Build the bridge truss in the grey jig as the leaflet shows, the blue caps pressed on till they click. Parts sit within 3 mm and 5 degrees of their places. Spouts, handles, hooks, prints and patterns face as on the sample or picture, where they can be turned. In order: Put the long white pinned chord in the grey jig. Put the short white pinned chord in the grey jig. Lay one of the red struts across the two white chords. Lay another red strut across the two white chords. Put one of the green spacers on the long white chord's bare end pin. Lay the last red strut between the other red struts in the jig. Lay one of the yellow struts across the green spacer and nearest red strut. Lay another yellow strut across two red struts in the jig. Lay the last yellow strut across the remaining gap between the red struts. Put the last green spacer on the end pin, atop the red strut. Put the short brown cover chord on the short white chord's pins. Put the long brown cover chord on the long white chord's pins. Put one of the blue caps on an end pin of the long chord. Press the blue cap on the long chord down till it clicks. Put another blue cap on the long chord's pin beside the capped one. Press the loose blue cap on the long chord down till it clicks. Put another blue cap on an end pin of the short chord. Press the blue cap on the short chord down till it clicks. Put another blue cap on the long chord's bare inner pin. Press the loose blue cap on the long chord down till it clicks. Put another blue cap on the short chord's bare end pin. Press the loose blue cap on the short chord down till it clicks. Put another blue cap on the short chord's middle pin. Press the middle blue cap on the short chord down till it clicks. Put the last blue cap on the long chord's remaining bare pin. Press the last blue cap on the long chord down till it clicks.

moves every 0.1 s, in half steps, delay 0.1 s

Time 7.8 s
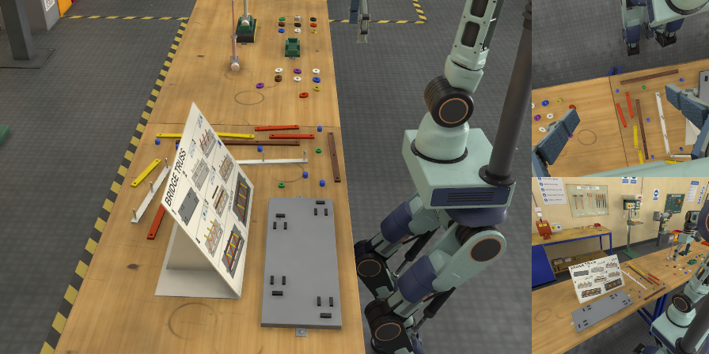C536 R563668656500600500505500400138e631600601

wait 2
Re508502512
Re515504518
hold
Re506502508
hold
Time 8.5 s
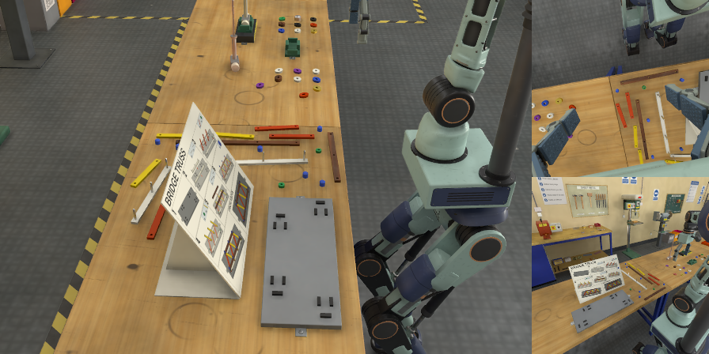C536 R563668656500600500505500400138e633601603

hold
hold
hold
B502503498
B507510493
B513518488
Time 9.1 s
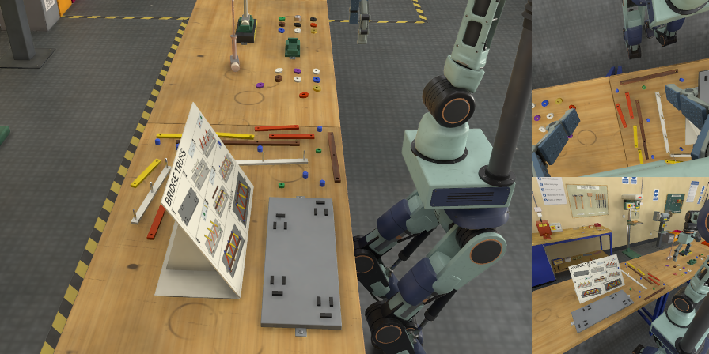C536 R563668655500600500505500400138e633601603

B518525484
B520528482
B520528482
B517524484
B512517488
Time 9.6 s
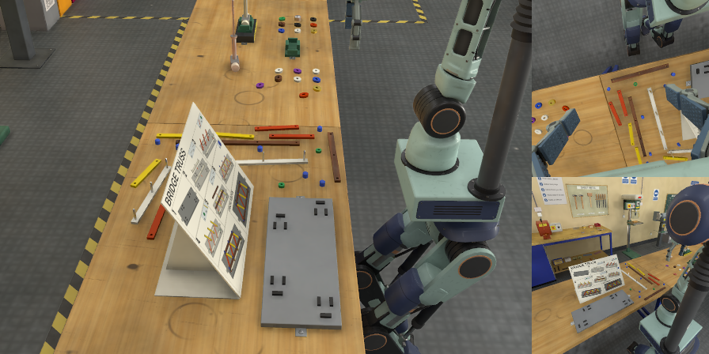C536 R557668645500600500499500400138e625601589

B507509494
hold
hold
hold
hold
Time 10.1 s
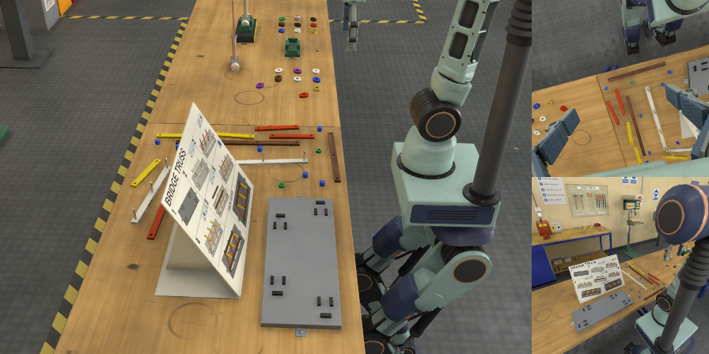C536 R555668642500600500497500400138e621601584

hold
R487494495500500500460
R471488489500500500460
R439490479500498500460
R414496471500498500460
R400500467500498500460
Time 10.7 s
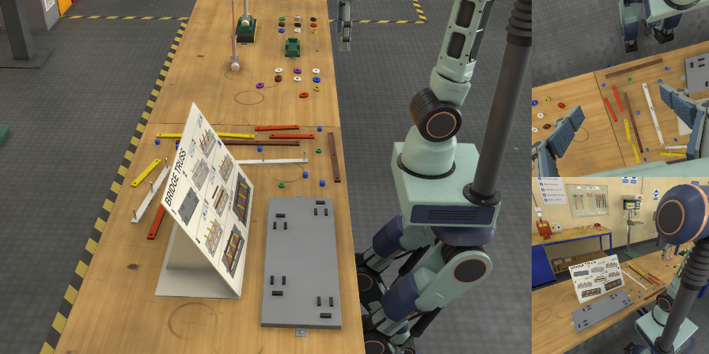C536 R549666640500600500498500400119e617600584

R399500465500496500460
R401500465500496502460
R401500465500498502460
R402506467500498502471
R402514469
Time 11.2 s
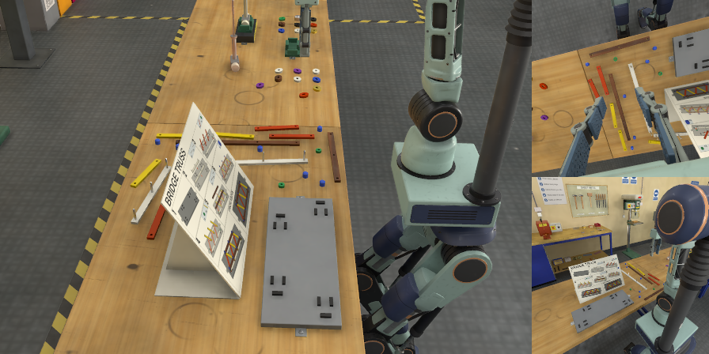C536 R521666630501600500500500400047e594599582

R406530468500498502500
R414546469500496502500
R422562472
R433574477500498502500
R446586482
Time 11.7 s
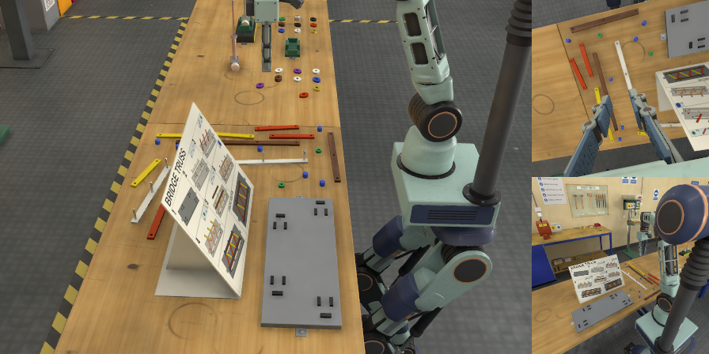C536 R497676621501600500503500400032e573604579

R456594487500498502500
R465598490e454522489
R473600491500498502500
R479602492
R483604494
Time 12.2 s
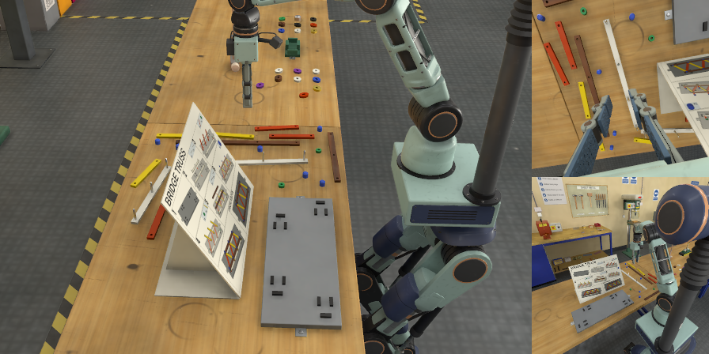C536 R485702617501600500504500400032e559610576

R488604497
R492602497500498500500
R496592498
R498584498
R500562498
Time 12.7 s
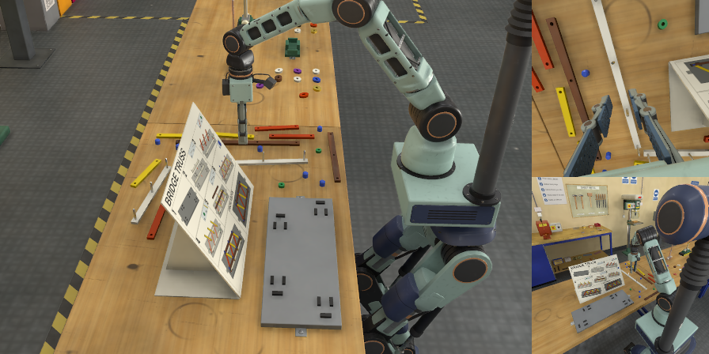C536 R482730616501600499505499400032e548618577

R498538500
R500518500e491506495
Re497502492
hold
hold
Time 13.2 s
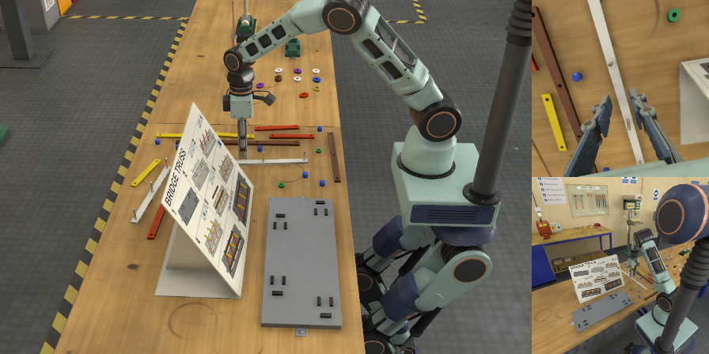C536 R482740616501600500505500400032e544621577

R500514500500498500500
R500528500
R500534500
R498530500
R500524500
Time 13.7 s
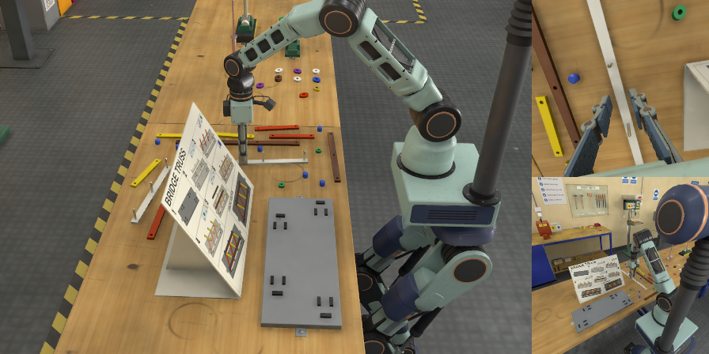C536 R482744616501600500506499400032e542623577

R500516500
R500508500
R500502500
hold
R500500500500500502467
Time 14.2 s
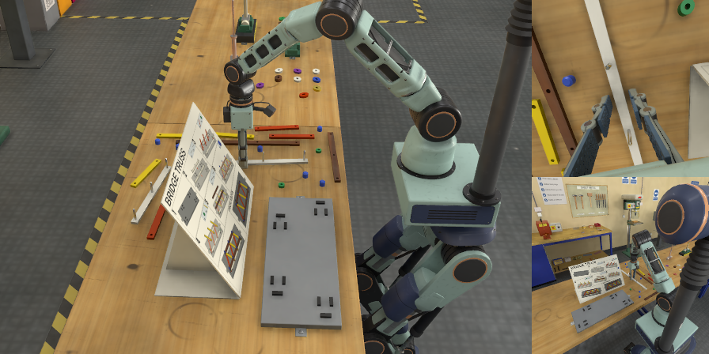C536 R482748616500600499506499400032e540625578

hold
R500500500500500500500
hold
hold
hold
R504478502
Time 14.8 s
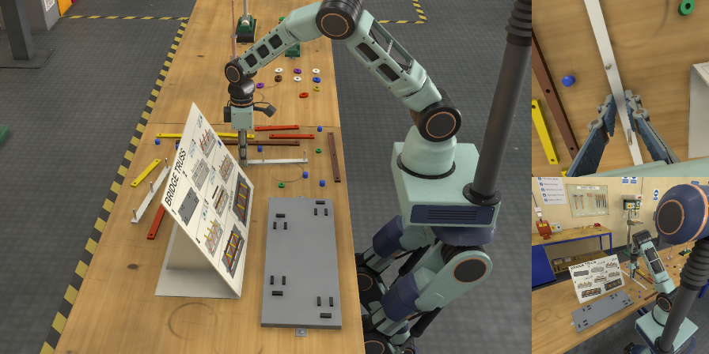C536 R482748616500600500506500400017e540625578

R512454503
R539438508
R568436513
R590446514500498500500
R602460509500496498500
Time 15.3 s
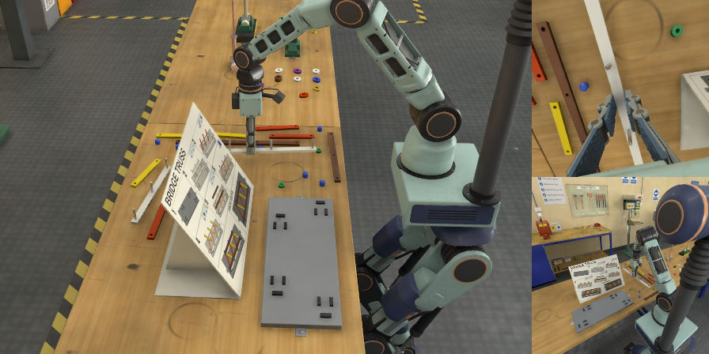C536 R490736618499600500506500400017e550616578

R606474498500494498500
R607482486500492498500
R603488470502488498500
R598494455502486498500
R587498436502482496500
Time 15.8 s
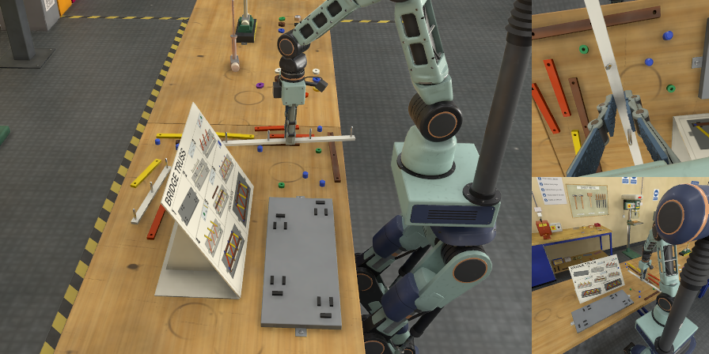C536 R518729616499600500513501401017e576603579

R575500419502476496500
R556500407502474498500
R543500399500470500500
R531500396500468500500
R522500393502466500500
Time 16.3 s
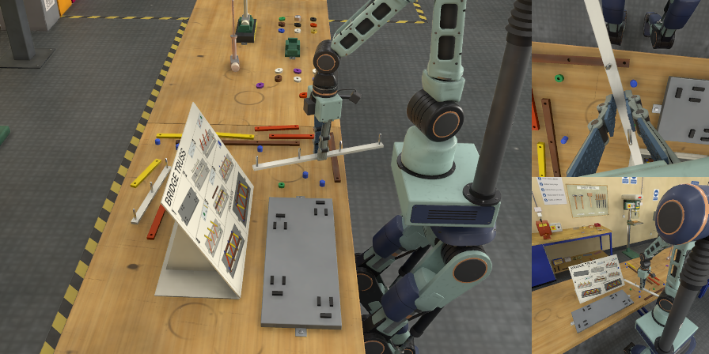C536 R537729594499600503535503406017e601599581

R512500392502464500500
R506502391500462500500
R500504395500462500500
R495504400500462500500
R491504404500462500500
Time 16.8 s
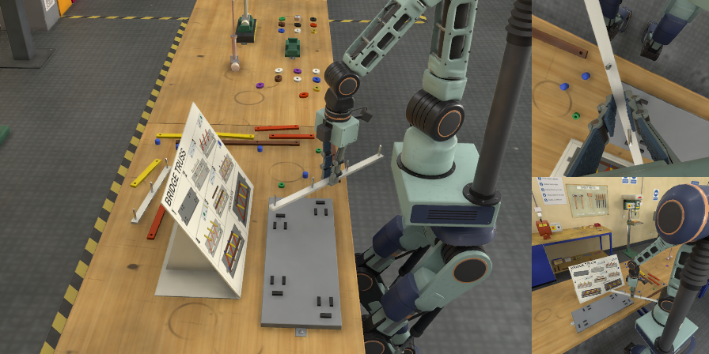C536 R541729566497600506564507423017e604599580

R490506409500462502500
R488508409500460502500
R488508415500462502500
R487508419498462502500
R487510423498462502500
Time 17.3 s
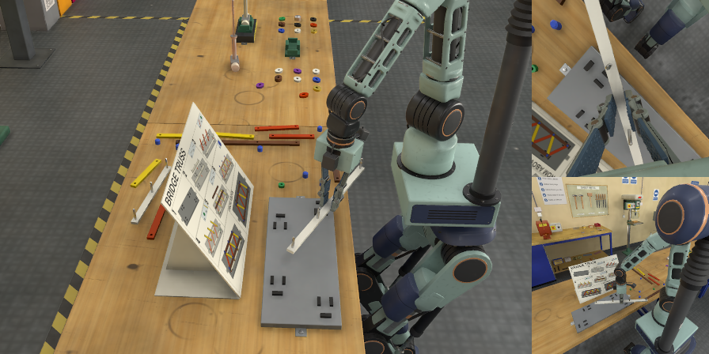C536 R539731541494600506587509451017e595599572

R486514425500462502500
R486516427500462502500
R487520435500464504500e475512458
R488522447498468504500e479512460
R492524465498478502500
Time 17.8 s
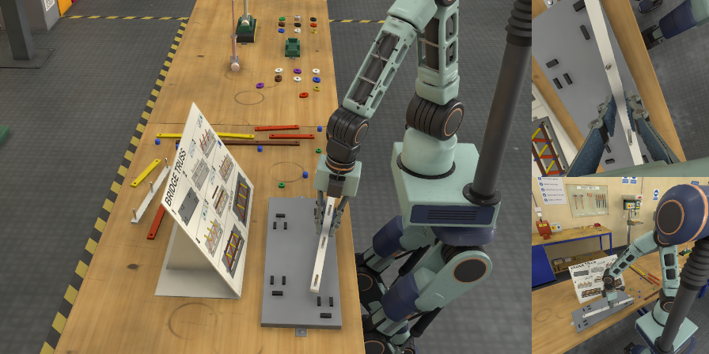C536 R535735522490599504598511485017e586602561

R496522480498486502500
R499512490500492500500
hold
R500500500500500500500
R500500502
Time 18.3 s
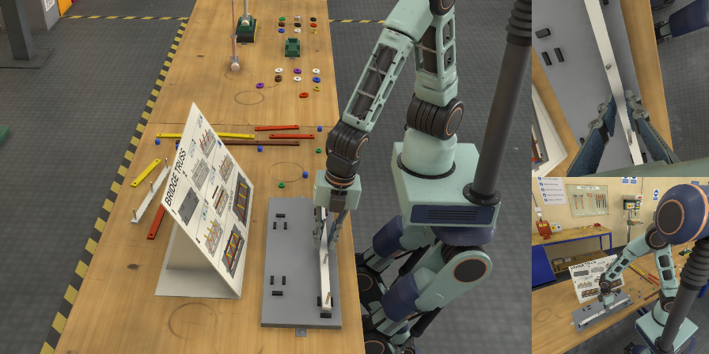C536 R534740516489599503599511498017e583604556

R500500502
R498506502
R498514504
R498514502
R498510500
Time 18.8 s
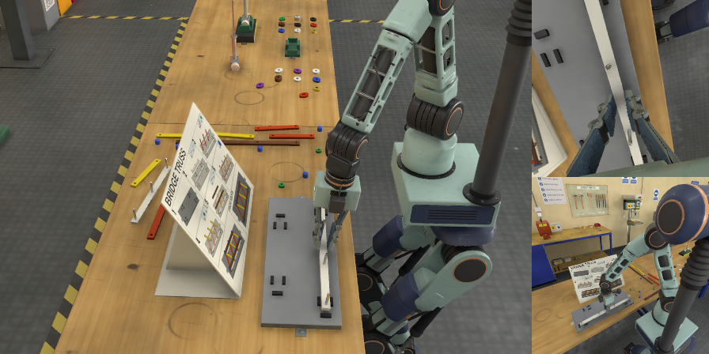C536 R534741517488599502599512497017e582604555

R500506496
R501504492
R501502492498500500500
R500502496
R500502496496500500500
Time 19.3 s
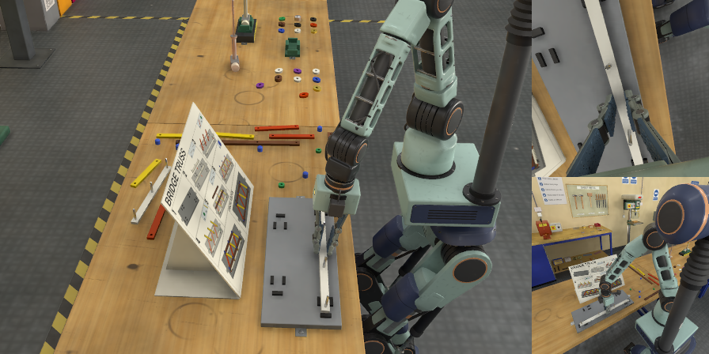C536 R534743516488599502599512497017e581605554

R500502496
R504502498
R508502499
R508504499
R504506500
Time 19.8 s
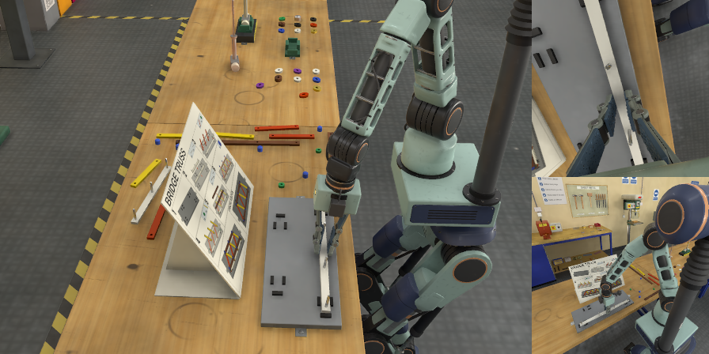C536 R534743516488599501599512496017e581605554

R502506500499500492500
R500506500500500486500
R498504500500500482500
R498502500498500484500
hold
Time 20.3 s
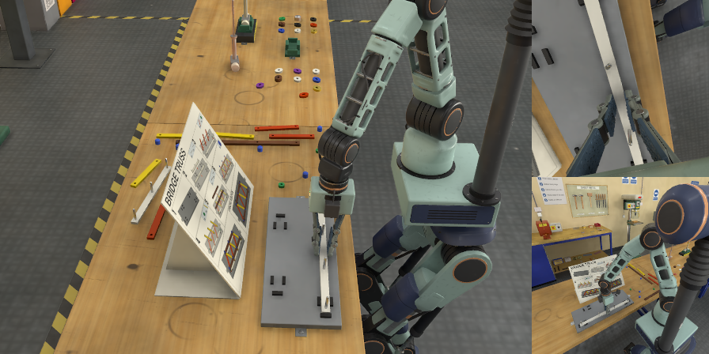C536 R534744516497600501600503496017e577606554

hold
R500500500
hold
R500500500500500498515
hold
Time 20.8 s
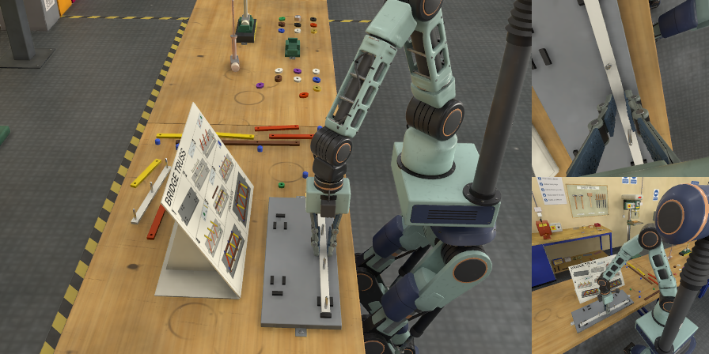C536 R534745516500600500600500496017e575606554

hold
hold
hold
hold
R500484500
R498462502
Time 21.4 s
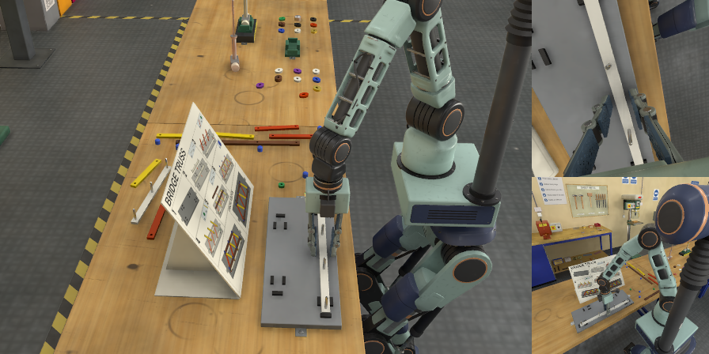C536 R534744516501600500600499496032e575607554

R497436512
R495420527500502500500
R488430552
R484454574500504500500
R483480580
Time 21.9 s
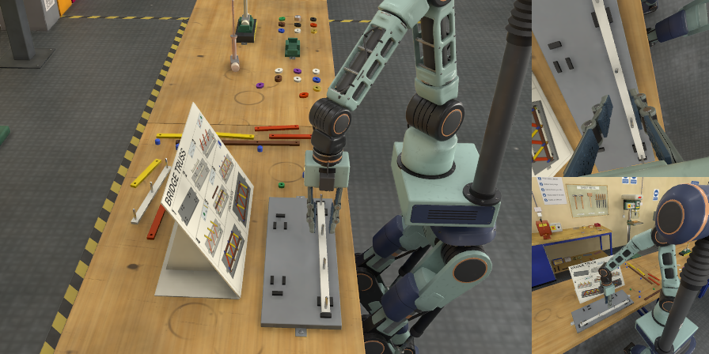C536 R532728522500600500600500496032e585602564

R484496574
R488508554502502500500
R491510531
R498506514
R498502504
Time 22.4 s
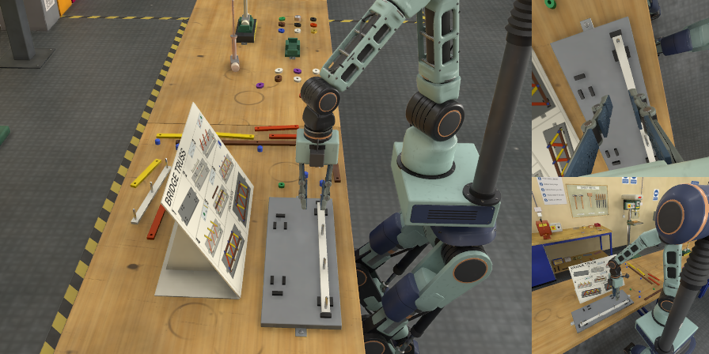C536 R528727539500600499600500493032e588600570

hold
hold
B504500500
B516500500
B532499500
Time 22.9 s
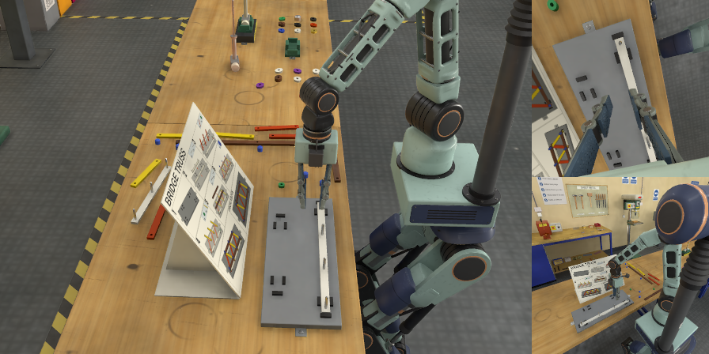C536 R527727539500600500600500493032e588600570

B545499500
B549499500
B546500500
B537500500
B520500500
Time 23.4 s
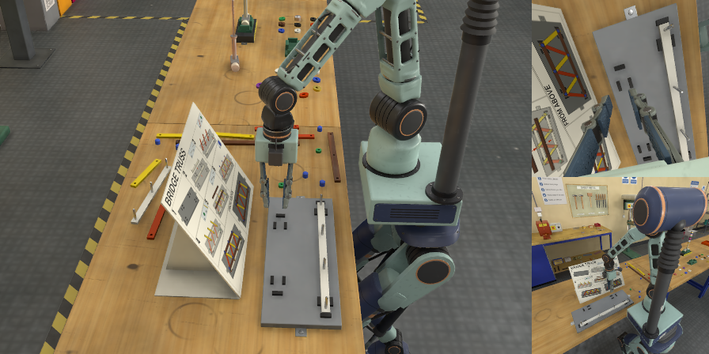C536 R503727540500600500600500493032e566600571

hold
hold
hold
hold
hold
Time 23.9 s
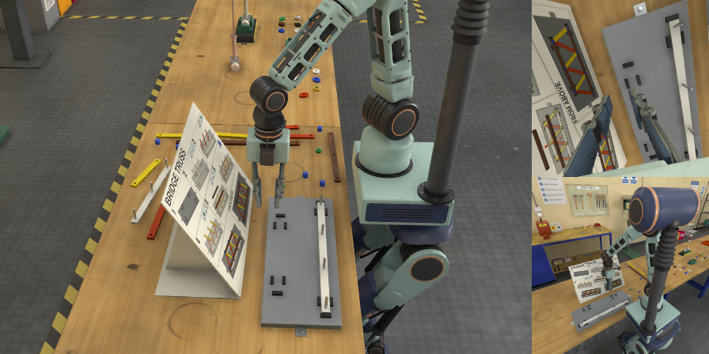C536 R501727541500600500600500493032e561600571

hold
R494492519
R487480542
R477468567500502500500
R469462584
R466458592500502500500
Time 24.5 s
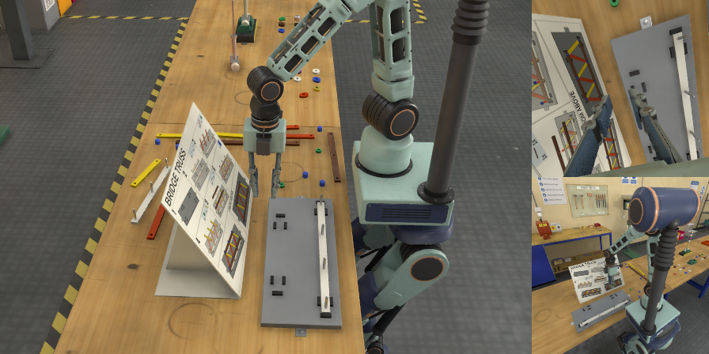C536 R498723549500600500600500493032e563600574

R466456594502504500500
R468456596
R468456594502502500500
R466456594
R462458595502502500500
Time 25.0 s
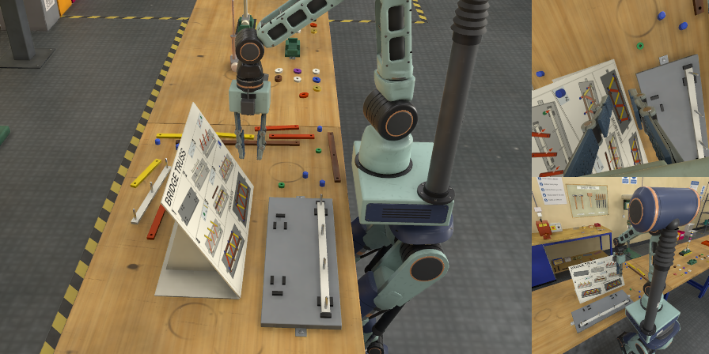C536 R489711574500600499600500490032e566599578

R454462590502504500500
R443468585
R425484571500502500500
R409500554500502500500
R400512541502504500500
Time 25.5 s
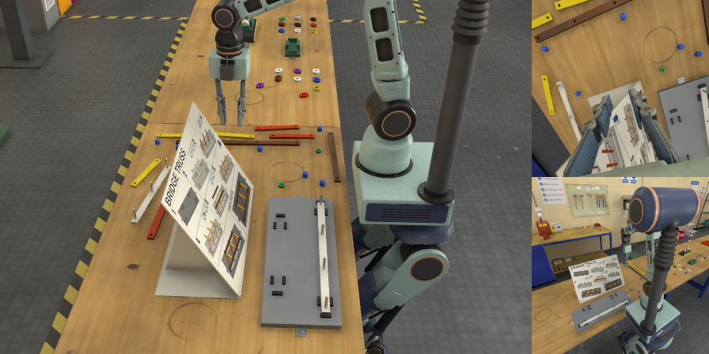C536 R474702598500600499599499488032e554601579

R397520534
R397524530
R396526526500502502500
R400534505500504502500
R407542480e425558492
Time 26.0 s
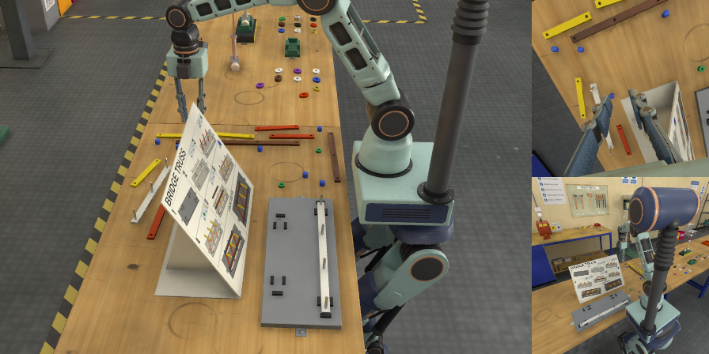C536 R446707607502600499599498486032e526614582

R426550448502502504500e443548476
R445552424e460536466
R456554412500504502500
R460556412
R467560421500502502500
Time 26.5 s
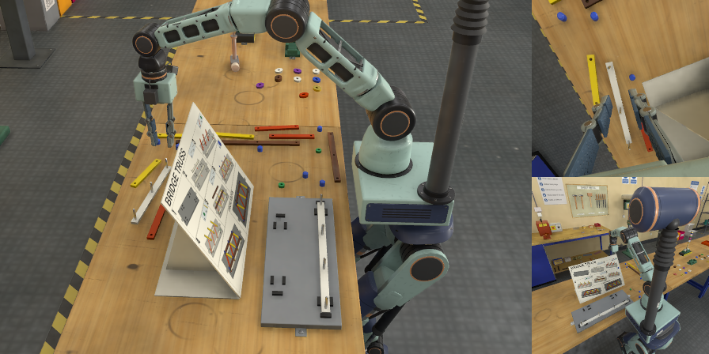C536 R428720593501600499599499483032e510627576

R475558436
R485550459
R492536479
R497518492
hold
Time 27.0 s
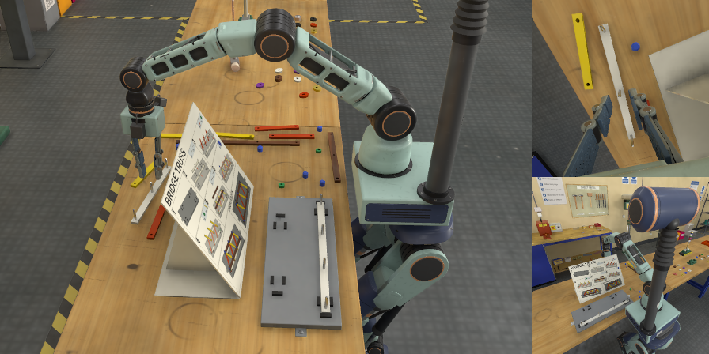C536 R422734579501600500598499482032e504635570

R500500500
hold
R500502500500502500500
R500514500
R498530502500504500500
R498540502
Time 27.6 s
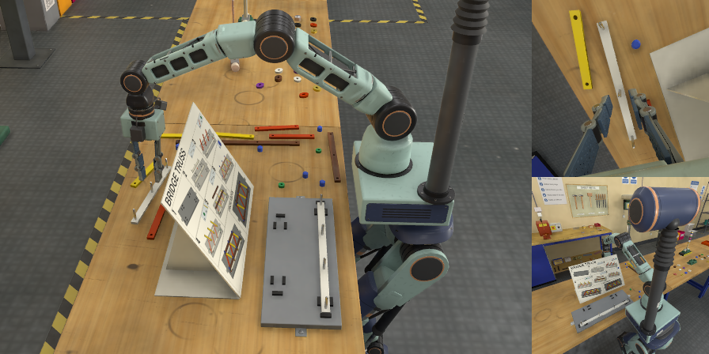C536 R422736578501600500598499482032e504636570

R500540500
R500536500
R498530500
R500522500
R500514500
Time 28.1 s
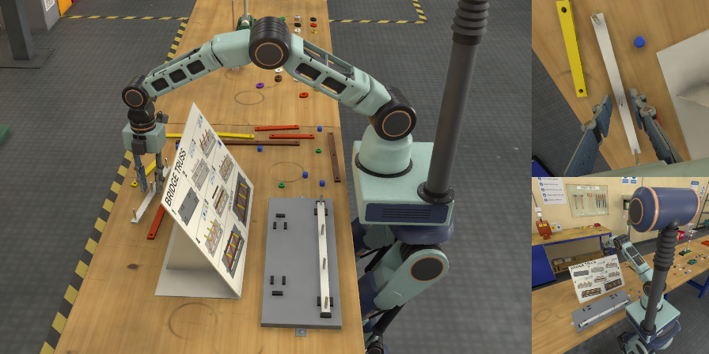C536 R422746579501600500598499480032e501640570

R500506500
hold
hold
R500500500500500500468
hold
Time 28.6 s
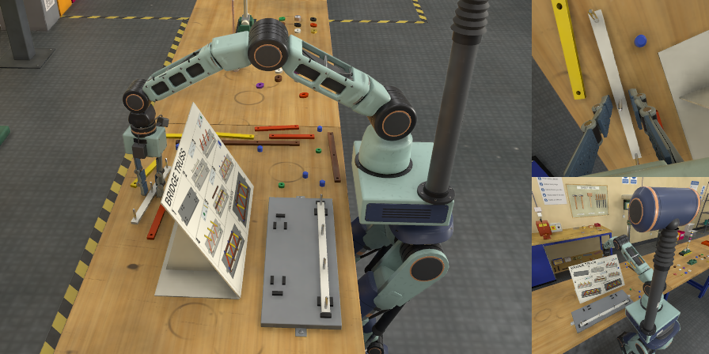C536 R422748579501600500598499480032e500640570

hold
hold
hold
hold
R500476500
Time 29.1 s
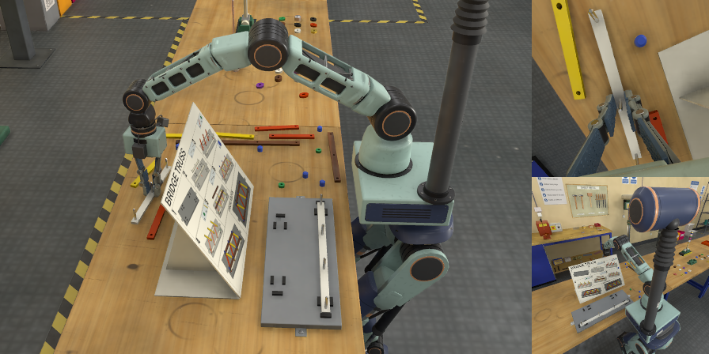C536 R422748579501600500598499480017e500640570

R502450498
R504420496e523468493
R505404489e527464491
R510396479500498500500e531462492
R515396472e535460490
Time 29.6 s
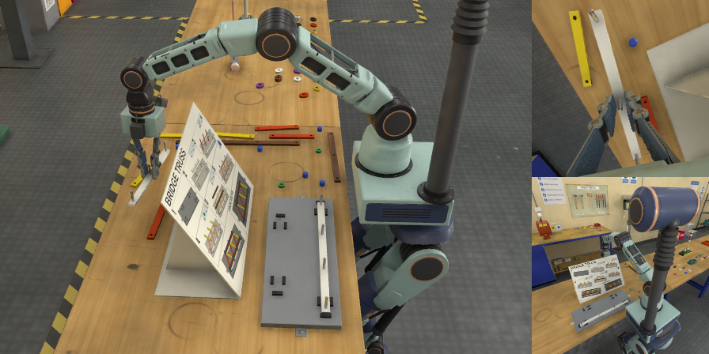C536 R422730577500600500598500480017e505634569

R520398464500498500500e539460488
R524402459500498500500e539462486
R527404457500496500500
R531404456500496500500
R533406456500496500500
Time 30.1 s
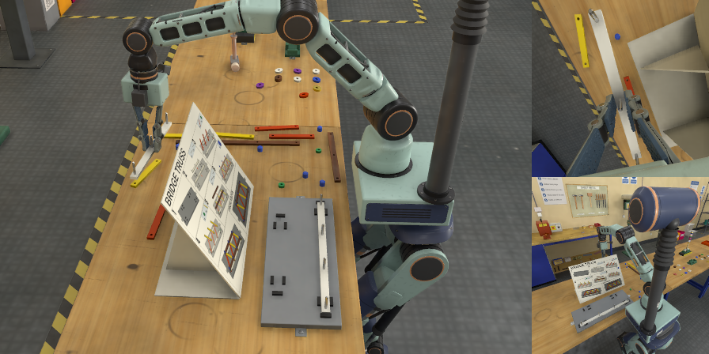C536 R429702566499600500599501483017e516623566

R534408458502498500500
R540410457502498502500
R549414454500496502500
R565432454500496502500
R579456453500496502500
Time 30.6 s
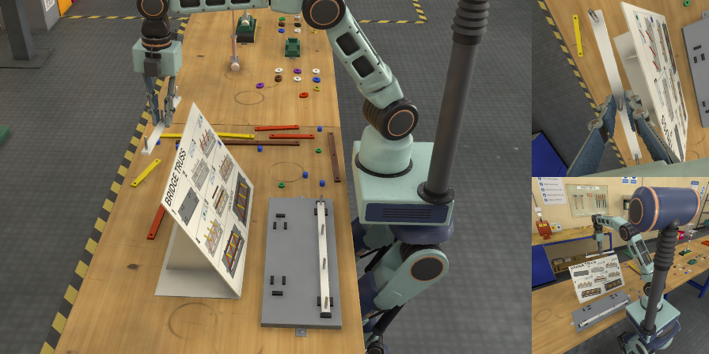C536 R440678555496600501599504486017e529613564

R589488452502496502500
R593516453
R586544456500496500500
R578560457500496500500
R572570458502496502500
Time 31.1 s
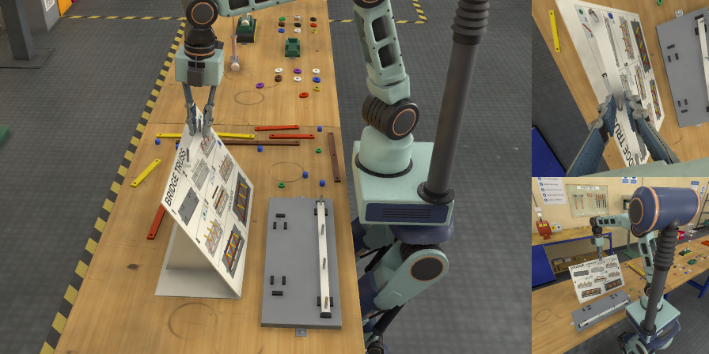C536 R464681542494600502599506490017e550603566

R568572460
R568574460500498502500
R568574460500496502500
R568574460500496502500
R568576460500496502500
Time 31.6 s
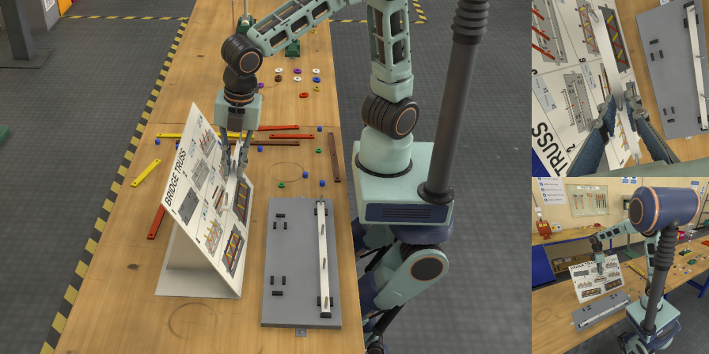C536 R483701531491600504599509493017e561600569

R566576462
R566576462500498502500
R562580463500496502500
R559582465
R547584473500498500500
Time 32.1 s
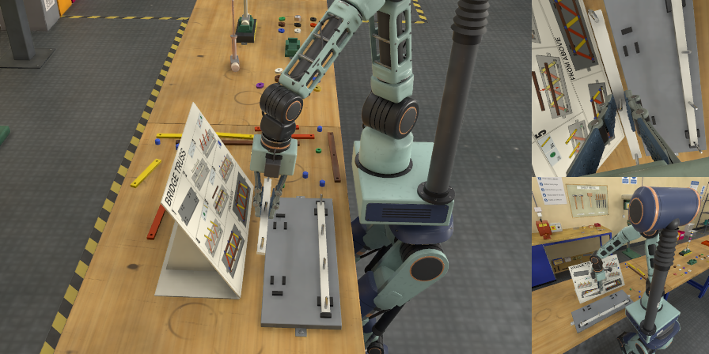C536 R501723521489599504599511496017e562601566

R532578482e481514456
R521562488498498500500
R511540493
R504518500
R500506500
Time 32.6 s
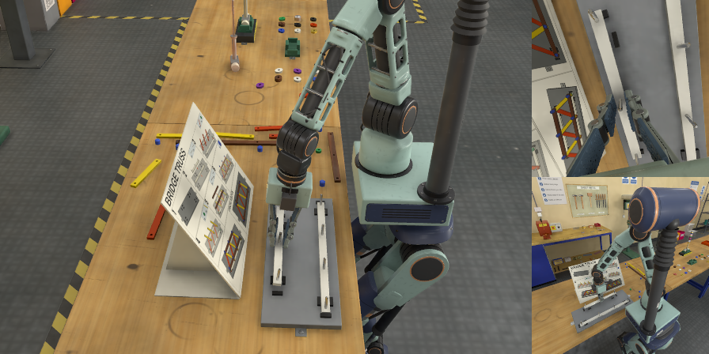C536 R508739518489599504599512497017e557604556

R500500500
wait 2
R500506500
R498512500502500500500
R498514500
R500512498
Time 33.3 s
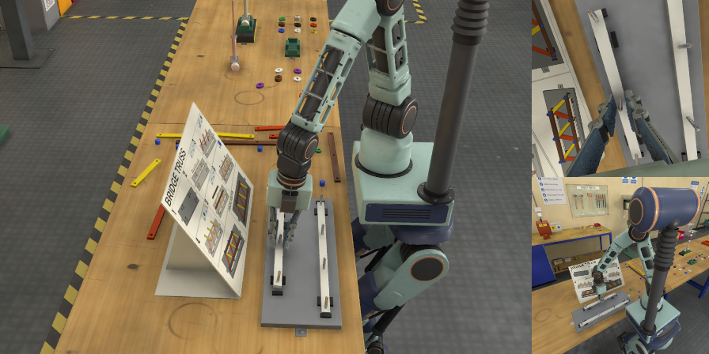C536 R508741518489599504599512497017e556604555

R499508494
R499502492
R499502494498500500500
R500504496494500501500
R500502496494500501500
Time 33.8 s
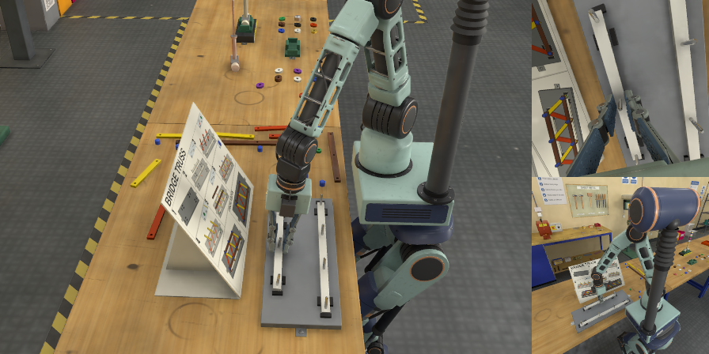C536 R508743517489599504599512497017e555605553

R500500496496500500500
R504502498
R508502499
R508504499
R504506500
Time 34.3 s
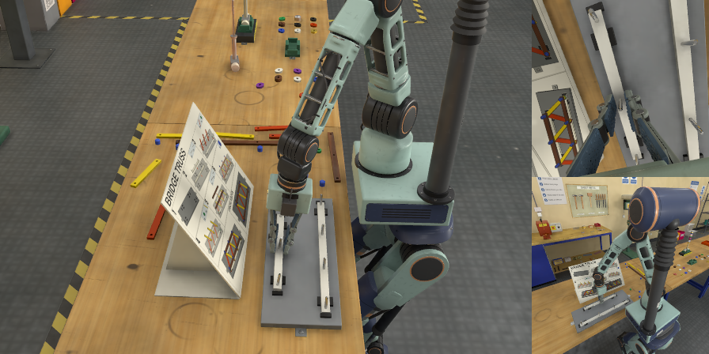C536 R508743517488599501599512496017e555605554

R502506500499500492500
R500506500500500486500
R498504500500500484500
R498502500500500484500
hold
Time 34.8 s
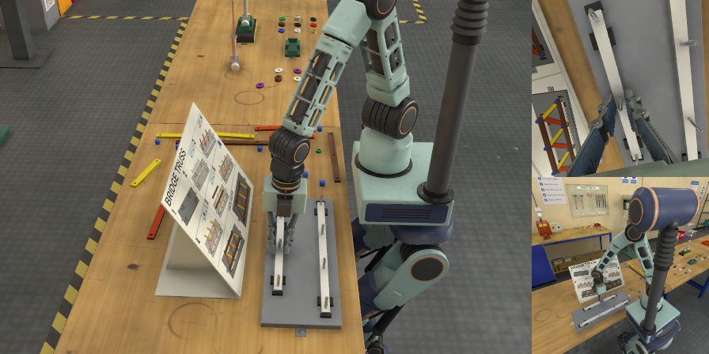C536 R508744517496600501600504496017e551606554

hold
R500500500
hold
R500500500498500498515
hold
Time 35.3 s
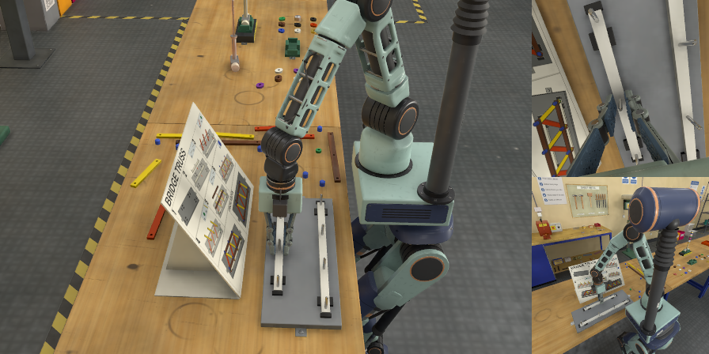C536 R508744517500600501600500496017e549606554

hold
hold
hold
hold
R500478502
R499452506
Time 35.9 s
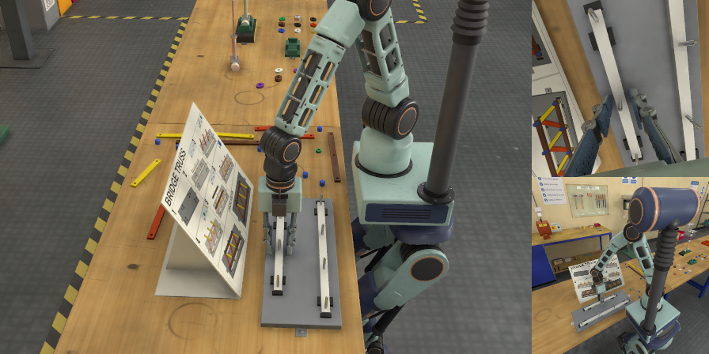C536 R508744517501600500600499496032e549606554

R494430521
R489422542
R482434568
R478456591
R475472601502502500500
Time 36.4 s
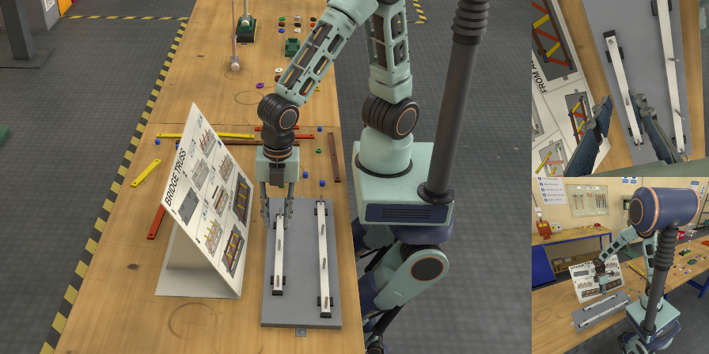C536 R505727526500600500600500497032e560601566

R476478605
R473480604
R473480604
R474480606
R476478605
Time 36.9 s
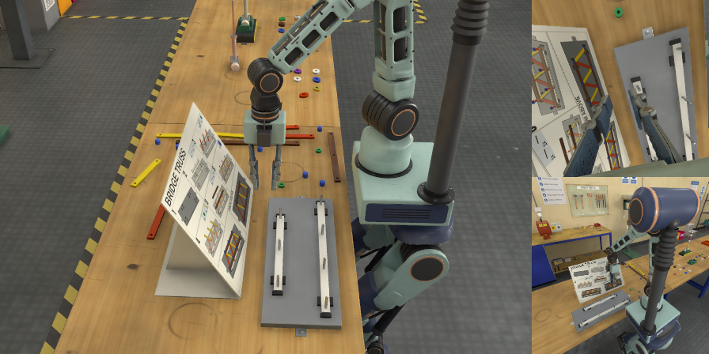C536 R498721554501600499600499496032e566599576

R474478606
R473480604
R471480602502502500500
R465478601
R450478590
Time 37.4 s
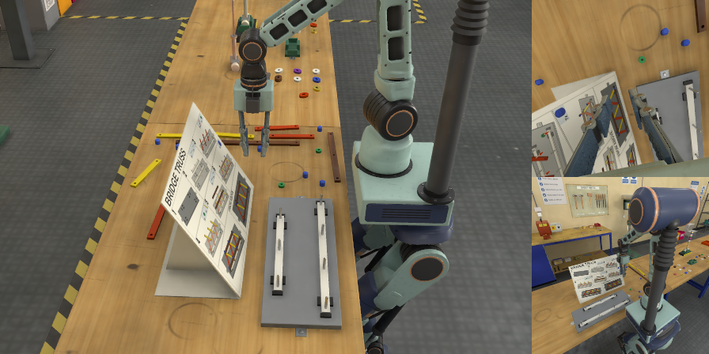C536 R491715582501600499600499495032e566599579

R432480576
R413482552
R399486531e410524486
R393490516e406532484
R390492508
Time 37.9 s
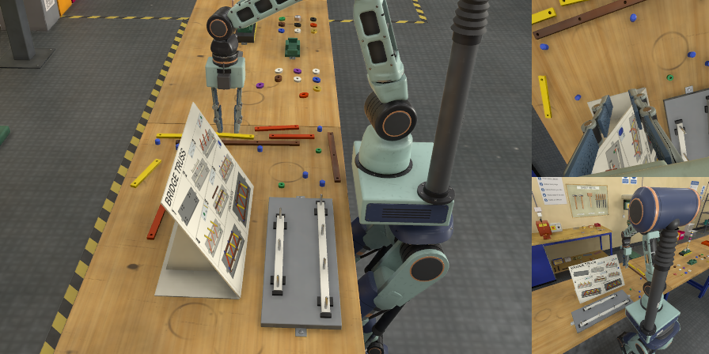C536 R471709600501600499600499495032e547603578

R390492504500502502500
R393494498
R394500484
R400506469
R425518440500502502500
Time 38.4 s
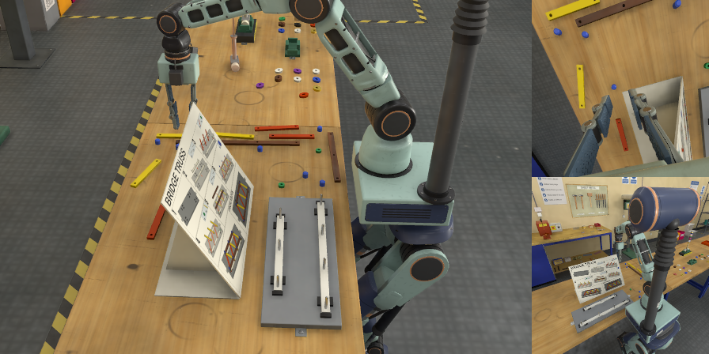C536 R441708599502600499600498494032e522616576

R454530415
R477536402
R489540399500502504500e496510450
R495542400
R499544400
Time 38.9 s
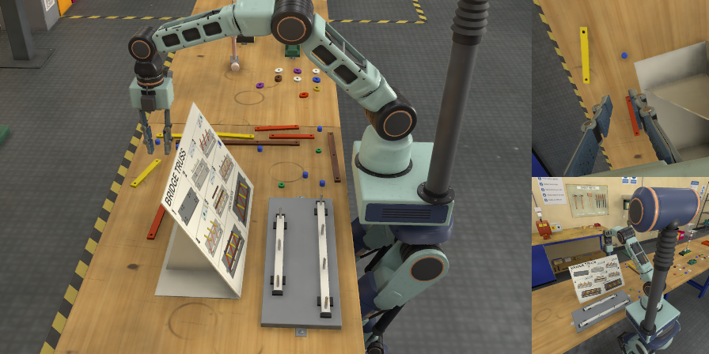C536 R429716577501600500600499493032e514625568

R501546401500502500500
R502550407
R501560423
R502568449
R501558472
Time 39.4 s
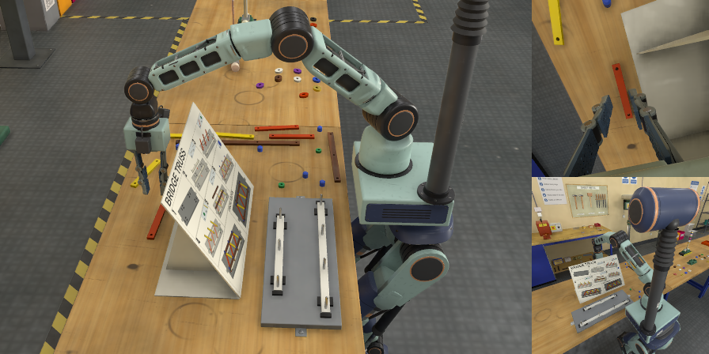C536 R430730552501600500600499491032e512630557

R500542486
R500520496
hold
hold
hold
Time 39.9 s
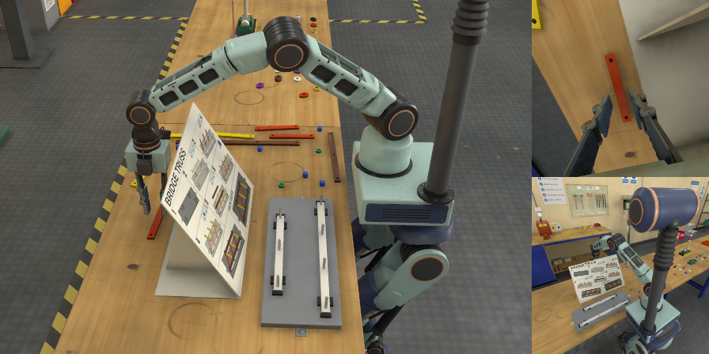C536 R430740548501600500600499491032e509633554

hold
R498514504500502500500
R499528506500504500500e491512493
R499534506
R500530502
R502524502
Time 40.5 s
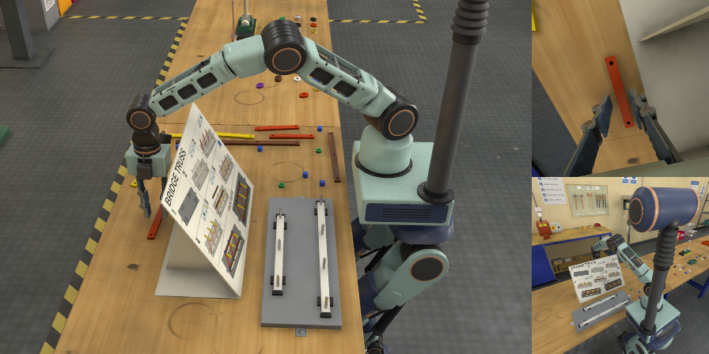C536 R430744549501600500599499490032e508635554

R500516500
R500508500
hold
hold
R500500500500500500468
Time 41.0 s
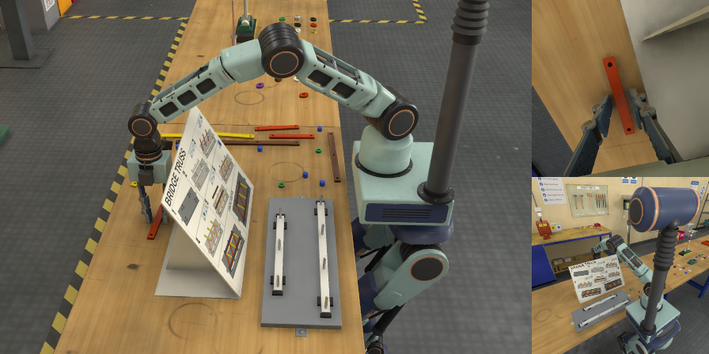C536 R430748549501600500599499490032e507637554

hold
hold
hold
hold
hold
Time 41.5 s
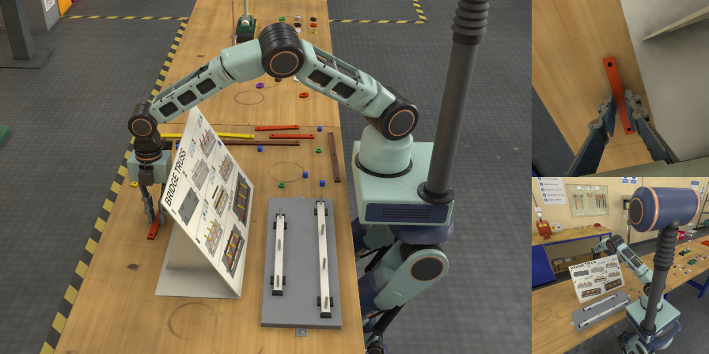C536 R430748549501600500599499490017e507637554

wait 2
R500478500
R500452498
R500424496
R499404492
R500394486500502500500
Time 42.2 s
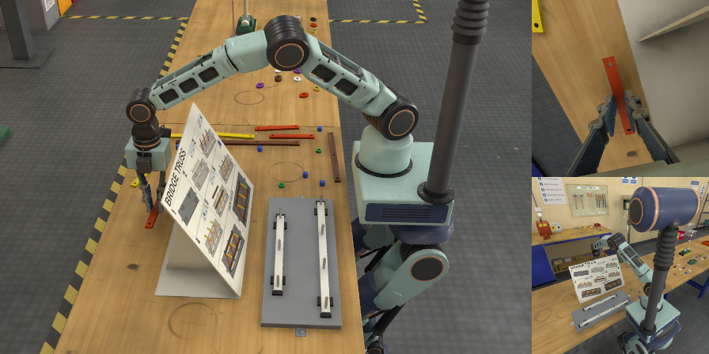C536 R430736549500600500599500490017e510633554

R502394480e524476495
R501396472500502498500
R502398468500504498500
R504400465500502500500
R508398463500498500500
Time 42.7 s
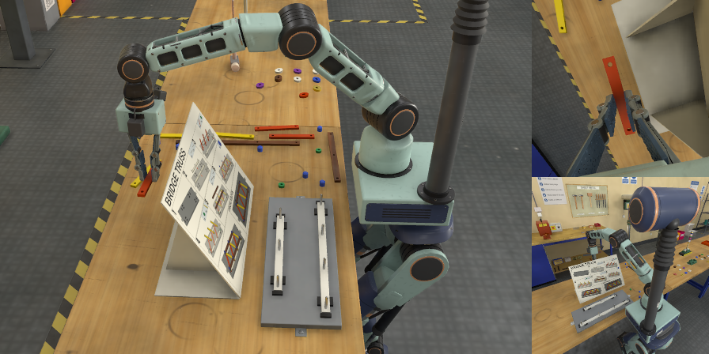C536 R430707542500600500599500487017e516626554

R516402464500492498500
R524404463500488498500
R536406462500484500500
R548414460500478500500
R566434458500474500500
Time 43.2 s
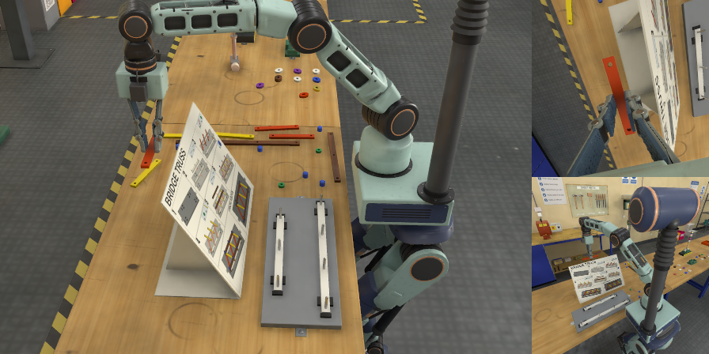C536 R437680532500600500600500498017e520622554

R582460457500474498500
R592492458500472498500e578452499
R592522458500468498500
R584546458500468500500
R576560459500468500500
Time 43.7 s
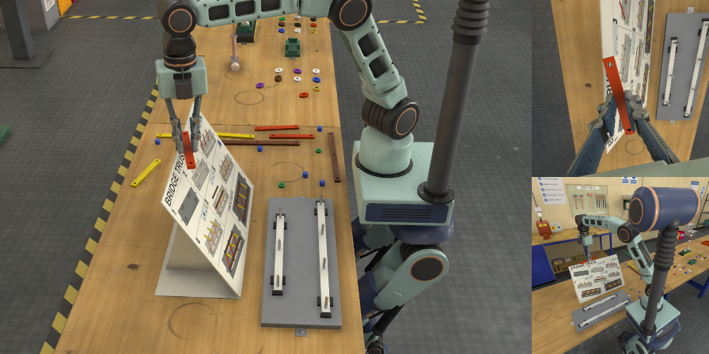C536 R460677520500600500597500525017e539610554

R570572460500466498500
R566576458500466498500
R564578459500468500500
R564578459500468500500
R562576459500468500500
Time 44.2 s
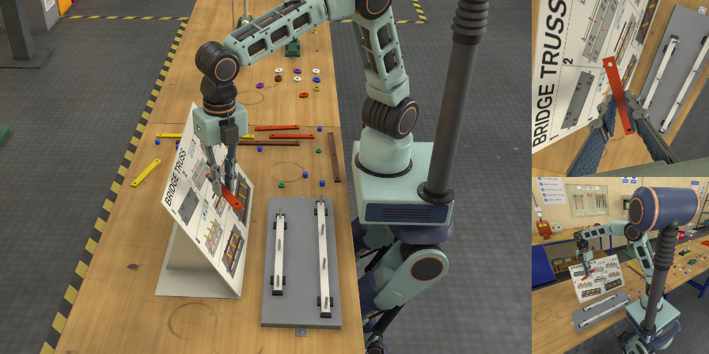C536 R479697509500600500584500554017e550606556

R562578459500468500500
R562578459500468500500
R562576459500468498500
R556570462498470498500
R551562466498472500500
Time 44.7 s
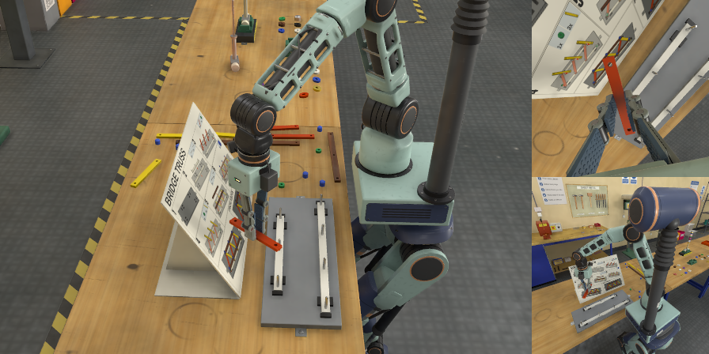C536 R496718498501600501564499577017e551606552

R538546476500480500500e504508477
R524530483500488500500
R511514493
R504504498498498500500
R500500500
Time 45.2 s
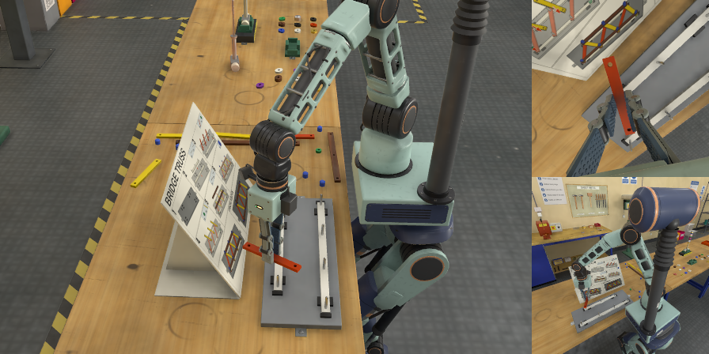C536 R503727494500600500553500585017e552608548

hold
B498500500
B490500500
B476500500
B461500500
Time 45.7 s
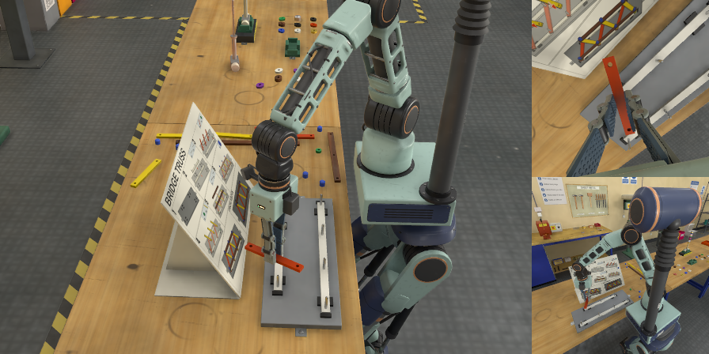C536 R505727493501600500553500585017e553608548

B452500500
B451500500
B458500500
B471500500
B488500500
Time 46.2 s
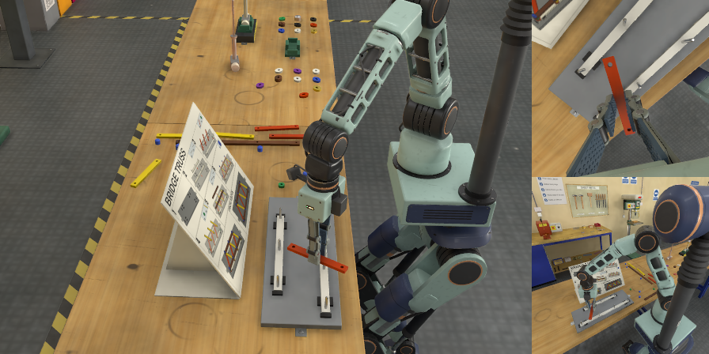C536 R530727493500600500553500585017e576608547

hold
hold
hold
hold
hold
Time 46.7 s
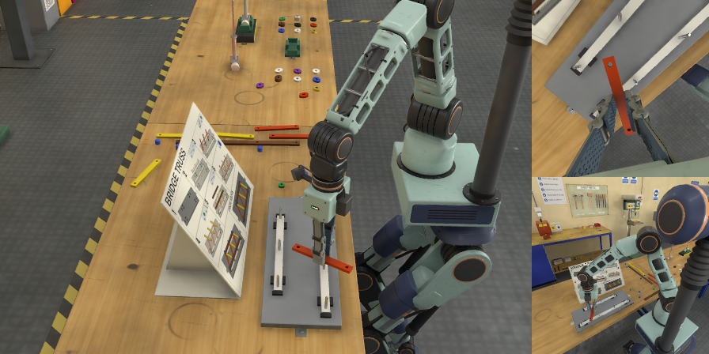C536 R531727492500600500553500585017e579608547

R495494494
R486488485
R470490463
R456500447
R454514447
R463524458500500500500
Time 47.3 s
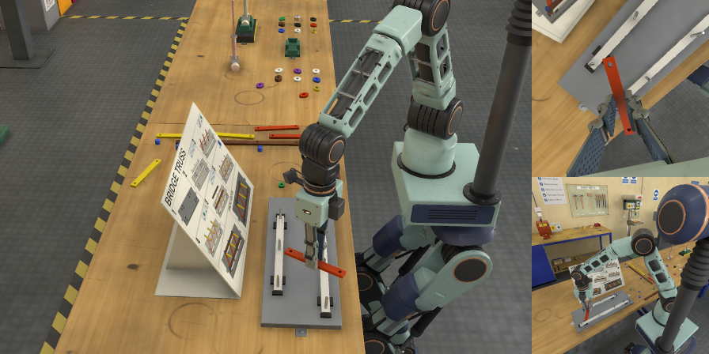C536 R525726485501600500553499585017e575611542

R479526476
R493522491
R498512498
hold
hold
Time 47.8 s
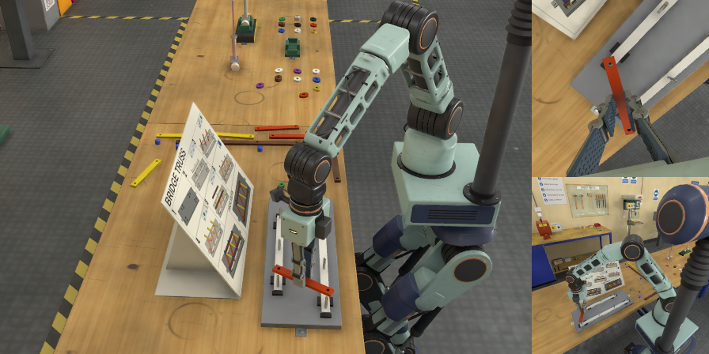C536 R520731479501600500553499585017e570617536

hold
R500506500
R500514500
R500516500
R502516500
R502522500
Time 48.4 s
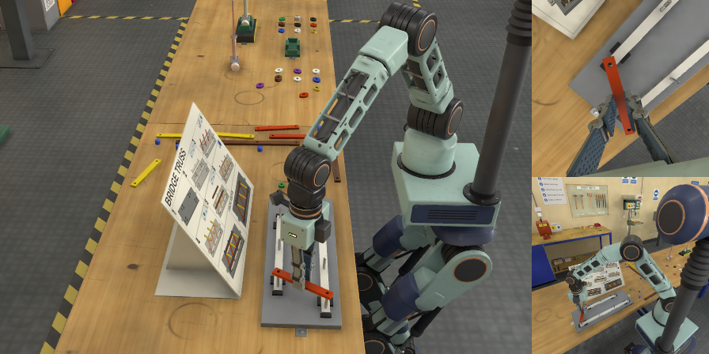C536 R520734479501600500553499585017e569617535

R500530500
R500532500
R500530500
R500520500
R500512500
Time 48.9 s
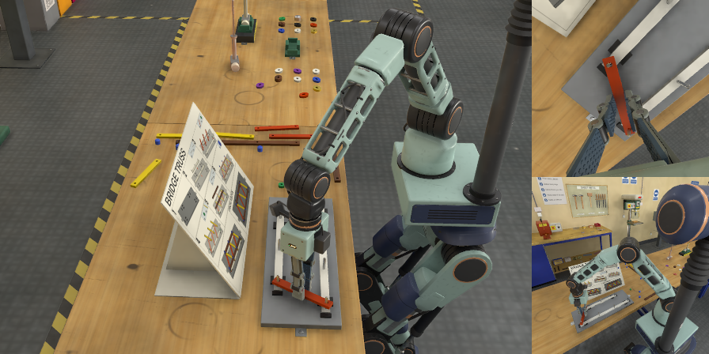C536 R520741479501600500553499585017e567620533

hold
hold
hold
R500500500500500500515
hold
hold
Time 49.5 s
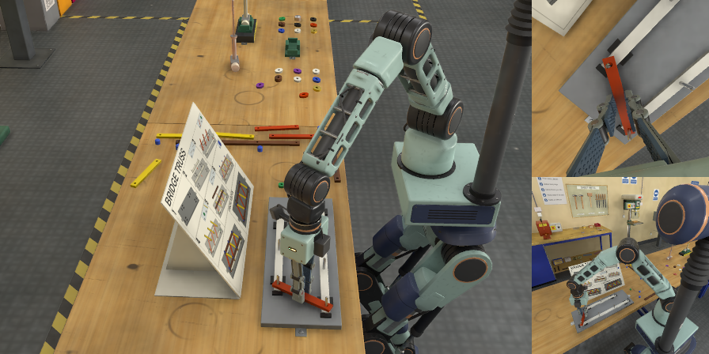C536 R520742479501600500553499585018e566620532

hold
R500488500
R500468500
R499452512500504500500
R498448532500512500500e525472527
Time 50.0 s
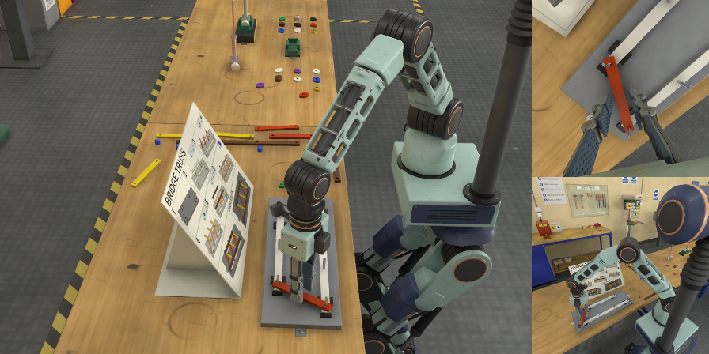C536 R520739479501600500553499585032e567619533

R497460559500522500500
R497480583500532500500
R495496597502536500500
R493500599502538500500
R495500597500536498500
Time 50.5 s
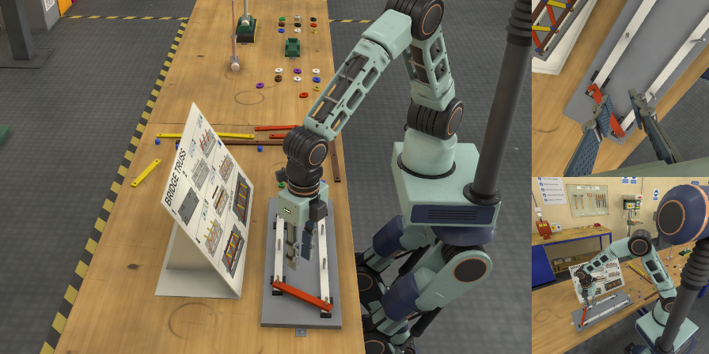C536 R519731497500600500571500571032e573611544

R495500599500536500500
R493500599502538500500
R495500595502538500500
R495502597502536500500
R495500597502536500500
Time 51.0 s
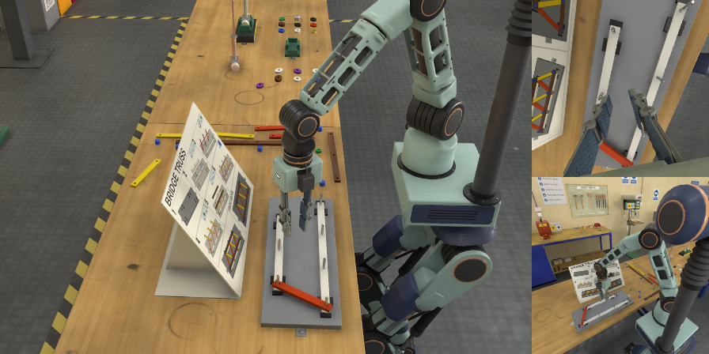C536 R517731523500600500591500541032e577606556

R495500599502538498500
R495500599500536498500e508492521
R493500597500536500500e508494519
R495500595502536500500
R495500597502536500500
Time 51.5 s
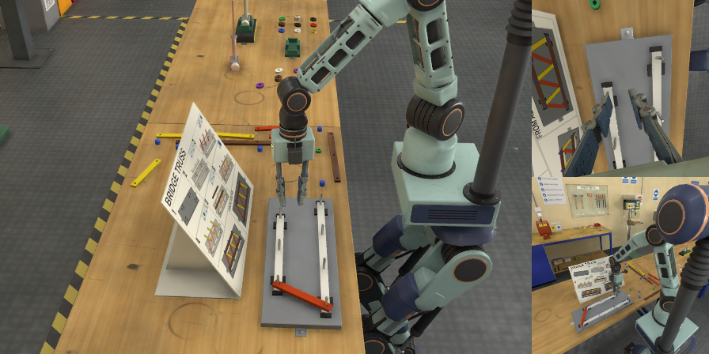C536 R515731550501600499600499508032e580603563

R493500597502536500500
R493500599502538500500
R495502597502538500500
R495500597502538500500
R495500597502536500500
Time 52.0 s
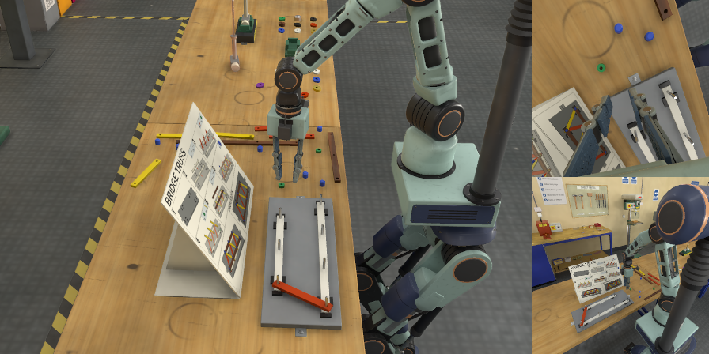C536 R513731577501600499596499473032e578603569

R495500597502536500500
R493500597502536500500
R493500597500536500500
R495500599500536500500e463514512
R495500599502536502500
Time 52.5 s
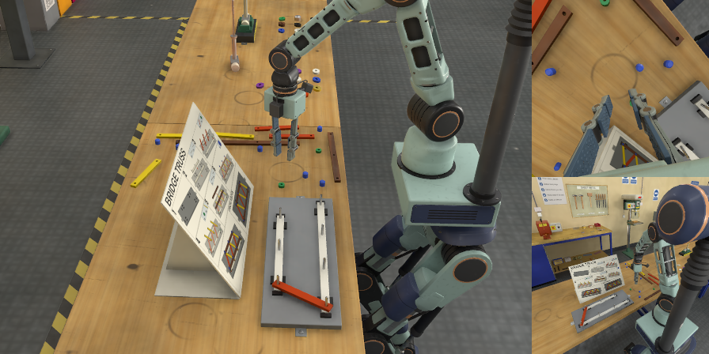C536 R511731603501600499581498442032e571605574

R493500595502538500500
R493500599502538500500
R493502599502536500500
R495502597502536500500
R495504597502538500500
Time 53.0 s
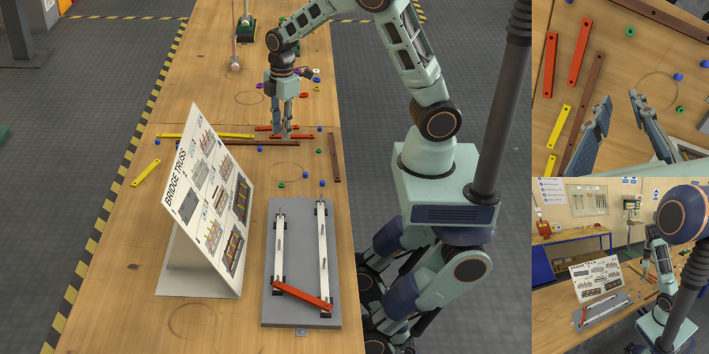C536 R509731630501600499556498417032e560610580

R495508597502538502500e452534538
R495510597500536502500e452538542
R494514593500534502500
R495522585502532500500
R497526565502526500500
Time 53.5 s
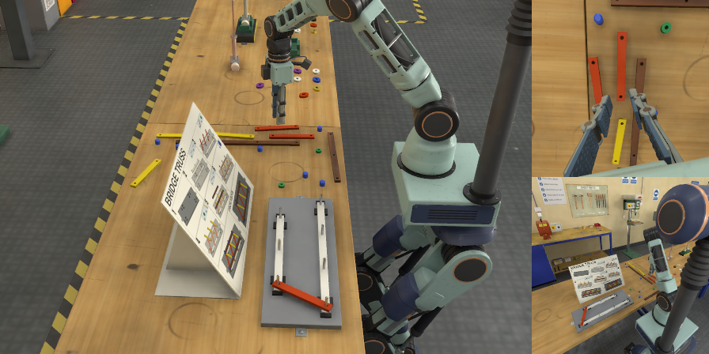C536 R508734656501600498524498403032e547620592

R496528539502518502500
R498522518502510502500
hold
R500502500
hold
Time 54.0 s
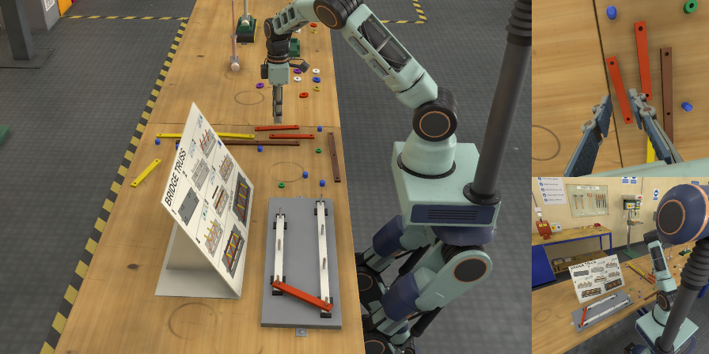C536 R507740666500600499510499400032e542627599

hold
R500514500
R500528500
R500534500
R500530500
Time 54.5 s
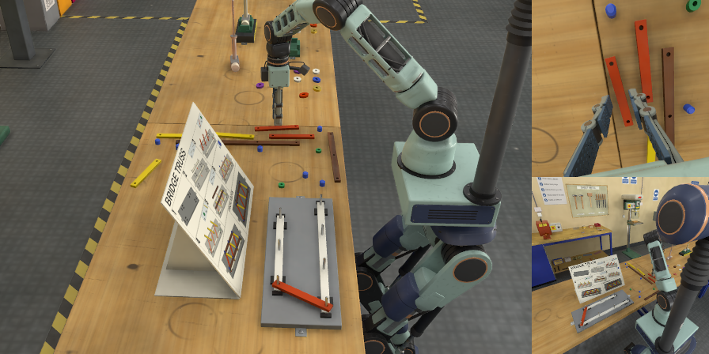C536 R507743666500600499510499400032e541628599

R500524500
R500518500
hold
hold
R500500500500500500468
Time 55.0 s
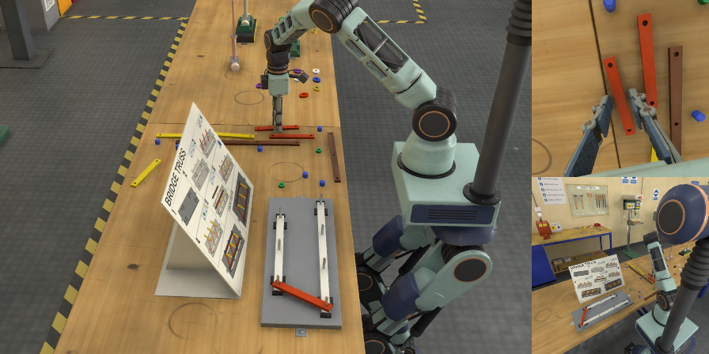C536 R507748666500600499510499400032e539630601

hold
hold
hold
hold
hold
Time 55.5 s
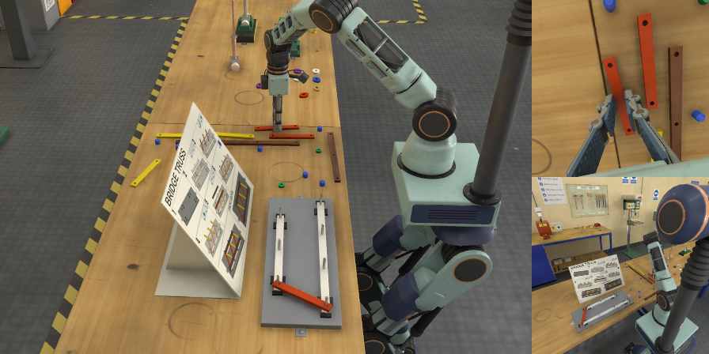C536 R507748666500600499510499400017e539630601

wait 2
R500478498e503494488
R501456490500502500500
R504440463500508500500
R507436437500512500500
R509446415500514498500
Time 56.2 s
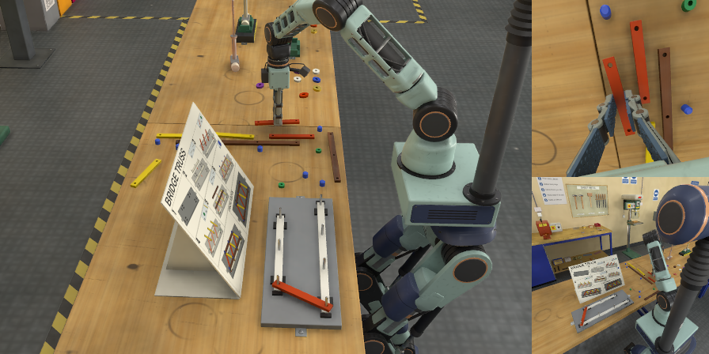C536 R507740663500600499507499400017e542626596

R511462400498514498500
R512478394498514498500e543462431
R512486394498516498500
R510494392500516498500
R510496394500516498500
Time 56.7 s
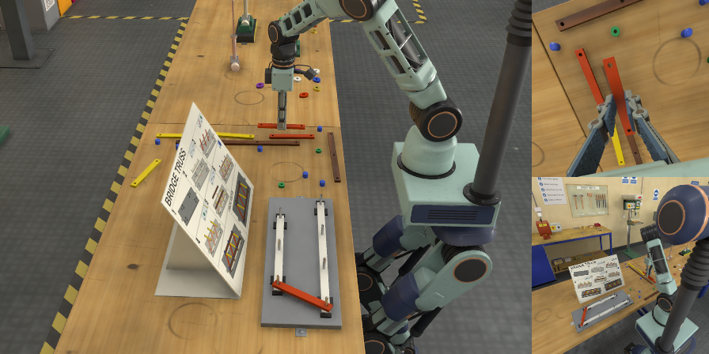C536 R510730636500600500493500400017e555613577

R512498390498516498500
R512500392498514500500e550480458
R512502394498514500500
R512500392498516498500
R512500392500516498500
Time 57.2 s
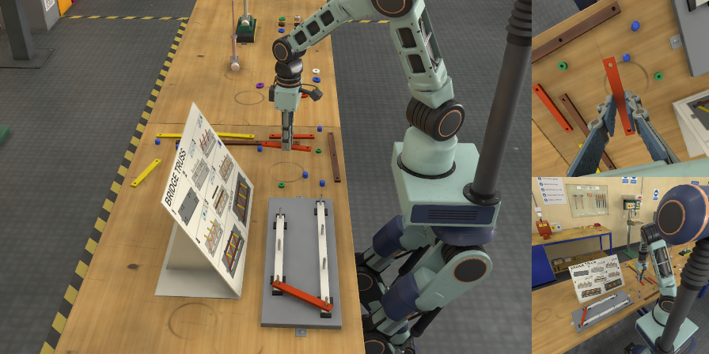C536 R514730607500600500479500402017e569607565

R510500390500516500500
R512500392498516500500e542492477
R512500392498516500500
R510500392498516500500
R510500392498516498500
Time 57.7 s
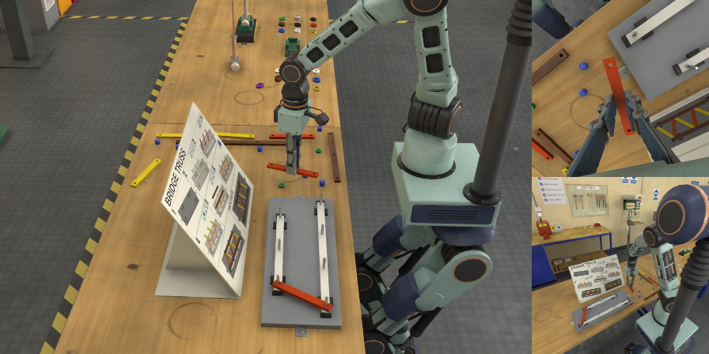C536 R517730578500600500465501407017e582604558

R512502392498514498500
R512502394498514500500
R511502400498514500500e518508464
R508502413498514500500e514510460
R507506435498510500500
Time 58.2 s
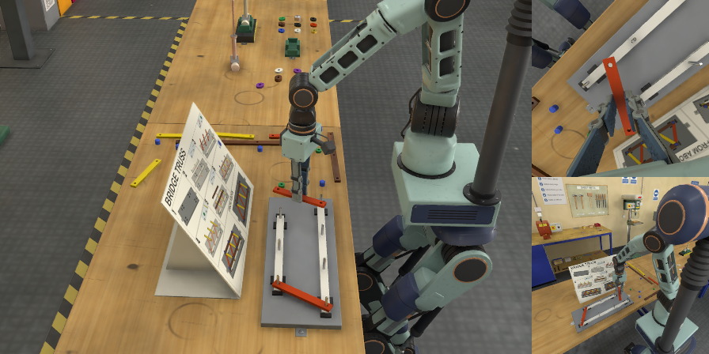C536 R521730549501600500452501412017e588605550

R505506459498506500500
R502504482
hold
hold
hold
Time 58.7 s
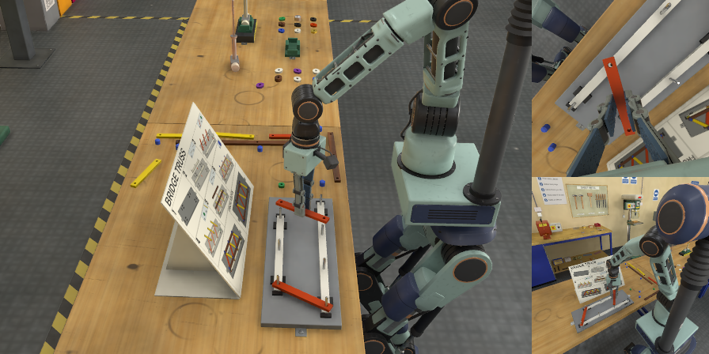C536 R522731539501600500447500415017e589606545

hold
R498506500
R498512500
R498516500
R500516500
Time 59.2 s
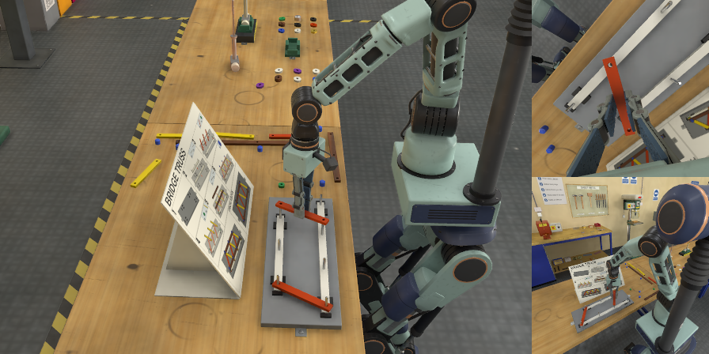C536 R522733539501600500447500415017e589606544

R500522500
R500530500
R500532500
R500528500
R500520500
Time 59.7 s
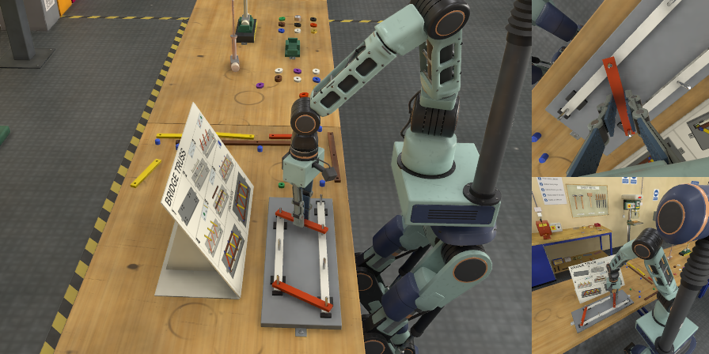C536 R522740539501600500447500415017e585609540

R500512500
hold
hold
R500500500500500500515
hold
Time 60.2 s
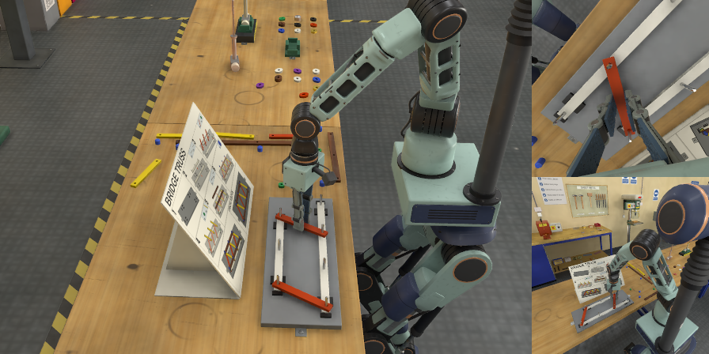C536 R522743539501600500447500415017e583610539

hold
hold
R500498502
R501486510
R505474524500502500500
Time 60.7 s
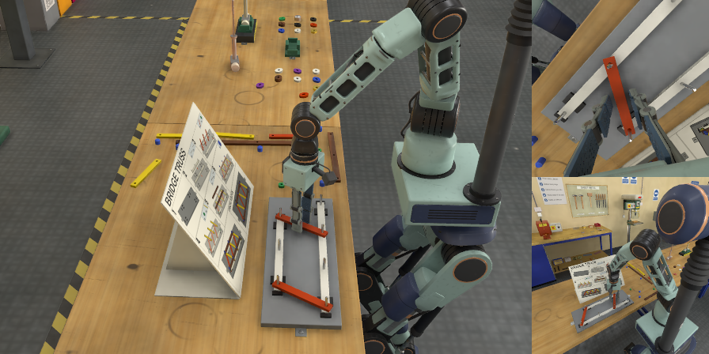C536 R522742539501600500447500415032e583610539

R510472555500504500500
R518480585e512478549
R520488602500504498500
R520494606500506500500
R520496606502506500500
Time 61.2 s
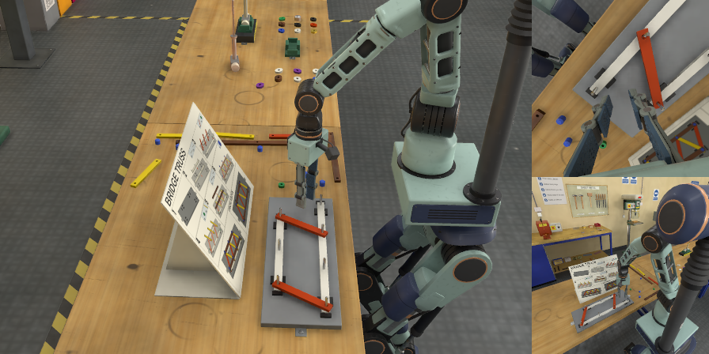C536 R525736559501600499445500417032e586605551

R520498604502504500500
R520500604502504500500
R520500606502504500500
R520500604502504500500e482502518
R518500607502506498500e473506511
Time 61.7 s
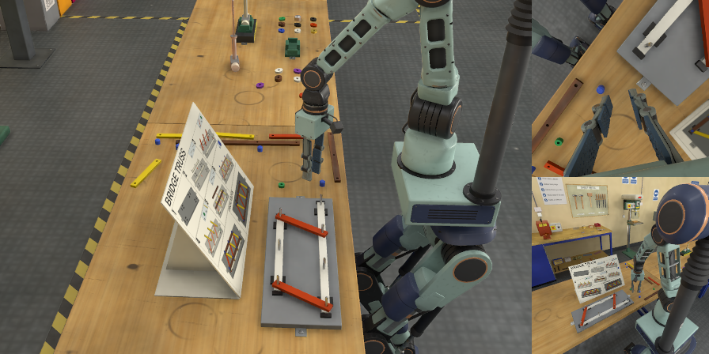C536 R530736588500600498441499419032e586601564

R518502605e467508514
R518502607504504500500e462508516
R520504606504504500500e454510517
R518506605502506500500e446514522
R517508595
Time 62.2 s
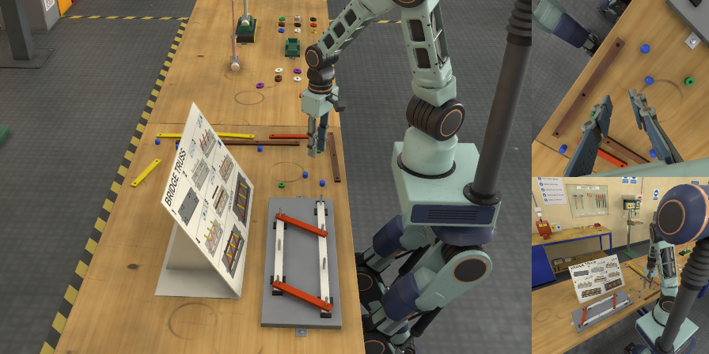C536 R536736616501600499437499422032e577603569

R513508581502504500500
R511510559
R506512536502502500500
R502508516
R503504506
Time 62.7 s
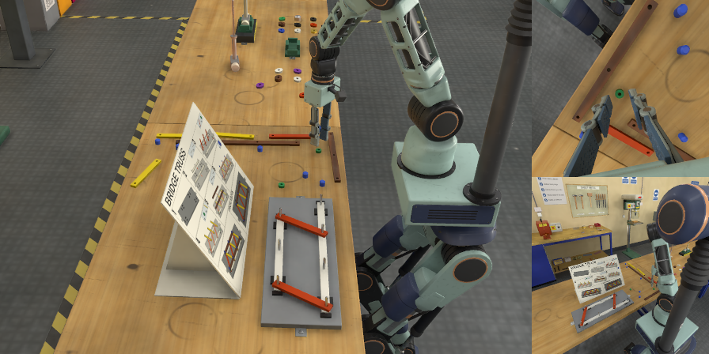C536 R538739633501600499435499424032e565607577

hold
R500500500
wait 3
R498500500
hold
hold
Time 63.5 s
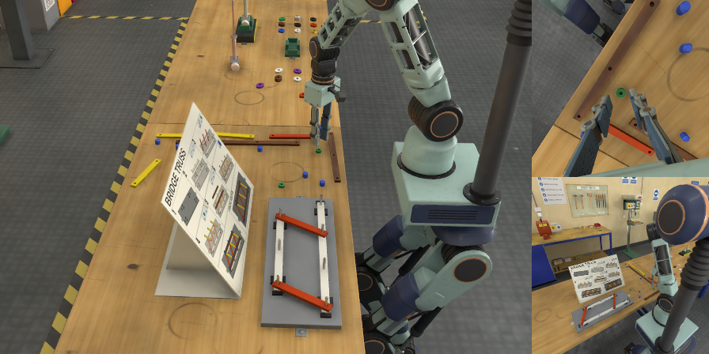C536 R538739633500600499435500424032e565608577

hold
R500514500
R500528500
R500532500
R500528500
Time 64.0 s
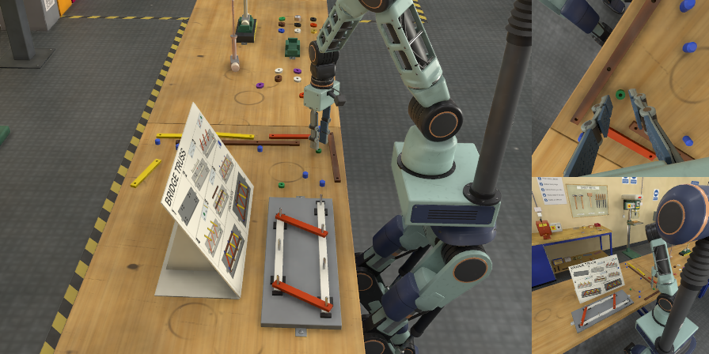C536 R538743633501600499435500424032e562609578

R500522500
R500516500
R500508500
R500502500
hold
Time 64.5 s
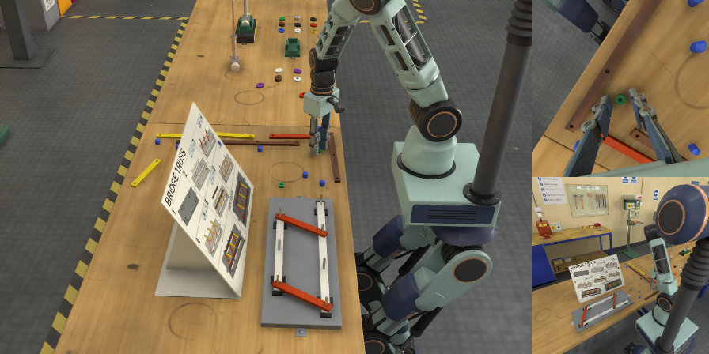C536 R538748633501600499435500424032e558611580

R500500500500500500468
hold
hold
hold
hold
hold
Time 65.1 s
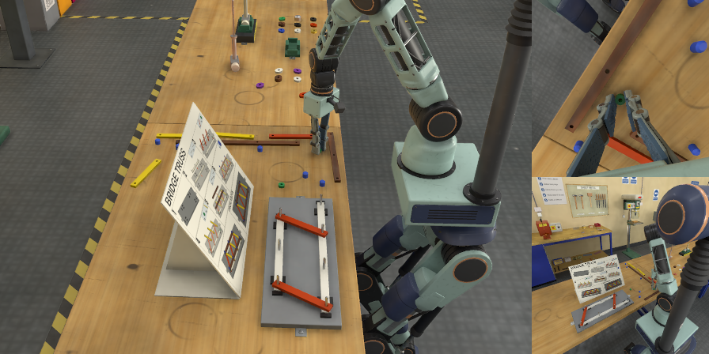C536 R538748633501600499435500424017e558611580

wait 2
R500482498500498500500
R499462494500496500500
R499442474500490500500e557472467
R496434450500484500500e584464462
R496444426500480500500e600464473
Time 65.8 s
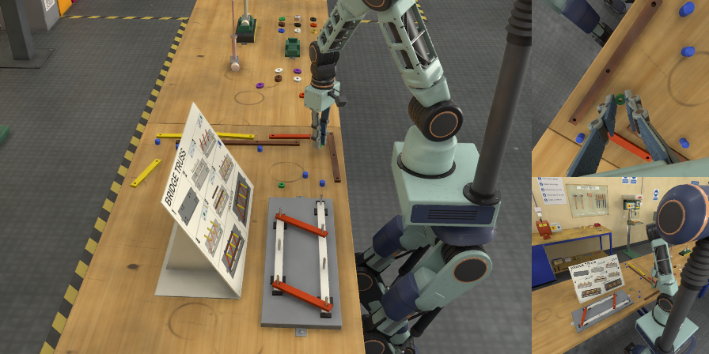C536 R538740631500600499438500421017e566607576

R496460412500476498500
R495474402498474498500
R497484400498474498500
R497492398498474500500
R495496398498474500500
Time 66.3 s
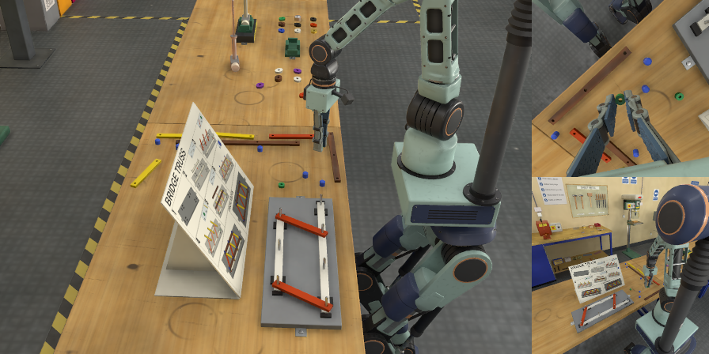C536 R537730608501600500457501410017e593599578

R495498398498476500500
R497500398498476498500
R496500396498474498500
R495502400498474500500
R496502410498478500500
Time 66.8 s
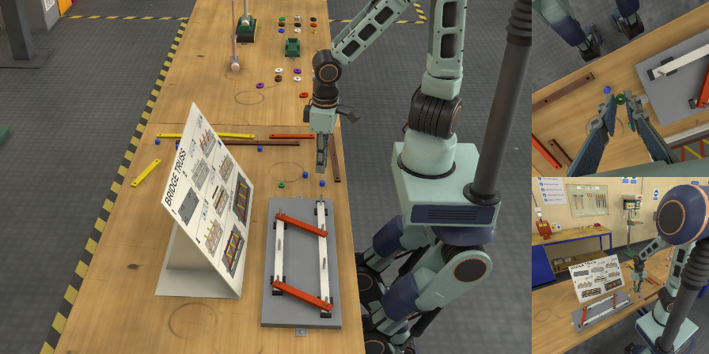C536 R536729580501600501480501402017e599599584

R496504424498482500500
R496506444498486500500
R498506464498490500500
R498504484
R499502494
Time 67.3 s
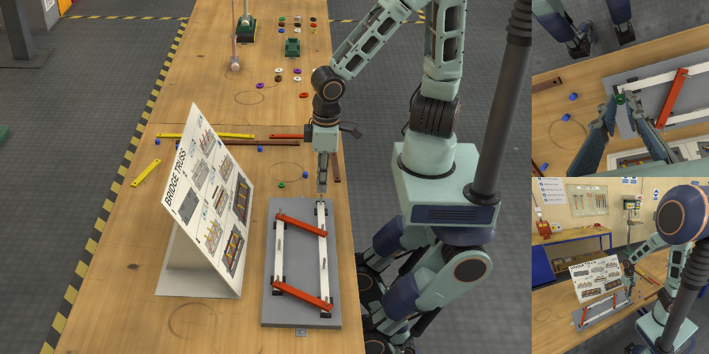C536 R535731562501600501496501400017e596599576

hold
hold
R500506502
R500514502
R500516502
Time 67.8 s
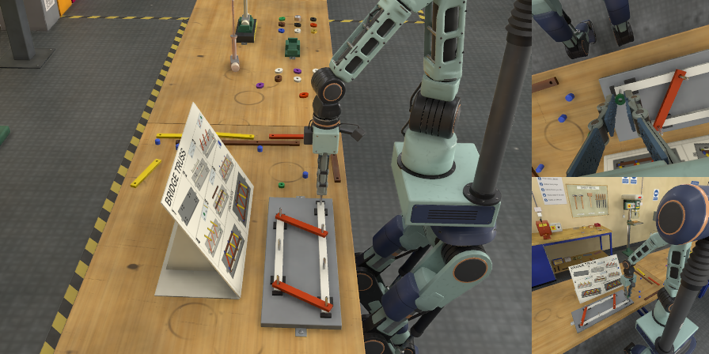C536 R535732561501600500496500400017e595599575

R500518500
R500524500
R500530500
R500530500e477508454
R500528500e477508460
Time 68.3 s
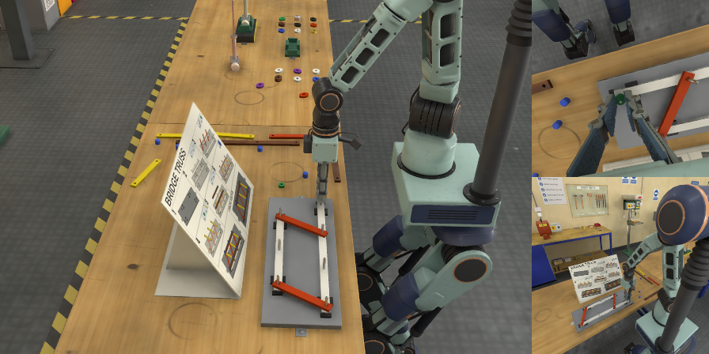C536 R535738561501600501496501400017e591600567

R500520500e483508476
R500512500
hold
hold
hold
R500500500500500498515
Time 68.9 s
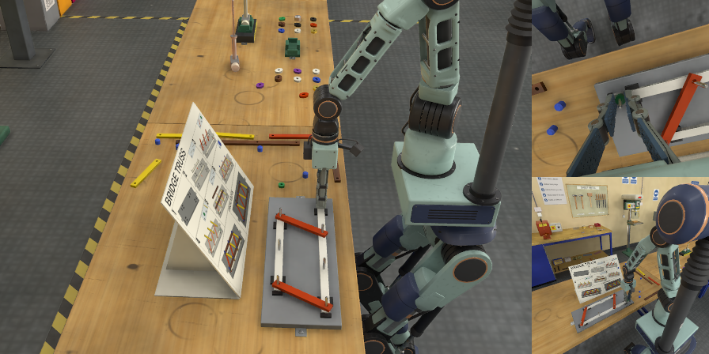C536 R535742561501600500496500400017e587602561

hold
hold
hold
R500490500
R500472500
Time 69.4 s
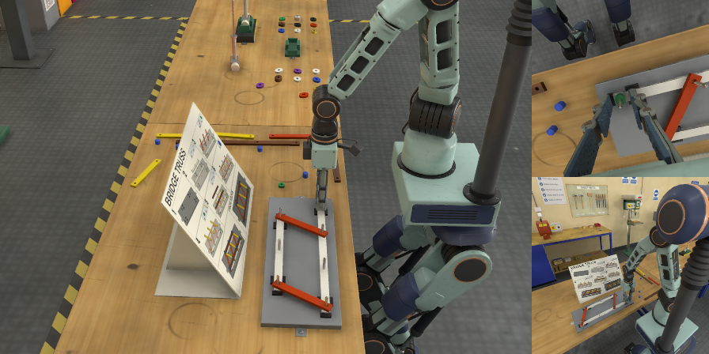C536 R535742561502600500496500400032e587602561

R497456510
R495446529
R490456555500500500494
R487480584
R483496601500498500500
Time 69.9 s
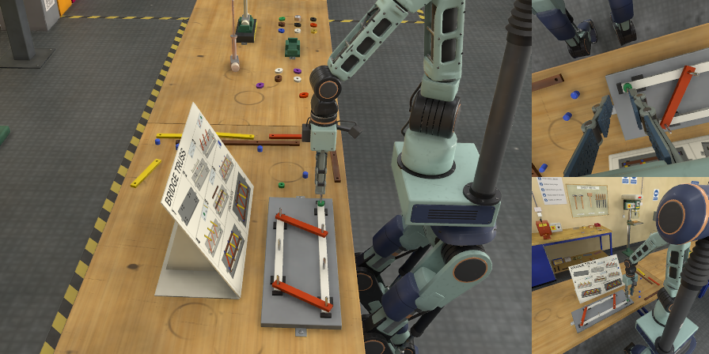C536 R534731567501600500496500400031e595599575

R482502605
R483502602
R483502602
R481500603e440514468
R481500603502498500500e433518477
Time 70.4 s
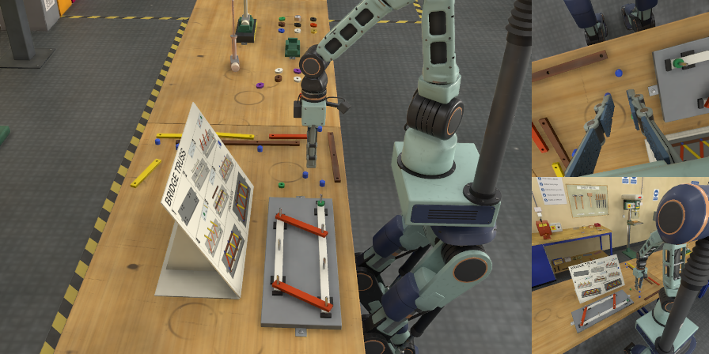C536 R529731595501600499497499400026e588600572

R481502603e431520496
R481502603502498502500e431522510
R481502603
R483504602
R483508602502498500500
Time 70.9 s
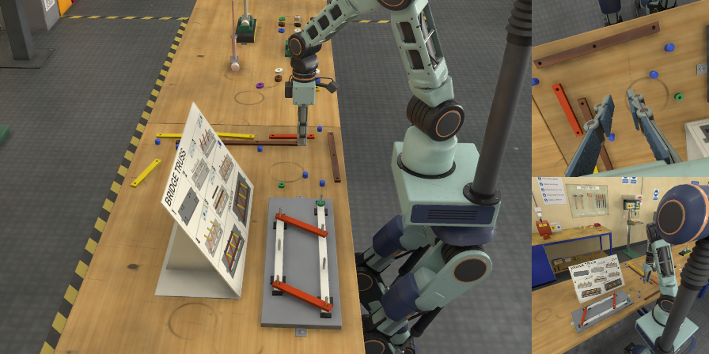C536 R524731623501600499499499400026e568606572

R483512602
R484516594
R487522582e449536544
R489526562e460532535
R494526535e475522525
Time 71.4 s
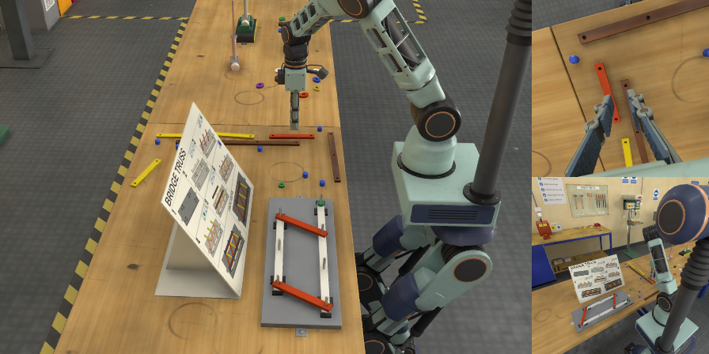C536 R519735649501600499500499400026e551616585

R498520514e487512511
Re496504502
hold
R500498500
hold
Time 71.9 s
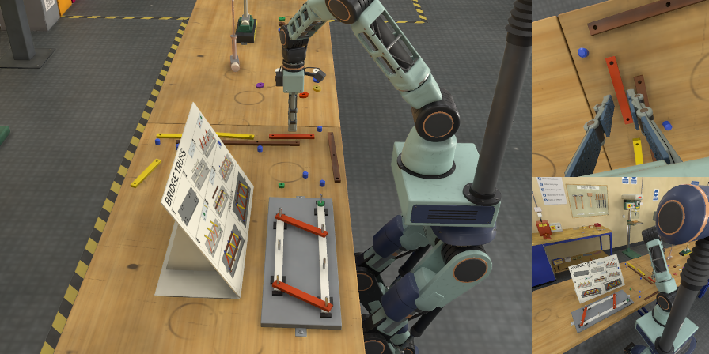C536 R518740654501600499500499400026e547619588

R500508500
R500520500
R500530500
R500532500
R500528500
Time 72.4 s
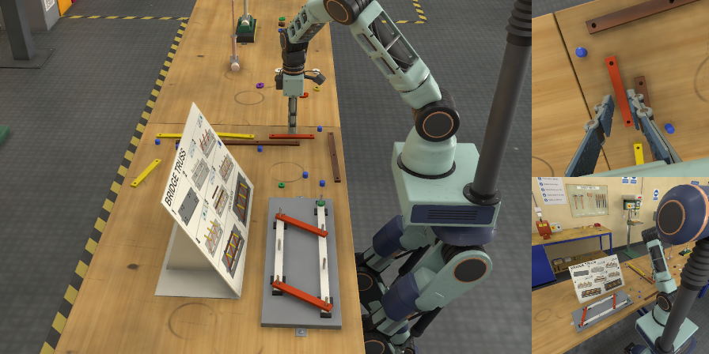C536 R518743654501600499500499400026e546621589

R500520500
R500512500
hold
hold
R500500500500500500474
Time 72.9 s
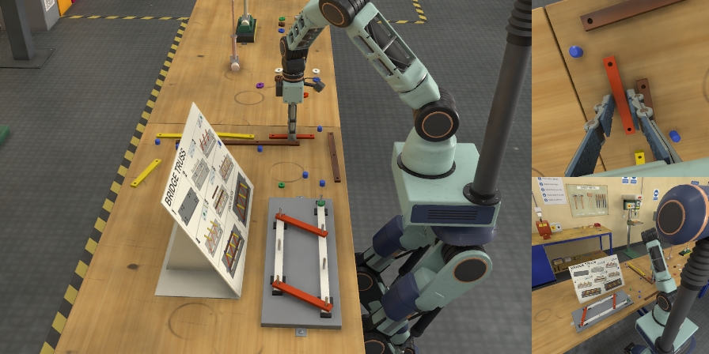C536 R518748654501600499499499400026e544623591

hold
hold
hold
hold
hold
R502480498
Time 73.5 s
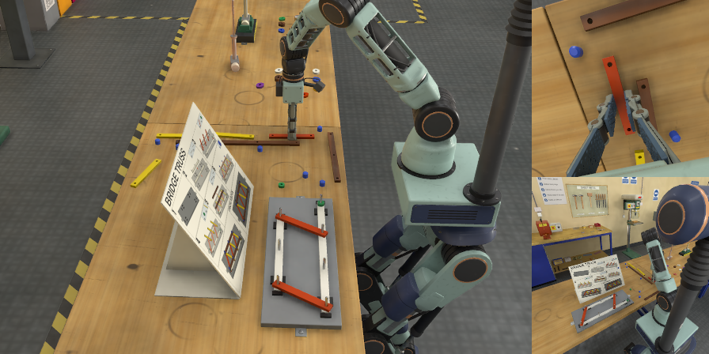C536 R518748654501600499499499400017e544623591

R501458492
R500440468500504500500e530468460
R500436442500508500500e542462443
R499446420500510500500e551460438
R500462407498510498500e554464440
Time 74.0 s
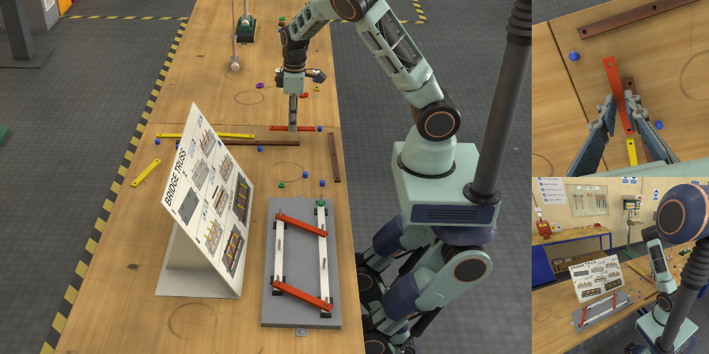C536 R518736647500600500497500400017e551616583

R499478400498512498500e552470444
R501486397500512498500e553474450
R500490395500510500500e553476456
R501494397498510500500
R501500397498512498500
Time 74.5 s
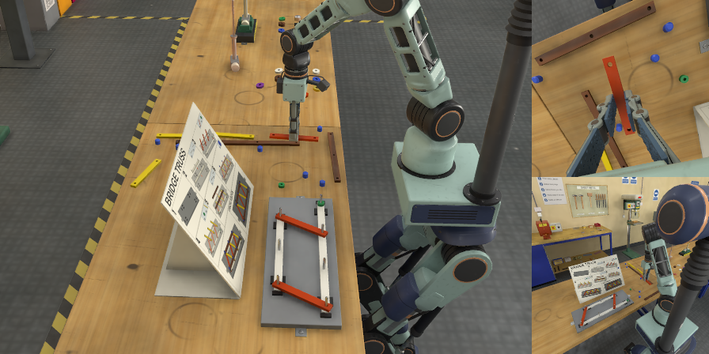C536 R519730620500600500486500401017e567607568

R500500395498512498500
R500500395498510500500
R501500397498510500500e540494475
R501500397498512500500e533498472
R500500395500512500500
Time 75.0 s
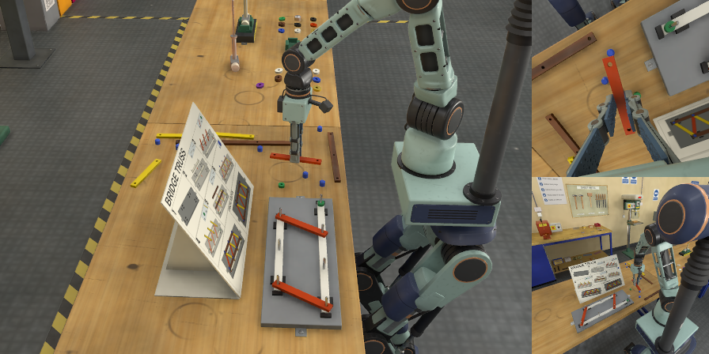C536 R519730592500600500476500403017e579604561

R500500395500512500500
R500500395498512500500
R498498396498510498500
R501498397498510498500
R500500395498512500500e515512458
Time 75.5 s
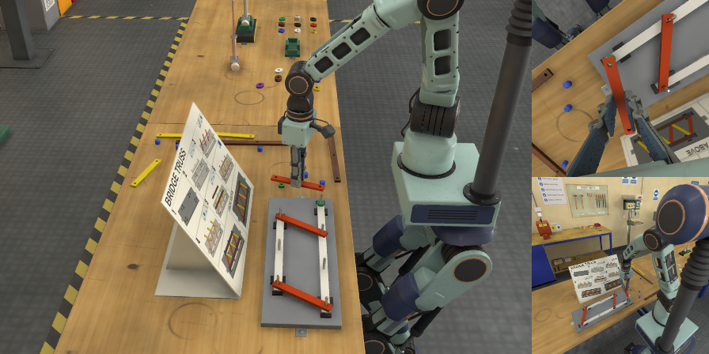C536 R519729563501600501466501406017e586604552

R501500397498512500500e517514454
R501502397498510500500e513516452
R498502396498510500500e513518452
R498502396498512500500e511520453
R501502397498512500500e511524453
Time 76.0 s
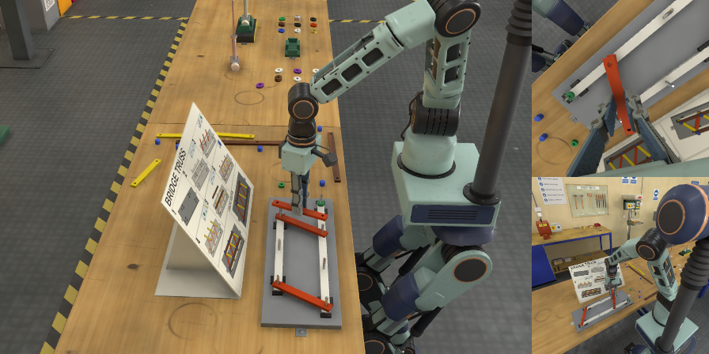C536 R520730535501600501456501410017e590608539

R499502405498510500500e511524456
R501502419498508500500e508522461
R500504442498506500500
R500506462498504500500
R500504480
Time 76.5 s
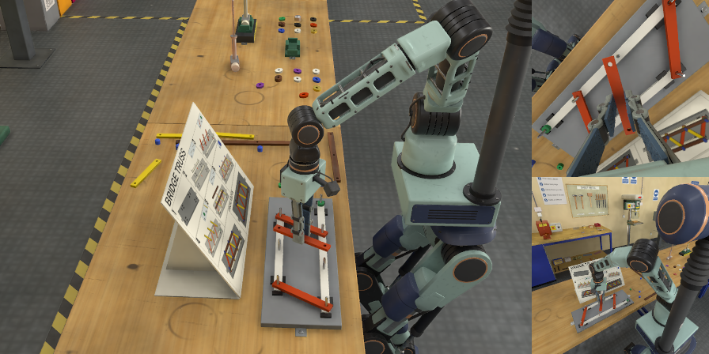C536 R520731512501600501448501415017e593615527

hold
hold
hold
R500508500
R500514500
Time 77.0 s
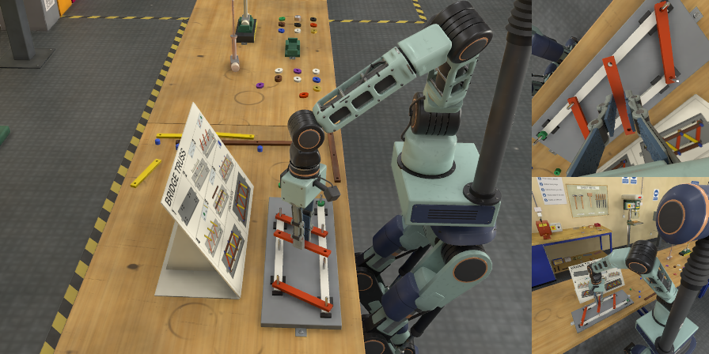C536 R520731509501600500447500415017e593615526

R500516500
R500518502
R500524502
R500530500
R500530500
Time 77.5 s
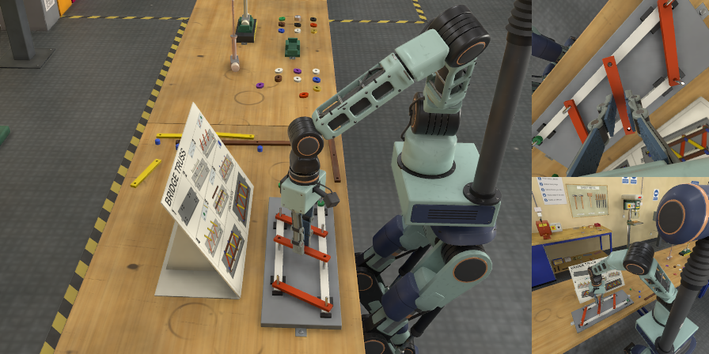C536 R520736509501600500447500415017e591617524

R500528500
R498520500
R500512500
hold
R500502500
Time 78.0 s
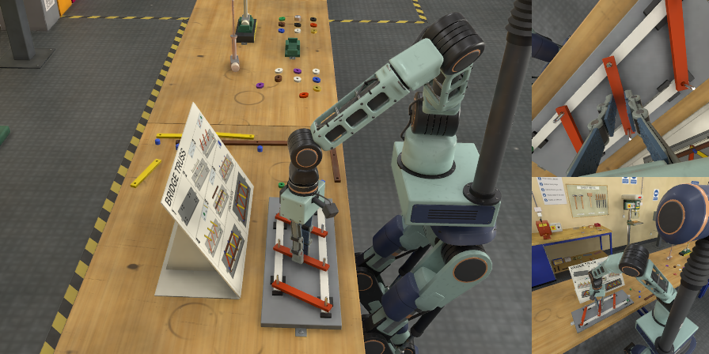C536 R520742509501600500447500415017e589620522

hold
hold
R500500500500500500515
hold
hold
hold
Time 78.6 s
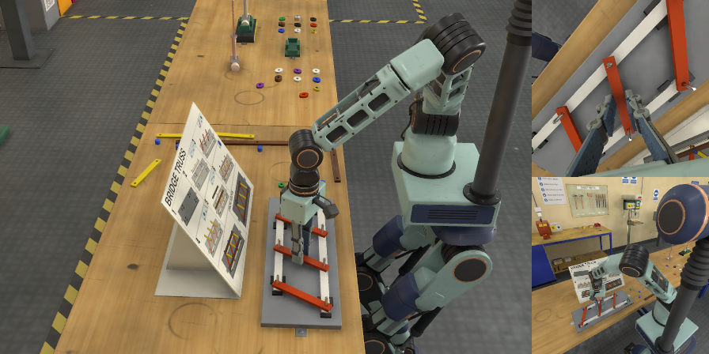C536 R520742509501600500447500415024e589620522

hold
hold
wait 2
R500480500
R498458504
R496448523500498500500
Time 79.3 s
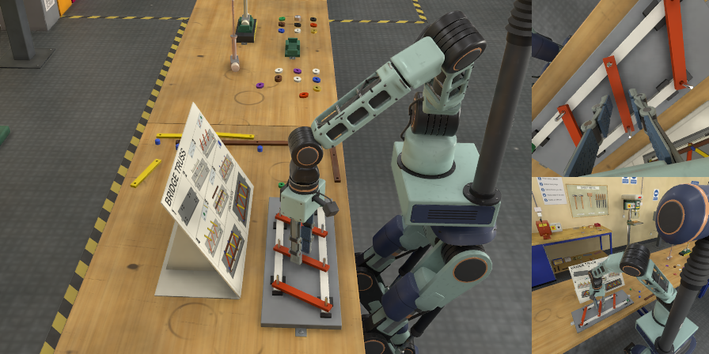C536 R520739509501600500447500415032e589619523

R491452547500496500500e508476533
R486470574500494498500
R482490595500492498500
R477500603500492500500
R477500603502492500500
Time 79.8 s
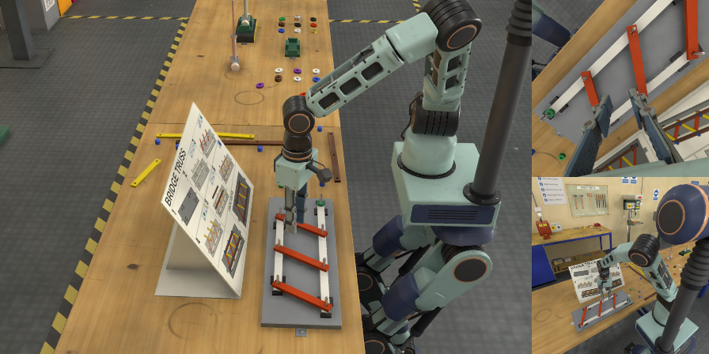C536 R516731527501600499452500412032e589612533

R477500603502492500500e471492527
R475500601502492500500e469496526
R473502604502492500500e465498526
R471500604500492502500e461500527
R471500600500492502500
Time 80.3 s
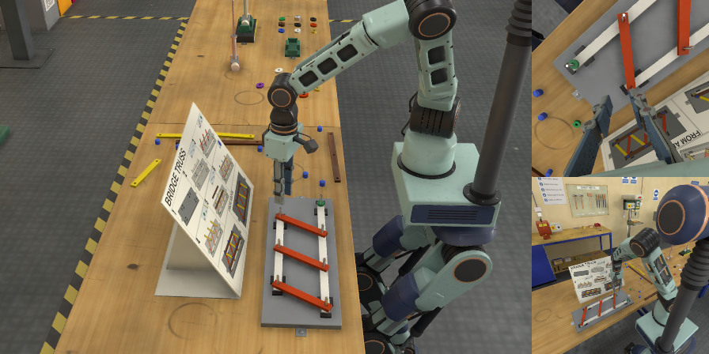C536 R509731555501600499459500409032e580610542

R469500602502492500500
R467500602502490500500
R467500600502490500500
R467500600502492502500
R465500601502492502500e445520528
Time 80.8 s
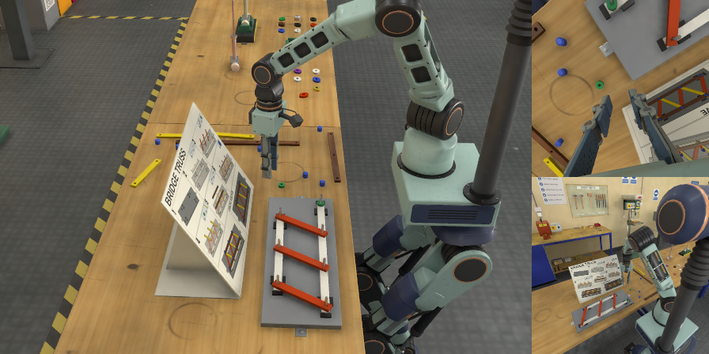C536 R501731583501600499467500406032e566612550

R463500599500492500500e443524531
R463500599500492500500e442526537
R463500599500492502500
R461500597502492502500
R458500595502492502500
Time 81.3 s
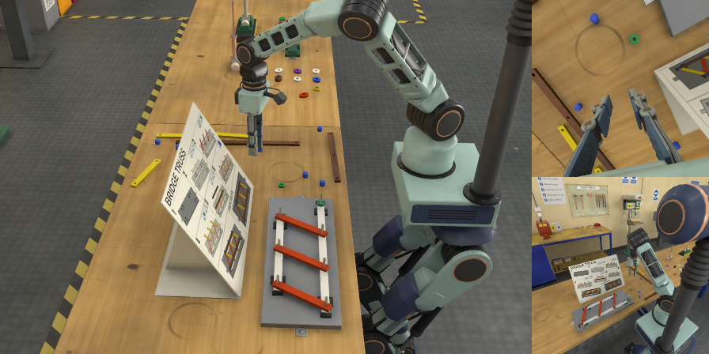C536 R490731610501600499474499403032e550618560

R456502595500492502500
R457502597500492502500
R456504595502492502500e450548558
R454508596502492502500
R454514592500492502500
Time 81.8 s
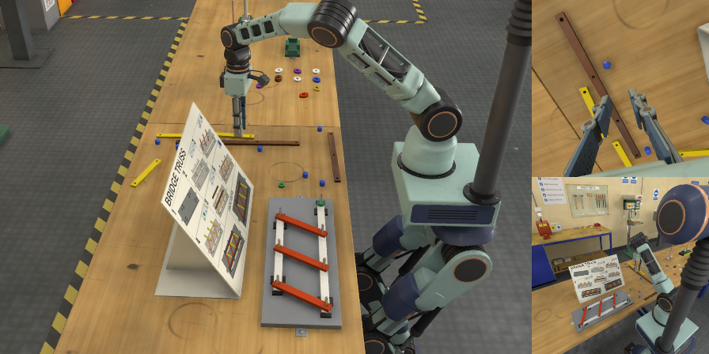C536 R478732636501600499482499402032e536629576

R459520583500492502500
R466524570502494502500
R475528547502496502500
R485526524
R493516509
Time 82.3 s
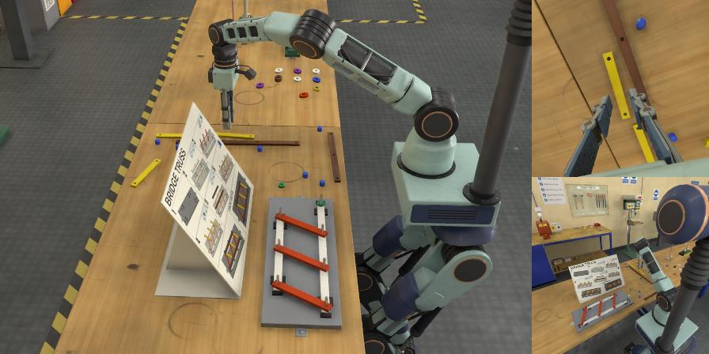C536 R469739654501600499487499401032e527644594

hold
hold
R502498500500498500500
hold
R500500500500500500500
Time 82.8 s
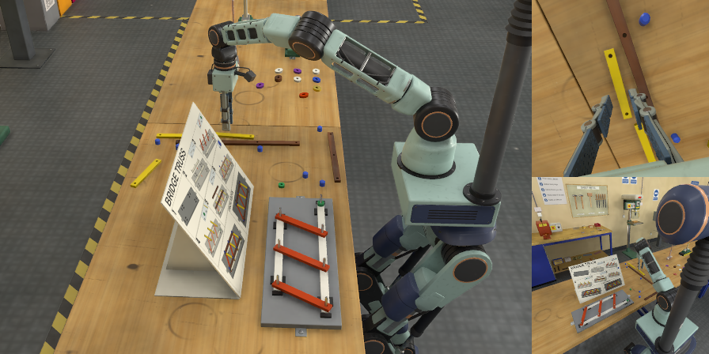C536 R468740655500600499488499401032e527645595

R500502500
R500514500
R500528500
R500534500
R500530498
R500522498e491512495
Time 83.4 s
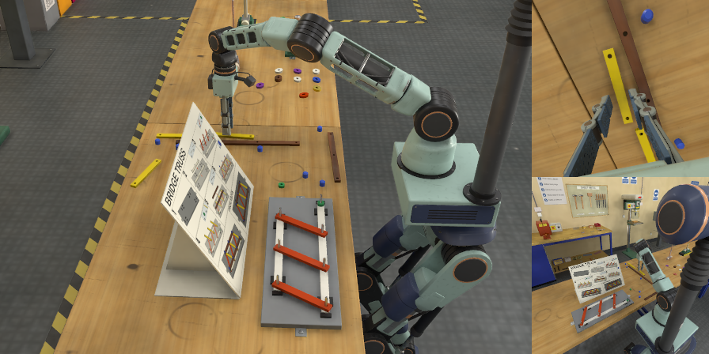C536 R468745655501600499488499401032e526647595

R500516500
hold
R500502500
R500500500500500500468
hold
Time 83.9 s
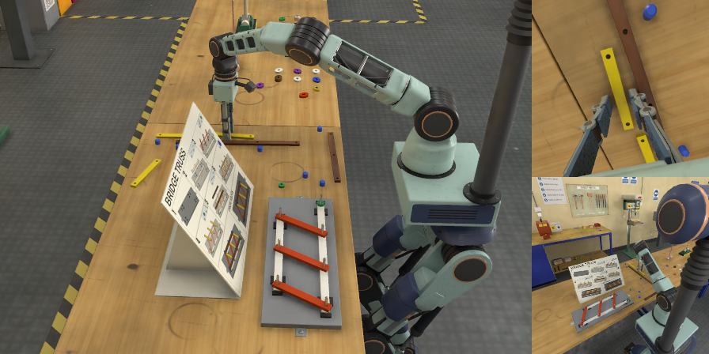C536 R469748655500600499488499401032e525649595

hold
hold
hold
hold
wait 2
R500480498
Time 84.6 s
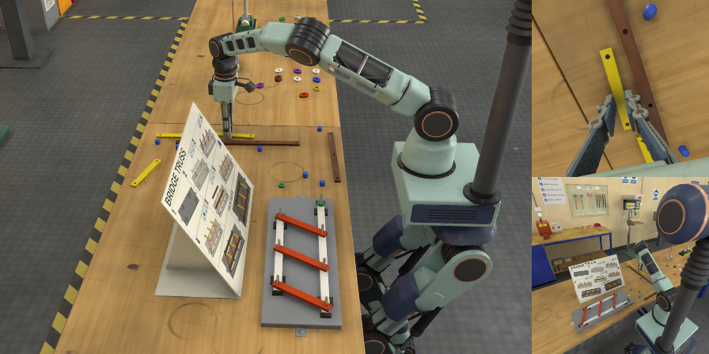C536 R469748655500600499488499401017e525649595

R505458493500498500500
R521438473500492500500
R539436451500488500500
R551444432500486500500
R557462419500484498500
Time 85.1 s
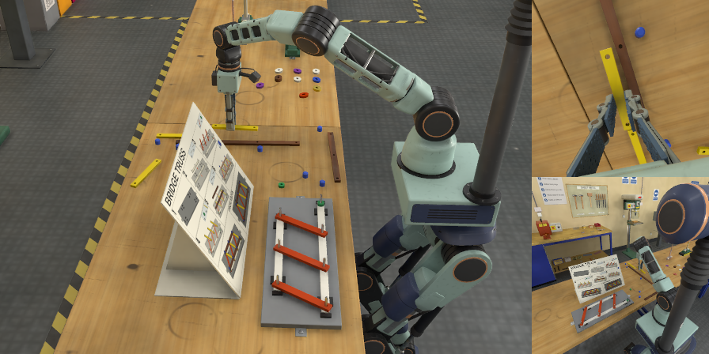C536 R473737649499600499493499400017e530638589

R559476413500484496500e551438434
R558486409500484496500e553446438
R556492407500484498500e558448445
R556496407500484498500e563452453
R554498405498484498500e564458461
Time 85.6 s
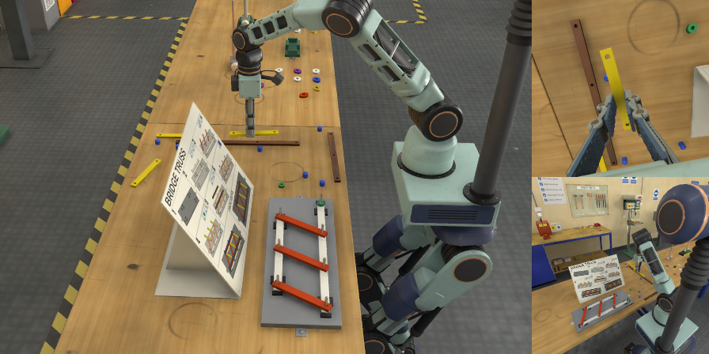C536 R488730626500600500508500400017e546620572

R550500404498484498500
R548500404500484498500
R546500404500484498500
R543500401498484498500
R543500399498484498500
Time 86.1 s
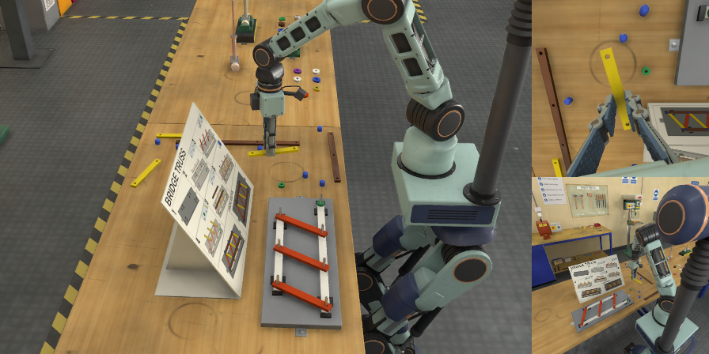C536 R502730600500600500523500403017e564609563

R539500401500484498500e557480486
R537500401500484500500e551484488
R535500399498484498500
R531502400498484498500
R528504406498486498500
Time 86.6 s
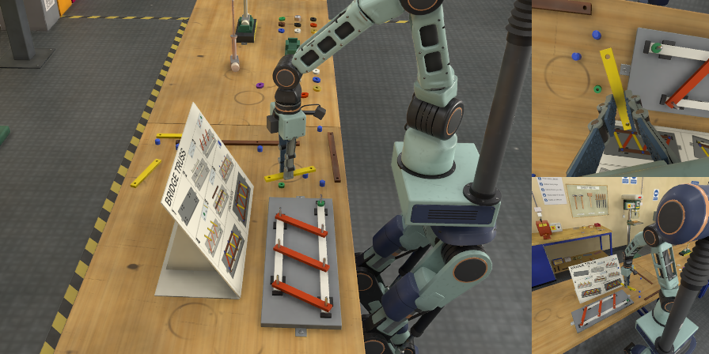C536 R513730573500600501538500407017e580604560

R523504417500488500500
R517504438498492500500
R510506461498494500500
R504504483
hold
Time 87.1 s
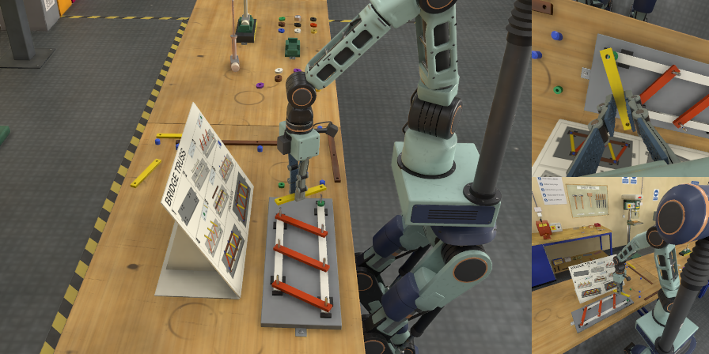C536 R519731553501600500547500412017e584603559

R500500500
hold
hold
R500506500
R500514502
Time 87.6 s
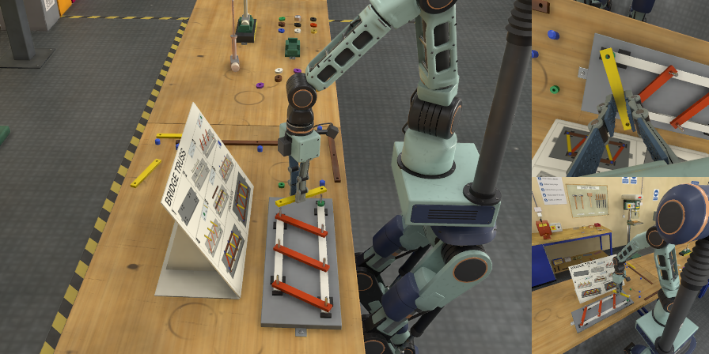C536 R519731552501600500547500412017e584603559

R500518502
R500516500
R500522500
R500530500
R498528500
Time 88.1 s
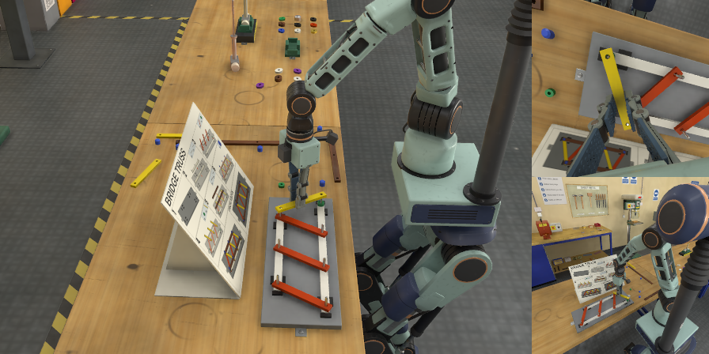C536 R519737553501600500547500412017e581604556

R500520500
R500510500
hold
hold
R500500500500500500515
hold
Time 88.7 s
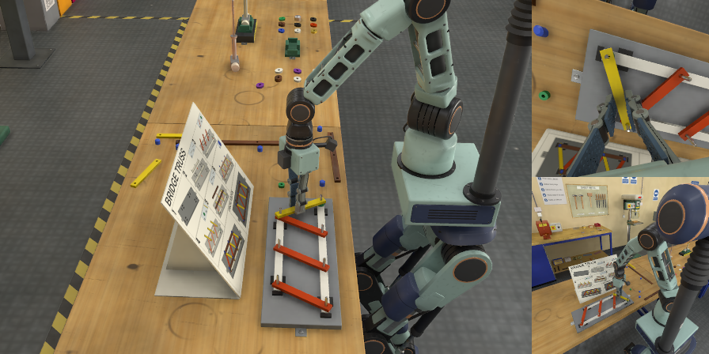C536 R519740553501600500547500412017e578606553

hold
hold
hold
hold
R500490502
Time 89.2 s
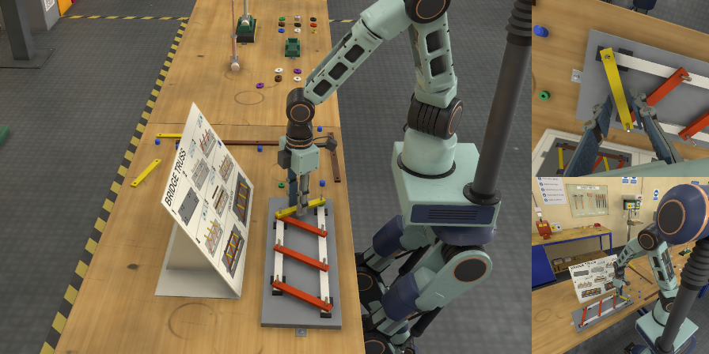C536 R519740553501600500547500412032e578606553

R498472504500502500500
R486456518500504500500e520490516
R471448544500508500500
R455452565500510500500
R449464580500512500500
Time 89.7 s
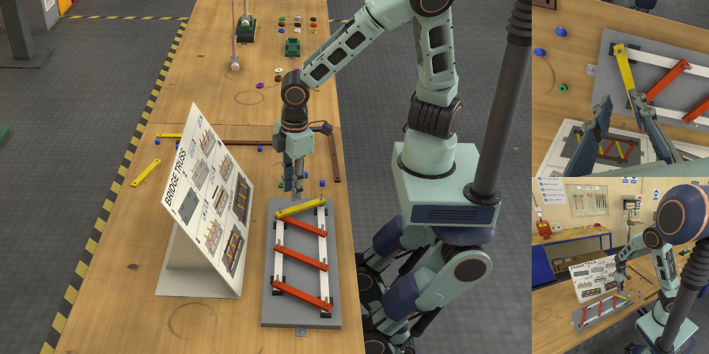C536 R515731559500600500543500410032e582604557

R445480585500512498500
R441488587502512500500
R442492589502512500500
R443496587500512500500e437528499
R441498587500514502500e434532503
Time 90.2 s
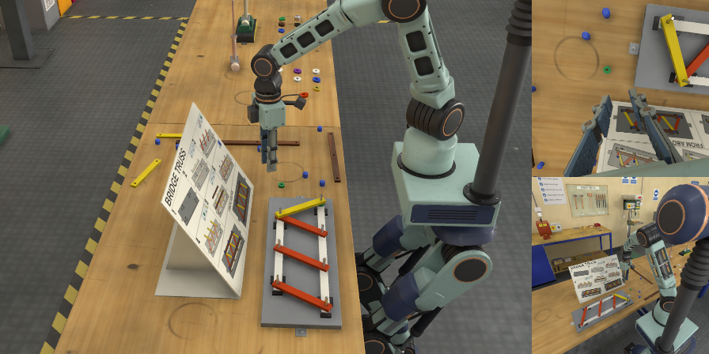C536 R499726582502600499533499405032e570607559

R442500589502514502500e433532512
R444500589502512502500e432534520
R441502587500512502500
R441502587500512502500
R443502587502512502500
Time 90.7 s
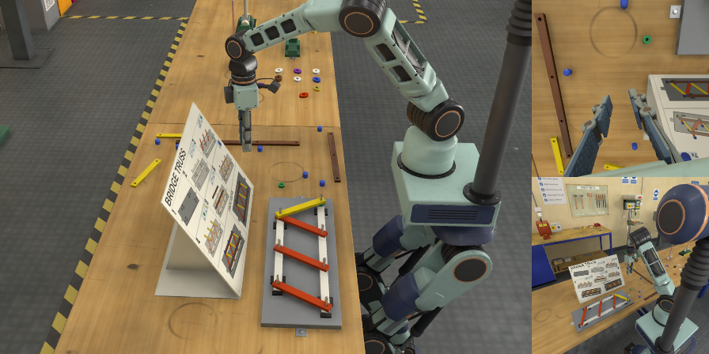C536 R483726606501600499521499402032e551617563

R447502582502512502500
R452504574500510500500
R460506559500508502500
R472506541500506502500
R484504522500504502500
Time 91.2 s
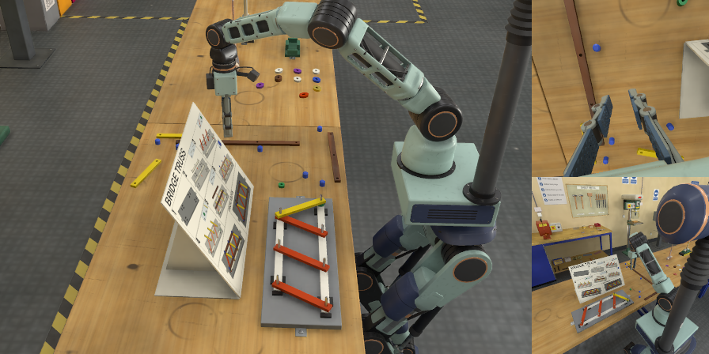C536 R470727626501600499512499401032e536629575

hold
R500500502
hold
hold
B505500500
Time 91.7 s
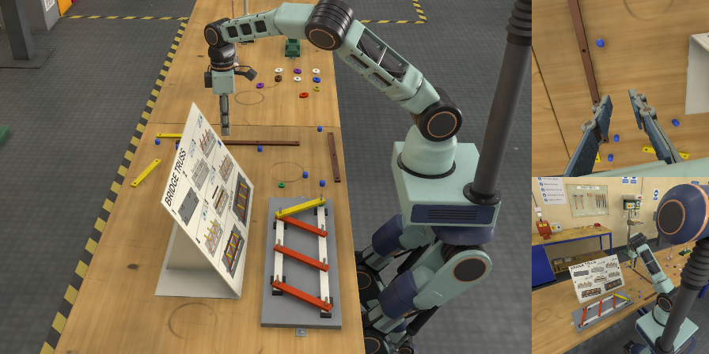C536 R469727628501600499510499401032e535631577

B517500500
B532500500
B544500500
B550500501
B547500501
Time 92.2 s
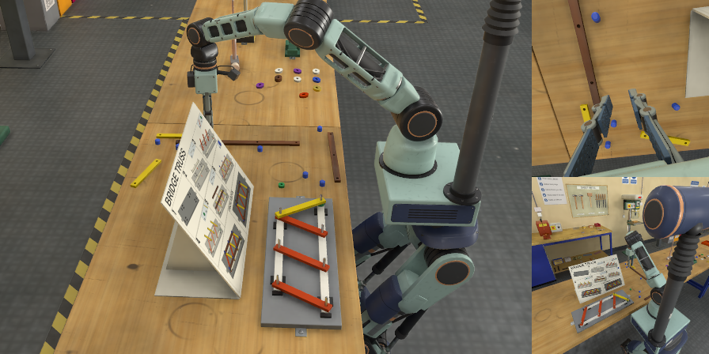C536 R454727628500600499510499401032e523631577

B536499500
R502498500 B520499500
hold
hold
hold
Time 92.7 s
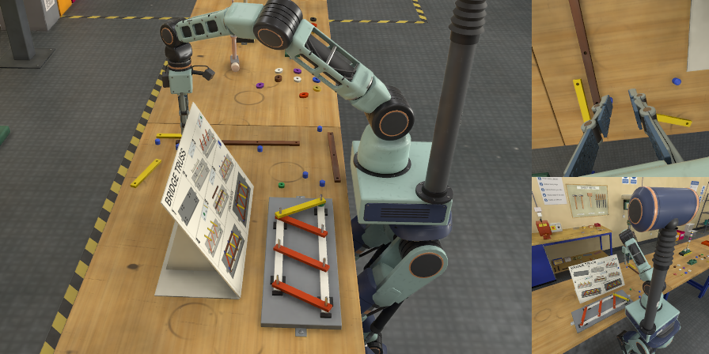C536 R440727629501600499511499401032e506631578

hold
hold
hold
R493494511500502500500
R485488526500504500500
R465490552500506500500
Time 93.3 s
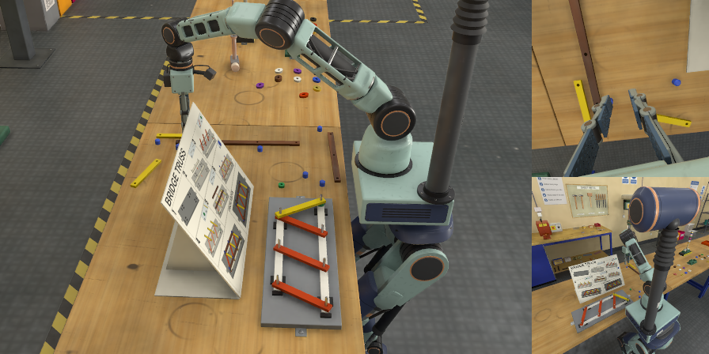C536 R440727629500600499510499401032e507631579

R452498576500510500500
R445514589500512500500
R447528584500510502500
R459546563500508502500
R474560541500508502500
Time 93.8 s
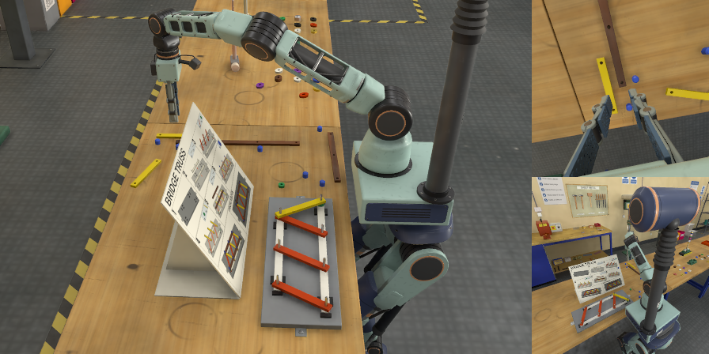C536 R428728648501600499501499400032e497648597

R486554518
R493536507502502502500
R498516500
R500506500
hold
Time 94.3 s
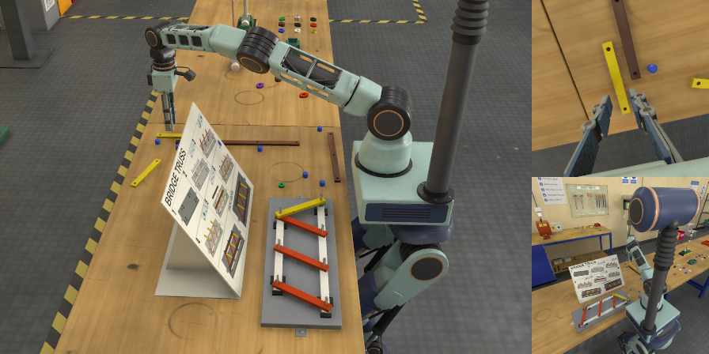C536 R425740654501600499498499400032e494658603

hold
hold
hold
R502500500
hold
hold
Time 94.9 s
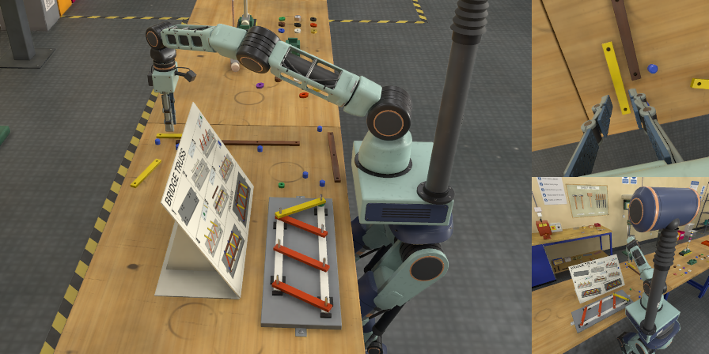C536 R425740654500600499498499400032e494657603

hold
R500514500
R500528498
R500534498
R500530500
R500524500
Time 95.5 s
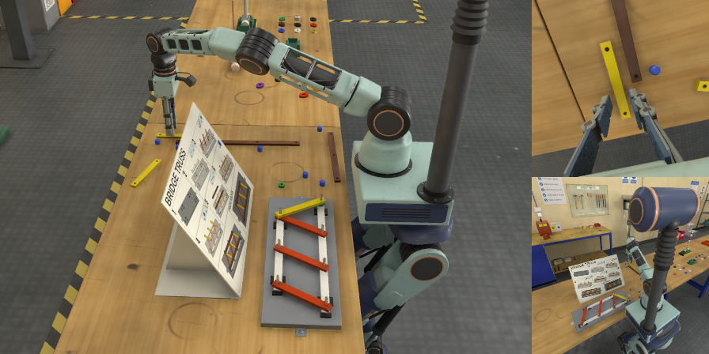C536 R425744654500600499498499400032e494659602

R500516500
R500508500e496508496
Re496506496
hold
R500500500500500500468
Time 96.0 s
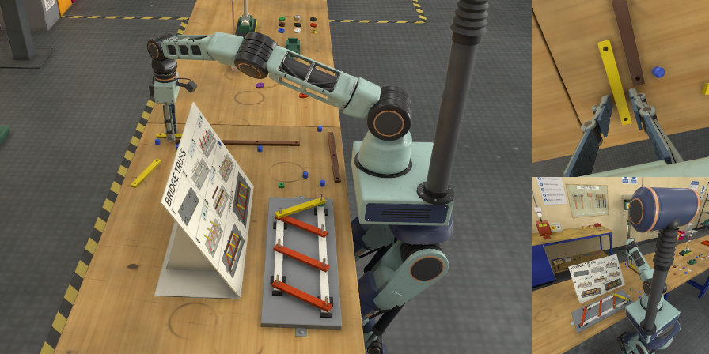C536 R425748654500600499498499400032e493661602

R500500500
hold
hold
hold
hold
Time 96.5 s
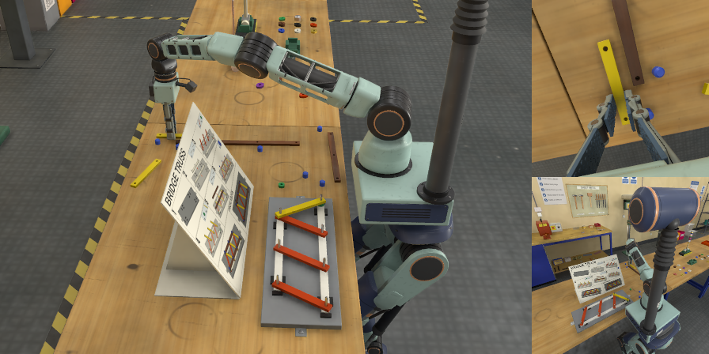C536 R425748654500600499498499400017e493661602

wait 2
R502480500
R510458497
R535440486500496500500
R561438473500494500500
R581448465500494500500
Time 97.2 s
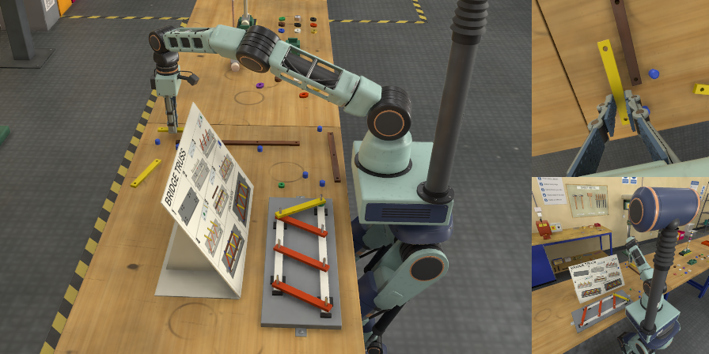C536 R428741653500600499499499400017e495653599

R590464458500494498500e546410439
R594478455500494496500e548422442
R593482452500492496500e553428450
R593488450500492498500e559432455
R591492446500492498500e562440459
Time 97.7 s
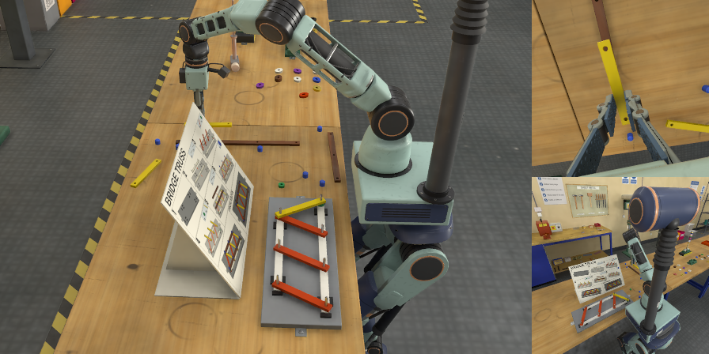C536 R452731641499600500505500400017e509628583

R588496442500492496500
R586498438500492496500
R584498436500494498500
R581500435498494498500
R577500431498492498500
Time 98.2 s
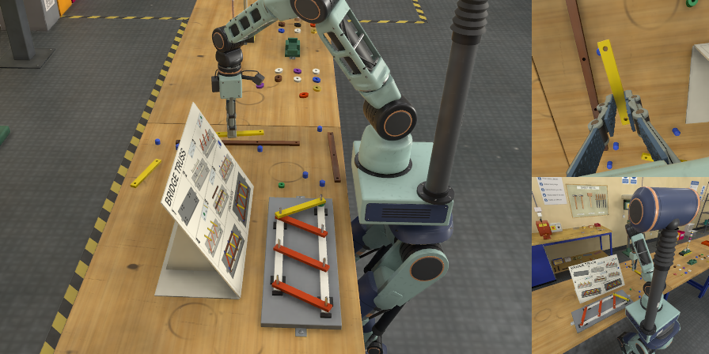C536 R476730625500600500512500401017e529612574

R572500426500492498500
R570498422500492498500
R567500418500492498500
R563500415500492498500
R559500411498492498500
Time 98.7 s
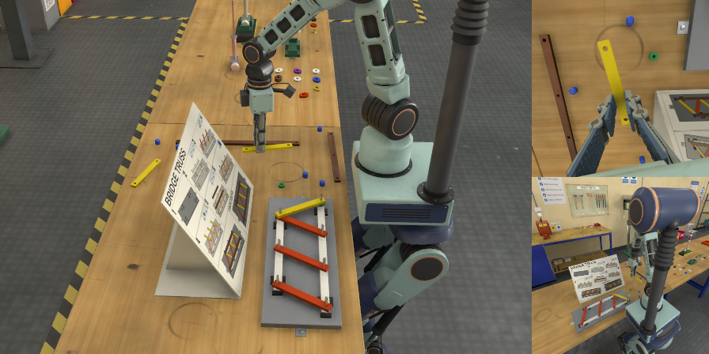C536 R496730605500600500520500402017e554602573

R552498410498492498500
R548498408498494498500
R544500405498494498500
R539500401498492498500
R533498398498492498500
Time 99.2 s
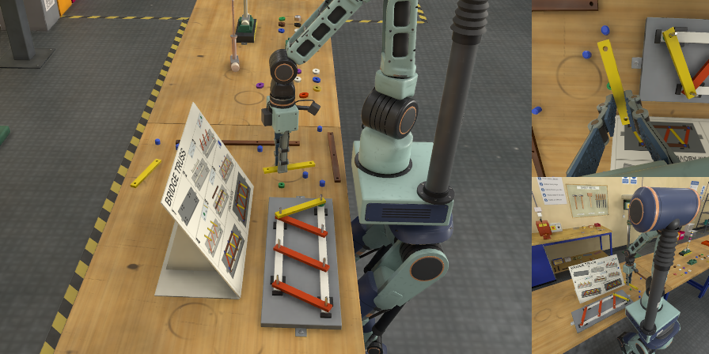C536 R510730581500600501527501404017e574599586

R529498396498492498500
R523500397498494498500
R519500395498494498500
R512500394498492498500
R509500394498492498500
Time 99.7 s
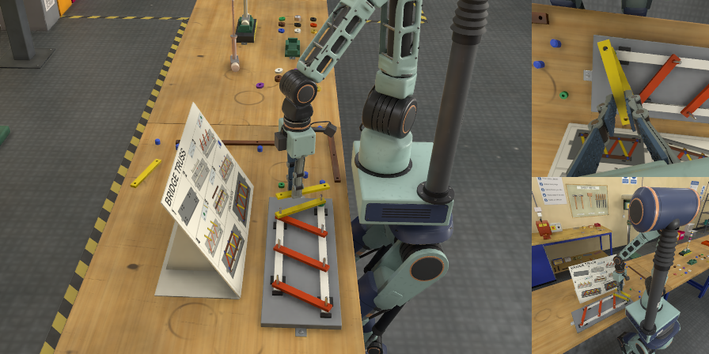C536 R518730553500600501534501406017e573599583

R504500391496494500500
R500500391496494500500
R496502392498494498500
R492502392498494498500e479512422
R488502393498492500500
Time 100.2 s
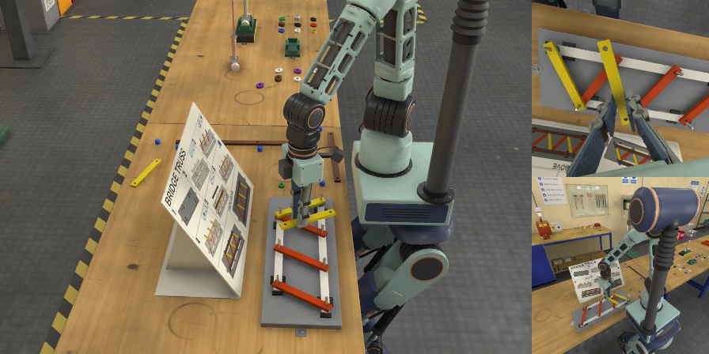C536 R519730524501600501540501408017e567600567

R486502393498492500500
R483504403498494500500
R485504415498496500500
R489504437498496500500
R491506459
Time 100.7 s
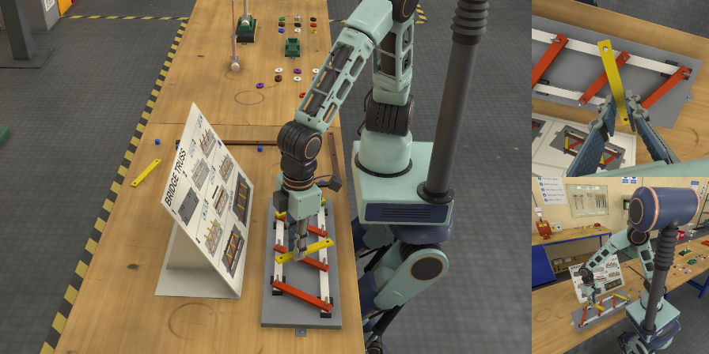C536 R516731497501600501546501411017e562605547

R494504481498498500500
hold
R500498500498500500500
R500500500
hold
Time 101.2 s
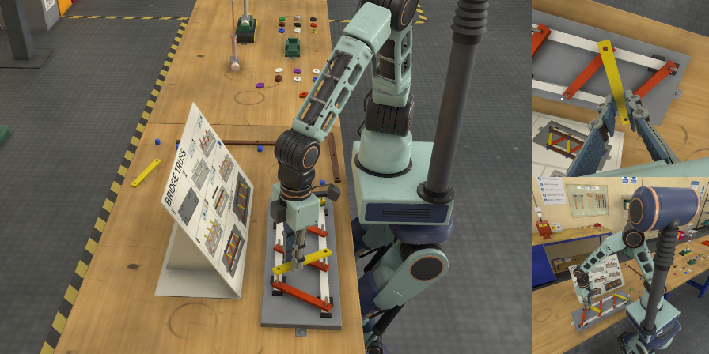C536 R515731492501600500547500412017e560607544

R498508500
R498514500
R500516500
R500516500
R500524500
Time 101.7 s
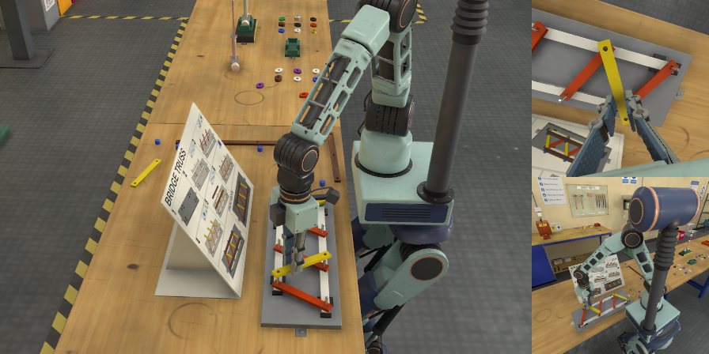C536 R515734492501600500547500412017e560608542

R500532500
R500528500
R500520502
hold
R500502500
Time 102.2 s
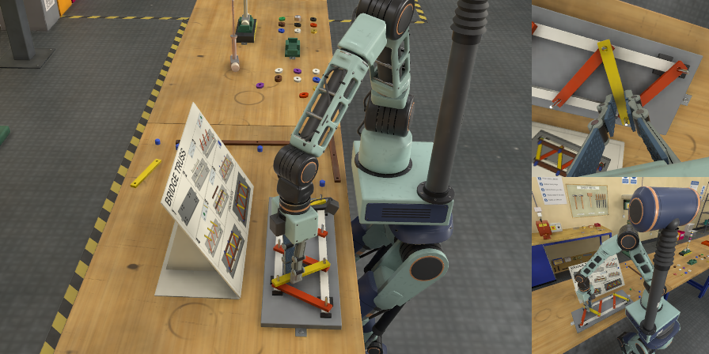C536 R515740492501600500547500412017e558610539

hold
hold
R500500500500500500515
hold
hold
hold
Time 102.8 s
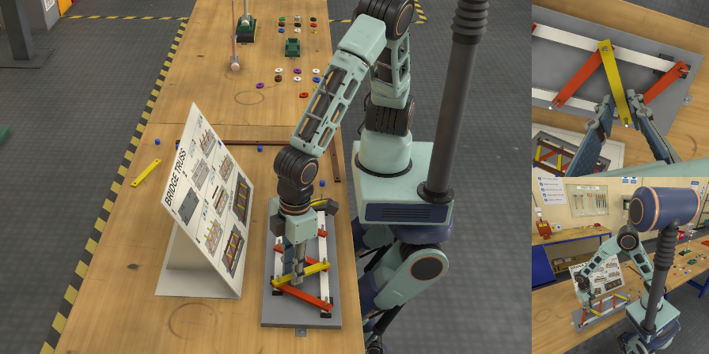C536 R515741492501600500547500412030e558610539

hold
hold
R500488500
R500468500
R500452514
R498448538500496500500
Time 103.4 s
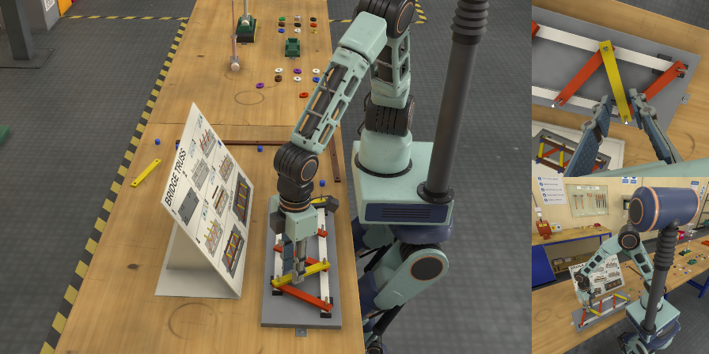C536 R515737492501600500547500412032e559609541

R497460567500494500500
R494482591500492500500
R493498605500492500500
R492502610502492500500
R492500608502490500500
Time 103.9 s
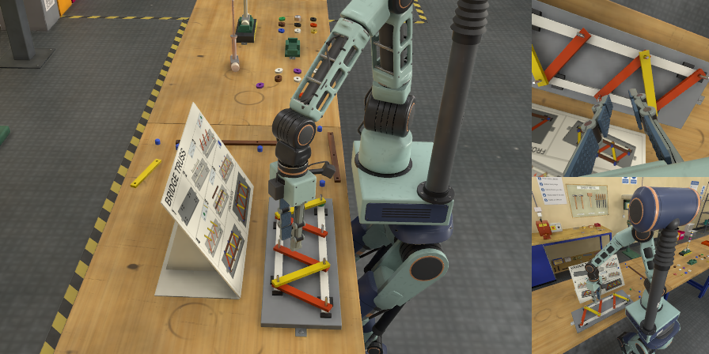C536 R514729511500600499552499415032e562602557

R490500608502490500500
R488500608502490500500
R484500608502490500500
R482500607502490500500
R480500609502490500500
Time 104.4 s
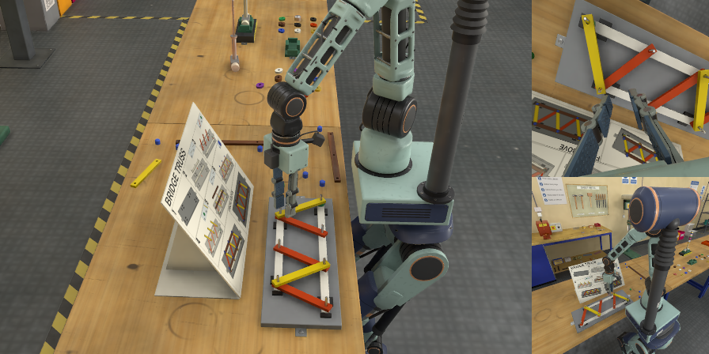C536 R510729541501600499560499420032e566599572

R478500607502490500500
R473500606502490500500
R469500606504490500500
R465500604504490500500
R461500603502490502500
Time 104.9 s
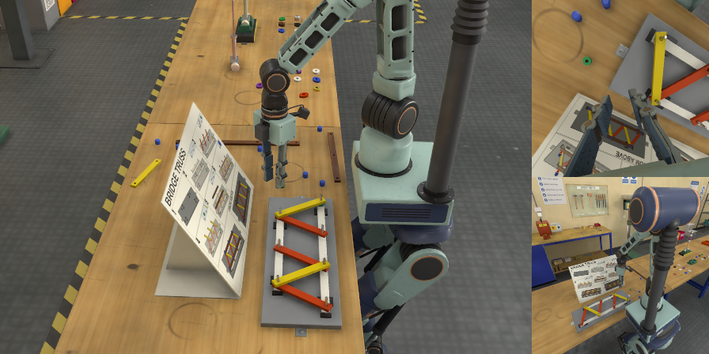C536 R504729569501600499567498426032e567599578

R455502602502488502500e453508477
R448502598502488500500e436514469
R442500595502488500500e425518474
R434500592502488502500
R427500583502486502500
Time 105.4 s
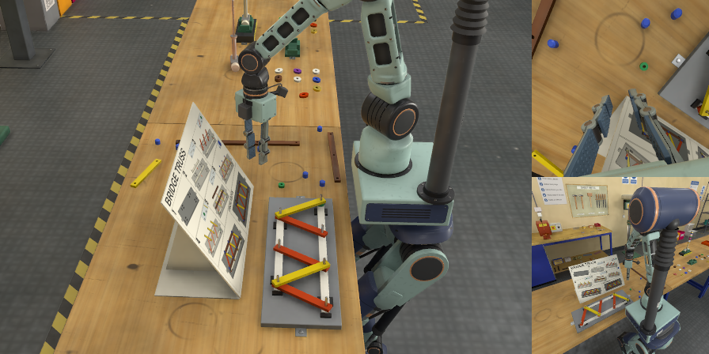C536 R491729596501600499575498433032e552602573

R419500571502486502500
R410500560502486502500
R403500547502486502500
R397502533502486502500e420550507
R393502518500488502500e424552504
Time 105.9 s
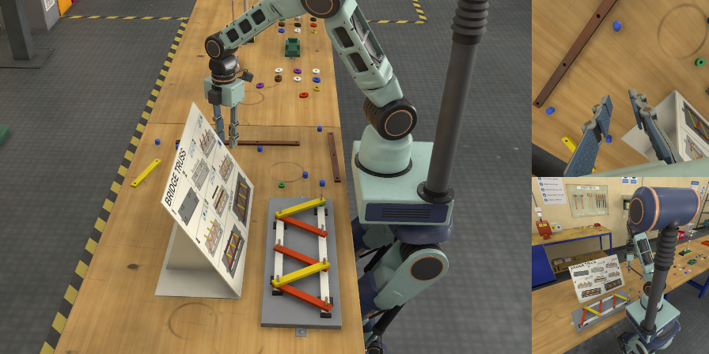C536 R468729614501600499583498444032e529612574

R392502502500488502500
R390504490500488502500
R393506478500488502500
R394510469500488502500
R399514463502488502500
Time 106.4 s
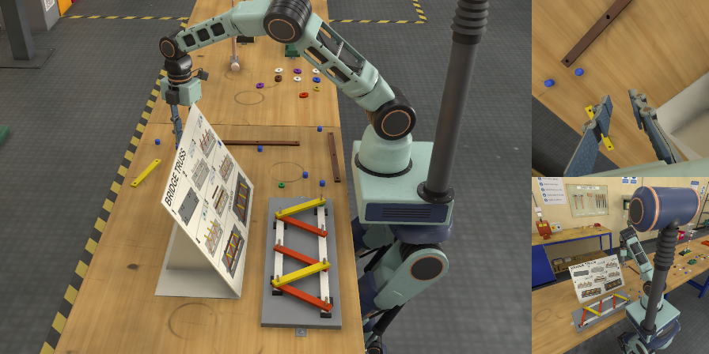C536 R439730614502600499589498454032e509628576

R405520458500488502500e447574498
R415528459500490504500
R436532469500492504500
R462530480
R481522490
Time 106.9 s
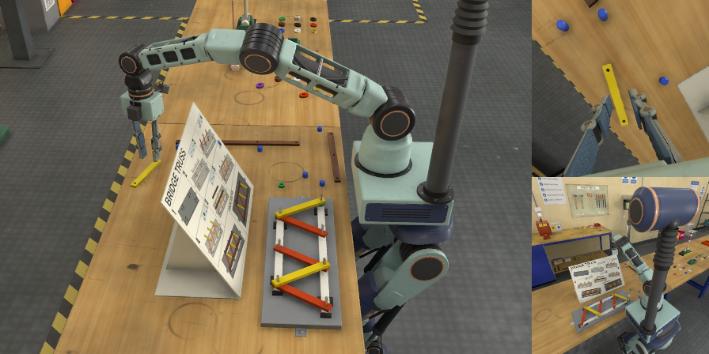C536 R416737604502600500593498463032e496647577

hold
hold
hold
R500500500500498500500
hold
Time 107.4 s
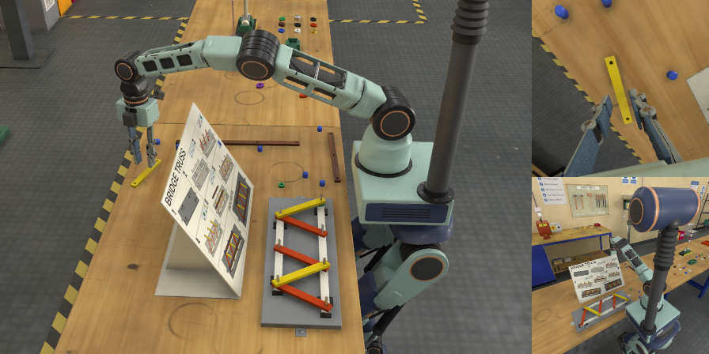C536 R413740603501600499593499463032e495650577

R500500500500500500500
R500508500
R500520502
R500530502
R500532500
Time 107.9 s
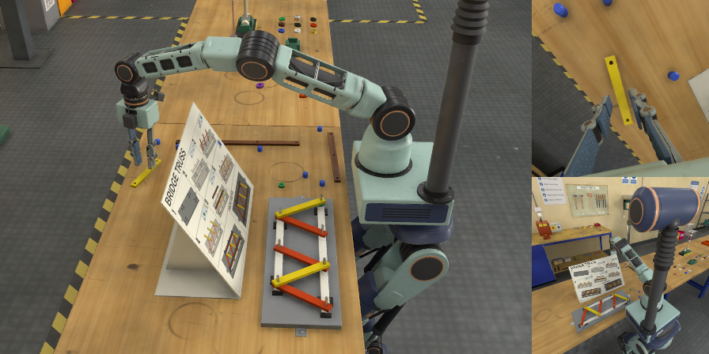C536 R413742603501600499593499464032e494650577

R500528500
R500520500
R500512500
hold
hold
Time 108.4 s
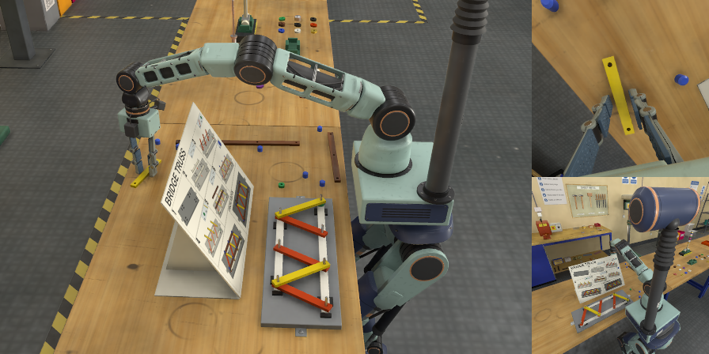C536 R413748603501600499593499464032e493653577

R500500500500500500468
hold
hold
hold
hold
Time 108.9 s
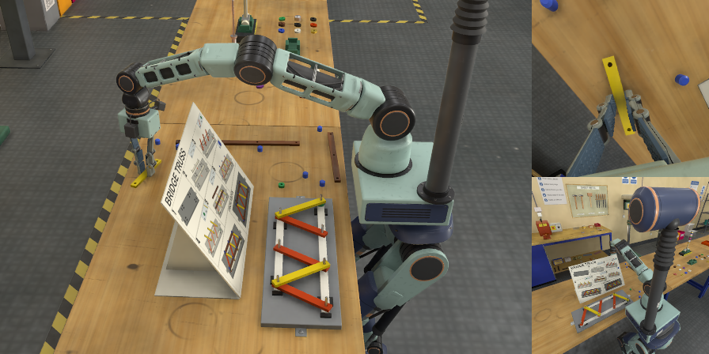C536 R413748603501600499593499464017e493653577

hold
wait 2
R504478502
R511456505500502500500
R536438516500506500500
R563436527500508500500
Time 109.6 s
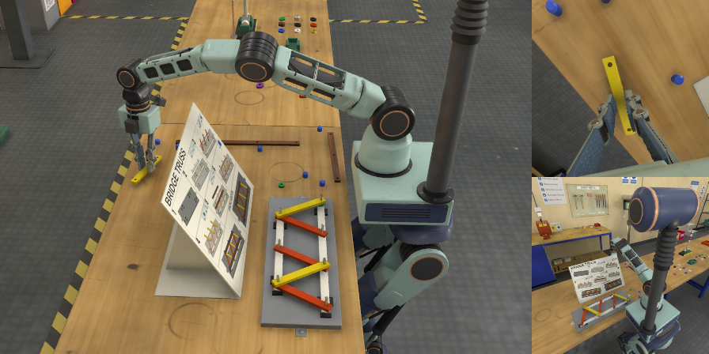C536 R414744604500600499593499463017e494650577

R582442533500510500500e553418488
R593456536500512498500e555426488
R598470535500512496500e556432494
R602476533500512498500e558436498
R604480531500512498500
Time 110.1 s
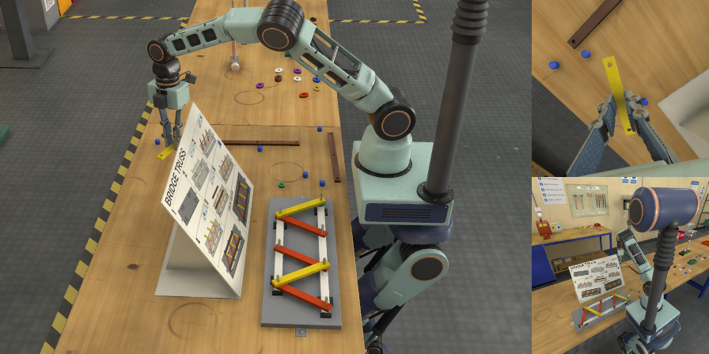C536 R436730612500600499589500454017e509628575

R607484524500512498500
R607488518502512498500
R608492512502514496500
R607494502500514496500e568456497
R608496492500514498500e576458496
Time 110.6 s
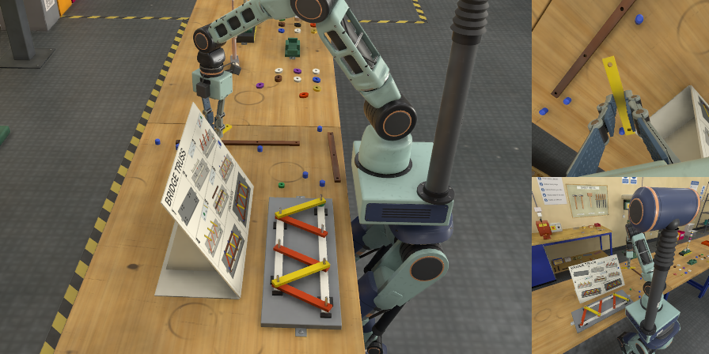C536 R465726618500600500583500444017e528613575

R606498476500516498500
R601500463500516498500
R593500446500516498500
R581500431500516498500
R567500418500516498500
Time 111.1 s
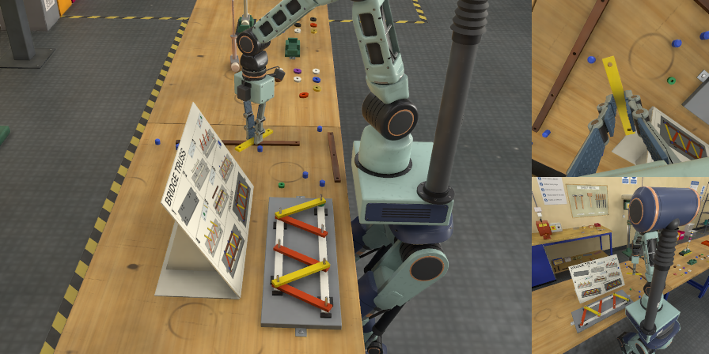C536 R493726611499600500574500433017e553601576

R554500410500514498500
R541498401500514498500
R533498396498514498500
R522500393498514498500
R514500392498514498500
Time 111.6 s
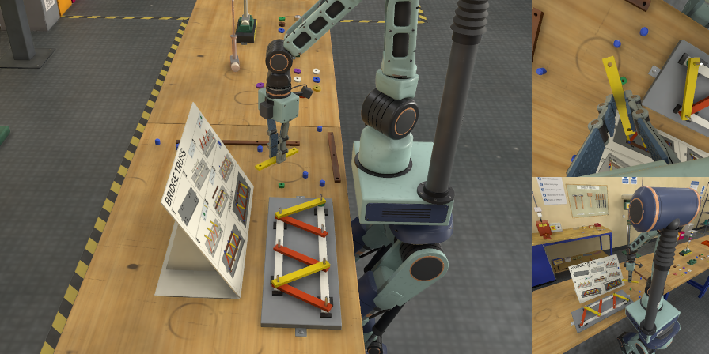C536 R507726586500600501564501423017e575599585

R508500388498514498500
R502500389498514500500
R496502388496512500500
R494502390496512498500
R491502396498512498500
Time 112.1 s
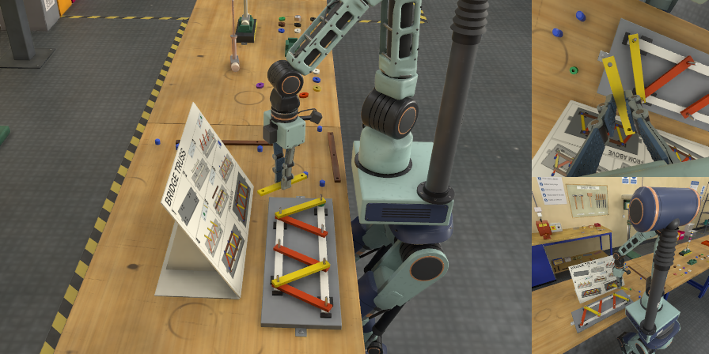C536 R510726557500600501554501416017e572599580

R490504409498510500500
R490504429498506500500
R493504453496504500500
R496504478
hold
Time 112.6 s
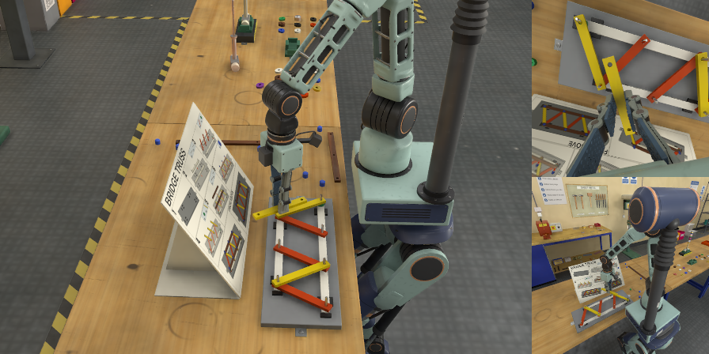C536 R508727535501600501548500412017e565600570

hold
hold
B495500500
B483500500
B468500500
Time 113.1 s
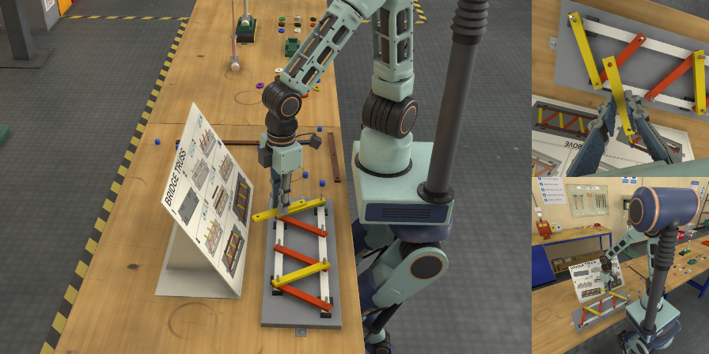C536 R508727535501600500547499412017e565600570

B455500500
B450500500
B453500500
B464500500
B480500500
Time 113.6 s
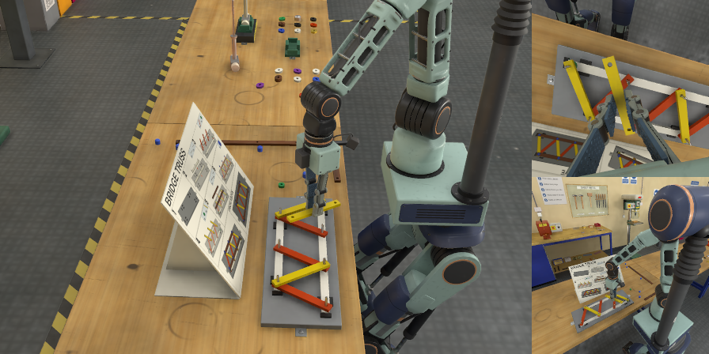C536 R531727534500600500547500412017e588600569

hold
hold
hold
hold
hold
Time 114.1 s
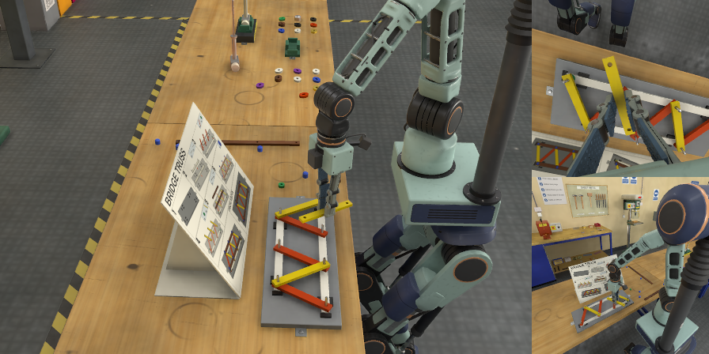C536 R536727534501600500547500412017e592600569

hold
R493494495
R483488488
R459490474
R440500464
R440514464
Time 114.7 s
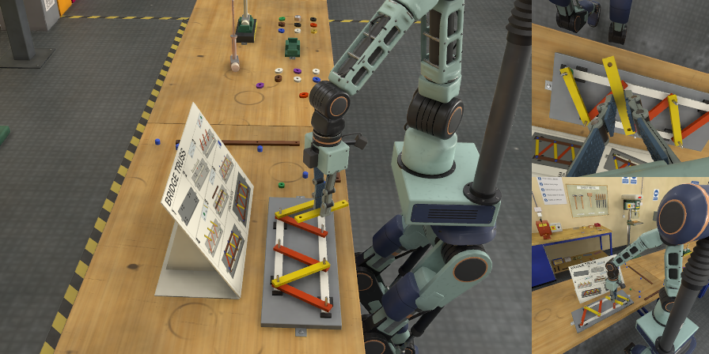C536 R532725531500600500547499412017e590600566

R453524471
R472526483
R489522493
R498512498
hold
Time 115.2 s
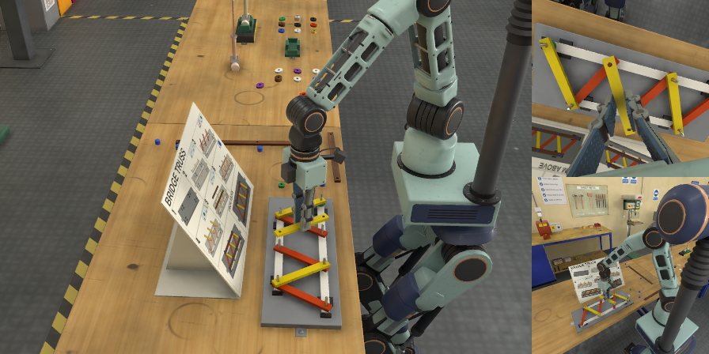C536 R521731524501600500547499412017e580605556

hold
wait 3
R498500500
hold
hold
hold
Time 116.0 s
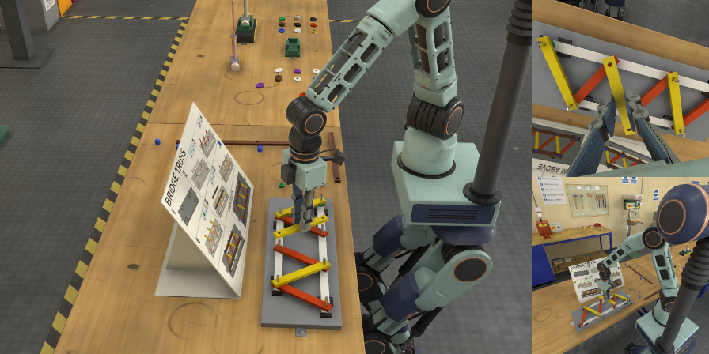C536 R521731524501600500547499412017e580605556

R500506500500502500500
R500514500
R500518500
R500518500
R502524500
R500530500
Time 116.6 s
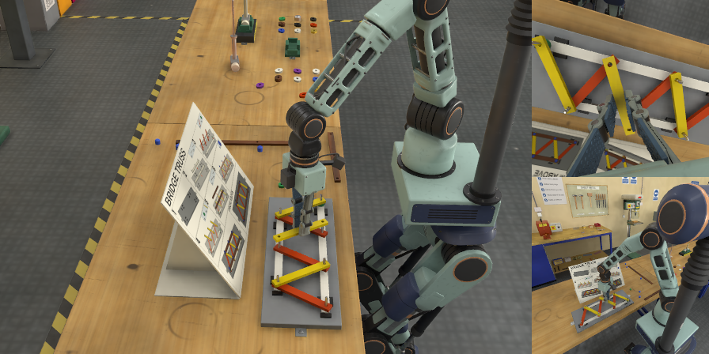C536 R521735524501600500547499412017e578606555

R500526498
R500520500
hold
hold
hold
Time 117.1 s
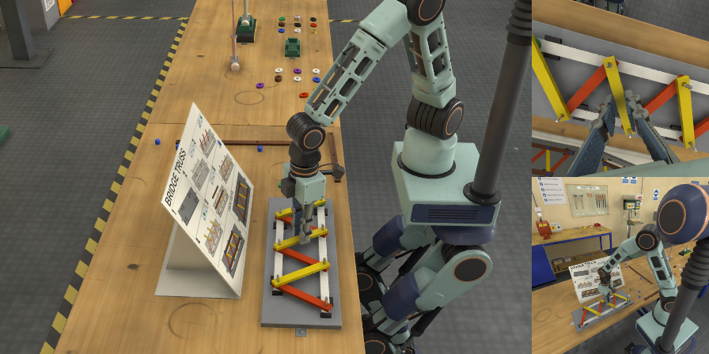C536 R521741524501600500547499412017e575607552

R500500500500500500515
hold
hold
hold
R500490500
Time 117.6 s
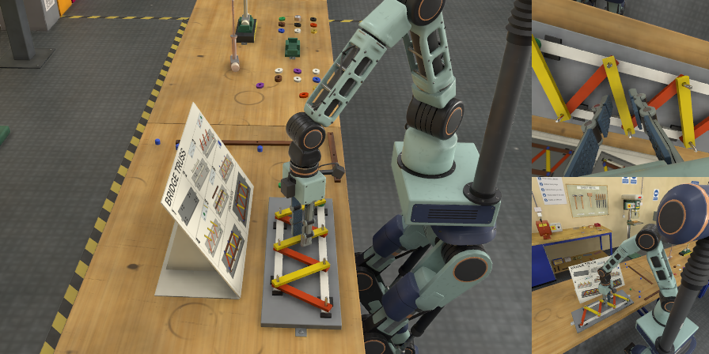C536 R521741524501600500547499412032e575607552

R500470500
R496466523500508500500
R489480562502524500500
R486494588500534500500
R485500598500536500500
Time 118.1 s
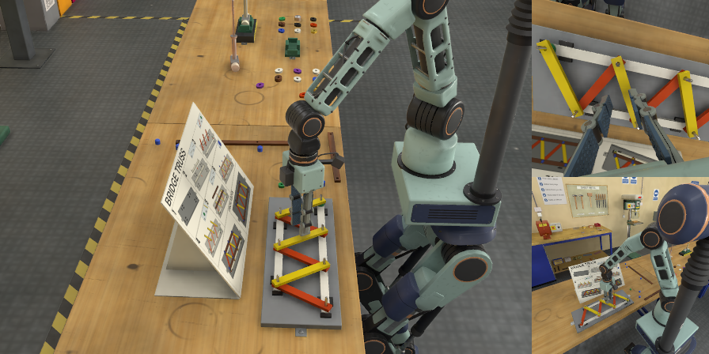C536 R520735530500600500539500408032e578605557

R485500600500538500500
R483502600502538498500
R485500598502538500500
R485502598502538500500
R485502598500538500500
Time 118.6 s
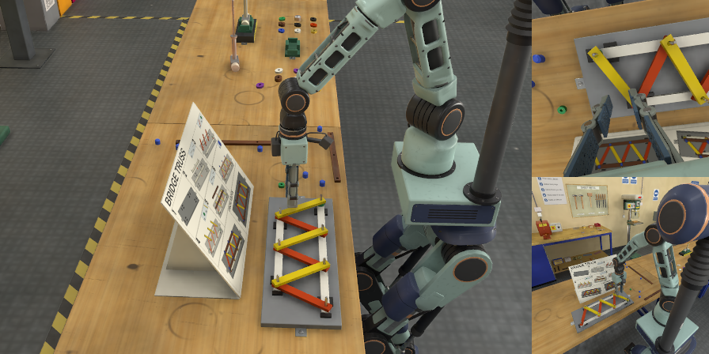C536 R515735557501600500505500400032e577604564

R483504598500536500500e481506508
R484506592502534500500e476508505
R487510582502532500500
R489516566502526500500
R493518545502518502500
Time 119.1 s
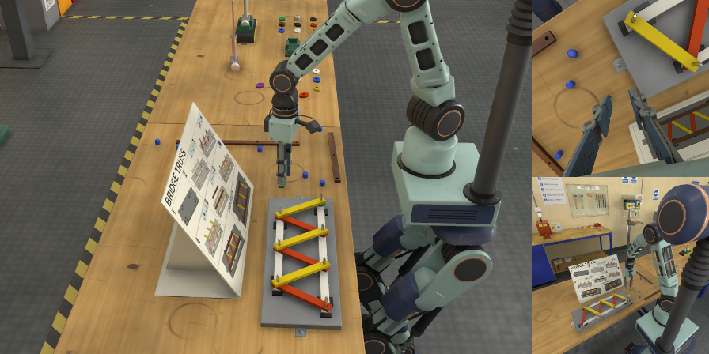C536 R511737582501600499471499404032e571605568

R496514523502510502500
R499506508
hold
hold
hold
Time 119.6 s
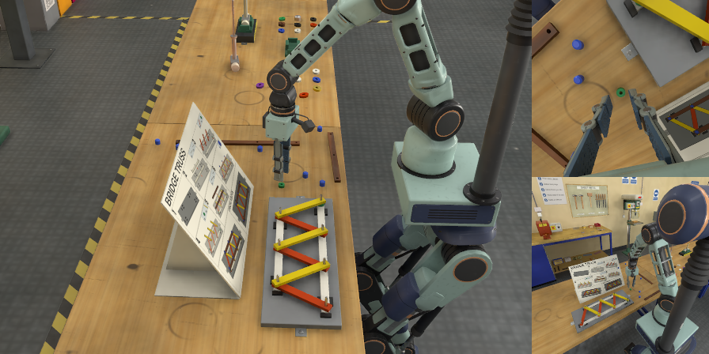C536 R510739589501600500463500407032e568607568

R500514498
R500528498
R500532500
R500530500
R500524500
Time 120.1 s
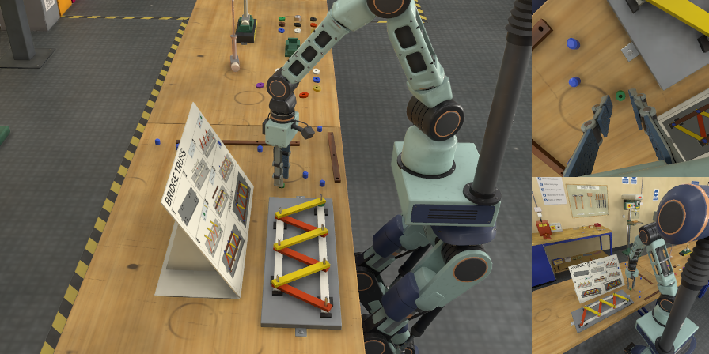C536 R510745588501600500463500407032e564608568

R500516500
R502508500
hold
hold
R500500500500500500468
hold
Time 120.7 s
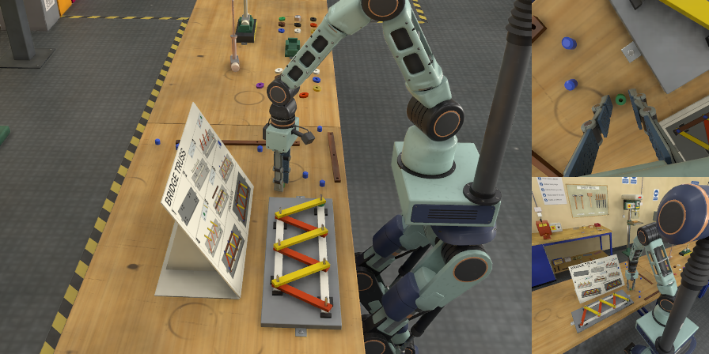C536 R510748588500600500463500407032e561610568

hold
hold
hold
hold
hold
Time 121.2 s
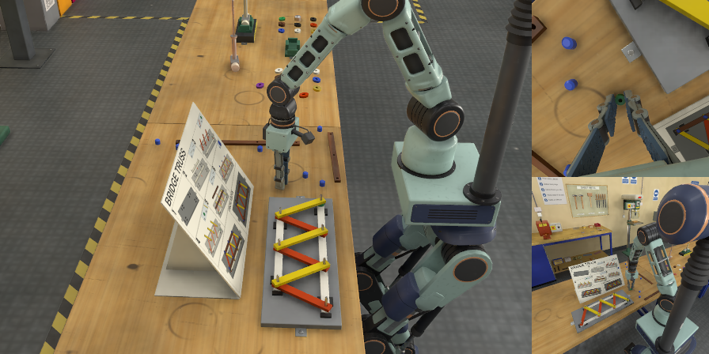C536 R510748588500600500463500407016e561610568

hold
R500480498500498500500
R501460492500496500500
R505442469500490500500
R510436447500484498500
R514446424500478498500
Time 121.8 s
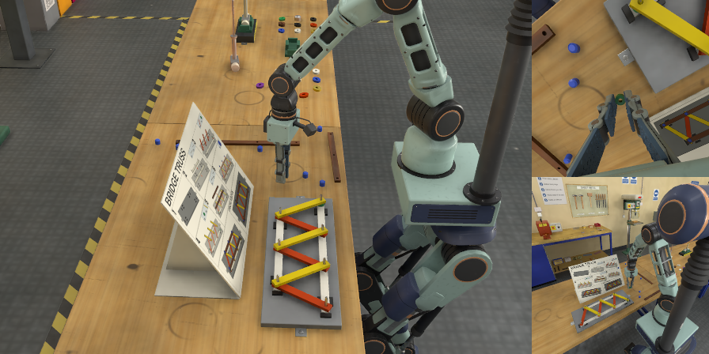C536 R511739584500600500468500405016e568607568

R516462410500476500500
R518478404500476500500
R517484402500476498500
R517490400498476498500
R517496400498474500500
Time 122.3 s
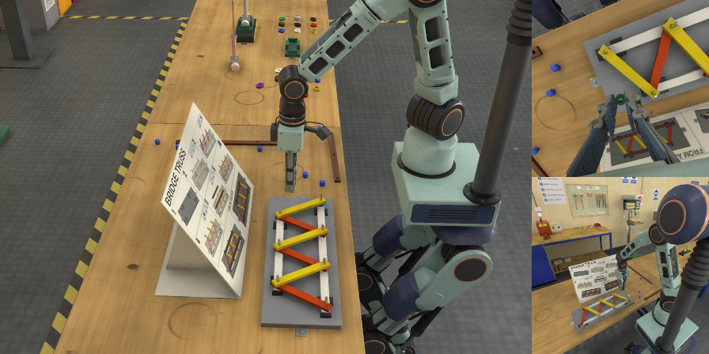C536 R515730559501600501490501400016e581603566

R519498399498474500500
R519500399498476500500
R517500400498476500500
R517500400500476500500e498508462
R517500398500476500500e498510460
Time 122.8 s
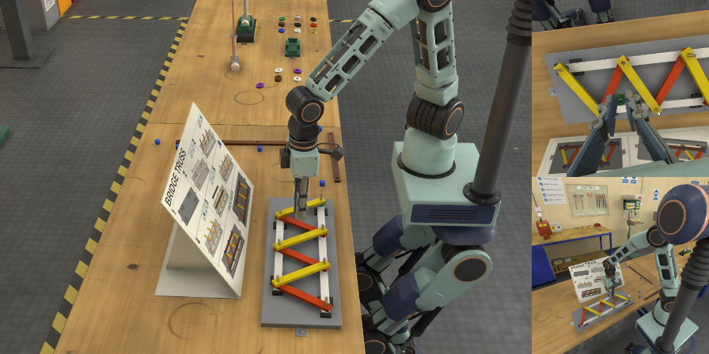C536 R521730532500600501514501401016e582603560

R519500399498474498500e496512460
R517500402498474498500e494512462
R519500399498476500500
R519502399498476500500
R517500400498474500500
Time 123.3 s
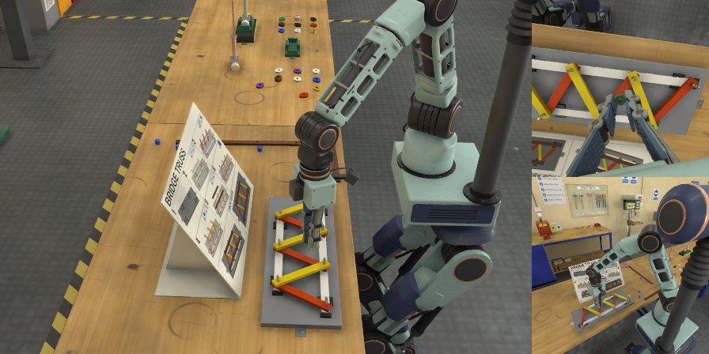C536 R526730504501600501537501407016e581607549

R517500400498474500500
R517502400498476500500
R516504410498478500500
R514504422498482500500
R510506445498486500500
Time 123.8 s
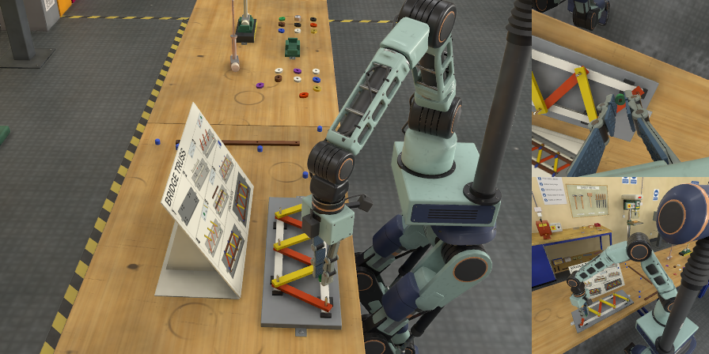C536 R531730478501600501557500418016e578613536

R508506463500490500500
R504504481
hold
R498500502498500500500
hold
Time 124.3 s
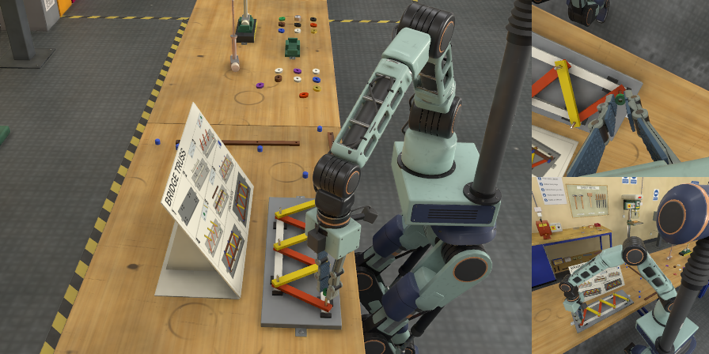C536 R532731471501600501561500421016e577616531

hold
R500508500
R500514500
R500516500
R500516500
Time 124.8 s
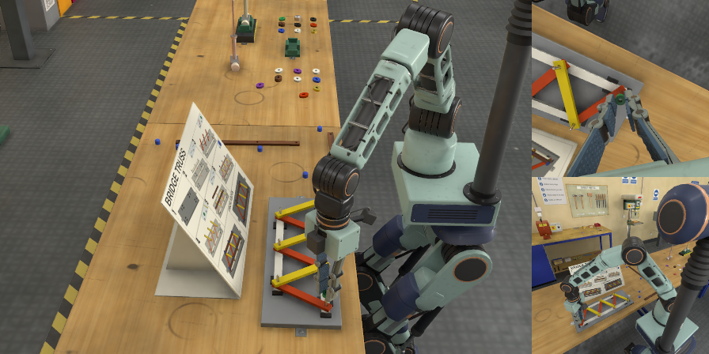C536 R532733471501600500561500421016e577617531

R500524500
R500532500
R500528500
R500520500
hold
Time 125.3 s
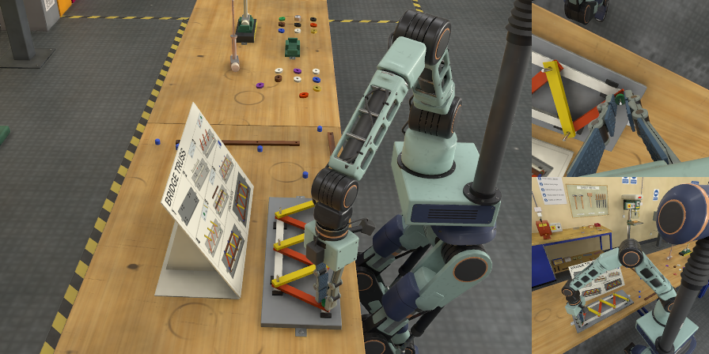C536 R532740471501600500561500421016e575619529

hold
R500502500
hold
R500502500500500500515
hold
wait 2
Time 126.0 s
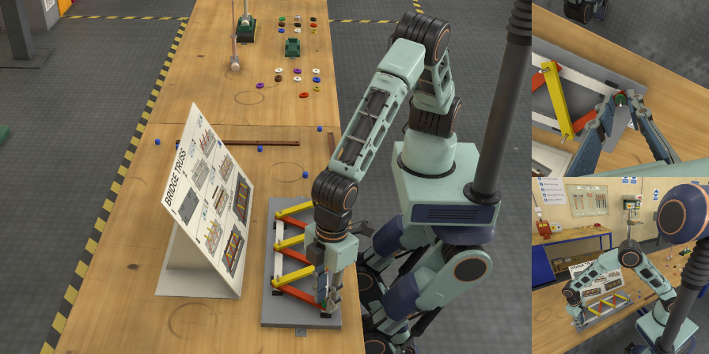C536 R532741471501600500561500421029e575619528

R500500500
hold
hold
R500478500
R500456504500502500500
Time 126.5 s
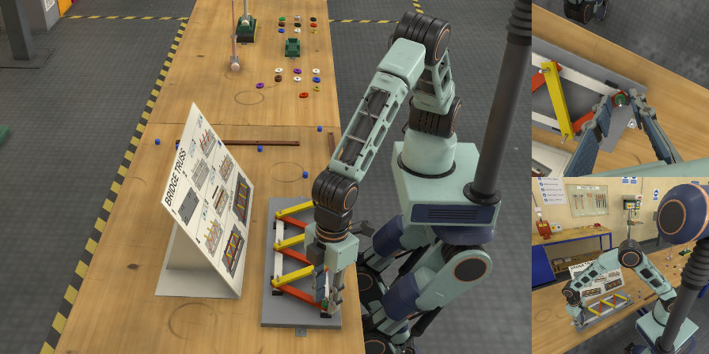C536 R532740471501600500561500421032e575619528

R500448522500508500500
R499452544500518500500e524470536
R497470569500528500500
R499490585500534500500
R498500595502538500500
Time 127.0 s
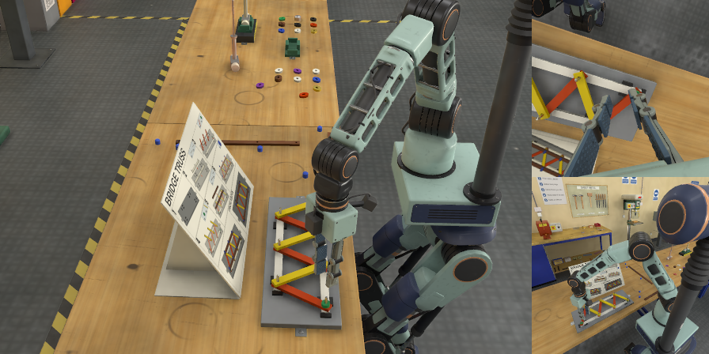C536 R532729483500600500548500412032e580612537

R498500593502538500500
R500500591502536500500
R502500592502536498500
R502500594500538500500
R504500592500538500500
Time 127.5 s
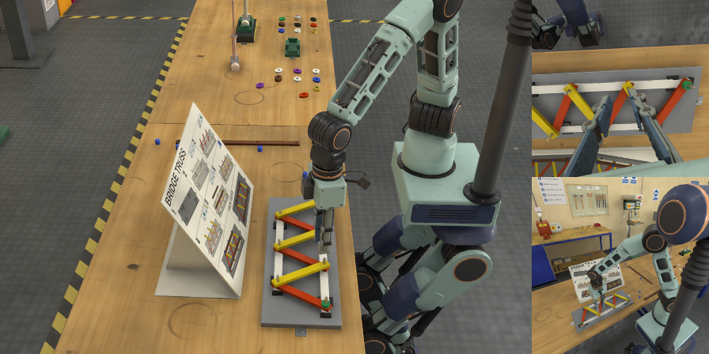C536 R532729508501600500514500401032e584605550

R506500592502536500500
R504500594502538500500
R506500592502538500500
R508500592502538498500
R508500592502536498500
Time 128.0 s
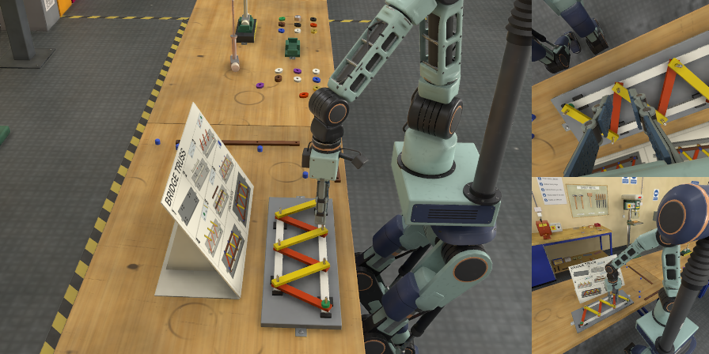C536 R533729533500600500479500402032e590601564

R508500592502536500500
R510500589502538500500
R512500591502538500500
R512500591502536500500
R514500591502536500500
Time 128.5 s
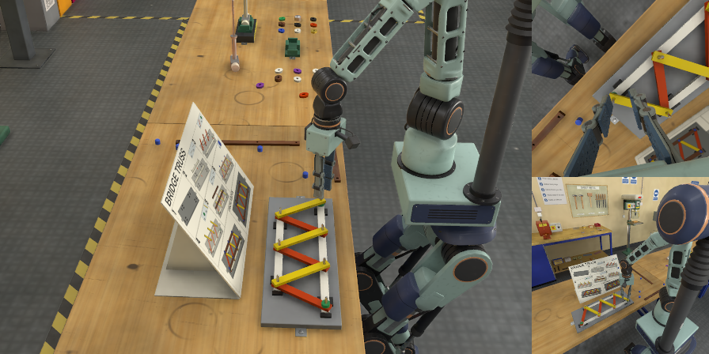C536 R535729558501600499446500416032e596599576

R514500591502538500500
R514500591502538500500
R516500591502536500500
R516502591502536500500e517500522
R516502591502538500500
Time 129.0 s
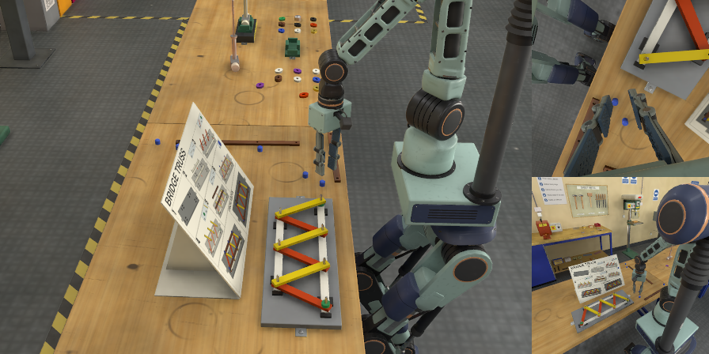C536 R540729583500600499420500440032e603599584

R518502591502538498500
R520504592504536498500
R520508590504536500500
R518512591502538500500
R520516588502536500500
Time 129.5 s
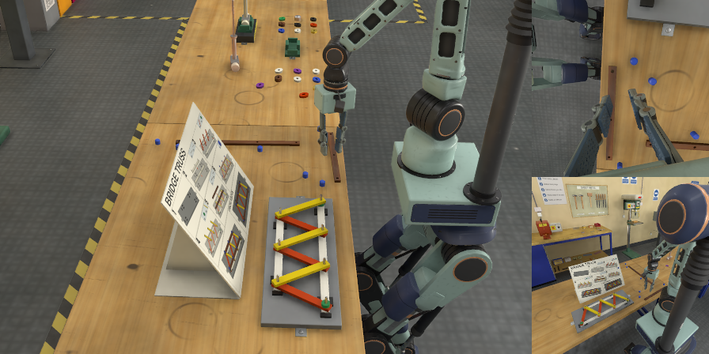C536 R545731608501600499404500471032e604599586

R519524580502534500500
R516530571502530500500
R509532549504522500500
R507530525504514500500
R503520510502506500500
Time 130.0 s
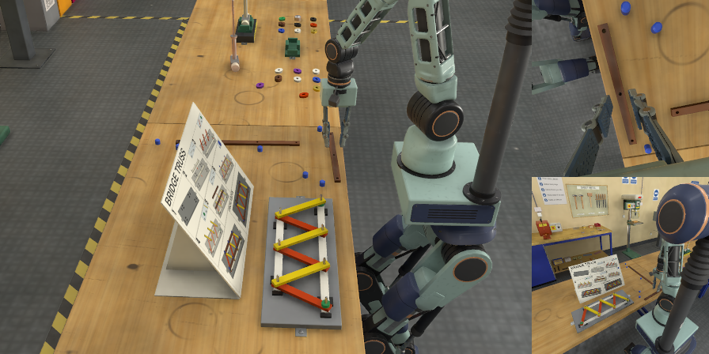C536 R549738625500600499400500498032e584601580

hold
hold
hold
R500512500
R500526500
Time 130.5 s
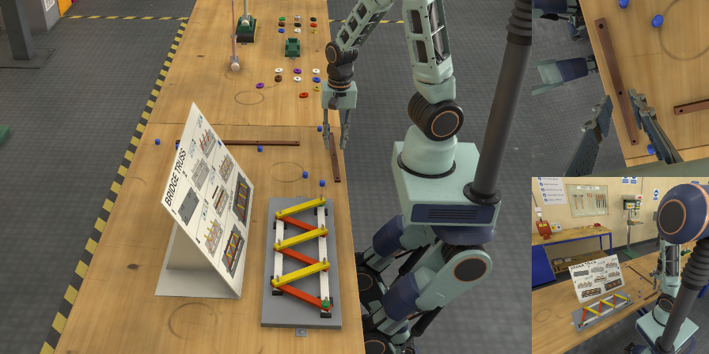C536 R549740626500600499400500500032e580602580

R500532500
R500530500
R500524500
R500516500
hold
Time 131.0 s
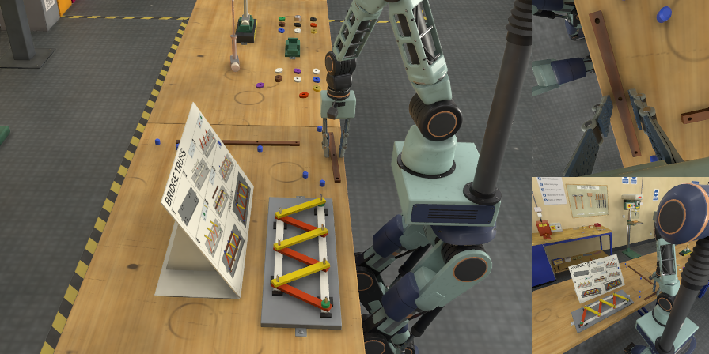C536 R549747626501600499400501500032e571605581

R500502500
hold
R500500500500500500468
hold
hold
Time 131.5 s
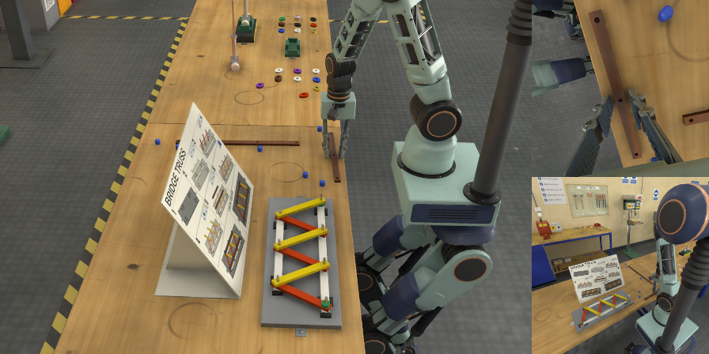C536 R549748626500600499400500500026e570605582

hold
hold
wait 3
R498478498
R495456492
R488442467
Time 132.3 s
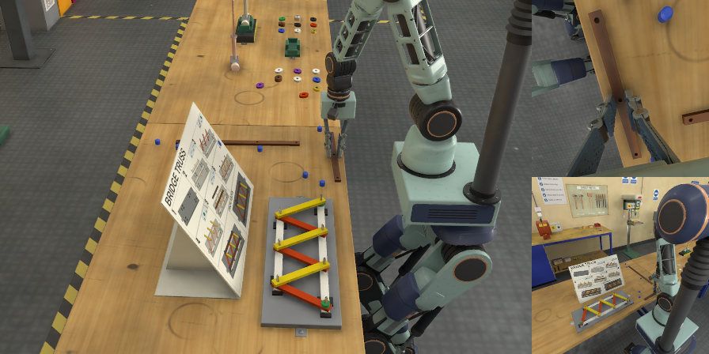C536 R549746626500600499400500500017e572604581

R478438442e615474501
R471446423
R466460411500502500500
R461476402
R461486398
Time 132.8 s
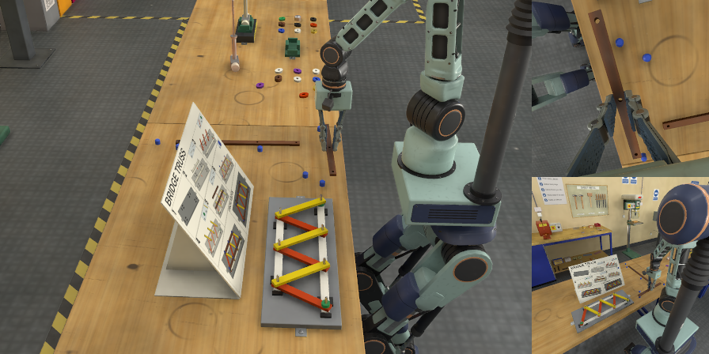C536 R543732610500600501400500500017e598599583

R463492397
R461496398
R460498396496502500500
R460500396
R460500396498502500500
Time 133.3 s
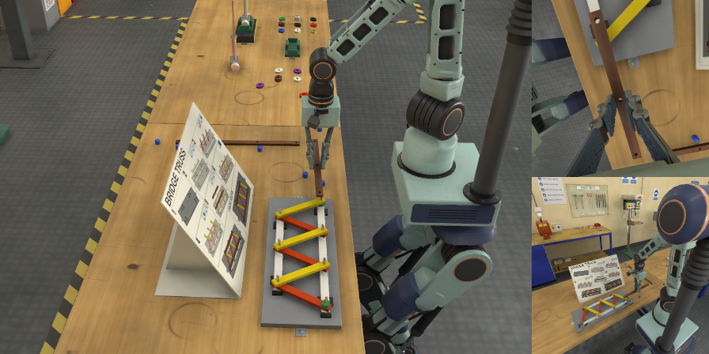C536 R532729582501600501400501501017e596599579

R460502396
R460502396498502500500
R458502396
R459502398
R461502398e469518437
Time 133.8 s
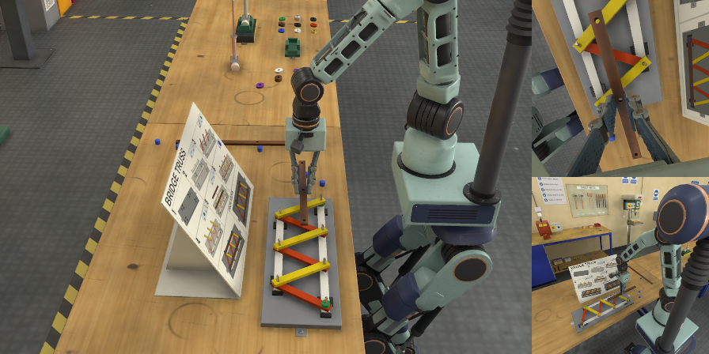C536 R522729554501600501400501502017e586601566

R461502398498502500500
R461502400
R462504408
R467504415
R475506438
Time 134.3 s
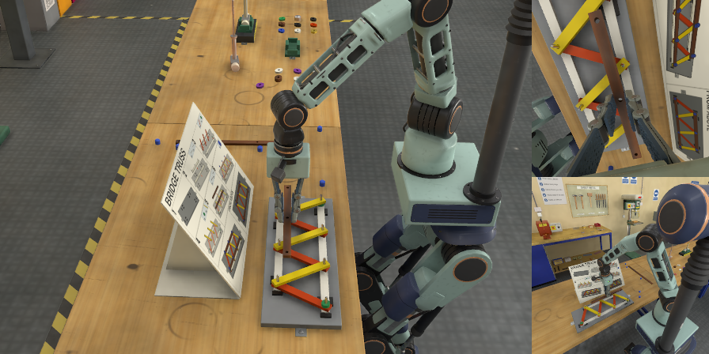C536 R511730527501600501400501503017e577608549

R483506458
R492504481
hold
hold
hold
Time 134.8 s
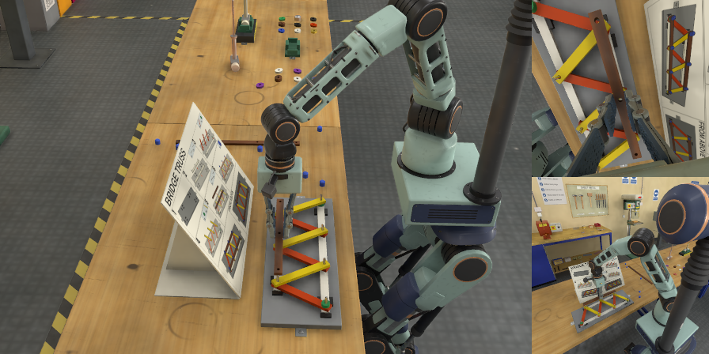C536 R508731517501600500400501503017e574611543

hold
R500508500500502500500
R500516500
R500518500
R498516500
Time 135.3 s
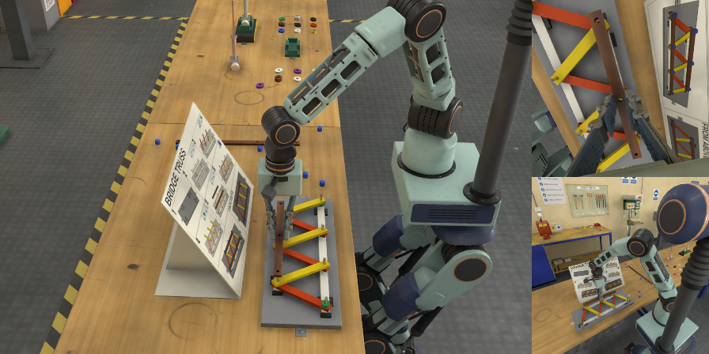C536 R508733517501600500400501504017e574612542

R500518500
R500520500
R500518500
R500512500
R500506500
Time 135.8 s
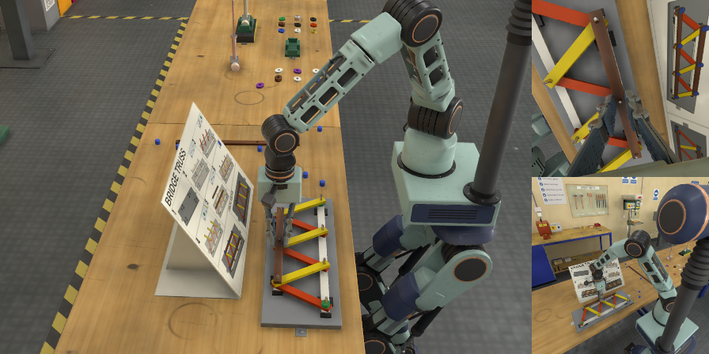C536 R508738517501600500400501504017e572613541

hold
hold
R500502500500500500514
hold
hold
hold
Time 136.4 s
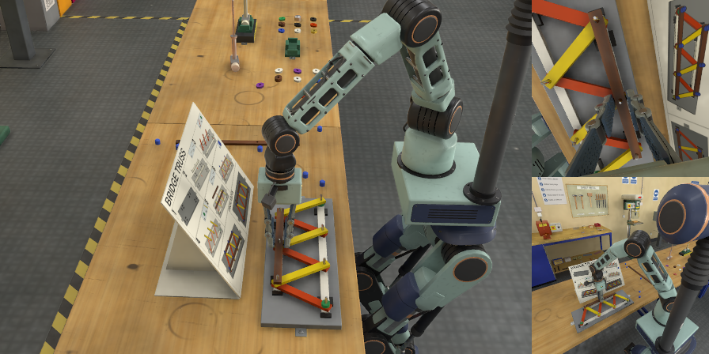C536 R507739517501600500400501504028e571613540

R500488500
R500468500
R500452514500496500500
R498448534500488500500
R497460563500480500500
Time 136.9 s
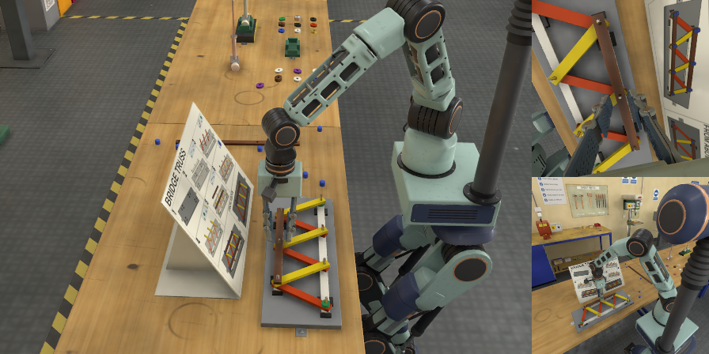C536 R508733518501600500400501502032e574611543

R494480589500470500500
R491496604500464500500
R490502606500464500500
R490500606500464500500
R486500606502462500500
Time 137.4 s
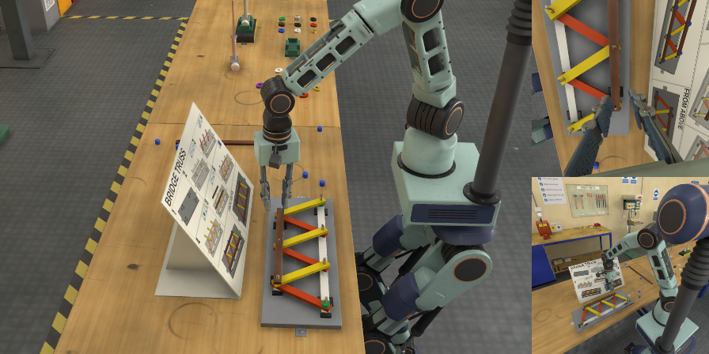C536 R505727541500600499403500475032e575606556

R483500604502462500500
R483500604502464500500
R482500607502464500500
R480500607502462500500
R477500605500462500500
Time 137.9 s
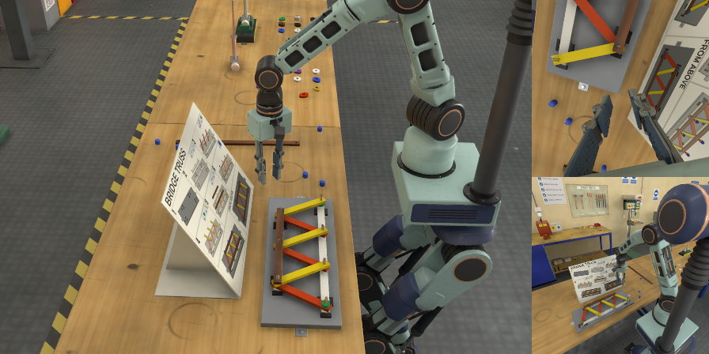C536 R501727570501600499417500444032e571605566

R475500603500462500500
R473500604502462500500
R471502604502462500500e461518526
R469502602502464502500
R469502600502464502500
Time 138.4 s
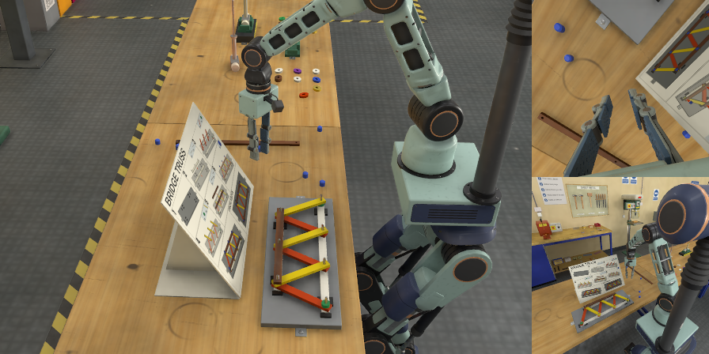C536 R494727599501600499442500418032e562609574

R467502602500462500500
R465506602500462500500
R463512601502464502500
R462518597502464502500
R463526589500466502500
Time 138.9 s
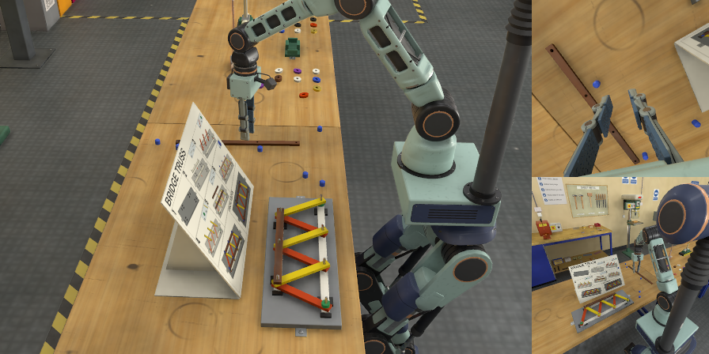C536 R484729626501600499473499404032e550617587

R468538578500470502500
R478540555502478502500
R487536526502486502500
R495526509500492502500
hold
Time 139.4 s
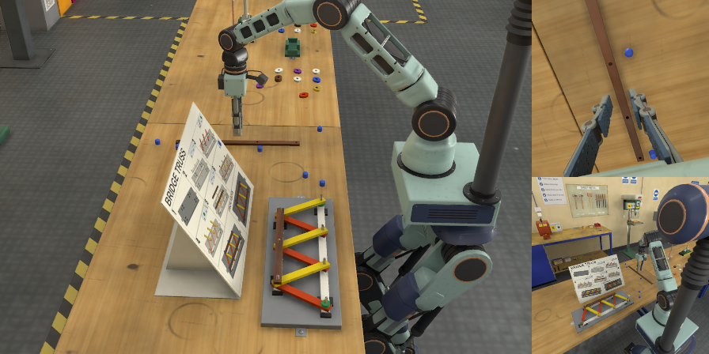C536 R477738644501600499497499400032e541628599

hold
R500498498502500500500
hold
hold
R500514500
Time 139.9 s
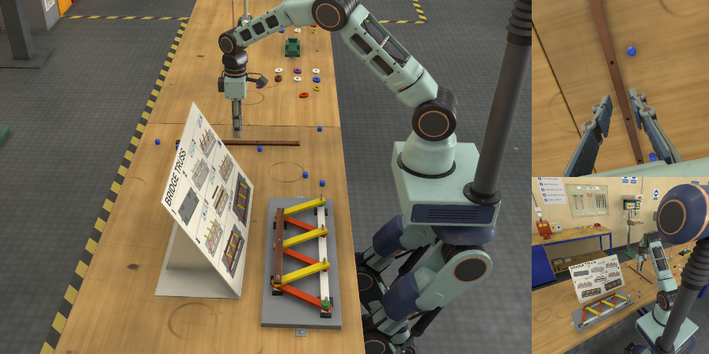C536 R477740644500600499499499400032e540629600

R500528500
R500534500
R500530500
R500524500
R500516500
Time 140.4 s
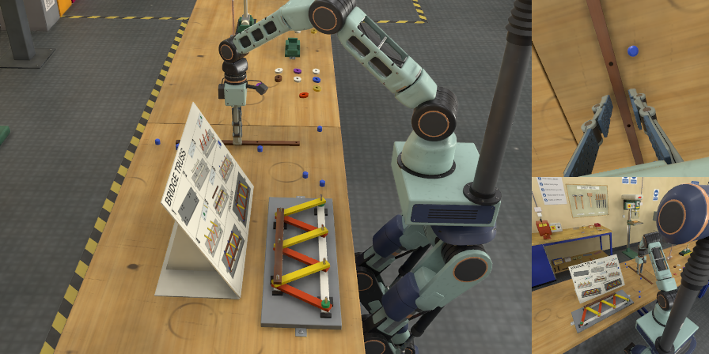C536 R477746644501600499499499400032e538631601

R500508500
hold
hold
R500500500500500500468
hold
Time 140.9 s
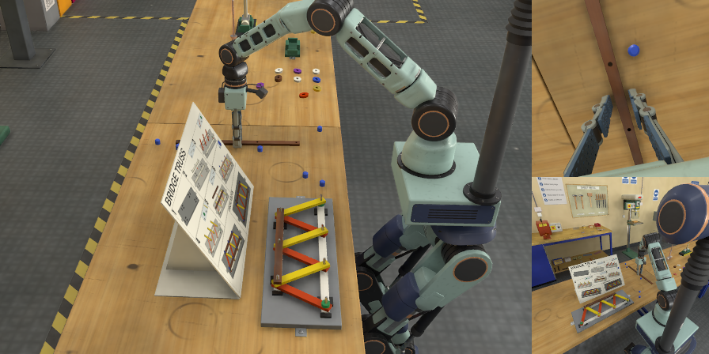C536 R477748644501600499499499400032e537632601

hold
hold
hold
hold
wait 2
R504480500500498500500
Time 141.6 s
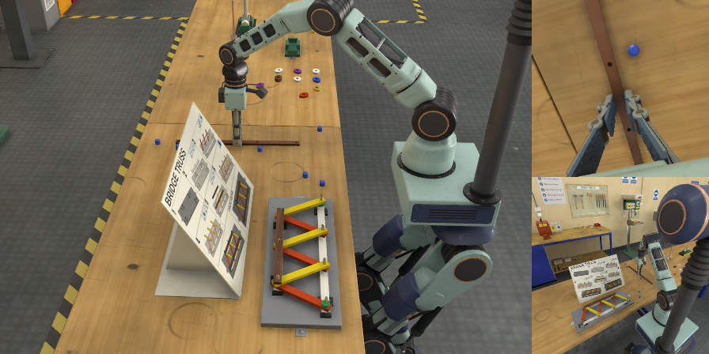C536 R477748644501600499499499400017e537632601

R510458501500494500500
R535440504500488500500
R561438505500480500500
R583446503500476500500
R595460500500472498500e567444487
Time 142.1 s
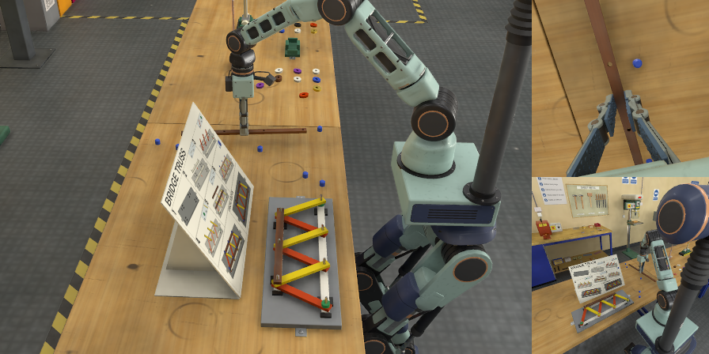C536 R484737645500600500508500400017e546623600

R599474489498470498500e566450483
R602484479498470498500e570452482
R599490465500470498500
R593494454500468498500
R584498440500466498500
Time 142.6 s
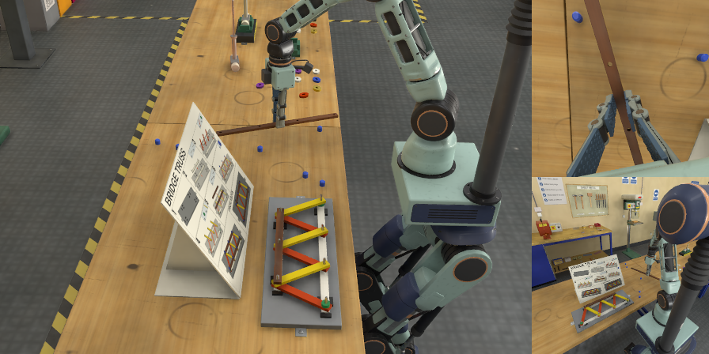C536 R510730641499600500535500406017e566609595

R575500429500468498500
R563500419500468498500
R555500411500468498500
R546500406500470498500
R537500401498472498500
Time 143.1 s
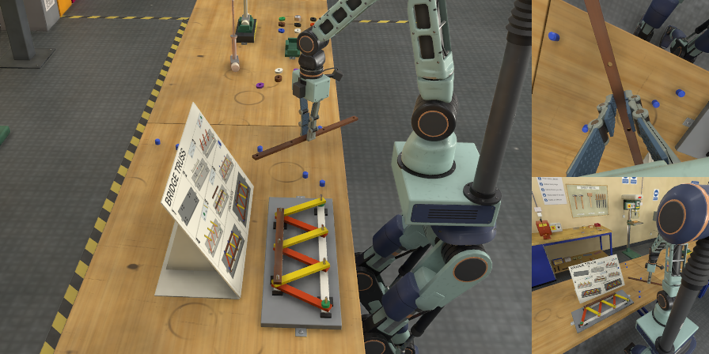C536 R530730621500600500562501422017e586601586

R529498398498472498500
R521500399498472498500
R515500396498474498500
R510500394498474498500
R507500395498476500500
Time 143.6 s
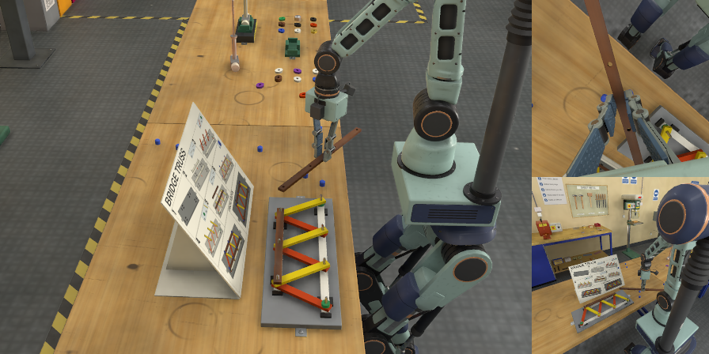C536 R538730594500600501581500441017e600599579

R503500395498476500500
R498500394496476498500
R494500392496476498500
R492500392498476500500
R490500392498478500500
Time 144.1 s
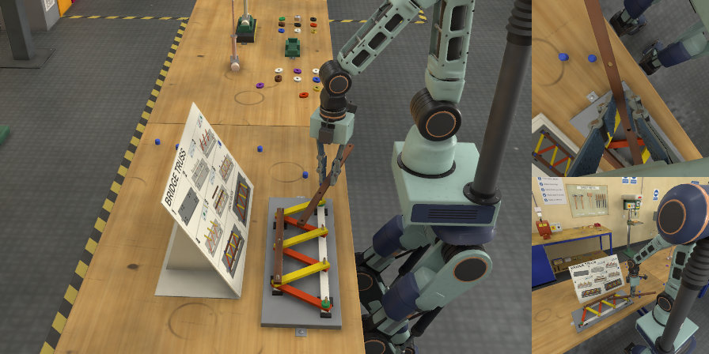C536 R539730565501600501592500461017e601599577

R488500393496478498500
R486500391496478498500
R484502391498478500500
R482502393498478500500
R483502403498480500500
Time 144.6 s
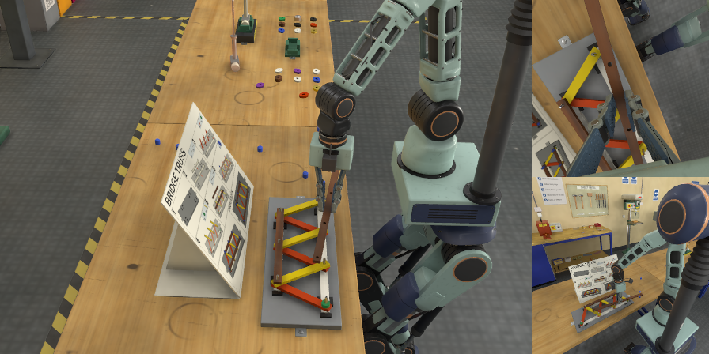C536 R537730537501600501598499482017e590600572

R487504417498484500500
R489504437498488500500
R491504459498492500500
R496502480
hold
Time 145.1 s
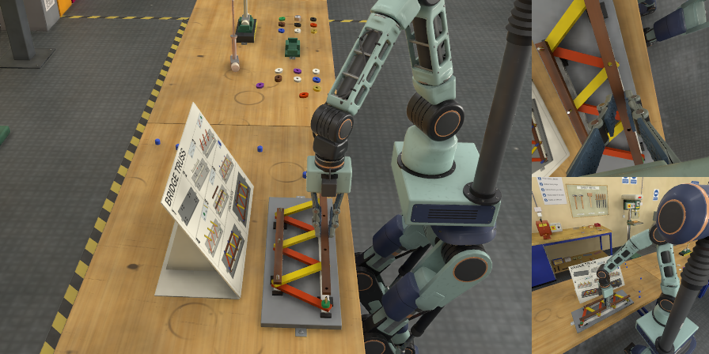C536 R534731517501600501600499496017e578603565

R500500500
hold
R500502500
R500508500
R500514500
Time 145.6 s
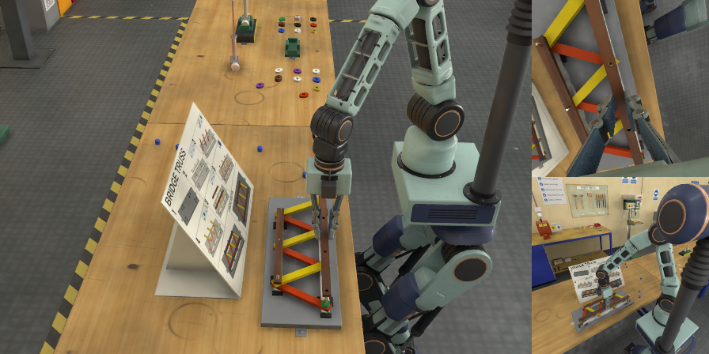C536 R534731516501600501600499496017e578603565

R500516500
R500516500
R500518500
R500520500
R500518502
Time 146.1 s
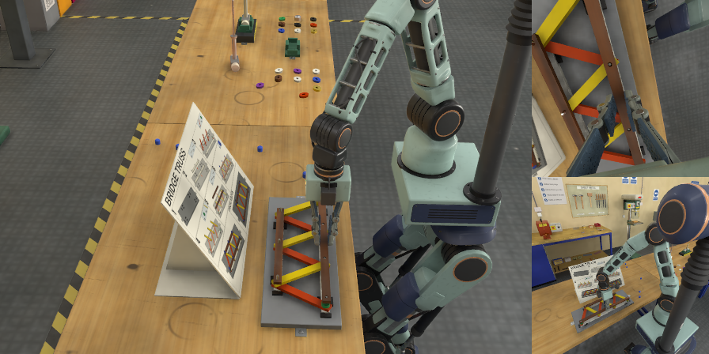C536 R534736516501600501600499496017e575605563

R500512500
R500506500
hold
R500502502500498500500
hold
hold
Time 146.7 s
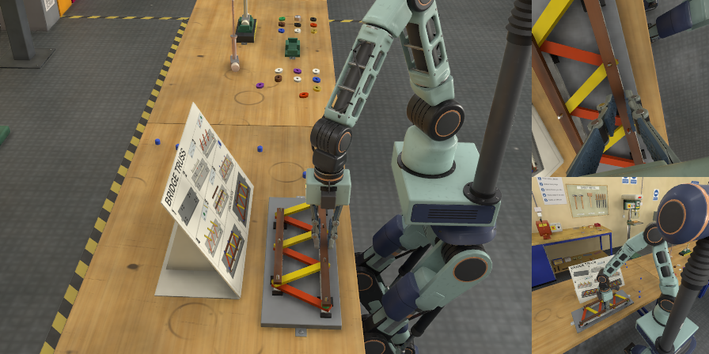C536 R534738516501600500600499496017e573605563

R500502500500500500515
hold
hold
hold
hold
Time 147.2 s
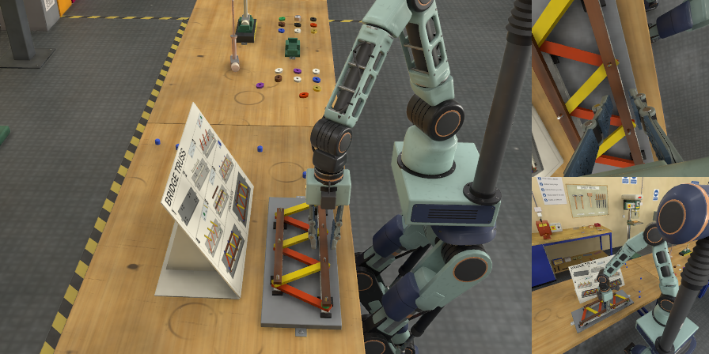C536 R534739516501600500600499496032e573605563

hold
R500478500
R500456504
R503446524502508500500
R503452548502518500500
R505470578504528500500
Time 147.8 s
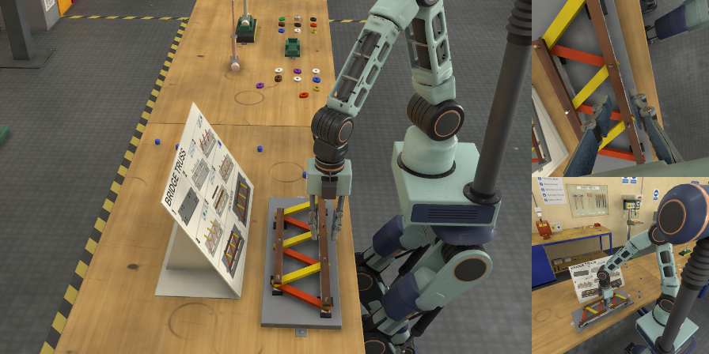C536 R534731518500600501600500494032e579603566

R507490598506534497500
R507500604506538497500
R508500606506538497500
R508500608506538497500
R506502608506538497500
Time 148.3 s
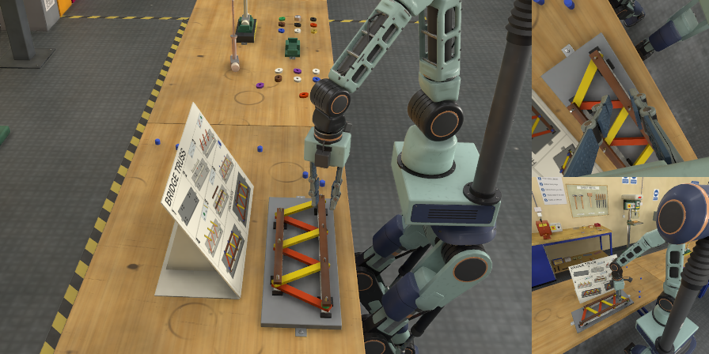C536 R535727543502600504593499464032e592600573

R506504608506538497500
R508506606506538497500
R506510606506538497500
R506518606506536497500
R504530594506532495500
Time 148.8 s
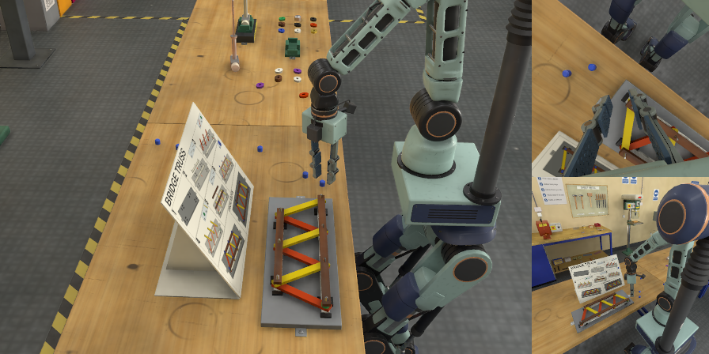C536 R537729572507600505574499433032e596599577

R504538576506528497500
R501538548506520497500
R500532522504512500500
R499520508
hold
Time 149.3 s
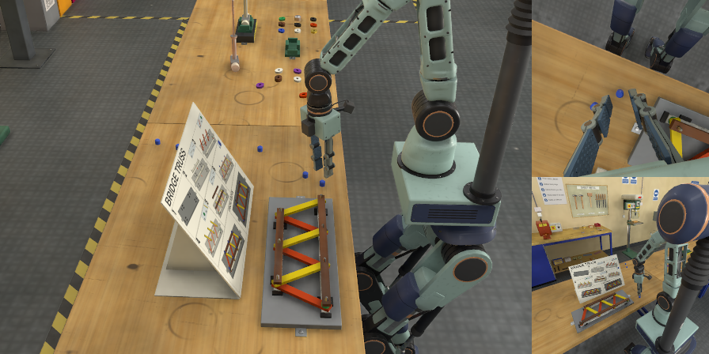C536 R538737590511599506557499418032e586600580

R500500500
hold
hold
hold
R500514500
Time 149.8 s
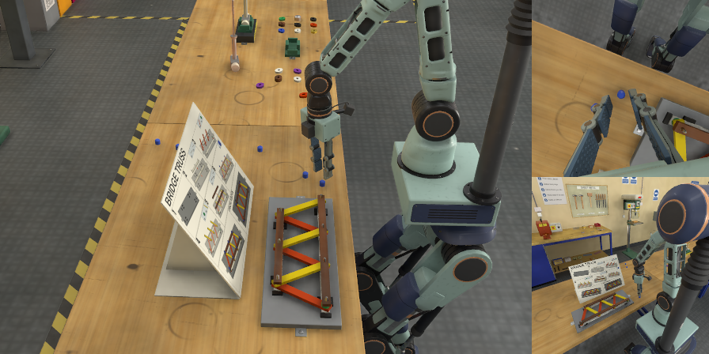C536 R538738590510599507557500418032e586600580

R500528500
R500534500
R500530500
R500522500500500500500
R500516500
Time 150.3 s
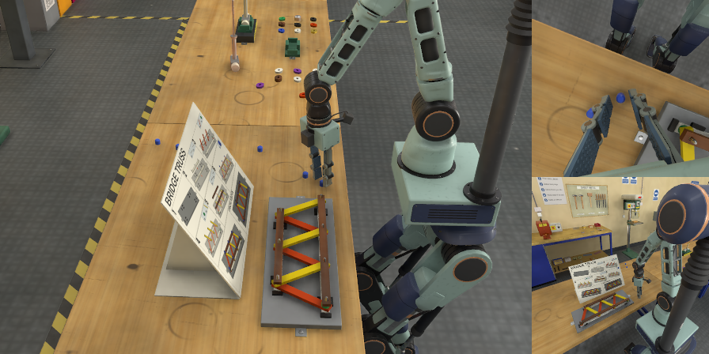C536 R538745590511599507557500418032e579602580

hold
hold
hold
R500500500500500500468
hold
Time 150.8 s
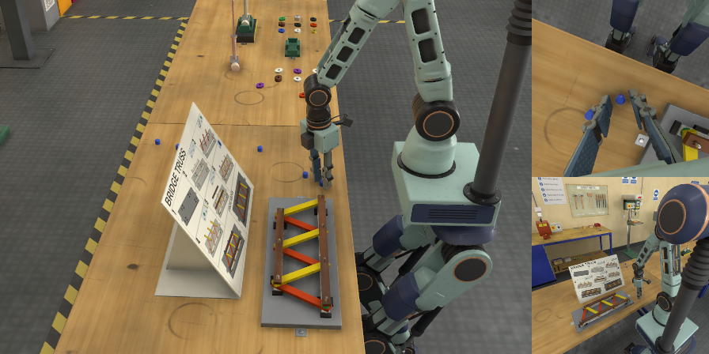C536 R538747590510599507557500418032e577603580

hold
hold
hold
hold
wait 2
R500480498500502500500
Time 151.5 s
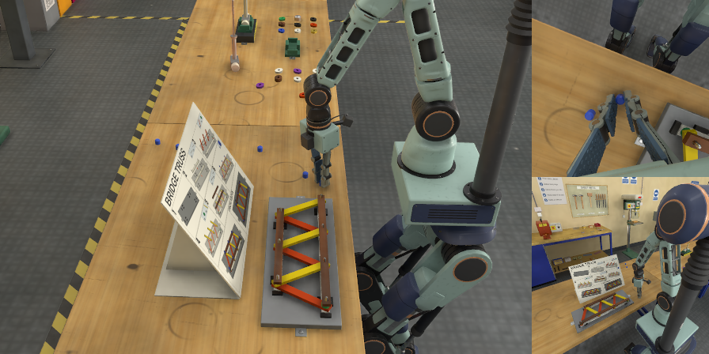C536 R538747590511599507557500418015e577603580

R500458496500504500500
R498432480500510500500
R496420460500516500500
R492436430500520498500
R488464409500524498500
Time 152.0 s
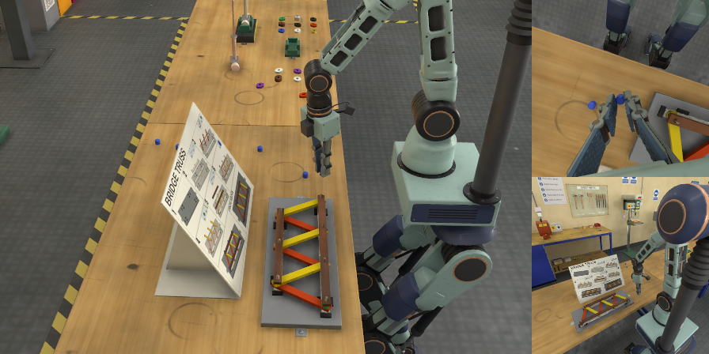C536 R537734585510599506551500414015e590600579

R487486403498524498500
R490500413498522500500
R493508434498516500500
R495510458498510500500
R498506482
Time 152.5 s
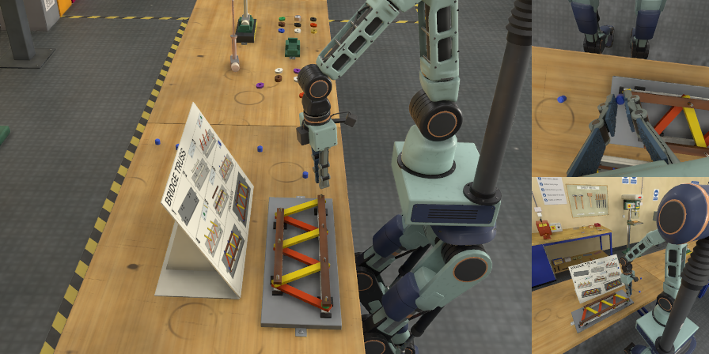C536 R535729563512599505533501406015e589600575

hold
hold
hold
R500508500
R500514500
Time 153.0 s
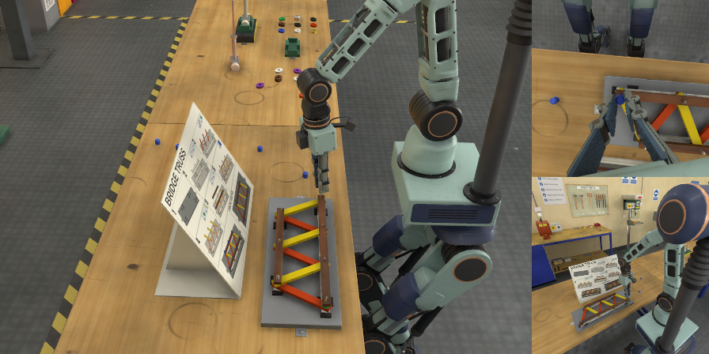C536 R535730561512599504531500405015e588600575

R500516500
R500514500
R500514500
R500514500
R500508500
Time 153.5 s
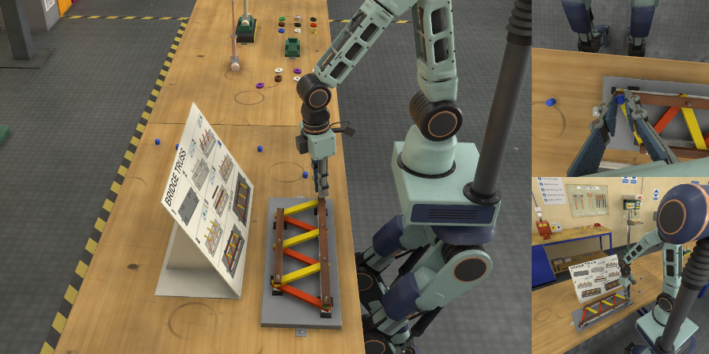C536 R535734561512599504531500405015e585601575

hold
hold
R500502500500500500510
R500502500500500500509
hold
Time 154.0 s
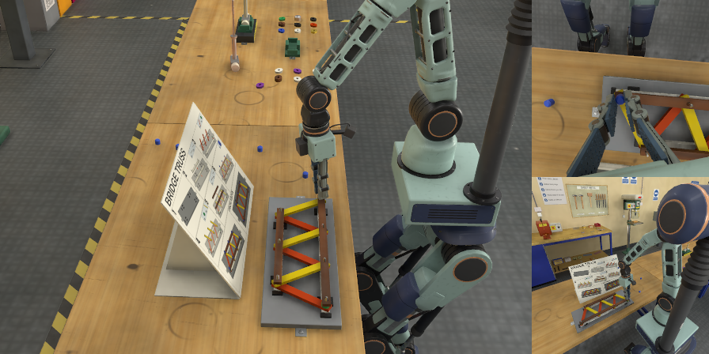C536 R535735561512599504531500405019e584601575

hold
R500498500
R500494500498500504500
R502488500497500510500
R504484502496500515500
R502486502495500513500
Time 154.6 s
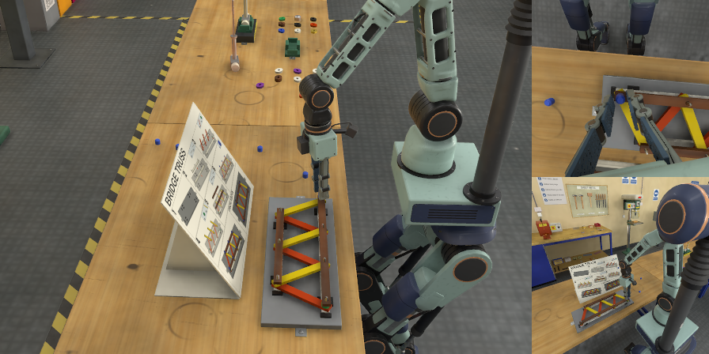C536 R535734561508600503531500405024e587600575

R500490500497500510500
R500494500
R500498500498500502500
R500500500
hold
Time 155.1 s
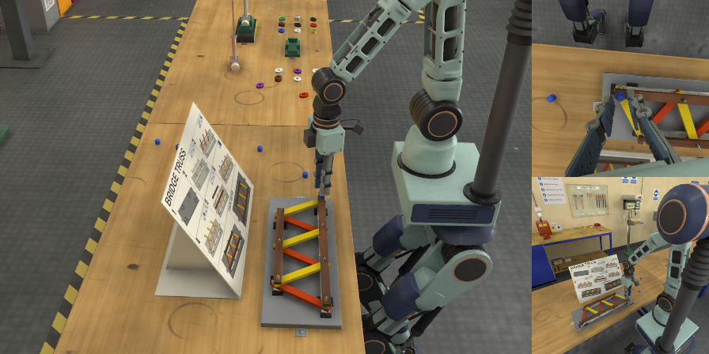C536 R535731561500600500531500405024e595599576

R500500500500500500476
R500500500
hold
hold
hold
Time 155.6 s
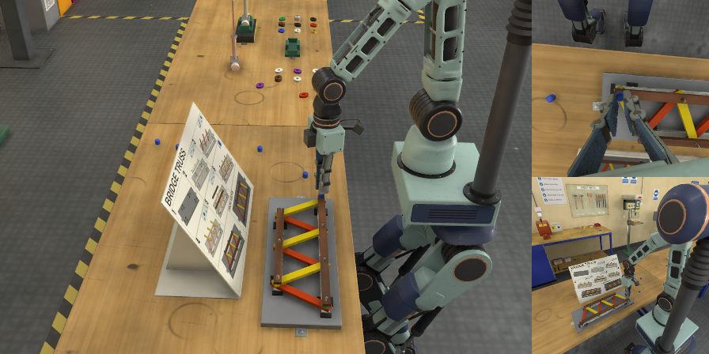C536 R535731561500600500531500405005e595599576

hold
R500504500
R500510500
R500516500
R500518500
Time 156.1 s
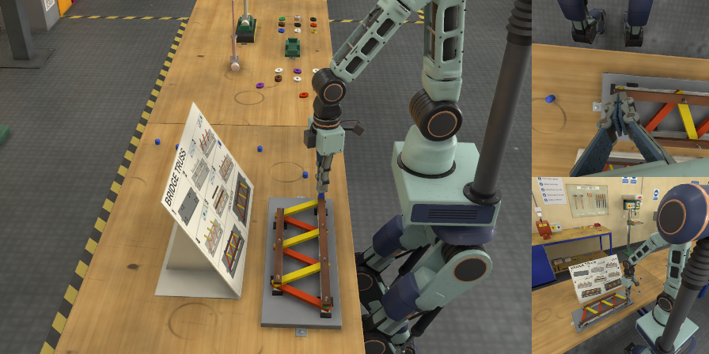C536 R535732561500600500531500405000e594599576

R500524500
R502530500
R500530500
hold
R500530500
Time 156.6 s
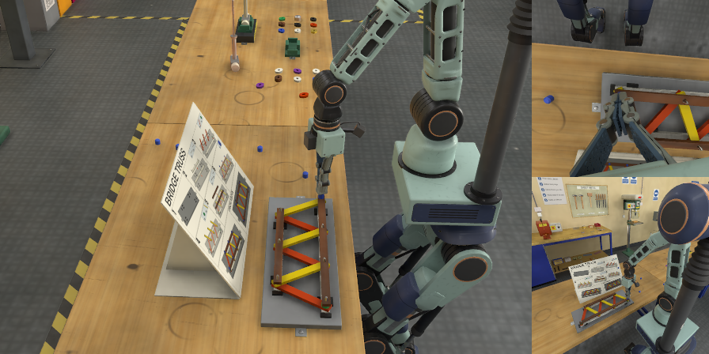C536 R535733561500600500531500405000e593599576

hold
hold
R502518500
R502506500
R502494500
R500482502500502498526
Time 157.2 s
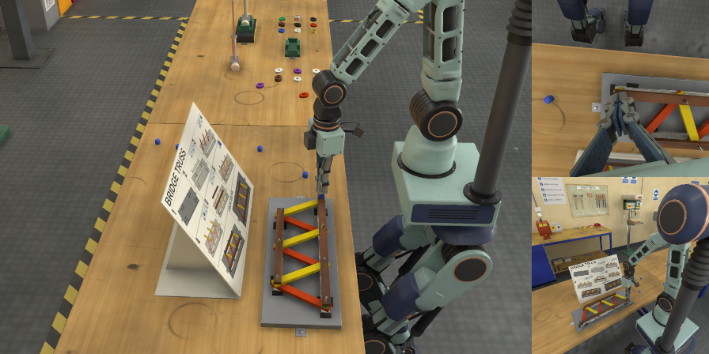C536 R535733561500600500531500405000e594599576

R497478510500504500500
R495482525500510500500
R490490551500522500500
R484496576500532500500
R482500591500536500500
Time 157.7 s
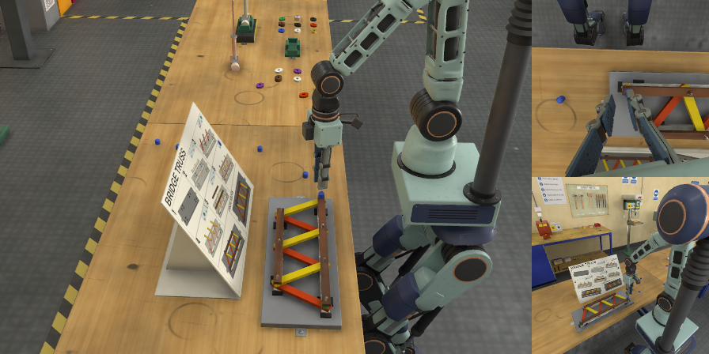C536 R534729567500600499522499403029e597599577

R482502591502536500500
R482508591502536500500
R482514589502536500500
R484526578502534500500
R487538564502528500500
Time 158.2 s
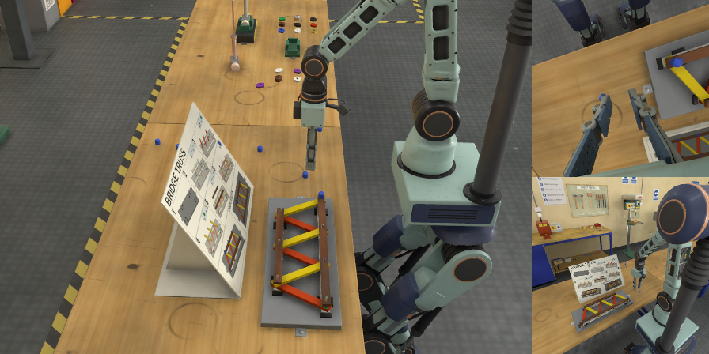C536 R529730591501600499488499401032e591600580

R492538539502520500500
R498532514502512500500
R500518502
hold
R500500500
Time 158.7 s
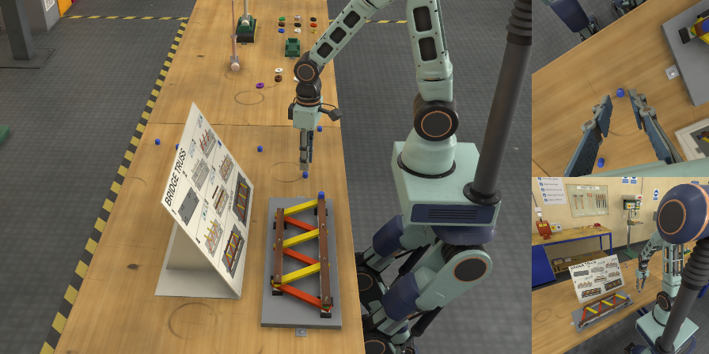C536 R527739600501600499472500404032e581602583

hold
R500502500
R500514500
R500528500
R500532500
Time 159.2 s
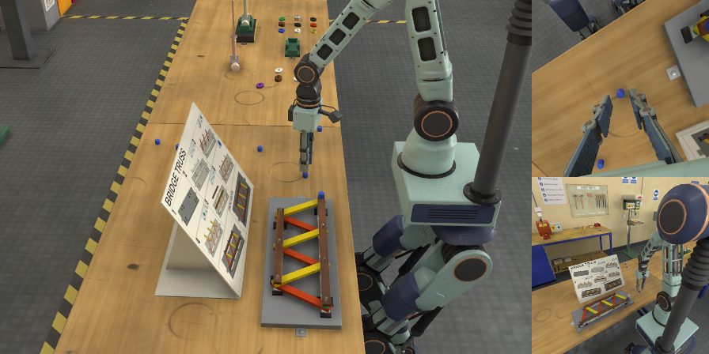C536 R527741600501600500472500404032e580602583

R500530500
R500522500
R500516500
R500508500
hold
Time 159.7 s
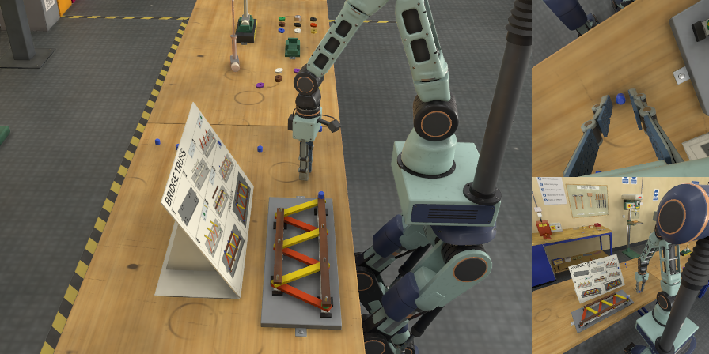C536 R527747600501600500472500404032e573604584

hold
R500500500500500500468
hold
hold
hold
hold
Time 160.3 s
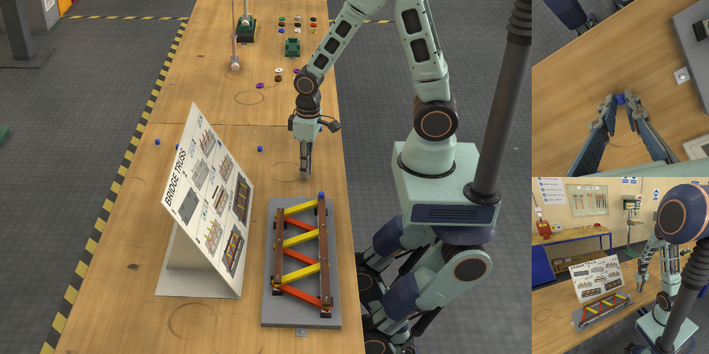C536 R527747600501600500472500404015e573604585

hold
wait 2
R500482498
R501464494500496500500
R502444478500490502500
R503434455500486500500
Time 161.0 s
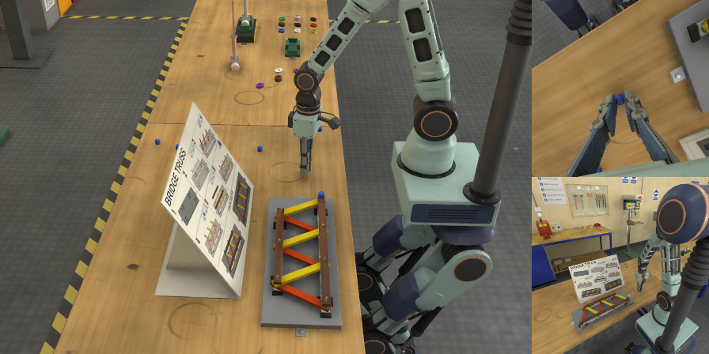C536 R527743600501600500473500404015e577603584

R507440433500482498500
R509458417500478498500
R508474407500478500500
R509484402498478500500
R509492402498476498500
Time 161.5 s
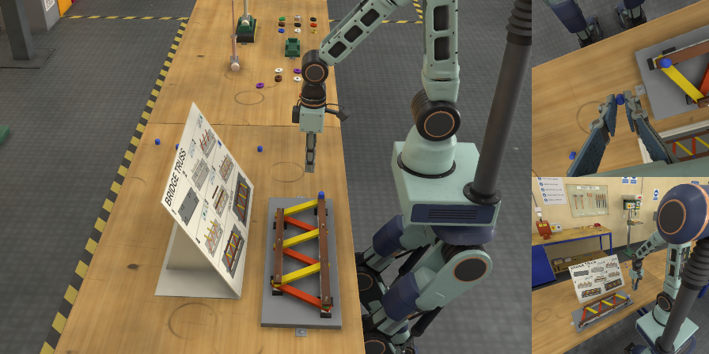C536 R529730581500600501490501400015e592599578

R509496402498476498500
R509500400498478498500
R509502398498478500500
R507502401498476500500
R508502405498478500500
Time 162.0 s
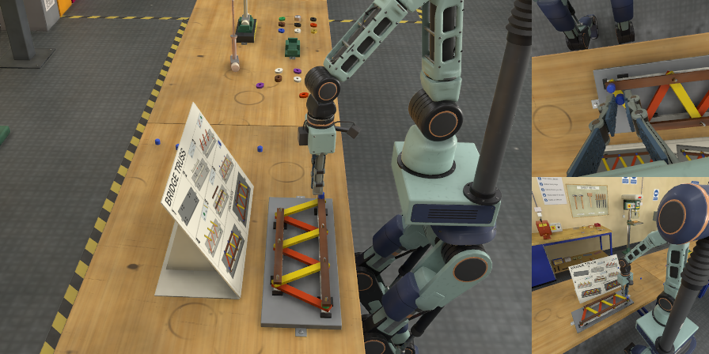C536 R532729554501600501512501401015e593599575

R508504413498480498500
R506506425498482498500
R504508447498488500500
R504508467498492500500
R502504486
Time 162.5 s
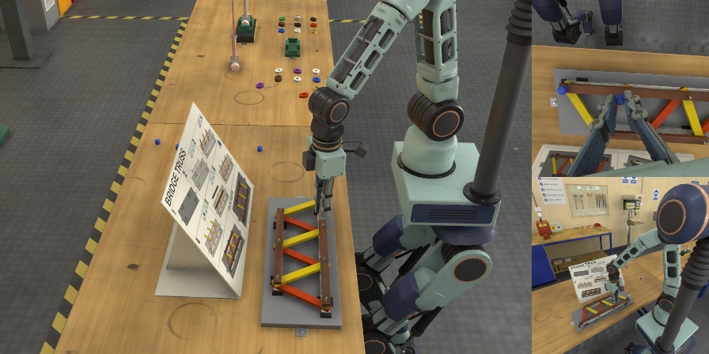C536 R534730533501600501529501404015e586601570

R500502496
hold
hold
R500508500
R498514500
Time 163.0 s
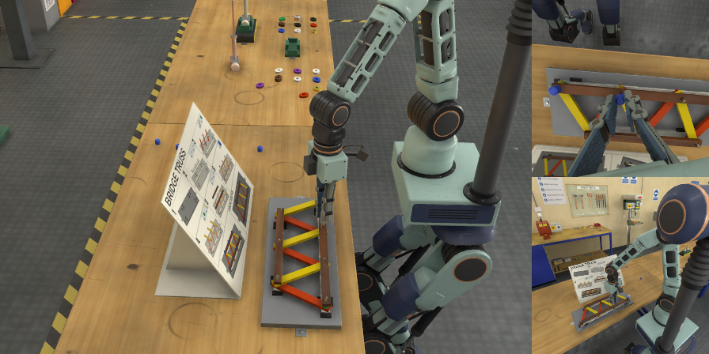C536 R534731531501600500531500405015e585601569

R498516500
R500514500
R502514500
R500512500
R500508502
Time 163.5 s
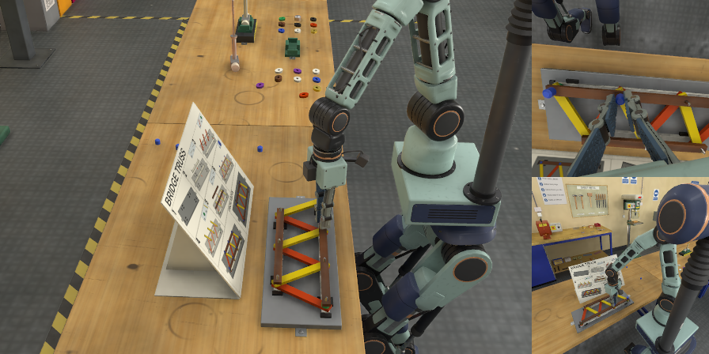C536 R534735531501600500531500405015e582602568

hold
hold
R500502500500500500510
R500502500500500500509
hold
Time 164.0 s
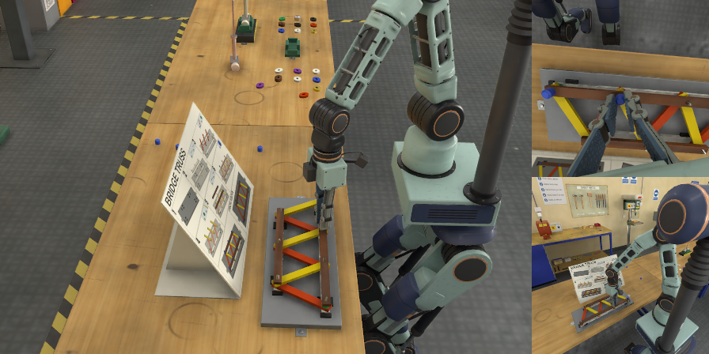C536 R534735531501600500531500405017e582602568

hold
R500498500
R500490500
R500482500
R502482500
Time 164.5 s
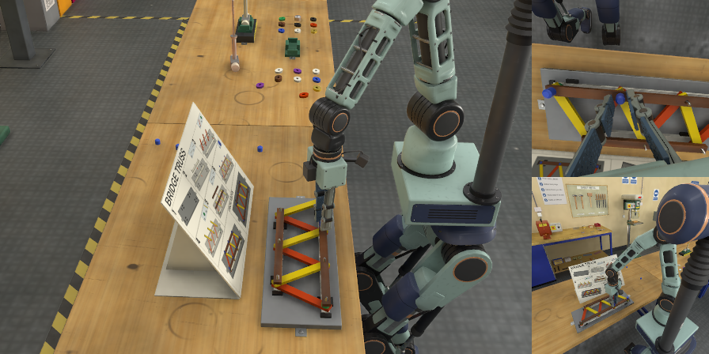C536 R534734531501600500531500405024e582602568

R500484500
hold
hold
hold
R500500500500500500476
hold
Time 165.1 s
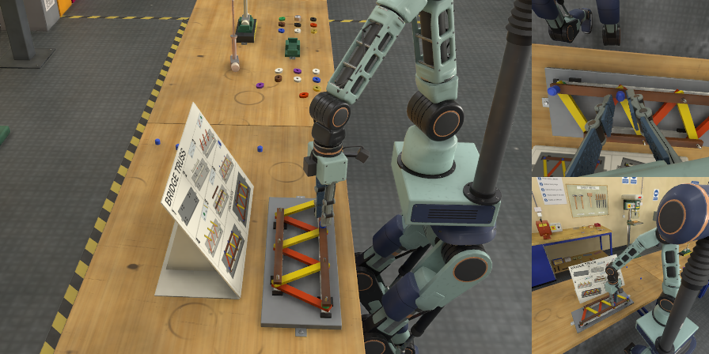C536 R534731531501600500531500405024e585601569

hold
hold
hold
hold
R500504500
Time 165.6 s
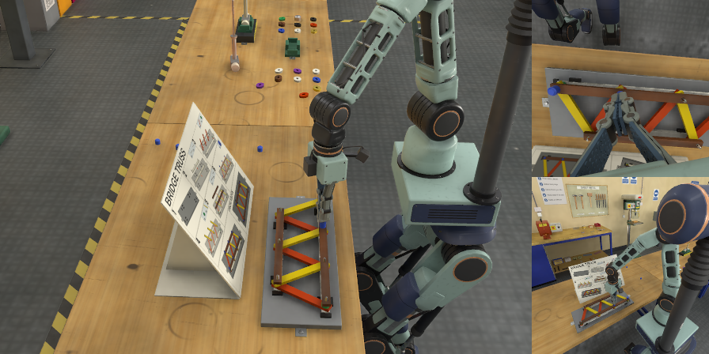C536 R534731531501600500531500405000e585601569

R500510500
R500516500
R500518500
R502522500
R502528500500500500500
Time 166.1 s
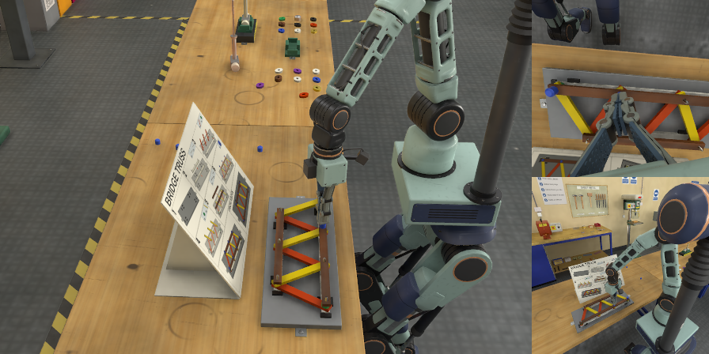C536 R534733531501600500531500405000e583601569

R500530500
hold
hold
hold
R502518500
R502506500
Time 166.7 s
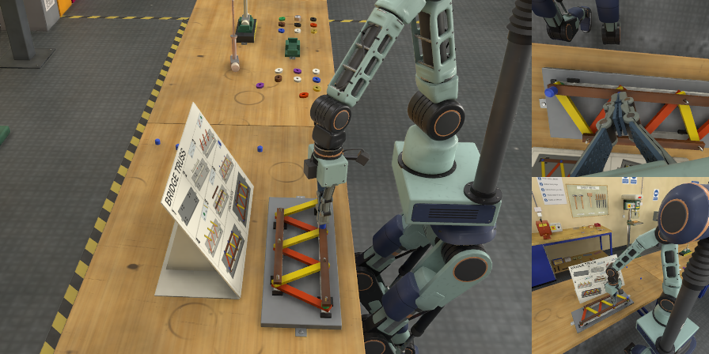C536 R534733531500600500531500405000e583601569

R500494500
R500484500
R500484500
hold
hold
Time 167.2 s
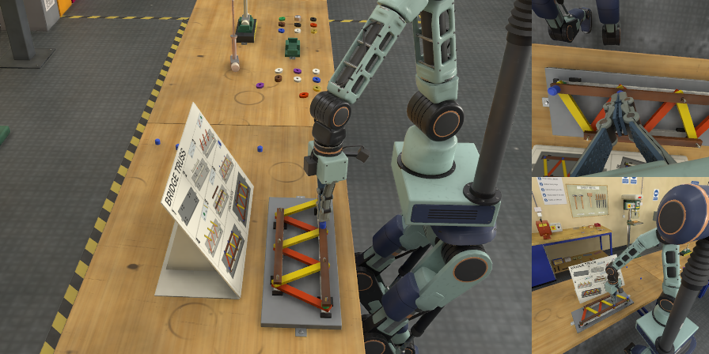C536 R534731531501600500531500405000e585601570

R500500500
R500498504500500500532
R502494516500504500500
R502488534500510500500
R503490564500518500500
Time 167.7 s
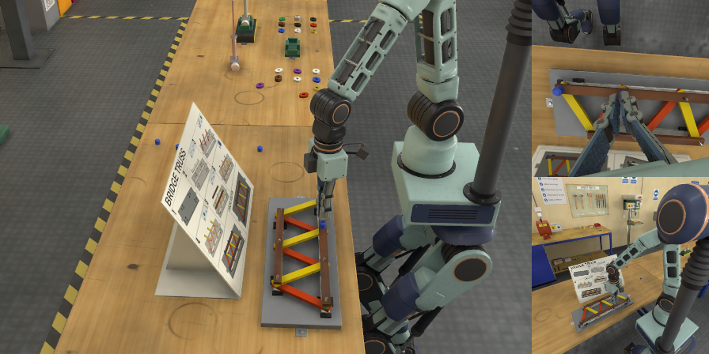C536 R534730533501600500529500404010e586601570

R506498592500524500500
R508502608500528500500
R508500610500530500500
R506500610502530500500
R506500610502528500500
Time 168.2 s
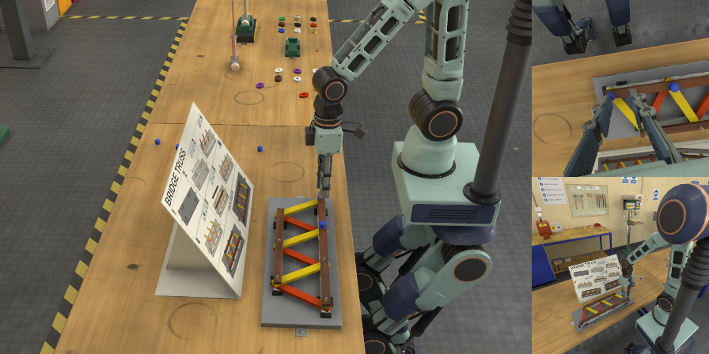C536 R536729560501600499505499400032e597599576

R506500608502528500500
R508500612502530500500
R508500610504530500500
R506500610504530500500
R506500610502528500500
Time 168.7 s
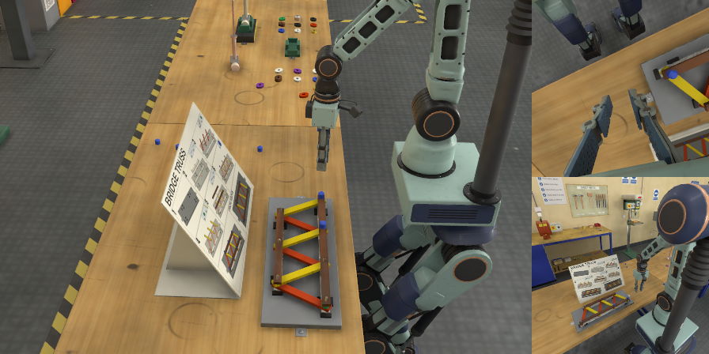C536 R537729589500600499477499403032e601599579

R506502612502528498500
R506502610504530498500
R504500612504530500500
R504500610502528500500
R506502610502530500500
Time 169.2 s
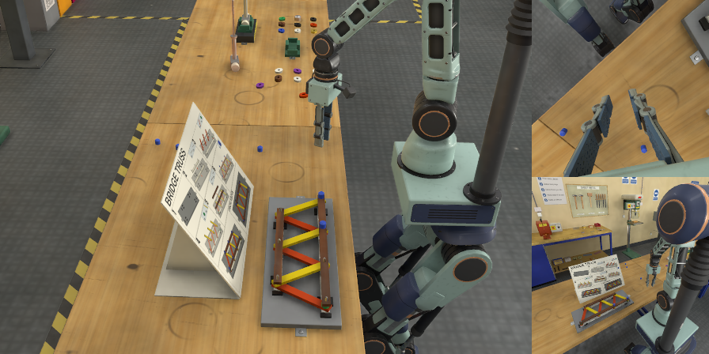C536 R539729619500600498452499412032e594599583

R506504612502530500500
R506506610502528500500
R506510610504528500500
R506516606504528500500
R505524598502528500500
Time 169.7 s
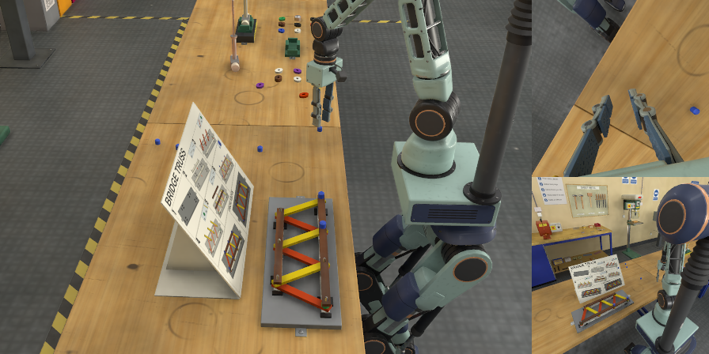C536 R540731649500600499430499429032e580603593

R503532582502524500500
R502534552502516500500
R501530526502508500500
R501518508502504502500
hold
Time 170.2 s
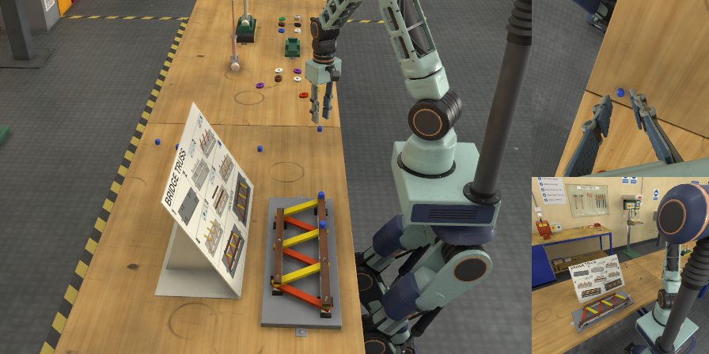C536 R541739664501600499419500441032e569610605

hold
hold
R500514500
R500526500
R500532500
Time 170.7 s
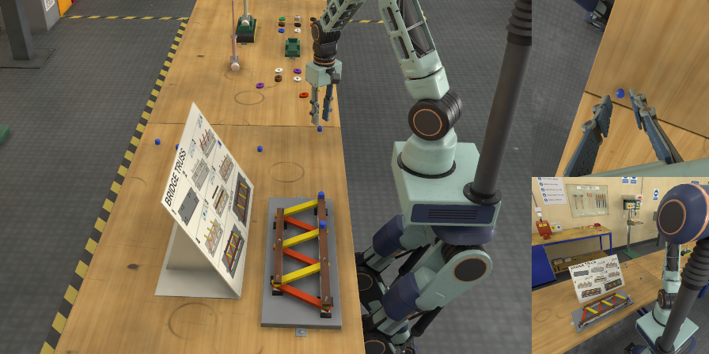C536 R541741664500600499419499441032e569610606

R500530500
R500524500
R498516500
R500508500
hold
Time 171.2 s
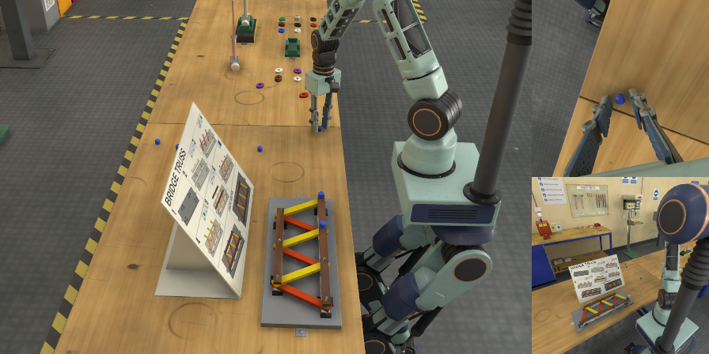C536 R541747664500600499419499441032e565613609

hold
R500500500500500500468
hold
hold
hold
hold
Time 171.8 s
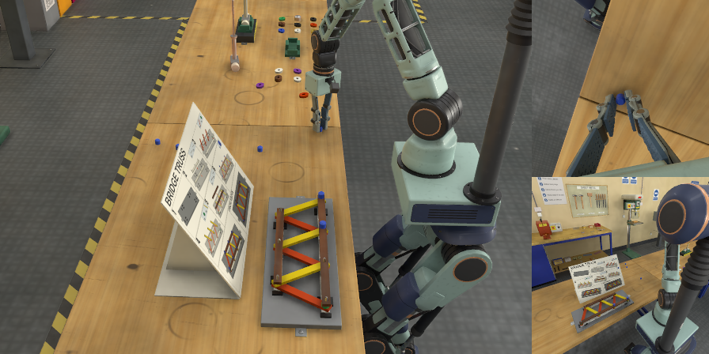C536 R541747664500600499419499441015e565613609

hold
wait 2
R500480498500498500500
R497460492500494500500
R491442469500488500500
R484436445500482498500
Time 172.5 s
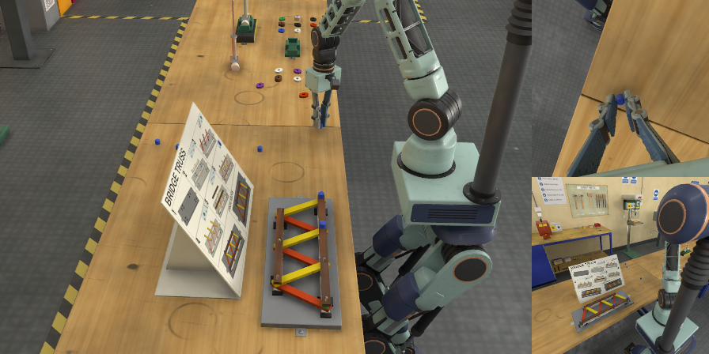C536 R541743664500600500420499440015e568611607

R479444422500478498500
R474462410498476500500
R471478403498476500500
R471484401498474500500
R471490399500474500500
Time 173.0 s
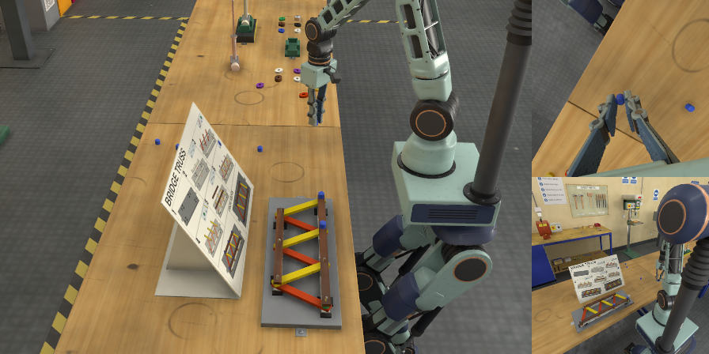C536 R535731643500600500434500425015e579603592

R471496401500474500500
R471498399498474498500
R471500399498474498500
R473500400498474500500
R473500400498474502500
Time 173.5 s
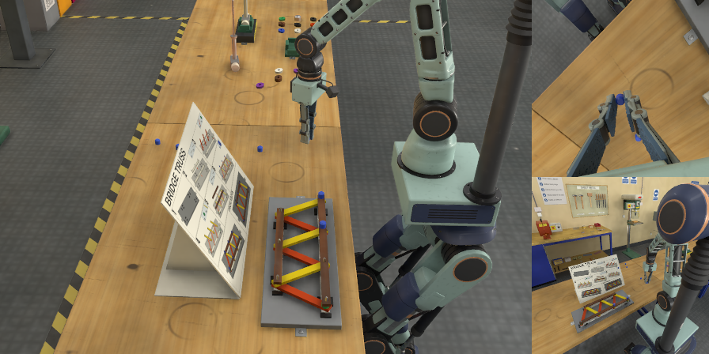C536 R527729615501600501455501411015e585601584

R471500401498474500500
R471500401498476500500
R471500399498476500500
R471500399498474500500
R471502401498474500500
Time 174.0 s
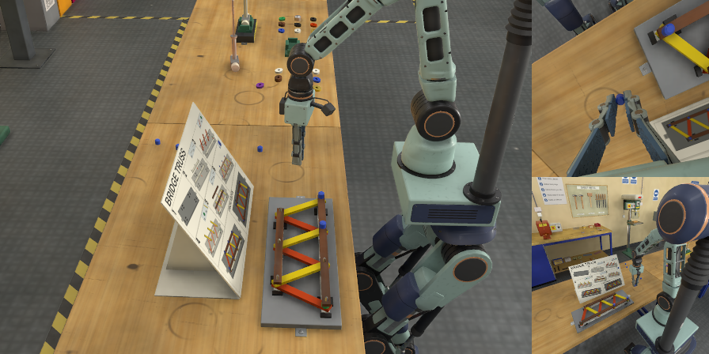C536 R520729588501600501477501403015e585601579

R471502401498474500500
R471500399498474500500
R471502403498474500500
R474504410498476500500
R477504422498480502500
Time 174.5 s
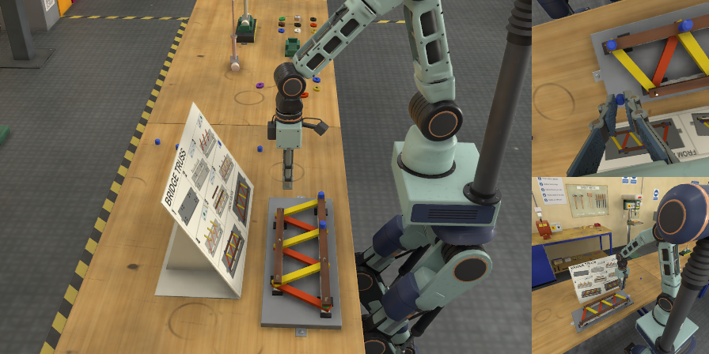C536 R512729561501600501502501400015e578603574

R484504443498486502500
R490504463498490500500
R494504483
hold
hold
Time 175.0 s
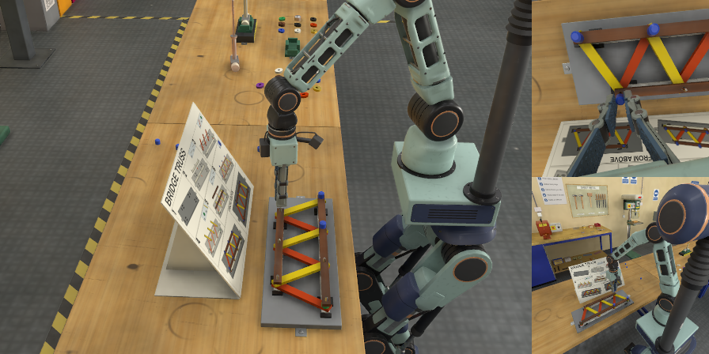C536 R509731547501600500514500401015e572605570

hold
R500506500
R500514500
R502516500
R500514500
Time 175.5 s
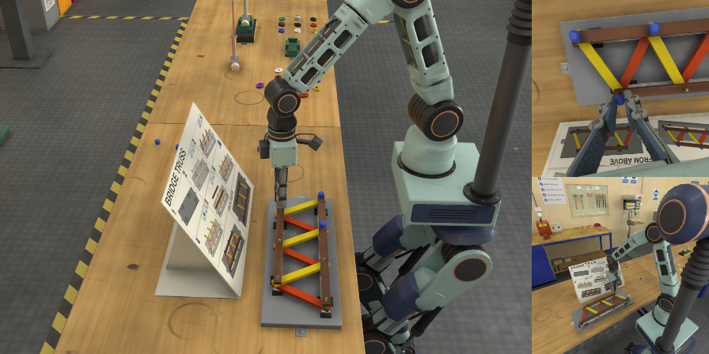C536 R509732547501600500514500401015e571605570

R500514500
R500514500
hold
hold
R500502500500500500510
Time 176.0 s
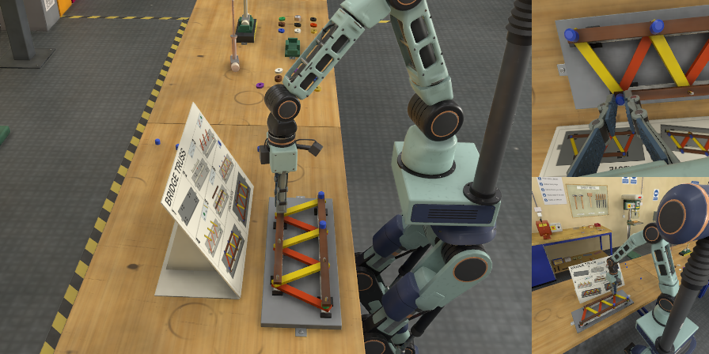C536 R509735547501600500514500401015e569606569

R500502500500500500509
hold
hold
R500498500
R500490500
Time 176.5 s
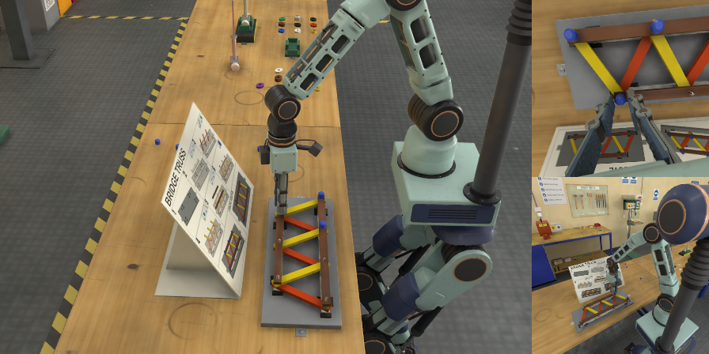C536 R509736547501600500514500401024e569606569

R500482500
R500480500
R500484500
hold
R500498500
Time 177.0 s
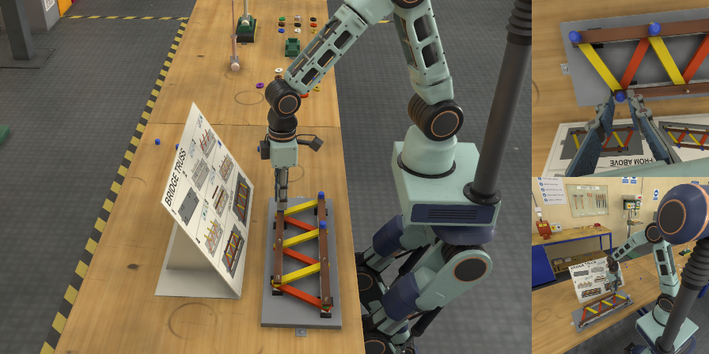C536 R509732547501600500514500401024e572605570

R500500500500500500476
hold
hold
hold
hold
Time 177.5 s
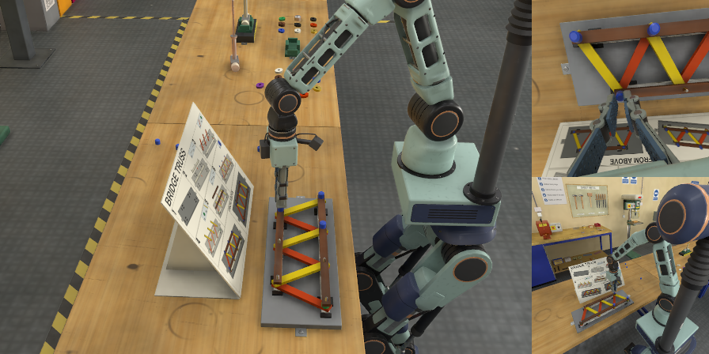C536 R509731547500600500514500401007e572605570

hold
hold
R500506500
R500512500
R500518500
R500520500
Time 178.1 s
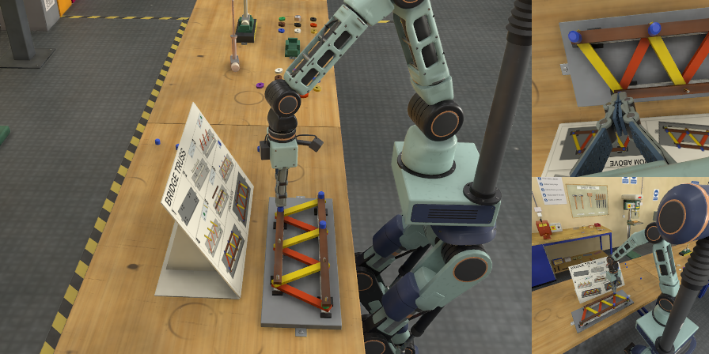C536 R509733547501600500514500401000e571605570

R500526500
R500532500
hold
hold
R502518500
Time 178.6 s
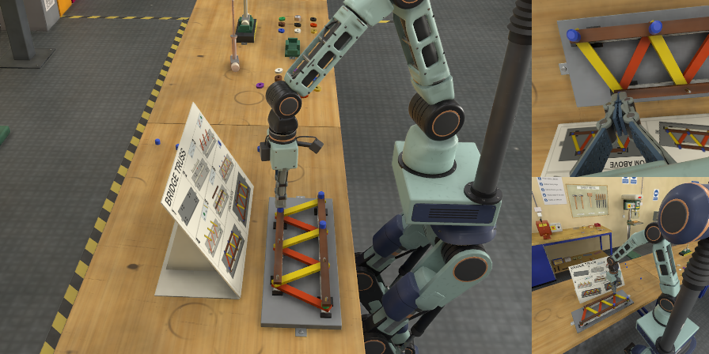C536 R509733547500600500514500401000e570605569

R502504500
R500492500
R500482502500500498526
R499478512500504500500
R497482526500508500500
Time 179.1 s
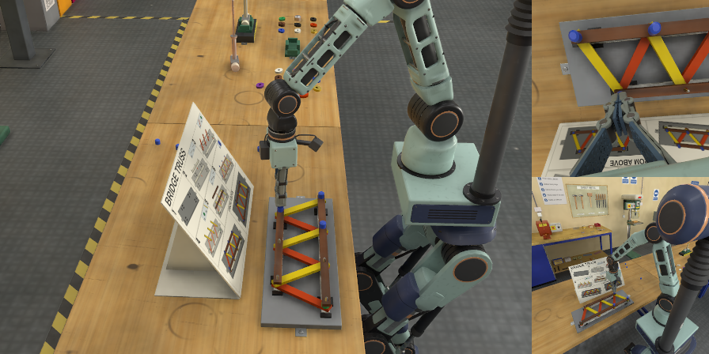C536 R509732547501600500514500401000e572605570

R490490555500516500500
R485496582500524500500
R485500598500526500500
R485500602500528500500
R485500602500528500500
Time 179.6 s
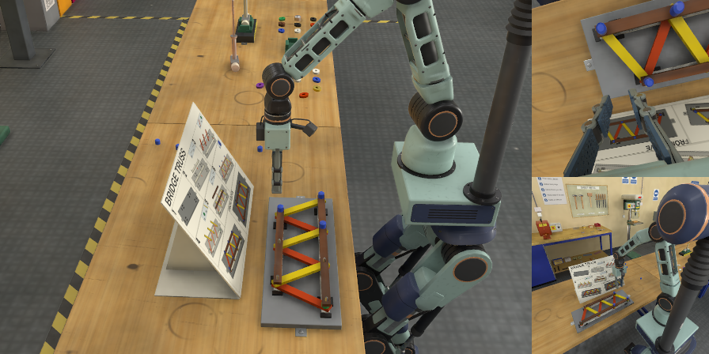C536 R506729564501600499497499400032e573604574

R483500600502528500500
R483502600502528500500
R485502600502528500500
R485502602502528500500
R485502600502528500500
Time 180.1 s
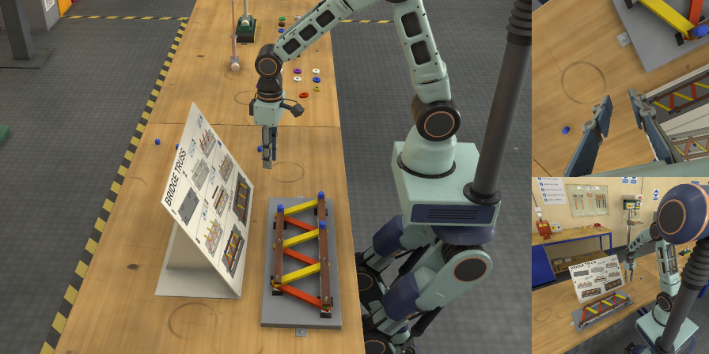C536 R501729591501600499471499404032e570605581

R485504598500528500500
R485508600500530500500
R485512600502528502500
R484518596502526502500
R487524584502524500500
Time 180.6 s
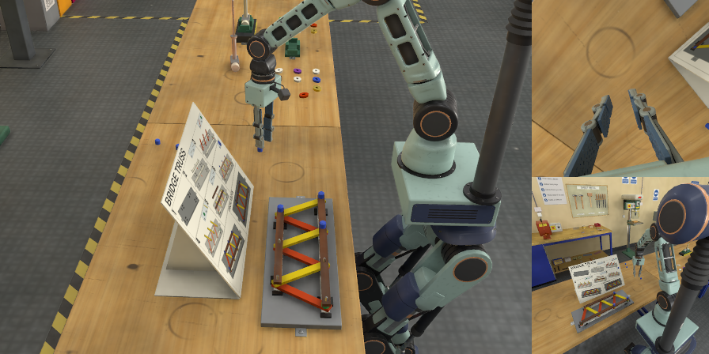C536 R497731619501600499446499416032e561610589

R489530568500520500500
R492530541500514502500
R496526521502508502500
R499516506
hold
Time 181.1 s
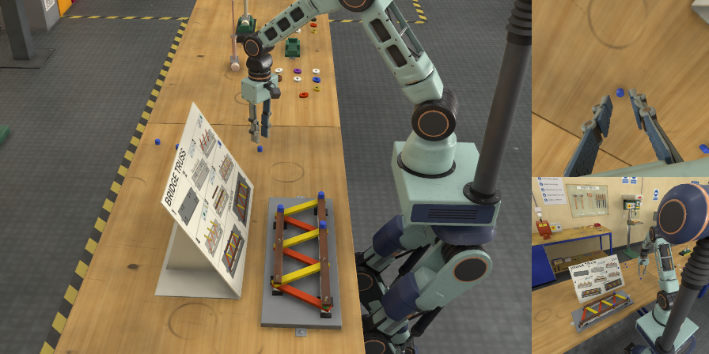C536 R494738634501600499433499425032e553616596

hold
hold
R500514498
R500528498500502500500
R498534500
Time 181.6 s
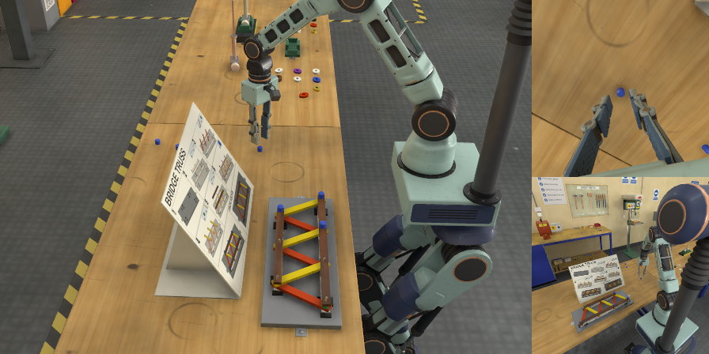C536 R494740634500600500433500425032e553617596

R500528500500500500500
R500522500
R500516500
R500508500
hold
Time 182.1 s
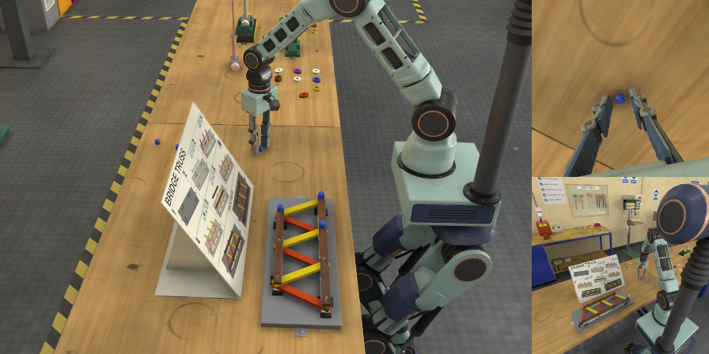C536 R494747634500600499433500426032e549620597

hold
R500500500500500500468
hold
hold
hold
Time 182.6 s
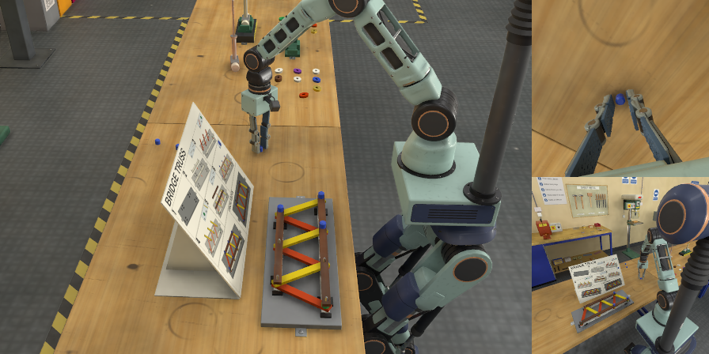C536 R494747634500600499433500426018e549620598

hold
hold
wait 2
R502480498500498500500
R503458492500494500500
R510438467500488500500
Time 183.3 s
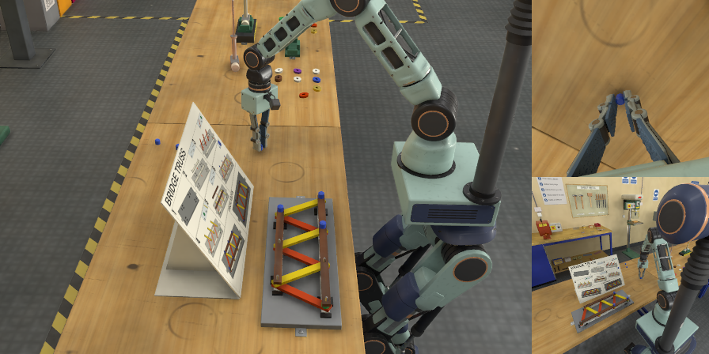C536 R494744634500600500434500425015e550619597

R518434440500482500500
R523446417500476500500
R526462407500474498500
R527476400500474498500
R529486396498474498500
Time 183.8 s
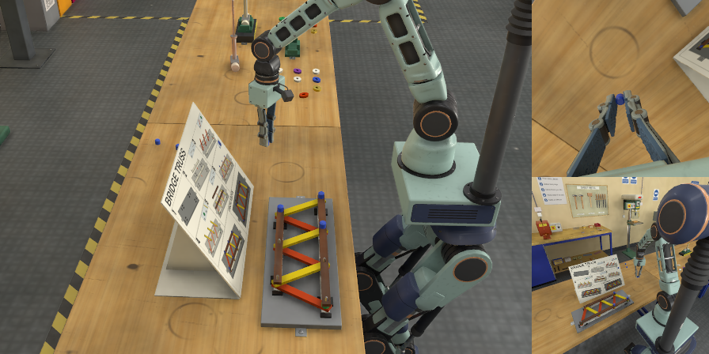C536 R500731615500600500450500414015e564609588

R529492394498474498500
R529496396498474498500
R529500398500474498500
R529500396500472500500
R529500394498472500500
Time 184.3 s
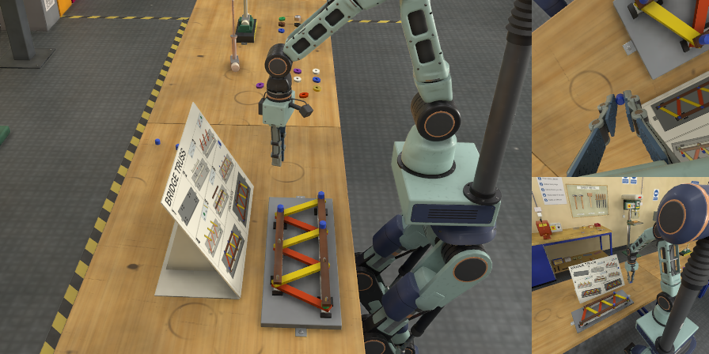C536 R508729586500600501473501404015e575603580

R531500396498474498500
R529500396498474498500
R529500396498474500500
R529500398498474500500
R529500396498474500500
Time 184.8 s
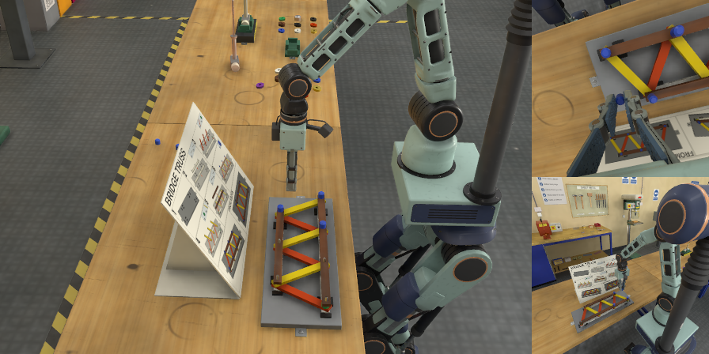C536 R516729558500600500498500400015e581602574

R529500394500474498500
R529500396500472498500
R529500398498472500500
R531500396498474500500
R531502394498474500500
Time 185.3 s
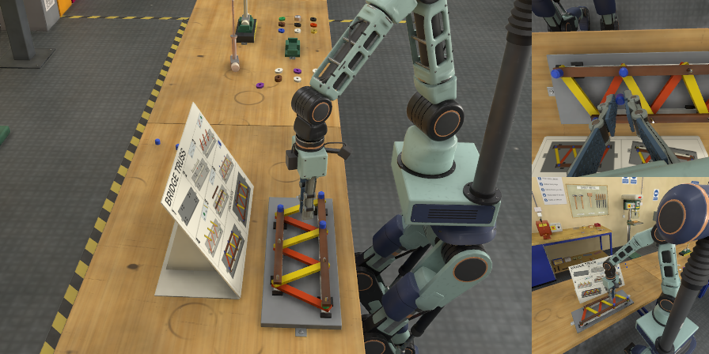C536 R525729530500600501523501403015e581602568

R527504398498474498500
R526502407498476498500
R523504417498478500500
R517506438498484500500
R510506461498490500500
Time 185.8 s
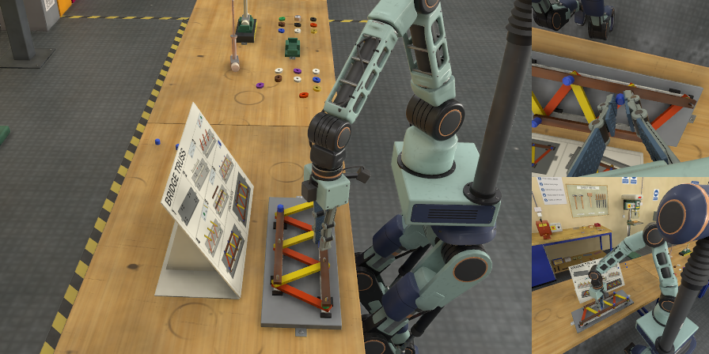C536 R532730505500600501544500410015e576605559

R506504481
hold
hold
hold
R500506500
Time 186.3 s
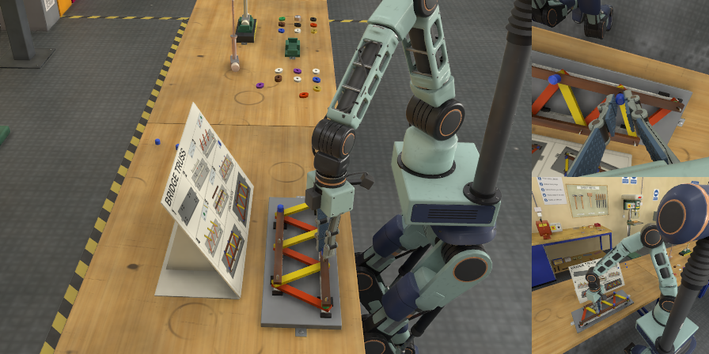C536 R533730501501600500547500412015e574606557

R500514500
R500516500
R500514500
R500514500
R500514500
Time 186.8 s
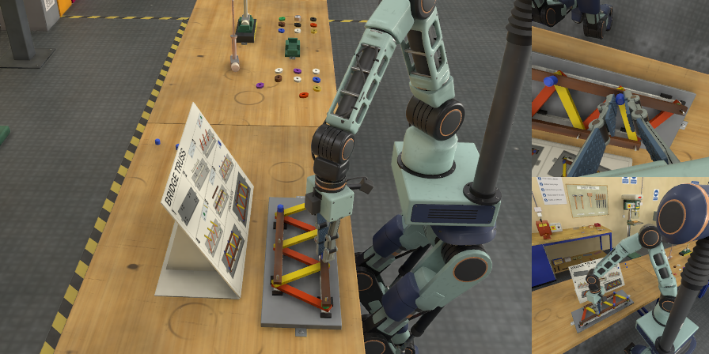C536 R533734501501600500547500411015e573607556

hold
hold
R500502502500500500510
R500502502500500500509
hold
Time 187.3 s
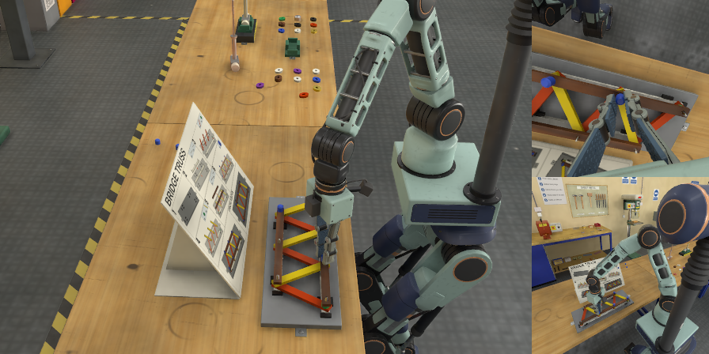C536 R533735501501600500547500411017e572607555

hold
R500498500
R500490500
R500484498
R500482498
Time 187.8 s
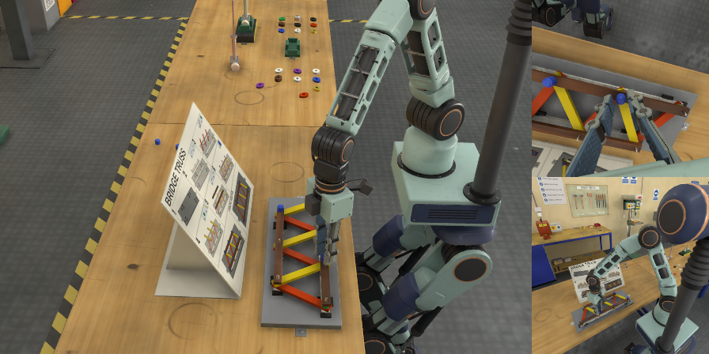C536 R533734501501600500547500411024e572607555

R500484500
hold
hold
R500500500500500500476
hold
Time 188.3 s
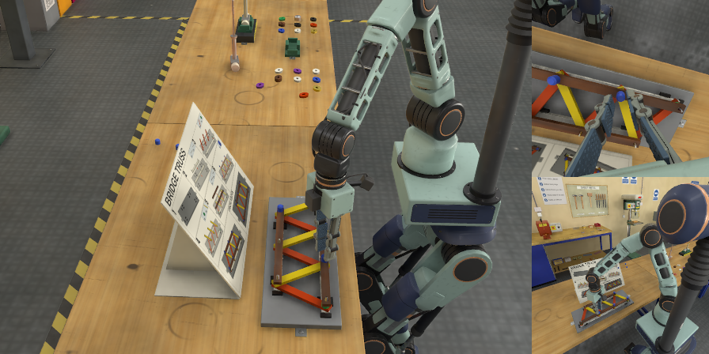C536 R533732501501600500547500412024e574606557

hold
hold
hold
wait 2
R500506498
R500512498
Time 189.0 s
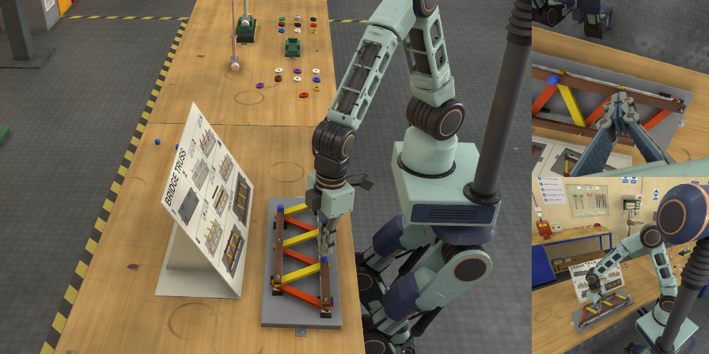C536 R533731501500600500547500412000e574606557

R500518500
R500520502
R500526502
R500532502
hold
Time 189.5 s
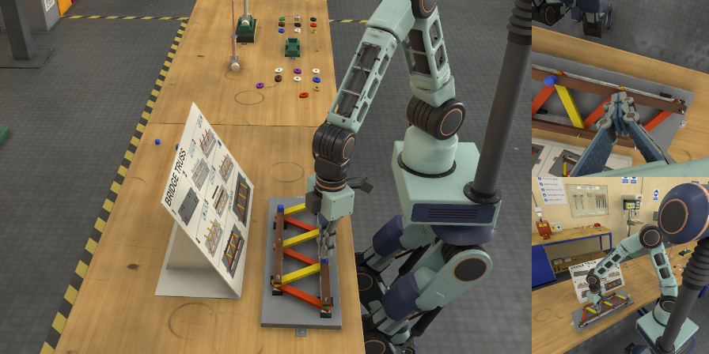C536 R533733501500600499547499411000e573607556

hold
R500518502
R500506502
R500494502
R500482502502500500526
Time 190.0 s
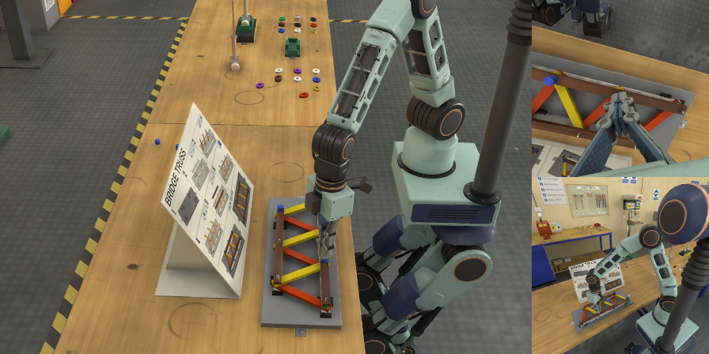C536 R533733501500600500547500412000e573607556

R502468500
R502468500
R500480500
hold
hold
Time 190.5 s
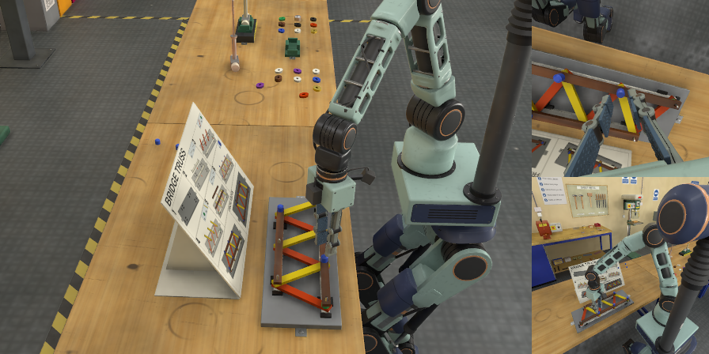C536 R533727501500600500547500412032e576605558

hold
B505500500
B517500500
B532500500
B544500500
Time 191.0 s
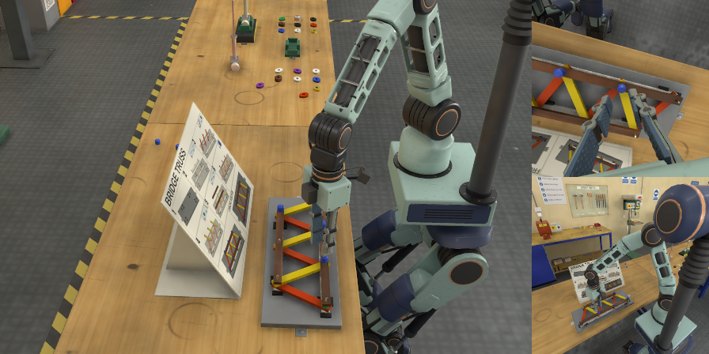C536 R529727501500600500547500412032e573605558

B550500499
B547500499
B538500500
B522500500
R504498500
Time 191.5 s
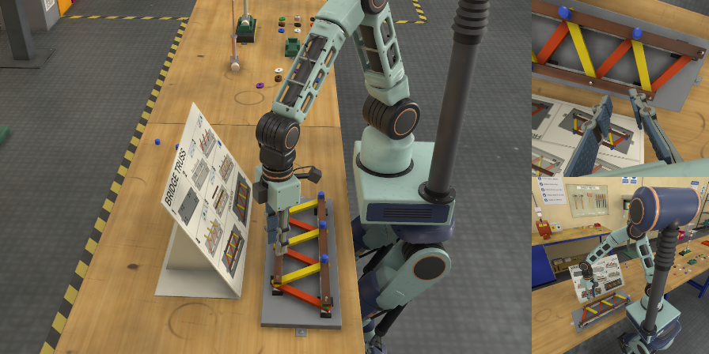C536 R505727502501600500546500411032e549605559

hold
hold
hold
hold
hold
R494492519500506500500
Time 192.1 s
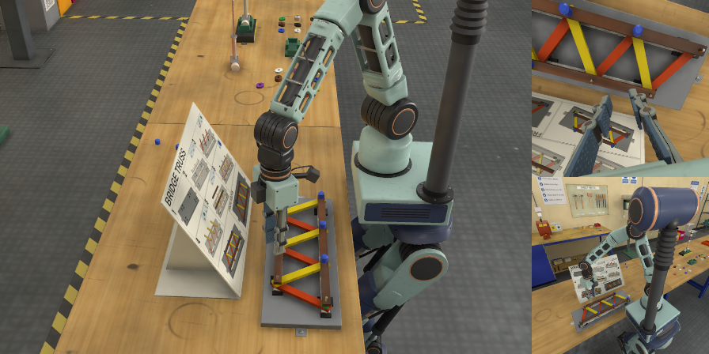C536 R505727502500600500546500411032e548605559

R485484544500512500500
R476474569500520500500
R467468586500526500500
R465466597500528500500
R465466599500528500500
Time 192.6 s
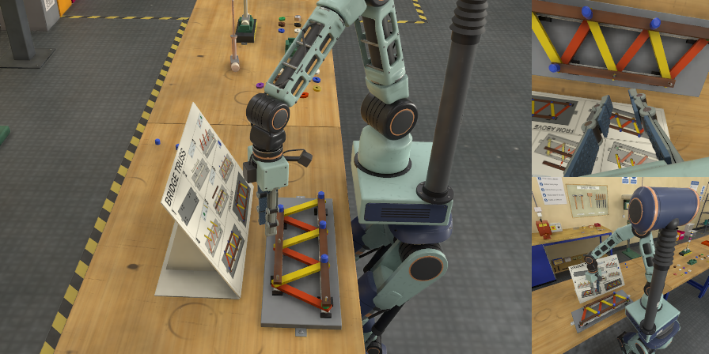C536 R500722516500600500533500406032e553602566

R467466598502530500500
R465464599502530500500
R465464597500530500500
R465464599502530500500
R465464599502530500500
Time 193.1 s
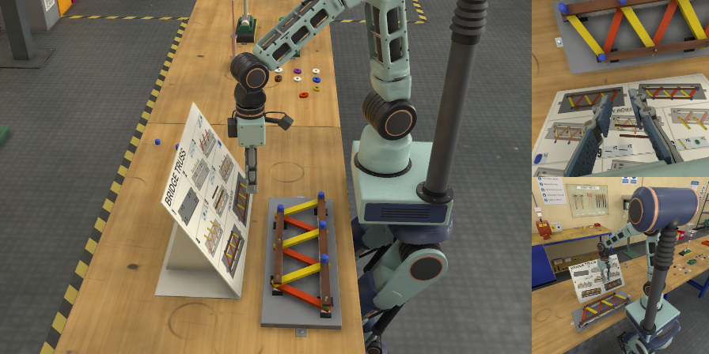C536 R490712543500600499506499400032e561600574

R465466599502530500500
R465464599502530500500
R465464599502528500500
R465466599502528500500
R465466599502530500500
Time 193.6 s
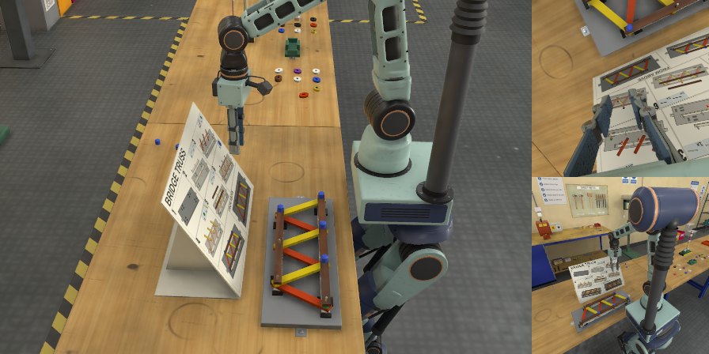C536 R480702569501600499478500402032e561600578

R465466597500530500500
R458466595500532500500
R446474591502534500500
R434484580502536500500
R424508557502536502500
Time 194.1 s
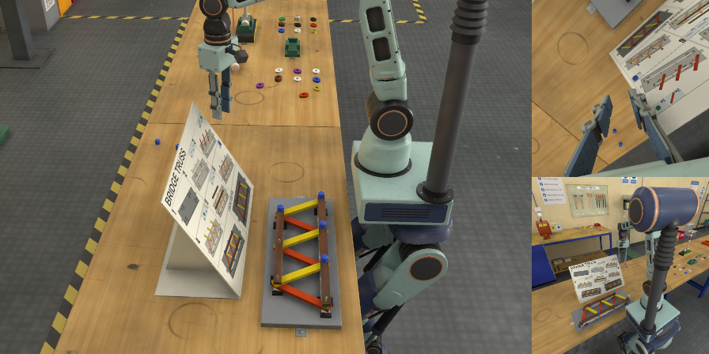C536 R468693595501600499451500413032e552602581

R416532538502536502500
R413556516502536502500
R416570501500536502500
R426578488500534502500
R435586479500534502500
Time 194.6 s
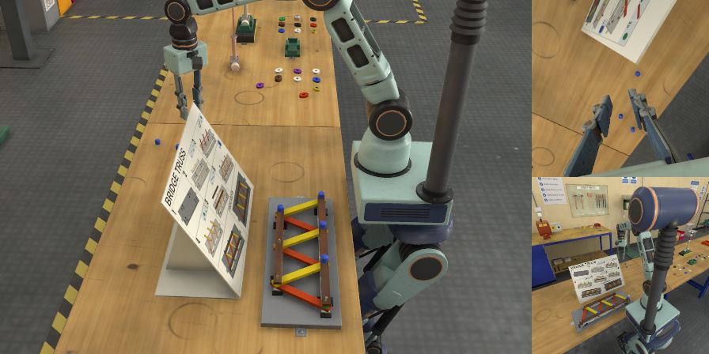C536 R446703604501600499424500435032e528612584

R454594471502532502500
R476600464502528502500
R497596470500520502500
R507588477500512502500
R509566487500506502500
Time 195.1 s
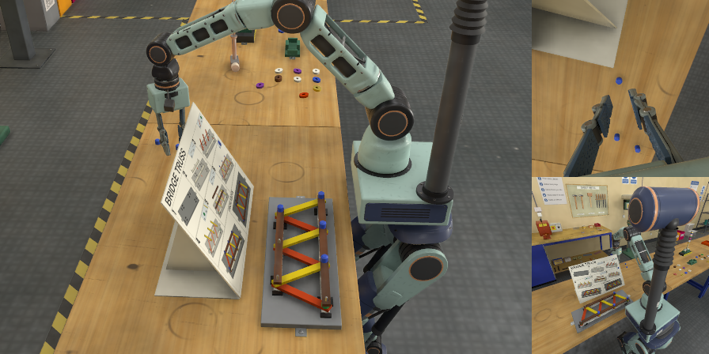C536 R436728598502600500409501458032e514623580

R507544491
R504522496
hold
hold
hold
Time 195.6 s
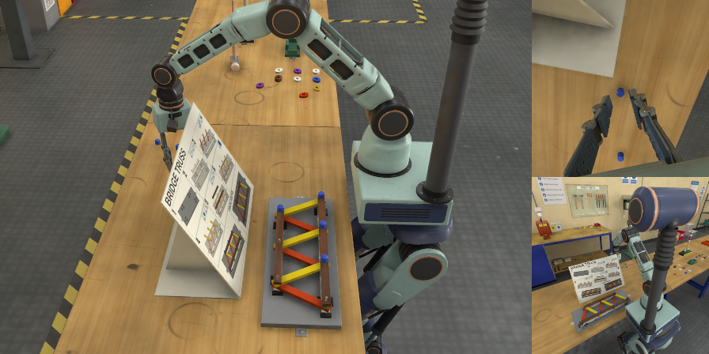C536 R438739596501600500408501460032e512625579

hold
hold
R502500502
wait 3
R498514498
R498528498
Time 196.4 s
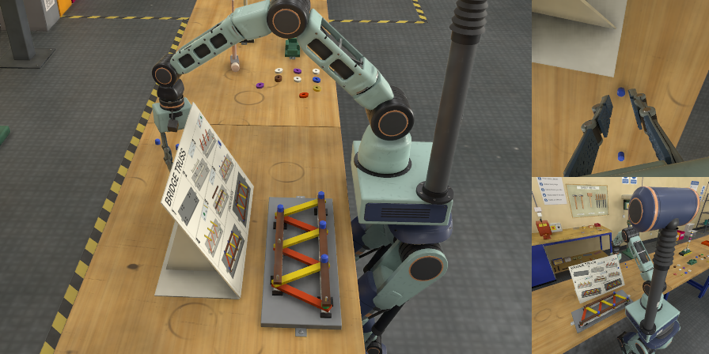C536 R438739596501600500408501460032e512625579

R500532498
R500530500
R500524500
R500516500
R500508500
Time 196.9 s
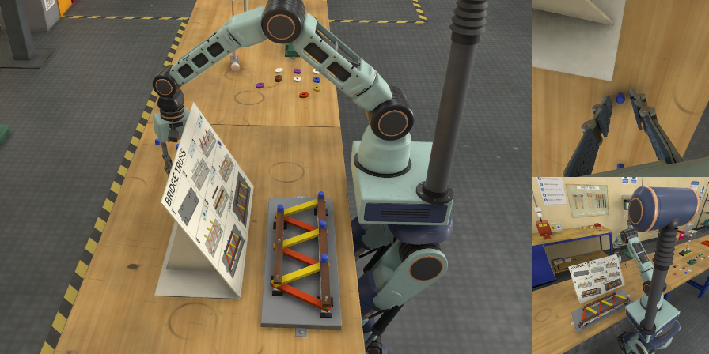C536 R438747596501600500408501460032e509628579

hold
hold
R500500500500502502468
hold
R502500500500500500500
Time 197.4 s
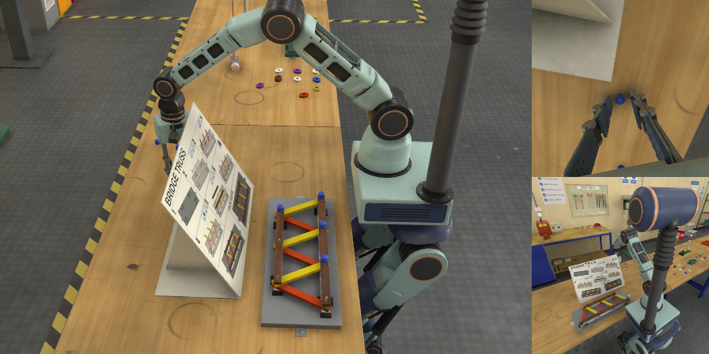C536 R438747596500600500408500461030e509628579

hold
R500500500
hold
hold
hold
R500478500
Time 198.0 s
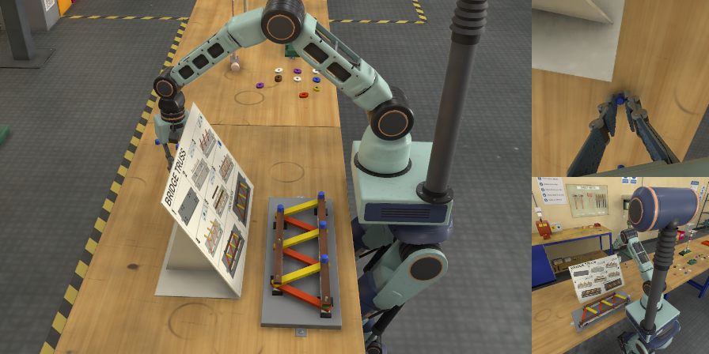C536 R438747596500600500408500461015e509628579

R500454502500502500500
R499426506500506500500
R499408510500512500500
R506400517500514500500
R517402524500514498500
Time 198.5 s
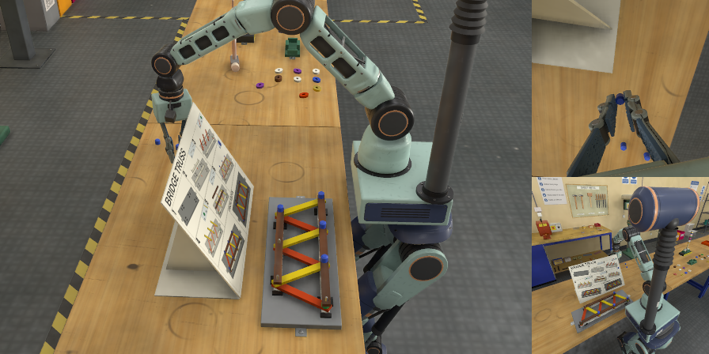C536 R438730597500600500406500467015e514622579

R535408524500504498500
R554412516500494500500
R565418507500486500500
R570420500500482498500
R571426488500478496500
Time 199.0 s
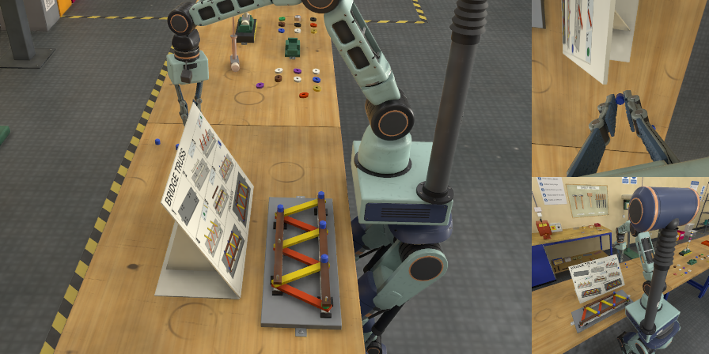C536 R450705602499600500407499464015e530611580

R572432474500476498500
R567446452500474498500
R560466429500472498500
R549492412500472498500
R540514405500474498500
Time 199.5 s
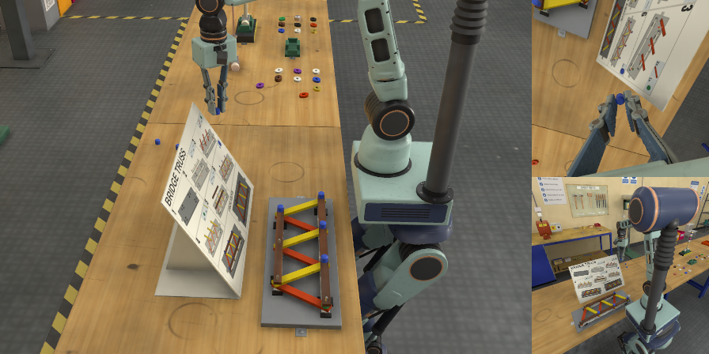C536 R469691590499600500418499443015e552602579

R535528403500476498500
R534532404500476498500
R533534404498474500500
R532536406498476500500
R532536408498476500500
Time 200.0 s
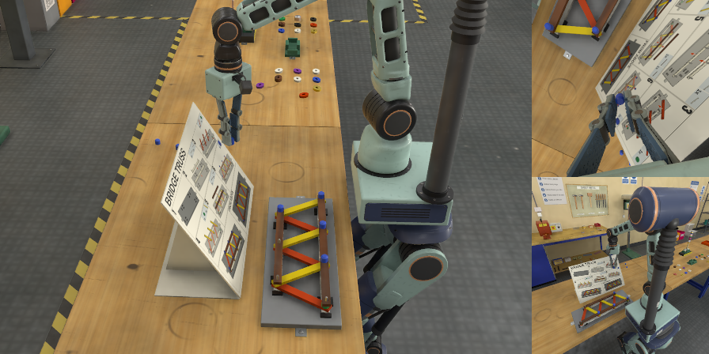C536 R478699564500600500434500425015e560600576

R534536406498476500500
R534536406500476500500
R534536408500476498500
R532536406498476498500
R532536408498476500500
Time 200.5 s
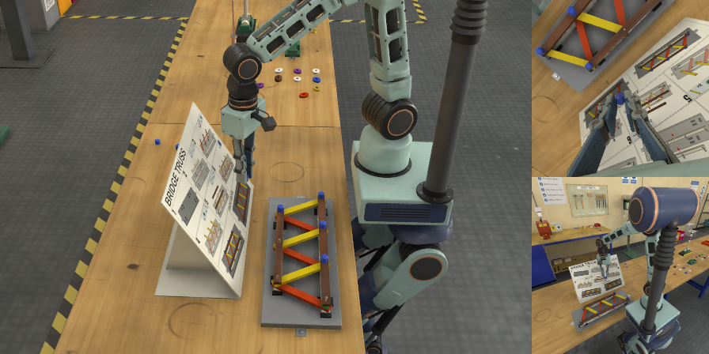C536 R488709538501600501452501412015e559600572

R534536406498476500500
R534534406498476500500
R534536406498474500500
R532536406498476500500
R532536408498476500500
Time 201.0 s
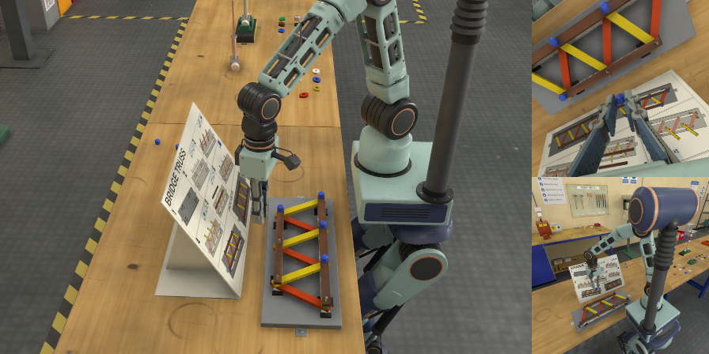C536 R497719513500600501474501403015e553603564

R532536410498476500500
R531538416498478500500
R526536427498482500500
R518528446498486500500
R512518466500490500500
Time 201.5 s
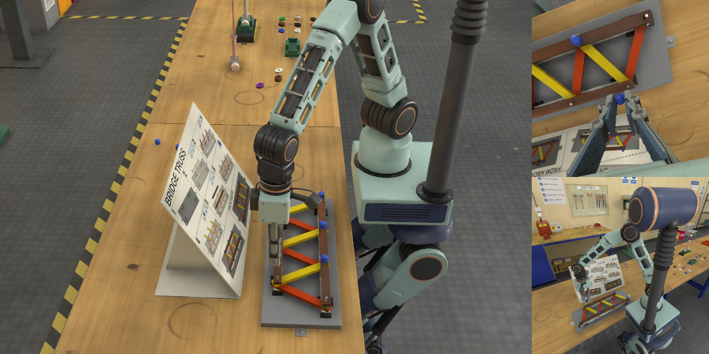C536 R505729491500600500493500400015e545608552

R506508483
hold
hold
hold
R498508500
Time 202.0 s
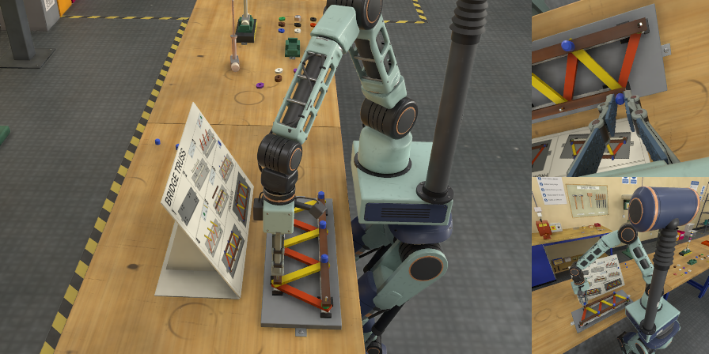C536 R507730487500600500496500400015e544610549

R500514500
R500516500
R500514500
R500514502
R500514502
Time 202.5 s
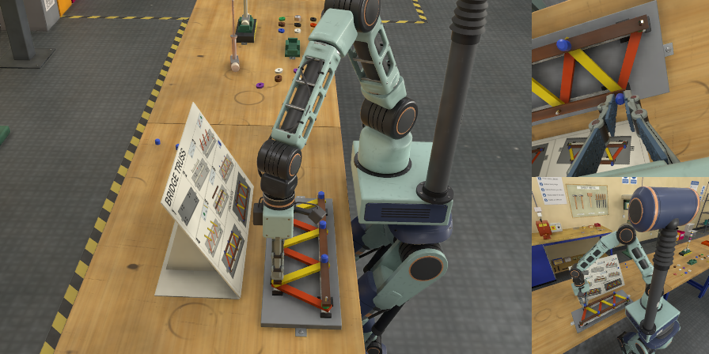C536 R506734487500600500496500400015e543611548

R500508500
hold
hold
R500502500500500500510
R500502500500500500509
hold
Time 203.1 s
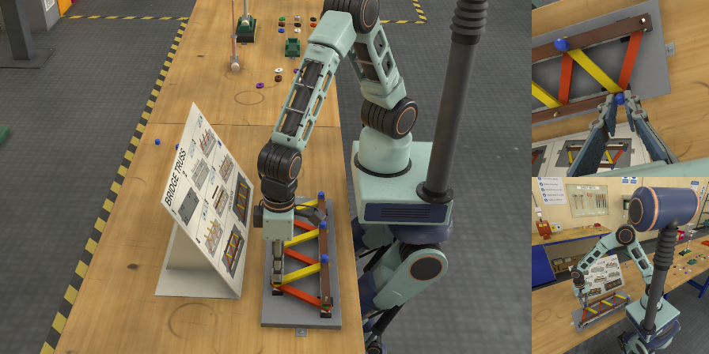C536 R506735487500600500496500400016e542611547

hold
R500498500
R500490500
R500482500
R500480500
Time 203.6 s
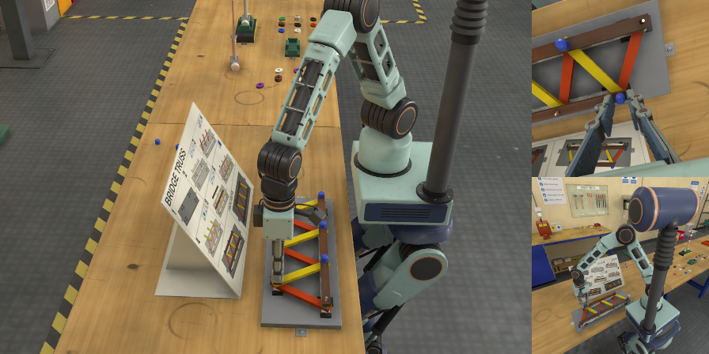C536 R506734487500600500496500400024e542611547

R500486500
R502492500500500498500
hold
R500500500
R500500500500500500476
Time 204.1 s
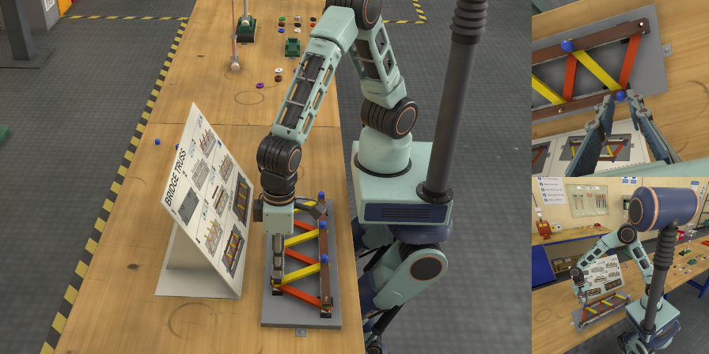C536 R507731487501600500496500400024e543610549

hold
hold
hold
hold
hold
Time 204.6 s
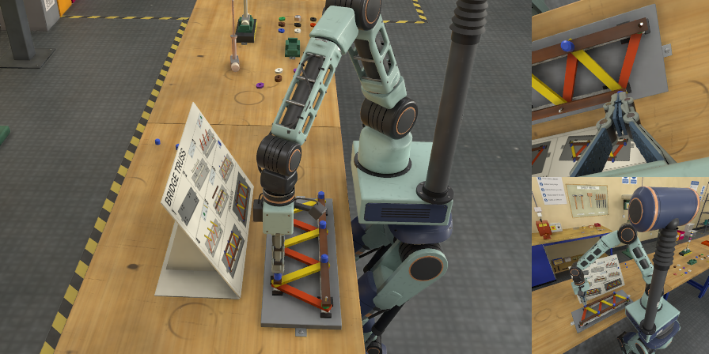C536 R507731487501600500496500400000e543610549

R500502500
R500508500
R500514500
R500518500
R500520500
R500526500
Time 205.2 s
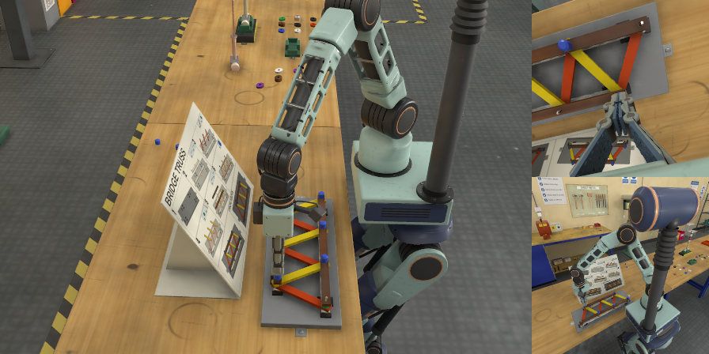C536 R507733487501600500496500400000e543611548

R500530500
R500530502
hold
hold
R500518502
R500506502
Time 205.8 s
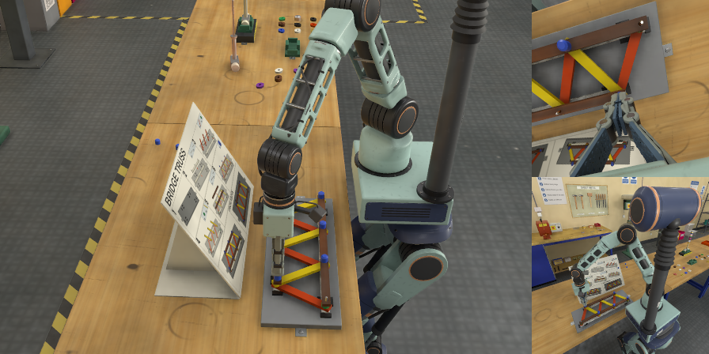C536 R507733487500600499496499400000e542611548

R500494502
R500482504500500500526
R502476514
R504482532500502500500
R505490562
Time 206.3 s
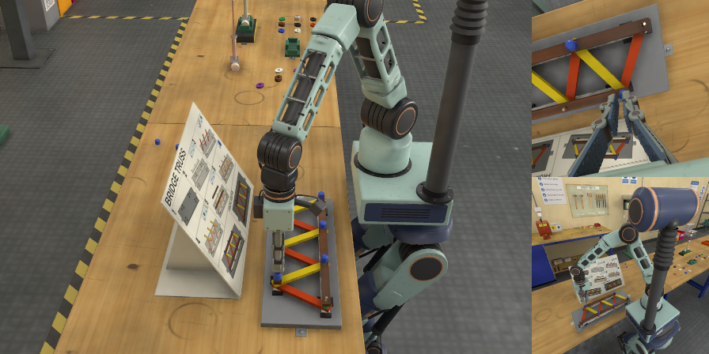C536 R507730490501600500496500400015e544609550

R506496592500502502500
R508500604500504502500
R506500604
R504500604502504500500
R504500608502506502500
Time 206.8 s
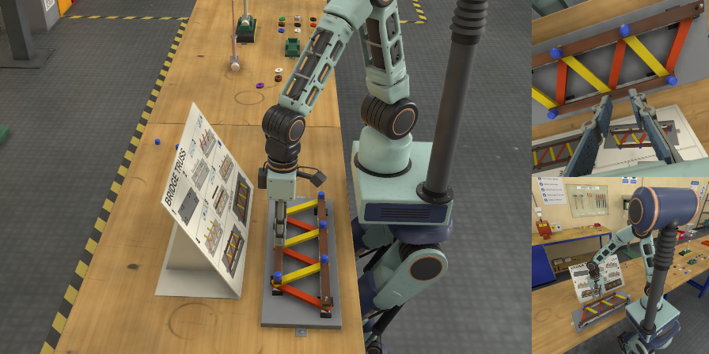C536 R508729515499600499494499400032e554603563

R504500606
R502500606502504502500
R500500605
R498500605502504500500
R496500605502504500500
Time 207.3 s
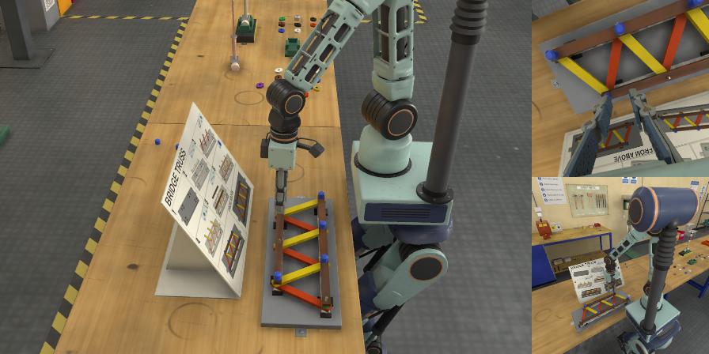C536 R508729544498600499490499401032e566599574

R494500605502504502500
R492500608502504502500
R490500606502506502500
R486502606
R484500604504504502500
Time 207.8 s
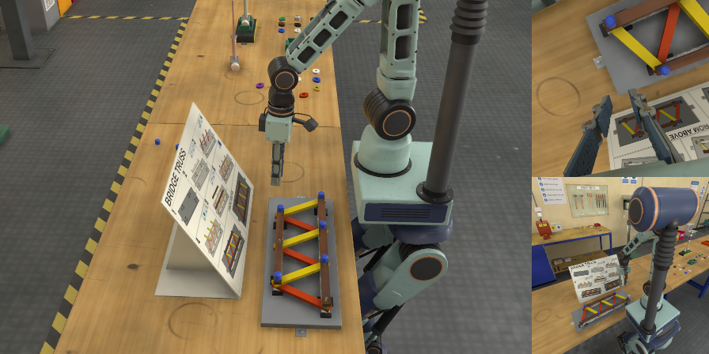C536 R506729572497600499485498401032e572599579

R480500605504506502500
R476500605502506502500
R471500604502504502500
R467500602504504502500
R463500599504506502500
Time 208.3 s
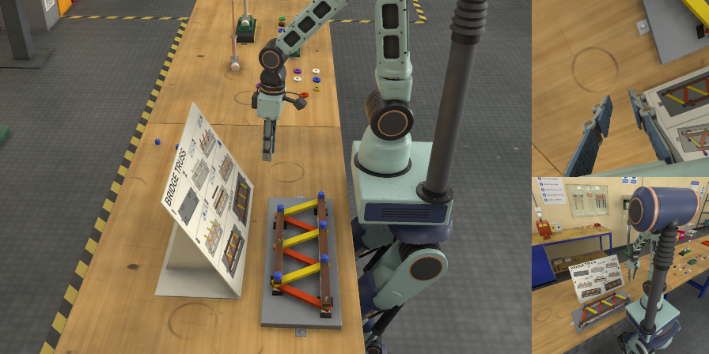C536 R500729601495600499481498402032e566599581

R459500597502506502500
R452500596502504502500
R446502595502504502500
R439502585502506504500
R432500580502506504500
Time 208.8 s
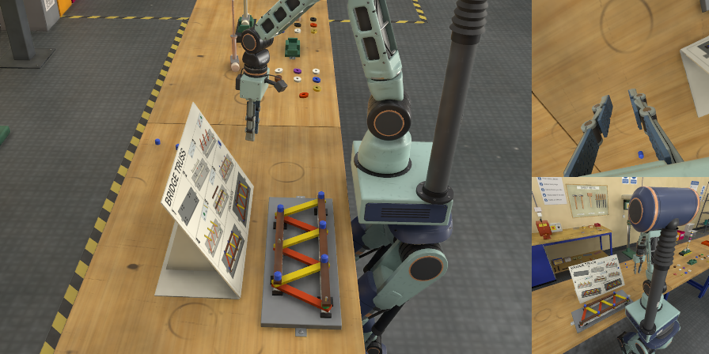C536 R487729626494600500476499403032e549603587

R424500573502506504500
R417500566502506504500e428538522
R409500554502506502500e430542520
R404500543502506502500e434544521
R399502531502506504500e436548519
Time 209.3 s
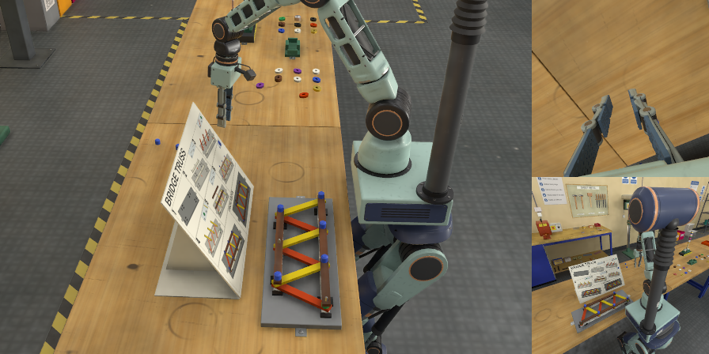C536 R464729644493600501471499404032e530613594

R398502521502506504500
R396504510502506504500
R394506502
R393512494500504504500
R396516489500506504500
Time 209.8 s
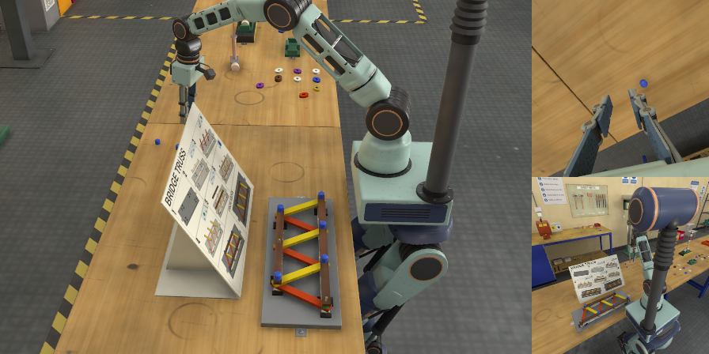C536 R436730648491600502466499406032e512628599

R408522484502506504500
R422528483502504504500
R448528488
R471528495
R488516499500500504500
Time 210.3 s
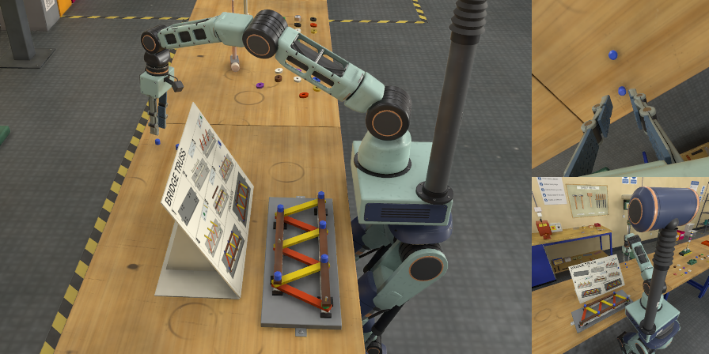C536 R416737644491599503463500407032e499646601

hold
hold
hold
hold
R500512500
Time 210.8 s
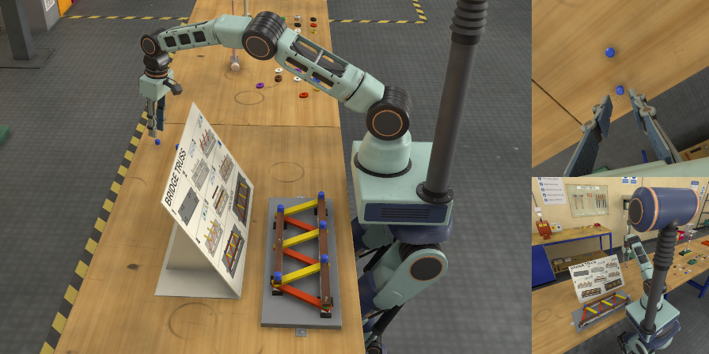C536 R415739644489599503463499407032e498648601

R502526500
R502534500
R500530500
R500524500
R500518500
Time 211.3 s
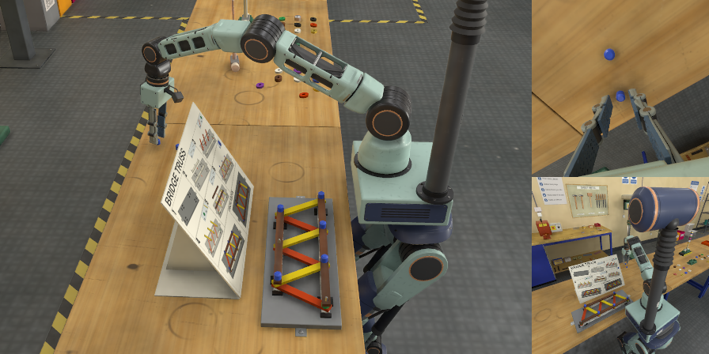C536 R416746644489599504463499407032e497649601

R500508500
hold
hold
R500500500500502500468
hold
R500500498500500500500
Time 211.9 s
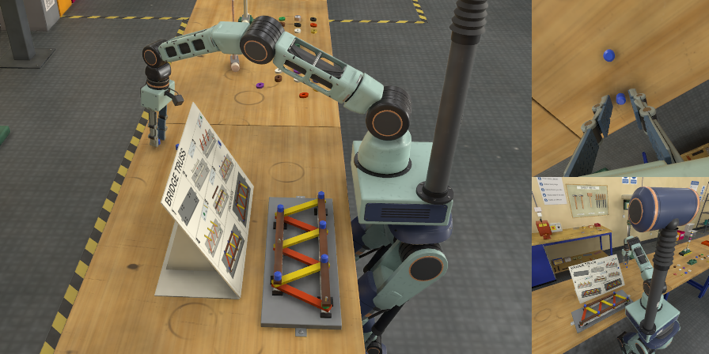C536 R416747644489599504462499407030e497650601

hold
R500500500
hold
hold
hold
R502478500500498500500
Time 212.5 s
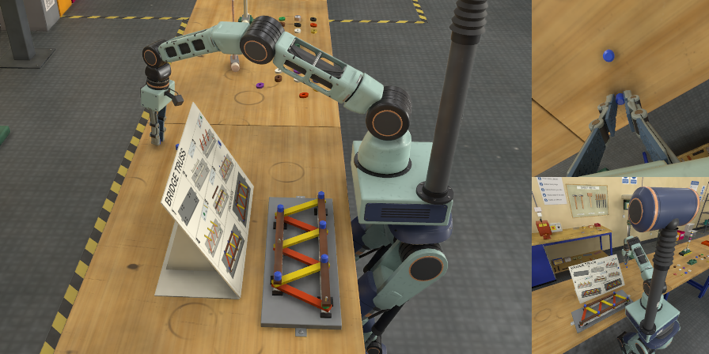C536 R416747644489599504462499407015e497650601

R506454503500496500500
R527430509500492500500
R550424515500488500500
R572430516500484500500
R590450516500480498500e558424494
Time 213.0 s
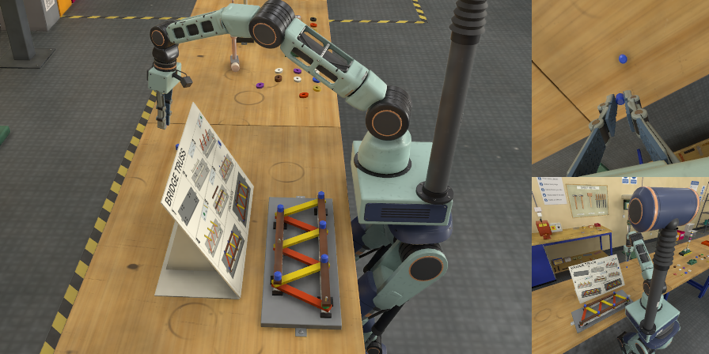C536 R423732646488599503469499405015e503640601

R600466509500480498500e561426491
R605476500500478498500e567430490
R605486486500478498500
R606494474500478496500
R600498461500478496500
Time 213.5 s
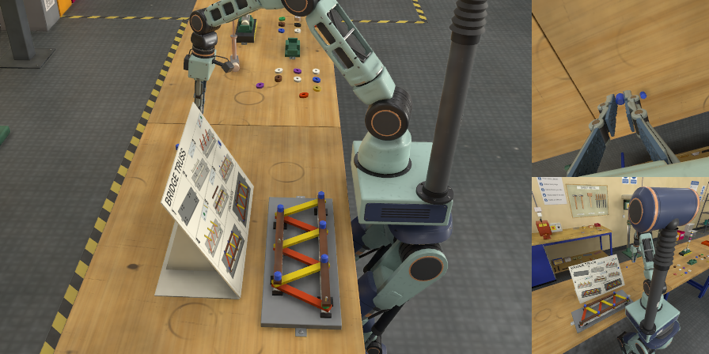C536 R451725646487599501489500401015e522619598

R595500449498478498500
R585500436498478498500
R578500427500478498500
R571500418500478498500
R565500414500480498500
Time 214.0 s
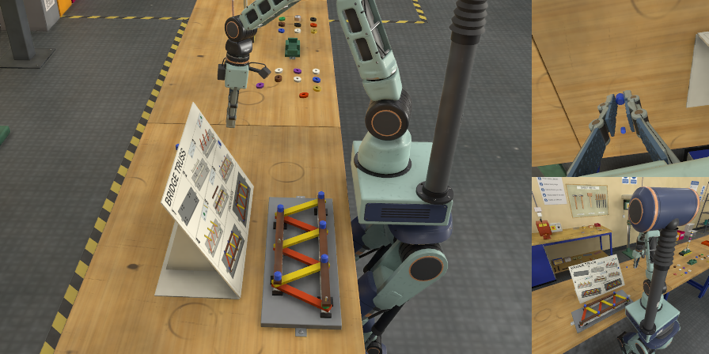C536 R475725630487599499510500401015e542606591

R556500409500480498500
R552500404498480498500
R547500402498482498500
R543500399498482498500
R537500397500482498500
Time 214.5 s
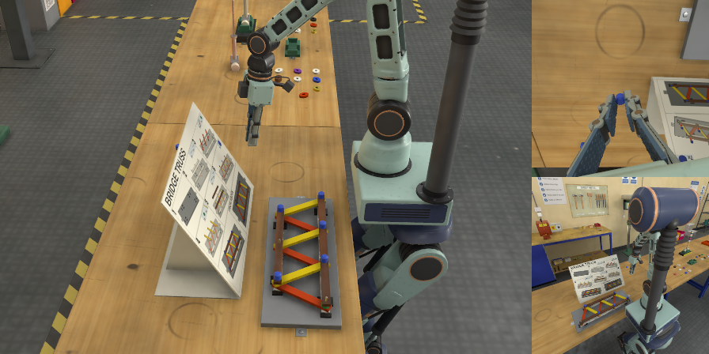C536 R490724604488599497528500404015e561600583

R535500397498482498500
R531500398498482498500
R528500394498484498500
R524502393498484500500
R522502395498484500500
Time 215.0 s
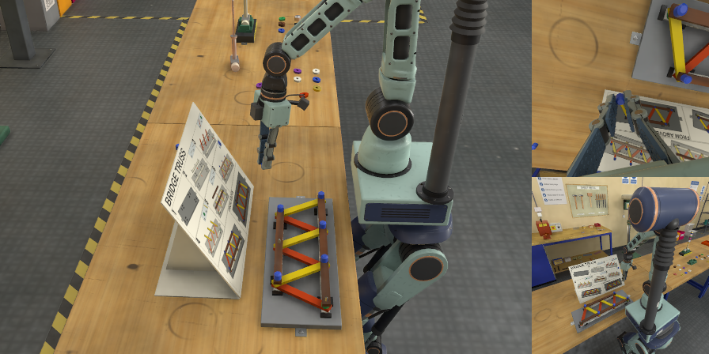C536 R499724576490599496543501410015e574599580

R520502391498484498500
R516502394496484498500
R514504392496484500500
R514504390498484500500
R514506390498484498500
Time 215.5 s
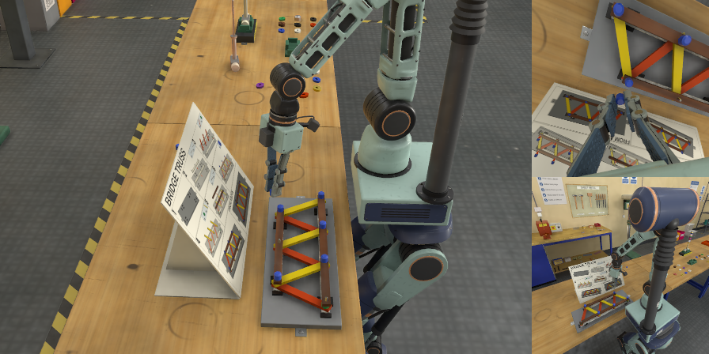C536 R505725548490599494557501418015e574599577

R512508392498484498500
R509512400498486500500
R506514411498488500500
R505518435496492500500
R504518459496494500500
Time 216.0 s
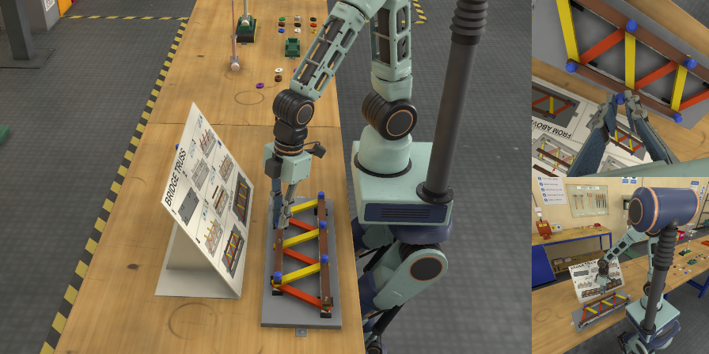C536 R508728521492599493567500426015e563600572

R502510482
hold
R498500500
hold
hold
hold
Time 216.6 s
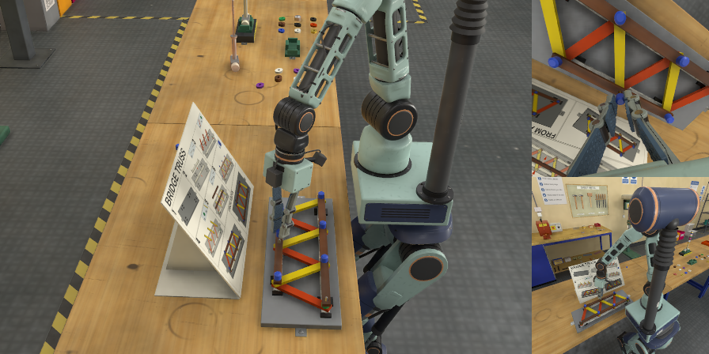C536 R508730518492599491568499427015e559601570

R500506500
R500514500e490502487
R500516500e490502487
R500514498e491504491
R500514500502500500500
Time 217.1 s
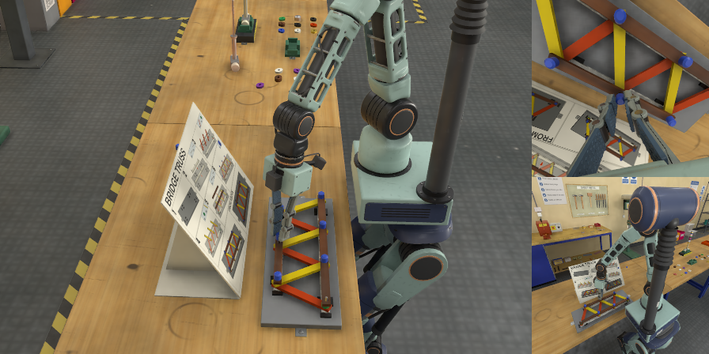C536 R508733518492599491568499427015e558601568

R500512500
R500508500500500500500
hold
hold
R500500500500500500510
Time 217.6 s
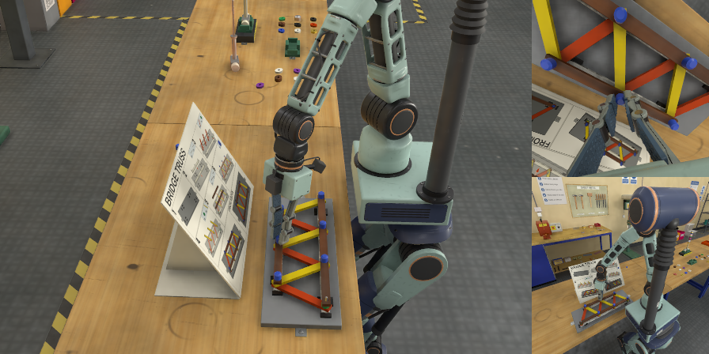C536 R508735518492599492568500427015e556601567

R500500500500500500509
hold
hold
R500498500502500498500
R500494500504500496500
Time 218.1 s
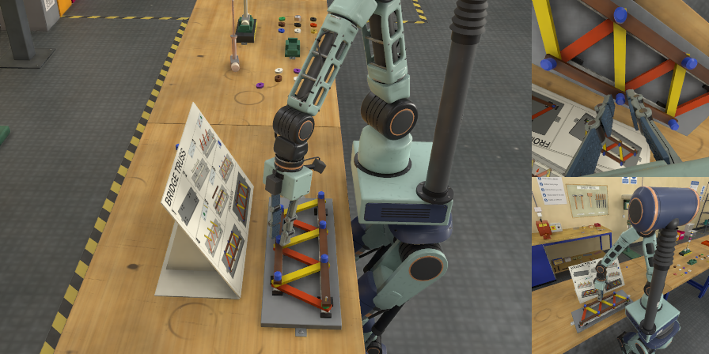C536 R508735518492599492568500427024e556601567

R498490498507500493500
R498486498509500489500
R498488498509500489500
R498490500507500493500
R500494500506500495500
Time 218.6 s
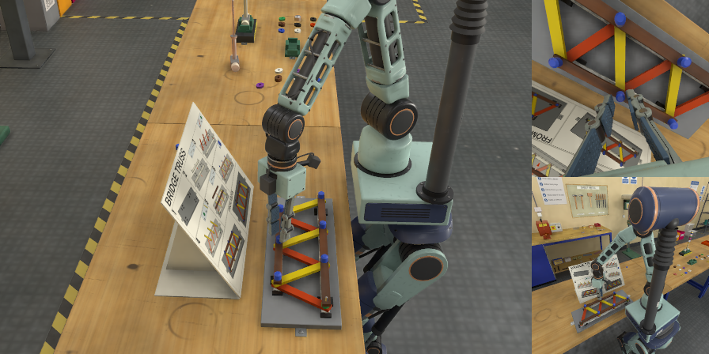C536 R508732517500600499568499427024e553602565

R500498500502500498500
hold
hold
R500500500500500500476
hold
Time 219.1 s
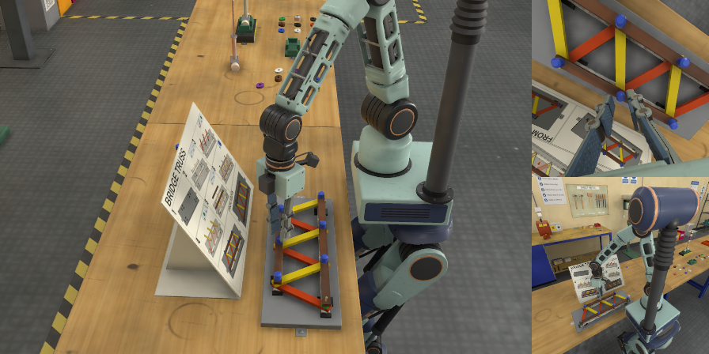C536 R508731517501600500568499427024e552603565

hold
hold
hold
hold
R500502500
R500508500
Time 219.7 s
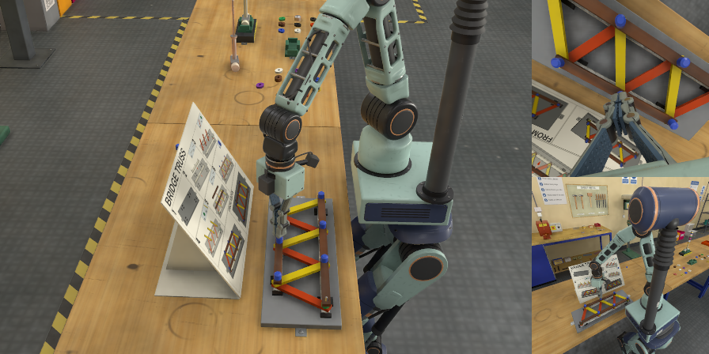C536 R508732517501600500568499427000e552603565

R500516500
R500520500
R500522500
R500530500
R500530500
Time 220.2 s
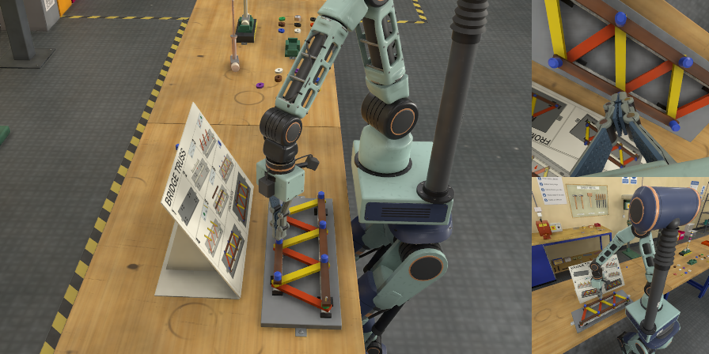C536 R508733517500600500568500427000e551603564

hold
hold
R502518500
R502506500
R500494500
R500482502500500500526
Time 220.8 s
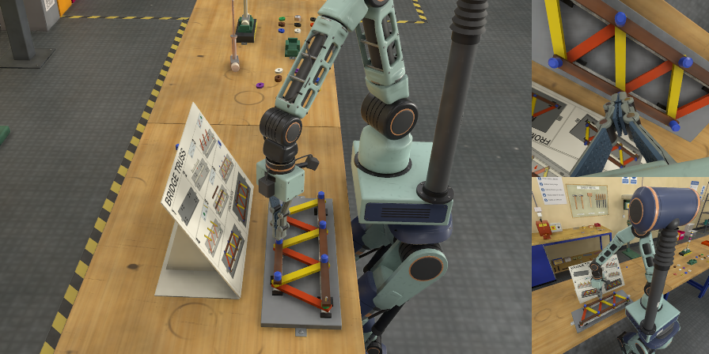C536 R508733517501600500568500427000e551603564

R502478514500502500500
R504482534500506500500
R505490566500514500500
R506496592500518500500
R506500604500520500500
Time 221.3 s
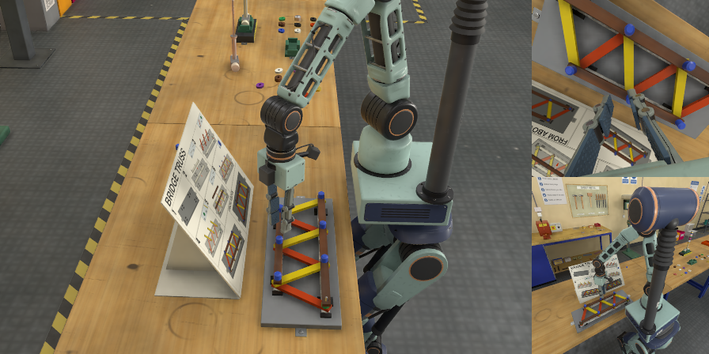C536 R508729525501600500564500423032e558601569

R502500606500522500500
R496500609502522500500
R490500608502522500500
R484502608502522500500
R480500607502524500500
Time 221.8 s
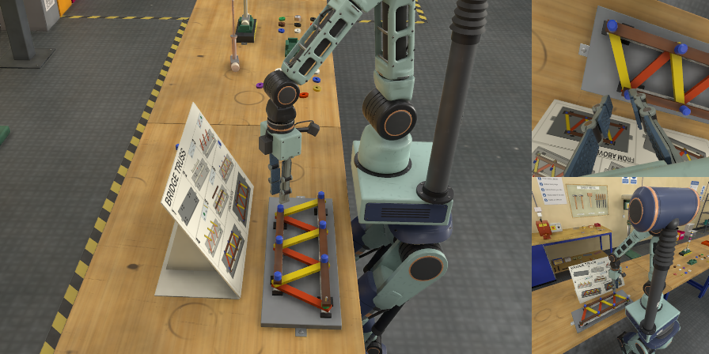C536 R508729554501600499548499412032e568599576

R474500606502524500500
R465500604502522500500
R459502603504522500500
R453500598504524500500
R444500595502524500500
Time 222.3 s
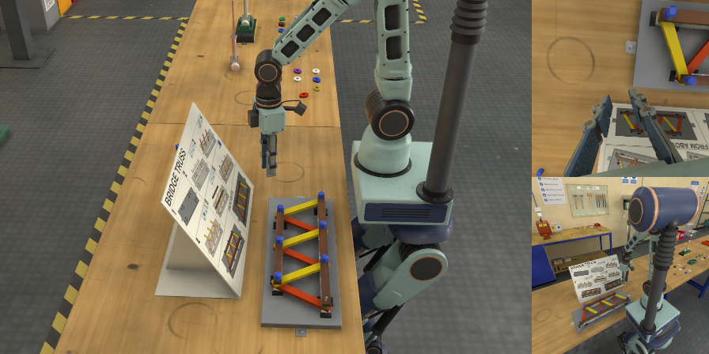C536 R500729582501600499528498404032e564599580

R440500591502524500500
R435502588502524500500
R431502582502522502500
R424500579502522502500
R420500573502524502500
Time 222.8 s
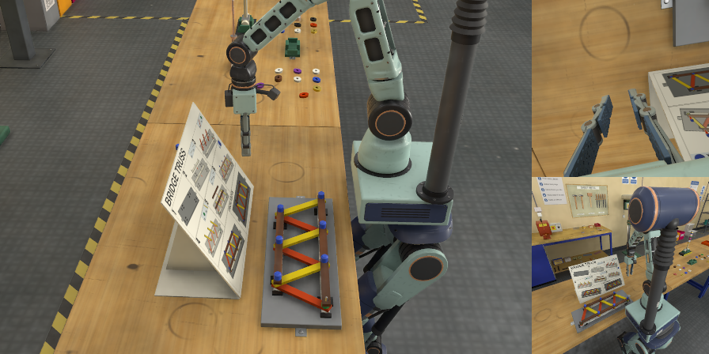C536 R483729606501600499505498400032e546604584

R417502566502524500500
R413504564502522500500
R408506559500522502500
R407508553500522502500
R405510549502520502500
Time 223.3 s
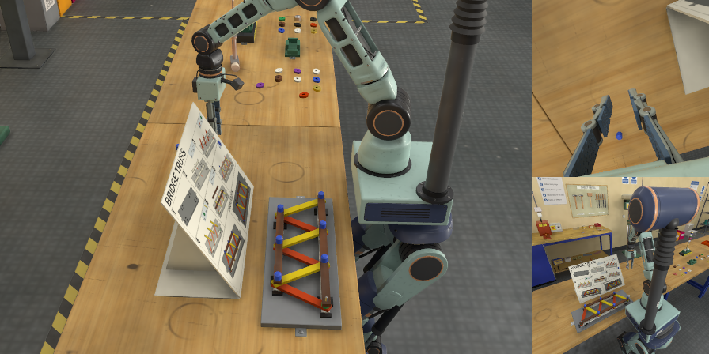C536 R459730624502600499484499401032e526614591

R404516545502520502500
R412524540502520504500
R425530531500516504500
R450530518500512502500
R473528509
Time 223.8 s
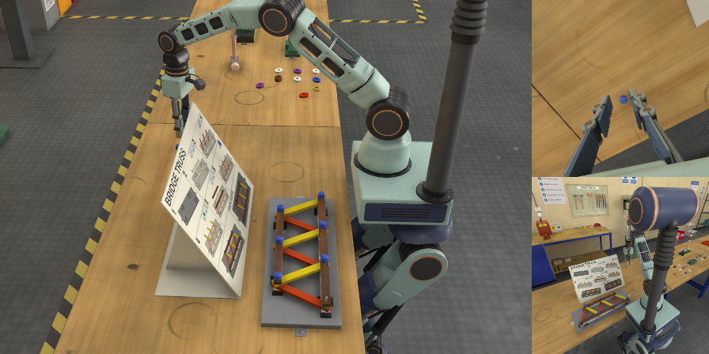C536 R435735635501600499466499406032e507633598

R490516503
R496504500500502502500
hold
hold
R500514500
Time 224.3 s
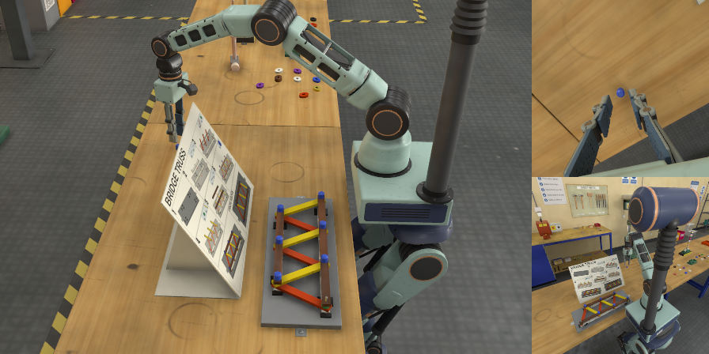C536 R432739637501600499463499407032e504638600

R500528500
R500534500
R500530500
R502524500
R500516500
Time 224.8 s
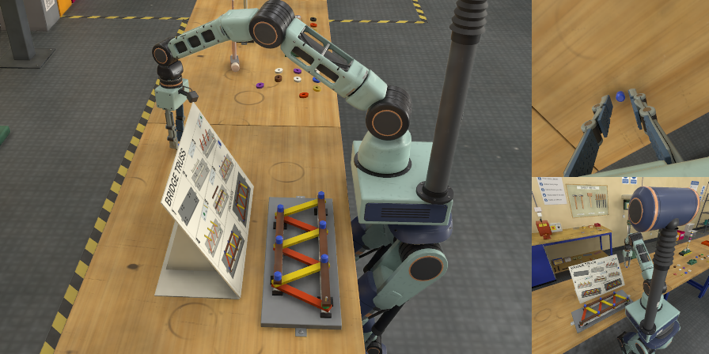C536 R432745637501600499463499407032e502640600

R500508500
hold
hold
R500498500500500502468
hold
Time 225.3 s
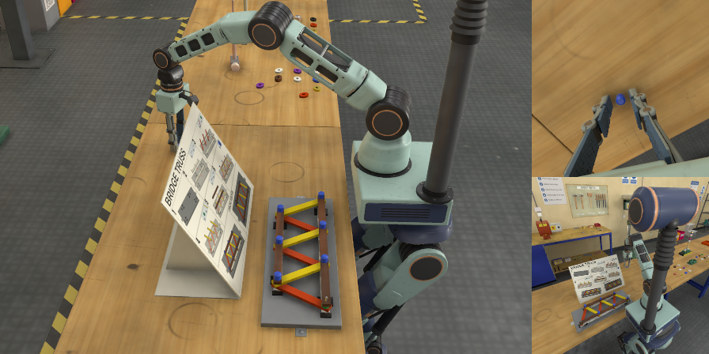C536 R432748637501600499463499407032e502641600

hold
hold
hold
hold
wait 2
R502478500500498500500
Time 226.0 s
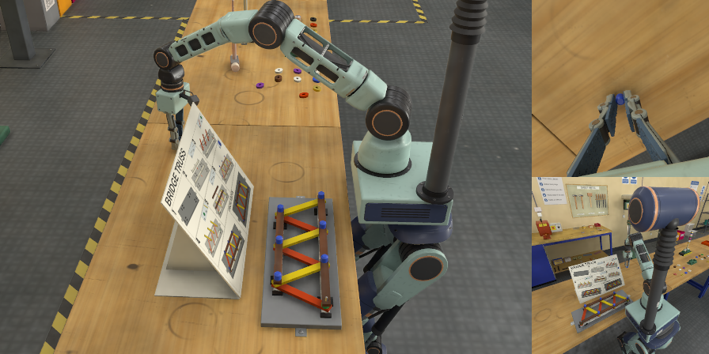C536 R432747637500600499463499407015e502640600

R506454499500494500500
R520428500500488500500
R540416500500484498500
R566424495500478498500
R587444484500474498500
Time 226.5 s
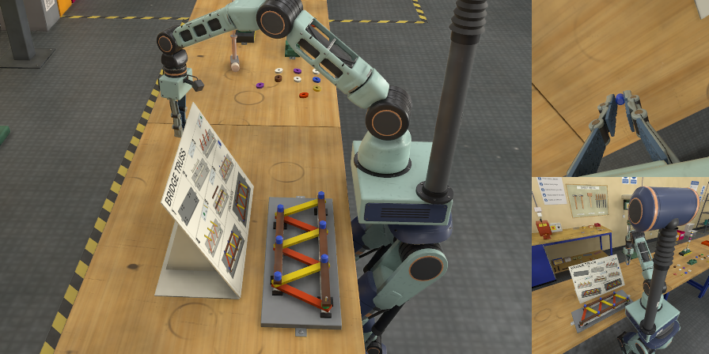C536 R436733637500600499470499405015e509631599

R595466471500472498500
R598482461500470498500
R595494449500470498500
R590498440500472498500
R583500428500472498500
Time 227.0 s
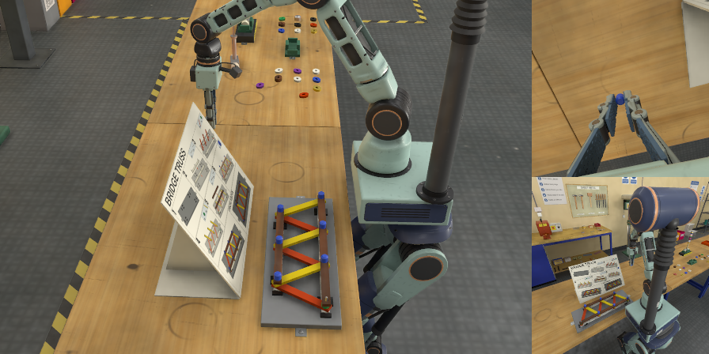C536 R461724628499600500497500400015e530612593

R576500423500472498500
R572500420500474498500
R567500414498476498500
R562500411498476498500
R558500409498476498500
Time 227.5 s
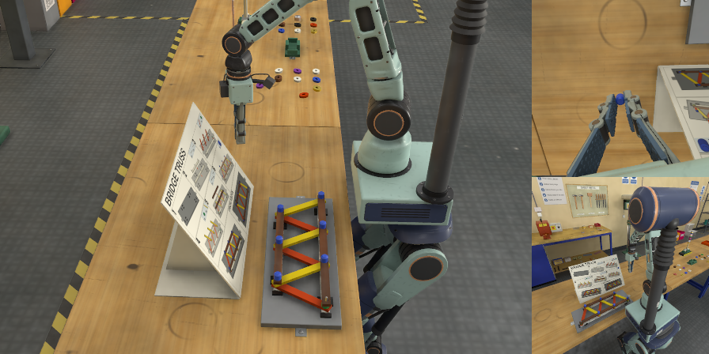C536 R482724607499600500522500402015e550602585

R556500407500476498500
R552500406500476498500
R547500402498476498500
R545500400498478498500
R543500401498480498500
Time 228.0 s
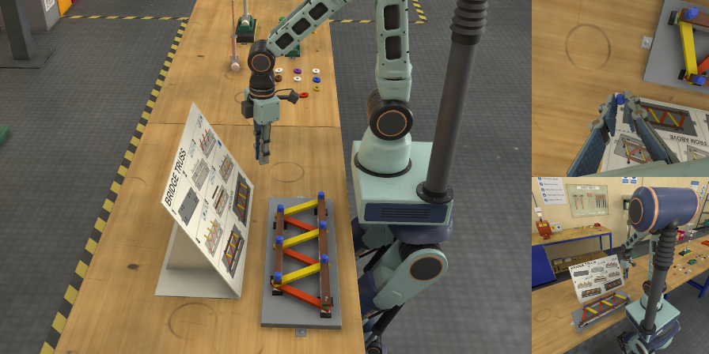C536 R498724582500600501544501410015e566599579

R543500399498478498500
R539500397498478498500
R537500397498480498500
R535500396498480498500
R534500394498480500500
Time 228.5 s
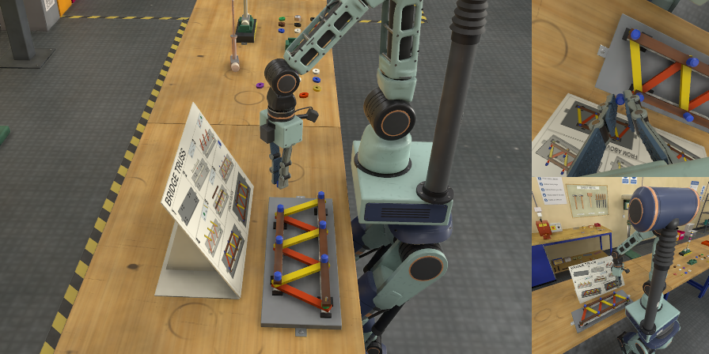C536 R509724555500600501561501421015e573599577

R532500394498480500500
R530500392496480498500
R528502394496482498500
R528502390498482498500
R528502392498480498500
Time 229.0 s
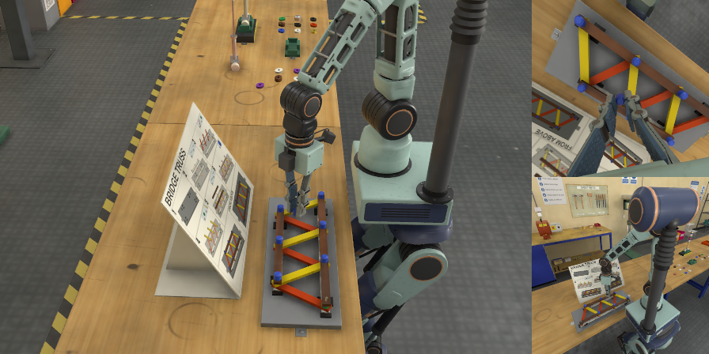C536 R519724527500600501575501433015e568599573

R526502390498480498500
R526504392498480500500
R524506395498482500500
R524506393498482500500
R522508395498482500500e463526438
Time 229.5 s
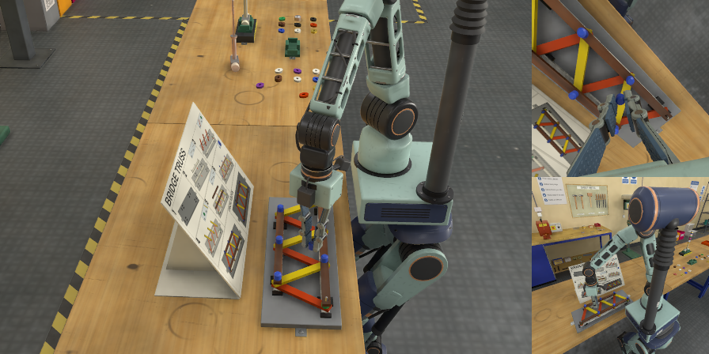C536 R526725498500600501585500448015e555603562

R521512401498484500500
R518516413498484500500
R511518438498488500500
R506518463498494500500
R502510484
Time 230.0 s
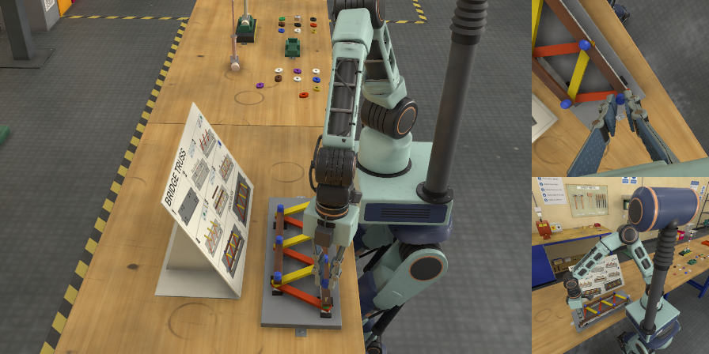C536 R532729474500600501592500461015e546611545

R502504496498498500500
hold
hold
R500506500
R500514500
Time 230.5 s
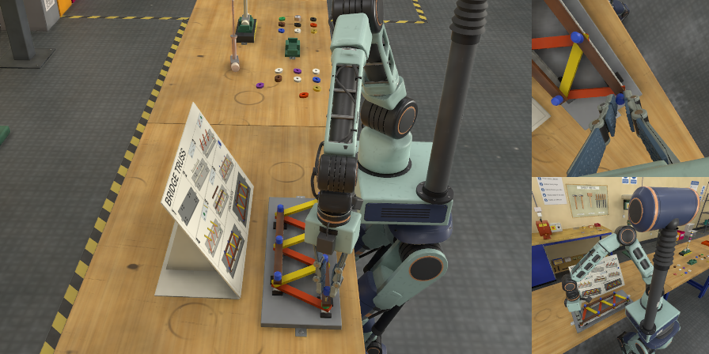C536 R532730472500600500593500463015e545612544

R500516500
R500514500
R500514500
R498514500
hold
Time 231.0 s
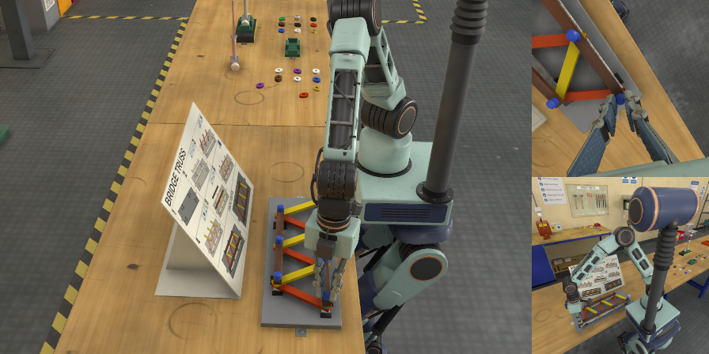C536 R532734472500600500593500463015e544613542

hold
R500502500500500498510
R500502500500500498509
hold
hold
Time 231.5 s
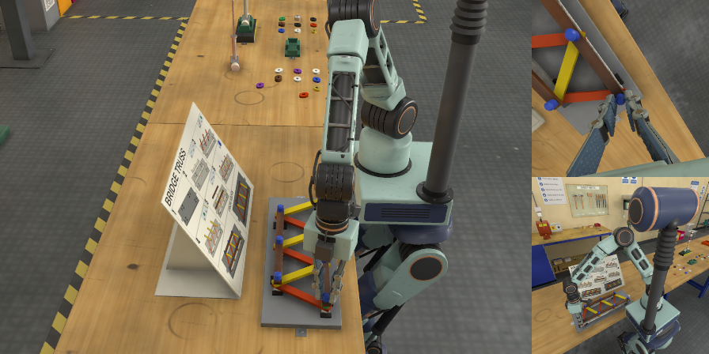C536 R532735472501600500593499463021e543613542

R500498500
R500490500
R500482500
R500482500
R500486500
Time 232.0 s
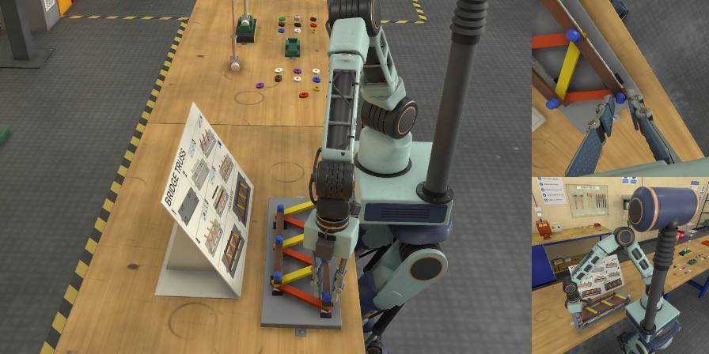C536 R532733472501600500593499463024e544613543

R500492500
hold
hold
R500500500500500500476
hold
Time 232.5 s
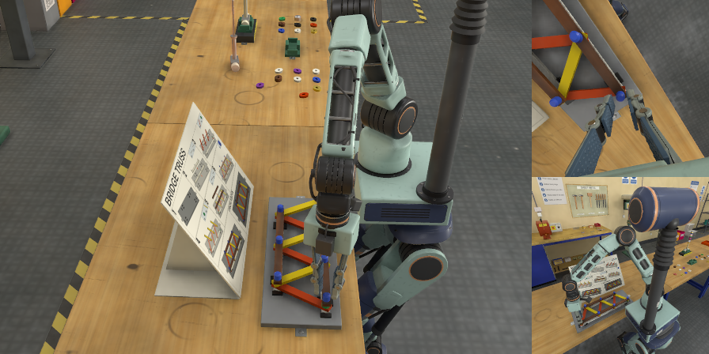C536 R532731472501600500593499463024e544612543

hold
hold
hold
hold
R500504500
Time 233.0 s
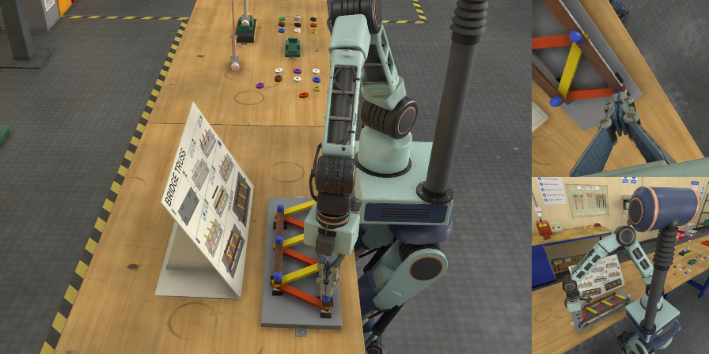C536 R532731472501600500593499463000e544612543

R500510500
R500516500
R500518500
R500524500
R500530500
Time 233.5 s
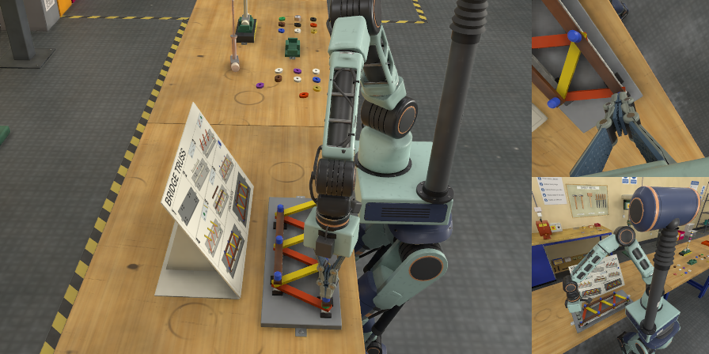C536 R532733472501600500593499463000e544612543

R500532500
hold
hold
R500518500
R500506500
R500494500
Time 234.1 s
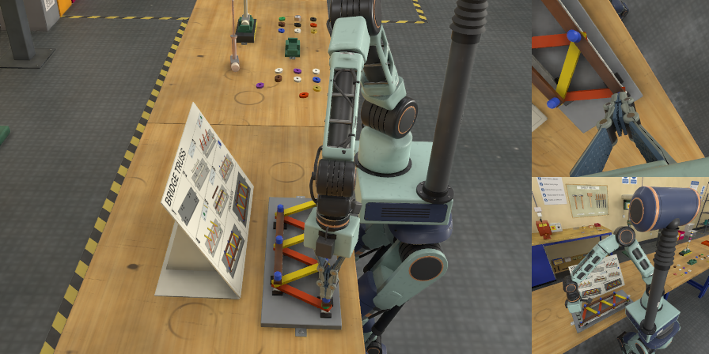C536 R532733472501600500593499463000e544613542

R500482500500500500540
R500468500500500500540
R500460500500500500540
R500442500500500500540
R500422500500500500540
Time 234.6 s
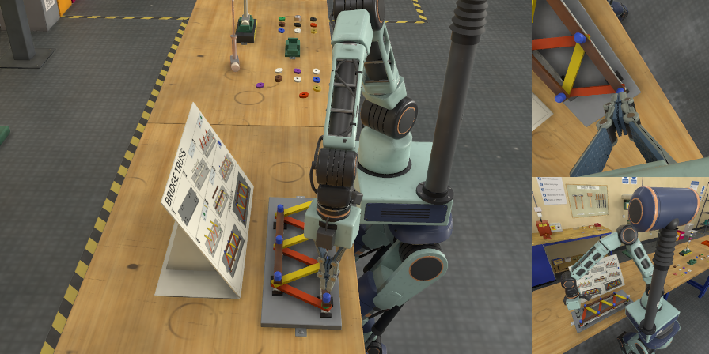C536 R532726472501600500593499463000e546611545

R500420500500500500540
R500432500502500500540
R500452500502500500540
R500470500500500500527
R500486500
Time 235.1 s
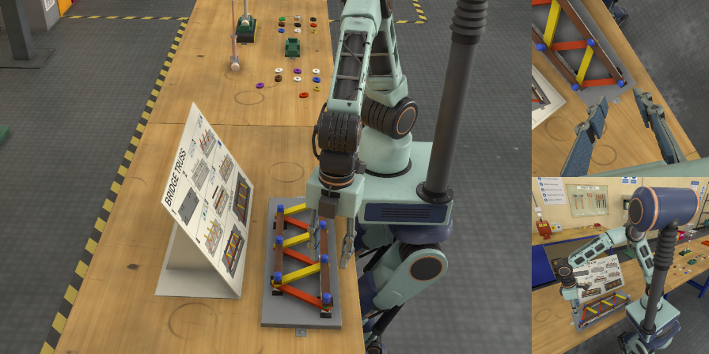C536 R532708472501600500593499463055e551607551

hold
hold
hold
hold
hold
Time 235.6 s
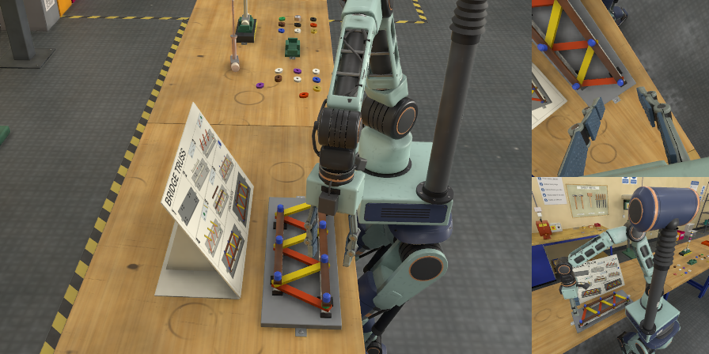C536 R532707472501600500593499463060e552606552

hold
hold
hold
hold
hold
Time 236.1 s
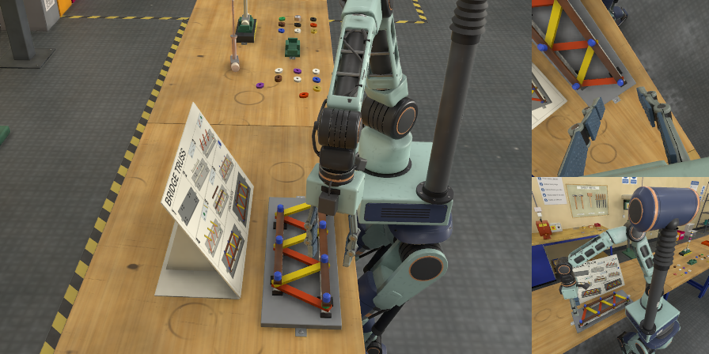C536 R532707472501600500593499463060e551606552

done
